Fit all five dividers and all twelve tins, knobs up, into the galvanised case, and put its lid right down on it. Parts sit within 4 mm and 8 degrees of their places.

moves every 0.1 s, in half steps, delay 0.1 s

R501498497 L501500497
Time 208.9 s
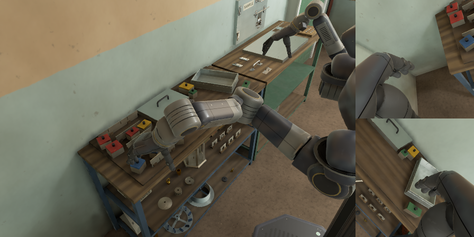C539 R610644537500600500410500544096t515488623i521606624m504606625r487607622l472604602e678651505 L471642377500600500590500456096t515512623i521394624m504394625r487393622l472396602e542622410

hold
Ri501500500r500489501l500498501
Ri502500500m501500500r500458494l502476507
Ri502500500m502500500r502437467l506446496
Rm502500500r503450448l507439468
Rr502477457l505462455
Rl501489465
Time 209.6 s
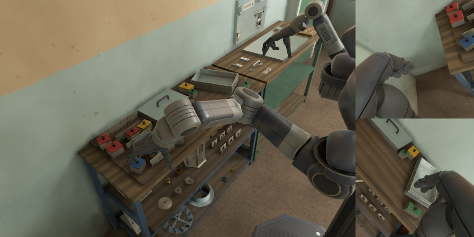C539 R610644537500600500410500544096t515488623i523605624m506606625r489543591l477549597e678651505 L471642377500600500590500455096t515512623i521394624m504394625r487393622l472396602e542622410

Rl500500486
Rr500500498l500501494
R501494497r500500498 L501494497
R501482497r500500498e498484501 L501482497e500484500
R500466496r500500498e500466500 L502466495e500466500
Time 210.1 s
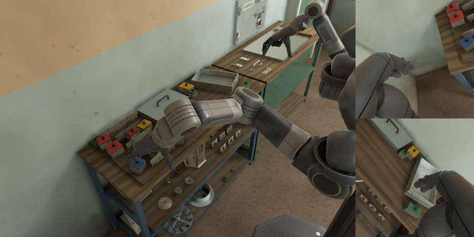C539 R610643537500600500410500544096t515488623i523606624m506606625r490539569l478539560e678649505 L471641377500600500590500455096t515512623i521394624m504394625r487393622l472396602e542620410

R502452495e498456501 L502454495e499456498
R503444497r500500498e497450503 L501446497e499454498
R501448497r500501499e497450503 L501448497e499454498
R501458497r500501499e498458501 L501458497e500458500
R501460497e498460501 L501460497e500460500
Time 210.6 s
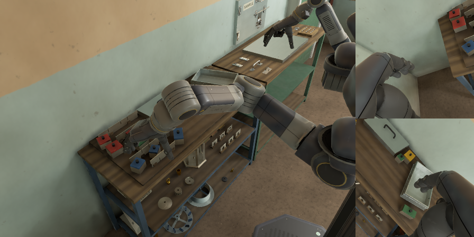C539 R610630537500600500410500544096t515488623i523606624m506606625r490540567l478539560e678637505 L471628377500600500590500455096t515512623i521394624m504394625r487393622l472396602e542608410

R501458497e498460501 L501460497e500460500
R501458497e500460500 L500460496e500460500
R503466497e501466497 L502470495e501466502
R503482497e501482497 L503484497e501480502
hold
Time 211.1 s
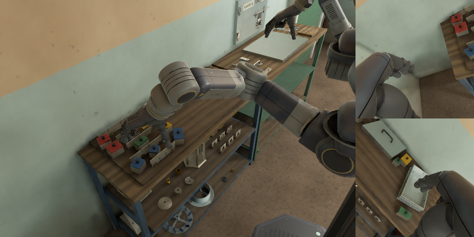C539 R610620537500600500410500544096t515488623i523606624m506606625r490540566l478539560e678628505 L472619377500600500590500456096t515512623i521394624m504394625r487393622l472396602e543598410

hold
hold
L500498496
Rt500502501i500497501m500498500
R500498496t500510501i500487501m500490500 L510506507
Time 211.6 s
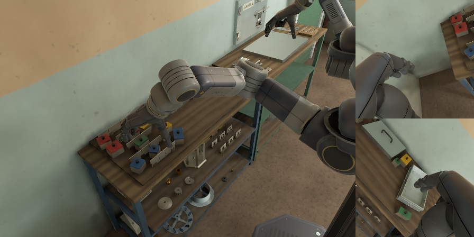C539 R610620537500600500410500544096t515488623i523605624m506606625r490540566l478539560e678628505 L471619377500600500590500456096t515512623i521394624m504394625r487393622l472396602e542598410

Rt500511501i500486501m500488500 L524516524
Rt500514501i501489500m500488500 L548538549
Rt500512500i501490500m500488500 L570560569e587550558
Rt500512500i500489500m500488500 L586580569
Rt500512500i500489500m500488500 L592592555
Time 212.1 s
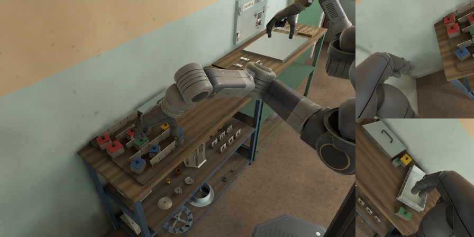C539 R609620537500600500410500544067t515506625i524586626m506589625r490540566l478539560e678628505 L483629389500600500590500455096t515512623i521394624m504394625r487393622l472396602e561610422

Rt500511500i500489500m500488500 L588598524
Rt500510500i500488500m500488500 L577598492e580566512
Rt500509500i500487500m500488500 L567598455e548554500
Rt500509500i500487500m500488500 L558598424e511554491
Rt500510500i500493500m500490500 L546592403e470544483
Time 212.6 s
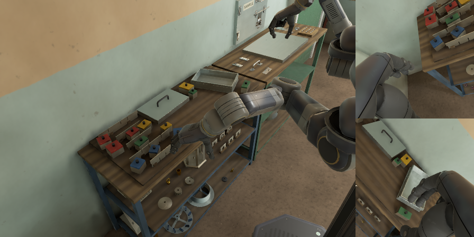C539 R610620537500600500410500544032t515521625i524567626m506569626r490540566l478539560e678628505 L505656389500600500590500456096t515512623i521394624m504394625r487393622l472396602e578628424

Rt500510500i500495500m500494500 L534580391
Rt500505499i499496499m500497499r500500499l501500499 L521560405
Rt500500499i500499500m500499500 L513538431
Rt500505499i500498499m500497499 L507518462
Rt501514496i499494498m500493498r500501498l500500498 L504506485
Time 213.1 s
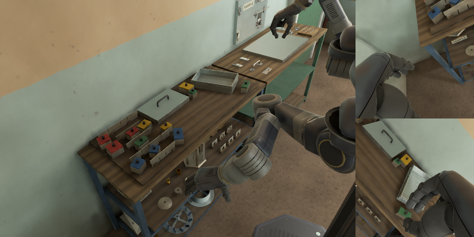C539 R609620537500600500410500544015t515530624i523560625m506561625r490540566l479539559e678628505 L511673366500600500590500456096t515512623i521394624m504394625r487393622l472396602e562636418

Rt500499501i500501500m501500500r500500499l500500499 L501500497500500500500
Rt500497501m500502501r500500501l500500501
Rt499494502
L500500496
hold
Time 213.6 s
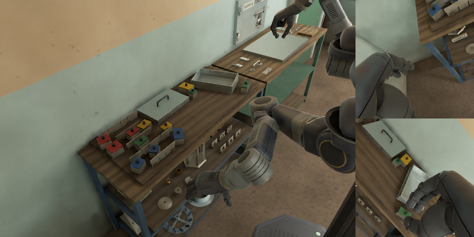C539 R610620537500600499410500544012t515533624i524561625m506560625r490540566l479539560e678628505 L511673365500600500590500455096t515512623i521394624m504394625r487393622l472396602e562636417

R501496493
hold
R502496495
hold
hold
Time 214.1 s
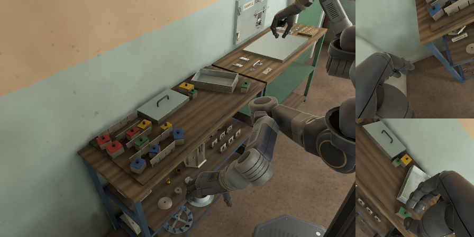C539 R610620536500600500410500544013t515533624i524561625m506560625r490540566l479539560e678628505 L511673365500600500590500456096t515512623i521394624m504394625r487393622l472396602e562636417

hold
B504496505
B511489515
B520481526
B529475536
L496500506500500500500 B537468545
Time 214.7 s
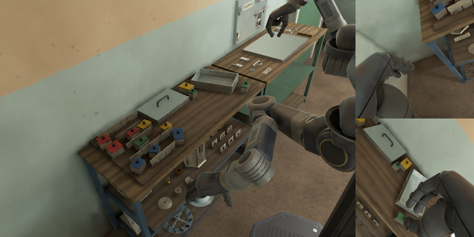C539 R599619541500600500408500539013t515533624i524561625m506560625r490540566l479539560e665628518 L511673365500600500592500461096t515512623i521394624m504394625r487393622l472396602e557636423

L495502504 B542463552
B546460557
B549459560
B550458561
B548459560
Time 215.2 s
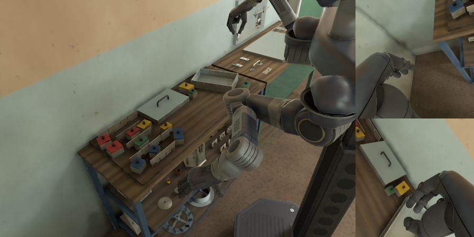C539 R559620561500600499402500522013t515533624i524561625m506560625r490540566l479539560e632628546 L504673371500600500598500478096t515512623i521394624m504394625r487393622l472396602e541636434

B545462557
B541465551
B535469544
B528475535
B519483525
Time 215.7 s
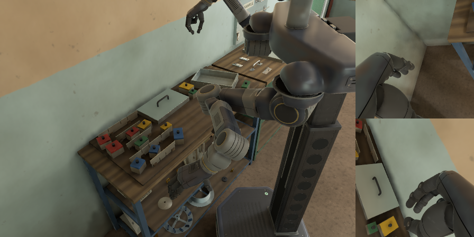C539 R508620571500600499400500500013t515533624i524561625m506560625r490540566l479539560e581627574 L496673374500600500600500500096t515512623i521394624m504394625r487393622l472396602e517637443

B510491513
hold
hold
hold
hold
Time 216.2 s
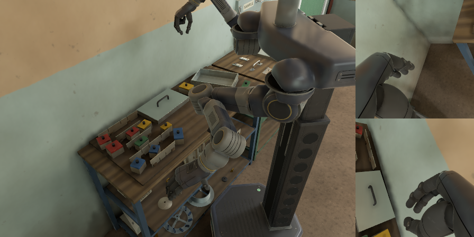C539 R502620570500600500400500496013t515533624i524561625m506560625r490540566l479539560e576627576 L496673373499600500600501504096t515512623i521394624m504394625r487393622l472396602e515637444

hold
hold
hold
hold
hold
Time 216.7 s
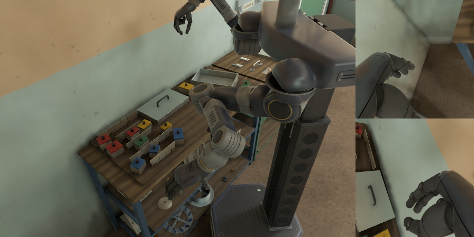C539 R500620571500600499400500496013t515533624i524561625m506560625r490540566l479539560e575628576 L495673374500600500600500503096t515512623i521394624m504394625r487393622l472396602e515636444

hold
R496512486500502500500
R486530469500506500500
R475554443501514502500
R464574420502520504500
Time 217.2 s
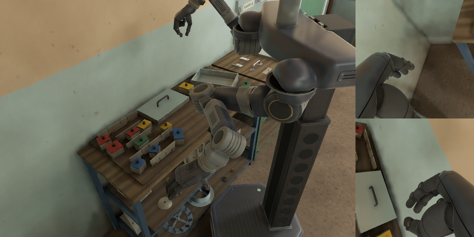C539 R499623568500600499400500498013t515533624i524561625m506560625r490540566l479539560e575630575 L495673374500600500600500503096t515512623i521394624m504394625r487393622l472396602e515636444

R454584398500524504500e474550485
R447586386500526504500e458540488
R445586382500526504500
R445586382500526504500
R445586382502528505500
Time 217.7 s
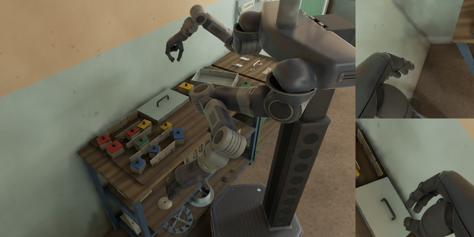C539 R484648538497600500403497522013t515533624i524561625m506560625r490540566l479539560e560644571 L495673374500600500600500503096t515512623i521394624m504394625r487393622l472396602e515636444

R445586382502528505500
R445586382501528506500e380526446
R445586382500528504500e381526430
R445586382502528504500e386530411
R445586382502528505500e396530395
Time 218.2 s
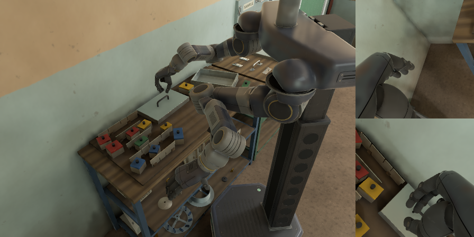C539 R470670510495600502411494544013t515533624i524561625m506560625r490540566l479539560e534650559 L495673374500600500600500503096t515512623i521394624m504394625r487393622l472396602e515636444

R446586384502528505500e412528386
R448586388502526504500e430524382
R458584405502522504500e451518395
R467578427502516504500
R480560456499510503500
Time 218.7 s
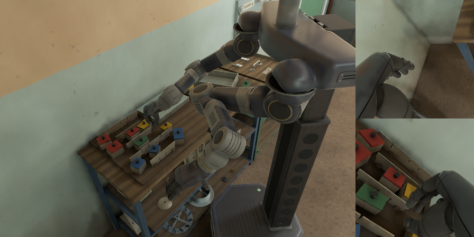C539 R455697478493599508425490566013t515533624i524561625m506560625r490540566l479539560e511657526 L495673374500600500600500503096t515512623i521394624m504394625r487393622l472396602e515636444

R491540480
R498518495498502501500
hold
hold
hold
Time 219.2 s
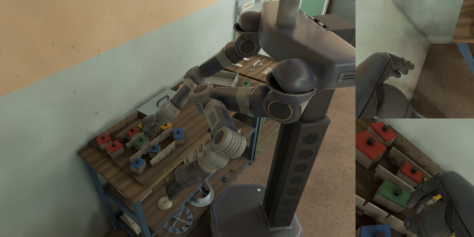C539 R453704474492599508428489568013t515533624i524561625m506560625r490540566l479539560e511659522 L495673374500600500600500503096t515512623i521394624m504394625r487393622l472396602e515636444

hold
hold
R502500504
hold
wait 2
R504512498
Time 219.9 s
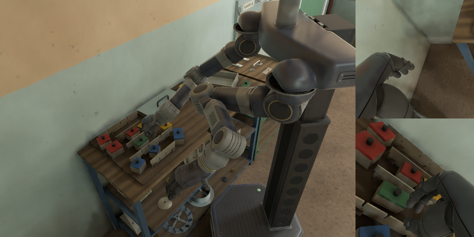C539 R453705474492599507428489568013t515533624i524561625m506560625r490540566l479539560e511659522 L495673374500600500600500503096t515512623i521394624m504394625r487393622l472396602e515636444

R505528498500498500500
R505538498
R505542498e507508497
R504538498e505506496
R502528499e503506497
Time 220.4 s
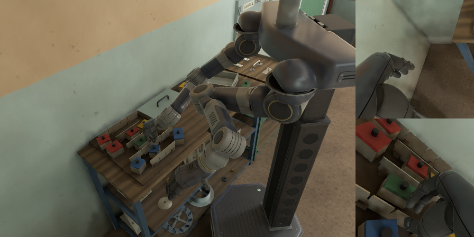C539 R453712474493599507427490568013t515533624i524561625m506560625r490540566l479539560e513661522 L495673374500600500600500503096t515512623i521394624m504394625r487393622l472396602e515636444

R502512499
hold
Rm501501500
Rt500505500i500495500m500495500
hold
Rt500505500i500495500m500495500
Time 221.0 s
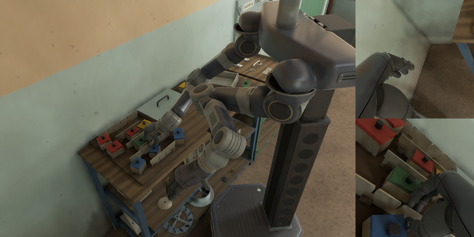C539 R453716474492599507427490568008t515535624i524559626m506558625r490540566l479539560e514662521 L495673374500600500600500503096t515512623i521394624m504394625r487393622l472396602e515637444

Rt500505500i500495500m500495500
Rt500504500i500495500m500495500
Rt500502500m500499500
R503500501t501508497i499497498m500497498r500500499l500500499
Rt502516494i498495497m499494496r500500497l500500497
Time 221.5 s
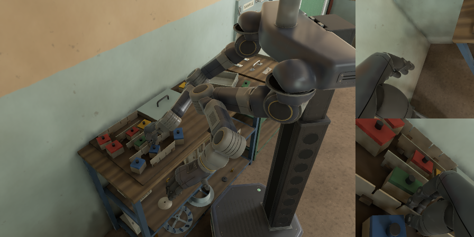C539 R453716474492599507427490568000t515538625i524553626m506553626r490540566l479539560e514662521 L495673374500600500600500503096t515512623i521394624m504394625r487393622l472396602e515637444

Rt502520491i498492496m499491495l501500497
Rr500500497
R502492499i498490496m500490495r500500497l501501497
R502480499t502518493
R502466499r500500497
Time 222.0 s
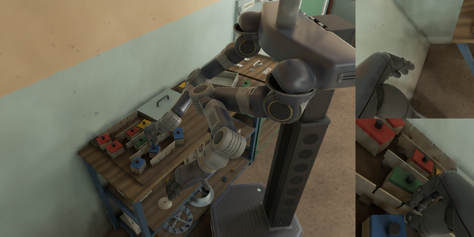C539 R453716474493599507427490568000t515541624i524553625m506553625r490540562l479539556e514662521 L495673374500600500600500503096t515512623i521394624m504394625r487393622l472396602e515637444

R502452499i497491497r500501497l500500498
R502452499
R503462501r500501497l500500498
R503476501
hold
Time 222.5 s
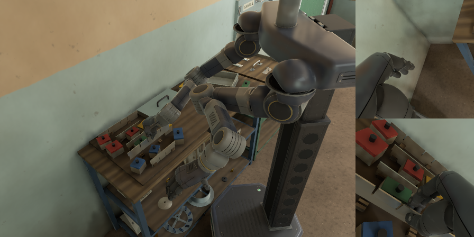C539 R453705474492599507427489568000t515540624i523553626m507552625r490541558l479540552e512660522 L495673374500600500600500503096t515512623i521394624m504394625r487393622l472396602e515637444

Rr500501499l500501499
R502498499
hold
R502490499r499501499l500501499
R501478502e492488506
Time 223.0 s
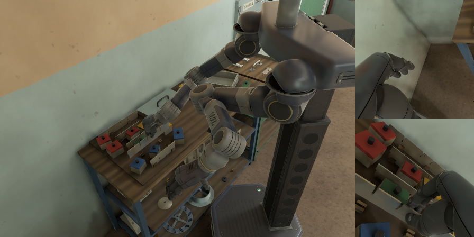C539 R453704474493599507427490568000t515540624i523553626m507552625r490542556l478541551e512660522 L495673374500600500600500503096t515512623i521394624m504394625r487393622l472396602e515637444

R504466518e496486520
R505458541e506488539
R508464573e525496561
R513482604e547502582
R520494623e568506593
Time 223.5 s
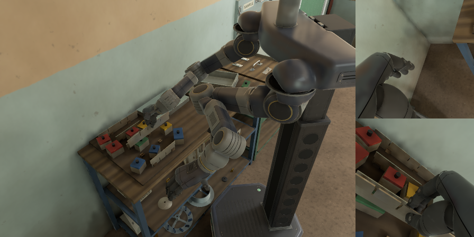C539 R455696489492599507427490568000t515540624i523553626m507552625r490543556l478542551e516658535 L495673374500600500600500503096t515512623i521394624m504394625r487393622l472396602e515636444

R525498629e581502593
R532500630500500500500e592498588
R536500629e599494579
R540498624500506500500e598492563
R545498620502516499500e591490547
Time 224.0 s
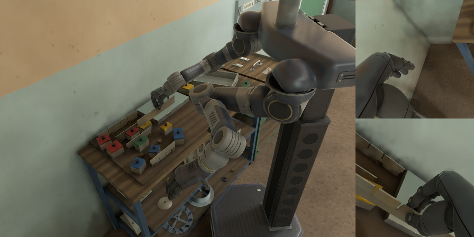C539 R463696524492599507428490568000t515540624i523553626m507552625r490543556l478542551e542657558 L495673374500600500600500503096t515512623i521394624m504394625r487393622l472396602e515636444

R549498616502532499500e577496529
R552498612500550500500e559504513
R557500608500564500500e542512501
R562498606502572499500e528514494
R568498603502576499500e520514491
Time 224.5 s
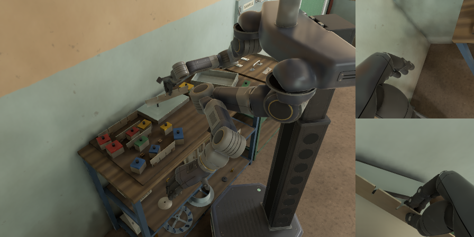C539 R478696555497599509467490594000t515540624i523553626m507552625r490543556l478542551e558658561 L495673374500600500600500503096t515512623i521394624m504394625r487393622l472396602e515636444

R572498602502578499500e516512493
R576498597501574497500e519510494
R581498593501568497500e524506496
R586498591502554499500e541502499
R592498588502534499500e562498501
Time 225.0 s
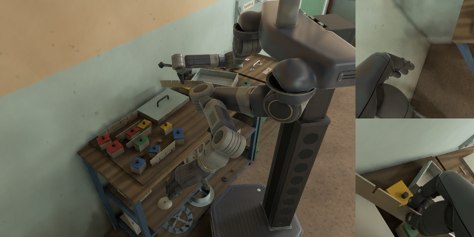C539 R499697581504599509530490595000t515540624i523553626m507552625r490543556l478542551e566661559 L495673374500600500600500503096t515512623i521394624m504394625r487393622l472396602e515636444

R597498584502518499500i499492497e581494499
R603498579e591490492
R581494564501500502500e565526458
R555496539e512580409
R540500521502500499500e480586402
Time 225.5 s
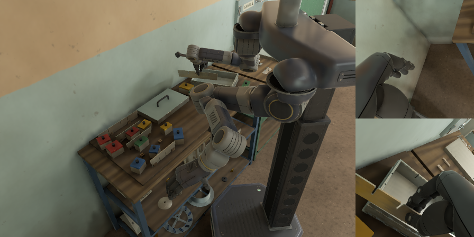C539 R522696601503600509537490592000t515540624i524553626m507552625r490543556l478542551e583667550 L496673374499600500600501503096t515512623i521394624m504394625r487393622l472396602e515636444

R535500515e477558425
R531498517e481536447
R534500518e484526459
R535500519e487520466
R541498523e487518466
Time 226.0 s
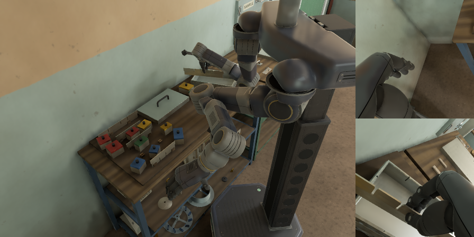C539 R531697606504599510537489592000t515540624i524553626m507552625r490543556l478542551e579678534 L495673374500600500600500503096t515512623i521394624m504394625r487393622l472396602e515637444

R569498537e483520457
R588500546499500498500e481518458
R580508537e484512468
R554516522e489510474
R526522510e486510478
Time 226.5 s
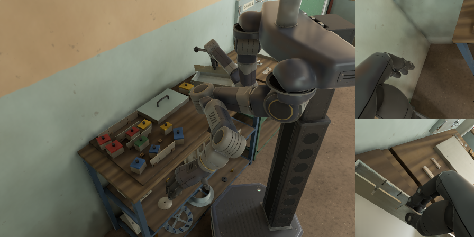C539 R548698615505599509537490592000t515540624i524553626m507552625r490543556l478542551e575682526 L495673374500600500600500503096t515512623i521394624m504394625r487393622l472396602e515636444

R508522503e486508482
R500512500
hold
hold
R503498497
hold
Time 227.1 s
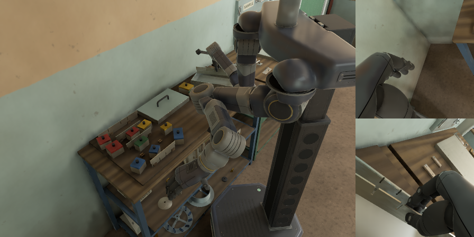C539 R550702616505599509537489592000t515540624i524553626m507552625r490543556l478542551e573683523 L495673374500600500600500503096t515512623i521394624m504394625r487393622l472396602e515637444

hold
R503496497503502501500
R505498496
R505506496501500502500e490504487
R503510497e487504486
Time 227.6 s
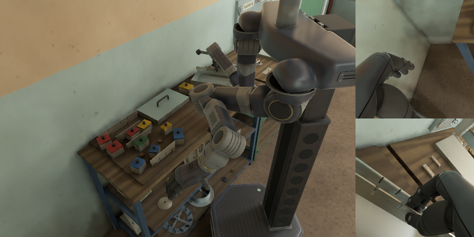C539 R550702616505599510538488592000t515540624i524553626m507552625r490543556l478542551e572684521 L495673374500600500600500503096t515512623i521394624m504394625r487393622l472396602e515636444

R499508498501500502500e490502491
R500506500e492502492
R502514499502500504500e492504486
R503518497502500504500
R503510497i498493497m498490495
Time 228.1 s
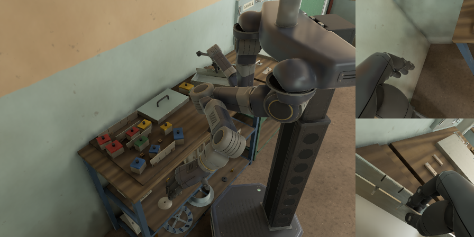C539 R550706616503599511538489592000t515540624i524553626m507552625r490543556l478542551e570685518 L495673374500600500600500503096t515512623i521394624m504394625r487393622l472396602e515637444

R504502498501500502500
hold
hold
R501500497501496497500
R501504497501494497500
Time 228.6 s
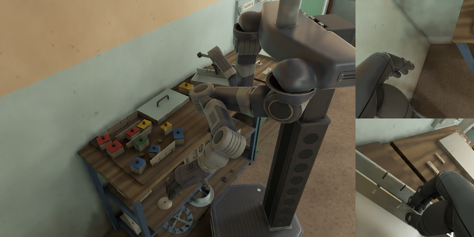C539 R550707616502599511538489592000t515540624i524553626m506552625r490543556l478542551e570685517 L495673374500600500600500503096t515512623i521394624m504394625r487393622l472396602e515636444

R502506499499496498500
R502504499e489500496
Re487502495
R499500498501500502500
R502502499502500504500
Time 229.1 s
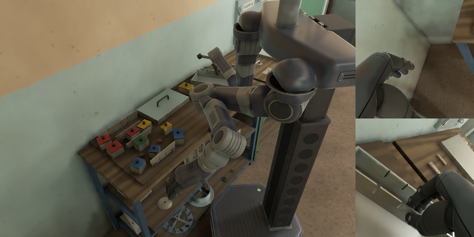C539 R550709616503599511535489593000t515540624i524553626m506552625r490543556l478542551e568685516 L495673374500600500600500503096t515512623i521394624m504394625r487393622l472396602e515636444

R502504499
R503506497501500502500
R503506497e491502491
R502504495e489502490
R499502494e492500492
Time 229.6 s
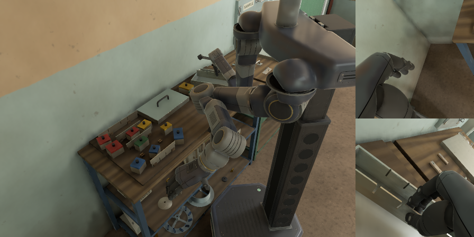C539 R550710616501599512535488593000t515540624i524553626m506552625r490543556l478542551e567685514 L495673374500600500600500503096t515512623i521394624m504394625r487393622l472396602e515636444

R499502494
R500498496
R500498496
R500498496
R501498497
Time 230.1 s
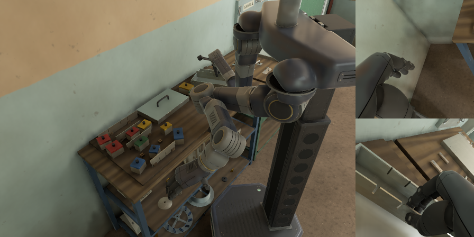C539 R550711615501599512535488593000t515541624i524553626m506552625r490543556l478542551e566685513 L495673374500600500600500503096t515512623i521394624m504394625r487393622l472396602e515636444

R502500499
R503502501
R504504500
R504502498
hold
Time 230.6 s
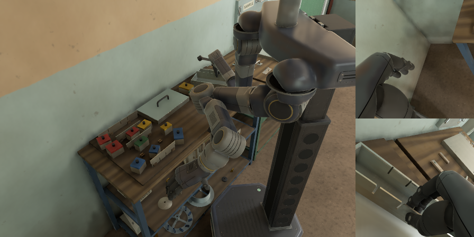C539 R550712615501599512535488593000t515541624i524553626m506552625r490543556l478542551e566685513 L495673374500600500600500503096t515512623i521394624m504394625r487393622l472396602e515636444

hold
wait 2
R502504499
R502510499
R501514497
R501512497
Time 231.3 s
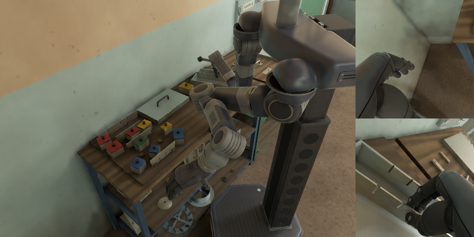C539 R550714615501599512535488593000t515541624i524553626m506552625r490543556l478542551e566685512 L495673374500600500600500503096t515512623i521394624m504394625r487393622l472396602e515636444

R502506499
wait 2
Rt500509497i499496499m499495498
Rt500499500i500499500m500499500
Rt500499500i500502500m500501500
Rt500498500i500503500m500503500
Rt500497500i500504500m500504500
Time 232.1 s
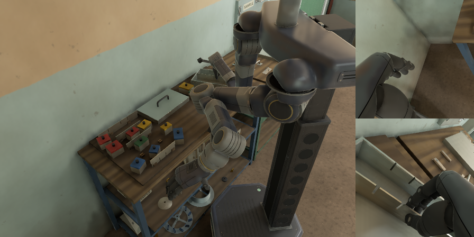C539 R550715615501599512535488593001t515538624i524554626m506553626r490543556l478542551e566685512 L495673374500600500600500503096t515512623i521394624m504394625r487393622l472396602e515636444

Rt500494500i500506500m500507500r500499502l500499501
Rt500496500r501497503l501498505
Rr500498506l500499504
Rr500499504l501498504
Rr500500503l501499504
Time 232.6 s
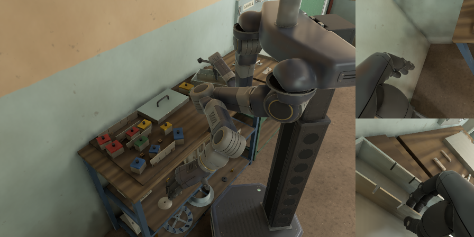C539 R550715615501599512535488593012t515533624i524561626m506561626r490540560l478540555e566686512 L495673374500600500600500503096t515512623i521394624m504394625r487393622l472396602e515636444

Rr500500502l501499504
Rr500500502
Rr500500502
Rr500500502l500500501
Rr500500502
Rr500500502
hold
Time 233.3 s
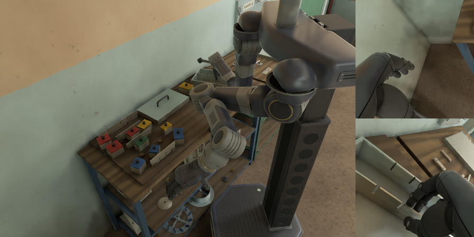C539 R550715615501599512535488593012t515533624i524561626m506561626r490540565l478539559e566686512 L495673374500600500600500503096t515512623i521394624m504394625r487393622l472396602e515636444

hold
R501486497501498502500
R498468496
R485450485500496500500
R465440472500492500500
R438456453500486500500
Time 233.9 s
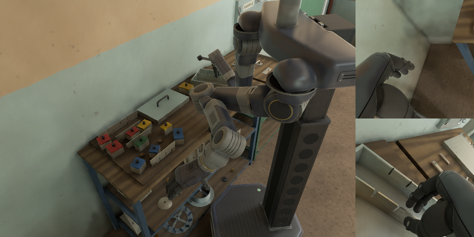C539 R548709614501599512534488593012t515533624i524561626m506561626r490540566l478539559e566685513 L495673374500600500600500503096t515512623i521394624m504394625r487393622l472396602e515636444

R415478437499480498500
R402492428499476498500
R394496425500474500500
R391498422500474500500
R391500422500474500500
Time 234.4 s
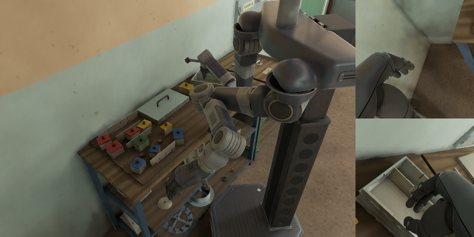C539 R521703596499599512513488598012t515533624i524561626m506561626r490540566l478539559e566686508 L495673374500600500600500503096t515512623i521394624m504394625r487393622l472396602e515636444

R393500423500474500500
R393498423498474501500
R392498421498474501500e483496536
R391500422500474500500
R391500424500474500500
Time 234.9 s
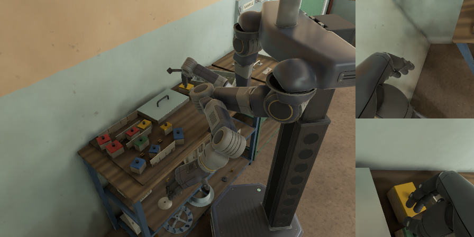C539 R491703574497599512489488599012t515533624i524561626m506561626r490540566l478539559e562685514 L495673374500600500600500503096t515512623i521394624m504394625r487393622l472396602e515636444

R391498422500474500500
R393498423500474500500
R392498421498474501500
R393496423498474501500e427472537
R391496424500472500500
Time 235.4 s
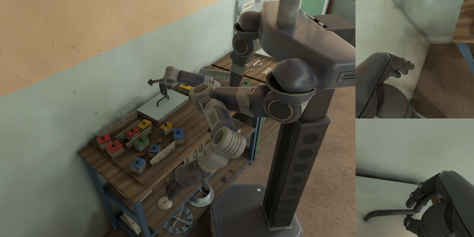C539 R464703555495599511468488594012t515533624i524561626m506561626r490540566l478539559e550682523 L495673374500600500600500503096t515512623i521394624m504394625r487393622l472396602e515636444

R391498424500472500500
R392498421498474501500
R392498421499474503500
R392498421501474502500
R393498423500474500500
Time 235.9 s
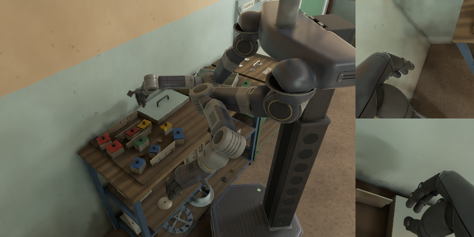C539 R431703532493599510443488582012t515533624i524561626m506561626r490540566l478539559e523669525 L495673374500600500600500503096t515512623i521394624m504394625r487393622l472396602e515636444

R395496426500474500500
R410496435499478503500
R429498449499482503500
R458502469501488502500
R481506487
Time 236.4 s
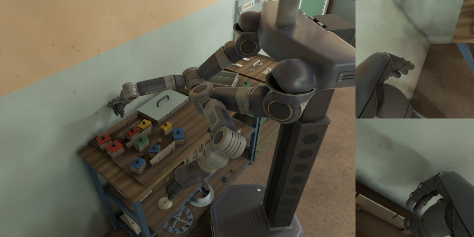C539 R406703515492599508428488569012t515533624i524561626m506561626r490540566l478539559e506655514 L495673374500600500600500503096t515512623i521394624m504394625r487393622l472396602e515636444

R495506498498498501500
hold
hold
hold
hold
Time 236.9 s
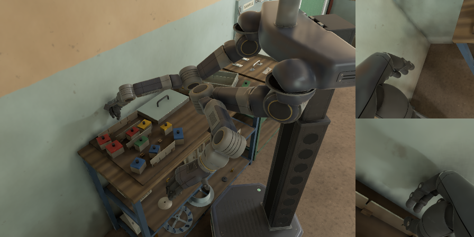C539 R404704514492599508427489568012t515533624i524561626m506561626r490540566l478539559e505654514 L495673374500600500600500503096t515512623i521394624m504394625r487393622l472396602e515636444

hold
R503512501
R502528504
R502540504
R501542502
R503536501
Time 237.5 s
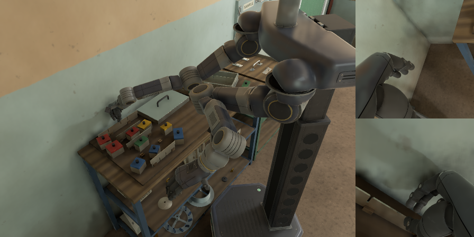C539 R404711515492599508427489568012t515533624i524561626m506561626r490540566l478539559e505654512 L495673374500600500600500503096t515512623i521394624m504394625r487393622l472396602e515636444

R504526498
R504514500
hold
hold
Rt500504500i500495500m500495500
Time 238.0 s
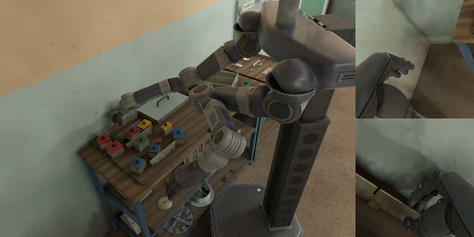C539 R404716515492599508427489568012t515533624i524561626m506561626r490540566l478539559e505654511 L495673374500600500600500503096t515512623i521394624m504394625r487393622l472396602e515636444

Rt500505500i500494500
Rt500505500i500493500m500494500
Rt500505500i500493500m500494500
R504494498t500504500m500495499
R504486498t500501499i500497499m500499499
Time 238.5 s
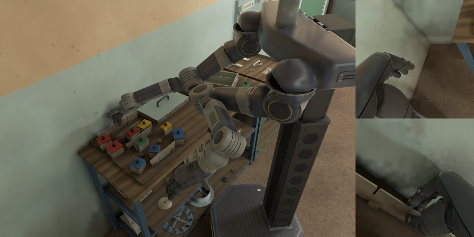C539 R404716515492599508427489568000t515538625i524553627m506553626r490540566l478539559e505654511 L495673374500600500600500503096t515512623i521394624m504394625r487393622l472396602e515636444

R502474499t501509496i499495497m500497497r500500499l501500499
R502458499t502517493i498493496m499494496r500500497l501500497e496492515
R503448501t503523491i498493496m499492496
R503454501t503522492i498494497r500500497l501500497
R504468498i498494497r500500497l501500497
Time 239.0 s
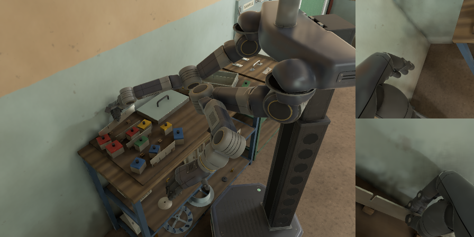C539 R404707515491599508427488568000t514538624i523549625m506552624r490540563l479539557e505654514 L495673374500600500600500503096t515512623i521394624m504394625r487393622l472396602e515636444

R504482498i498494497m500491496r500500497
Rt504521492r500500497l500500498
Rr500500497l500500498
hold
R502494499
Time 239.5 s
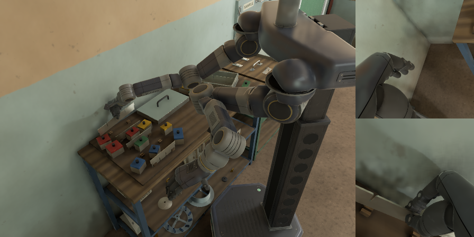C539 R404705515492599508427489568000t514538624i523549625m507552625r491539559l479539553e505654515 L495673374500600500600500503096t515512623i521394624m504394625r487393622l472396602e515636444

R504482500i499494497r500501499l500501499
R508470503500498500500
R524460515499492498500
R545458528499484498500i498495497m498491495r499501499l500501499
R571474547500474500500
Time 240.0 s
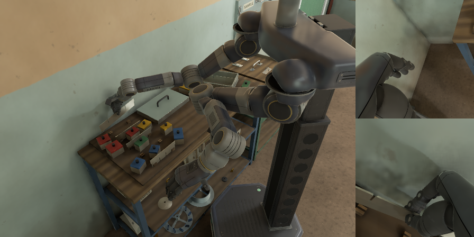C539 R409697518492599507423489563000t515538624i524549625m507552625r490540557l479540552e510658521 L495673374500600500600500503096t515512623i521394624m504394625r487393622l472396602e515636444

R593490561500468500500
R605498569499464498500r500501499l500501499
R610498569501460497500e613554542
R611498571501458497500e612546529
R611500571499458498500r500502499e604538513
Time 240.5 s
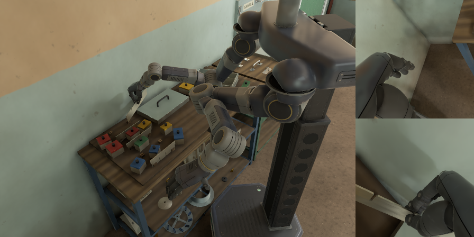C539 R433696534491599505408490537000t514538624i523549625m506552625r490542556l478542551e533672532 L495673374500600500600500503096t515512623i521394624m504394625r487393622l472396602e515636444

R611500571499458498500e594530500
R611498571501458497500e581520495
R611498573501460497500e567514494
R611500573501460497500e555508500
R611500571499458498500e544500506
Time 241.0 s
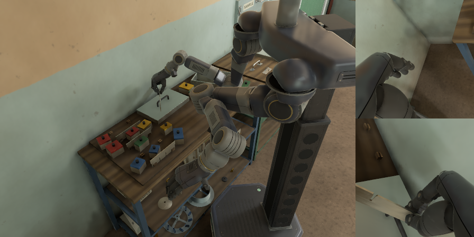C539 R466696556491600502400491497000t514538624i523549625m506552625r490543555l478542550e561680532 L495673374500600500600500503096t515512623i521394624m504394625r487393622l472396602e515637444

R611500571499458498500e536494517
R611500573501458497500e532488527
R611500573501458497500e528482538
R611498573499460498500e527476547
R611498573499460498500e528470553
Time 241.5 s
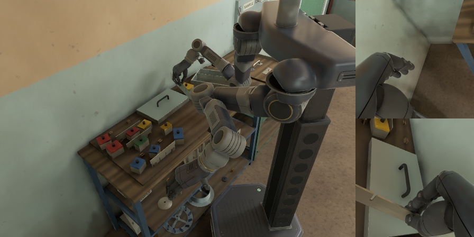C539 R496696575491600499409491459000t514538624i523549625m506552625r490543555l478542550e570677538 L495673374500600500600500503096t515512623i521394624m504394625r487393622l472396602e515636444

R611498573500458500500
R611498573502458499500
R611498573501460497500
R609498572501460497500
R604496567502462499500t504521491i499496498e528436562
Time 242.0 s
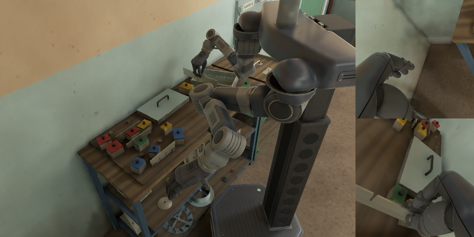C539 R526696595492600497431492428000t514538624i523549625m506552625r490543555l478542550e577666553 L495673374500600500600500503096t515512623i521394624m504394625r487393622l472396602e515636444

R595498561502464499500e535428559
R573504546500474500500e527438545
R551510530500484500500e510458528
R526520515502490499500e499482513
R508526503e495496504
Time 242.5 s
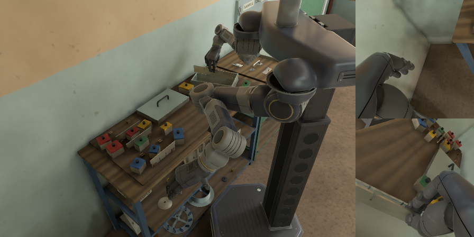C539 R543699606493600495448492415000t514539624i523550625m506552625r490543555l478542550e583653563 L495673374500600500600500503096t515512623i521394624m504394625r487393622l472396602e515636444

R502516499
hold
hold
R501498497
hold
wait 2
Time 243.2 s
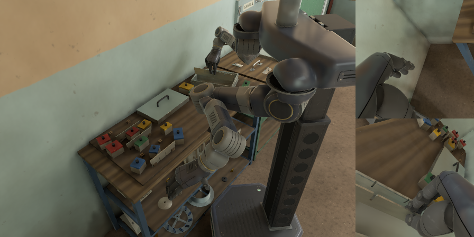C539 R543701606493600496448493415000t514539624i523550625m506552625r490543555l478542550e582653563 L495673374500600500600500503096t515512623i521394624m504394625r487393622l472396602e515636444

R500498496
hold
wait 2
R503502497500498500500
R505506496502494499500m500490494
R505508496
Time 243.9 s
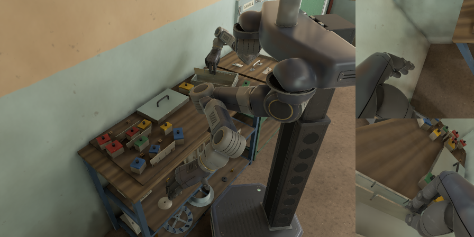C539 R543702606493600496449493415000t514539624i523550625m506552625r490543555l478542550e582653563 L495673374500600500600500503096t515512623i521394624m504394625r487393622l472396602e515636444

R503510497
R503508497
R503506497499500498500
R504512498
R502518499498500496500
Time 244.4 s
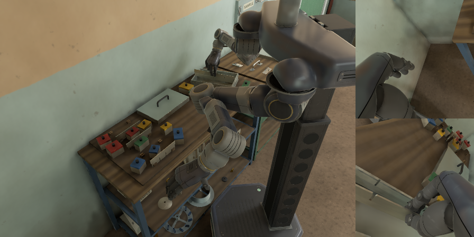C539 R543705606494600496450494413000t515538624i523549625m508551624r490543555l478542550e582654563 L495673374500600500600500503096t515512623i521394624m504394625r487393622l472396602e515636444

R501512497
hold
R504498498
R504498498t505522491i499497498
hold
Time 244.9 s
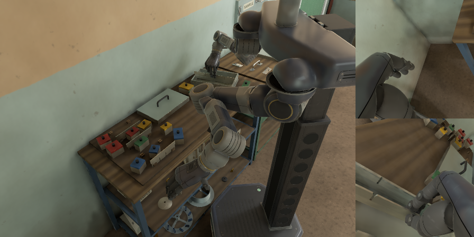C539 R543707606496600495450494414000t515538624i523549625m508551624r490543555l478542550e581654563 L495673374500600500600500503096t515512623i521394624m504394625r487393622l472396602e515636444

R501502497501500497500
R499506498503500497500
R499506498503500497500
R501504497
hold
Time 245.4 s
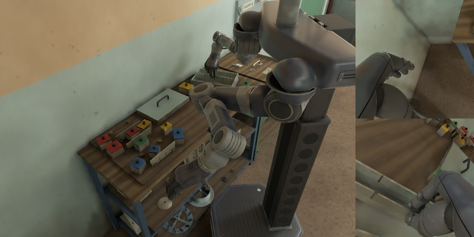C539 R543709606498600496450496413000t515538624i523550625m508551624r490543555l478542550e580654563 L495673374500600500600500503096t515512623i521394624m504394625r487393622l472396602e515636444

R503500497
R504502498499500498500
R502504499
R502506499499500498500
R502506499
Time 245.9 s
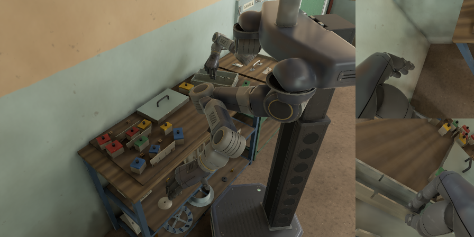C539 R543710606499600496450496413000t515538624i523550625m508551624r490543555l478542550e580654563 L495673374500600500600500503096t515512623i521394624m504394625r487393622l472396602e515636444

R503504501i500497498m497490494
hold
R503502503
Rm501491496
R503502503
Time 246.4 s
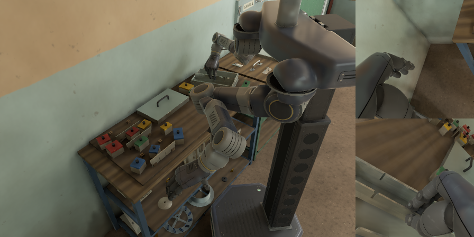C539 R543710606500600496450496413000t515539624i524550626m505551624r490543555l478542550e579653564 L495673374500600500600500503096t515512623i521394624m504394625r487393622l472396602e515636444

R503502503
R502504499t504522491m499490494
R502506495
R502508495
R503510497
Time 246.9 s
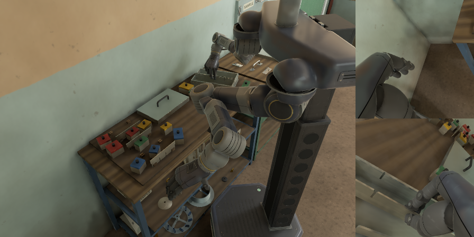C539 R543711607500600496450496413000t516539624i524550626m508551624r490543555l478542550e579653564 L495673374500600500600500503096t515512623i521394624m504394625r487393622l472396602e515636444

R503510497
R503510497
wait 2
R503500497
R503492497t504522491i499497498m497489494
R503486497
R503480497
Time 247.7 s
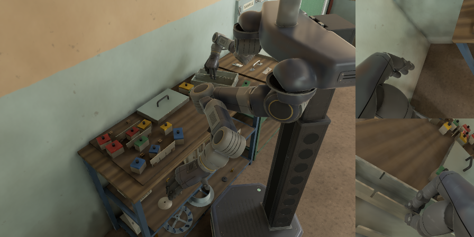C539 R543710607500600496450496413000t516539624i524550626m509551624r490543555l478542550e579653564 L495673374500600500600500503096t515512623i521394624m504394625r487393622l472396602e515636444

R503484497
hold
hold
hold
R501500502500492496500
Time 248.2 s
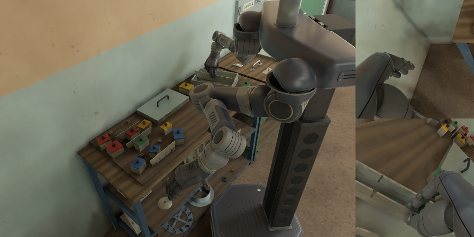C539 R543708606500600496450496413000t516539624i524550626m508551624r490543555l478542550e579653564 L495673374500600500600500503096t515512623i521394624m504394625r487393622l472396602e515636444

R499502503501484493500
R498502501
R502502499
R504500498500500500500
R505500498
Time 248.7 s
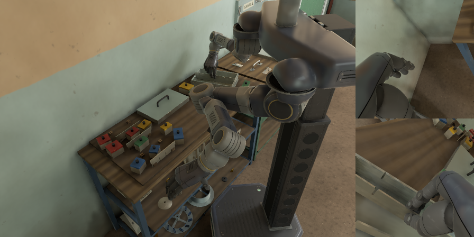C539 R543709607503600496456498410000t517539624i524551626m508550624r490543555l478542550e577651566 L495673374500600500600500503096t515512623i521394624m504394625r487393622l472396602e515636444

R503502497499500498500
R503504497498500496500
R501506497
R501508497
hold
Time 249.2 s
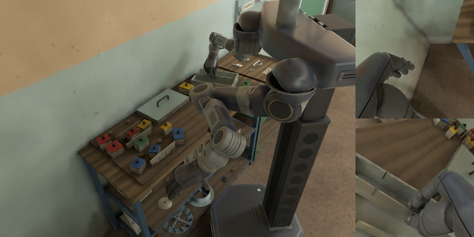C539 R543710607505600495456498410000t517539624i524551626m508550624r490543555l478542550e576651566 L495673374500600500600500503096t515512623i521394624m504394625r487393622l472396602e515636444

R500502496
R499502494
R499502494
R499502492
hold
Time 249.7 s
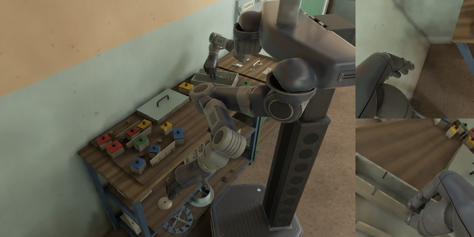C539 R543711607505600496456498410000t517539624i524551626m508550623r490543555l478542550e576652566 L495673374500600500600500503096t515512623i521394624m504394625r487393622l472396602e515636444

R500504496i499497498m497491495
R502506499
R502508499
R502510499m498492496
hold
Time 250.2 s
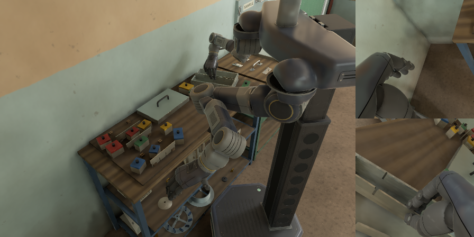C539 R543711606505600495456498410000t516539624i524551626m506550624r490543555l478542550e575651566 L495673374500600500600500503096t515512623i521394624m504394625r487393622l472396602e515636444

R502510499
Rt503522490m501494497
hold
R502508499
R501500497t502522491i498495498m499492496
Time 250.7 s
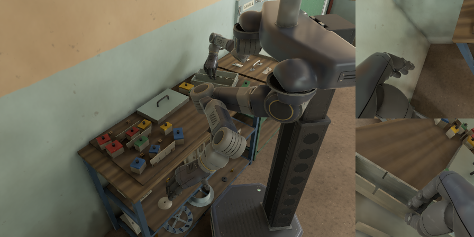C539 R543711607505600495456498410000t517540624i525552626m506551624r490543555l478542550e575651566 L495673374500600500600500503096t515512623i521394624m504394625r487393622l472396602e515636444

R501492497
R501484497
R501480497
R503484497
hold
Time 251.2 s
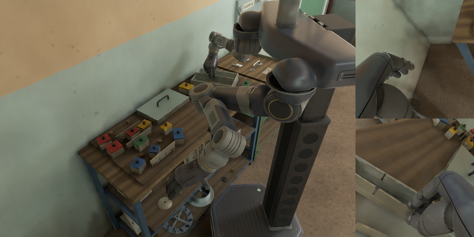C539 R543708607505600495456498410000t516540624i524552626m505552624r490543555l478542550e576651566 L495673374500600500600500503096t515512623i521394624m504394625r487393622l472396602e515636444

hold
hold
R501502497502492504500
R500504496503486507500t501521491i499494497m501492496
R500504496502490505500
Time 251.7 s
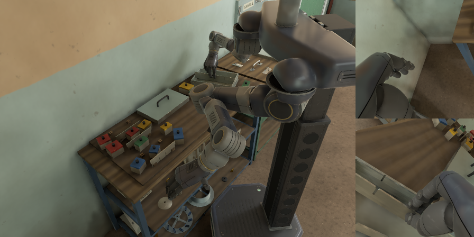C539 R543708607504600496458498409000t516540624i524552626m505552624r490543555l478542550e576651566 L495673374500600500600500503096t515512623i521394624m504394625r487393622l472396602e515636444

R501502497
R503502497
R503502497499500498500i498495498m499491495
R503502497
R502502499499500498500
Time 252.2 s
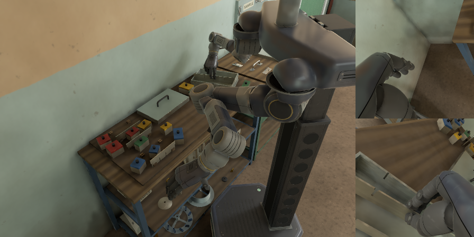C539 R543710606502600496462498407000t516540624i524552626m506552625r490543555l478542550e576652565 L495673374500600500600500503096t515512623i521394624m504394625r487393622l472396602e515636444

R502506499499500498500
R502506499
R502504499
R503504501
R503504503
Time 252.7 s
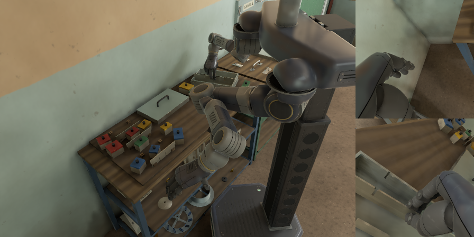C539 R543711606503600496462498407000t516540624i524552626m506552624r490543555l478542550e575651566 L495673374500600500600500503096t515512623i521394624m504394625r487393622l472396602e515636444

R504504505
R504504505
R503504503
R502504499
R501506497
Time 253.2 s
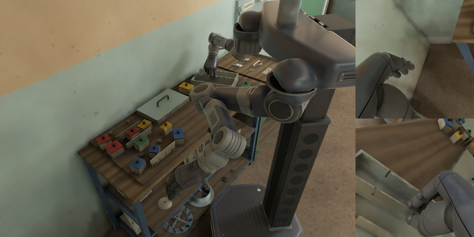C539 R543711607503600496463498407000t516540624i524552626m506552624r490543555l478542550e574650567 L495673374500600500600500503096t515512623i521394624m504394625r487393622l472396602e515636444

R500508496
R501512497
hold
hold
hold
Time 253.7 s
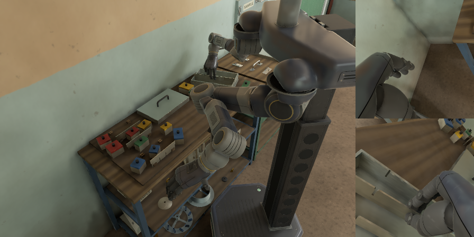C539 R543711607503600496463498407000t516540624i524552626m506552624r490543555l478542550e574650567 L495673374500600500600500503096t515512623i521394624m504394625r487393622l472396602e515636444

hold
R503502497t500521491
R503492497
R501486497
R501480497
R503484497
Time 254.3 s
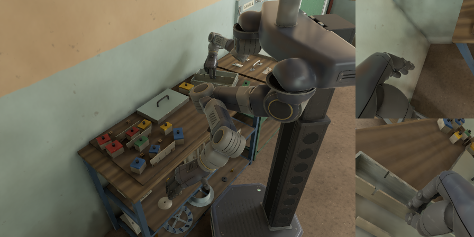C539 R543709607504600496462498407000t516540624i524552626m506552625r490543555l478542550e575651566 L495673374500600500600500503096t515512623i521394624m504394625r487393622l472396602e515636444

hold
hold
hold
R503500503502504504500
R504502505501508506500
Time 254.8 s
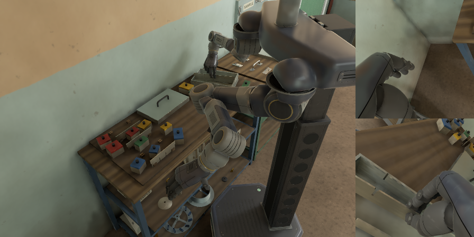C539 R543708607503600496461498408000t516540624i524552626m506552625r490543555l478542550e576651566 L495673374500600500600500503096t515512623i521394624m504394625r487393622l472396602e515636444

R505504502501506506500
R502502499
R501502497
R503500497
R503502497499500498500
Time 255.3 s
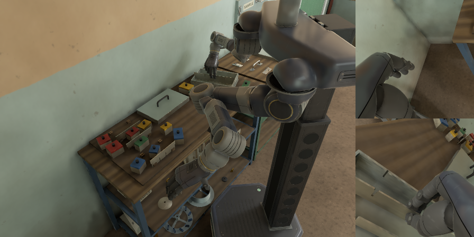C539 R543709608500600497459497409000t516540624i524552626m506552625r490543555l478542550e576651566 L495673374500600500600500503096t515512623i521394624m504394625r487393622l472396602e515636444

R504504498498500496500
R502506499
R499506498
R500504496
R499504494e506500499
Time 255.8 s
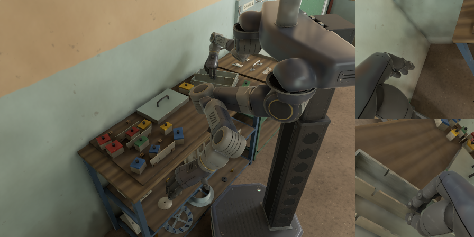C539 R543711608501600496459497409000t516540624i524552626m506552624r490543555l478542550e575651566 L495673374500600500600500503096t515512623i521394624m504394625r487393622l472396602e515636444

R499504494t500520492i499495498m499490495
R499502494
R499496494
R501496493
R503498497
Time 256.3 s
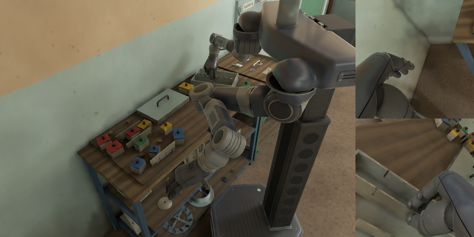C539 R543711606502600496459497409000t515539624i524551626m506552625r490543555l478542550e577652566 L495673374500600500600500503096t515512623i521394624m504394625r487393622l472396602e515637444

R503502503
R503504503
R503504501
hold
hold
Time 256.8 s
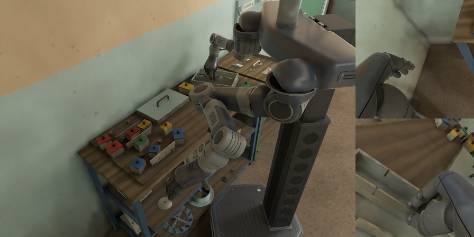C539 R543712607501600496459496409000t516540624i524552626m506552625r490543555l478542550e576651566 L495673374500600500600500503096t515512623i521394624m504394625r487393622l472396602e515636444

hold
R502494499
R504486498
R502478499
R501478497
R503484497
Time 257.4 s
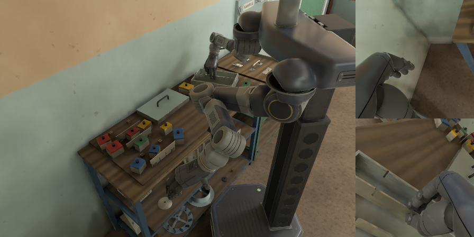C539 R543709607501600496459497409000t515540624i524551626m506552625r490543555l478542550e577651566 L495673374500600500600500503096t515512623i521394624m504394625r487393622l472396602e515637444

R503494497
hold
hold
R499500494503502503500
R500502489505502506500
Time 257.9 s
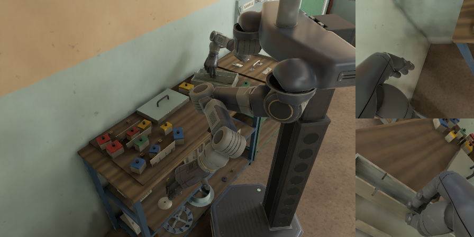C539 R543708607501600496459497409000t515540624i524551626m506552625r490543555l478542550e577651566 L495673374500600500600500503096t515512623i521394624m504394625r487393622l472396602e515637444

R500504491
R500502496501502502500
R501502497
R503500497500500500500
R503502497499500498500
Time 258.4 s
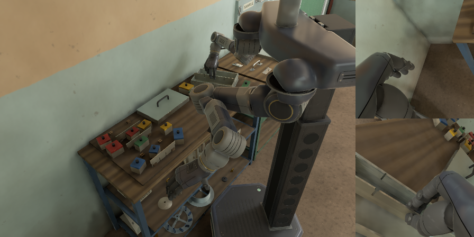C539 R543709606499600498457498410000t515540624i524551626m506552625r490543555l478542550e579654564 L495673374500600500600500503096t515512623i521394624m504394625r487393622l472396602e515637444

R501504497498500496500
R502506499
R503506501
R503504503
R503504503
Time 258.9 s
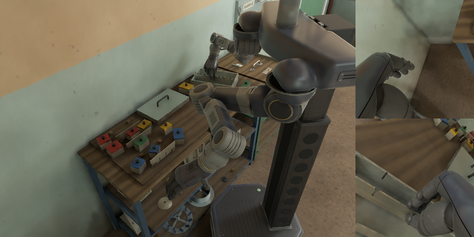C539 R543711606500600497458497409000t515540624i524551626m506552625r490543555l478542550e578653564 L495673374500600500600500503096t515512623i521394624m504394625r487393622l472396602e515636444

R504504505
R505504506
R505504506
R504502505
R502498499
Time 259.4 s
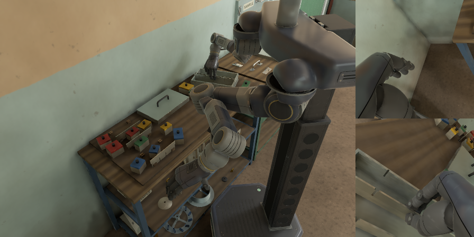C539 R543712607500600497458497409000t516540624i525552626m506552625r490543555l478542550e577652565 L495673374500600500600500503096t515512623i521394624m504394625r487393622l472396602e515637444

R500500496i498494497m499489493
R502502495
R503504497
R501502497
hold
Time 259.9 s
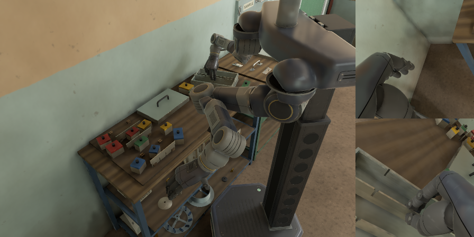C539 R543713607500600497457498410000t515540624i524551626m508552624r490543555l478542550e577653565 L495673374500600500600500503096t515512623i521394624m504394625r487393622l472396602e515637444

hold
hold
R504504498
R504510498502500499500
R501512497
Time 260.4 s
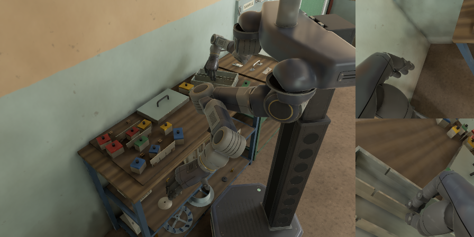C539 R543714607501600497457498410000t515540624i524551626m508552624r490543555l478542550e577653565 L495673374500600500600500503096t515512623i521394624m504394625r487393622l472396602e515637444

R501510497
hold
R502500499
hold
hold
Rt500516494i499498500m498491496
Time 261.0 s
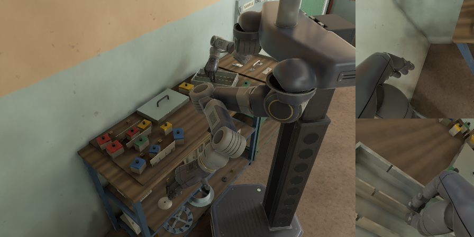C539 R543716607501600498457498410000t515540624i524551626m508552624r490543555l478542550e576653565 L495673374500600500600500503096t515512623i521394624m504394625r487393622l472396602e515637444

Rt500505498i500499500m499497499
Rt500499500i500501500m500501500
Rt500498500i500502500m500502499
Rt500497500i500503501m500503500
Rt500497500i500505501m501504500
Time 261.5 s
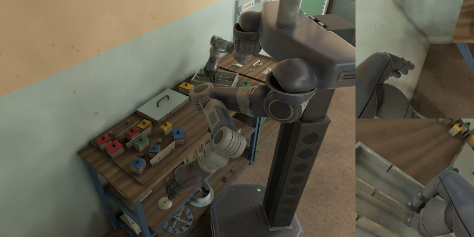C539 R543715607501600498457498410001t516537625i524552626m508554624r490543555l478542550e576653565 L495673374500600500600500503096t515512623i521394624m504394625r487393622l472396602e515637444

Rt500494500i500512500m500506501r500498504l500499504
Rt500497500i500509499m499505501l500499503
Rr500498507l501498506
Ri500501499m498502500r500500504l500499502
Rr500500502l501498503
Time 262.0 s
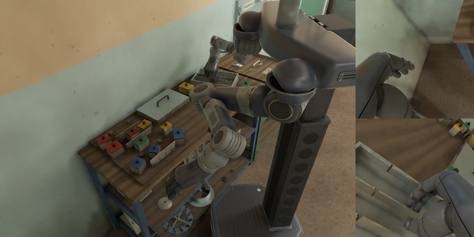C539 R543716607501600498457498410013t515532624i524562626m507560625r490541562l478540556e576653565 L495673374500600500600500503096t515512623i521394624m504394625r487393622l472396602e515637444

Rr500500502l501499503
hold
Rr500500502
Rr500500502l500500501
hold
Rr500499501e491504500
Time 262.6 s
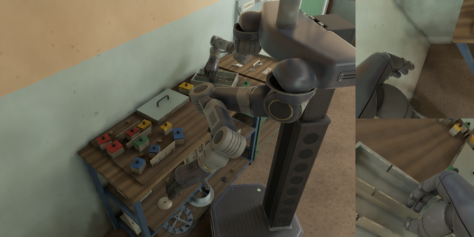C539 R543716607501600498457498410013t516532624i524561625m506561625r490541565l479539559e576653565 L495673374500600500600500503096t515512623i521394624m504394625r487393622l472396602e515637444

Re482510495
Re477514493
Re477514493
Re478512495
Re476512495
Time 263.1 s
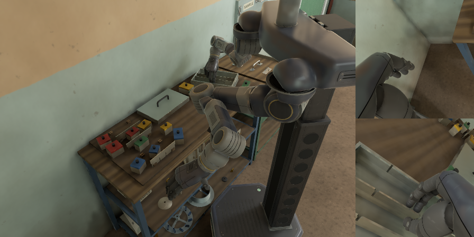C539 R543715607501600498457498410013t516532624i524561625m506561625r490540566l479538559e571656563 L495673374500600500600500503096t515512623i521394624m504394625r487393622l472396602e515636444

Re475510494
Re474508496
Re474506496
hold
hold
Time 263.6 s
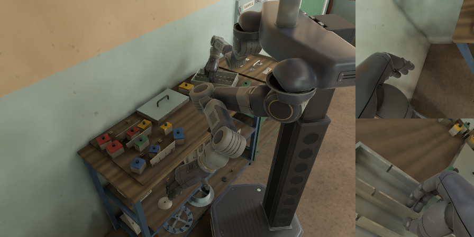C539 R543716607501600498457498410013t516532624i524561625m506561625r490540566l479539559e566659561 L495673374500600500600500503096t515512623i521394624m504394625r487393622l472396602e515636444

R504484498
R502466499e524494505
R496454495500502500500e551484512
R491448491500504500500e559476513
R488444488498504501500e550472513
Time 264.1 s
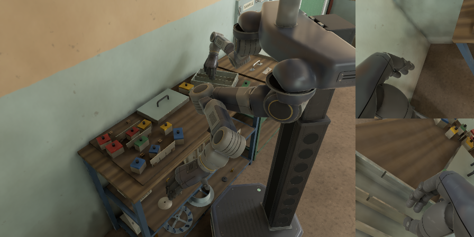C539 R542708607501600498457499410013t516533624i524561625m506561625r490540566l479539559e571658562 L495673374500600500600500503096t515512623i521394624m504394625r487393622l472396602e515637444

R476442480499508503500e539480509
R447434465499516503500e523498498
R421436445498522501500e504518485
R405458429498528501500e488538473
R396482419497532503500e479548463
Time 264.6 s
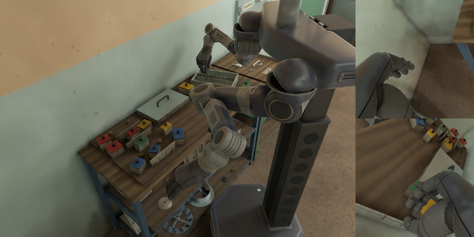C539 R525692595500600497443498418013t516533624i524561625m506561625r490540566l479539559e579658560 L495673374500600500600500503096t515512623i521394624m504394625r487393622l472396602e515637444

R398494414497534503500
R404498412499534503500
R408498407499532503500
R411498404499532503500
R417498401499532503500
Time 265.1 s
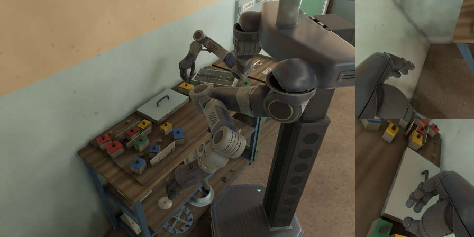C539 R500691573498600497423496437013t516533624i524561625m506561625r490540566l479539559e573669550 L495673374500600500600500503096t515512623i521394624m504394625r487393622l472396602e515636444

R421498397499532503500
R426500393500534504500
R429500389500534504500
R434498387499532503500
R437498384499532503500
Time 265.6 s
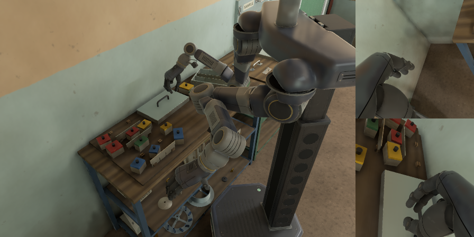C539 R477691542494600497406494466013t516533624i524561625m506561625r490540566l479539559e565680533 L495673374500600500600500503096t515512623i521394624m504394625r487393622l472396602e515636444

R442498379500532504500
R448498379500532504500
R457498388499528503500e474504485
R467498407499524503500e471498498
R479498437501518502500
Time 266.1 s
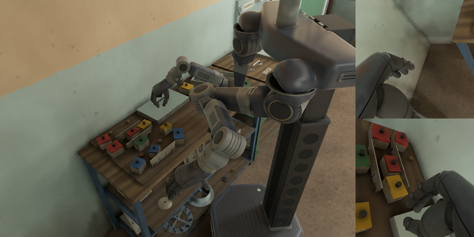C539 R463691511492600499401492492013t516533624i524561625m506561625r490540566l479539559e558682526 L495673374500600500600500503096t515512623i521394624m504394625r487393622l472396602e515637444

R490498463501510502500
R497500484
hold
R503498501
hold
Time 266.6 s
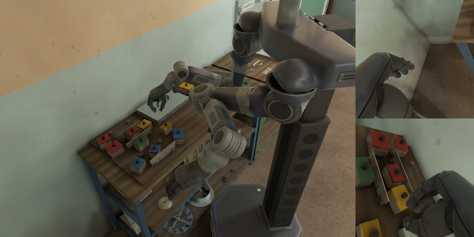C539 R461691506491600500400491496013t516533624i524561625m506561625r490540566l479539559e556682525 L495673374500600500600500503096t515512623i521394624m504394625r487393622l472396602e515636444

hold
Re499506478
Re500510461
Re500510461
Re498508466
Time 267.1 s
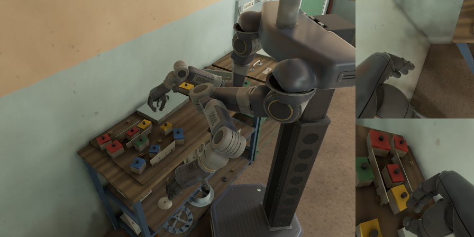C539 R461691507491600500400491496013t516533624i524561625m506561625r490540566l479539559e556684519 L495673374500600500600500503096t515512623i521394624m504394625r487393622l472396602e515636444

Re497506469
Re499504472
Re498504475
Re498502477
Re497502477
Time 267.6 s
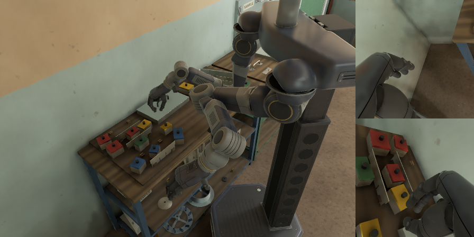C539 R461691507491600500400491496013t516533624i524561625m506561625r490540566l479539559e556685511 L495673374500600500600500503096t515512623i521394624m504394625r487393622l472396602e515636444

Re497502479
R502500499e497502479
Re497500479
hold
hold
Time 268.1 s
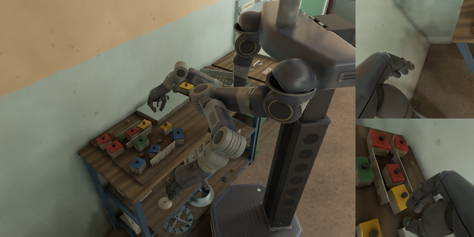C539 R461691507491600500400491496013t516533624i524561625m506561625r490540566l479539559e556685506 L495673374500600500600500503096t515512623i521394624m504394625r487393622l472396602e515636444

hold
B498498500
B490491500
B480482501
B474477501
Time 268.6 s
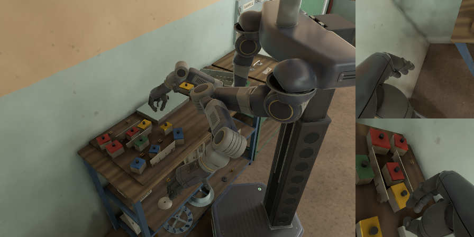C539 R463691508492600500400492496013t516533624i524561625m506561625r490540566l479539559e557685508 L497674375500600501600500503096t515512623i521394624m504394625r487393622l472396602e517636446

B477479501
B487489501
hold
hold
hold
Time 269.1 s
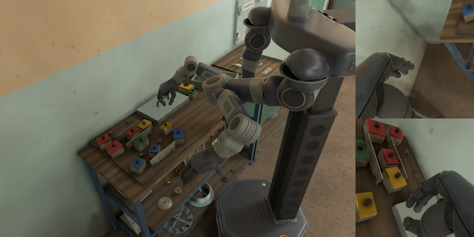C539 R471691516491600500400491496013t516533624i524561625m506561625r490540566l479538559e566685516 L506673383500600500600500504096t515512623i521394624m504394625r487393622l472396602e525636453

hold
hold
hold
hold
hold
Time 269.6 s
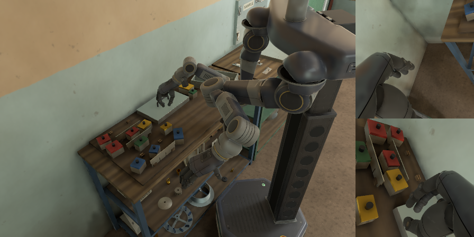C539 R472691516491600500400491496013t516533624i524561625m506561625r490540566l479539559e566685516 L506673383499600500600501504096t515512623i521394624m504394625r487393622l472396602e525636453

hold
R502502484500506500500
R505506467500514500500
R505512438501526502500
R505520408501540502500
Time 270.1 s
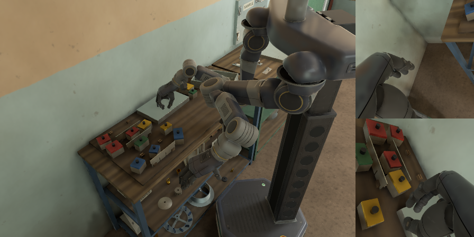C539 R471693509491600501401491507013t516533624i524561625m506561625r490540566l479539559e567685515 L506673383500600500600500504096t515512623i521394624m504394625r487393622l472396602e525636453

R505526384500548500500
R502528372500554500500
R501528370500558500500
R503526374499556503500
R505520393499546503500
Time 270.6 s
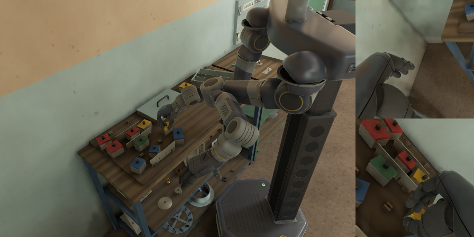C539 R472701475492600505416491553013t516533624i524561625m506561625r490540566l479539559e553682507 L506673383500600500600500504096t515512623i521394624m504394625r487393622l472396602e525636453

R505516419498536501500
R503514453498522501500
R502512479500510500500
R502508495500504500500
hold
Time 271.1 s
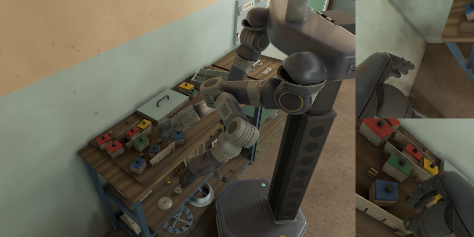C539 R472704463493599507427490568013t516533624i524561625m506561625r490540566l479539559e545678499 L506673383500600500600500504096t515512623i521394624m504394625r487393622l472396602e525636453

hold
hold
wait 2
R503500503
hold
hold
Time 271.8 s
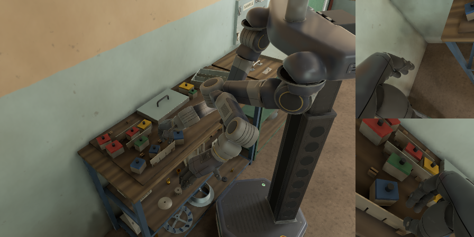C539 R472705463493599507427490568013t516533624i524561625m506561625r490540566l479539559e545678499 L506673383500600500600500504096t515512623i521394624m504394625r487393622l472396602e525636453

hold
R503512501
R502526499
R502538499498500501500
R502542499
R503538501
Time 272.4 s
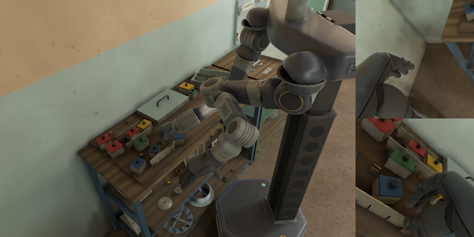C539 R472711463493600506427490568013t516533624i524561625m506561625r490540566l479539559e547679500 L506673383500600500600500504096t515512623i521394624m504394625r487393622l472396602e525636453

R503526501
R503514501
hold
hold
Rt499504500i500496500m500496500
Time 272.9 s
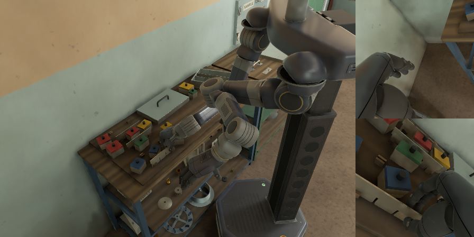C539 R473716463493600506427490568013t516533624i524561625m506561625r490540566l479539559e548680500 L506673383500600500600500504096t515512623i521394624m504394625r487393622l472396602e525636453

Rt499505500i500495500
Rt500505500i500494500m500495500
Rt500505500i500494500m500495500
Rt500505500i500494500m500495500
Rt500505500m500495500
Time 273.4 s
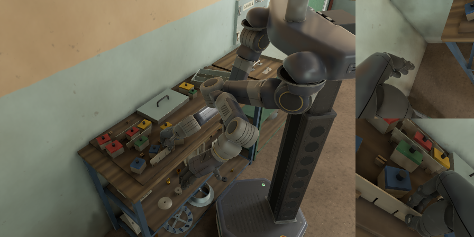C539 R473716463493600506427490568001t515538625i524554626m506555625r490540566l479539559e548680500 L506673383500600500600500504096t515512623i521394624m504394625r487393622l472396602e525636453

Rt501505498i499497498m500499499
Rt501512495i498494497m500496497r500501498l500501498
Rt502519491i497491495m499493495r500500497l501500497
Rt502520492i497490496m499492496l501500497
R500496500r500500497l501501497
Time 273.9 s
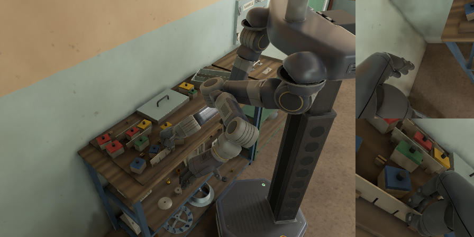C539 R473716463493600506427490568000t515541624i523553625m506553624r490540563l479539557e548680500 L506673383500600500600500504096t515512623i521394624m504394625r487393622l472396602e525636453

R500486500i498490496r500500497l501500497
R503474501i498489496l500500498
R503458501r500500497l500500498
R501450502
R500456500
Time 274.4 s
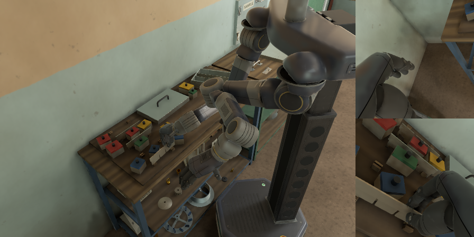C539 R472708463492600506427490568000t515541624i523553626m506553625r491540559l479539553e546679499 L506673383500600500600500504096t515512623i521394624m504394625r487393622l472396602e525636453

R503470501r499501498l500501499
R503484501
hold
Rr500501499l500501499
hold
R503496501
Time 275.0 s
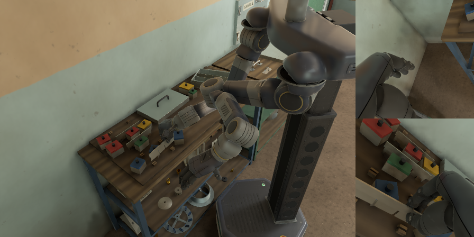C539 R472704463493600506427490568000t515541624i523553626m506553625r490542557l478541551e545678499 L506673383500600500600500504096t515512623i521394624m504394625r487393622l472396602e525636453

R503484501r500501499l500501499
R501470508
R503462531
R505462559500498500500
R509476594500496500500
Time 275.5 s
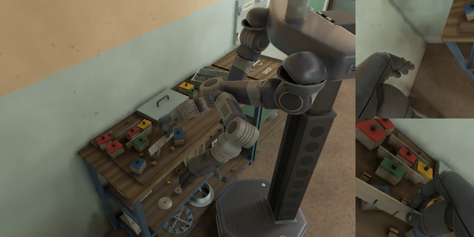C539 R473698468492600506427490567000t515541624i523552626m506553625r490542556l478542550e545678500 L506673383500600500600500504096t515512623i521394624m504394625r487393622l472396602e525636453

R514492619500494500500
R519500632500494500500
R525500634501494502500
R528498632501494502500
R534498630500494500500
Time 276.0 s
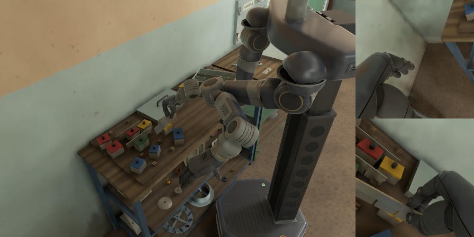C539 R477696501492600505423490563000t515541624i523552626m506553625r490542556l478542550e561685512 L506673383500600500600500504096t515512623i521394624m504394625r487393622l472396602e525636453

R538500625502494499500
R543500621503494501500
R548498619501494502500
R552498617500494500500
R558500614500494500500
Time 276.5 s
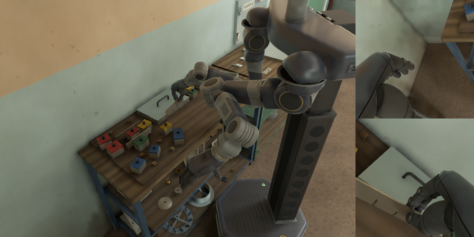C539 R488696535491600505420490559000t515541624i523552626m506553625r490542556l478542550e581686512 L506673383500600500600500504096t515512623i521394624m504394625r487393622l472396602e525636453

R562500610501494502500
R567498606503494501500
R571498604502494499500
R578500601500494500500
R581500598500492500500
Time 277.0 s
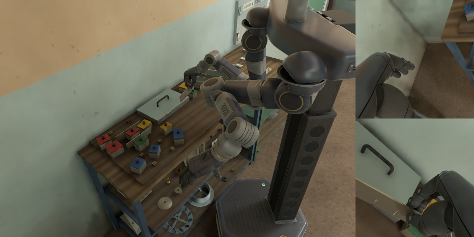C539 R506696565491599505417490555000t515541624i523552626m506553625r490542556l478542550e586685507 L506673383500600500600500504096t515512623i521394624m504394625r487393622l472396602e525636453

R586498595502492499500
R589498592502494499500
R595498589500494500500
R600498587500492500500
R605498583500492500500
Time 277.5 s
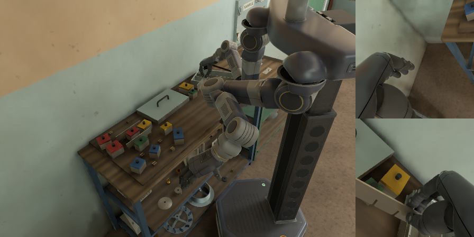C539 R533696593490599504413489549000t515541624i523552626m506553625r490542556l478542550e569686515 L506673383500600500600500504096t515512623i521394624m504394625r487393622l472396602e525636453

R608500579500494500500e456484592
R610498574500494500500
R606498566502494499500
R584502550502496499500
R559510533
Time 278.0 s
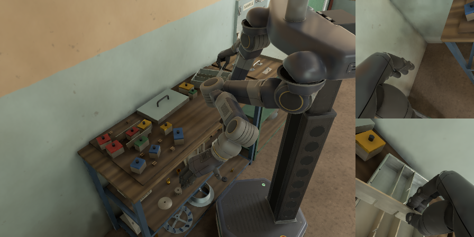C539 R559696611489599504411488544000t515541624i523552626m506553625r490542556l478542550e562681536 L506673383500600500600500504096t515512623i521394624m504394625r487393622l472396602e525636453

R533520514501498497500
R512524503
R502516499
hold
hold
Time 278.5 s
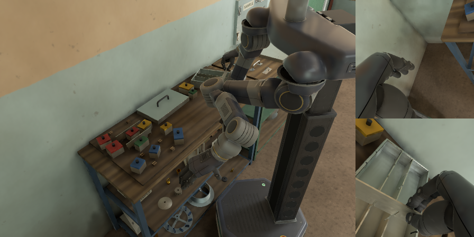C539 R564701614490599504410489543000t515541624i523552626m506553625r490542556l478542550e564679541 L506673383500600500600500504096t515512623i521394624m504394625r487393622l472396602e525636453

hold
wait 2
R502498495
R502498495498500501500
hold
hold
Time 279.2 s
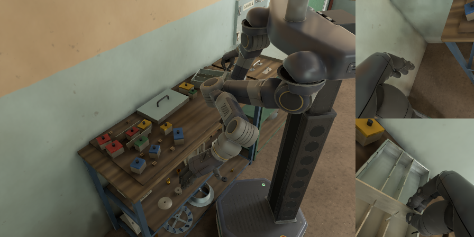C539 R564701613490599503410489543000t515541624i523552626m506553625r490542556l478542550e564680541 L506673383500600500600500504096t515512623i521394624m504394625r487393622l472396602e525636453

hold
R503500501
R503504503
R504508500501502502500
R504510498
R501510497
R501508497
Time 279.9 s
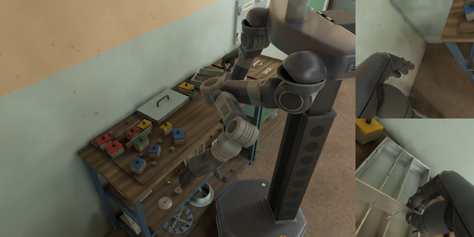C539 R565703614489599503411489544000t515541624i523552626m506553625r490542556l478542550e564680540 L506673383500600500600500504096t515512623i521394624m504394625r487393622l472396602e525636453

R501508497
R501512497
R502514499
R504516500498500501500
hold
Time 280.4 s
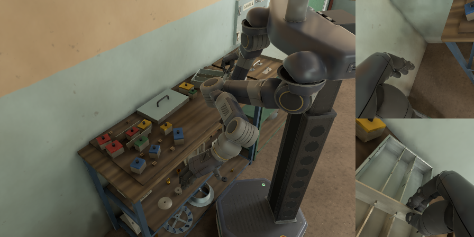C539 R564707614489599503411489544000t515541624i523553626m506553625r490542556l478542550e564680539 L506673383500600500600500504096t515512623i521394624m504394625r487393622l472396602e525636453

hold
hold
Rt503518493i498489495r500501500
hold
R502500499
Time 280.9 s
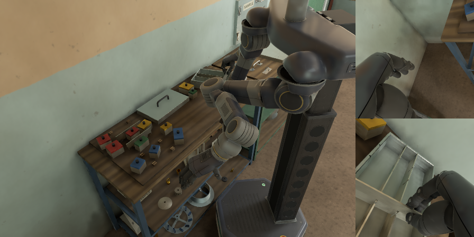C539 R565708614489599503411489544000t515541624i524552625m506554625r490543556l478542550e564680539 L506673383500600500600500504096t515512623i521394624m504394625r487393622l472396602e525636453

R504502500
R504504500
R502504499
R500502496
hold
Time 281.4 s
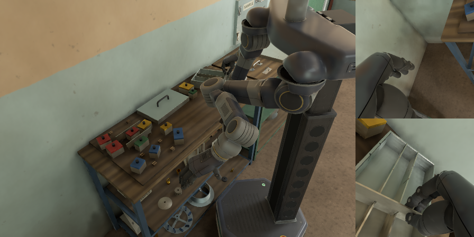C539 R565709614489599502411489544000t515541624i525552625m506554625r490543556l478542550e564680539 L506673383500600500600500504096t515512623i521394624m504394625r487393622l472396602e525636453

R501502497498500501500
R502504499496500500500
R504504498
R505502498498500501500
R507502497
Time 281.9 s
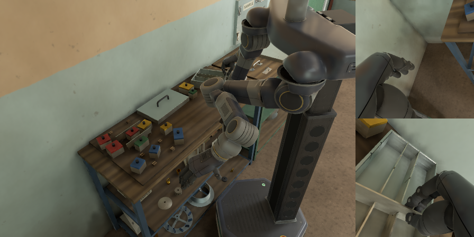C539 R565710614489599500411490544000t515541624i525552625m506554625r490543556l478542550e565680540 L506673383500600500600500504096t515512623i521394624m504394625r487393622l472396602e525636453

R507502497
R505502496
R505504496
R503504497
R501504497
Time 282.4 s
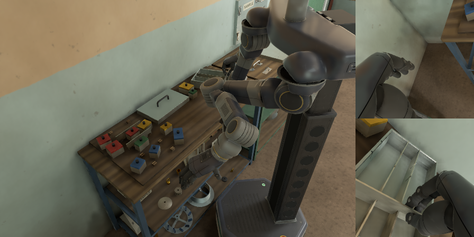C539 R566710614488599500411489544000t515541624i525552625m506554625r490543556l478542550e565680540 L506673383500600500600500504096t515512623i521394624m504394625r487393622l472396602e525636453

R499502498
R497502499
hold
R497502499
R499504498
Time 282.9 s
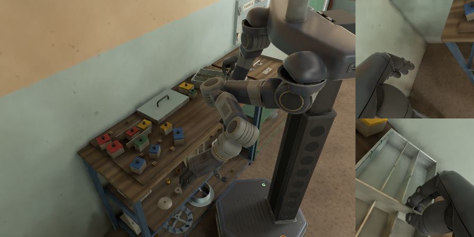C539 R565710614488599500411489544000t515541624i525552625m506553625r490543556l478542550e565680540 L506673383500600500600500504096t515512623i521394624m504394625r487393622l472396602e525636453

R501506497
R503508497
R501510497
R501510497t504518493m499491496
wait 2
R501502497
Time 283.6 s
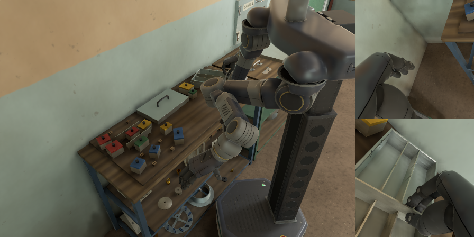C539 R565711614488599501411489544000t515541624i525552625m506553625r490543556l478542550e565680540 L506673383500600500600500504096t515512623i521394624m504394625r487393622l472396602e525636453

R501492497
R501486497
R501480497
hold
hold
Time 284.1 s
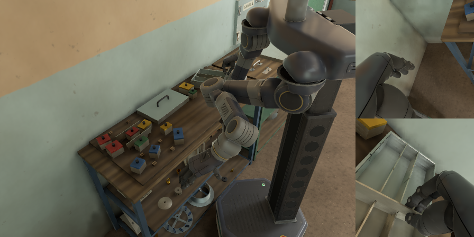C539 R565708614488599500411490544000t515540624i525552625m505553625r490543556l478542550e564680540 L506673383500600500600500504096t515512623i521394624m504394625r487393622l472396602e525636453

hold
R502498499
hold
hold
R503498497504502498500
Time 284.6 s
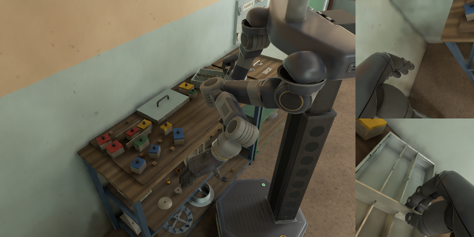C539 R565708614488599500411490544000t515540624i525552625m505553625r490543556l478542550e564680540 L506673383500600500600500504096t515512623i521394624m504394625r487393622l472396602e525636453

R505500496506506495500
hold
R503502497
R502502499
R501502497
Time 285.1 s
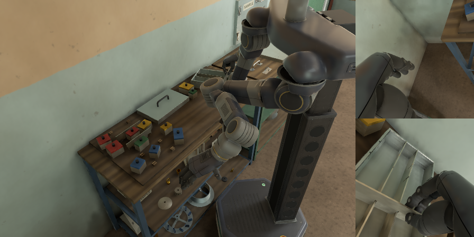C539 R566709614491600503412490546000t515540624i525552625m505553625r490543556l478542550e565681538 L506673383500600500600500504096t515512623i521394624m504394625r487393622l472396602e525636453

R501502497496500502500
R502504499
R500504500496500502500
R500502500
R498502501
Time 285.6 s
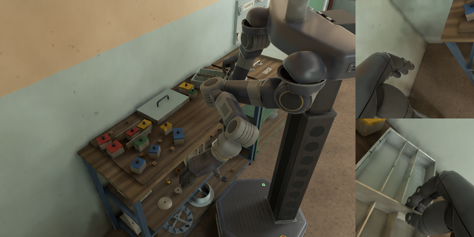C539 R565710614490599500412491547000t515540624i525552625m505553625r490543556l478542550e564680539 L506673383500600500600500504096t515512623i521394624m504394625r487393622l472396602e525636453

R498502501
R497502499
R499502498
hold
R503500497
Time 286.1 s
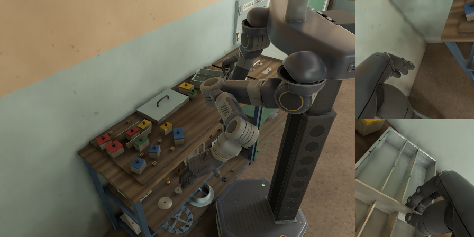C539 R565710614490599501412491547000t515540624i525552625m505553625r490543556l478542550e564681539 L506673383500600500600500504096t515512623i521394624m504394625r487393622l472396602e525636453

R505500496
hold
R505498498t504519492i496489495m500491494
R505498498
R504500498
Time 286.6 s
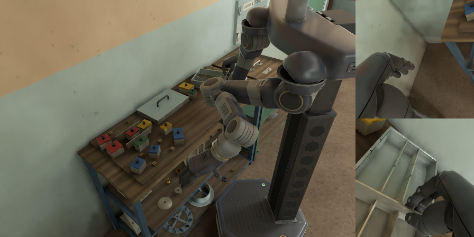C539 R565711614490599500412491546000t515541624i524552625m506553625r490543556l478542550e565681538 L506673383500600500600500504096t515512623i521394624m504394625r487393622l472396602e525636453

R502502499
R500502500
R499504498
hold
hold
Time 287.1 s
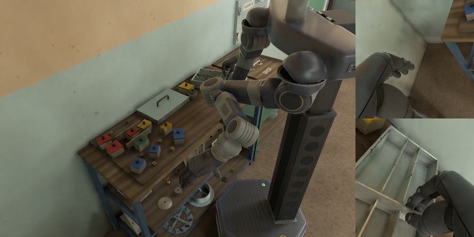C539 R565712614490599500412491547000t515540624i524552625m506553624r490543556l478542550e565681538 L506673383500600500600500504096t515512623i521394624m504394625r487393622l472396602e525636453

hold
R502504499499500498500
R503512501497500497500
R503514501
R502512499
hold
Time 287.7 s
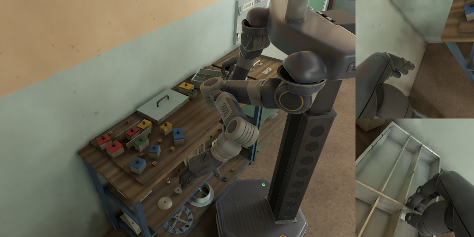C539 R565715614491600499412493547000t515540624i524552625m506553624r490543556l478542550e565681538 L506673383500600500600500504096t515512623i521394624m504394625r487393622l472396602e525636453

Rm499492496
R502498499
hold
Rt502514495i497492497m500493497
Rt501505499i499497499m500498499
Rt500499500i500501500m500501500
Rt500498500i501502500m500502500
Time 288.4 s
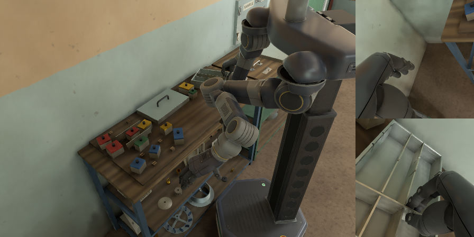C539 R565715614491600499412493547000t515539625i524553626m506554625r490543556l478542550e565681538 L506673383500600500600500504096t515512623i521394624m504394625r487393622l472396602e525636453

Rt500497500i500503500m500503500
Rt500496500i500504500m500504500
Rt500495500i500506500m500505500r500498503l500498504
Rr500499503l500499503
Rr500498507l501498505
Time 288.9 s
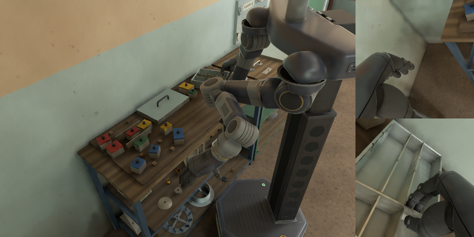C539 R565715614491600499412493547011t515534624i524559625m507560625r490542558l478541553e565681538 L506673383500600500600500504096t515512623i521394624m504394625r487393622l472396602e525636453

Rr500500504l500499502
Rr500500504l500500502
Rr500500502l500500502
Rr500500502
Rr500500502
Rr500499501l500500502
R501496497r500499501
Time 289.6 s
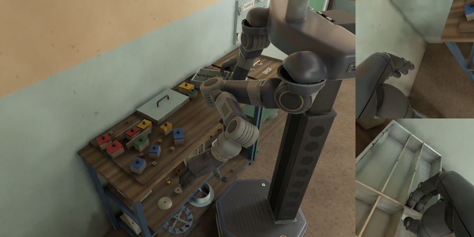C539 R565715614491600499412493547012t515533624i524560626m507561625r490541565l478540558e565681538 L506673383500600500600500504096t515512623i521394624m504394625r487393622l472396602e525636453

R501484497r500499501
R502468499l501500501
R502442499l501499501
R503424497
R503434497
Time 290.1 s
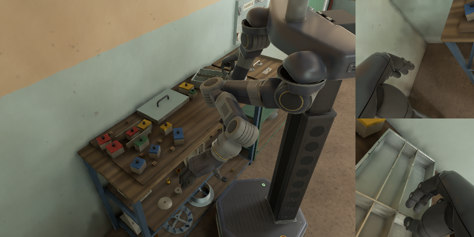C539 R565704614491600499412493547012t515533624i524560626m507561625r490540566l479539560e564679541 L506673383500600500600500504096t515512623i521394624m504394625r487393622l472396602e525636453

R504456498
R502478499
R502492499
hold
hold
B501501500
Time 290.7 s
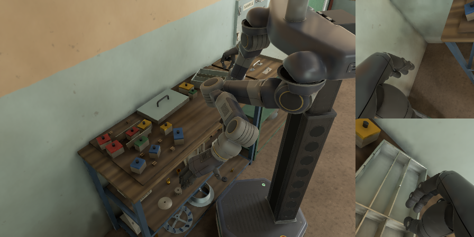C539 R565698614491600499412493547012t515533624i524560626m507561625r490540566l479539560e564678544 L506673383500600500600500504096t515512623i521394624m504394625r487393622l472396602e525636453

B507507500
B517517499
B527528498
B532533498
B532532499
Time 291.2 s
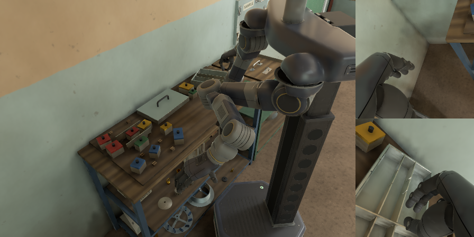C539 R559698606491600499412493547012t515533624i524560626m507561625r490540566l479539560e554678533 L498673375499600500600501503096t515512623i521394624m504394625r487393622l472396602e515637442

B525525500
R507504506498500501500 B513514500
hold
hold
R505502506
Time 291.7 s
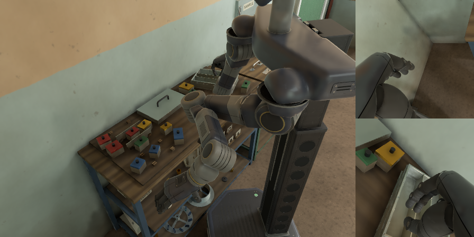C539 R550698595491600499412493547012t515533624i524560626m507561625r490540566l479539560e548678526 L489673365500600500600500503096t515512623i521394624m504394625r487393622l472396602e509636435

hold
hold
hold
hold
hold
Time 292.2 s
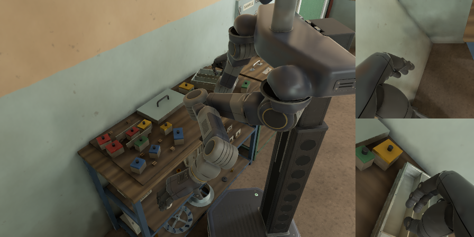C539 R549698596491600499412493547012t515533624i524560626m507561625r490540566l479539560e548678526 L489674365500600500600500503096t515512623i521394624m504394625r487393622l472396602e509636435

hold
R501498497
R488498488
R474500476500502500500
R451500458
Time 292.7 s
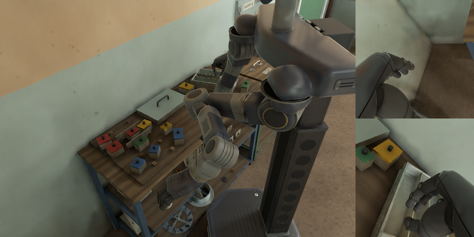C539 R549698595491600498412493547012t515533624i524560626m507561625r490540566l479539560e547679525 L489673366500600500600500503096t515512623i521394624m504394625r487393622l472396602e509636436

R428500442503504501500
R411502428503506501500
R401502420503506501500
R395502417501506502500
R395504417501506502500
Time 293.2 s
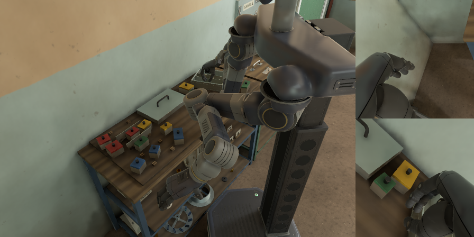C539 R528699580491600500414492551012t515533624i524560626m507561625r490540566l479539560e550685502 L489673366500600500600500503096t515512623i521394624m504394625r487393622l472396602e509636436

R395504417501506502500
R397502417501506502500
R395502417501506502500
R395502417503506501500
R396502419503506501500
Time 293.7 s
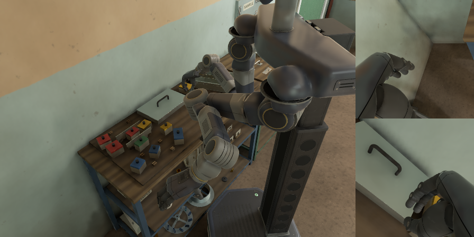C539 R496700555491600502417492555012t515533624i524560626m507561625r490540566l479539560e567685488 L489673365500600500600500503096t515512623i521394624m504394625r487393622l472396602e509636436

R396502419501506502500
R395502417501508502500
R395502417501508502500
R396502419500506500500
R396502419500506500500
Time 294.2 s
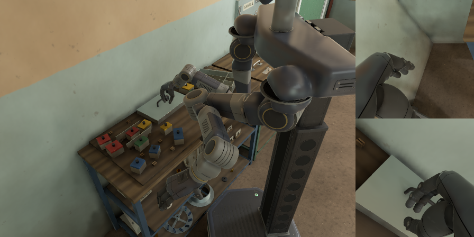C539 R466701533491600504421491560012t515533624i524560626m507561625r490540566l479539560e557686495 L489673365500600500600500503096t515512623i521394624m504394625r487393622l472396602e509636436

R396502419501506502500
R395502417503506501500
R395502417503506501500
R396500419501506502500
R398500418501506502500
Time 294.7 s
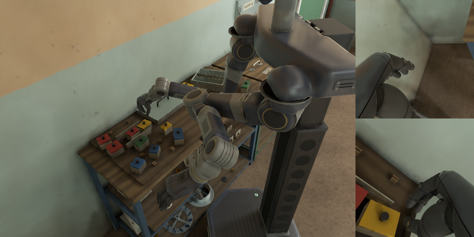C539 R437702511492599506424490564012t515533624i524560626m507561625r490540566l479539560e532681495 L489673365500600500600500503096t515512623i521394624m504394625r487393622l472396602e509636436

R401502421501506502500
R416502435
R435500448500504500500
R462504469
R485508487
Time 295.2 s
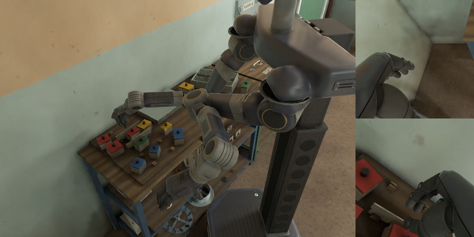C539 R414703493493599508427489568012t515533624i524560626m507561625r490540566l479539560e513670489 L489673365500600500600500503096t515512623i521394624m504394625r487393622l472396602e509636436

R498508496
R500502500
hold
hold
hold
hold
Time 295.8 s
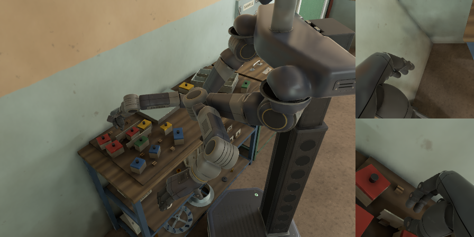C539 R413704492492599507427489568012t515533624i524560626m507561625r490540566l479539560e512669489 L489673365500600500600500503096t515512623i521394624m504394625r487393622l472396602e509636436

hold
R503498501
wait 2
R503514501
R503528501
R500540500
R500544500
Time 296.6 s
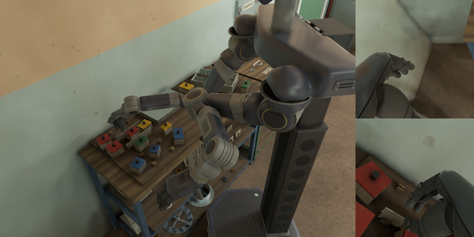C539 R413709492492599507427489568012t515533624i524560626m507561625r490540566l479539560e513670489 L489673365500600500600500503096t515512623i521394624m504394625r487393622l472396602e509636436

R502538499
R503526501
R503512501
hold
hold
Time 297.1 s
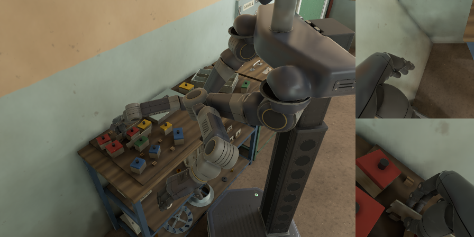C539 R413716493492599507427489568012t515533624i524560626m507561625r490540566l479539560e514670489 L489673365500600500600500503096t515512623i521394624m504394625r487393622l472396602e509636436

R502498499t500505500i500495500m500496500
hold
Rt500505500i500494500m500496500
Rt500505500i500494500m500495500
Rt500505500i500495500
Rt500500499i499497499m500495500
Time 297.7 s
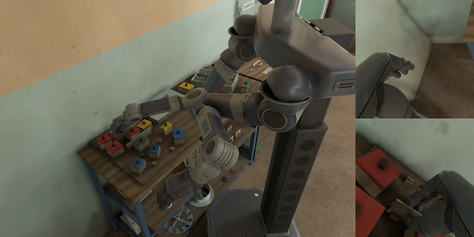C539 R412716492492599507427489568001t515539625i525554626m507555625r490540566l479539560e514670489 L489673365500600500600500503096t515512623i521394624m504394625r487393622l472396602e509636436

Rt500506498i498496498m500499499
Rt501514495i498493497m499496497r500500498l500501498
Rt502522492i498491497m499494496r500500497l501500497
Rt503521491i497490496m499493496l501500497
R502496499i497489496m499492496r500500497l501500497
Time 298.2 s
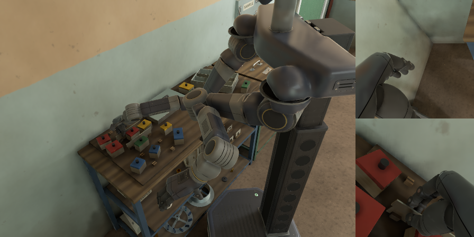C539 R412716492492599507427489568000t515541624i524553626m506553625r490540564l479539558e514670489 L489673365500600500600500503096t515512623i521394624m504394625r487393622l472396602e509636436

R503486501t502519492i497489495r500500497
R503472501r500500497l500500498
R503460501r500500497l500500498
R502450499
R502456499r500501497l500501498
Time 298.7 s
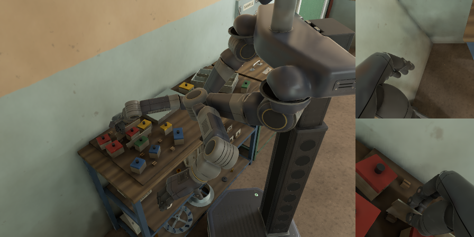C539 R413710493492599507427489568000t514541624i524552625m505553625r491540560l479539554e513670489 L489673365500600500600500503096t515512623i521394624m504394625r487393622l472396602e509636436

R502468499
R502484499
R502494499r499501499l500501499
hold
hold
R503484501r500501499l500501499
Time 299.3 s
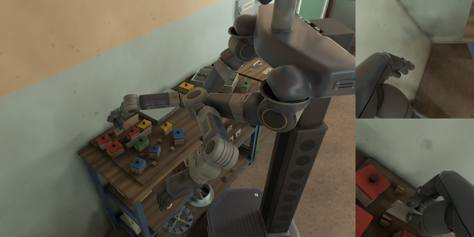C539 R413705492492599507427489568000t514541624i524552625m505553625r490541557l479541552e512669489 L489673365500600500600500503096t515512623i521394624m504394625r487393622l472396602e509636436

R507470506
R522460519501498502500
R538462536
R559474559502496499500
R576490578501494497500
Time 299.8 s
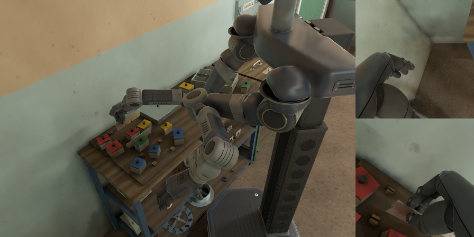C539 R418697498491599508426488567000t514541624i524552625m505553625r490542556l478542551e518674492 L489673365500600500600500503096t515512623i521394624m504394625r487393622l472396602e509636436

R585500587501494497500
R589500592502494499500
R591500591502494499500
R591498591502494499500
R591498591502494499500
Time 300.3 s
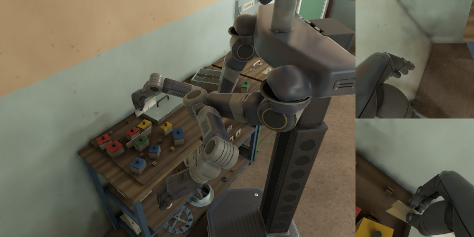C539 R441696522492599508422488562000t514541624i524552625m505553625r490542556l478542551e539683498 L489673365500600500600500503096t515512623i521394624m504394625r487393622l472396602e509636436

R592500593502494499500
R589500592502494499500
R589500592502494499500
R591500591503494497500
R591498591503492497500
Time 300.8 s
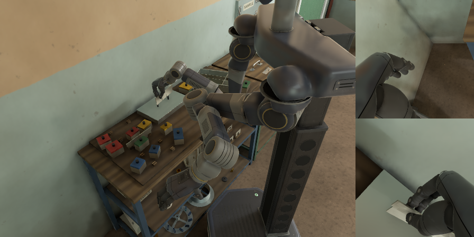C539 R466697548492599509419488557000t514541624i524552625m505553625r490542556l478542551e553686497 L489673366500600500600500503096t515512623i521394624m504394625r487393622l472396602e509636436

R591498591502492499500
R591500591502494499500
R591500591502494499500
R591498591504494498500
R591498591504494498500
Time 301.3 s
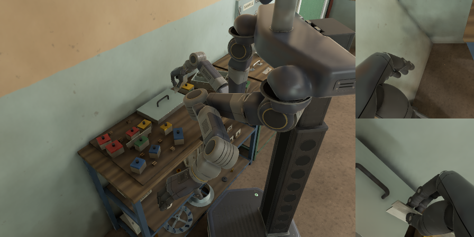C539 R491697573492599510416488552000t514541624i524552625m505553625r490542556l478542551e552686499 L489673366500600500600500503096t515512623i521394624m504394625r487393622l472396602e509636436

R591498591502492499500
R591500591502492499500e475486566
R591498591502494499500
R586498584504494498500
R577498575504494498500
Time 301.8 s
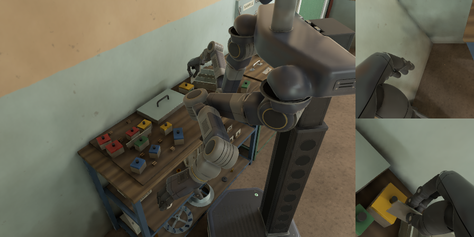C539 R515697598492599511412487547000t514541624i524552625m505553625r490542556l478542551e545681517 L489673366500600500600500503096t515512623i521394624m504394625r487393622l472396602e509636436

R558506557502496499500
R539512538
R521520517
R509524505502500499500
R504516498
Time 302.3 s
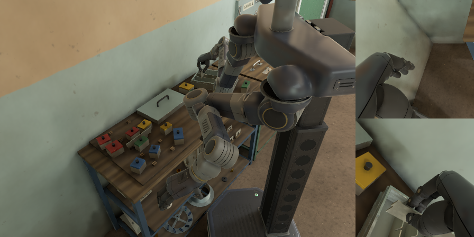C539 R526701610492599511411487544000t514541624i524552625m505553625r490542556l478542551e546678525 L489673366500600500600500503096t515512623i521394624m504394625r487393622l472396602e509636435

R501504497
hold
hold
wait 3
R500498496
hold
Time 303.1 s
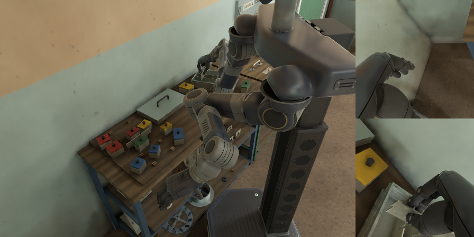C539 R526702610492599512411487544000t514541624i524552625m505553625r490542556l478542551e546679524 L489673366500600500600500503096t515512623i521394624m504394625r487393622l472396602e509636435

hold
hold
R505498498
R509500496
R506506495
R505510496
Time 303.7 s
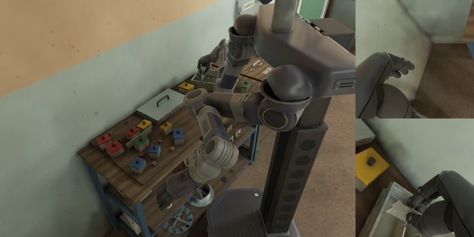C539 R527703609492599512411487544000t514541624i524552625m505553625r490542556l478542551e546679524 L489673366500600500600500503096t515512623i521394624m504394625r487393622l472396602e509636435

R501508497
R501506497t501519493m500491495r500501500
R501508497
R501512497
R504514498
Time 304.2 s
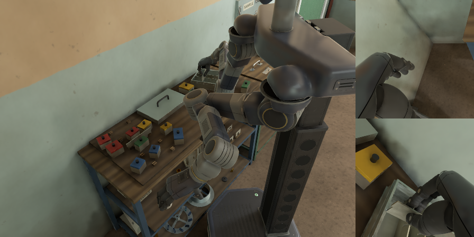C539 R527706609492599512411487544000t514541624i524552625m506553625r490543556l478542551e546679523 L489673366500600500600500503096t515512623i521394624m504394625r487393622l472396602e509636436

R504512498
R504506498
hold
hold
R502500499499506498500
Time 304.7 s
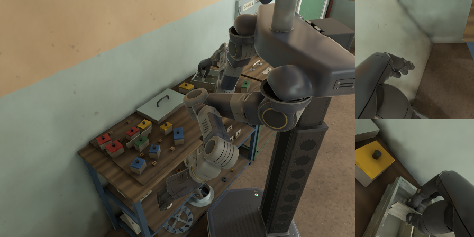C539 R527708609492599512411487544000t514541624i524552625m506553625r490543556l478542551e547680522 L489673366500600500600500503096t515512623i521394624m504394625r487393622l472396602e509636436

R501502502499508498500
R500502500499506498500
R502502499
hold
R501500497498500501500
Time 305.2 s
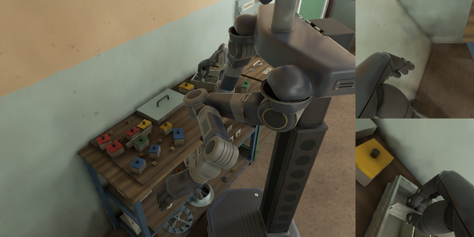C539 R527709609494599511413489548000t514541624i524552625m506554625r490543556l478542551e546680521 L489673366500600500600500503096t515512623i521394624m504394625r487393622l472396602e509636436

R501500497496500502500t502519492i498491497
R502500499496500502500
R504500498
R505502498
R507502497
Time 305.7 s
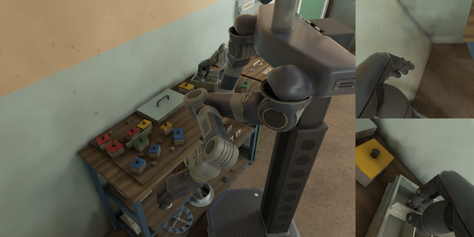C539 R527710609493599509413489548000t514541624i524552626m506554625r490543556l478542551e546680522 L489673366500600500600500503096t515512623i521394624m504394625r487393622l472396602e509636436

R507504497
R507504497
R505502498
R504502498
R502502499
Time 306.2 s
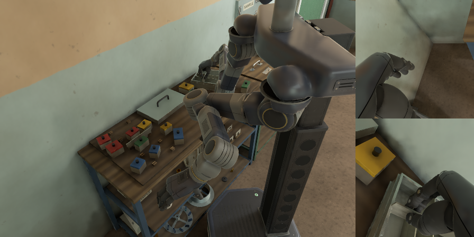C539 R528711609493599509413489548000t514541624i524552626m506554625r490543556l478542551e547680521 L489673366500600500600500503096t515512623i521394624m504394625r487393622l472396602e509636436

R500502500
R498502501
hold
R498502501
R500504500t503519492
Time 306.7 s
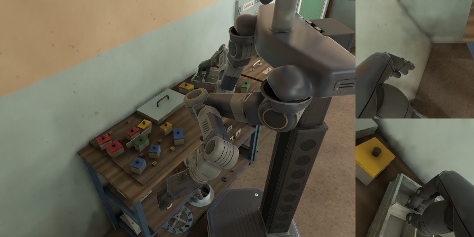C539 R528711609493599509413489548000t514540624i524551626m506554624r490543556l478542551e546680522 L489673365500600500600500503096t515512623i521394624m504394625r487393622l472396602e509636436

R504504498
R504508498
R502510499
hold
hold
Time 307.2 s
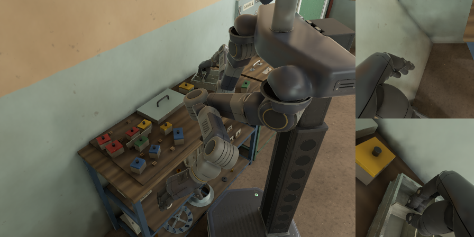C539 R528711609493599509413489548000t514540624i524551626m506553624r490543556l478542551e547680521 L489673365500600500600500503096t515512623i521394624m504394625r487393622l472396602e509636436

hold
R502500499
R502492499
R502484499
R502478499
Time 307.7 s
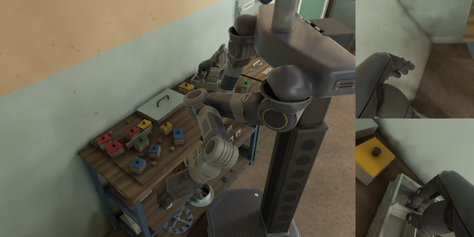C539 R528710609493599509413490548000t514540624i524551626m506554624r490543556l478542551e546680522 L489673366500600500600500503096t515512623i521394624m504394625r487393622l472396602e509636436

hold
hold
hold
R502498499
hold
R504500498497500497500
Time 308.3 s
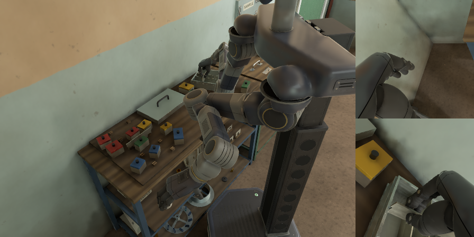C539 R528708609493599509413490548000t514540624i524551626m506554624r490543556l478542551e546680522 L489673366500600500600500503096t515512623i521394624m504394625r487393622l472396602e509636435

R504504498495502494500
R504504498498502495500
R501502497
hold
R500500496498500501500
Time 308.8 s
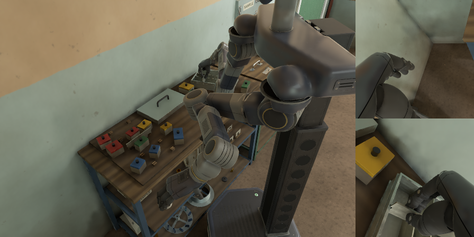C539 R528709609497600506413494549000t514540624i524551626m506554624r490543556l478542551e546679523 L489673366500600500600500503096t515512623i521394624m504394625r487393622l472396602e509636435

R501500497
R502500499496500502500
R502502499
R500502500
R498502501
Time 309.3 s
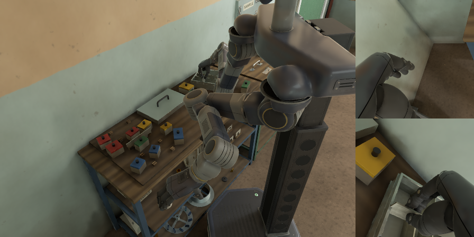C539 R528710609496600504413494549000t514540624i524551626m506554624r490543556l478542551e546679524 L489673366500600500600500503096t515512623i521394624m504394625r487393622l472396602e509636435

R498502501t504520492i497491496
R497502499
hold
R501500497
R503500497
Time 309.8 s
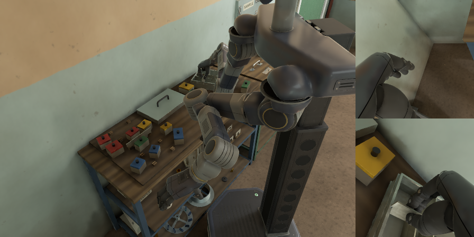C539 R527711609496600504413494549000t514541624i523552626m506554624r490543556l478542551e546679524 L489673366500600500600500503096t515512623i521394624m504394625r487393622l472396602e509636436

R505500496
R505500496
R505500496
R505500496
R503502497
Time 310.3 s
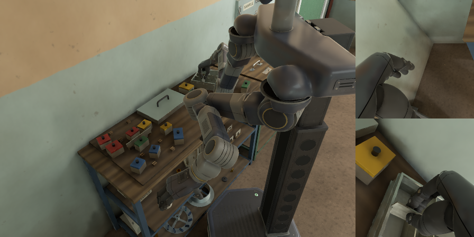C539 R528711609496600504413494549000t514541624i523552626m506554624r490543556l478542551e546679523 L489673366500600500600500503096t515512623i521394624m504394625r487393622l472396602e509636435

R500502500500500500500
R500502500
R500502500
hold
hold
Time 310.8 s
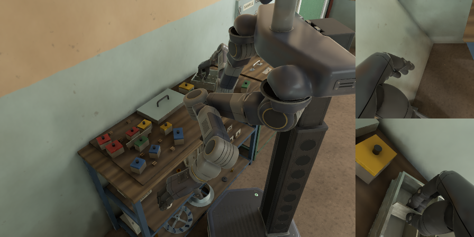C539 R527712609496600504413494549000t514541624i523552626m506554624r490543556l478542551e546679524 L489673366500600500600500503096t515512623i521394624m504394625r487393622l472396602e509636435

hold
R504506498503500501500
R503514497503500503500
R503514497503500501500
R502510499
R502506499
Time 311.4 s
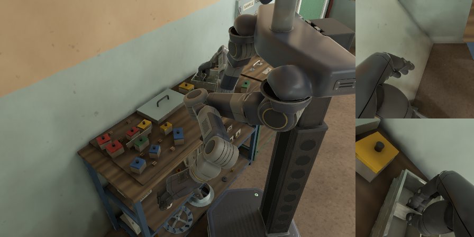C539 R528715609495600506413493549000t514541624i523552626m506554624r490543556l478542551e546680522 L489673366500600500600500503096t515512623i521394624m504394625r487393622l472396602e509636435

hold
hold
Rt502510497i499495498m500495498
Rt500499500i500499500m500499500
Rt500499500i500501500m500501500
Rt500498500i500503500m500503500
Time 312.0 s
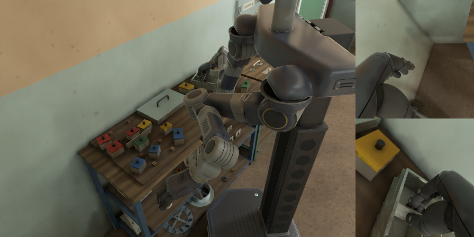C539 R528715609495600506413493549000t514540624i523552626m507554625r490543556l478542551e546680522 L489673366500600500600500503096t515512623i521394624m504394625r487393622l472396602e509636436

Rt500497499i500505500m500504499
Rt501494500i500508500m500506500r500499502l500499501
Rt501495500r500499504l500500503
Rl500499504
Ri500501500m500502501r500499506l501497504
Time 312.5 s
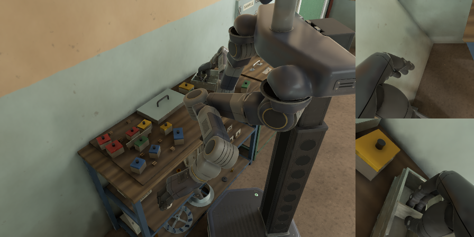C539 R528716609495600506413493549012t515533624i523561626m507560625r490542559l478542553e546680522 L489673366500600500600500503096t515512623i521394624m504394625r487393622l472396602e509636436

Rl501498505
Rr500499505
Rr500500502
Rm499501500r500500502l500500502
hold
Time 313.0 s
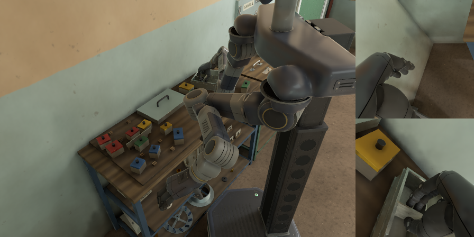C539 R528716609495600506413493549014t515533624i523561626m506562625r490541566l479539559e546680522 L489673366500600500600500503096t515512623i521394624m504394625r487393622l472396602e509636436

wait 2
Li501500500r500508501l500501501
Li502500500m501500500r500538496l502520507
Rm501500500 Li502500500m502500500r502563471l505552498
Lr502553450l507562471
Lr502526452l505541452
Lr501504473
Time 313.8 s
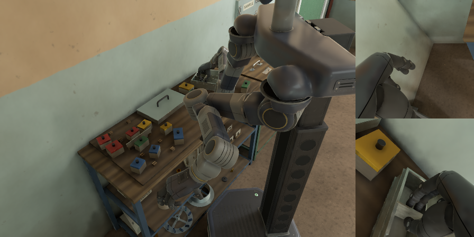C539 R528716609495600506413493549014t515533624i523561626m507562625r490541566l479539560e546680522 L489673366500600500600500503096t515512623i523394624m506394625r489459583l478458588e509636436

Rm499500500 Ll500500483
hold
R501492497 L497502503t500492501i500511501m500508500r500500499l501499498
R504478498 L489504514t500488501i500515501m500512500
R501454497m500499500 L472510535t500488501i501513500m500512500
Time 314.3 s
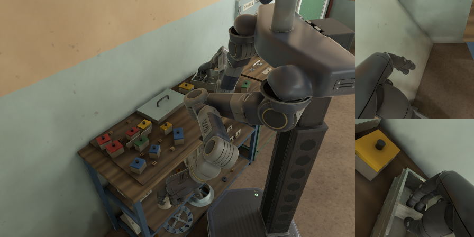C539 R528715609495600506413493549014t515533624i523561626m506562625r490541566l479539560e546680522 L488674366500600500600500503093t515508624i523402626m506398625r490460567l479461560e511636437

R500426496 L452516559t500488500i501511500m500512500
R494404483 L437520580t500487500i500512500m500512500e581486573
R486392463 L431524596t500487500i500512500m500512500e590482569
R473390435 L430528603t500488500i500512500m500512500e589486557
R461392408 L432528607500502500500t500489500i500512500m500512500e576486543
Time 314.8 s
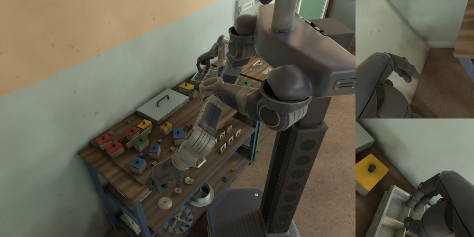C539 R526695605495600506413493549013t515533624i523561626m506561625r490541566l479539560e545678524 L475678384500600500600500503057t515490624i524420625m506416625r490460566l479461560e527634452

R455408389 L436528607499514503500t500490500i500512500m500512500e558494527
R452432381 L441526609501532506500t500491500i500512500m501512500e538508512
R449458380 L447526611501546508500t500490500i500505500m501512500e520520500
R448482379 L452526613502558510500t500490500i500505500m500505500e506526493
R448494379 L455528616502564510500t500496500i500502500m500504500e494528487
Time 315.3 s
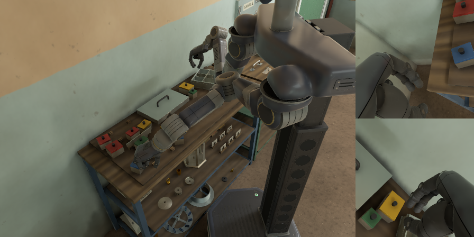C539 R512673574495600507413493549013t515533624i523561626m506561625r490541566l479539560e544683511 L456687418497600501597504477021t515473625i524437626m507437626r490460566l479461560e540635457

R448498379 L460528616504562509500t500496500e485524485
R449498380498490501500 L464526617506554508500t500496499i499503499m500504499r500500499l500500499e484516488
R450500382497474499500 L470526619505542506500t500498500i500501500m500501500e487510490
R450500382494458496500 L473526621504528505500e494504496
R450500382493446494500 L476526622i500499500e501498502
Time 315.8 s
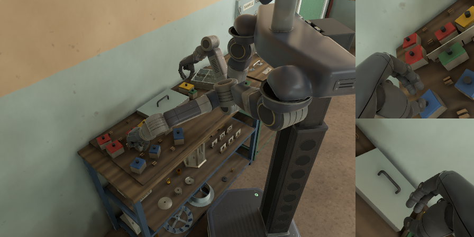C539 R497673541496600505407494538013t515533624i523561626m506561625r490541566l479539560e552686499 L446695451492599507575510434012t515467624i524440625m507440625r490460566l479461559e538639455

R453498390495446494500 L479524625501502502500i500499500r500500501e503496503
R457498399496454495500 L484524626e501494502
R467498421497468497500 L491522611e491494500
R479498448499482498500 L494516590e488496497
R490498472500492500500 L497512563e487500495
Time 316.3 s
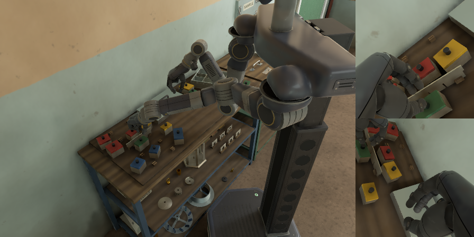C539 R486673517500600500400500501013t515533624i523561626m506561625r490541566l479539560e549685499 L442702482492599507573511432013t515467625i524439625m507440626r490460566l479461559e538638455

R497498488498496501500 L499512533
L500510511
R502500499500500500500
L501500497
hold
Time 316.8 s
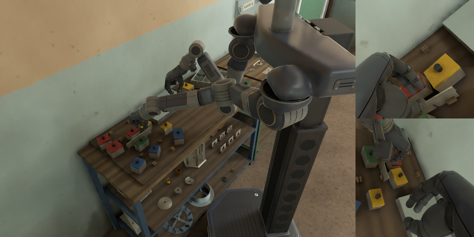C539 R485673513500600500400500497013t515533624i523561626m506561625r490541566l479539560e548685499 L441705491492599507573511432013t515467625i524439625m507440626r490460566l479461559e536638454

hold
hold
L503498497
L505496496
L505496496
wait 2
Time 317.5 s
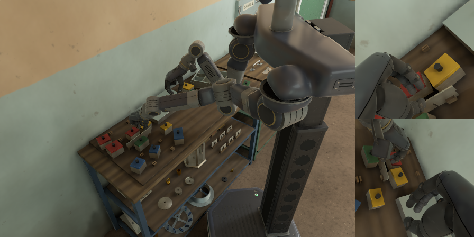C539 R485673513500600500400500497013t515533624i523561626m506561625r490541566l479539560e548685499 L441704491492599508573511432013t515467625i524439625m507440626r490460566l479461559e536638455

L499512498
L497528499
L497540497
L497542499500502500500
L501536497
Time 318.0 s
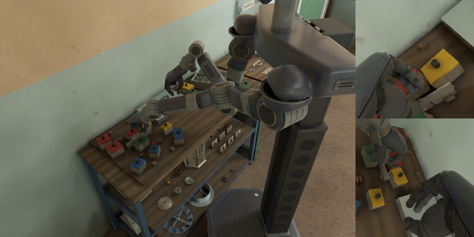C539 R485673513500600500400500497013t515533624i523561626m506561625r490541566l479539560e548685499 L440711491492599507573511432013t515467625i524439625m507440626r490460566l479461559e533642452

L502526499500500500500
L502514499
L504504498m500498500
hold
Lt500495500i500504500m500504500
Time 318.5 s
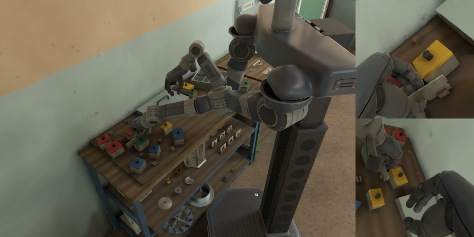C539 R485673513500600500400500497013t515533624i523561626m506561625r490541566l479539560e548685499 L440716491492599507572511432013t515467625i524439625m506440625r490460566l479461559e533644450

Lt500494500i500505500
Lt500494500i500505500
Lt500495500i500506500m500505500
L502496499t500495500i500506500m500505500
L502486499t500498500i500504500m500503500
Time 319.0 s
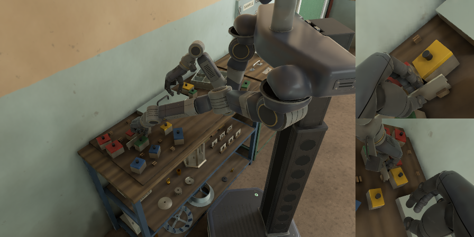C539 R485673513500600500400500497013t515533624i523561626m506561625r490541566l479539560e548685499 L440716491492599507573511432000t515461625i524446626m507446626r490460566l479461559e533644450

L501474497t501490496i499503498m499502498r500500499e502484510
L501458497t502482493i498506497m499505496r500500497l500500497e505476515
L503450497t502477490i497508496m499508495
L504456498t502480492r500500497l501500497
L504468498i498510496r500500497l501499498
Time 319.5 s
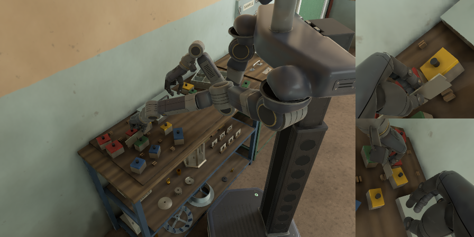C539 R485673513500600500400500497013t515533624i523561626m506561625r490541566l479539560e548685500 L440707491492599507573511432000t515458624i523446626m506446625r490460564l479461557e535639454

Lm499509495r500500497l501499498
R501498497 L501494497r500500497l500500498
Lr500500497l500500498
hold
L504496498r500499497l500499498
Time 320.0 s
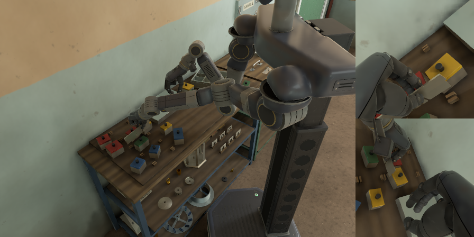C539 R485673513500600500400500497013t515533624i523561626m506561625r490541566l479539560e548685500 L440704491492599507573511432000t515459624i524447626m505446625r490460559l479460553e535638454

L504484498
L507470497500504500500
L520458487498516501500
L535454476499528503500r499499499l500499499
R498500490501494502500 L557470461499544503500e519494509
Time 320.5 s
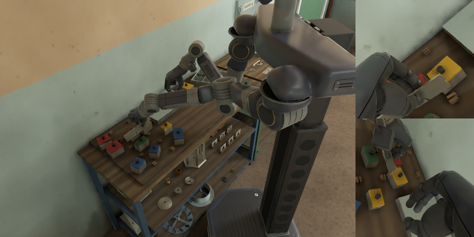C539 R485673513500600500400500497013t515533624i523561626m506561625r490541566l479539560e548685500 L443698489492599507567510426000t515459624i524447626m505446625r490459557l478459552e538636456

R493504479501486502500 L576488451497560503500e514506502
R482508464499472503500 L587496444498570505500r500498499e512518497
R474512450499458503500 L591500440498574505500e503524492
R464518435500446504500 L592500441500574504500e501528488
R458520427498438505500 L588500443500572504500e498530486
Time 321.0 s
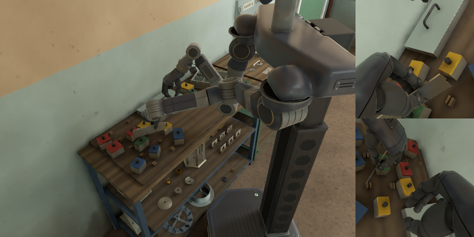C539 R481675506499600500403499476013t515533624i523561626m506561625r490541566l479539560e548685499 L462695477492599510521511403000t515459624i524447626m505446625r490457556l478458551e542639456

R457520423496434506500 L576502449501562502500e496526486
R457520423496434506500 L558502459500548500500e497522488
R456522421496434506500 L538506472500530500500e498516490
R457520423495434504500 L520508487500516500500
R463518431495442502500 L508506494
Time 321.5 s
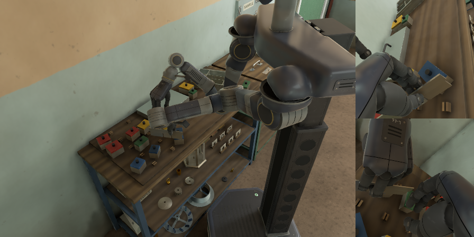C539 R467681484496600495439493421013t515533624i523561626m506561625r490541566l479539560e537682502 L479695466494599514470512405000t515459624i524447626m505446625r490457556l478458551e543646453

R468516444495452502500 L503502497
R478510461497466503500 Li497511496
R489504476497480503500
R497500488498492501500
hold
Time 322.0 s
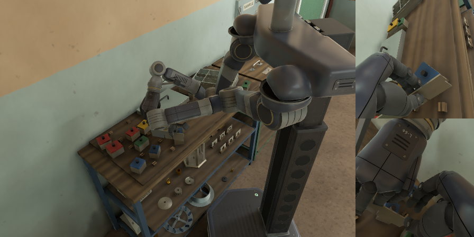C539 R460685473497599490468490406013t515533624i523561626m506561625r490541566l479539560e530679502 L480696466495599514469512406000t515459624i523447626m505446625r490457556l478458551e543646453

hold
hold
hold
R501514497 L502498499499500498500
R501528497 L502498499498500496500
R501538497 L501498497
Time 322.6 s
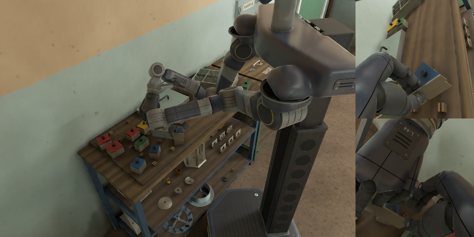C539 R460688472497599490469489406013t515533624i523561626m506561625r490541566l479539560e531680502 L480696466496599513469511406000t515459624i523447626m505446625r490457556l478458551e542646453

R499540498
R501536497
R501528497
hold
R502502499
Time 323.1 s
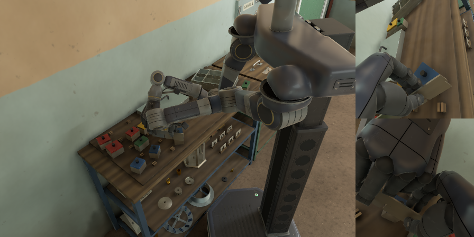C539 R460696472497599490469489406013t515533624i523561626m506561625r490541566l479539560e534681501 L480696465497599513469511406000t515459624i523447626m505446625r490457556l478458551e542646453

hold
Rt500505500i500494500m500495500
hold
Ri500493499m500495500
Rt500504500i500493499m500495500
Rt500504500m500495500
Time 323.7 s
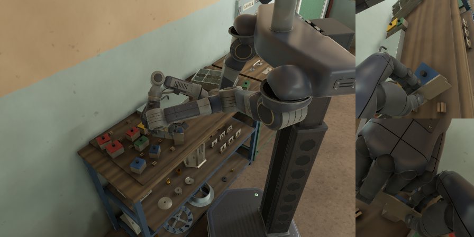C539 R460696472497599490469489406002t515537624i523554625m506556625r490541566l479539560e534681501 L480696465497599513469511406000t515459624i523447626m505446625r490457556l478458551e542646453

Rt500501500i500499500m500498500
Rt501507497i499497498m500498498r500500499l500500499
Rt502515494i498494497m500495496r500500497l501500497
Rt502519492i498491496m499492495
Rr500500497l501500497
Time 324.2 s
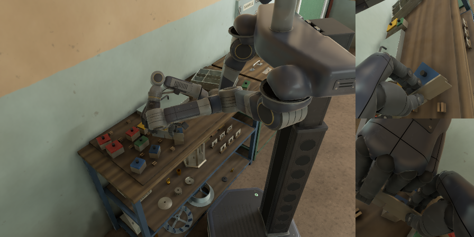C539 R460696472497599490469489406000t515540624i524553625m506553624r490541564l479539558e534681501 L480696465497599513469511406000t515459624i523447626m505446625r490457556l478458551e542646453

Ri498490496r500500497l501500497
Rm500492496
Rr499500497l500500498
Rr499500497l500500498 Lt501480492i498511495m500508496
hold
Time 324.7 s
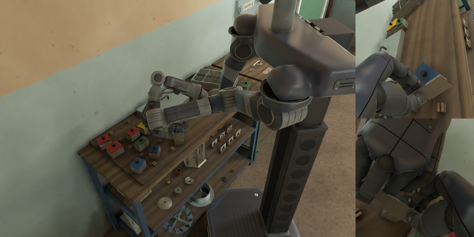C539 R460696472497599490469489406000t515540624i524552625m506553624r490540560l479539554e534681501 L480696466497599513469511406000t514459624i524447626m505446625r490457556l478458551e542646453

Rr500501497l500501498 Lt501490496i499506497m500504498
Lt501500500i499500500m499500500
Lt500501500i500498500m500498500
Lt500502500i500497500m500497500
Rm500493497r500501499l500501499 Lt500503500i500496500m500496500
Lt500506500i499493500m500494500r500501502l500501501
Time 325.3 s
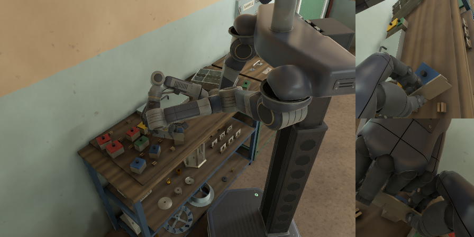C539 R460696472497599490469489406000t515540624i524552625m506553624r490541557l479541552e534681501 L480696465497599513469511406004t515462625i524444626m505443625r490457556l478458551e542646453

Li499495500m501496500r500504503l501503503
Rr500502499l500501500 Lr500501505l500501504
Lr500501504l500501503
Lr500498505l501501506
L503490497r500501505
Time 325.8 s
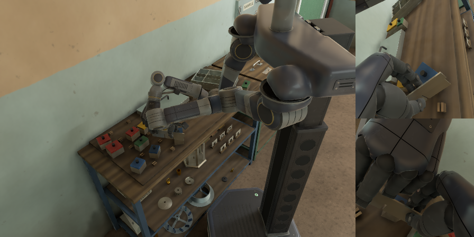C539 R460696472497599490469489406000t515540624i524552625m507553625r490543556l478542551e534681501 L480696465497599513469511406013t515467625i523439626m506439625r490459562l478461556e542646453

L504472494r500501504
L501456482r500500502
L494448461r500500501
L490456448e467486495
L490476452e468490492
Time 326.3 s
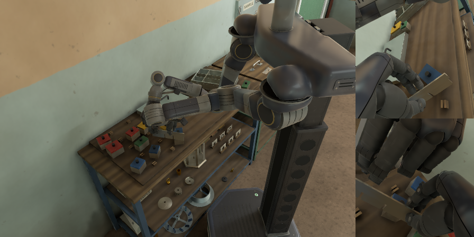C539 R460696472497599490469489406000t515540624i524552625m507553625r490544556l478542551e534681501 L479687460496599513469511406013t515467625i523439626m506439625r490460566l479461559e540644453

L492492467
hold
L503500497
R504498498
hold
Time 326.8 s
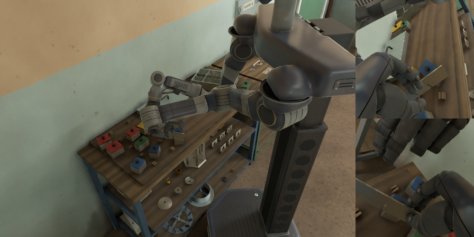C539 R460696472497599490469489406000t515540624i524552625m507553625r490544556l478542551e534681501 L477685454497599513469511406013t515467625i523439626m506439625r490460566l479461559e536643452

hold
R509498509500504500500 L501484497e492478508
R519498527500508500500t503517493 L497466493500498500500e485454515
R533498553500518500500 L485448476500488500500e473438514
R548498577500526500500 L468442453497476499500e461430506
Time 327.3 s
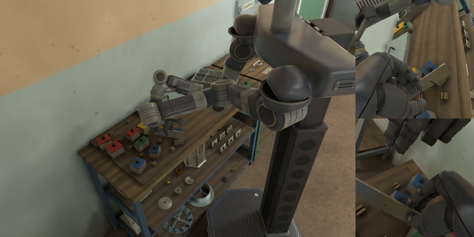C539 R463696478496599490462489408000t516540624i524552625m507553625r490544556l478542551e539683501 L475679452496599513473511404013t515467625i523439626m506439625r490460566l479461559e533635455

R561500598499530498500 L451456424497458499500e445422494
R566500609499534498500 L439478398497444499500e435416481
R568500612499536498500 L443492383497438497500e437434471
R568498612501536497500 L453498379495434498500e445462465
R568498614501536497500 L470500378494432496500e458486469
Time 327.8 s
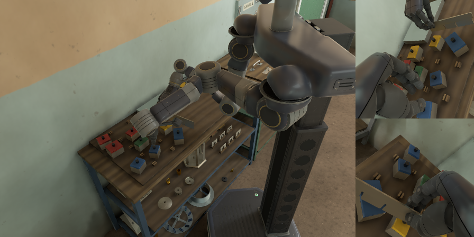C539 R480696508493599491435489425000t516540624i524552625m507553625r490544556l478542551e553685498 L461673426493600507523508403013t515467625i523439626m506439625r490460566l479461559e517617449

R569498616498536496500 L485498382496430495500e465494472
R569500616498536496500 L501498385497430497500e474496476
R567498615499536498500 L518500387497432497500e481500482
R567498615499536498500 L536500390498432496500e484500483
R568500614499538498500e478498534 L552500391500432496500e482496484
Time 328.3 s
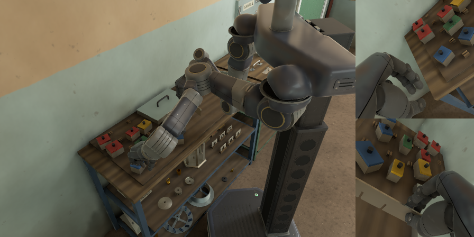C539 R497696536492599491415489449000t516540624i524552625m507553625r490544556l478542551e553685499 L461673397495600501574505432013t515467625i523439626m506439625r490460566l479461559e511616444

R569500616499538498500e479500547 L568498393500432496500e481494482
R567498617499536498500e484494557 L581498396499434494500e479498479
R567496617500536500500e488486562 L587498406500438496500e478498475
R567498615500536500500 L589500421500446496500e476498471
R567498615501536497500t503517493i496490495 L569500443500462496500
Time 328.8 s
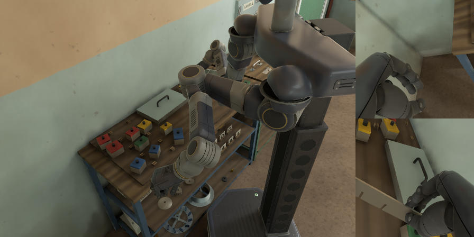C539 R517697571489599493402488485000t516540624i524552625m507553625r490544556l478542551e548682515 L483672368499600500600501492013t515467625i523439626m506439625r490460566l479461559e504614436

R567498615501536497500 L545500464499478498500
R567498615500536500500 L521500484499490498500
R567498617500538500500 L506500495
R567496617499538498500 L502500499500500500500
R567496615500536500500
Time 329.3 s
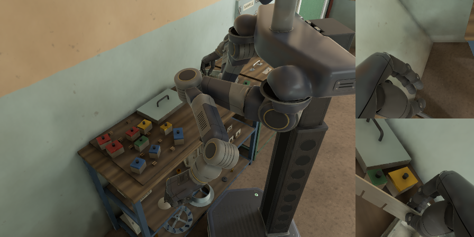C539 R535697603488599495402489519000t516540624i522552625m507552625r490544556l478542551e550674535 L489672364500600500600500503013t515467625i523439626m506439625r490460566l479461559e502615434

R561496608500534500500
R557498599502532499500
R543504577502526499500
R530512552502518499500
R514522527
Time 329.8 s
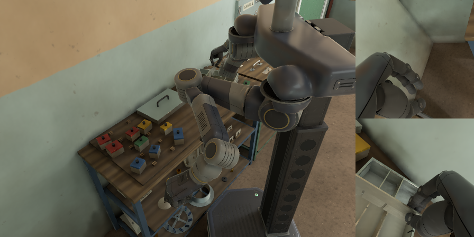C539 R549698626487599497411489544000t516540624i522552625m507552625r490544556l478542551e556663549 L489672364500600500600500503013t515467625i523439626m506439625r490460566l479461559e502615434

R504526509
R500516500500502500500
hold
L503500497
hold
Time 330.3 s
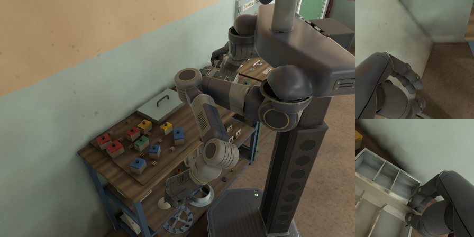C539 R549702627487599498412489545000t516540624i522552625m507552625r490544556l478542551e557663549 L489673364500600500600500503013t515467625i523439626m506439625r490460566l479461559e502615433

R502498499500498500500
R504500498500492500500
R505502498502488499500t502517493i499490496
R504506498
R502508499
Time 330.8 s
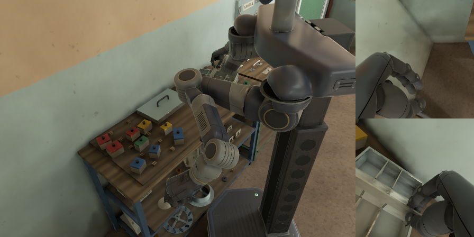C539 R549703627488599498409490540000t516540624i523552625m507552625r490544556l478542551e558662550 L489673364500600500600500503013t515467625i523439626m506439625r490460566l479461559e502615433

R502508499
R503506501
R504508500
R504512498
R501514497
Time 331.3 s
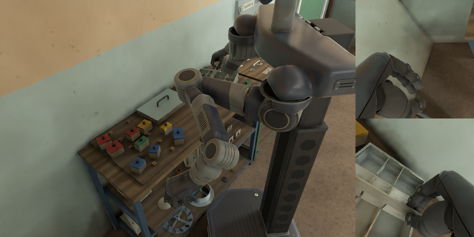C539 R550706628488599498409490540000t516540624i524552625m507553625r490544556l478542551e559662550 L489673363500600500600500503013t515467625i523439626m506439625r490460566l479461559e502615433

R498512496
R501506497
hold
hold
R501498497
hold
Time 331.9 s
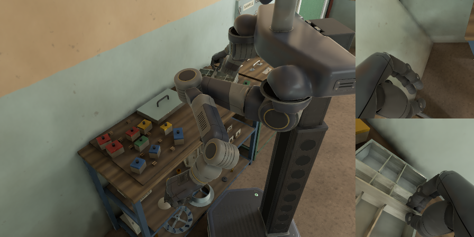C539 R549708628488599498409490540000t516540624i524552625m507553625r490544556l478542551e559662550 L489673363500600500600500503013t515467625i523439626m506439625r490460566l479461559e502615433

R500500496503502501500
R500500496503506501500
R500502496i498491496
R501504497
hold
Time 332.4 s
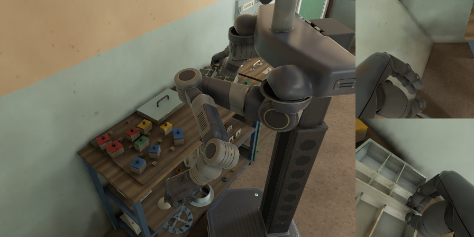C539 R549709628487599499410489542000t515540624i524552625m507553625r490544556l478542551e558664548 L489673364500600500600500503013t515467625i523439626m506439625r490460566l479461559e502615433

R502500499502500499500
R501500497
R501500497504500498500
R501500497
R499502498502500499500
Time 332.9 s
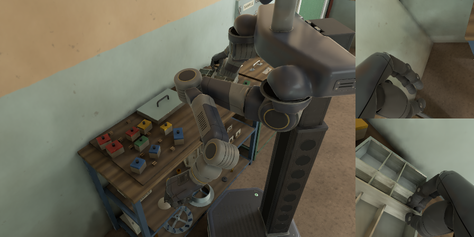C539 R549710627488599501410489542000t516540624i524552625m507553625r490544556l478542551e557665547 L489673363500600500600500503013t515467625i523439626m506439625r490460566l479461559e502615433

R497502499
R497502499
R497502499
R497502499
R499504498
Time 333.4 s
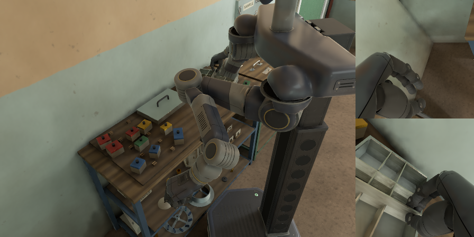C539 R548710628489599502410489542000t515540624i524551625m507553625r490544556l478542551e557665547 L489673363500600500600500503013t515467625i523439626m506439625r490460566l479461559e502615433

R503504497t503518493i498492497m498492496
R505502496
R506502495
hold
R506504495t503517493i497492497m500493497
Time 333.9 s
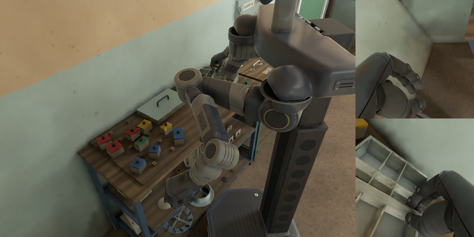C539 R549710628489599502410489542000t515540624i525552625m505553625r490544556l478542551e557665547 L489673363500600500600500503013t515467625i523439626m506439625r490460566l479461559e502615433

R503504497
R501506497
R499506498
R499508498
hold
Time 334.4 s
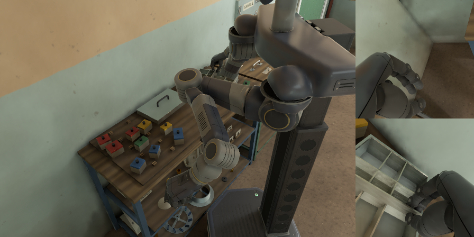C539 R549711628488599502410489542000t515540624i524552625m506553625r490544556l478542551e557665547 L489673363500600500600500503013t515467625i523439626m506439625r490460566l479461559e502615433

hold
hold
R501498497
R501490497
R501482497
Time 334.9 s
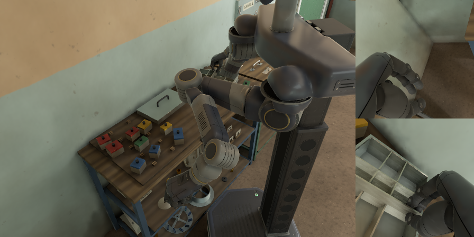C539 R549711628489599502410489542000t515540624i524552625m506553625r490544556l478542551e557665547 L489673364500600500600500503013t515467625i523439626m506439625r490460566l479461559e502615434

R501478497
R503484497i497490496m499493496
hold
hold
hold
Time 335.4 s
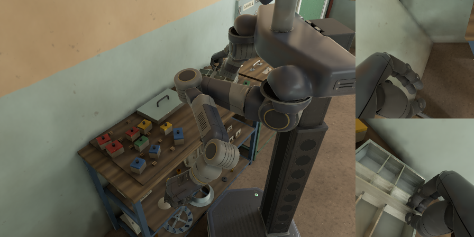C539 R549708627489599502410489542000t516540624i524552625m505553625r490544556l478542551e557665547 L489673363500600500600500503013t515467625i523439626m506439625r490460566l479461559e502615433

hold
hold
R500502500496498506500
R498506501493496510500
R500504500494496507500
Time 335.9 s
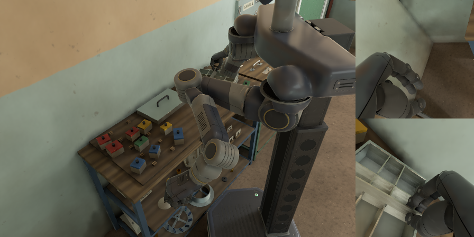C539 R548709628485599499410487541000t515540624i523552625m505553625r490544556l478542551e558663549 L489673363500600500600500503013t515467625i523439626m506439625r490460566l479461559e502615433

R502502499
R502500499
R502500499 L501500497
R504500498504500498500t502516493i498490495m501494497
R504500498505500498500
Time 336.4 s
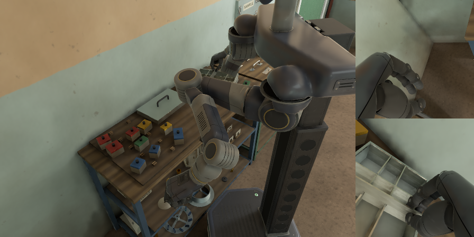C539 R548709628484599498410486541000t515540624i523552625m505553625r490544556l478542551e559662550 L489673363500600500600500503013t515467625i523439626m506439625r490460566l479461559e502615433

R503502497
hold
R505502496
R506502495
hold
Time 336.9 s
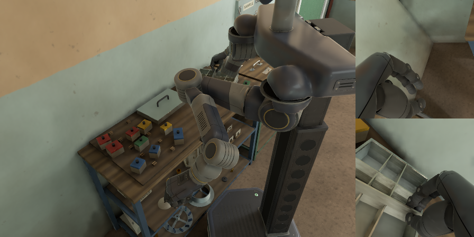C539 R549710628485599500409487540000t515540623i524552625m507553625r490544556l478542551e559664549 L489672364500600500600500503013t515467625i523439626m506439625r490460566l479461559e502615433

R505502496
R501502497
R499502498
R497502499
R497500499
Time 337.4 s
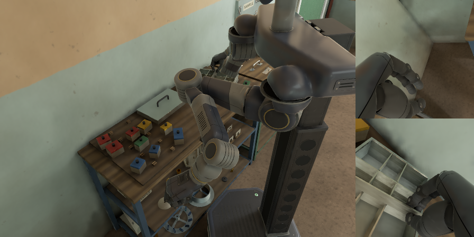C539 R549711628485599500410486540000t515540623i524552625m507553625r490544556l478542551e559663549 L489673363500600500600500503013t515467625i523439626m506439625r490460566l479461559e502615433

R497500499
R497502499
R499502498
R501504497
R501508497
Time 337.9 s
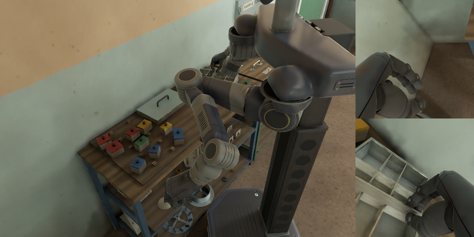C539 R549711628485599500410487540000t515540623i524552625m507553625r490544556l478542551e559663549 L489673363500600500600500503013t515467625i523439626m506439625r490460566l479461559e502615434

R501510497
hold
hold
R501500497
R501490497
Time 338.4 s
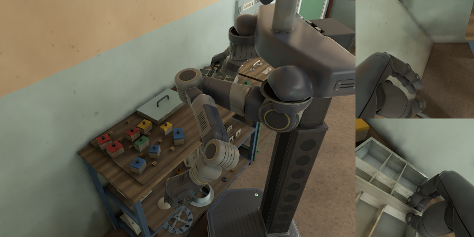C539 R549711628485599500410486540000t515540623i524552625m507553625r490544556l478542551e559663549 L489673363500600500600500503013t515467625i523439626m506439625r490460566l479461559e502615434

R501484497
R501480497
R503484497t503516494m499492496
hold
hold
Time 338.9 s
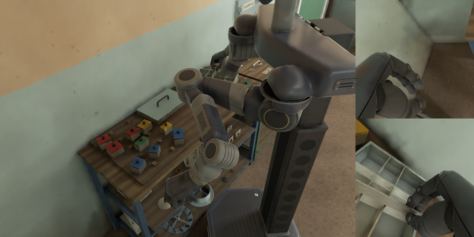C539 R549708628485599500409487540000t516540623i524552625m507553625r490544556l478542551e558663549 L489673363500600500600500503013t515467625i523439626m506439625r490460566l479461559e502615433

hold
hold
hold
R503500497498508501500
R505504496499514503500
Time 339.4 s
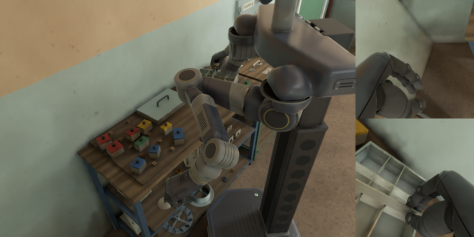C539 R549708628485599500410487542000t516540623i524552625m507553625r490544556l478542551e558664548 L489672364500600500600500503013t515467625i523439626m506439625r490460566l479461559e502615433

R505506496501510502500
R502506495500504500500
R501502497
hold
R501500497502500499500
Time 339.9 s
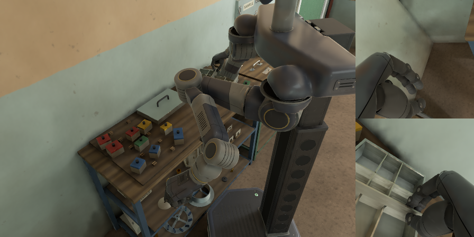C539 R549709627485599500413486547000t516540623i524552625m507553625r490544556l478542551e557665547 L489672364500600500600500503013t515467625i523439626m506439625r490460566l479461559e502615433

R501500497505500498500
R499500498
R497502499
R498502501
R497502499
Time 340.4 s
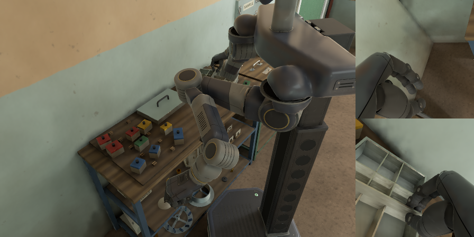C539 R549710628486599503412486546000t516540623i524552625m507553625r490544556l478542551e557666546 L489673364500600500600500503013t515467625i523439626m506439625r490460566l479461559e502615433

R497500499
R499500498
R502500499
R504500498
hold
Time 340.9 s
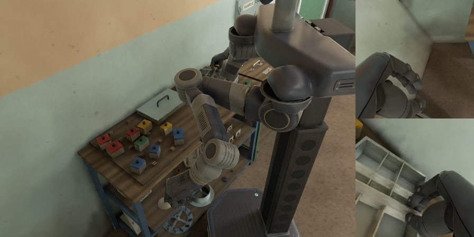C539 R549711628486599503412486546000t516540623i524551625m507553625r490544556l478542551e557666546 L489673364500600500600500503013t515467625i523439626m506439625r490460566l479461559e502615433

R505498496
R506498495
hold
R504500498
R500502500
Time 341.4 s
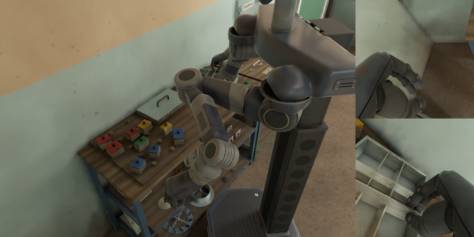C539 R549711627486599503412486546000t516540623i524552625m507553625r490544556l478542551e557666546 L489673364500600500600500503013t515467625i523439626m506439625r490460566l479461559e502615433

R500504500
R501504497
hold
hold
hold
R500504500499500498500
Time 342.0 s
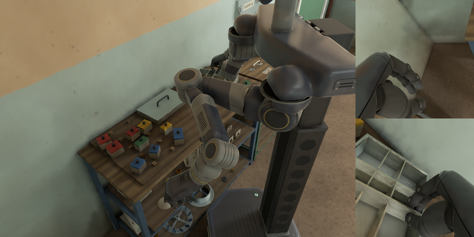C539 R549712628486599503412486546000t516540623i524552625m507553625r490544556l478542551e557666545 L489673364500600500600500503013t515467625i523439626m506439625r490460566l479461559e502615433

R500512500496498495500
R500512500
R502510499
R501506497
hold
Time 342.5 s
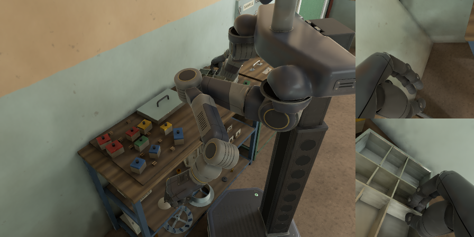C539 R549715628488599501412489546000t516540623i524552625m507553625r490544556l478542551e557666546 L489672364500600500600500503013t515467625i523439626m506439625r490460566l479461559e502615433

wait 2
Rt502509497i498495498m499496498
Rt500501500i500499500m500499500
Rt500499500i500502500m500502500
Rt500497500i500503500m500503500
Rt500497500i500504500m500504500
Rt500496500i500504500m500504500
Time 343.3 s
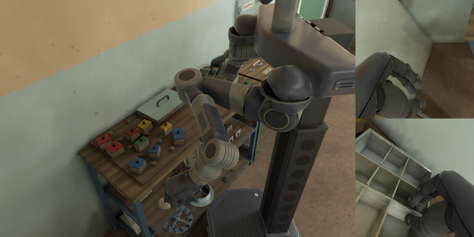C539 R548715628488599501412489546003t515537624i524554625m507555625r490544556l478542551e557666546 L489673364500600500600500503013t515467625i523439626m506439625r490460566l479461559e502615433

Rt500498500i500504500m500504500r500499502l500499501
Rt500498500i500504500m500503500r500496504l501498505
Rr500499505l500499503
Rr500499503l501499505
Rr499501504l501499504
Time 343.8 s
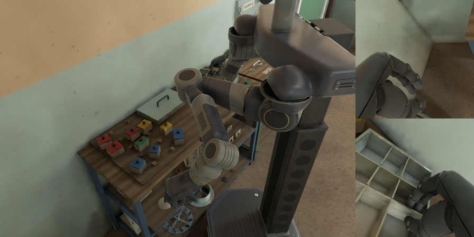C539 R548715628488599501412489546011t515534624i524560625m507560625r490541560l478540555e557666546 L489673364500600500600500503013t515467625i523439626m506439625r490460566l479461559e502615433

Rm499501500
Rr500500503l500499502
Rr500500502
Rl500500501
R504492498r500500501
R501478497r500499501
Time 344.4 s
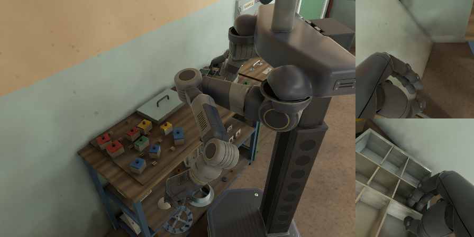C539 R548715628488599501412489546012t515534624i524560625m506561625r490541565l478539559e557666546 L489673364500600500600500503013t515467625i523439626m506439625r490460566l479461559e502615433

R492458492502504499500t500499500
R477440482502508499500r500499501
R454444466500512500500t500496500i499504500m500503500
R431464448499516498500
R412484434501522497500
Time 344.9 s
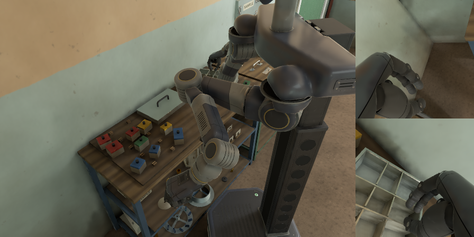C539 R541704623489599502415489552016t515531624i524562625m506563625r490540566l478539559e550672537 L489672364500600500600500503013t515467625i523439626m506439625r490460566l479461559e502615433

R399494427501526497500
R394496425502526499500
R395498426502526499500
R401498430501526497500
R411498437501524497500
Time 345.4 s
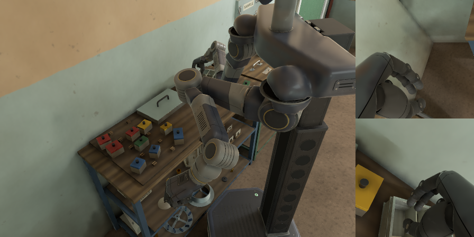C539 R516702605492600506428491569019t515530624i523564625m506564625r490540566l478539559e545682516 L489673363500600500600500503013t515467625i523439626m506439625r490460566l479461559e502615434

R430498450500518500500
R454498466500512500500
R477500482
R492500492
hold
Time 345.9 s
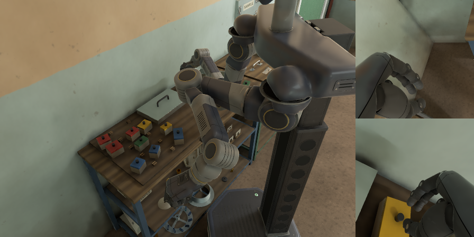C539 R499702594495600507438491578019t515530624i523564625m506564625r490540566l478539559e546684506 L489673364500600500600500503013t515467625i523439626m506439625r490460566l479461559e502615434

hold
R502516499498500501500
R503536501
R504540500
R504532498
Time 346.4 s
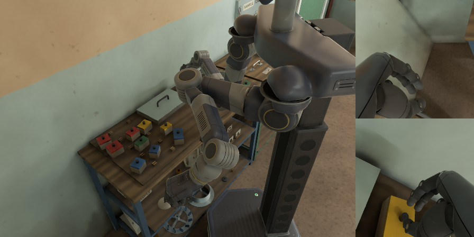C539 R499706594495600506438492578019t515530624i523564625m506564625r490540566l478539559e547684505 L489673363500600500600500503013t515467625i523439626m506439625r490460566l479461559e502615434

R501518497501500502500
hold
hold
R502502499t500503500i500498500m500496500
Ri500497500
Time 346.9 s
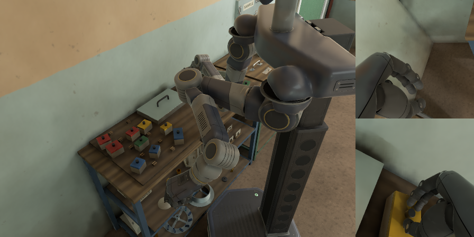C539 R499711594494600507438491578019t515530624i523564625m506564625r490540566l478539559e548685504 L489673363500600500600500503013t515467625i523439626m506439625r490460566l479461559e502615434

Ri500497500m500495500
Rt500503500i500497500m500495500
Ri500497500
Rt500503500i500496500
Rt500503501m501500500
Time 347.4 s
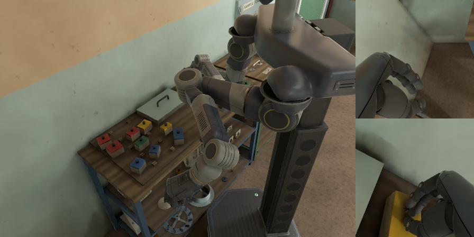C539 R499711594494600507438491578010t515533624i523559625m506557626r490540566l478539559e548685504 L489673363500600500600500503013t515467625i523439626m506439625r490460566l479461559e502615434

Rt500499500i500501500m500499499
Rt500506498i500498499m500496498r500500499l501500499
Rt501511496i499495498m499493497r500500497l501500497
R502498499t501515495i499493498m499492497
R502482499r500500497l501500497
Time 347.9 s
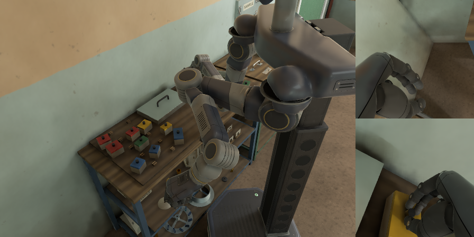C539 R499711594494600506438492578007t515535624i524558625m506556625r490540563l479539557e548685504 L489673363500600500600500503013t515467625i523439626m506439625r490460566l479461559e502615434

R502464499i499493498m500493497r500500497l501500498
R502454499t501514496l500500498
R501456497i498492497m500493497r500500497l500500498
R501472497l500500498
Rt501514495r500501497l500501498
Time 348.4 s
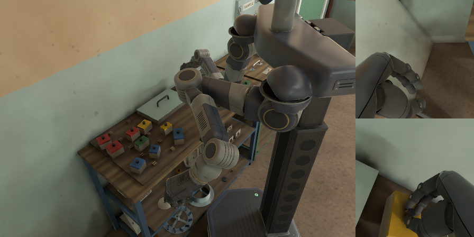C539 R499703594494600507438491578006t516535624i524558625m506555625r490540560l479539554e546684506 L489672364500600500600500503013t515467625i523439626m506439625r490460566l479461559e502615434

R502496499
hold
R504494498r500501499l500501499
R504482498
R507468501
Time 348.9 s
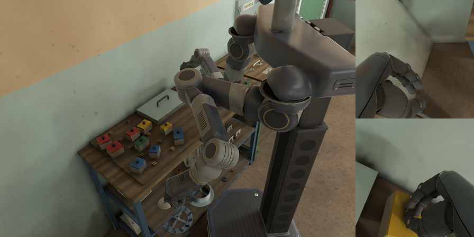C539 R499701594494600506438491578006t516535624i523558625m506555625r490541557l478541552e545684507 L489672364500600500600500503013t515467625i523439626m506439625r490460566l479461559e502615434

R523454507500498500500r499501499l500501499
R545446517498494501500
R570460530498490501500
R595480541500488500500r500501499
R612494549500486500500
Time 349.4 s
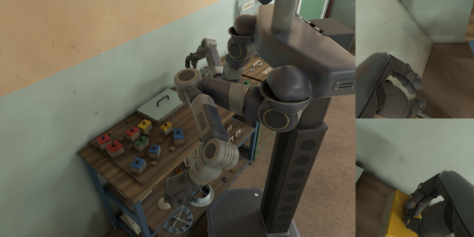C539 R510692599494600505434492575006t516535624i523558625m506555625r490542556l478542551e543682513 L489673364500600500600500503013t515467625i523439626m506439625r490460566l479461559e502615434

R617496551498486501500
R619496552498486501500
R619498550499484498500
R613498548501486497500
R603496544500488500500
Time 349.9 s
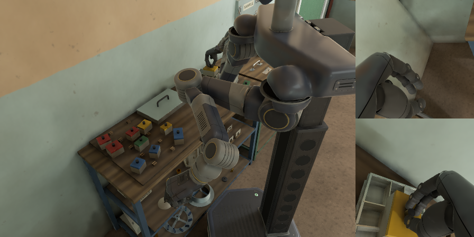C539 R545692615493600503424493564006t516535624i523558625m506555625r490543556l478542551e548674534 L489672364500600500600500503013t515467625i523439626m506439625r490460566l479461559e502615433

R579502535500490500500
R554510522500492500500
R528518509
R510522502
R501514497
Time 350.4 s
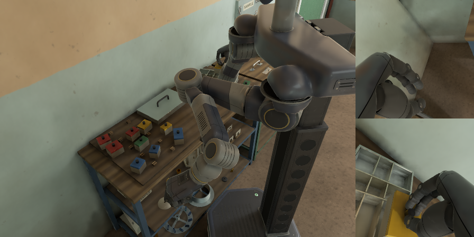C539 R558696621493600503420493560006t516535624i523558625m506555625r490543556l478542551e554670541 L489672364500600500600500503013t515467625i523439626m506439625r490460566l479461559e502615433

hold
hold
hold
R502504499
R503510501501498502500
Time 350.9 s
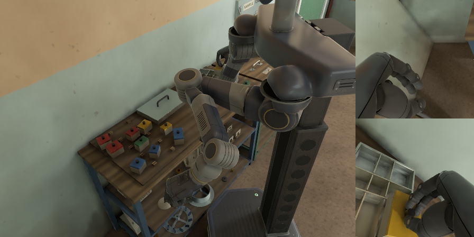C539 R557697621493600503420493560006t516535624i523558625m506555625r490543556l478542551e554670541 L489672364500600500600500503013t515467625i523439626m506439625r490460566l479461559e502615433

R502516499t500514495m500494497
R502516499
R503510497
hold
hold
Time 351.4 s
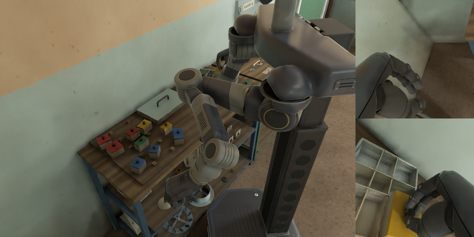C539 R558701621492600503420492559006t515535624i523558625m506555625r490543556l478542551e555671540 L489672364500600500600500503013t515467625i523439626m506439625r490460566l479461559e502615433

hold
R502506499
R502518499
R501526497
R501528497
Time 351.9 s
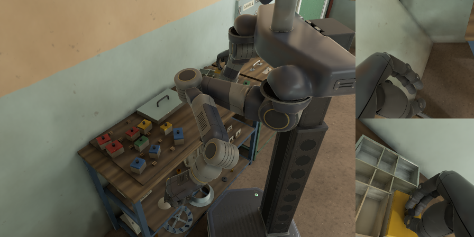C539 R558704621492600503420492559006t515535624i523558625m506555625r490543556l478542551e555671540 L489673364500600500600500503013t515467625i523439626m506439625r490460566l479461559e502615433

R502526499
R504520498
R503510497
R501504497t499511496i499494498m500496498
Rt500504499i500498499m500499499
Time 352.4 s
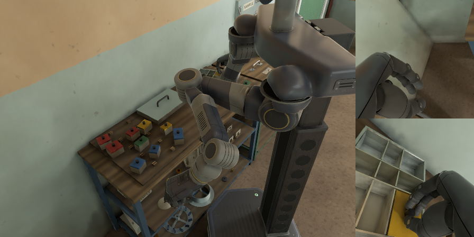C539 R558710621492600503420492559006t515535624i523558625m506555625r490543556l478542551e555672538 L489672364500600500600500503013t515467625i523439626m506439625r490460566l479461559e502615433

R502500499t500499500i500501500m500501500
Rt500498500i500502500m500502500
Rt500497500i500503500m500503500
Rt500496500i500504500m500504500
hold
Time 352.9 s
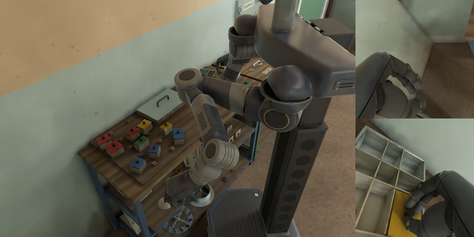C539 R558710621492600503420492559012t516533624i524562625m506559625r490543556l478542551e555672538 L489673364500600500600500503013t515467625i523439626m506439625r490460566l479461559e502615434

Rt500496500i500501500
Rt500496500
hold
hold
hold
R503486497
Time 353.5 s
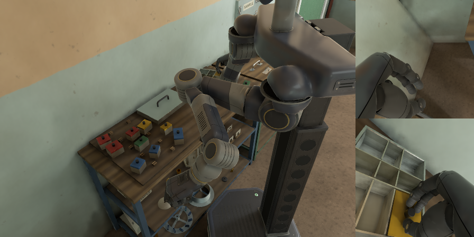C539 R558710621492600503420492559017t516529623i524563625m506561625r490543556l478542551e555672538 L489673364500600500600500503013t515467625i523439626m506439625r490460566l479461559e502615434

R508472492500502500500t500498501
R519462478503510501500t500501501m500503500r500500503l501498502
R536464462503520501500i500501500r500499504l500499503
R556476440500532500500r500498507l501498506
R573490424500540500500l500500504
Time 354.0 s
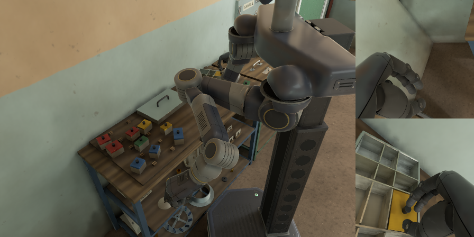C539 R563703616493600505427491568019t516529625i524563625m506563625r490542559l478541553e554676532 L489673364500600500600500503013t515467625i523439626m506439625r490460566l479461559e502615433

R584498412502546499500t499500500r500500504l500500502
R587500411501548497500r500500502l500500502
R581500416499544498500r500500502
R569500430500538500500
R550500449500526500500r500500502l501500501
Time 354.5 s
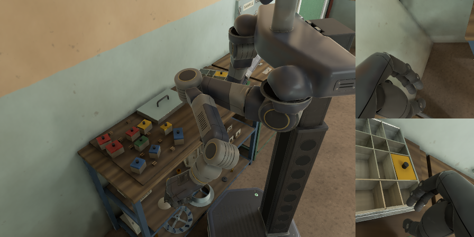C539 R585702593496600508461491592019t515530625i524564625m506563625r490541565l478540558e555684512 L489673363500600500600500503013t515467625i523439626m506439625r490460566l479461559e502615434

R530500469500516500500
R516500486
Rl500499501
hold
hold
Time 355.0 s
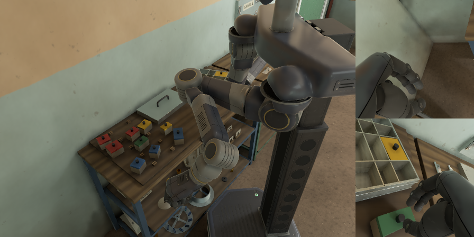C539 R590702587497600509471491595019t515530625i524564625m506563625r490541566l479540559e555685509 L489673363500600500600500503013t515467625i523439626m506439625r490460566l479461559e502615434

hold
hold
R502500499
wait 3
R502518499
R502536499499502498500
R501540497
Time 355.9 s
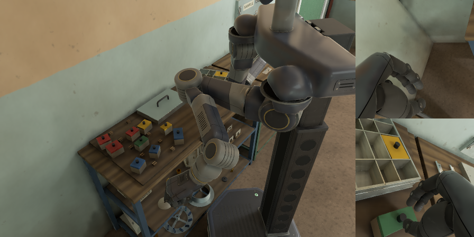C539 R590706588498600508471491595019t515530625i524564625m506564625r490541566l478539560e555685507 L489673363500600500600500503013t515467625i523439626m506439625r490460566l479461559e502615434

R501534497500500500500
R502520499
hold
Rt500505500i500497500m500496500
Ri500496500m500495500
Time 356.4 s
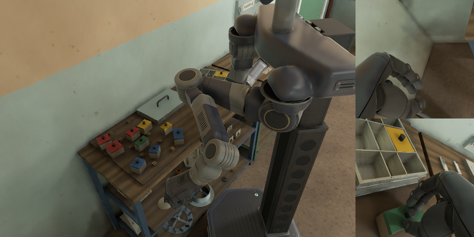C539 R590711587498600508471491595018t515530625i524563625m506563625r490541566l478539560e555685505 L489673363500600500600500503013t515467625i523439626m506439625r490460566l479461559e502615434

Rt500505500i500496500m500495500
Rt500505500i500496500m500496500
Rt500504499i500499500m500499500
Rt501508497i499497499m500497498r500500498l500500498
Rt501513495i499495498m500495497r500500497l501500497
Rt501514495m500494497
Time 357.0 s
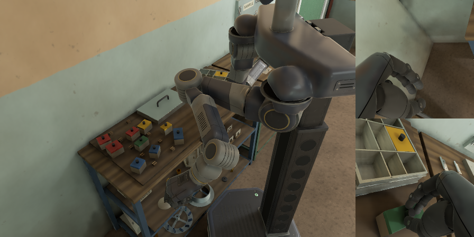C539 R590711587498600508471492595008t515535624i524559625m506558625r490541565l478539559e555685504 L489673363500600500600500503013t515467625i523439626m506439625r490460566l479461559e502615434

R502498499i499494498r500500497l501501497
R502482499r500500497
R502466499l501501498
R502456499r500500497l500500498
R502458499
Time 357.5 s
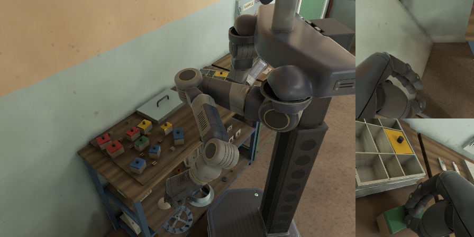C539 R590707587498600508471492595007t515536624i524558625m506558625r490540561l479540555e555685507 L489673364500600500600500503013t515467625i523439626m506439625r490460566l479461559e502615434

R502474499r500501497l500500498
hold
hold
Rt502512496r500501498l500501499
R501496497
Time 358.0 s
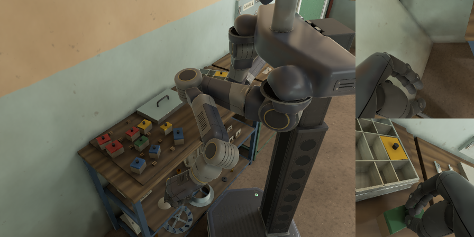C539 R590702588498600508471491595007t515536624i524558625m506558625r490541558l479540552e555685509 L489672364500600500600500503013t515467625i523439626m506439625r490460566l479461559e502615434

R501484497
R500468500500502500500r499501499l500501499
R491454504500514500500
R478450510500526500500
R462464519498542501500
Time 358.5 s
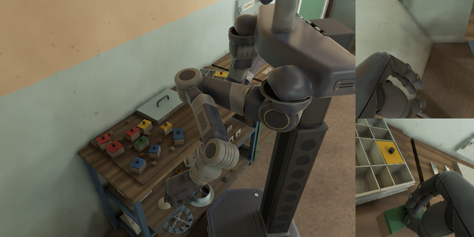C539 R588695588499600508478492597007t515536624i524558625m506558625r490543556l478542551e554684510 L489672364500600500600500503013t515467625i523439626m506439625r490460566l479461559e502615434

R450484526498558501500
R441494531501568502500
R438496532501572502500
R438496532501572502500
R439498534500574500500
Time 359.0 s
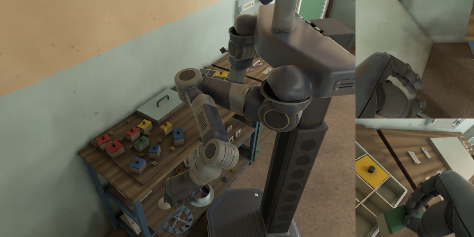C539 R575692595502600507528493596007t515536624i524558625m506558625r490543556l478542551e552685505 L489673363500600500600500503013t515467625i523439626m506439625r490460566l479461559e502615434

R439498534500574500500
R439496534503574501500
R444496532503570501500
R449498527500564500500
R461502520500550500500
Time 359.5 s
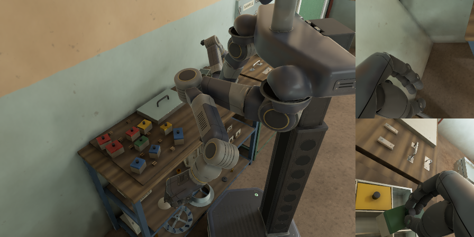C539 R556692606505600505585493553007t515536624i524558625m506558625r490543556l478542551e535677521 L489673364500600500600500503013t515467625i523439626m506439625r490460566l479461559e502615434

R473508514502534499500
R489518505500518500500
R498522501
R502516499
hold
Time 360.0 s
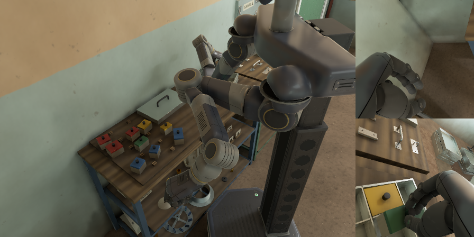C539 R551696609507600503594492533007t515536624i524558625m506558625r490543556l478542551e531674525 L489672364500600500600500503013t515467625i523439626m506439625r490460566l479461559e502615433

hold
hold
R503502497503500501500
R505508496504498500500
R503514497
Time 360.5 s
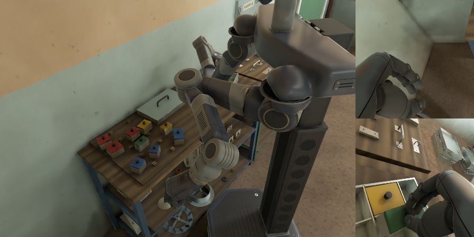C539 R551697608506600504594492533007t515536624i524558625m506558625r490543556l478542551e532675523 L489673364500600500600500503013t515467625i523439626m506439625r490460566l479461559e502615434

R502516499
hold
R504502498
hold
hold
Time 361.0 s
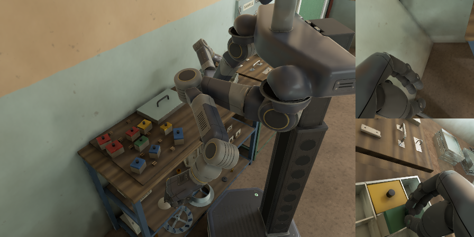C539 R551700608507600505594492534007t515536624i524558625m506558625r490543556l478542551e533676522 L489673364500600500600500503013t515467625i523439626m506439625r490460566l479461559e502615434

hold
hold
R501508497
R501520497
R501528497
R502528499t501511497
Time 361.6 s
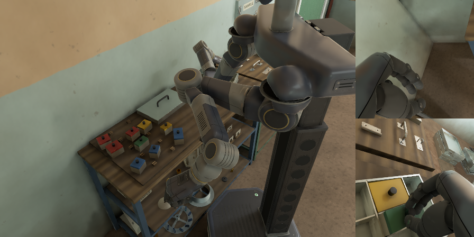C539 R551704608507600505594492534007t515536624i524558625m506558625r490543556l478542551e534676521 L489673364500600500600500503013t515467625i523439626m506439625r490460566l479461559e502615434

R502524499
R504520498
R503512497
R501506497t501509497i499495498m500496498
Rt500503499i500498499m500499499
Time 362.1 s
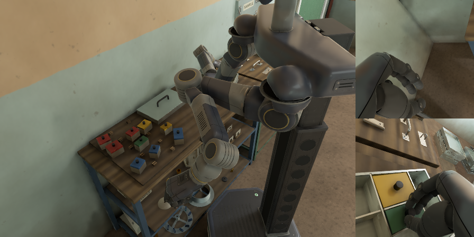C539 R551710608507600505594492534007t515536624i524558625m506558625r490543556l478542551e534677520 L489673364500600500600500503013t515467625i523439626m506439625r490460566l479461559e502615434

R502498499t500499500i500501500m500501500
Rt500498500i500502500m500502500
Rt500497500i500503500m500503500
Rt500497500i500503500m500503500
Ri500503500
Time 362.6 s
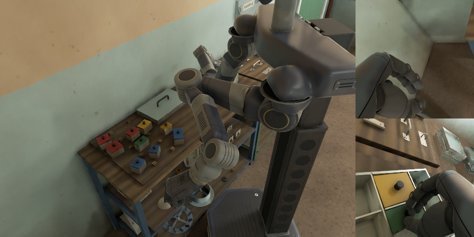C539 R551710609507600505594492534014t515533624i524562625m506561625r490543556l478542551e534677520 L489673364500600500600500503013t515467625i523439626m506439625r490460566l479461559e502615434

Rt500498500i500501500m500502500r500498502l500499501
Rt500498500r500499504l501498505
Ri499500500l500499504
Rr500499506l501498504
Rl501498503
Rr500499505l501499503
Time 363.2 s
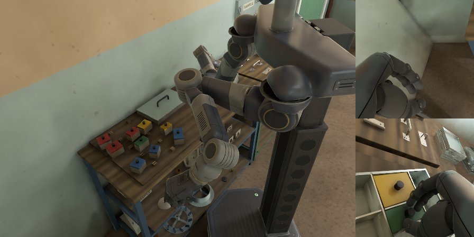C539 R551710609507600505594492534018t515530624i523563625m506563625r490541562l478539556e534677520 L489673364500600500600500503013t515467625i523439626m506439625r490460566l479461559e502615434

R501496497r500500502
R500482496m500501500r500500502l500500501
R494468492500496500500l500500501
R476464480500482500500
R453468464499468498500l500501501
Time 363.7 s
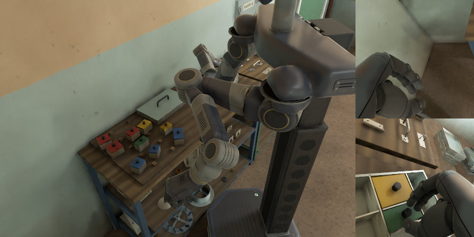C539 R550705607507600505593492536018t515530624i523563625m507564625r490540566l478538559e534678519 L489672364500600500600500503013t515467625i523439626m506439625r490460566l479461559e502615434

R426480443499452498500
R406492428499438498500
R397498421499430498500
R394500420498428501500
R401500426498432501500
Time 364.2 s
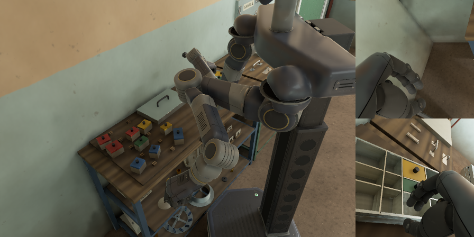C539 R529702593506600508567490574018t515530624i523563625m507564625r490540566l478539559e542684504 L489673363500600500600500503013t515467625i523439626m506439625r490460566l479461559e502615434

R414500435498442501500
R438500453500458500500
R463500471500474500500
R483500486498488501500
R496498495498496501500
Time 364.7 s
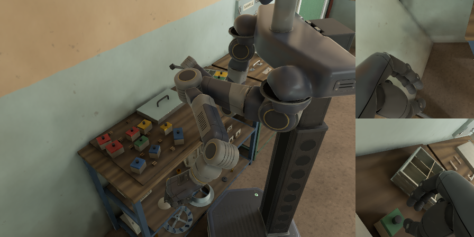C539 R508702577502600509525491596018t515530624i523563625m507564625r490540566l478539559e552686497 L489673363500600500600500503013t515467625i523439626m506439625r490460566l479461559e502615434

hold
hold
R505518502
R503538503
R503542501
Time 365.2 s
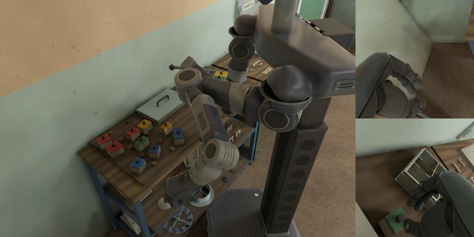C539 R508705578502600508524491597018t515530624i523563625m507564625r490540566l478539559e553686496 L489673363500600500600500503013t515467625i523439626m506439625r490460566l479461559e502615434

R502534499
R502520499
hold
hold
Rt501503500i500497500m500497500
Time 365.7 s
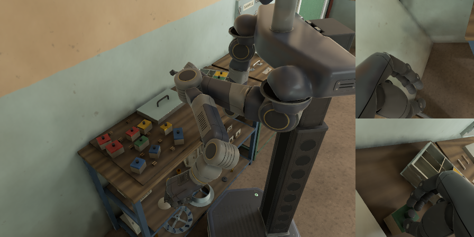C539 R508711578502600508524491597018t514530624i523563625m507564625r490540566l478539559e555686495 L489673363500600500600500503013t515467625i523439626m506439625r490460566l479461559e502615434

Rt501504500m500496500
Ri500496500
Rt500504500i500496500m500496500
Rt500498500i500496500m500496500
Rt500502499i500501500m499500500
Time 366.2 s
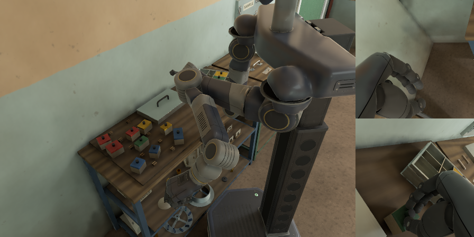C539 R508711578502600508524491597010t515533624i524558625m506558625r490540566l478539559e555686495 L489673363500600500600500503013t515467625i523439626m506439625r490460566l479461559e502615434

Rt501507498i499499499m500499499r500500498l501500498
Rt502513496i499497498m500497498r500500497
R504498498l501500497
R504482498t501510497i499495498m500496498r500500497
R502464499r500500497l501500498
R500456500l501500498
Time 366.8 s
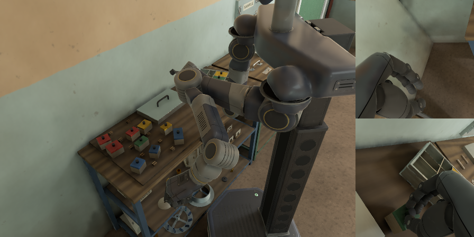C539 R508707578502600508524491597008t515536623i523559625m507558624r490540562l479539556e554686496 L489673364500600500600500503013t515467625i523439626m506439625r490460566l479461559e502615434

R502460499r500500497l500500498
R502474499
Rr500501497l500500498
hold
hold
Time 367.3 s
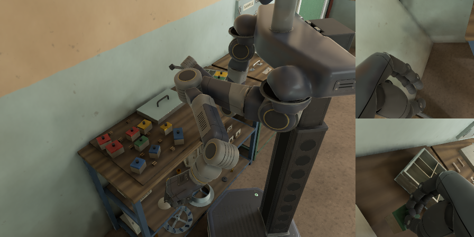C539 R508702578502600508524491597008t515536623i523559625m507558624r490541558l479539553e552686497 L489673363500600500600500503013t515467625i523439626m506439625r490460566l479461559e502615434

R502484499r500501498l500501499
R504468500500502500500
R512454512501512502500
R522450525501524502500i500495499r500501499l500501499
R534462542498540501500e448486541
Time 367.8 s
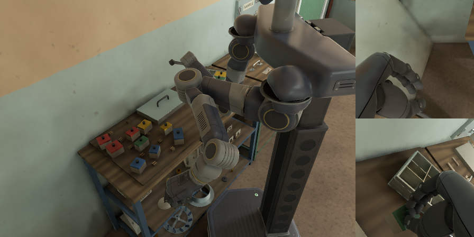C539 R510695580502600509530491595008t515536623i523559625m507558624r490541557l478540552e548685498 L489673363500600500600500503013t515467625i523439626m506439625r490460566l479461559e502615434

R546482558498554501500
R553494570500564500500
R557498573501568502500
R558498575501570502500
R558498575501570502500
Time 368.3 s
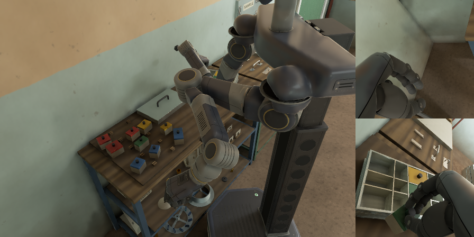C539 R524692599505600505580493560007t515536623i524559625m507558624r490542556l478541551e530677516 L489673364500600500600500503013t515467625i523439626m506439625r490460566l479461559e502615434

R555498570500566500500
R550498563502558499500
R538504546503544501500
R526510530503530501500
R515518513502516499500
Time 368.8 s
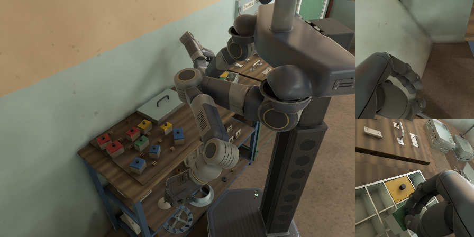C539 R536693615506600503599493515007t515536623i524559625m507558624r490542556l478541551e523664534 L489672364500600500600500503013t515467625i523439626m506439625r490460566l479461559e502615433

R506522504
R502516499
Ri499494498r499501500l500501500
hold
hold
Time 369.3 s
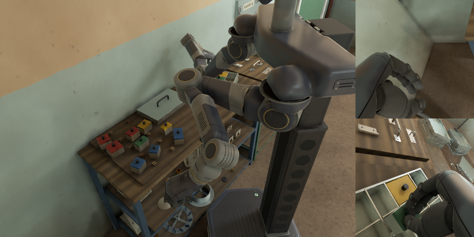C539 R536697615507600503599493513007t515536623i524558625m507558624r490543556l478542551e524664535 L489673364500600500600500503013t515467625i523439626m506439625r490460566l479461559e502615433

R501498497500508500500
R501498497502514499500
R501502497502510499500
R503508497
R504514498500502500500
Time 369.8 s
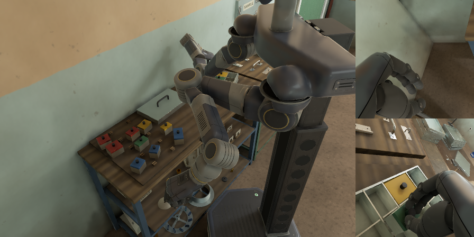C539 R536698615507600504599492506007t515536623i524558625m507558624r490543556l478542551e524662536 L489673364500600500600500503013t515467625i523439626m506439625r490460566l479461559e502615433

R502518499
R501510497
hold
hold
hold
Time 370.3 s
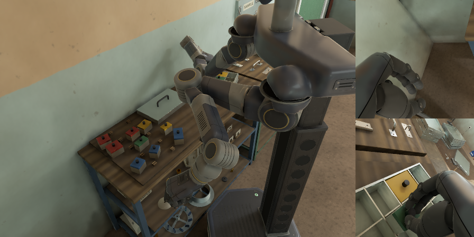C539 R536701615507600503600492506007t515536623i524558625m507558624r490543556l478542551e524663536 L489673364500600500600500503013t515467625i523439626m506439625r490460566l479461559e502615433

hold
R502508499
R502520499
R502528499
R501530497
R503526497
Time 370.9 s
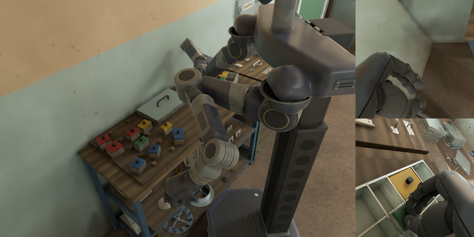C539 R536706615508600503600492506007t515536623i524558625m507558624r490543556l478542551e525663536 L489673364500600500600500503013t515467625i523439626m506439625r490460566l479461559e502615433

R503518497
R501512497
R502506499t502507498i499495498m499497499
Rt501502500i500498500m500499500
Rt500499500i500501500m500501500
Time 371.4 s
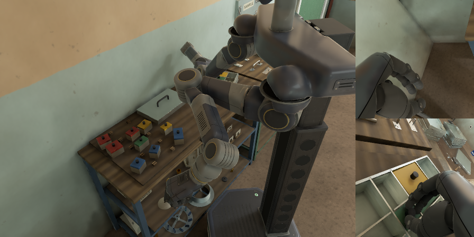C539 R536710615507600503600492506008t515535624i524558625m506558624r490543556l478542551e525664536 L489673364500600500600500503013t515467625i523439626m506439625r490460566l479461559e502615433

Rt500498500i500502500m501503500
Rt500498500i500503500m500503500
Ri500502500
Ri500502500r500500501l500500501
Rt500498500i500502500m500502500r500497503l501498503
Ri499502500r500498506l501497505
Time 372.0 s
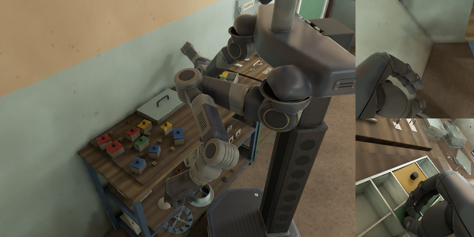C539 R536710615507600503600492506014t515533624i524562625m506562624r490542557l478542552e525664536 L489673364500600500600500503013t515467625i523439626m506439625r490460566l479461559e502615433

Rt500498501m500502501r500499504l501499503
Rt500498501r500500503l500500502
Rr500500502l500500502
hold
R501498497r500500502
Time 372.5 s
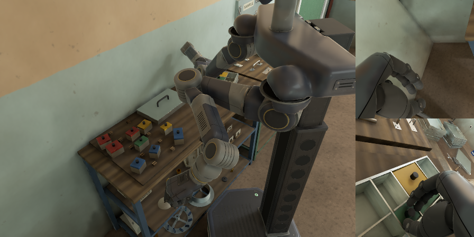C539 R536710615507600503600492506018t515530625i523564625m506564625r490541563l478540557e525664536 L489673364500600500600500503013t515467625i523439626m506439625r490460566l479461559e502615433

R500486496500498500500r500500502l501500502
R497472493500496500500r500500502
R486462478500488500500r500500502
R471462460500478500500l500499501
R451476439500466500500
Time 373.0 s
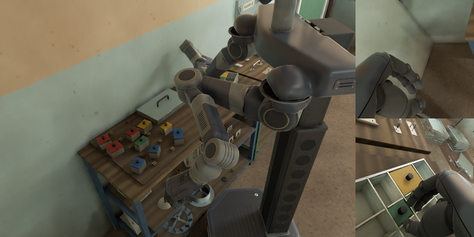C539 R534704612507600504599492513019t515530625i523564625m506564625r490541565l479540559e524665533 L489672364500600500600500503013t515467625i523439626m506439625r490460566l479461559e502615433

R432490421500454500500
R423498410499448498500
R420498404499444498500
R419498402498444501500
R420498404498444501500
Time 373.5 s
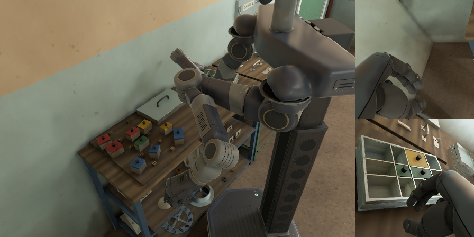C539 R513702590506600507583491556019t515530625i523564625m506564625r490540566l478539560e529678511 L489673363500600500600500503013t515467625i523439626m506439625r490460566l479461559e502615434

R418498405498444501500
R417498403498444501500
R417498403500444500500
R418500405500444500500
R420500404497444499500
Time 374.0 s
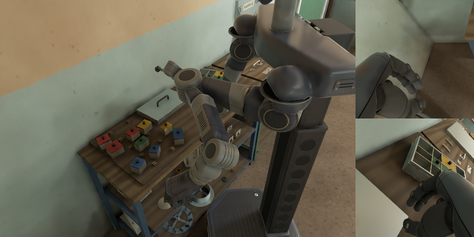C539 R488702561501600509538491592019t515530625i523564625m506564625r490540566l478539560e541684497 L489673363500600500600500503013t515467625i523439626m506439625r490460566l479461559e502615434

R420498404499442498500
R418498405500442500500
R418498405498444501500
R418498405498444501500
R418498405500444500500
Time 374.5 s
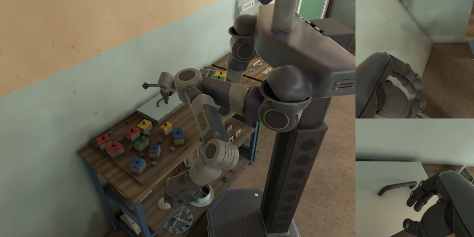C539 R465702535498600508485492598019t515530625i523564625m506564625r490540566l478539560e542684495 L489673363500600500600500503013t515467625i523439626m506439625r490460566l479461559e502615434

R418498405500444500500
R419498407501444502500
R428498416501448502500
R440498428498456501500
R456496450498470501500
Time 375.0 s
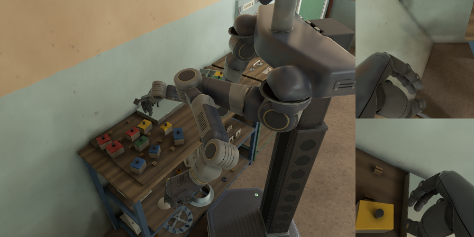C539 R446702513495600507443491582019t515530625i523564625m506564625r490540566l478539560e537683494 L489673363500600500600500503013t515467625i523439626m506439625r490460566l479461559e502615434

R474498470500482500500
R490498487
R500498496499498503500
hold
R503500501500500500500
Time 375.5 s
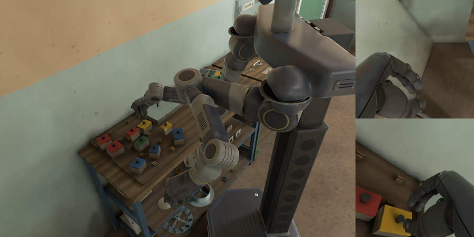C539 R440701507494600506434491574019t515530625i523564625m506564625r490540566l478539560e534682493 L489673363500600500600500503013t515467625i523439626m506439625r490460566l479461559e502615434

hold
R503500501
R503510501
R503522501
R503532501
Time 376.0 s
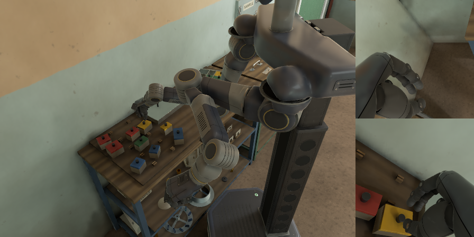C539 R440703507494600506433491574019t515530625i523564625m506564625r490540566l478539560e535682493 L489673363500600500600500503013t515467625i523439626m506439625r490460566l479461559e502615434

R501536502500500500500
R501530502
R503522501
R502512499
R502504499
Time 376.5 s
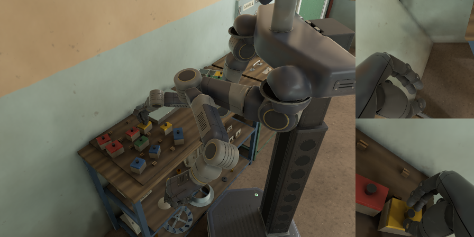C539 R440711508494600506434491574019t515530625i523564625m506564625r490540566l478539560e537683493 L489673363500600500600500503013t515467625i523439626m506439625r490460566l479461559e502615434

hold
Rt501505500i500497500m500496500
Ri500496500m500495500
Rt501506500i500496500m500495500
Rt500505500i500496500m500496500
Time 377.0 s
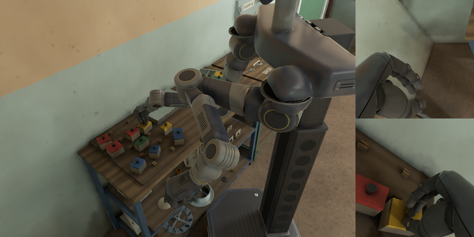C539 R440711507494600506433491574011t515534625i523560625m506559625r490540566l478539560e537683493 L489673363500600500600500503013t515467625i523439626m506439625r490460566l479461559e502615434

Rt500503499i500500499m500499499
Rt501508497i500498499m500497498r500500499l501501499
Rt502514495i499496498m499494497r500500497l501501497
Rt502515495i499495499
R503498501i499495498r500500497l501500497
R501482502r500500497l501500498
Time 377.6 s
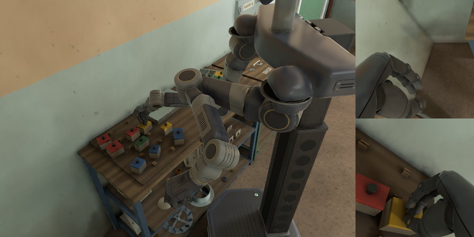C539 R440711507494600506433492574007t515536624i524559625m506557625r490540563l479540557e537683493 L489673363500600500600500503013t515467625i523439626m506439625r490460566l479461559e502615434

R501464502t501512496i499494498l500500498
R502456499m500494497r500500497l500500498
R504458498l500500498
R502472499r500501497l500501498
hold
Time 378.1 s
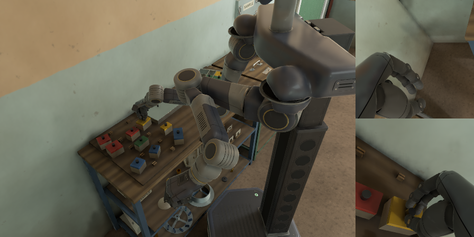C539 R440702508494600506433491574006t515537624i524559625m506557624r490540559l479540554e535682493 L489673363500600500600500503013t515467625i523439626m506439625r490460566l479461559e502615434

hold
Rm500495498r500501498l500501498
R502496499
R504482500
R506466504500502500500t500512496r500502499
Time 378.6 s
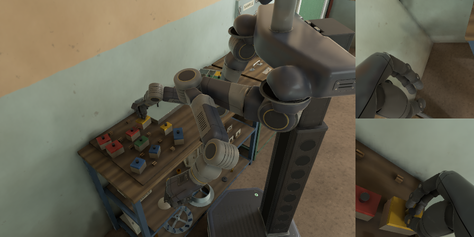C539 R440702508494600506433491574006t515537624i524559625m506557625r490542556l478542551e534682493 L489673363500600500600500503013t515467625i523439626m506439625r490460566l479461559e502615434

R518454520500508500500
R533450540500516500500
R552464567500526500500
R569484590500534500500
R579496603500540500500
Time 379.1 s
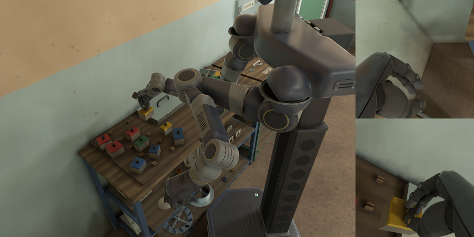C539 R449692519495600507445491583006t515537624i524559625m506558625r490543556l478542551e536682494 L489673363500600500600500503013t515467625i523439626m506439625r490460566l479461559e502615434

R582498606500542500500
R582498606500542500500
R582498606502542499500
R582498606502542499500
R583496608500542500500
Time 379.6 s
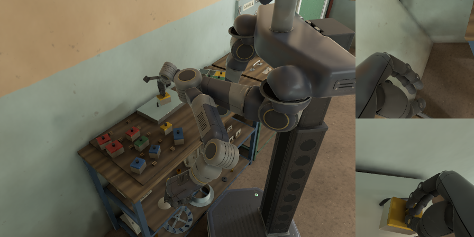C539 R471692548498600508481492598006t515537624i524559625m506558625r490543556l478542551e541684497 L489673363500600500600500503013t515467625i523439626m506439625r490460566l479461559e502615434

R583498608500542500500
R582498606502540499500
R582496606502540499500
R582496606503542501500
R582498606503542501500
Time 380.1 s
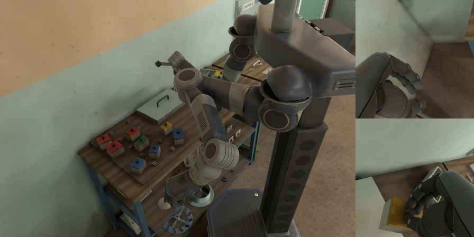C539 R491692575501600508516492598006t515537624i524559625m506558625r490543556l478542551e538683501 L489673363500600500600500503013t515467625i523439626m506439625r490460566l479461559e502615434

R581498604502542499500e471482548
R578496601502540499500
R573496595503536501500
R557500573503528501500
R540506550502520499500
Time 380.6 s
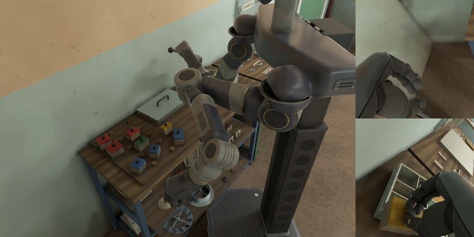C539 R514692605504600508554492584006t515537624i524559625m506558625r490543556l478542551e529676516 L489672364500600500600500503013t515467625i523439626m506439625r490460566l479461559e502615434

R520516526502512499500
R508522508
R502516499
R501504497
hold
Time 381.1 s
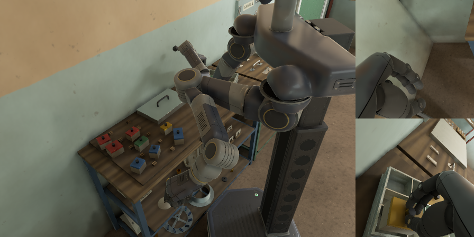C539 R518696610505600508560491579006t515537624i524559625m506558625r490543556l478542551e530676517 L489673363500600500600500503013t515467625i523439626m506439625r490460566l479461559e502615433

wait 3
R501496497
hold
hold
R503498497501502502500
R505500496501506502500
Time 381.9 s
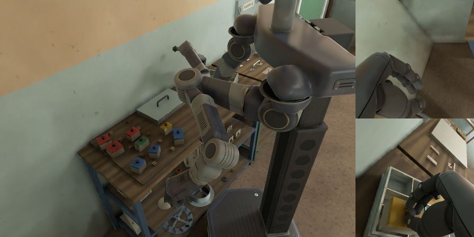C539 R518696610505600508560491579006t515537624i524559625m506558625r490543556l478542551e530676517 L489673364500600500600500503013t515467625i523439626m506439625r490460566l479461559e502615434

R505504498
R502506499
R501512497t500511496i498493498
R501516497
R503510497
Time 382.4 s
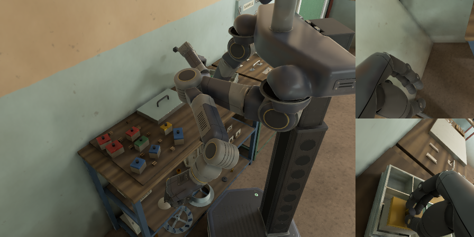C539 R518699610504600508562491578006t515537624i523559625m506558625r490543556l478542551e530677517 L489673364500600500600500503013t515467625i523439626m506439625r490460566l479461559e502615434

R504502498
hold
hold
R501508497
R501518497
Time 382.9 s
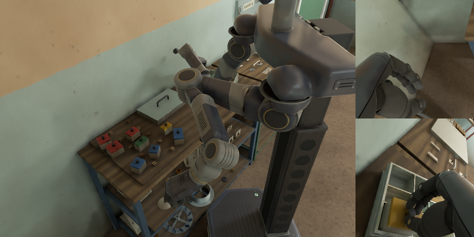C539 R518701610504600508562491578007t514536624i523559625m506557625r490543556l478542551e531677516 L489673364500600500600500503013t515467625i523439626m506439625r490460566l479461559e502615434

R501526497
R502528499501500502500
R502526499
R503520497
R503510497
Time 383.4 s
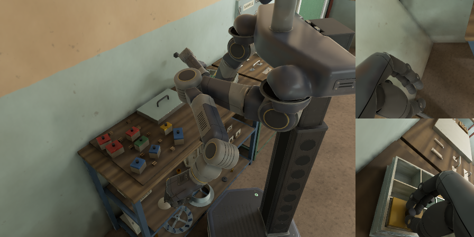C539 R518708610504600508562491578007t514536624i523559625m506557625r490543556l478542551e532678515 L489673364500600500600500503013t515467625i523439626m506439625r490460566l479461559e502615434

R502506499t500509497i499495498m500496498
Rt500503499i500498499m500499499
Rt500499500i500501500m500501500
Rt500498500i500502500m500502500
Rt500497500i500503500m500503500
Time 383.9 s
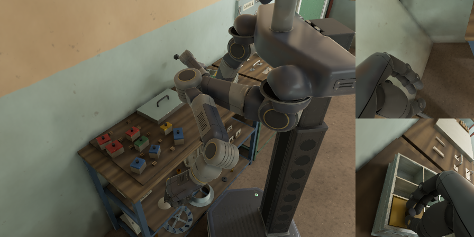C539 R518710610504600508562491578009t514535624i523560625m506559625r490543556l478542551e532678515 L489673364500600500600500503013t515467625i523439626m506439625r490460566l479461559e502615434

Rt500497500i500503500m500503500
hold
Rt500498500i500501500m500502500r500498504l500499503
Rt501498500m500502500
Rr500498507l501498506
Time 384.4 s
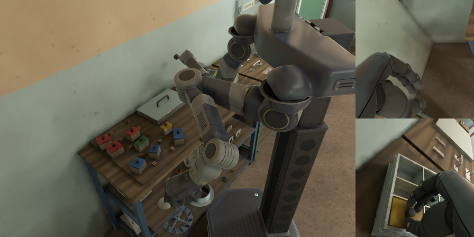C539 R518710610504600508562491578016t514531624i523563625m506562625r490542558l478541552e532678515 L489673364500600500600500503013t515467625i523439626m506439625r490460566l479461559e502615434

Rr500500504
Rr500500504l500500503
Rl500500502
R503496497r500500502
R502484495
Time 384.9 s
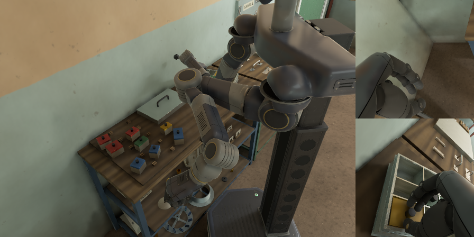C539 R518710610504600508562491578018t515530624i523563625m506563625r490541564l478539558e532678515 L489673364500600500600500503013t515467625i523439626m506439625r490460566l479461559e502615434

R498470490r500499501l501500501
R490462474500498500500
R481464452500494500500r500499501
R468478424500490500500
R458490401499486498500
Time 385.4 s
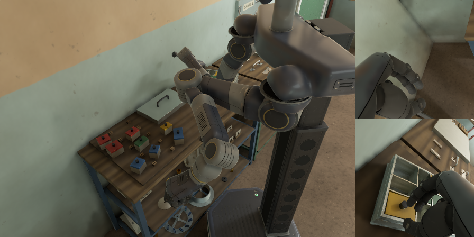C539 R514702600503600509559491580018t515530624i523563625m506563625r490540566l479539559e534680509 L489673364500600500600500503013t515467625i523439626m506439625r490460566l479461559e502615434

R451496386499482498500
R449498380497480499500
R449500380498478501500
R449500380498478501500
R449500380497478499500
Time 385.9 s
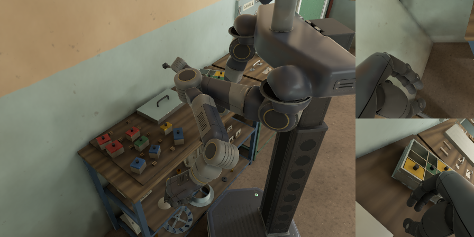C539 R501702572503600509544491589018t515530624i523563625m506563625r490540566l479539559e543684499 L489673363500600500600500503013t515467625i523439626m506439625r490460566l479461559e502615434

R449500380497478499500
R448500379497480499500
R448500379497484499500
R446498379498488501500
R448498383500492500500
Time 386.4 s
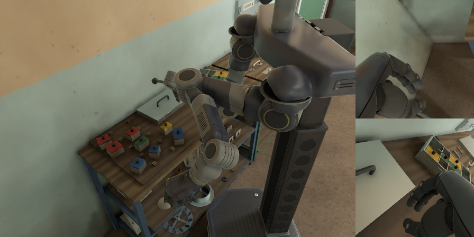C539 R487702539502600509528491596018t515530624i523563625m506563625r490540566l479539559e549685495 L489673363500600500600500503013t515467625i523439626m506439625r490460566l479461559e502615434

R456498401e462492469
R464498420e465490446
R468500424e470486437
R467500421e471482436
R464500415e469478435
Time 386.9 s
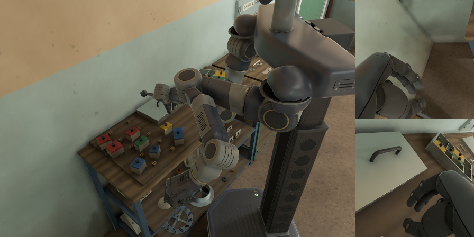C539 R475701515502600509526491596018t515530624i523563625m506563625r490540566l479539559e541683485 L489673363500600500600500503013t515467625i523439626m506439625r490460566l479461559e502615434

R470500428e474480446
R481498452e482484464
R490498478
hold
R503500501
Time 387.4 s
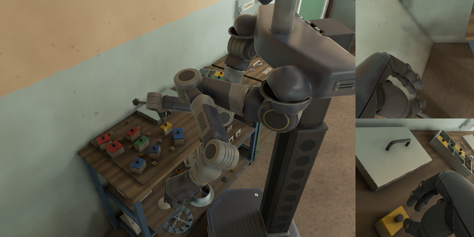C539 R469701501502600509526491596018t515530624i523563625m506563625r490540566l479539559e535679473 L489673363500600500600500503013t515467625i523439626m506439625r490460566l479461559e502615434

hold
R502498499
hold
R500504500
R501524502e506500493
R501540502497498499500e510500489
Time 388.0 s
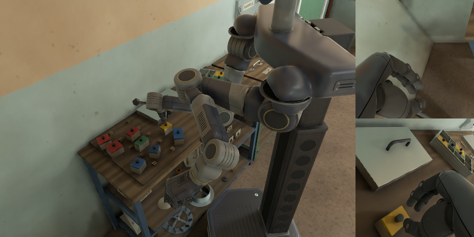C539 R469702501502600509526491596018t515530624i523563625m506563625r490540566l479539559e536679472 L489673363500600500600500503013t515467625i523439626m506439625r490460566l479461559e502615434

R500542500
R500534500500500500500
R503518501
hold
Rt500504500i501497500m500496500
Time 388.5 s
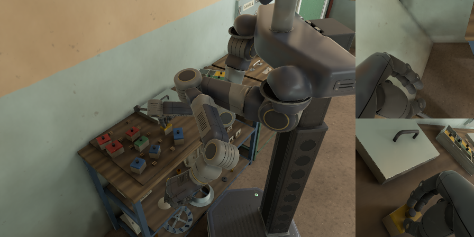C539 R469711501502600508525492596018t515530624i523563625m506563625r490540566l479539559e538679472 L489673363500600500600500503013t515467625i523439626m506439625r490460566l479461559e502615434

hold
Ri500497500m501496500
Rt500503500i500496500m501496500
Rt500503500
Rt500503500i500497500m500501500
Rt500503499i499500500m499498499
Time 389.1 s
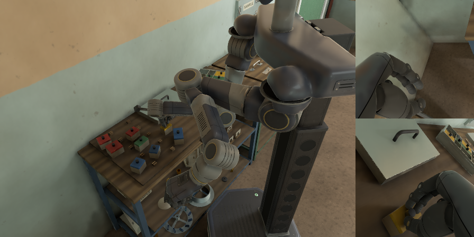C539 R469711501502600508525492596009t515534624i524559625m507559625r490540566l479539559e538679472 L489673363500600500600500503013t515467625i523439626m506439625r490460566l479461559e502615434

Rt501508497i499498499m499496498r500500498l500500498
Rt501512496i499495498m499493497r500500497
Rt501508497i499496498m500495498l500500497
R503494501t500507498i499496499r500500497
R503478501r500500497l501501498
R500462500l501501498
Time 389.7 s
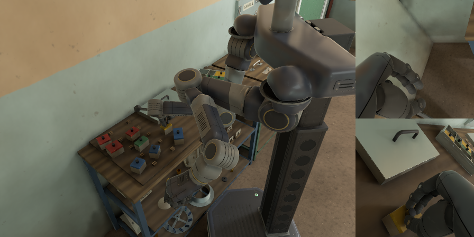C539 R469709501502600508525492596008t515535624i524558625m506558625r491540561l479540556e537679472 L489673363500600500600500503013t515467625i523439626m506439625r490460566l479461559e502615434

R502456499m500496499r500500497l500501498e489490481
R502462499t501509498l500500498e491488475
R502478499t501510497i499495498m500495498r499501497l500500498e495492485
Rt501511496m500494497l500501498
hold
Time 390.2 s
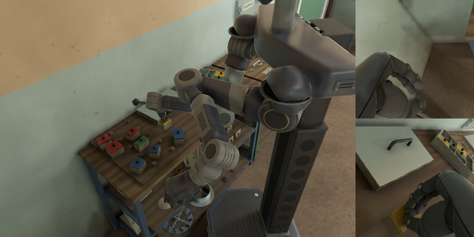C539 R469702501502600508525492596007t515536624i523558625m507558625r490541558l479541552e536677469 L489673363500600500600500503013t515467625i523439626m506439625r490460566l479461559e502615434

Rr500501499l500501499
Rr500501499
Rl500500499
R503500501
Rr500502499
hold
R503500501
hold
R503498501
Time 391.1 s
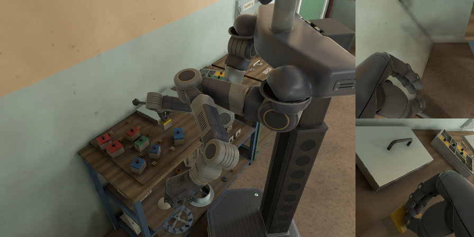C539 R469702501502600508525492596007t515536624i523558625m507557625r490543556l478542551e536677469 L489673363500600500600500503013t515467625i523439626m506439625r490460566l479461559e502615434

R503488501
R503474503e494490481
R515458513e499488472
R530448528e507490473
R553460551e523498479
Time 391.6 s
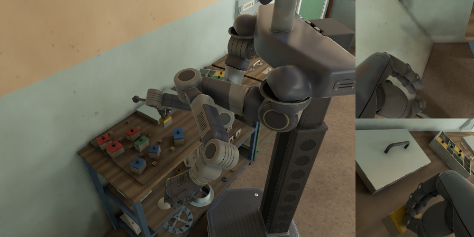C539 R471696504502600508525492596007t515536624i523558625m507557625r490543556l478542551e536676464 L489673363500600500600500503013t515467625i523439626m506439625r490460566l479461559e502615434

R574480572e540504482
R587494588500500500500e546506486
R593498595e544506491
R593500596502504499500e540516515
R593500596502510499500e535524539
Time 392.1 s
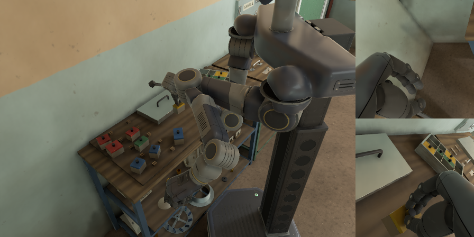C539 R492692525502600507525492596007t515536624i523558625m507557625r490543556l478542551e548678463 L489673363500600500600500503013t515467625i523439626m506439625r490460566l479461559e502615434

R593500596500520500500e519520542
R594500594500532500500e494512531
R594500594502542499500
R593498595502548499500
R589498592500550500500t500511497e404480515
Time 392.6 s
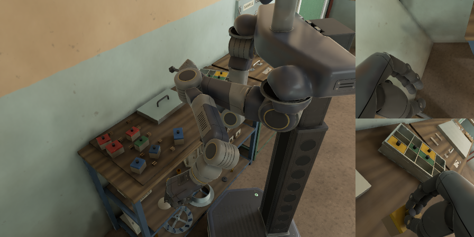C539 R517692551504600507550492586007t515536624i523558625m507557625r490543556l478542551e544681472 L489673363500600500600500503013t515467625i523439626m506439625r490460566l479461559e502615434

R587500588500552500500e380466521
R584500585502552499500e387464551
R583498588504552500500e405468582
R586498591503552501500
R588498594502550499500
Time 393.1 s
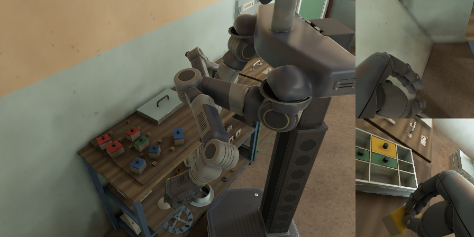C539 R541692575506600504585493552007t515536624i523558625m507557625r490543556l478542551e515672489 L489673363500600500600500503013t515467625i523439626m506439625r490460566l479461559e502615434

R588498594504548498500
R586498591504542498500
R578498581502532499500
R559502563504520500500
R538508540504512500500
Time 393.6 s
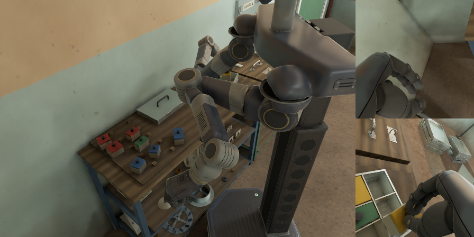C539 R564693598508600501598492517007t515536624i523558625m507557625r490543556l478542551e511662521 L489672364500600500600500503013t515467625i523439626m506439625r490460566l479461559e502615434

R515518519
R504520505
R500512500
hold
hold
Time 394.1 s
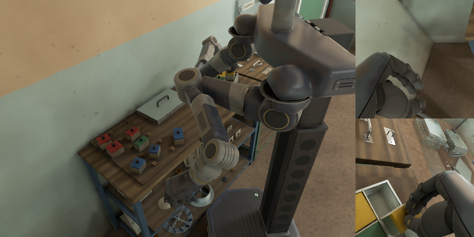C539 R567697602508600502599492514007t515536624i523558625m507557625r490543556l478542551e513663523 L489673363500600500600500503013t515467625i523439626m506439625r490460566l479461559e502615434

hold
hold
hold
R500496496
hold
hold
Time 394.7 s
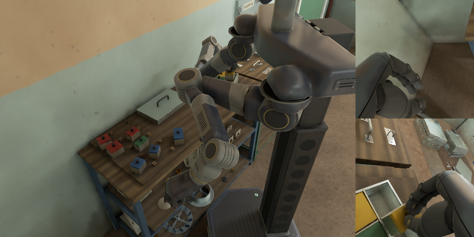C539 R567697602508600502599492514007t515536624i523558625m507557625r490543556l478542551e513663523 L489673364500600500600500503013t515467625i523439626m506439625r490460566l479461559e502615434

hold
R505496496500502500500
R506496495502502499500
R507500497
R504508498e497498499
R501514497
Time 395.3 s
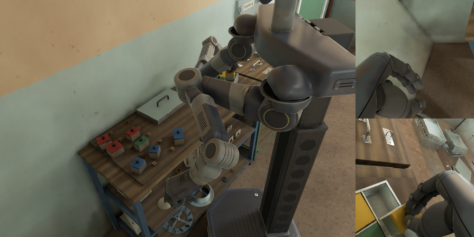C539 R568697602508600503599491513007t515536624i523558625m507557625r490543556l478542551e513663523 L489673364500600500600500503013t515467625i523439626m506439625r490460566l479461559e502615434

R501516497
R503512497
hold
hold
hold
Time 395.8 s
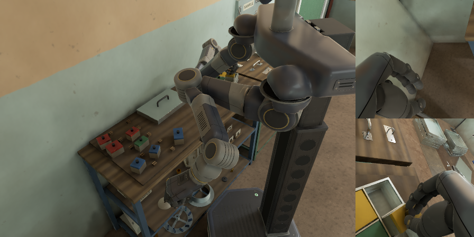C539 R567701602508600503599492513007t515536624i523558625m507557625r490543556l478542551e513664522 L489673364500600500600500503013t515467625i523439626m506439625r490460566l479461559e502615434

R502508499
R502520499
R504528498
R502528499
R501526497
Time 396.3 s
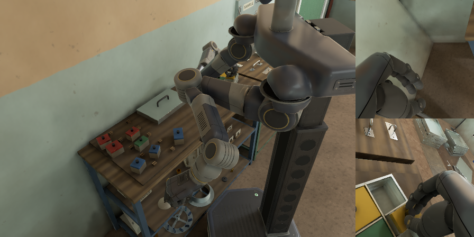C539 R567706602508600503599491513007t515536624i523558625m507557625r490543556l478542551e515665521 L489673364500600500600500503013t515467625i523439626m506439625r490460566l479461559e502615434

R501520497
R501512497
R502506499t499508497i500497499m499496498
Rt500503499i500499499m500499499
Rt500499500i500501500m500501500
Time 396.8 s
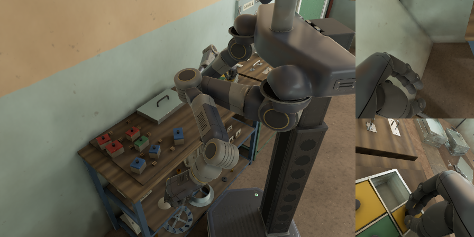C539 R567710602508600503599491513008t515535624i524558625m506558625r490543556l478542551e516666520 L489673364500600500600500503013t515467625i523439626m506439625r490460566l479461559e502615434

Rt500498500i500502500m501502500
Rt500496500i500503500m500503500
Ri500503500m500503500
Rt500497500
Rt500497500
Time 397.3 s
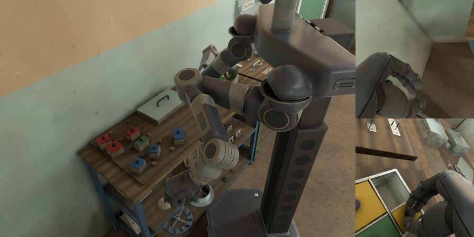C539 R567710602508600503599492513016t515531624i524563625m507562625r490543556l478542551e516666521 L489673364500600500600500503013t515467625i523439626m506439625r490460566l479461559e502615434

hold
Ri500499500
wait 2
R501486497t500500501
R494472496500496500500
R474462490500486500500i500501500m500501500r500498504l500499503
R451462483500472500500r500499503
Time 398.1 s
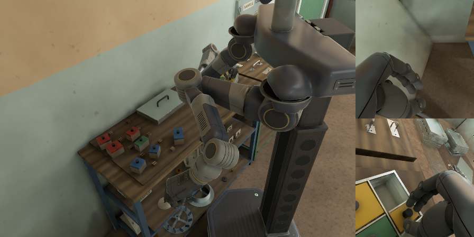C539 R567707601508600503599491514017t515530624i524562625m507562625r490543556l478542551e515666520 L489672364500600500600500503013t515467625i523439626m506439625r490460566l479461559e502615434

R419476470500456500500i500502500m500501500r500498507l501498506e488516424
R397492461498442501500r500499504
R386498455498432501500r500500504l500500503
R384498451500430500500r500500502l500500502
R386500446500430500500r500500502
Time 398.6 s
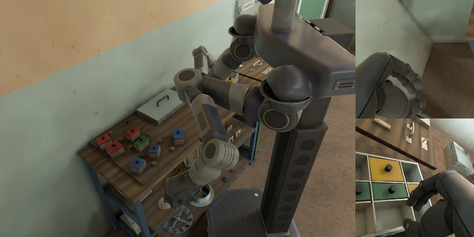C539 R540702592506600506579491561018t515530625i524564625m507563625r490541563l478540557e518674494 L489673363500600500600500503013t515467625i523439626m506439625r490460566l479461559e502615434

R388500440498428501500e563530426
R391500437498428501500r500500502l501500501e568526441
R395500435498428501500r500499501
R399500431498428501500r500499501
R402500428498428501500
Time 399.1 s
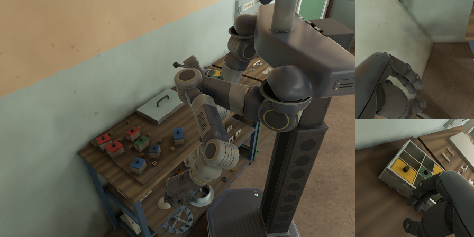C539 R510702576502600509523491597018t515530625i524564625m507563625r490541566l479539559e539682480 L489673363500600500600500503013t515467625i523439626m506439625r490460566l479461559e502615434

R405500424498428501500
R408500421498428501500
R412500416498428501500
R415500413498428501500
R420500409498428501500
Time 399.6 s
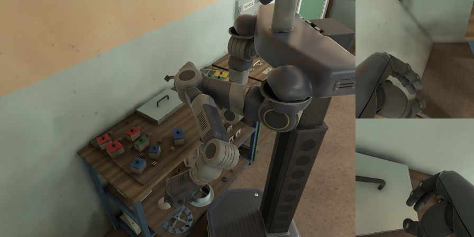C539 R484702555497600508457491590018t515530625i524564625m507563625r490540566l479539559e555685484 L489673363500600500600500503013t515467625i523439626m506439625r490460566l479461559e502615434

R424500407498428501500
R426500404498428501500
R429500400498430501500
R434500396498430501500
R437500392499428503500e460490474
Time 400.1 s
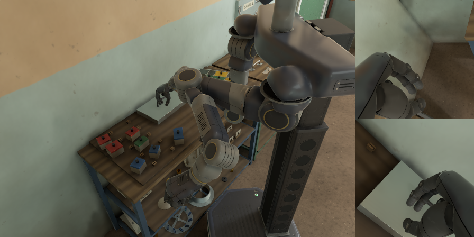C539 R465702531493600504413492549018t515530625i524564625m507563625r490540566l479539559e553685483 L489673363500600500600500503013t515467625i523439626m506439625r490460566l479461559e502615434

R440500389499428503500
R444498385498428501500
R448498383500428500500
R452498383501428502500
R460498391499436503500
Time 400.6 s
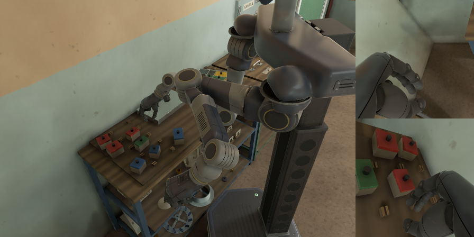C539 R447702497492600498403492477018t515530625i524564625m507563625r490540566l479539559e538681476 L489673363500600500600500503013t515467625i523439626m506439625r490460566l479461559e502615434

R468498403498446501500e453478479
R480498430500460500500e463480481
R489498457500476500500
R496498482498490501500
hold
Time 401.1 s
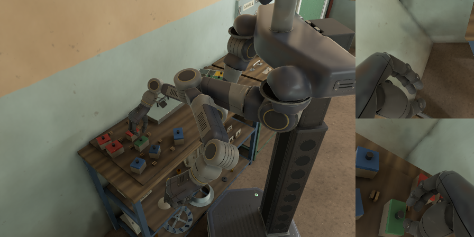C539 R440702477493600495419492442018t515530625i524564625m507563625r490540566l479539559e531677473 L489673363500600500600500503013t515467625i523439626m506439625r490460566l479461559e502615434

R503498501
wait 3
R503500501
hold
R503500501
R503500501
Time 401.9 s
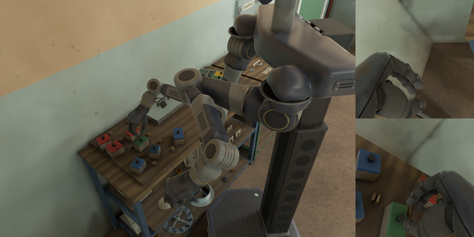C539 R440702477493600494419491442018t515530625i524564625m507563625r490540566l479539559e531677473 L489673363500600500600500503013t515467625i523439626m506439625r490460566l479461559e502615434

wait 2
R502518499503498501500
R499536498
R501540497
R502534499501500502500
R502520499
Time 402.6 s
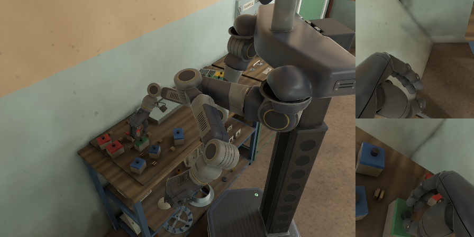C539 R440709477493600495420491441018t515530625i524564625m507563625r490540566l479539559e533678474 L489673363500600500600500503013t515467625i523439626m506439625r490460566l479461559e502615434

hold
Rt500505500i500497500m500496500
Ri500496500m500495500
Rt500506500i500496500m500495500
Rt500505500i500496500m500496500
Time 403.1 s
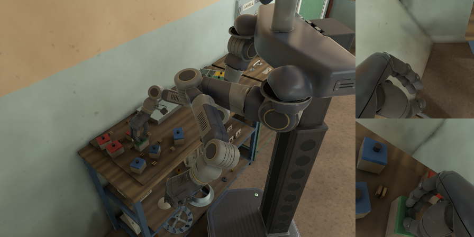C539 R440711477492600496420491441012t515533625i524561625m507560625r490540566l479539559e533678475 L489673363500600500600500503013t515467625i523439626m506439625r490460566l479461559e502615434

Rt500501500i500496501m499500500
Rt501506498i499499500m499497499
Rt501511496i499498498m499495497r500500497l500500498
Rt501514495i499497497m500494497
R502498499i499496498m500494497r500500497l501500497
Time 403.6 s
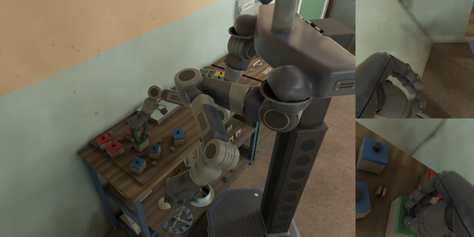C539 R440711477492600496420491441007t515536624i524559625m506558625r490540564l479539558e534679475 L489673363500600500600500503013t515467625i523439626m506439625r490460566l479461559e502615434

R502482499i499495498r500500497
R502464499r500500497l501500498
R500456500i499494498r500500497l500500498
R503458501r500500497l500500498
R503472501
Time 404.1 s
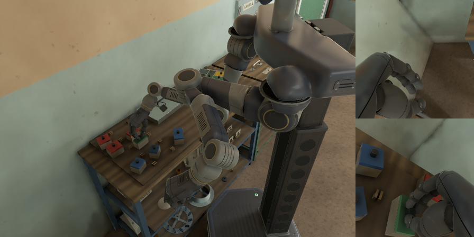C539 R439704477492600496420491441007t515537624i524559625m506558625r491540560l479539555e531677474 L489673363500600500600500503013t515467625i523439626m506439625r490460566l479461559e502615434

Rr500501498l500501498
hold
hold
R503484501r499501498l500501499
R506468504
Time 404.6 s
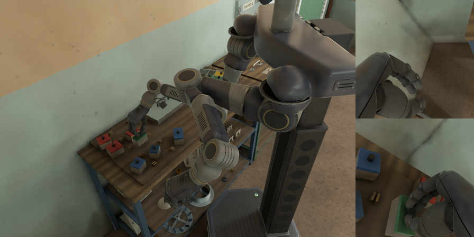C539 R440702477492600496420491441007t515537624i524559625m506558625r491541558l479540552e531677474 L489673363500600500600500503013t515467625i523439626m506439625r490460566l479461559e502615434

R513454520
R526452543t500511496r500502499l500501499e483492501
R543466571e491500510
R556486591e500508524
R563496608e499510533
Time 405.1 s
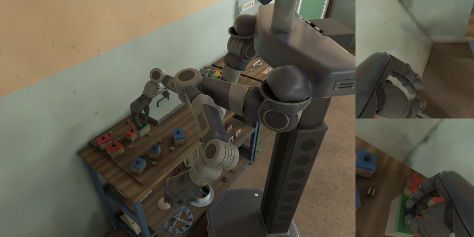C539 R445692486492600496420491441007t515537624i524559624m506558625r490543556l478542551e529676475 L489673363500600500600500503013t515467625i523439626m506439625r490460566l479461559e502615434

R568498612e494506536
R568500612e488502536
R568500612
R568498612
R566498609
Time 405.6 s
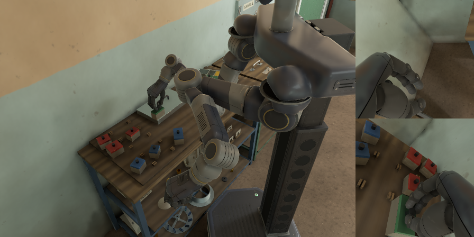C539 R462692516492600495420491441007t515537624i524559624m506558625r490543556l478542551e527678485 L489673363500600500600500503013t515467625i523439626m506439625r490460566l479461559e502615434

R557500593
R546498578e507504565
R540496570e538516581
R542500569e554516586
R545500572e554508581
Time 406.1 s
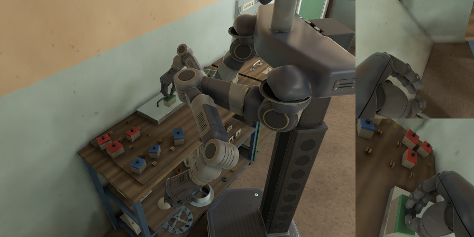C539 R478692542492600496420491440007t515537624i524559624m506558625r490543556l478542551e530679506 L489673363500600500600500503013t515467625i523439626m506439625r490460566l479461559e502615434

R547498575e549500576
R554498586500506500500e543492573
R563498601500514500500e535486570
R569498611502532499500e528486553
R570498613502554499500e522492534
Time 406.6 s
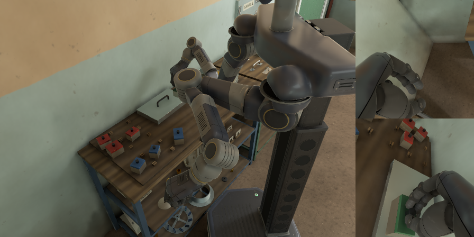C539 R492692567492600495416491447007t515537624i524559624m506558625r490543556l478542551e541677525 L489673364500600500600500503013t515467625i523439626m506439625r490460566l479461559e502615434

R569496610504572498500
R567496610504582498500
R567496610503588497500
R567498610501590497500
R565498607502582499500
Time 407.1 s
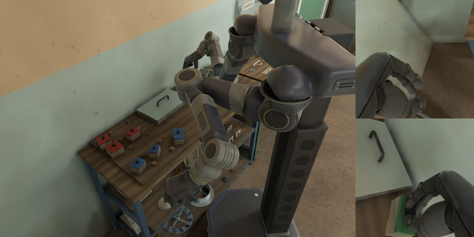C539 R510692598494600502401493515007t515537624i524559624m506558625r490543556l478542551e545676529 L489673363500600500600500503013t515467625i523439626m506439625r490460566l479461559e502615433

R563496601502570499500
R550500583501552497500
R536506561503532497500t499511497m500493497
R522514534504516498500
R509522511503508501500
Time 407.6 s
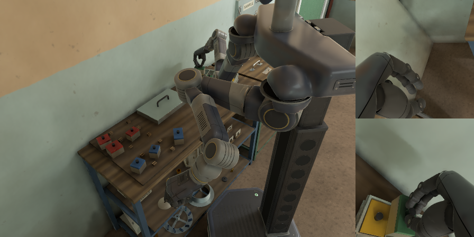C539 R523694620497600505420495560007t514537624i524559624m506558625r490543556l478542551e545673535 L489672364500600500600500503013t515467625i523439626m506439625r490460566l479461559e502615433

R504518500
R501506497500500500500
hold
hold
R501498497
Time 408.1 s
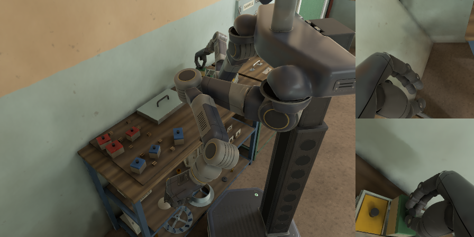C539 R524697621496600505421494561007t514536624i524558624m506558625r490543556l478542551e545674534 L489673364500600500600500503013t515467625i523439626m506439625r490460566l479461559e502615433

hold
hold
R500496496
hold
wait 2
R504496500499506498500
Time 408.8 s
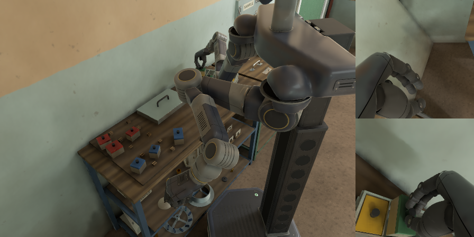C539 R524697621496600505421494561007t514536624i524558624m506558625r490543556l478542551e545674533 L489673364500600500600500503013t515467625i523439626m506439625r490460566l479461559e502615433

R505496502499512498500
R503500501t501512496i499496499
R502508499
R504514498
R503516497
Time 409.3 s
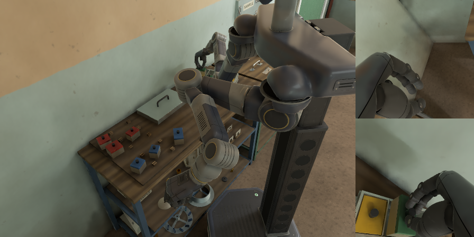C539 R524698621498600505424495565007t514537624i524559625m506558625r490543556l478542551e545674533 L489673364500600500600500503013t515467625i523439626m506439625r490460566l479461559e502615433

R503510497
hold
R502498499500502500500
hold
R501496497500500500500
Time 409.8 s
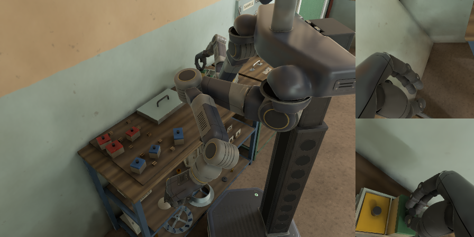C539 R524701621498600504425495566007t514537624i524559625m506558625r490543556l478542551e545675532 L489673364500600500600500503013t515467625i523439626m506439625r490460566l479461559e502615433

R501498497
R502508499
R504518498
R504526498
R502530499
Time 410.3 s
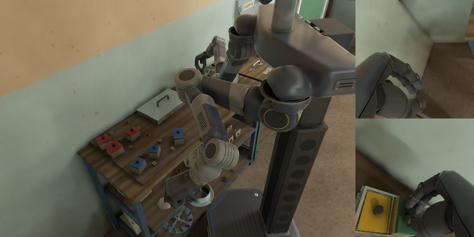C539 R524705621498600504425496566007t514537624i524559625m506558625r490543556l478542551e545675531 L489673364500600500600500503013t515467625i523439626m506439625r490460566l479461559e502615433

R501526497
R501518497
R501510497
R502506499t500509497i499496499m500495498
Rt500503499i500499499m500498499
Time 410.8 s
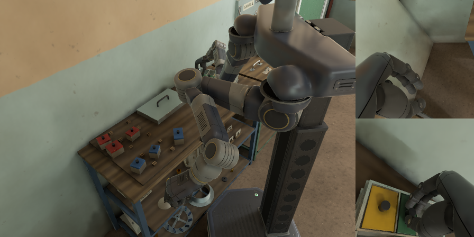C539 R524710621498600504425495566007t514536624i524559625m507558625r490543556l478542551e546676530 L489673364500600500600500503013t515467625i523439626m506439625r490460566l479461559e502615433

Rt500499500i500501500m500501500
Rt500498500i500502500m500502500
Rt500497500i500504500m500503500
Rt500496500i500504500m500504500
hold
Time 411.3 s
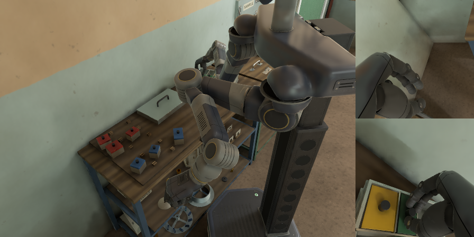C539 R524710621498600504425495566012t514534624i524562625m507561625r490543556l478542551e546676530 L489673364500600500600500503013t515467625i523439626m506439625r490460566l479461559e502615434

Rt500496500i500499500
hold
hold
hold
R502484495
R500468489500496500500
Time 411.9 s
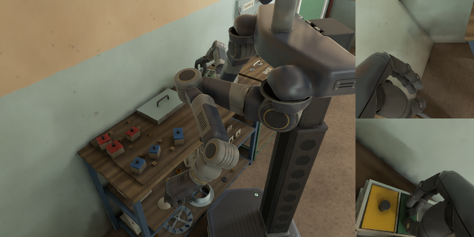C539 R524710621498600504425496566017t514531624i524562625m507564625r490543556l478542551e546676530 L489673364500600500600500503013t515467625i523439626m506439625r490460566l479461559e502615434

R492460468500488500500i500501500r500498504l500498503
R486464443500478500500l500499503
R479478413501466502500r500498507l501498505
R472492388499456503500t501500500i500501500l500499503
R468498374498452501500l500500503
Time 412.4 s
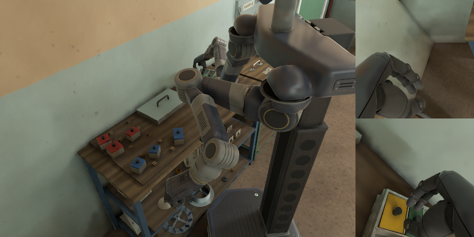C539 R520702606496600504413495549018t514530624i524563625m507564625r490541562l478540555e547680522 L489673364500600500600500503013t515467625i523439626m506439625r490460566l479461559e502615434

R464500369498450501500r500500502l500500503
R466500369499448503500i500501501r500500502l500500502
R465500367499446503500r500500502
R466500369498448501500l501500501
R466500369498448501500r500500501
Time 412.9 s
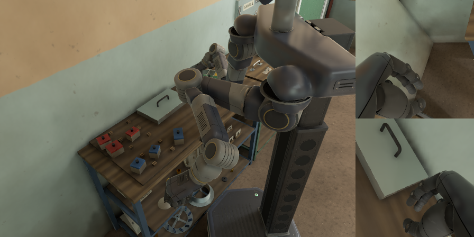C539 R510702571494600502400494504019t515530624i524564626m507564625r490540565l478540558e553685504 L489673363500600500600500503013t515467625i523439626m506439625r490460566l479461559e502615434

R464500369496448502500
R463500368496448502500l500499501
R463500368498448501500
R466500369498448501500
R466498369496448502500
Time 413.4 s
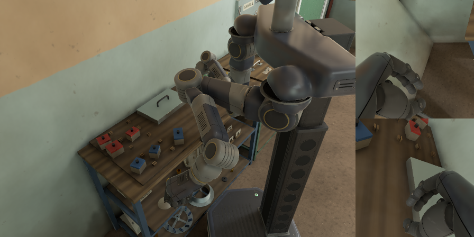C539 R500702536494600498410494456019t515530624i524564626m507564625r490540566l479539560e560686493 L489673363500600500600500503013t515467625i523439626m506439625r490460566l479461559e502615434

R464498369496448502500
R464500369498450501500
R465500373498450501500
R468500383496454502500
R471500397496460502500
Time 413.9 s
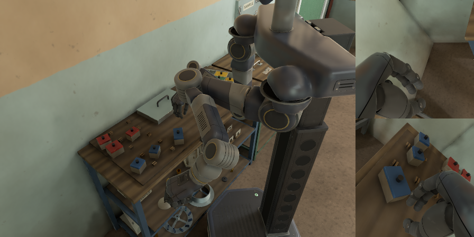C539 R490702500496600494441493420019t515530624i524564626m507564625r490540566l478539560e563686493 L489673363500600500600500503013t515467625i523439626m506439625r490460566l479461559e502615434

R480500426498472501500
R487498456498482501500
R494498481
hold
hold
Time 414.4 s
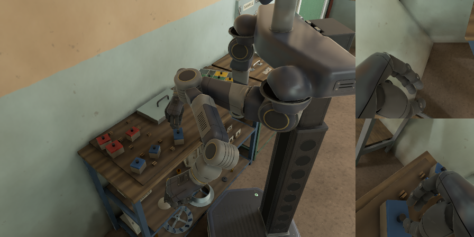C539 R485702486497600492457492410019t515530624i524564626m507564625r490540566l478539560e560686495 L489673363500600500600500503013t515467625i523439626m506439625r490460566l479461559e502615434

hold
hold
hold
R503500501
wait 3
R500518500
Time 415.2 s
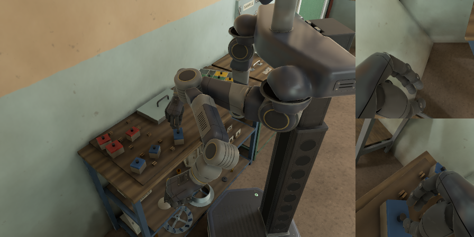C539 R486702486497600492457491410019t515530624i524564626m507564625r490540566l478539560e560686495 L489673363500600500600500503013t515467625i523439626m506439625r490460566l479461559e502615434

R497536499
R497540499
R500534500
R502520499501500502500
hold
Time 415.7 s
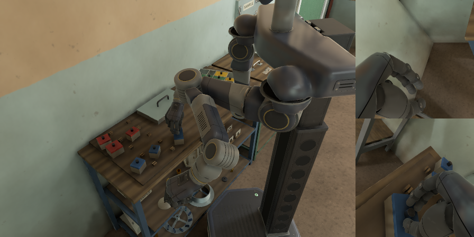C539 R485711486496600492457491410018t515530624i524564626m507564625r490540566l478539560e563686494 L489673363500600500600500503013t515467625i523439626m506439625r490460566l479461559e502615434

hold
Rt500503501i500495500m500496501
Ri500494500m500495501
Rt500504500i500494500m500495500
Rt500506499i500498499m500496499
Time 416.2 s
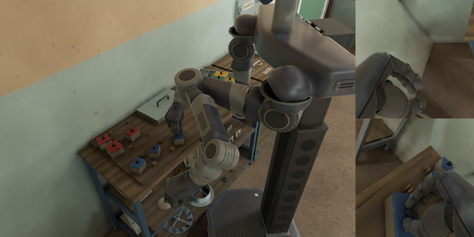C539 R485711486496600492457491410013t515532625i524560626m507560626r490540566l478539560e563686494 L489673363500600500600500503013t515467625i523439626m506439625r490460566l479461559e502615434

Rt500506498i499496498m500497498l500500499
Rt501511497i499494498m499495497r500500497l501500497
R503498501t501514495i498492497m499493496
R503482501r500500497l501501497
R502464499m500494498r500500497l501501497
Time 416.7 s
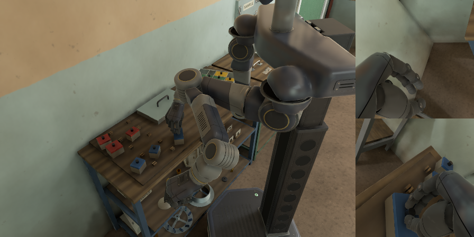C539 R485711486496600492457492410006t515536624i524558625m506557624r490540563l479539557e563686494 L489673363500600500600500503013t515467625i523439626m506439625r490460566l479461559e502615434

R502456499r500500497
R502458499r500500497l500500498
R502474499r500500497l500500498
R502490499
Rr500501498l500501498
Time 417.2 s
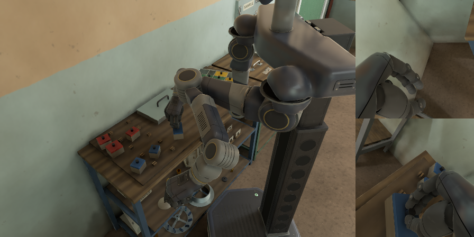C539 R485702486496600492457491410006t515536624i524558625m506557625r491540559l479540553e560686495 L489673363500600500600500503013t515467625i523439626m506439625r490460566l479461559e502615434

hold
R502496499
R503484501r499501499l500501499
R504468505500502500500
R514454522500512500500
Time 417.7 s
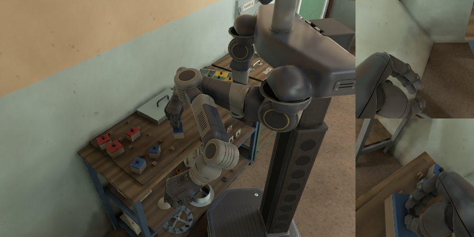C539 R485699487496600492456491410006t515536624i524558625m506557625r490542557l478542551e559686496 L489673363500600500600500503013t515467625i523439626m506439625r490460566l479461559e502615434

R527450545500524500500r500501499
R543468573500540500500
R558486595500552500500
R564496609499558498500
R567500615499560498500
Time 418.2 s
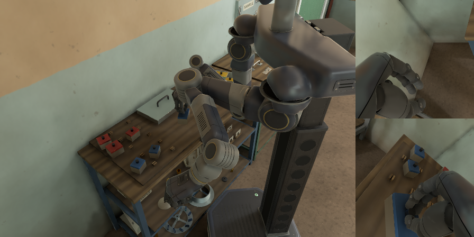C539 R497692508493600494425491434006t515536624i524558625m506557625r490542556l478542551e564686490 L489673363500600500600500503013t515467625i523439626m506439625r490460566l479461559e502615434

R567500615502562499500
R567500617502562499500
R567500617501562497500
R567500617501562497500
R566500619502564499500
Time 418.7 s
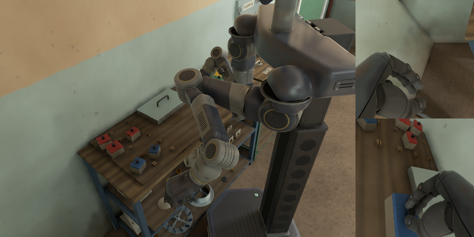C539 R515692540492600498401491486006t515536624i524558625m506557625r490542556l478542551e562686488 L489673363500600500600500503013t515467625i523439626m506439625r490460566l479461559e502615434

R566500619502564499500
R566498617501564497500
R566498617500562500500
R566498619502562499500e484496553
R566500617502562499500e487494554
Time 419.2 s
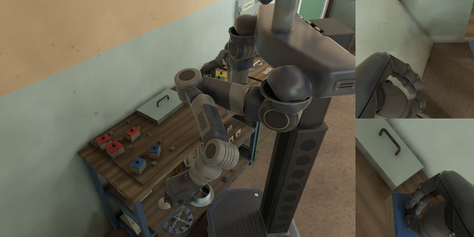C539 R531692568492600502408492538006t515536624i524558625m506557625r490542556l478542551e556686497 L489673363500600500600500503013t515467625i523439626m506439625r490460566l479461559e502615434

R564498614502562499500e485492555
R558498606502556499500
R546502583502544499500
R532508558502532499500
R516518532502518499500
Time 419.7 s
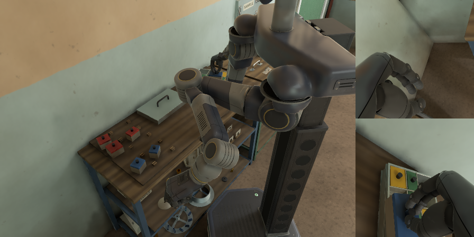C539 R546694596494600505439492579006t515536624i524558625m506557625r490542556l478542551e552684512 L489672364500600500600500503013t515467625i523439626m506439625r490460566l479461559e502615434

R507522510
R502516499
R502504499502500499500
hold
hold
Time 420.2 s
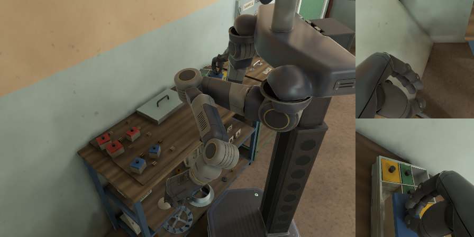C539 R547697598495600506441492580006t515536624i524558625m506557625r490542556l478542551e552684511 L489673363500600500600500503013t515467625i523439626m506439625r490460566l479461559e502615434

hold
R501496497
R501498497
R503502497
R504508498502502499500
R504514498
R501514497500500500500
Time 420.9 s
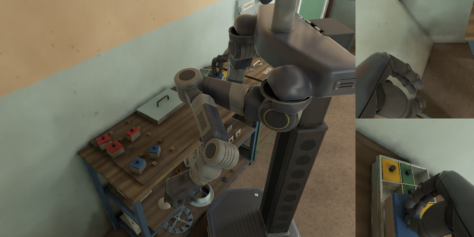C539 R547699598496600507442492581006t515536624i524558625m506557625r490542556l478542551e552684509 L489673364500600500600500503013t515467625i523439626m506439625r490460566l479461559e502615434

R501506497
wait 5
R503496497
hold
hold
hold
R502508499
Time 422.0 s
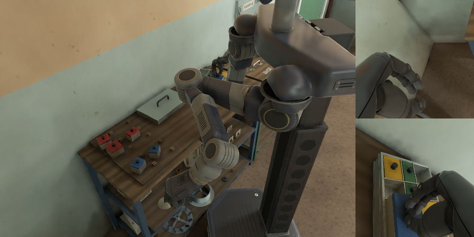C539 R547700598495600507441492581006t515536624i524558625m506557625r490542556l478542551e553685508 L489673364500600500600500503013t515467625i523439626m506439625r490460566l479461559e502615434

R501518497
R501526497
R502528499t500513496m500495498r500501499
R502526499
R503520497
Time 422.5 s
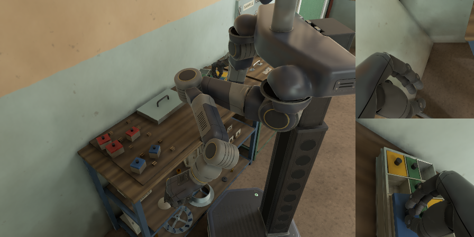C539 R547707598495600506441492581006t515536624i524558625m506557625r490543556l478542551e553685505 L489673364500600500600500503013t515467625i523439626m506439625r490460566l479461559e502615434

R503512497
R501506497t500510497i499494499m500496499
Rt500503499i500498499m500499499
Rt500499500i500501500m500501500
Rt500498500i500502500m500502500
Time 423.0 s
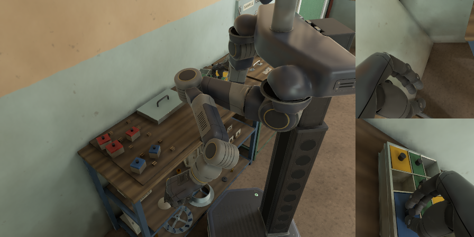C539 R547710598495600507442492581007t514536624i524558625m506558625r490543556l478542551e554685504 L489672364500600500600500503013t515467625i523439626m506439625r490460566l479461559e502615434

Rt500497500i500503500m500503500
Rt500497500i500503500m500503500
Rm500503500
Rm500503500r500499501l500499501
Rt500499500r500499502
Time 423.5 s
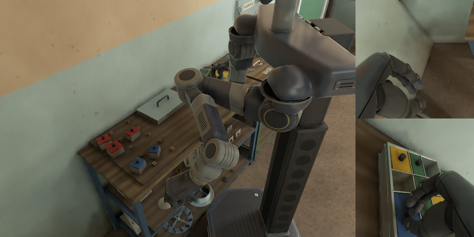C539 R547710597495600507441492581016t514532624i524563625m506562625r490543556l478542551e554685504 L489673363500600500600500503013t515467625i523439626m506439625r490460566l479461559e502615434

Rt501498500i500501500r500498506l500498505
Rr500499504l500499504
Rr500497504l501498504
Rr500498503l501499503
R502496499r500499503
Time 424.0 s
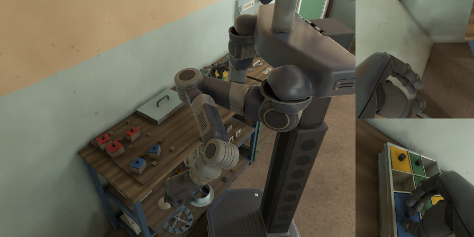C539 R547710598495600507441492581019t515530624i524564625m506564625r490540562l478539556e554685504 L489673364500600500600500503013t515467625i523439626m506439625r490460566l479461559e502615434

R501486497r500500502
R498472495500498500500r500500502l500500502
R483464481500494500500r500500502
R463464466500490500500r500501501
R441478445500482500500r500501501
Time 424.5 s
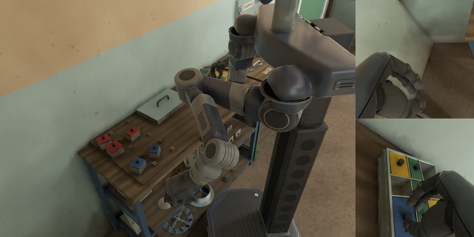C539 R544704595495600506439492579019t515530624i524564625m506564625r490539565l479538559e554685504 L489672364500600500600500503013t515467625i523439626m506439625r490460566l479461559e502615434

R423490429500472500500
R412498421501464502500
R407498419499458503500
R406500417498452501500
R406500417500450500500
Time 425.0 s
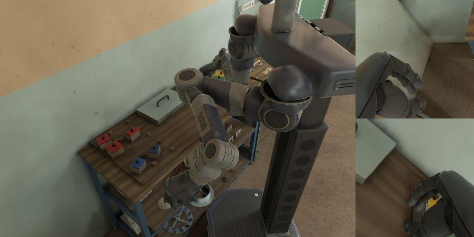C539 R521702576493600505418492556019t515530624i524564625m506564625r490540566l479539560e558686493 L489673363500600500600500503013t515467625i523439626m506439625r490460566l479461559e502615434

R406498417500448500500
R405498415498446501500
R403500416499446503500
R406500417499448503500
R406498417499452503500
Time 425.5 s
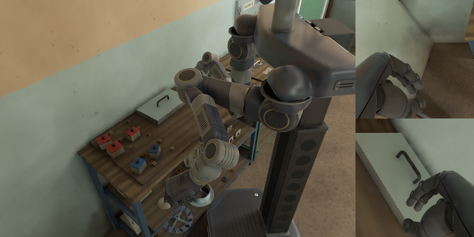C539 R494702553492600501401492510019t515530624i524564625m506564625r490540566l479539560e559686494 L489673363500600500600500503013t515467625i523439626m506439625r490460566l479461559e502615434

R406498417500454500500
R404498418500458500500
R404498418499464503500
R406498417499474503500
R406498417501482502500
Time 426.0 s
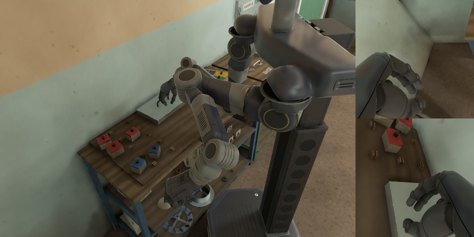C539 R470702532492600498404492473019t515530624i524564625m506564625r490540566l479539560e552686500 L489673363500600500600500503013t515467625i523439626m506439625r490460566l479461559e502615434

R406498417
R406498417
R405496415
R406496417e440480513
R415498426
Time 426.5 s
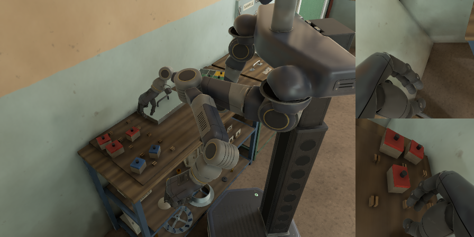C539 R442702507493600498407492465019t515530624i524564625m506564625r490540566l479539560e536682505 L489673363500600500600500503013t515467625i523439626m506439625r490460566l479461559e502615434

R427498439
R450498457
R471496474
R489496490
R499498498498500501500
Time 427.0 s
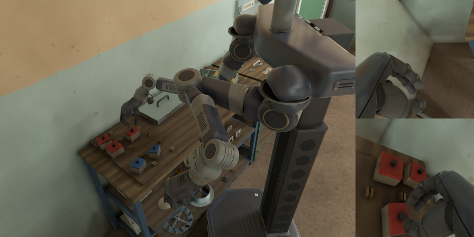C539 R426702494492600498406492466019t515530624i524564625m506564625r490540566l479539560e527678505 L489673363500600500600500503013t515467625i523439626m506439625r490460566l479461559e502615434

hold
hold
hold
hold
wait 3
R502518504
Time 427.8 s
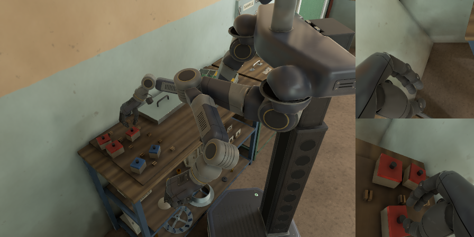C539 R426702495492600497406492466019t515530624i524564625m506564625r490540566l479539560e527678505 L489673363500600500600500503013t515467625i523439626m506439625r490460566l479461559e502615434

R500538504501498502500
R500542504
R501534502
R502520499
hold
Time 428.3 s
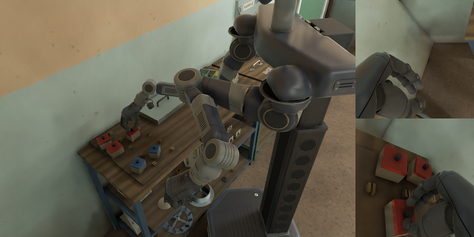C539 R426711495492600497407491465019t515530624i524564625m506564625r490540566l479539560e529679505 L489673363500600500600500503013t515467625i523439626m506439625r490460566l479461559e502615434

hold
Rt500503500i500496500m500496500
Rt500504500i500495500m500495500
Ri500495500m500495500
Rt500504500i500496500m500496500
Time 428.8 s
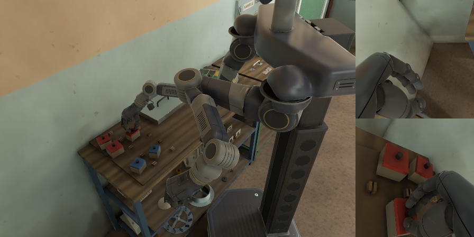C539 R426711495491600497407491465011t515533624i524559625m506559625r490540566l479539560e529679505 L489673363500600500600500503013t515467625i523439626m506439625r490460566l479461559e502615434

hold
Rt500501501i500499500m500499500
Rt501504499i499497499m500497499r500500499
Rt501509497i499495498m500495497r500500497l501501498
R502498499t501513495i498493497m499493496
R502482499m499494497r500500497l501500497
R502464499t501513496i498492498m499493498r500500497l500500497
R503454501m500494498
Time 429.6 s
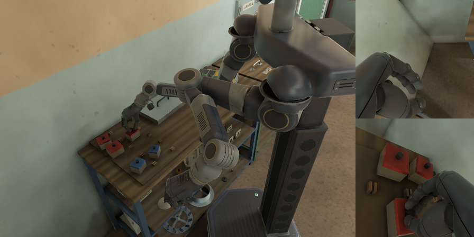C539 R426710495492600497407491465007t515535624i524557625m506557625r490540563l479539557e529679505 L489673363500600500600500503013t515467625i523439626m506439625r490460566l479461559e502615434

R503458501500500500500r500500497l500500498
R502472499r500500497l501501498
hold
Ri499493497r499501498l500501498
hold
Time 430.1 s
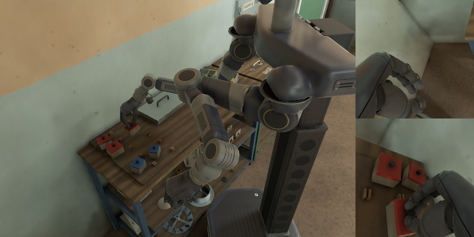C539 R426702495492600497407491465006t515535624i523557626m506556625r491540559l479540553e527678505 L489673363500600500600500503013t515467625i523439626m506439625r490460566l479461559e502615434

R502496499
R503484501r500501499l500501499
R505470502500502500500
R515454515500510500500
R530446533500520500500r500501499l500501499
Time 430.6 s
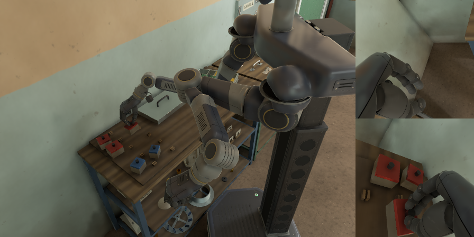C539 R427698496492600497406491466006t515535624i524557625m506556625r490541557l478541552e527677506 L489673363500600500600500503013t515467625i523439626m506439625r490460566l479461559e502615434

R551460556500536500500
R568482575500548500500
R580494587500554500500
R584496594500558500500
R586498595500562500500
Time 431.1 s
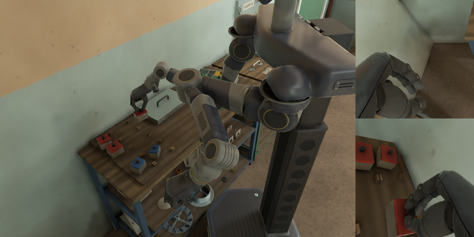C539 R443691515491600500401491505006t515535624i524557625m506556625r490542556l478542551e540683503 L489673363500600500600500503013t515467625i523439626m506439625r490460566l479461559e502615434

R586500595500562500500
R584500596500562500500
R585500598500562500500
R587500597500562500500
R587500597500560500500
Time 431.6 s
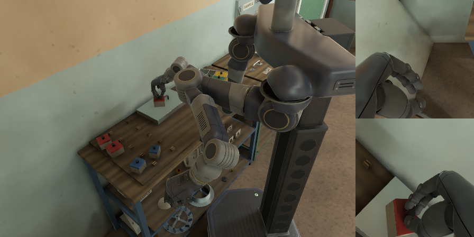C539 R464691538491600504417490555006t515535624i524557625m506556625r490542556l478542551e551685499 L489673363500600500600500503013t515467625i523439626m506439625r490460566l479461559e502615434

R584498596500560500500
R584498596500562500500
R584500596500562500500
R584500596502560499500
R584498594502560499500
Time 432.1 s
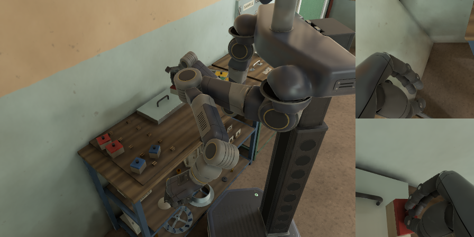C539 R487691565494599508460490591006t515535624i524557625m506556625r490542556l478542551e553686498 L489673363500600500600500503013t515467625i523439626m506439625r490460566l479461559e502615434

R584496594500560500500
R584498596500560500500
R584498596502562499500
R584498594502562499500
R584498594502560499500e461480559
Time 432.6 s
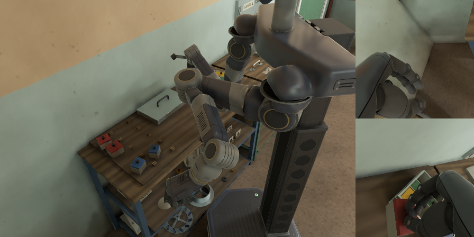C539 R510691592499600510516490598006t515535624i524557625m506556625r490542556l478542551e544684505 L489673363500600500600500503013t515467625i523439626m506439625r490460566l479461559e502615434

R584498594502560499500
R584496594502560499500
R579496589503556501500
R572498582503552501500
R554502561502540499500
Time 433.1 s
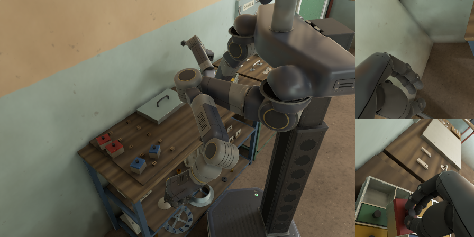C539 R534692620505599509570490571006t515535624i524557625m506556625r490542556l478542551e533673528 L489672364500600500600500503013t515467625i523439626m506439625r490460566l479461559e502615434

R536508541502526499500
R520518520502512499500
R507522506502504499500
R502516499
hold
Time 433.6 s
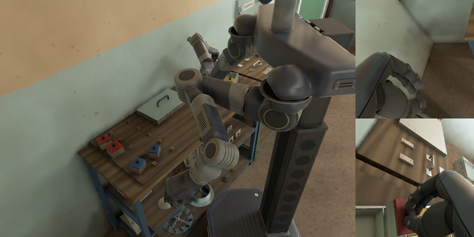C539 R541696628507599508581490557006t515535624i524557625m506556625r490542556l478542551e532670533 L489673364500600500600500503013t515467625i523439626m506439625r490460566l479461559e502615433

hold
R501496497
hold
R505498496498502501500
R506498495496504502500
R507502497
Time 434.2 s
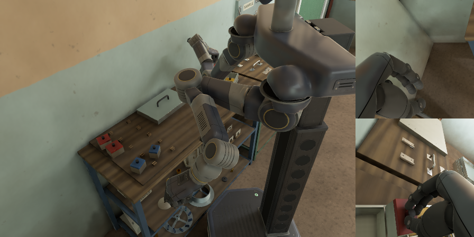C539 R541697627507599508582490557006t515535624i524557625m506556625r490542556l478542551e532669534 L489673364500600500600500503013t515467625i523439626m506439625r490460566l479461559e502615433

R504508498
R504514498
R501516497
R501510497
R501502497
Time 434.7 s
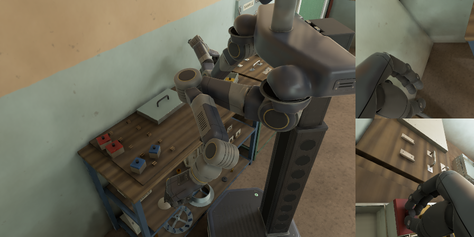C539 R542700627506600507582491556006t515535624i524557625m506556625r490542556l478542551e533670533 L489673364500600500600500503013t515467625i523439626m506439625r490460566l479461559e502615433

R502498499500500500500
hold
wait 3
R503496497
hold
R501496497
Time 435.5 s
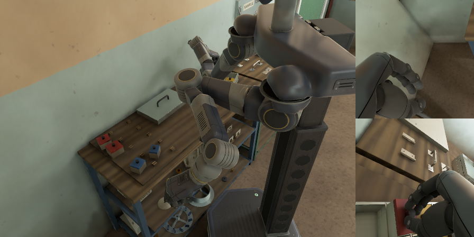C539 R542700627507600507582491556006t515535624i524557625m506556625r490542556l478542551e533670533 L489673364500600500600500503013t515467625i523439626m506439625r490460566l479461559e502615433

hold
hold
hold
R503508497
R503520497
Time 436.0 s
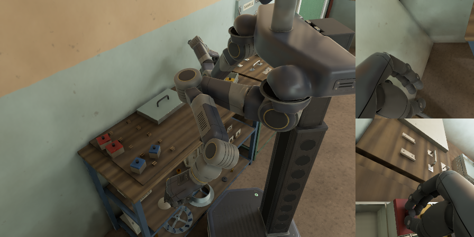C539 R542701627507600507582491556006t515535624i524557625m506556625r490542556l478542551e533670533 L489673364500600500600500503013t515467625i523439626m506439625r490460566l479461559e502615433

R501528497
R502530499
R504526498
R503518497
R501510497
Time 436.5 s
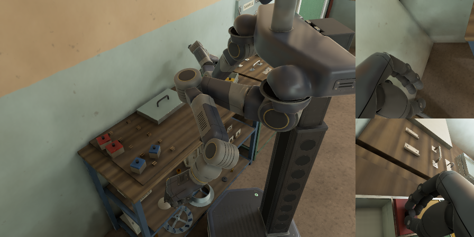C539 R542708627507600507582491556006t515535624i524557625m506556625r490542556l478542551e534671532 L489672364500600500600500503013t515467625i523439626m506439625r490460566l479461559e502615433

R502506499500500500500t501510497i499495498m500496498r500501500
Rt500503499i500498499m500499499
Rt500499500i500501500m500501500r500499500
R501496497t500498500i500502500m500502500r500499500
Rt500497500i500503500m500503500
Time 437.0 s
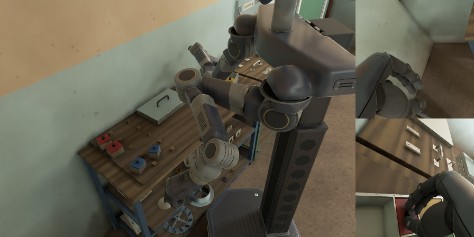C539 R542710627507600506582491556010t515533624i524558625m506558625r490542556l478542551e534671532 L489673364500600500600500503013t515467625i523439626m506439625r490460566l479461559e502615433

Rt500496500i500504500m500504500
Rt500497500
Rt500499500i500503500m500503500r500500502l500499501
Rm500502500r500500504l500499502
Ri499501500m500502500r500499503l501498505
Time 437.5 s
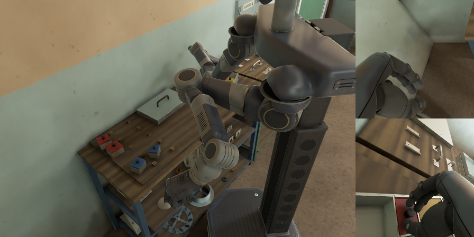C539 R542709627507600506582491556018t514530624i524563625m506563625r490542558l478541552e534671532 L489673364500600500600500503013t515467625i523439626m506439625r490460566l479461559e502615434

Rr500499506l500499503
Rl501498505
Rr500499504
R502496499r500500502
R501484497r500500502l500500502
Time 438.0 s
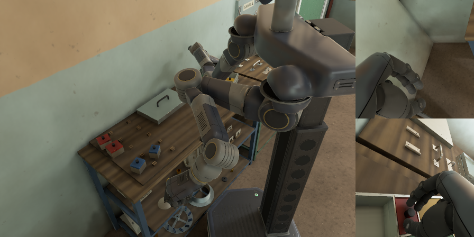C539 R542709627507600506582491556018t514530624i523563625m506564625r490540564l479539558e534671532 L489673364500600500600500503013t515467625i523439626m506439625r490460566l479461559e502615434

R499472492
R489464474
R479464453
R467476427
R456490406
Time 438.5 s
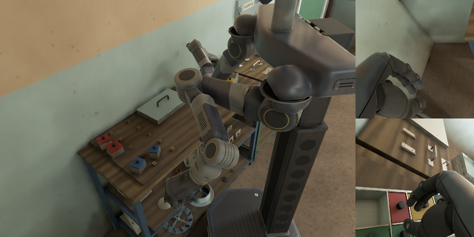C539 R537702618507600507582491556018t514530624i523563625m506564625r490540566l479539559e533674525 L489672364500600500600500503013t515467625i523439626m506439625r490460566l479461559e502615433

R447498392
R445500387
R444500385
R444500385
R444500385498496501500
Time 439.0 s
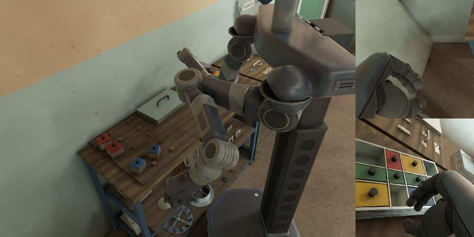C539 R522702588507600507582490556018t514530624i523563625m506564625r490540566l479539559e537682508 L489673363500600500600500503013t515467625i523439626m506439625r490460566l479461559e502615434

R444500385498488501500
R443500383498476501500
R443500383497464499500
R444500385497452499500
R444500385498444501500
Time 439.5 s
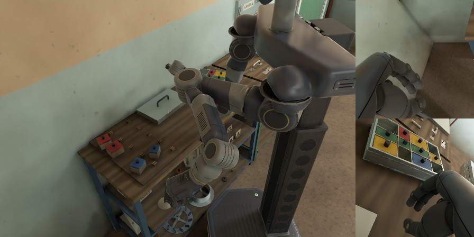C539 R506702557505600508564490576018t514530624i523563625m506564625r490540566l479539559e548685497 L489673363500600500600500503013t515467625i523439626m506439625r490460566l479461559e502615434

R444500385498440501500
R444500385499436498500
R442500384499432498500
R442500386498430501500
R444500385498428501500
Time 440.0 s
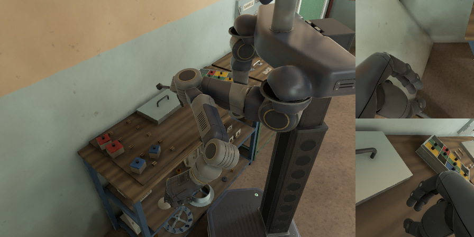C539 R491702528501600510515490598018t514530624i523563625m506564625r490540566l479539559e558686495 L489673363500600500600500503013t515467625i523439626m506439625r490460566l479461559e502615434

R445500387498428501500
R445500387497428499500
R443500387499430498500
R443500387500434500500
R443498387498436501500
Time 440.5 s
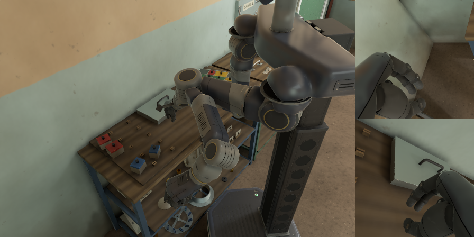C539 R474702494496600508446491583018t514530624i523563625m506564625r490540566l479539559e557686495 L489673363500600500600500503013t515467625i523439626m506439625r490460566l479461559e502615434

R443498387498442501500
R444498389498448501500
R451500399498458501500
R457500414500468500500
R469498440501478502500
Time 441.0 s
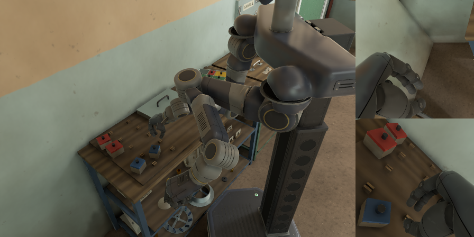C539 R460702466493600505415492552018t514530624i523563625m506564625r490540566l479539559e545685492 L489673363500600500600500503013t515467625i523439626m506439625r490460566l479461559e502615434

R482498464499488503500e473494499
R493498485e486496502
hold
hold
hold
hold
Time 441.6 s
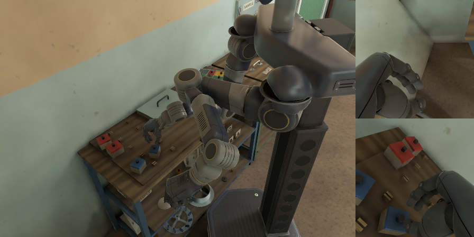C539 R457702461492600504412491547018t514530624i523563625m506564625r490540566l479539559e541684492 L489673363500600500600500503013t515467625i523439626m506439625r490460566l479461559e502615434

hold
R502500504
hold
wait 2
R500520500
R500540500497498499500
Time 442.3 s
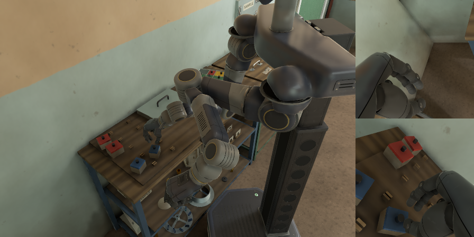C539 R457704461492600504412491547018t514530624i523563625m506564625r490540566l479539559e542684492 L489673363500600500600500503013t515467625i523439626m506439625r490460566l479461559e502615434

R501542502
R503534501500500500500
R502520499
hold
Rt501499500
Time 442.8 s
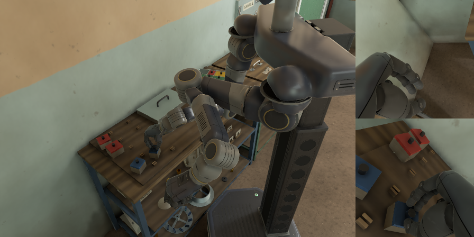C539 R457711461492600504412492547018t514530624i523563625m506564625r490540566l479539559e545685493 L489673363500600500600500503013t515467625i523439626m506439625r490460566l479461559e502615434

Rt501503501i500496500m500496500
Ri500495500m500495500
Rt501504500i500495500m500495500
Rt501504500m500498500
Rt501506498i500497499m500498499
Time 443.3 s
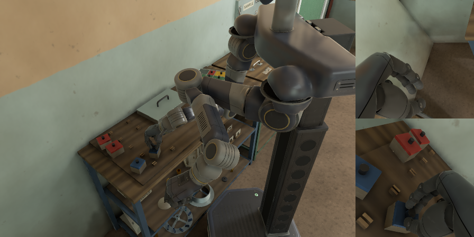C539 R457711461492600503412492547010t514534625i524558626m506559626r490540566l479539559e545685493 L489673363500600500600500503013t515467625i523439626m506439625r490460566l479461559e502615434

Rt502510497i499496498m500496498r500500497l500500498
R503500501t502514495i499494497m500494497l501500497
R503484501i499495498
R501466502t501512496i499494498r500500497l501501497
R501456502t501511497
R503458501r500500497l500500498
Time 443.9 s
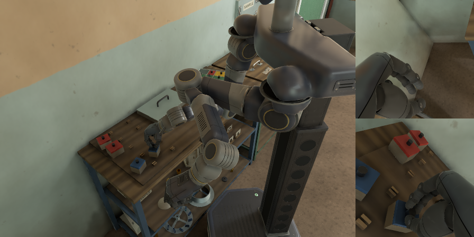C539 R457708461493600504412492547007t515536624i524558625m506558625r491540562l479539556e544684492 L489673363500600500600500503013t515467625i523439626m506439625r490460566l479461559e502615434

R504474498r500500497l500500498
R502490499
Rr499501497l500501498
hold
R503496501
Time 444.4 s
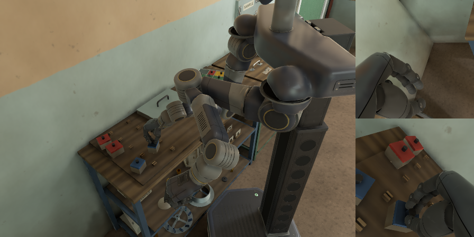C539 R457702461493600504412492547007t515536624i524558625m506558625r490541558l479540553e542684492 L489673363500600500600500503013t515467625i523439626m506439625r490460566l479461559e502615434

R503484501r500501499l500501499
R502470505
R506454524500502500500
R511448545t501511496r500501499
R519464577500504500500
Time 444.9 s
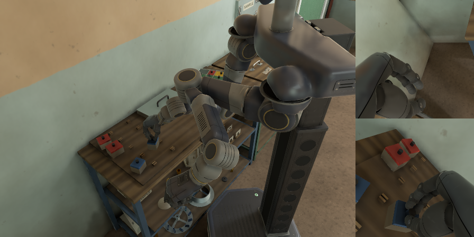C539 R457696464492600504412492547007t515536624i524558625m506558625r490542557l478541551e541684492 L489673363500600500600500503013t515467625i523439626m506439625r490460566l479461559e502615434

R526484602499508498500
R531494620499510498500
R536498624500512500500
R540500624500512500500
R541500622499512498500
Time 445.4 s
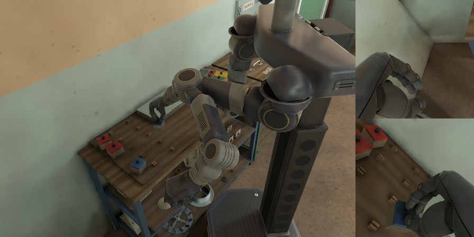C539 R464692491493600503416493554007t515536624i524558625m506558625r490542556l478541551e552686495 L489673363500600500600500503013t515467625i523439626m506439625r490460566l479461559e502615434

R545500620499512498500
R548498619500510500500
R552498617500506500500
R554500616500504500500
R558500614
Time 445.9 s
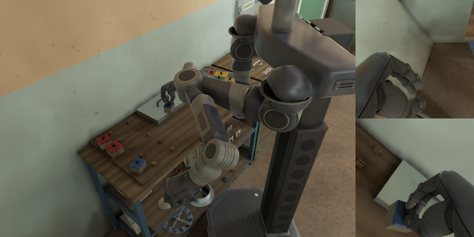C539 R478692527495600502421494561007t515536624i524558625m506558625r490542556l478541551e564686493 L489673363500600500600500503013t515467625i523439626m506439625r490460566l479461559e502615434

R561498613
R564498609
R566500609
R568500608
R571498606
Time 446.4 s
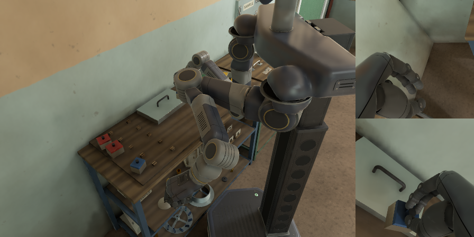C539 R495692558494600502422494562007t515536624i524558625m506558625r490542556l478541551e557686494 L489673363500600500600500503013t515467625i523439626m506439625r490460566l479461559e502615434

R577498604
R579498603
R582498599
R583498597
R583498592
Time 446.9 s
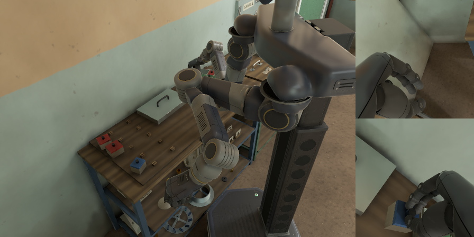C539 R516692586494600502422494562007t515536624i524558625m506558625r490542556l478541551e544683510 L489673364500600500600500503013t515467625i523439626m506439625r490460566l479461559e502615434

R579498583
R563504562
R544510540
R522518519
R509522505
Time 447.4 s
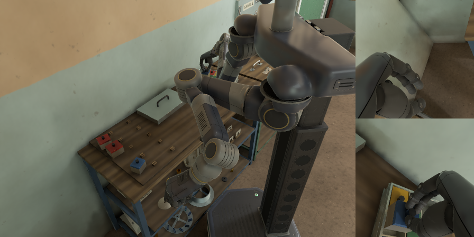C539 R531694604494600502422494562007t515536624i524558625m506558625r490542556l478541551e542678523 L489672364500600500600500503013t515467625i523439626m506439625r490460566l479461559e502615434

R502514499
R501504497
hold
hold
hold
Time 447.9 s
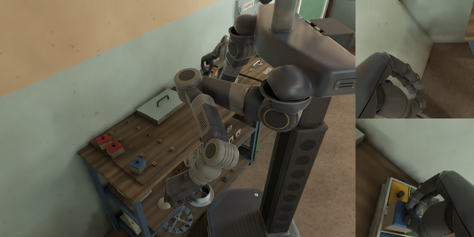C539 R532697605495600503422494562007t515536624i524558625m506558625r490542556l478541551e543679522 L489673364500600500600500503013t515467625i523439626m506439625r490460566l479461559e502615434

hold
hold
R502496495
hold
hold
R502498499
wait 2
R504496500503500501500
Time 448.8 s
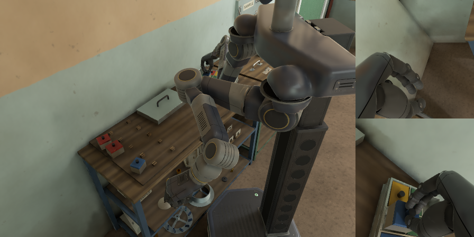C539 R532697604495600503422494562007t515536624i524558625m506558625r490542556l478541551e543679522 L489673364500600500600500503013t515467625i523439626m506439625r490460566l479461559e502615434

R504498500
R504504498
R503512497
R501516497
R502514499
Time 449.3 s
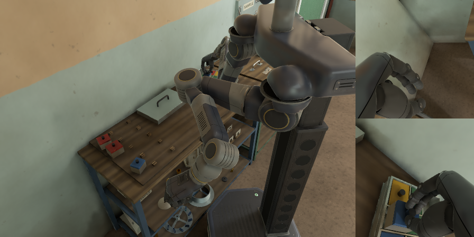C539 R532699604494600504422493562007t515536624i524558625m506558625r490542556l478541551e544680521 L489673364500600500600500503013t515467625i523439626m506439625r490460566l479461559e502615434

hold
R503500497
hold
hold
R502508499
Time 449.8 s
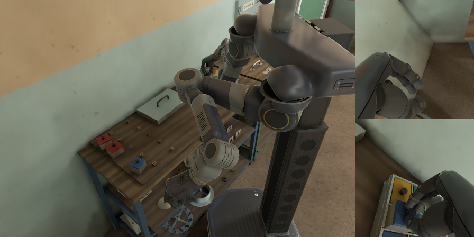C539 R533700604494600504422493562007t515536624i524558625m506558625r490542556l478541551e544680520 L489673364500600500600500503013t515467625i523439626m506439625r490460566l479461559e502615434

R502520499
R502528499
R501528497
R501524497
R501520497
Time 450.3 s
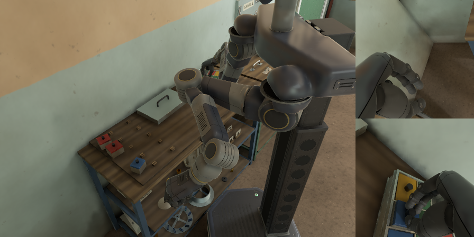C539 R532708604494600504422493562007t515536624i524558625m506558625r490542556l478541551e545681518 L489673364500600500600500503013t515467625i523439626m506439625r490460566l479461559e502615434

R502512499
R502506499t500508498i499496499m500496499
Rt500503499i500499499m500499499
Rt500499500i500501500m500501500
Rt500498500i500502500m500502500
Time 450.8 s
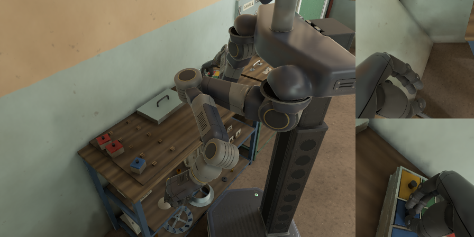C539 R532710605494600504422493562009t514535624i524559625m506559625r490542556l478541551e545681517 L489673364500600500600500503013t515467625i523439626m506439625r490460566l479461559e502615434

Rt500497500i500503500m500503500
Ri500503500m500503500
hold
Rt500498500r500498502l500499502
Rt501498500i500501500m500501500r500498506l500499503
Ri500501500l501497504
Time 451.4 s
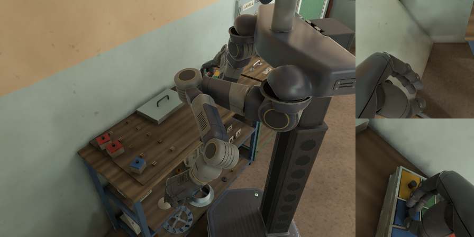C539 R532710605494600504422493562016t514532624i524562625m506563625r490542556l478541552e545681517 L489673364500600500600500503013t515467625i523439626m506439625r490460566l479461559e502615434

Rl501499505
Rr500500502
Rr500500502l500500503
R503496497r500500502
R500484496i500501500r500500502l500500502
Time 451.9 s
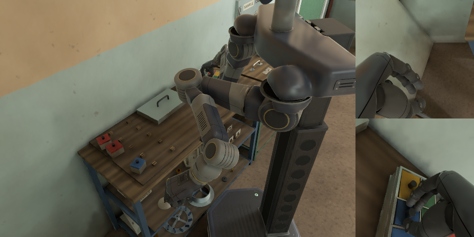C539 R532710605494600504422493562018t515530624i524563625m507563625r490540563l479539558e545681517 L489673364500600500600500503013t515467625i523439626m506439625r490460566l479461559e502615434

R496470491501498502500r500500502
R480464476501494502500r500500502
R463466457500490500500
R442478434500484500500
R425490415500480500500
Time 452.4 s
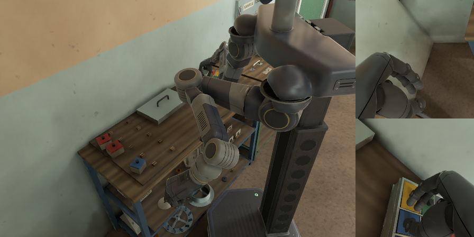C539 R526702598494600504419492558018t515530624i524564625m507563625r490540566l478539560e545683512 L489672364500600500600500503013t515467625i523439626m506439625r490460566l479461559e502615434

R416498404500478500500
R412500401500476500500
R411500399499476503500
R412498401499476503500
R412498401500476500500
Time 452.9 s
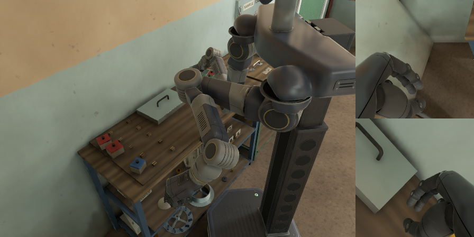C539 R505702575493600503409492541018t515530624i524564625m507563625r490540566l479539560e552686499 L489673363500600500600500503013t515467625i523439626m506439625r490460566l479461559e502615434

R410498400500476500500
R412498401499478503500
R412498401499478503500
R412500401500476500500
R410498402500476500500
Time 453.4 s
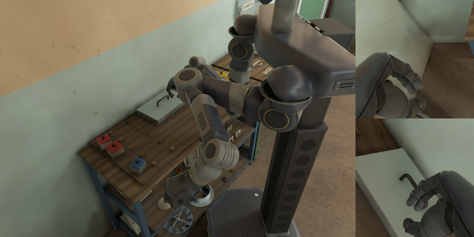C539 R480702548492600501402492520018t515530624i524564625m507563625r490540566l479539560e557686494 L489673363500600500600500503013t515467625i523439626m506439625r490460566l479461559e502615434

R410498402501476502500
R410498400499476503500
R412498401499476503500
R412498401501476502500
R412498401501476502500
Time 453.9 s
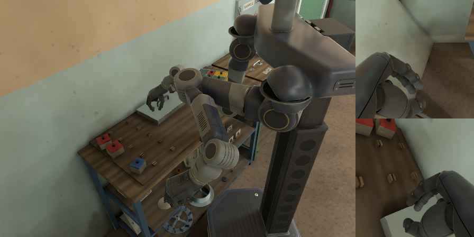C539 R452702518492600499400492495018t515530624i524564625m507563625r490540566l479539560e546685498 L489673363500600500600500503013t515467625i523439626m506439625r490460566l479461559e502615434

R410498402500478500500
R410496402498478501500
R412496401499476503500
R412498401499476503500
R413498403499476503500
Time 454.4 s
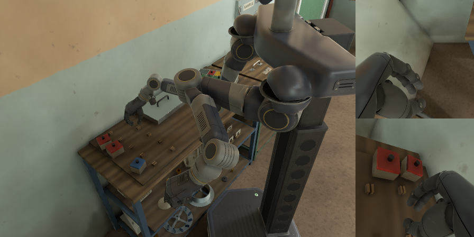C539 R430702494493600498403492475018t515530624i524564625m507563625r490540566l479539560e530680498 L489673363500600500600500503013t515467625i523439626m506439625r490460566l479461559e502615434

R419496411501478502500
R430496422501482502500
R451498445499488503500
R471498469499492503500
R488498488
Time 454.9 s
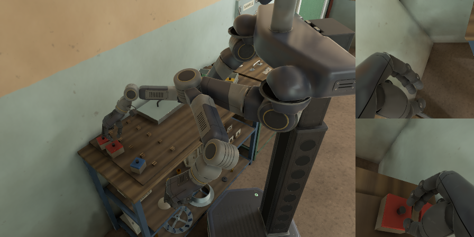C539 R409702471493600497410492457018t515530624i524564625m507564625r490540566l479539560e510667494 L489673363500600500600500503013t515467625i523439626m506439625r490460566l479461559e502615434

hold
R503498501
hold
hold
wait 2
R503500503
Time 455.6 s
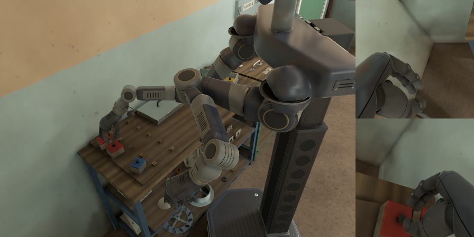C539 R407702470492600497410491457018t515530624i524564625m507564625r490540566l479539560e509667494 L489673363500600500600500503013t515467625i523439626m506439625r490460566l479461559e502615434

hold
hold
hold
R500518500
R499536498
R499542498498500501500
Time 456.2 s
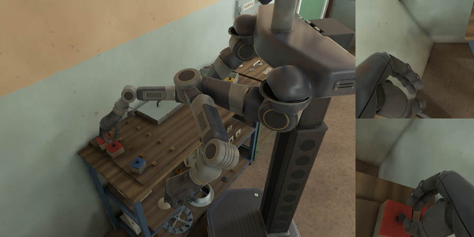C539 R407705470492600497410491457018t515530624i524564625m507564625r490540566l479539560e510667494 L489673363500600500600500503013t515467625i523439626m506439625r490460566l479461559e502615434

R502534499
R503518501
R503504501
R502500499
Rt500503500i500497500m500496500
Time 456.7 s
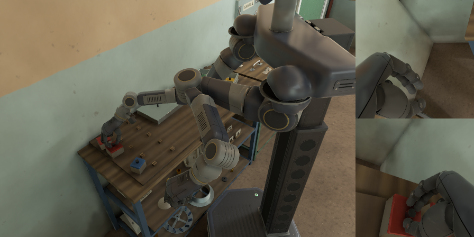C539 R407711470492600496410491457018t515530624i524564625m507564625r490540566l479539560e510668494 L489673363500600500600500503013t515467625i523439626m506439625r490460566l479461559e502615434

Ri500496500
Rt500504500m500495500
Ri500496500m500496500
Rt500503500i500496500
Rt500499500i500501500m500499500
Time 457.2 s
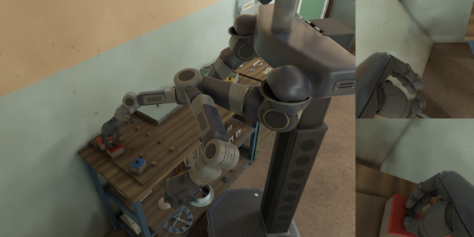C539 R407711470492600496410491457010t515533624i524558625m507559626r490540566l479539560e510668494 L489673363500600500600500503013t515467625i523439626m506439625r490460566l479461559e502615434

Rt500506498i499499499m499497498r500500499l500500499
Rt501511496i499497498m499494497r500500497l501500497
R503498501t501515495i499494498m499493496
R503480501t501513496r500500497
R502462499r500500497l501500497
R502452499
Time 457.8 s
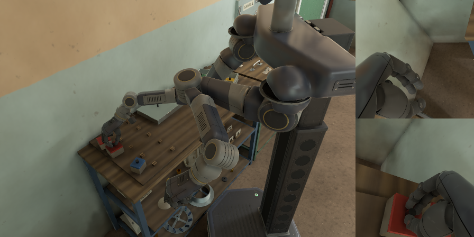C539 R407710470492600496410491457007t516536623i524558624m506557624r490540563l479539557e510668494 L489673363500600500600500503013t515467625i523439626m506439625r490460566l479461559e502615434

R502456499i499494498r500500497
R502472499r500500497l500500498
hold
Rm500493498r500501498l500500498
hold
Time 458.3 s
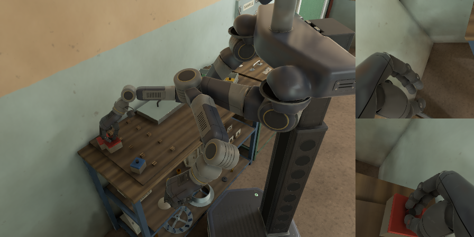C539 R407702470492600496410491457006t516536623i524558624m505557624r491540559l479539553e509667494 L489673363500600500600500503013t515467625i523439626m506439625r490460566l479461559e502615434

R503494501
R503482501t500512496r499501499l500501499
R504468505
R514454518500502500500
R529448535500506500500r500501499l500501499
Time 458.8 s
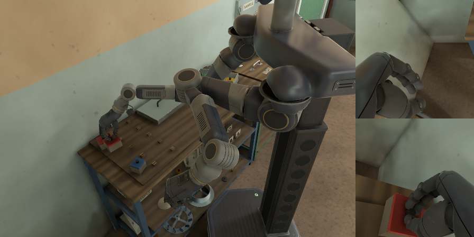C539 R408698471492600496410491457006t516536623i524558624m506557625r490541557l479540552e509667495 L489673363500600500600500503013t515467625i523439626m506439625r490460566l479461559e502615434

R547462562500512500500
R563482582499516498500
R573494595499520498500
R576498602500520500500
R579500603500520500500
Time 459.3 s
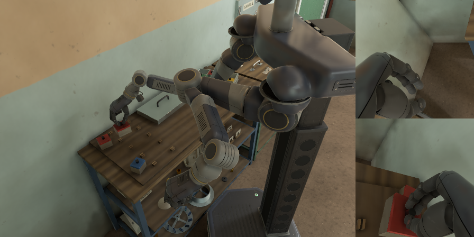C539 R422691491491600497405490470006t516536623i524558624m506557625r490542556l478541551e523676500 L489673363500600500600500503013t515467625i523439626m506439625r490460566l479461559e502615434

R579500603499520498500
R579500603499520498500
R577500604501520497500
R579498603501520497500
R579498603500520500500
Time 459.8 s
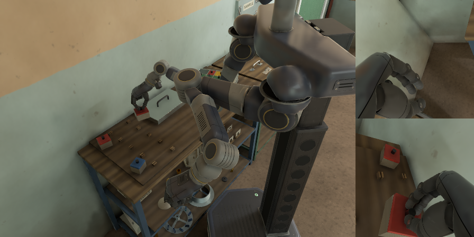C539 R441691516491600498401491486006t516536623i524558624m506557625r490542556l478541551e534681502 L489673363500600500600500503013t515467625i523439626m506439625r490460566l479461559e502615434

R579498603500520500500
R578498601499520498500t499512496i498493498r500501499l500501500
R576498602499520498500
R576500602500520500500
R578498601500520500500
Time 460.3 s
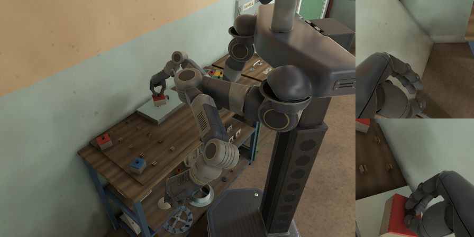C539 R464691547491600499401491507006t515536623i523558625m506557625r490543556l478542551e542683504 L489673363500600500600500503013t515467625i523439626m506439625r490460566l479461559e502615434

R578496601500520500500
R578496601500520500500
R578498601502520499500
R578498601502520499500
R578498601500520500500
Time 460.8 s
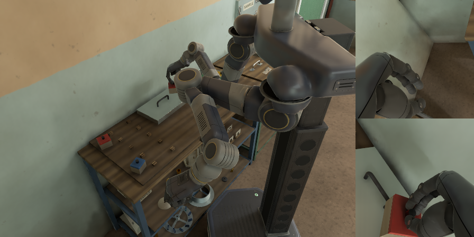C539 R485692575490600501404491526006t515536623i523557625m506557625r490543556l478542551e540682512 L489673364500600500600500503013t515467625i523439626m506439625r490460566l479461559e502615434

R578496601500520500500
R577496599500520500500
R577496599500520500500
R575496600502520499500
R578496601502522499500
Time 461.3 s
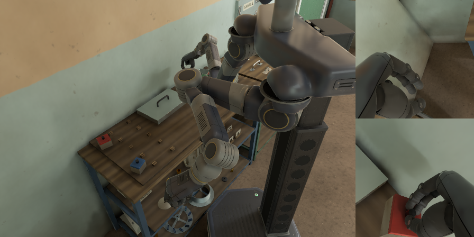C539 R504692601490600501410491542006t515536623i523557625m506557625r490543556l478542551e539677524 L489673364500600500600500503013t515467625i523439626m506439625r490460566l479461559e502615434

R577496599500520500500
R573496595500520500500
R566496584502518499500
R551502565502514499500
R534508542502508499500
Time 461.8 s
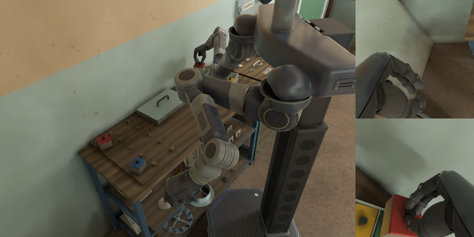C539 R525692629491600503420491559006t515536623i523557625m506557625r490543556l478542551e543665544 L489672364500600500600500503013t515467625i523439626m506439625r490460566l479461559e502615433

R517518519502504499500
R507522506
R501514497
R501502497
hold
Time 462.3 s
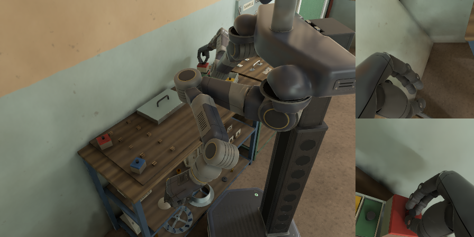C539 R528697634492600503421491561006t514536623i523557625m506557625r490543556l478542551e544664545 L489673364500600500600500503013t515467625i523439626m506439625r490460566l479461559e502615433

hold
hold
hold
R501494497
R500494496
hold
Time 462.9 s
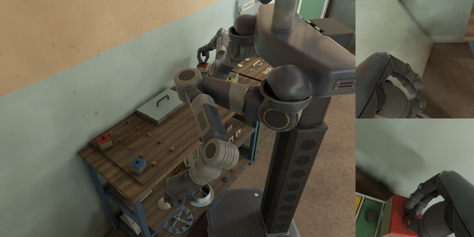C539 R528696634492600503421491561006t514536623i523557625m506557625r490543556l478542551e544664545 L489673364500600500600500503013t515467625i523439626m506439625r490460566l479461559e502615433

hold
hold
R507498497503506503500
R510500493505512502500
R508504494504508500500
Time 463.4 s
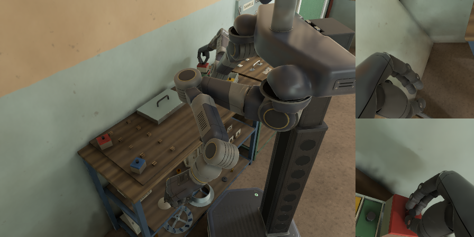C539 R529697633491599506424489564006t514536623i523557625m506557625r490543556l478542551e544666543 L489672364500600500600500503013t515467625i523439626m506439625r490460566l479461559e502615433

R503508497
R502514499
R502516499t500511496m500493496
R504510498
hold
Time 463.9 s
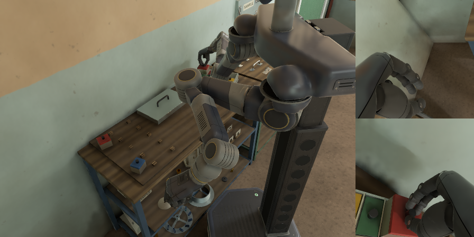C539 R529700633491599507425489565006t514535624i523557625m506557625r490543556l478542551e544667542 L489672364500600500600500503013t515467625i523439626m506439625r490460566l479461559e502615433

hold
hold
R501506497
R501518497
R502526499
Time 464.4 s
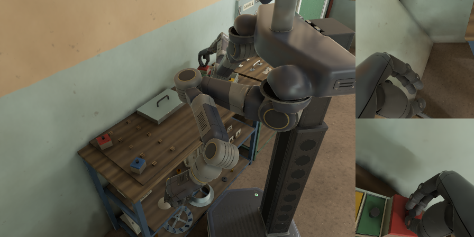C539 R529703633491599507425489565006t514535624i523557625m506556625r490543556l478542551e544668541 L489673364500600500600500503013t515467625i523439626m506439625r490460566l479461559e502615433

R502528499
R503524497
R503518497
R502512499
R502506499t500509497i499495498m500496498
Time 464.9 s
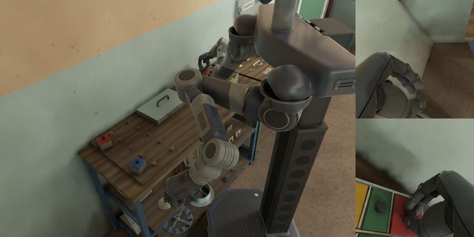C539 R529710633491599507425489565006t514535624i523557625m506556625r490543556l478542551e545669540 L489673364500600500600500503013t515467625i523439626m506439625r490460566l479461559e502615433

Rt500503499i500498499m500498499
Rt500499500i500501500m500501500
Rt500498500i500502500m500502500
Rt500497500i500503500m500503500
Rt500497500
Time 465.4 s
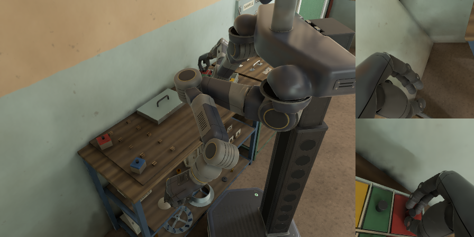C539 R529710633491599507425489565011t514533624i523559625m506559625r490543556l478542551e545669540 L489673364500600500600500503013t515467625i523439626m506439625r490460566l479461559e502615433

Rt500499500i500502500
Rm500502500r500499501l500499501
Rt500499500i500502500m500503500r500499502l500500503
Rr500498506l500499504
Rt501498501i500502501r500499504l501498506
hold
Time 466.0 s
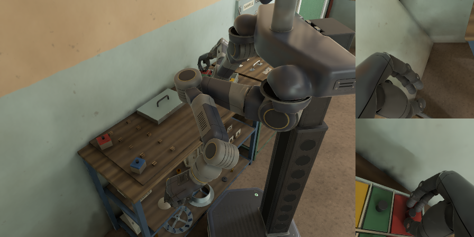C539 R529710633491599507425489565017t514531624i523563625m506563625r490541560l478541554e545669540 L489673364500600500600500503013t515467625i523439626m506439625r490460566l479461559e502615433

Rm501500500r500500502
R501496497
R500484496r500500502l500500501
R498472490r500500502
R490464472500494500500r500500502l500500501
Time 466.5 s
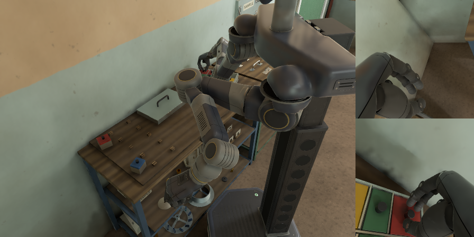C539 R529707632491599507425489565019t515530624i523564626m507563625r490541563l478540558e544669540 L489672364500600500600500503013t515467625i523439626m506439625r490460566l479461559e502615433

R479466448500488500500r500500502
R464478420500482500500r500500502
R454492396500476500500m500501500
R448498383500472500500r500499501
R446498379498472501500l501499501
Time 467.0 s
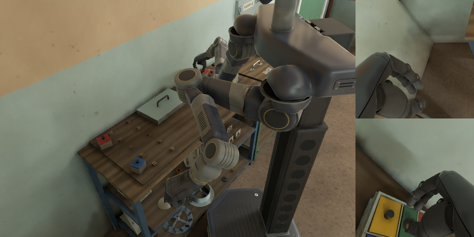C539 R518702610491599506414489550019t515530625i523564626m507564625r490541566l478540559e543678525 L489673363500600500600500503013t515467625i523439626m506439625r490460566l479461559e502615433

R445498378498470501500
R445500378498470501500
R445500378498472501500
R445500378500472500500
R445500378500470500500
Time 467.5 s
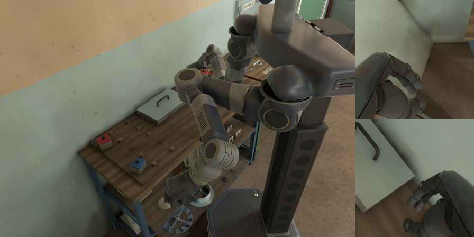C539 R503702577490599503404489525019t515530625i523564626m507564625r490540566l479539560e549685504 L489673364500600500600500503013t515467625i523439626m506439625r490460566l479461559e502615434

R444498378498470501500
R444498378498472501500
R446500379500472500500
R446500379500472500500
R444498380498472501500
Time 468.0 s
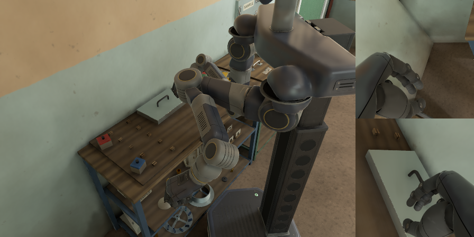C539 R487702544490600501401490499019t515530625i523564626m507564625r490540566l479539560e560686492 L489673363500600500600500503013t515467625i523439626m506439625r490460566l479461559e502615434

R444498380498470501500
R446500379500470500500
R446498379500472500500
R446498379498472501500
R444498380498472501500
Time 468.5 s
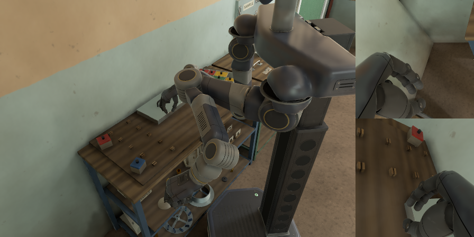C539 R472702511491600497405491472019t515530625i523564626m507564625r490540566l479539560e563686493 L489673363500600500600500503013t515467625i523439626m506439625r490460566l479461559e502615434

R444498380500472500500
R444498380501472502500
R446500379501472502500
R446498379500472500500
R444498380498472501500
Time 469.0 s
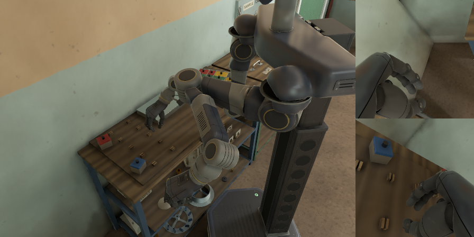C539 R456702478492600496415492447019t515530625i523564626m507564625r490540566l479539560e550685497 L489673363500600500600500503013t515467625i523439626m506439625r490460566l479461559e502615434

R444498380498472501500e419484510
R447498381500472500500
R449498391501474502500
R456496406499478503500
R471496434498484501500
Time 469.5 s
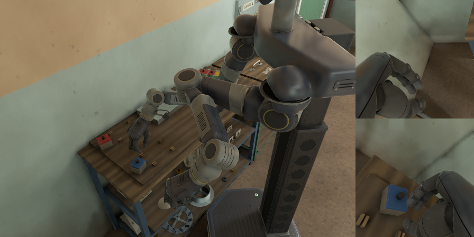C539 R443702449494600495430492429019t515530625i523564626m507564625r490540566l479539560e532681498 L489673363500600500600500503013t515467625i523439626m506439625r490460566l479461559e502615434

R482498460498490501500
R493498484
hold
R501498502
hold
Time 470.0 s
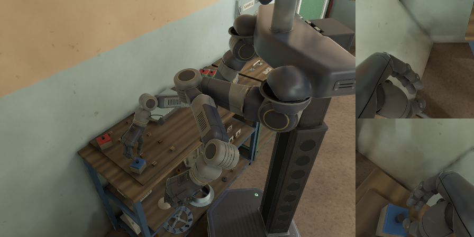C539 R439702442494600494434491425019t515530625i523564626m507564625r490540566l479539560e524677495 L489673363500600500600500503013t515467625i523439626m506439625r490460566l479461559e502615434

R501502502
R503518501
R504536500497500499500
R504542498
R502536499
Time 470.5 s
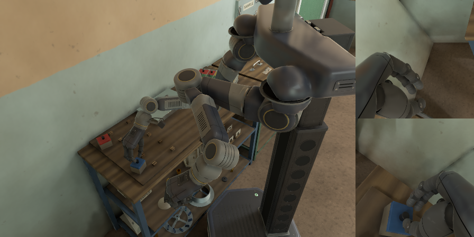C539 R439707442494600493434491425019t515530625i523564626m507564625r490540566l479539560e526678495 L489673363500600500600500503013t515467625i523439626m506439625r490460566l479461559e502615434

R502520499
hold
hold
Rt500505500i500495500m500496500
Ri500494500
Rt500505500i500494500m500495500
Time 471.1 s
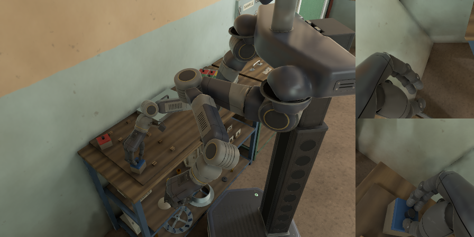C539 R439711442494600493434491425018t515530625i523563626m507564625r490540566l479539560e527679495 L489673363500600500600500503013t515467625i523439626m506439625r490460566l479461559e502615434

Rt500505500m500495501
Rt500503499i500497499m500499500
Rt501508497i499495498m499498498r500501498l500501498
R503500501t501513495i499493497m499496497r500500497l500500497
R503484501l501500497
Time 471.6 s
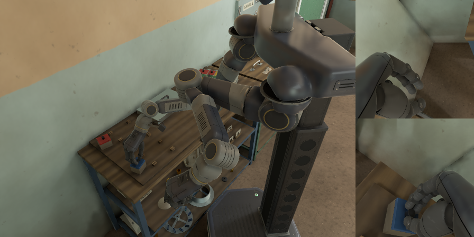C539 R439711442494600493434491425008t515535624i524558626m506558625r490540565l479539559e527679495 L489673363500600500600500503013t515467625i523439626m506439625r490460566l479461559e502615434

R502464499t501513496i499492497m500495498r500500497l501500497
R500454500r500500497
R503458501r500500497l500500498
R503474501r500500497l500500498
hold
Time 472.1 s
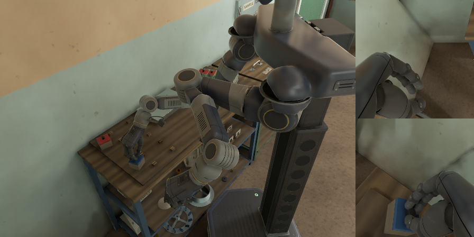C539 R439703442494600493434491425006t515536624i524557625m506558624r491540561l479539555e525678495 L489673363500600500600500503013t515467625i523439626m506439625r490460566l479461559e502615434

Rt502512496r500501497l500501498
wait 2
Rm500496498r499501499l500501499
R503498501
hold
Ri498492497r500501499l500501499
R503498501
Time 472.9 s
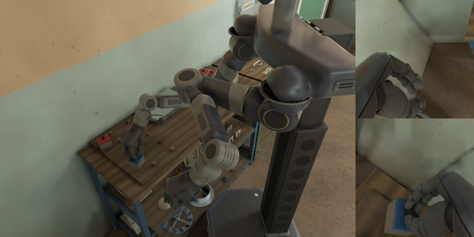C539 R439702442494600493434491425006t515536624i524557625m506558624r490542556l478542551e525678495 L489673363500600500600500503013t515467625i523439626m506439625r490460566l479461559e502615434

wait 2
R503484501
R506468504
R517452519
R532448536
R552464562
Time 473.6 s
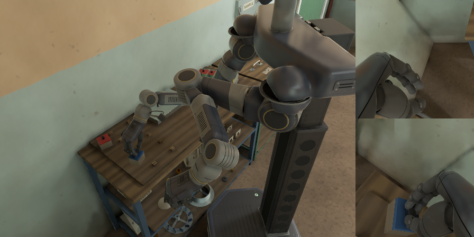C539 R442695445494600493434491425006t515536624i524557625m506558624r490542556l478542551e525678497 L489673363500600500600500503013t515467625i523439626m506439625r490460566l479461559e502615434

R569484581
R579496594
R583498599
R586500600
R586500600
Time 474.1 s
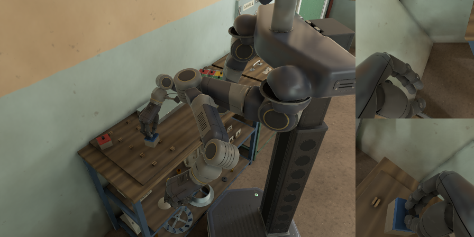C539 R461691468493599492434490425006t515536624i524557625m506558624r490542556l478542551e545685500 L489673363500600500600500503013t515467625i523439626m506439625r490460566l479461559e502615434

R585502602502502499500
R585502602502506499500
R587500601501514497500
R586500600499524498500
R586500600499534498500t503512496i498491497m500496499r500501500
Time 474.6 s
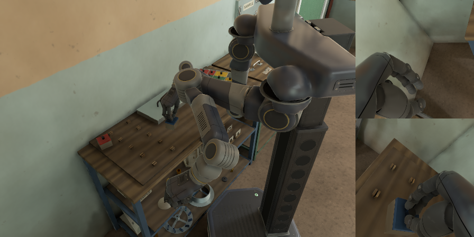C539 R484692496493600493428490431006t515536624i524557625m506558624r490542556l478542551e562686493 L489673363500600500600500503013t515467625i523439626m506439625r490460566l479461559e502615434

R586500600501540497500
R586500600501544497500
R585502602499546498500
R585502602499550498500
R586500600499552498500
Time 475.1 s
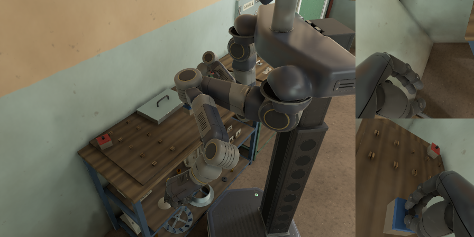C539 R506692523491600495407490465006t516536624i524557625m506558625r490543556l478542551e567685484 L489673363500600500600500503013t515467625i523439626m506439625r490460566l479461559e502615434

R586500600502554499500
R585500602502554499500
R585500602499554498500
R585500602499554498500
R585500602499552498500
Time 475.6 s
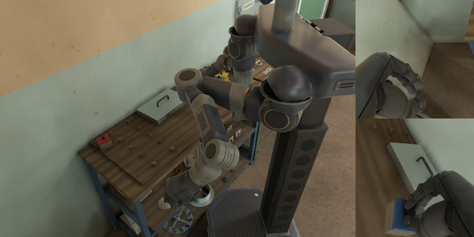C539 R529692550491600500401491514006t516536624i524557625m506558625r490543556l478542551e559686490 L489673363500600500600500503013t515467625i523439626m506439625r490460566l479461559e502615434

R585500602500550500500
R587500601500548500500
R587498601502544499500
R581498598502538499500e487484584
R573500590500530500500
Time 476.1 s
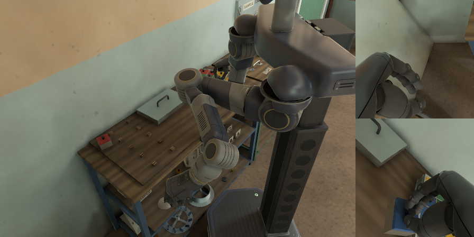C539 R550692575491600503415491551006t516536624i524557625m506558625r490543556l478542551e552685506 L489673363500600500600500503013t515467625i523439626m506439625r490460566l479461559e502615434

R560504570499522498500
R541510547501514497500
R521518523
R508522508502502499500
R503516501
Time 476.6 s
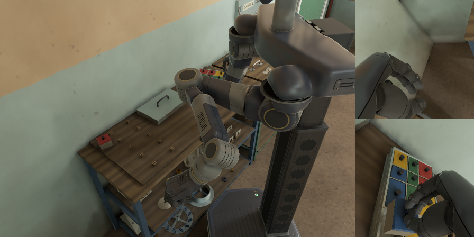C539 R563695591492600504425492566006t516536624i524557625m506558625r490543556l478542551e552682519 L489672364500600500600500503013t515467625i523439626m506439625r490460566l479461559e502615434

hold
hold
hold
R503496497503500501500
R504496494505498502500
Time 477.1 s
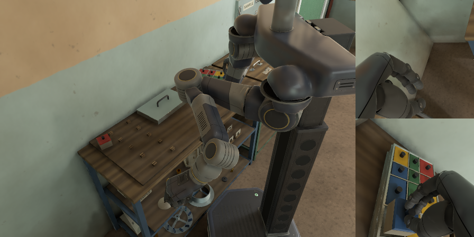C539 R563697591493600504425492566006t516536624i524557625m506558625r490543556l478542551e552682518 L489673364500600500600500503013t515467625i523439626m506439625r490460566l479461559e502615434

R504502494
R503508497
R502514499
R502516499
R501510497
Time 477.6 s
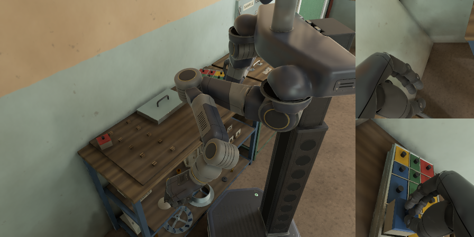C539 R563699591492599506425490565006t516536624i524557625m506558625r490543556l478542551e552683516 L489673364500600500600500503013t515467625i523439626m506439625r490460566l479461559e502615434

hold
hold
hold
R502510499
R502520499
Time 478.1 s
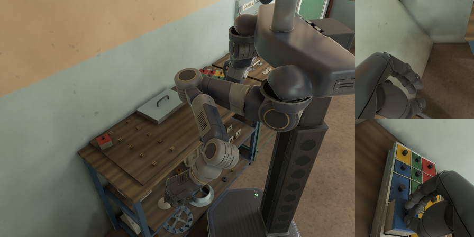C539 R563701591492599506425490565006t516536624i524557625m506558625r490543556l478542551e552683515 L489673364500600500600500503013t515467625i523439626m506439625r490460566l479461559e502615434

R501528497
R501530497
R501526497
R504518498
R504510498
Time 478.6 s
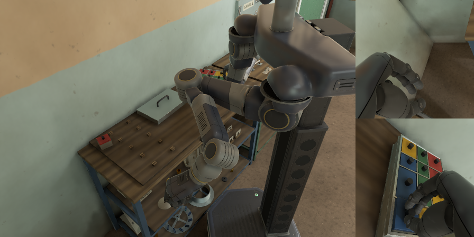C539 R563709591492599506425490565006t516536624i524557625m506558625r490543556l478542551e553684512 L489673364500600500600500503013t515467625i523439626m506439625r490460566l479461559e502615434

R502506499t502509497i498493497m500497498
Rt501503499i499498499m500499499
Rt500499500i500501500m500501500
Rt500498500i500502500m500502500
Rt500497500i500503500m500503500
Rt500496500i500503500m500504500
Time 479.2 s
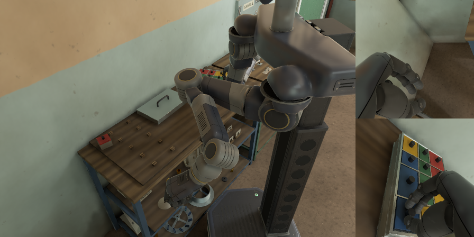C539 R563710591492599506425490565010t515534624i524559626m506559625r490543556l478542551e553684512 L489673364500600500600500503013t515467625i523439626m506439625r490460566l479461559e502615434

Ri500503500
Rt500497500
hold
hold
hold
R501486497t501499500
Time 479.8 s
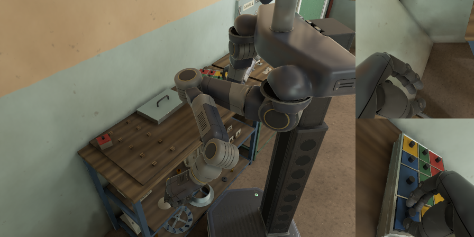C539 R563710591492599506425490565017t515531624i524563625m506563625r490543556l478542551e553684512 L489673364500600500600500503013t515467625i523439626m506439625r490460566l479461559e502615434

R496470495
R475462489500498500500t500500501i500501500r500499502l500499503
R451464483500494500500r500498506
R422478471500488500500r500499505l501498506
R400492462500484500500r500499503l500499503
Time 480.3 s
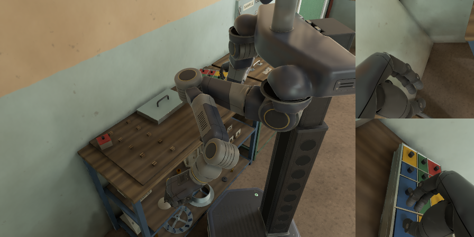C539 R558703589492599506423490563018t516530624i524563625m506563625r490542559l478541553e552684510 L489672364500600500600500503013t515467625i523439626m506439625r490460566l479461559e502615434

R387498454500480500500r500500502l500500503
R382498452500476500500i499500500r500500502l500500502
R383498449500472500500r500500502
R384498447500472500500r500500502
R386500446500474500500m500501501r500500502l500500501
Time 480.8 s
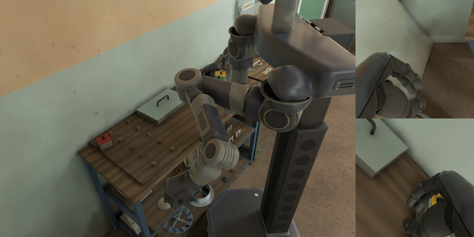C539 R524702576492600504411491544018t516530625i523564625m506563625r490541564l478540558e555686496 L489673363500600500600500503013t515467625i523439626m506439625r490460566l479461559e502615434

R385498444501474502500
R386498441501476502500r500499501
R388498440500482500500r500499501l501499501
R389498438500488500500
R391498437501492502500
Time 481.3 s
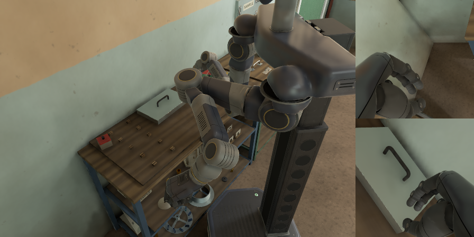C539 R495702562492600503404492526019t516530625i523564625m506564626r490540566l478540559e556686496 L489673363500600500600500503013t515467625i523439626m506439625r490460566l479461559e502615434

R392498434
R393498432
R393498432
R395496431
R398496427
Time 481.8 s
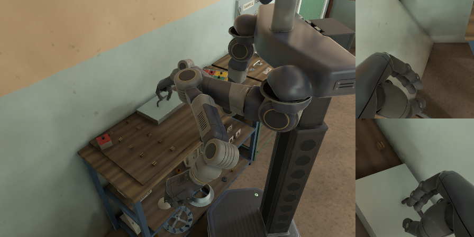C539 R462702542492600502403491522019t516530625i523564625m506564626r490540566l479539560e549685499 L489673363500600500600500503013t515467625i523439626m506439625r490460566l479461559e502615434

R399498425
R398498423
R399498420
R401496420
R402498419
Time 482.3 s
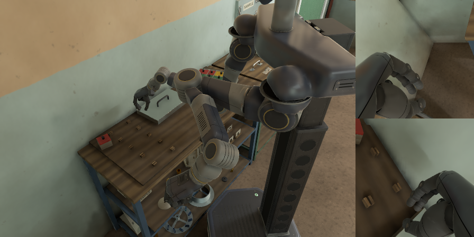C539 R436702523492600502403491522019t516530625i523564625m506564626r490540566l479539560e536682501 L489673363500600500600500503013t515467625i523439626m506439625r490460566l479461559e502615434

R403498416
R404498413
R406496413
R411496413
R419498418
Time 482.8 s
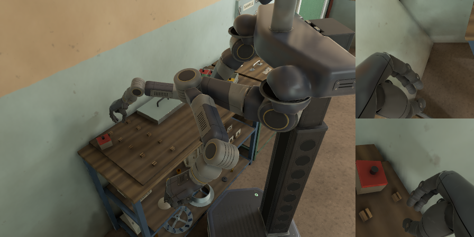C539 R409702500492600503403492522019t516530625i523564625m506564626r490540566l479539560e515671497 L489673363500600500600500503013t515467625i523439626m506439625r490460566l479461559e502615434

R431498428
R451498449
R472498471
R491498489
hold
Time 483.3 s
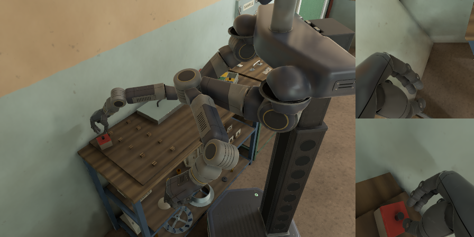C539 R391702483492600503403491522019t516530625i523564625m506564626r490540566l479539560e499656490 L489673363500600500600500503013t515467625i523439626m506439625r490460566l479461559e502615434

hold
hold
R503510503498500501500
R502524504
R502532504
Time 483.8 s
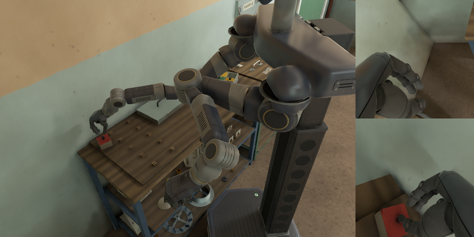C539 R391703484491600502403491522019t516530625i523564625m506564626r490540566l479539560e500656490 L489673363500600500600500503013t515467625i523439626m506439625r490460566l479461559e502615434

R502532504
R503528501
R504522500
R504510498
hold
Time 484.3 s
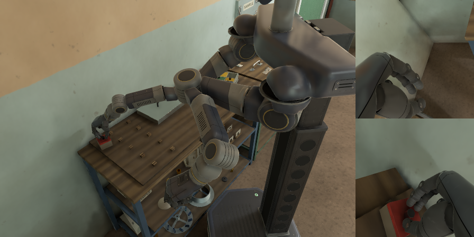C539 R391711484491600502403491522019t515530625i523564625m506564626r490540566l479539560e499656490 L489673363500600500600500503013t515467625i523439626m506439625r490460566l479461559e502615434

hold
Rt500505500i500496500m500495500
Ri500495500m500494500
Rt500506500i500495500m500494500
Rt500502499i500499499m500499499
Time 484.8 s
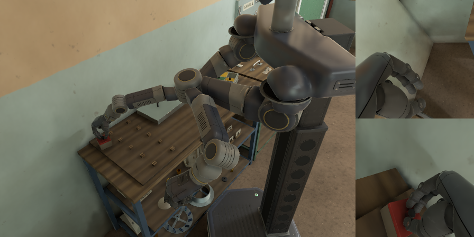C539 R391711484491600502403491522010t515534625i523559626m506559626r490540566l479539560e499655490 L489673363500600500600500503013t515467625i523439626m506439625r490460566l479461559e502615434

Rt501506498i500498499m500498498r500500499l500500499
Rt501512496i499496498m500496497r500500497l500500497
R503500503t501514495i499495498m499494497l501500497
R503484501r500500497
R503466501i499494498r500500497l501501497
R503454501
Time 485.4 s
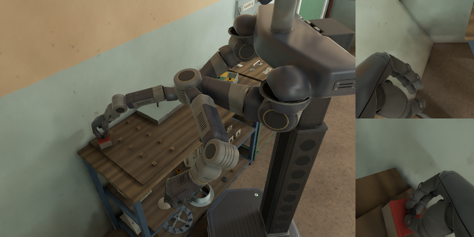C539 R391708484491600502403491522007t515537623i523558624m505559625r491540562l479539556e499656490 L489673363500600500600500503013t515467625i523439626m506439625r490460566l479461559e502615434

R504456500m500494498r500500497l500500498
R504470500r500500497l500500498
hold
hold
Rr499501498l500501498
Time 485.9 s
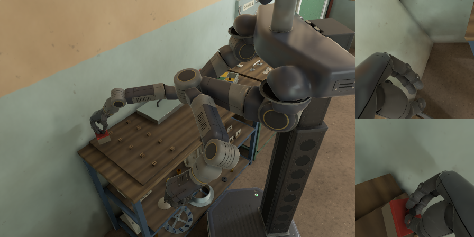C539 R391702484491600502403491522007t515536623i523558624m505558625r491540559l479540553e500656490 L489673363500600500600500503013t515467625i523439626m506439625r490460566l479461559e502615434

R502494499
R504482500
R508468503500502500500r500502499l500501499
R522454514500508500500
R541448528500514500500
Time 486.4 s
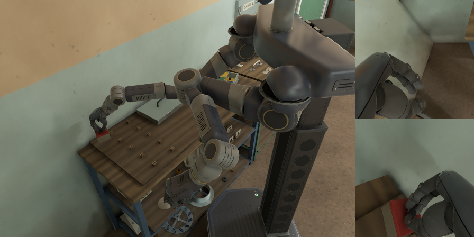C539 R392698485491600502403491524007t515536623i523558624m505558625r490541556l478541551e500656490 L489673363500600500600500503013t515467625i523439626m506439625r490460566l479461559e502615434

R566462545500524500500
R586482560500534500500
R600496572499540498500
R606500575499540498500t500511497r500501499e563552518
R609500576500542500500e563546518
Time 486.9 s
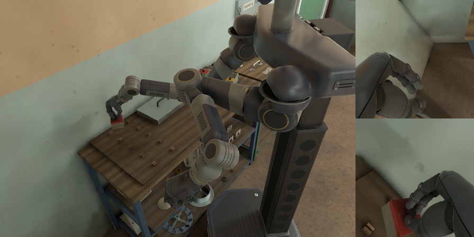C539 R416692502492600504415491553007t515536624i523558624m505558625r490542556l478541551e516672494 L489673363500600500600500503013t515467625i523439626m506439625r490460566l479461559e502615434

R609500576502542499500
R609500576501542497500
R609500576501542497500
R609500578501544497500
R609500576499544498500
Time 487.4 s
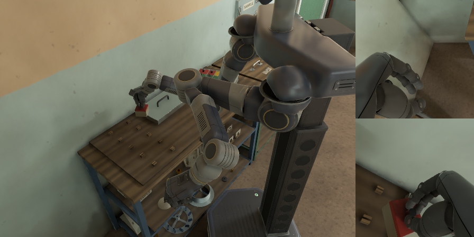C539 R445692523494600507442491581007t515536624i523558624m505558625r490543556l478541551e532681496 L489673363500600500600500503013t515467625i523439626m506439625r490460566l479461559e502615434

R609500576499542498500
R609500576501542497500
R609500578502542499500
R609500576502542499500
R609500576501542497500
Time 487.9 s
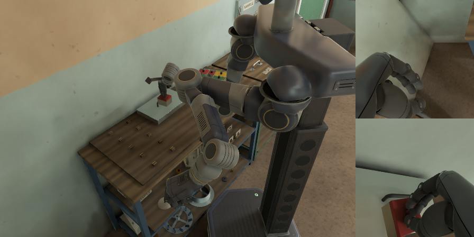C539 R474692544497600508478491597007t515536624i523558624m505558625r490543556l478541551e546685496 L489673363500600500600500503013t515467625i523439626m506439625r490460566l479461559e502615434

R606500575501542497500
R606498575500542500500
R606498575500542500500
R608498575501542497500
R606498575501542497500t499511496i499494498
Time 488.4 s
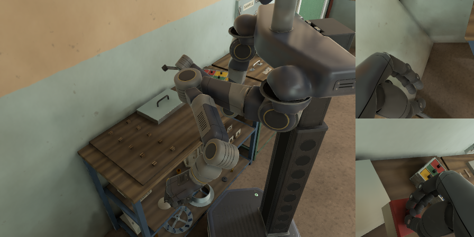C539 R500692562501600508513492599007t515536624i523558624m505558625r490543556l478541551e552686496 L489673363500600500600500503013t515467625i523439626m506439625r490460566l479461559e502615434

R606498575502542499500
R606498575502542499500
R606498575500542500500
R606500575500542500500
R606498575502542499500
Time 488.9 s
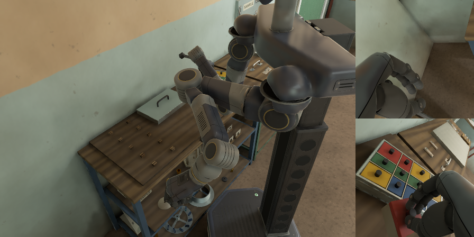C539 R529692583504600507551492586007t514536624i523557624m505558625r490543556l478541551e548685499 L489673363500600500600500503013t515467625i523439626m506439625r490460566l479461559e502615434

R606498575502540499500
R606498575502540499500
R606498575501542497500
R600496572501540497500
R591498567502536499500
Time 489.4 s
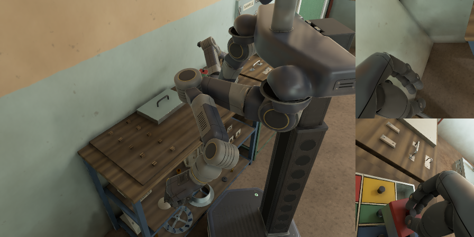C539 R560693606507600504582492557007t514536624i523557624m505558625r490543556l478541551e536679518 L489673364500600500600500503013t515467625i523439626m506439625r490460566l479461559e502615434

R571502551502528499500
R550508534502518499500
R525516517504510498500
R509520505
R501514497
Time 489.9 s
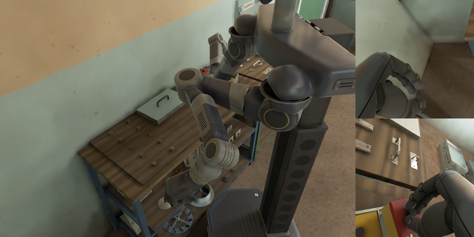C539 R572696614508600504590491543007t514536624i523557624m505558625r490543556l478541551e536675527 L489672364500600500600500503013t515467625i523439626m506439625r490460566l479461559e502615433

hold
R500498500
hold
hold
R503496497498506501500
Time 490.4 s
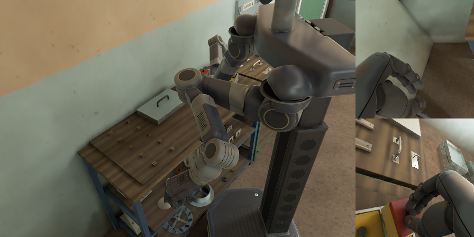C539 R572697615509600504590490543007t514536624i523557624m505558625r490543556l478541551e536675527 L489672364500600500600500503013t515467625i523439626m506439625r490460566l479461559e502615434

R504494494498512501500
R505500496
R504506498
R501514497
R501518497t501511497i499493498m501495498
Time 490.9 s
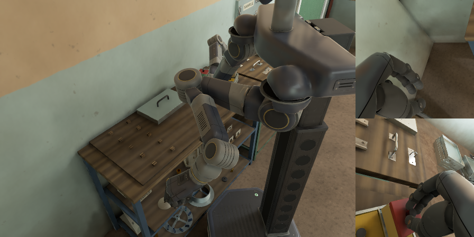C539 R572699614509600503592491538007t514536624i523557624m505558625r490543556l478541551e536674527 L489673364500600500600500503013t515467625i523439626m506439625r490460566l479461559e502615434

hold
hold
R502498499
hold
Rt502512496
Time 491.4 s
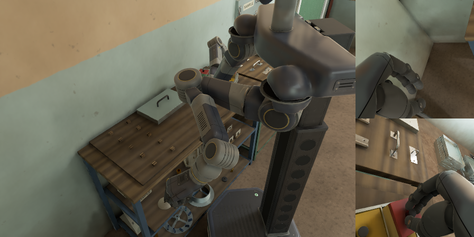C539 R572701614509600503592491538007t514536624i524556625m507558625r490543556l478541551e536675527 L489673364500600500600500503013t515467625i523439626m506439625r490460566l479461559e502615434

R503506497
R503518497
R502528499
R502530499
R501526497
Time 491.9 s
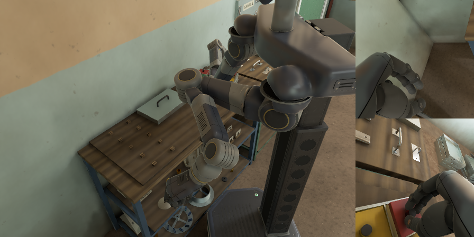C539 R572706614509600503592491538007t515536624i524557625m507558625r490543556l478541551e537676526 L489673364500600500600500503013t515467625i523439626m506439625r490460566l479461559e502615434

R501520497
R501512497
R504506498t501509497i499495498m500496499
Rt500503499i500498499m500499499
Rt500499500i500501500m500501500
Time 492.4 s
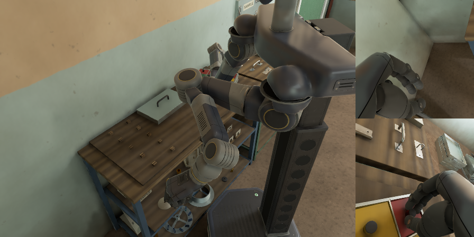C539 R572710614509600503592491538007t515535624i524557625m507559625r490543556l478541551e537676525 L489673363500600500600500503013t515467625i523439626m506439625r490460566l479461559e502615434

Rt500498500i500502500m500502500
Rt500497500i500503500m500503500
Rt500496500i500504500m500504500
Rt500496500
Rt500496500
Rt500496500
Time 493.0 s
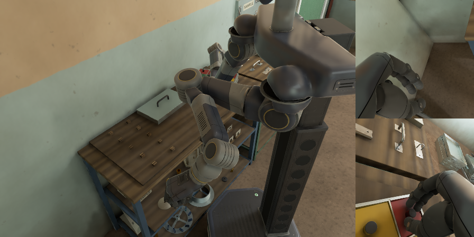C539 R572710614508600503592491538015t514532624i524561625m507563625r490543556l478541551e537676525 L489673364500600500600500503013t515467625i523439626m506439625r490460566l479461559e502615434

hold
Rt501497501
hold
hold
R501478497
R499458498
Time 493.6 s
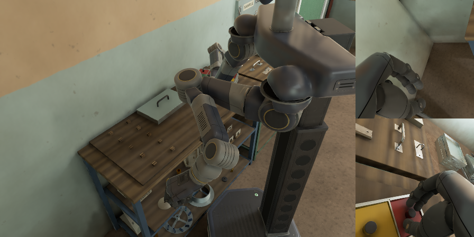C539 R572708614508600503592491538019t515529624i524562625m507564625r490543556l478541551e537676525 L489673364500600500600500503013t515467625i523439626m506439625r490460566l479461559e502615434

R500448500t500501500r500499504l500499503
R502454499i500501501r500499503
R504472498r500498507l501498506
Ri500501500r500499504l500499503
hold
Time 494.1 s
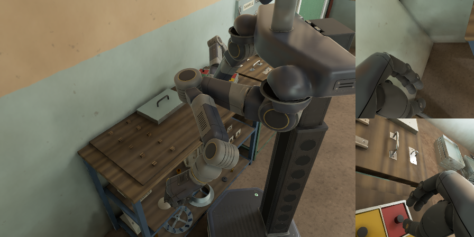C539 R572699614509600503592491539019t515530624i524563626m507564625r490541561l479540555e536674527 L489673363500600500600500503013t515467625i523439626m506439625r490460566l479461559e502615434

Rr500500502l500500502
R501498497i500501500r500499503l501499503
Rt500496501i500507502m500502501l501500502
Rt499483502i500520503m499513502r500496512l501499505
Rt500469501i498529501m499528502r498511541l501501527
Rt500466498i497533497m498533500r496544555l497524547
Rt501474496i497523496m498523499r497562542l491558540
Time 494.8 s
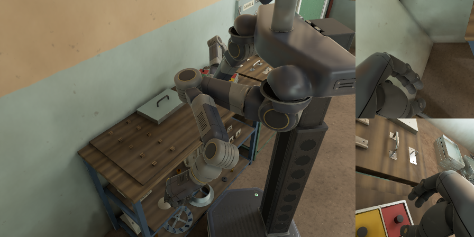C539 R572699614509600503592491538064t515507627i523588628m506584628r489541594l481537576e536674527 L489673364500600500600500503013t515467625i523439626m506439625r490460566l479461559e502615434

Rm498517497r499550516l492559518
Rm499509498r501529500l495540496
Rr500513498l500514495
Rl501506497
R498498496501498502500t500512501i500489501m500493500r500494499l501494503
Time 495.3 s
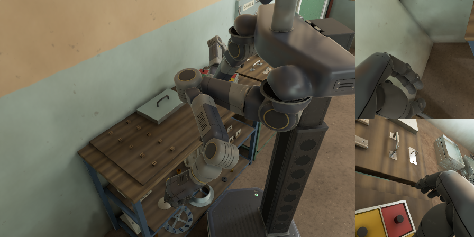C539 R572699614509600503592491538096t515488623i521605624m504606625r487605622l471602604e536674527 L489673364500600500600500503013t515467625i523439626m506439625r490460566l479461559e502615434

R487498490501492502500t500518501i500484501m500488500r500489500l501492504
R470500481500482500500t499516501i500486501m500488500r500488500l501490504
R446500467500468500500t499514500i500487500m500488500r500488500l500489503
R423498455500454500500t500514500i500488500m500488500r500488500l500490502
R406498446500444500500t500512500i500488500m500488500r500488500l500486500
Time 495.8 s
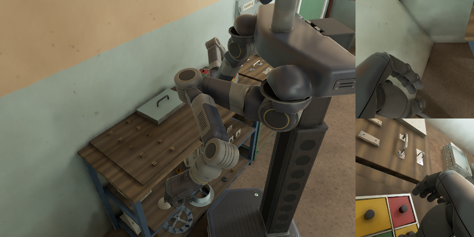C539 R563700609507600504583491555064t515509624i521585625m504590625r487590622l472588609e538680516 L489672364500600500600500503013t515467625i523439626m506439625r490460566l479461559e502615434

R395500442500438500500t500510500i500490500m500488500r500488500
R392500441498436501500t500502500i500495500m500488500r500489500l500497500
R392500441498436501500t500501500i500497500m500495500r500495500l500498500
R392500441499436503500t500498500r500497500
R392502441499436503500t500506500i500496500m500500499l500498500
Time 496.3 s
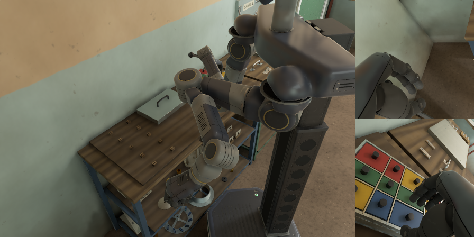C539 R537700595505600508544491589040t515519624i521574625m504574625r487575622l472577609e547685501 L489673363500600500600500503013t515467625i523439626m506439625r490460566l479461559e502615434

R392502439501436502500t500501500i500499500m500498500
R391500441501436502500t500505500i500497500
R391500441498434501500t500499500i500501500
R392500441498436501500
R392500441499436503500
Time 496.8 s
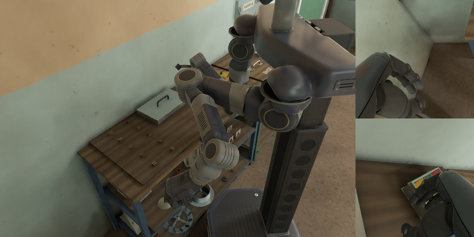C539 R506700579499600509485491599035t515522624i521571625m504573625r487574622l472575609e555686495 L489673363500600500600500503013t515467625i523439626m506439625r490460566l479461559e502615434

R393500442501436502500
R393500442501436502500
R397500445498438501500
R408498451499446503500
R427498460501456502500
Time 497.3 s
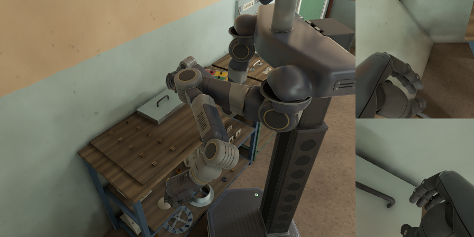C539 R474701562494600506428492569037t515521624i521572625m504573625r487574622l472575609e549685498 L489673363500600500600500503013t515467625i523439626m506439625r490460566l479461559e502615434

R453498473500470500500
R474498485498484501500
R490498493499494503500
hold
hold
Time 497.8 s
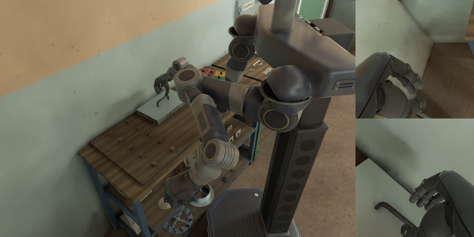C539 R464701557492600504416491553037t515521624i521572625m504573625r487574622l472575609e546685499 L489673363500600500600500503013t515467625i523439626m506439625r490460566l479461559e502615434

R501514502t500505500i500495500m500495500r500495500l500495500
R501530502
R501540502m500495500r500495500
R500542500t500504500i500498500m500499500r500498500l500498500
R500536500t501511497i500494498m500498499
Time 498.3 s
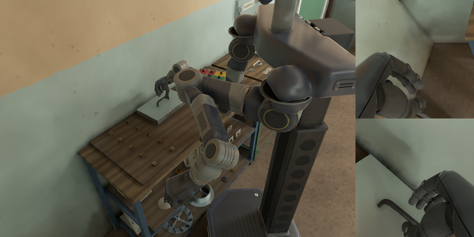C539 R463707558492600504416491554027t515525624i521568625m504568625r487568622l472571609e548685498 L489673363500600500600500503013t515467625i523439626m506439625r490460566l479461559e502615434

R502528499t500502500i500498500m500499500
R502514499502502499500t500498500i500502500
hold
Rt500497501
Rt500502500i500496500m500496500r500495500l500496500
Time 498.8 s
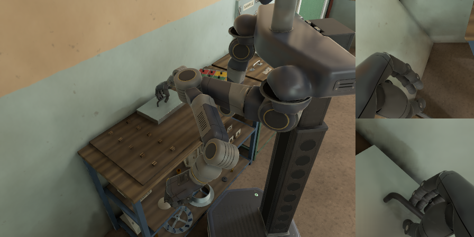C539 R463713558493600505417491554025t515527624i521567625m504567625r487568622l472570609e549685498 L489673363500600500600500503013t515467625i523439626m506439625r490460566l479461559e502615434

Rt500503500i500496500m500495500l500495500
Rt500504500i500496500m500495500r500495500l500495500
Rt500504500i500496500m500495500r500494500l500494500
Ri500496500m500495500r500495500l500494500
Rt500503500i500496500m500495500r500494500l500494500
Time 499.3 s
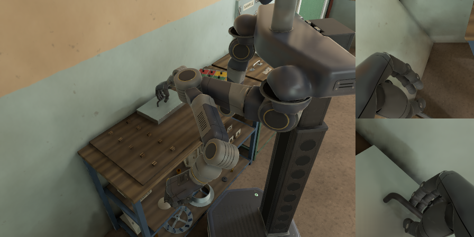C539 R463713558493600505417491554014t515531624i521562625m504560625r487560622l472562609e549685498 L489673363500600500600500503013t515467625i523439626m506439625r490460566l479461559e502615434

Rt500503500i500496500m500495500r500494500l500494500
Rt500504500i500496500m500495500r500494500l501494500
Rt500504500i500496500m500495500r500495500l501495500
Rt500504500i500495500m500496500
Rt500504500i500495500m500497500
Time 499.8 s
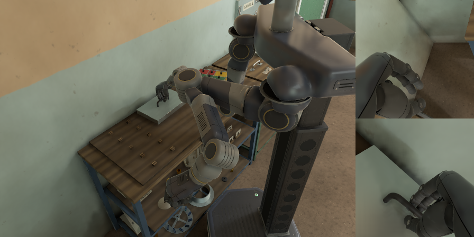C539 R463713558493600505417491554004t515536624i521556625m504553625r487552622l473554610e549685498 L489673363500600500600500503013t515467625i523439626m506439625r490460566l479461559e502615434

Rt500504500i500495500
R502496499t499504500i500500499
R502486499t500506498i500495498m500498499r500496500l500496500
R502474499t502520492i499488495m500495497
R502456499t504532483i498481491m501491495r501494497
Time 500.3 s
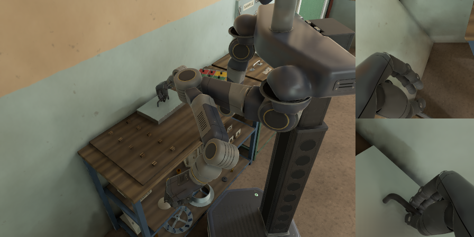C539 R463712558493600505417492554000t515539625i521554625m504550625r487551622l473552610e549685498 L489673363500600500600500503013t515467625i523439626m506439625r490460566l479461559e502615434

R502446499t505534481i498479490m501491495r501493497l501498499
R501452497i497479490l501498499
R503466497t503531482m500494497r501495498l501497499
R503482497i497478489l501498499
R502490499t502530483
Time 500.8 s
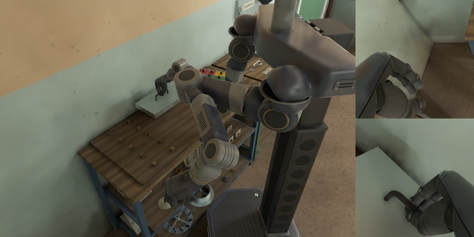C539 R463701558493600505417491554000t517544623i522553626m505546623r487546621l472548609e546685499 L489673364500600500600500503013t515467625i523439626m506439625r490460566l479461559e502615434

hold
Ri498476488m500494496l502499500
hold
hold
R501496497
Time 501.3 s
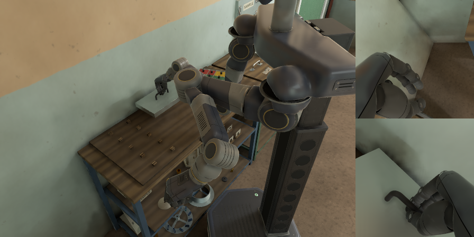C539 R463701558493600505417491554000t516544623i521553625m503545623r488545621l472548609e545685499 L489673364500600500600500503013t515467625i523439626m506439625r490460566l479461559e502615434

hold
hold
hold
R504480498
R506462499
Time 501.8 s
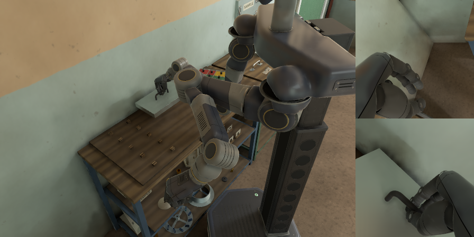C539 R463701558493600505416491554000t516544623i521553625m503545623r488545621l472548609e545685499 L489673364500600500600500503013t515467625i523439626m506439625r490460566l479461559e502615434

R520446511e488496516
R542440525
R570454543
R590476559
R605492569498504501500t502530484i498476488m502494497r501499499l503498499
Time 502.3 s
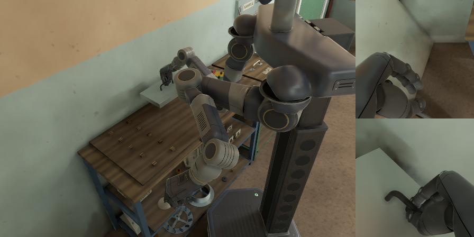C539 R477689567493600505417491554000t516544623i521553625m503545623r488545621l472548609e544684503 L489673364500600500600500503013t515467625i523439626m506439625r490460566l479461559e502615434

R611496573498510501500
R611496573501528502500
R611496573501550502500
R612498570499566503500r500499500l502498499
R612496570501574502500
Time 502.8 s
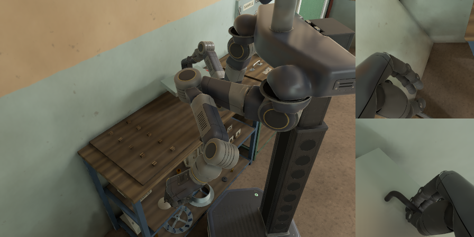C539 R507689587492599507440490579000t516543623i521552625m505545623r488546621l473548609e547684504 L489672364500600500600500503013t515467625i523439626m506439625r490460566l479461559e502615434

R611496573502580504500
R610496574502580504500
R609496572503574501500
R603496568503564501500
R584496555503546501500
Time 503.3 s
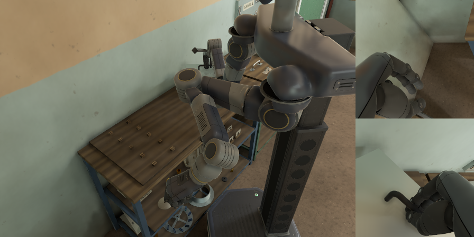C539 R534689605496599511499489599000t516543623i521552625m505545623r488546621l473548609e544683508 L489673364500600500600500503013t515467625i523439626m506439625r490460566l479461559e502615434

R562498540503530501500
R536506521502516499500
R514512507502506499500t501530483
R504508500
hold
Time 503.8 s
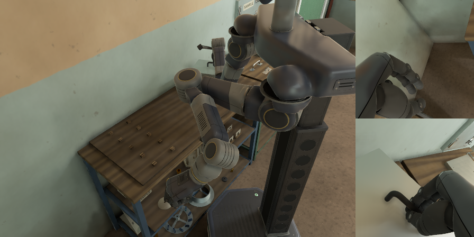C539 R545692613498599513519488598000t516543623i521552625m505545623r488545621l473548609e542682513 L489673364500600500600500503013t515467625i523439626m506439625r490460566l479461559e502615433

hold
R503506501498500501500
R506514504495500504500
R509516505494500505500
R509514505495500504500t500529484l503498499
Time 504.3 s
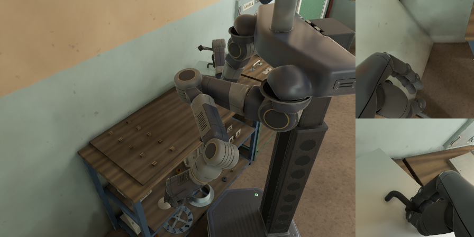C539 R546695614496599509519491598000t516544623i521552625m505545623r488546621l473548609e542681514 L489673364500600500600500503013t515467625i523439626m506439625r490460566l479461559e502615434

R506516504495500504500
R505518502
R504510500
hold
hold
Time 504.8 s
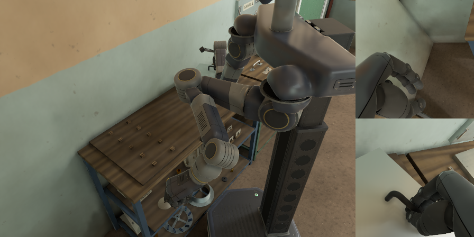C539 R547699615494600507519494598000t516543623i521552625m505545623r488546621l473548609e542681515 L489672364500600500600500503013t515467625i523439626m506439625r490460566l479461559e502615434

R501494497496500502500
R501494497495500502500
R501500497
R501506497
R499504492
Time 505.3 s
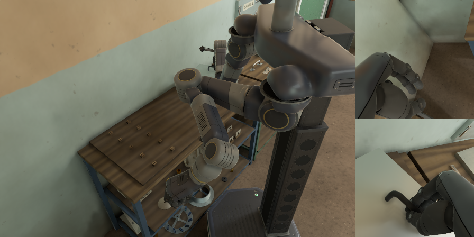C539 R547700615493600505519497598000t516543623i521552625m505545623r488546621l473548609e542681515 L489672364500600500600500503013t515467625i523439626m506439625r490460566l479461559e502615434

R497500488
R500500489504500498500
R501504493505500498500
R500506496505500498500
R501506497505500498500
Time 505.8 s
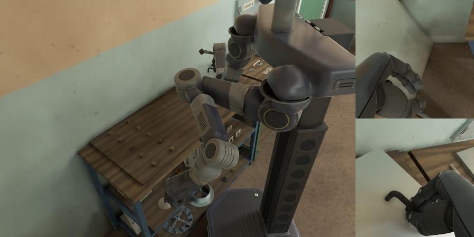C539 R546702613495600508519493598000t516543623i521552625m505545623r488545621l473548609e543682512 L489673364500600500600500503013t515467625i523439626m506439625r490460566l479461559e502615434

R502504499
R502504499
Rt500529485i498476488r500497498l503499499
hold
R504500498
hold
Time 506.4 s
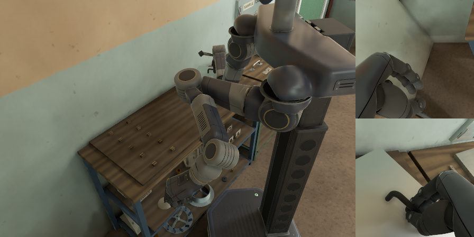C539 R546703613495599509519492598000t516543623i521552625m505544623r488544620l474548609e544683510 L489673363500600500600500503013t515467625i523439626m506439625r490460566l479461559e502615434

R504502498t499523489i499482492m500496498r500499500l501500500
Rt499508497i500494498m500499499r501500500l501500500
Rt500499500i501501500m500501500r500501500l500501500
Rt500498500i501502500m500503500r500503500l500502500
Rt499497500i500503499m500504500r499504500l499503500
Rt499496500i500504500m500505501r499505500l499504500
Rt498486501i500511500m500513502r499519502l499514501
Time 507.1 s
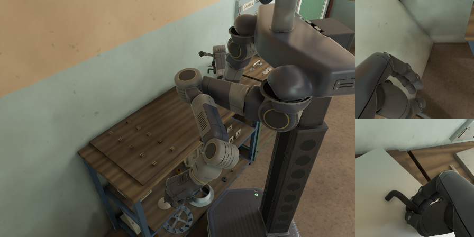C539 R546704613495599509519492598000t517541623i521555625m506546622r488547620l474551609e544683510 L489673364500600500600500503013t515467625i523439626m506439625r490460566l479461559e502615434

Ri500511500m500519503r499516501l500517501
Rt499490501m499516502r501511501l500514500
Ri500504500r501507500
Rl500503500
hold
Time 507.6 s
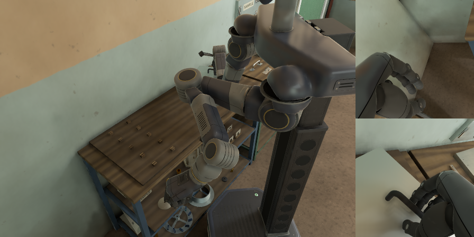C539 R546704613495599509519492598024t515527624i521567625m505566625r487564621l473568609e544683510 L489673364500600500600500503013t515467625i523439626m506439625r490460566l479461559e502615434

Rl500501500
hold
hold
R501478497
R499456494
R491434480
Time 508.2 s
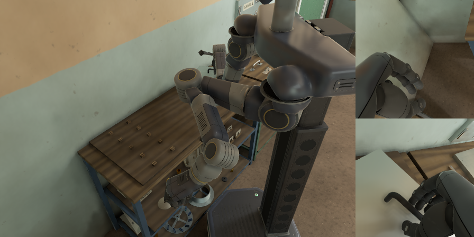C539 R546701613495599509519492598025t515526624i521567625m505567626r488568621l473570609e544683511 L489673364500600500600500503013t515467625i523439626m506439625r490460566l479461559e502615434

R478420460
R460430430
R446446408
R441454397
R441456397
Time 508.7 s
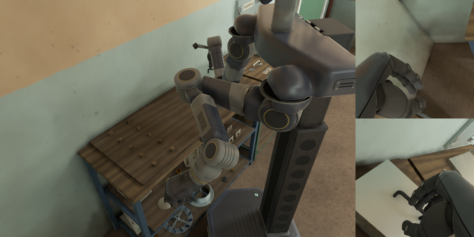C539 R536684597495599510519491598025t515527624i521567625m505567626r488568621l473570609e543683507 L489673363500600500600500503013t515467625i523439626m506439625r490460566l479461559e502615434

R443458403
R450462413
R462472434
R476482456
R488492479
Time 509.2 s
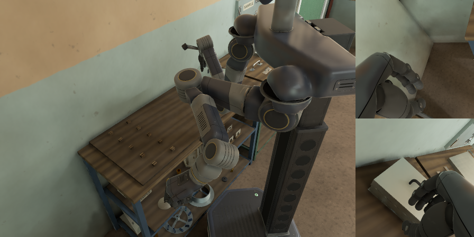C539 R523674575495599510519491598025t515527624i521567625m505567626r488568621l473570609e546685500 L489673363500600500600500503013t515467625i523439626m506439625r490460566l479461559e502615434

hold
R502500499
hold
hold
hold
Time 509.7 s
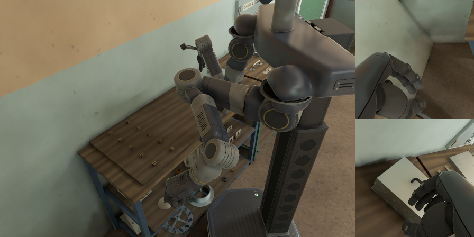C539 R521674573495599509519492598025t515527624i521567625m505567626r488568621l473570609e545685500 L489673363500600500600500503013t515467625i523439626m506439625r490460566l479461559e502615434

hold
hold
hold
hold
hold
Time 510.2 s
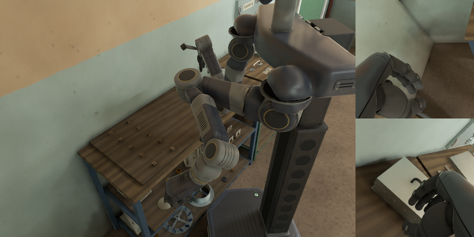C539 R521674573495599509519492598025t515527624i521567625m505567626r488568621l473570609e545685500 L489673363500600500600500503013t515467625i523439626m506439625r490460566l479461559e502615434

done
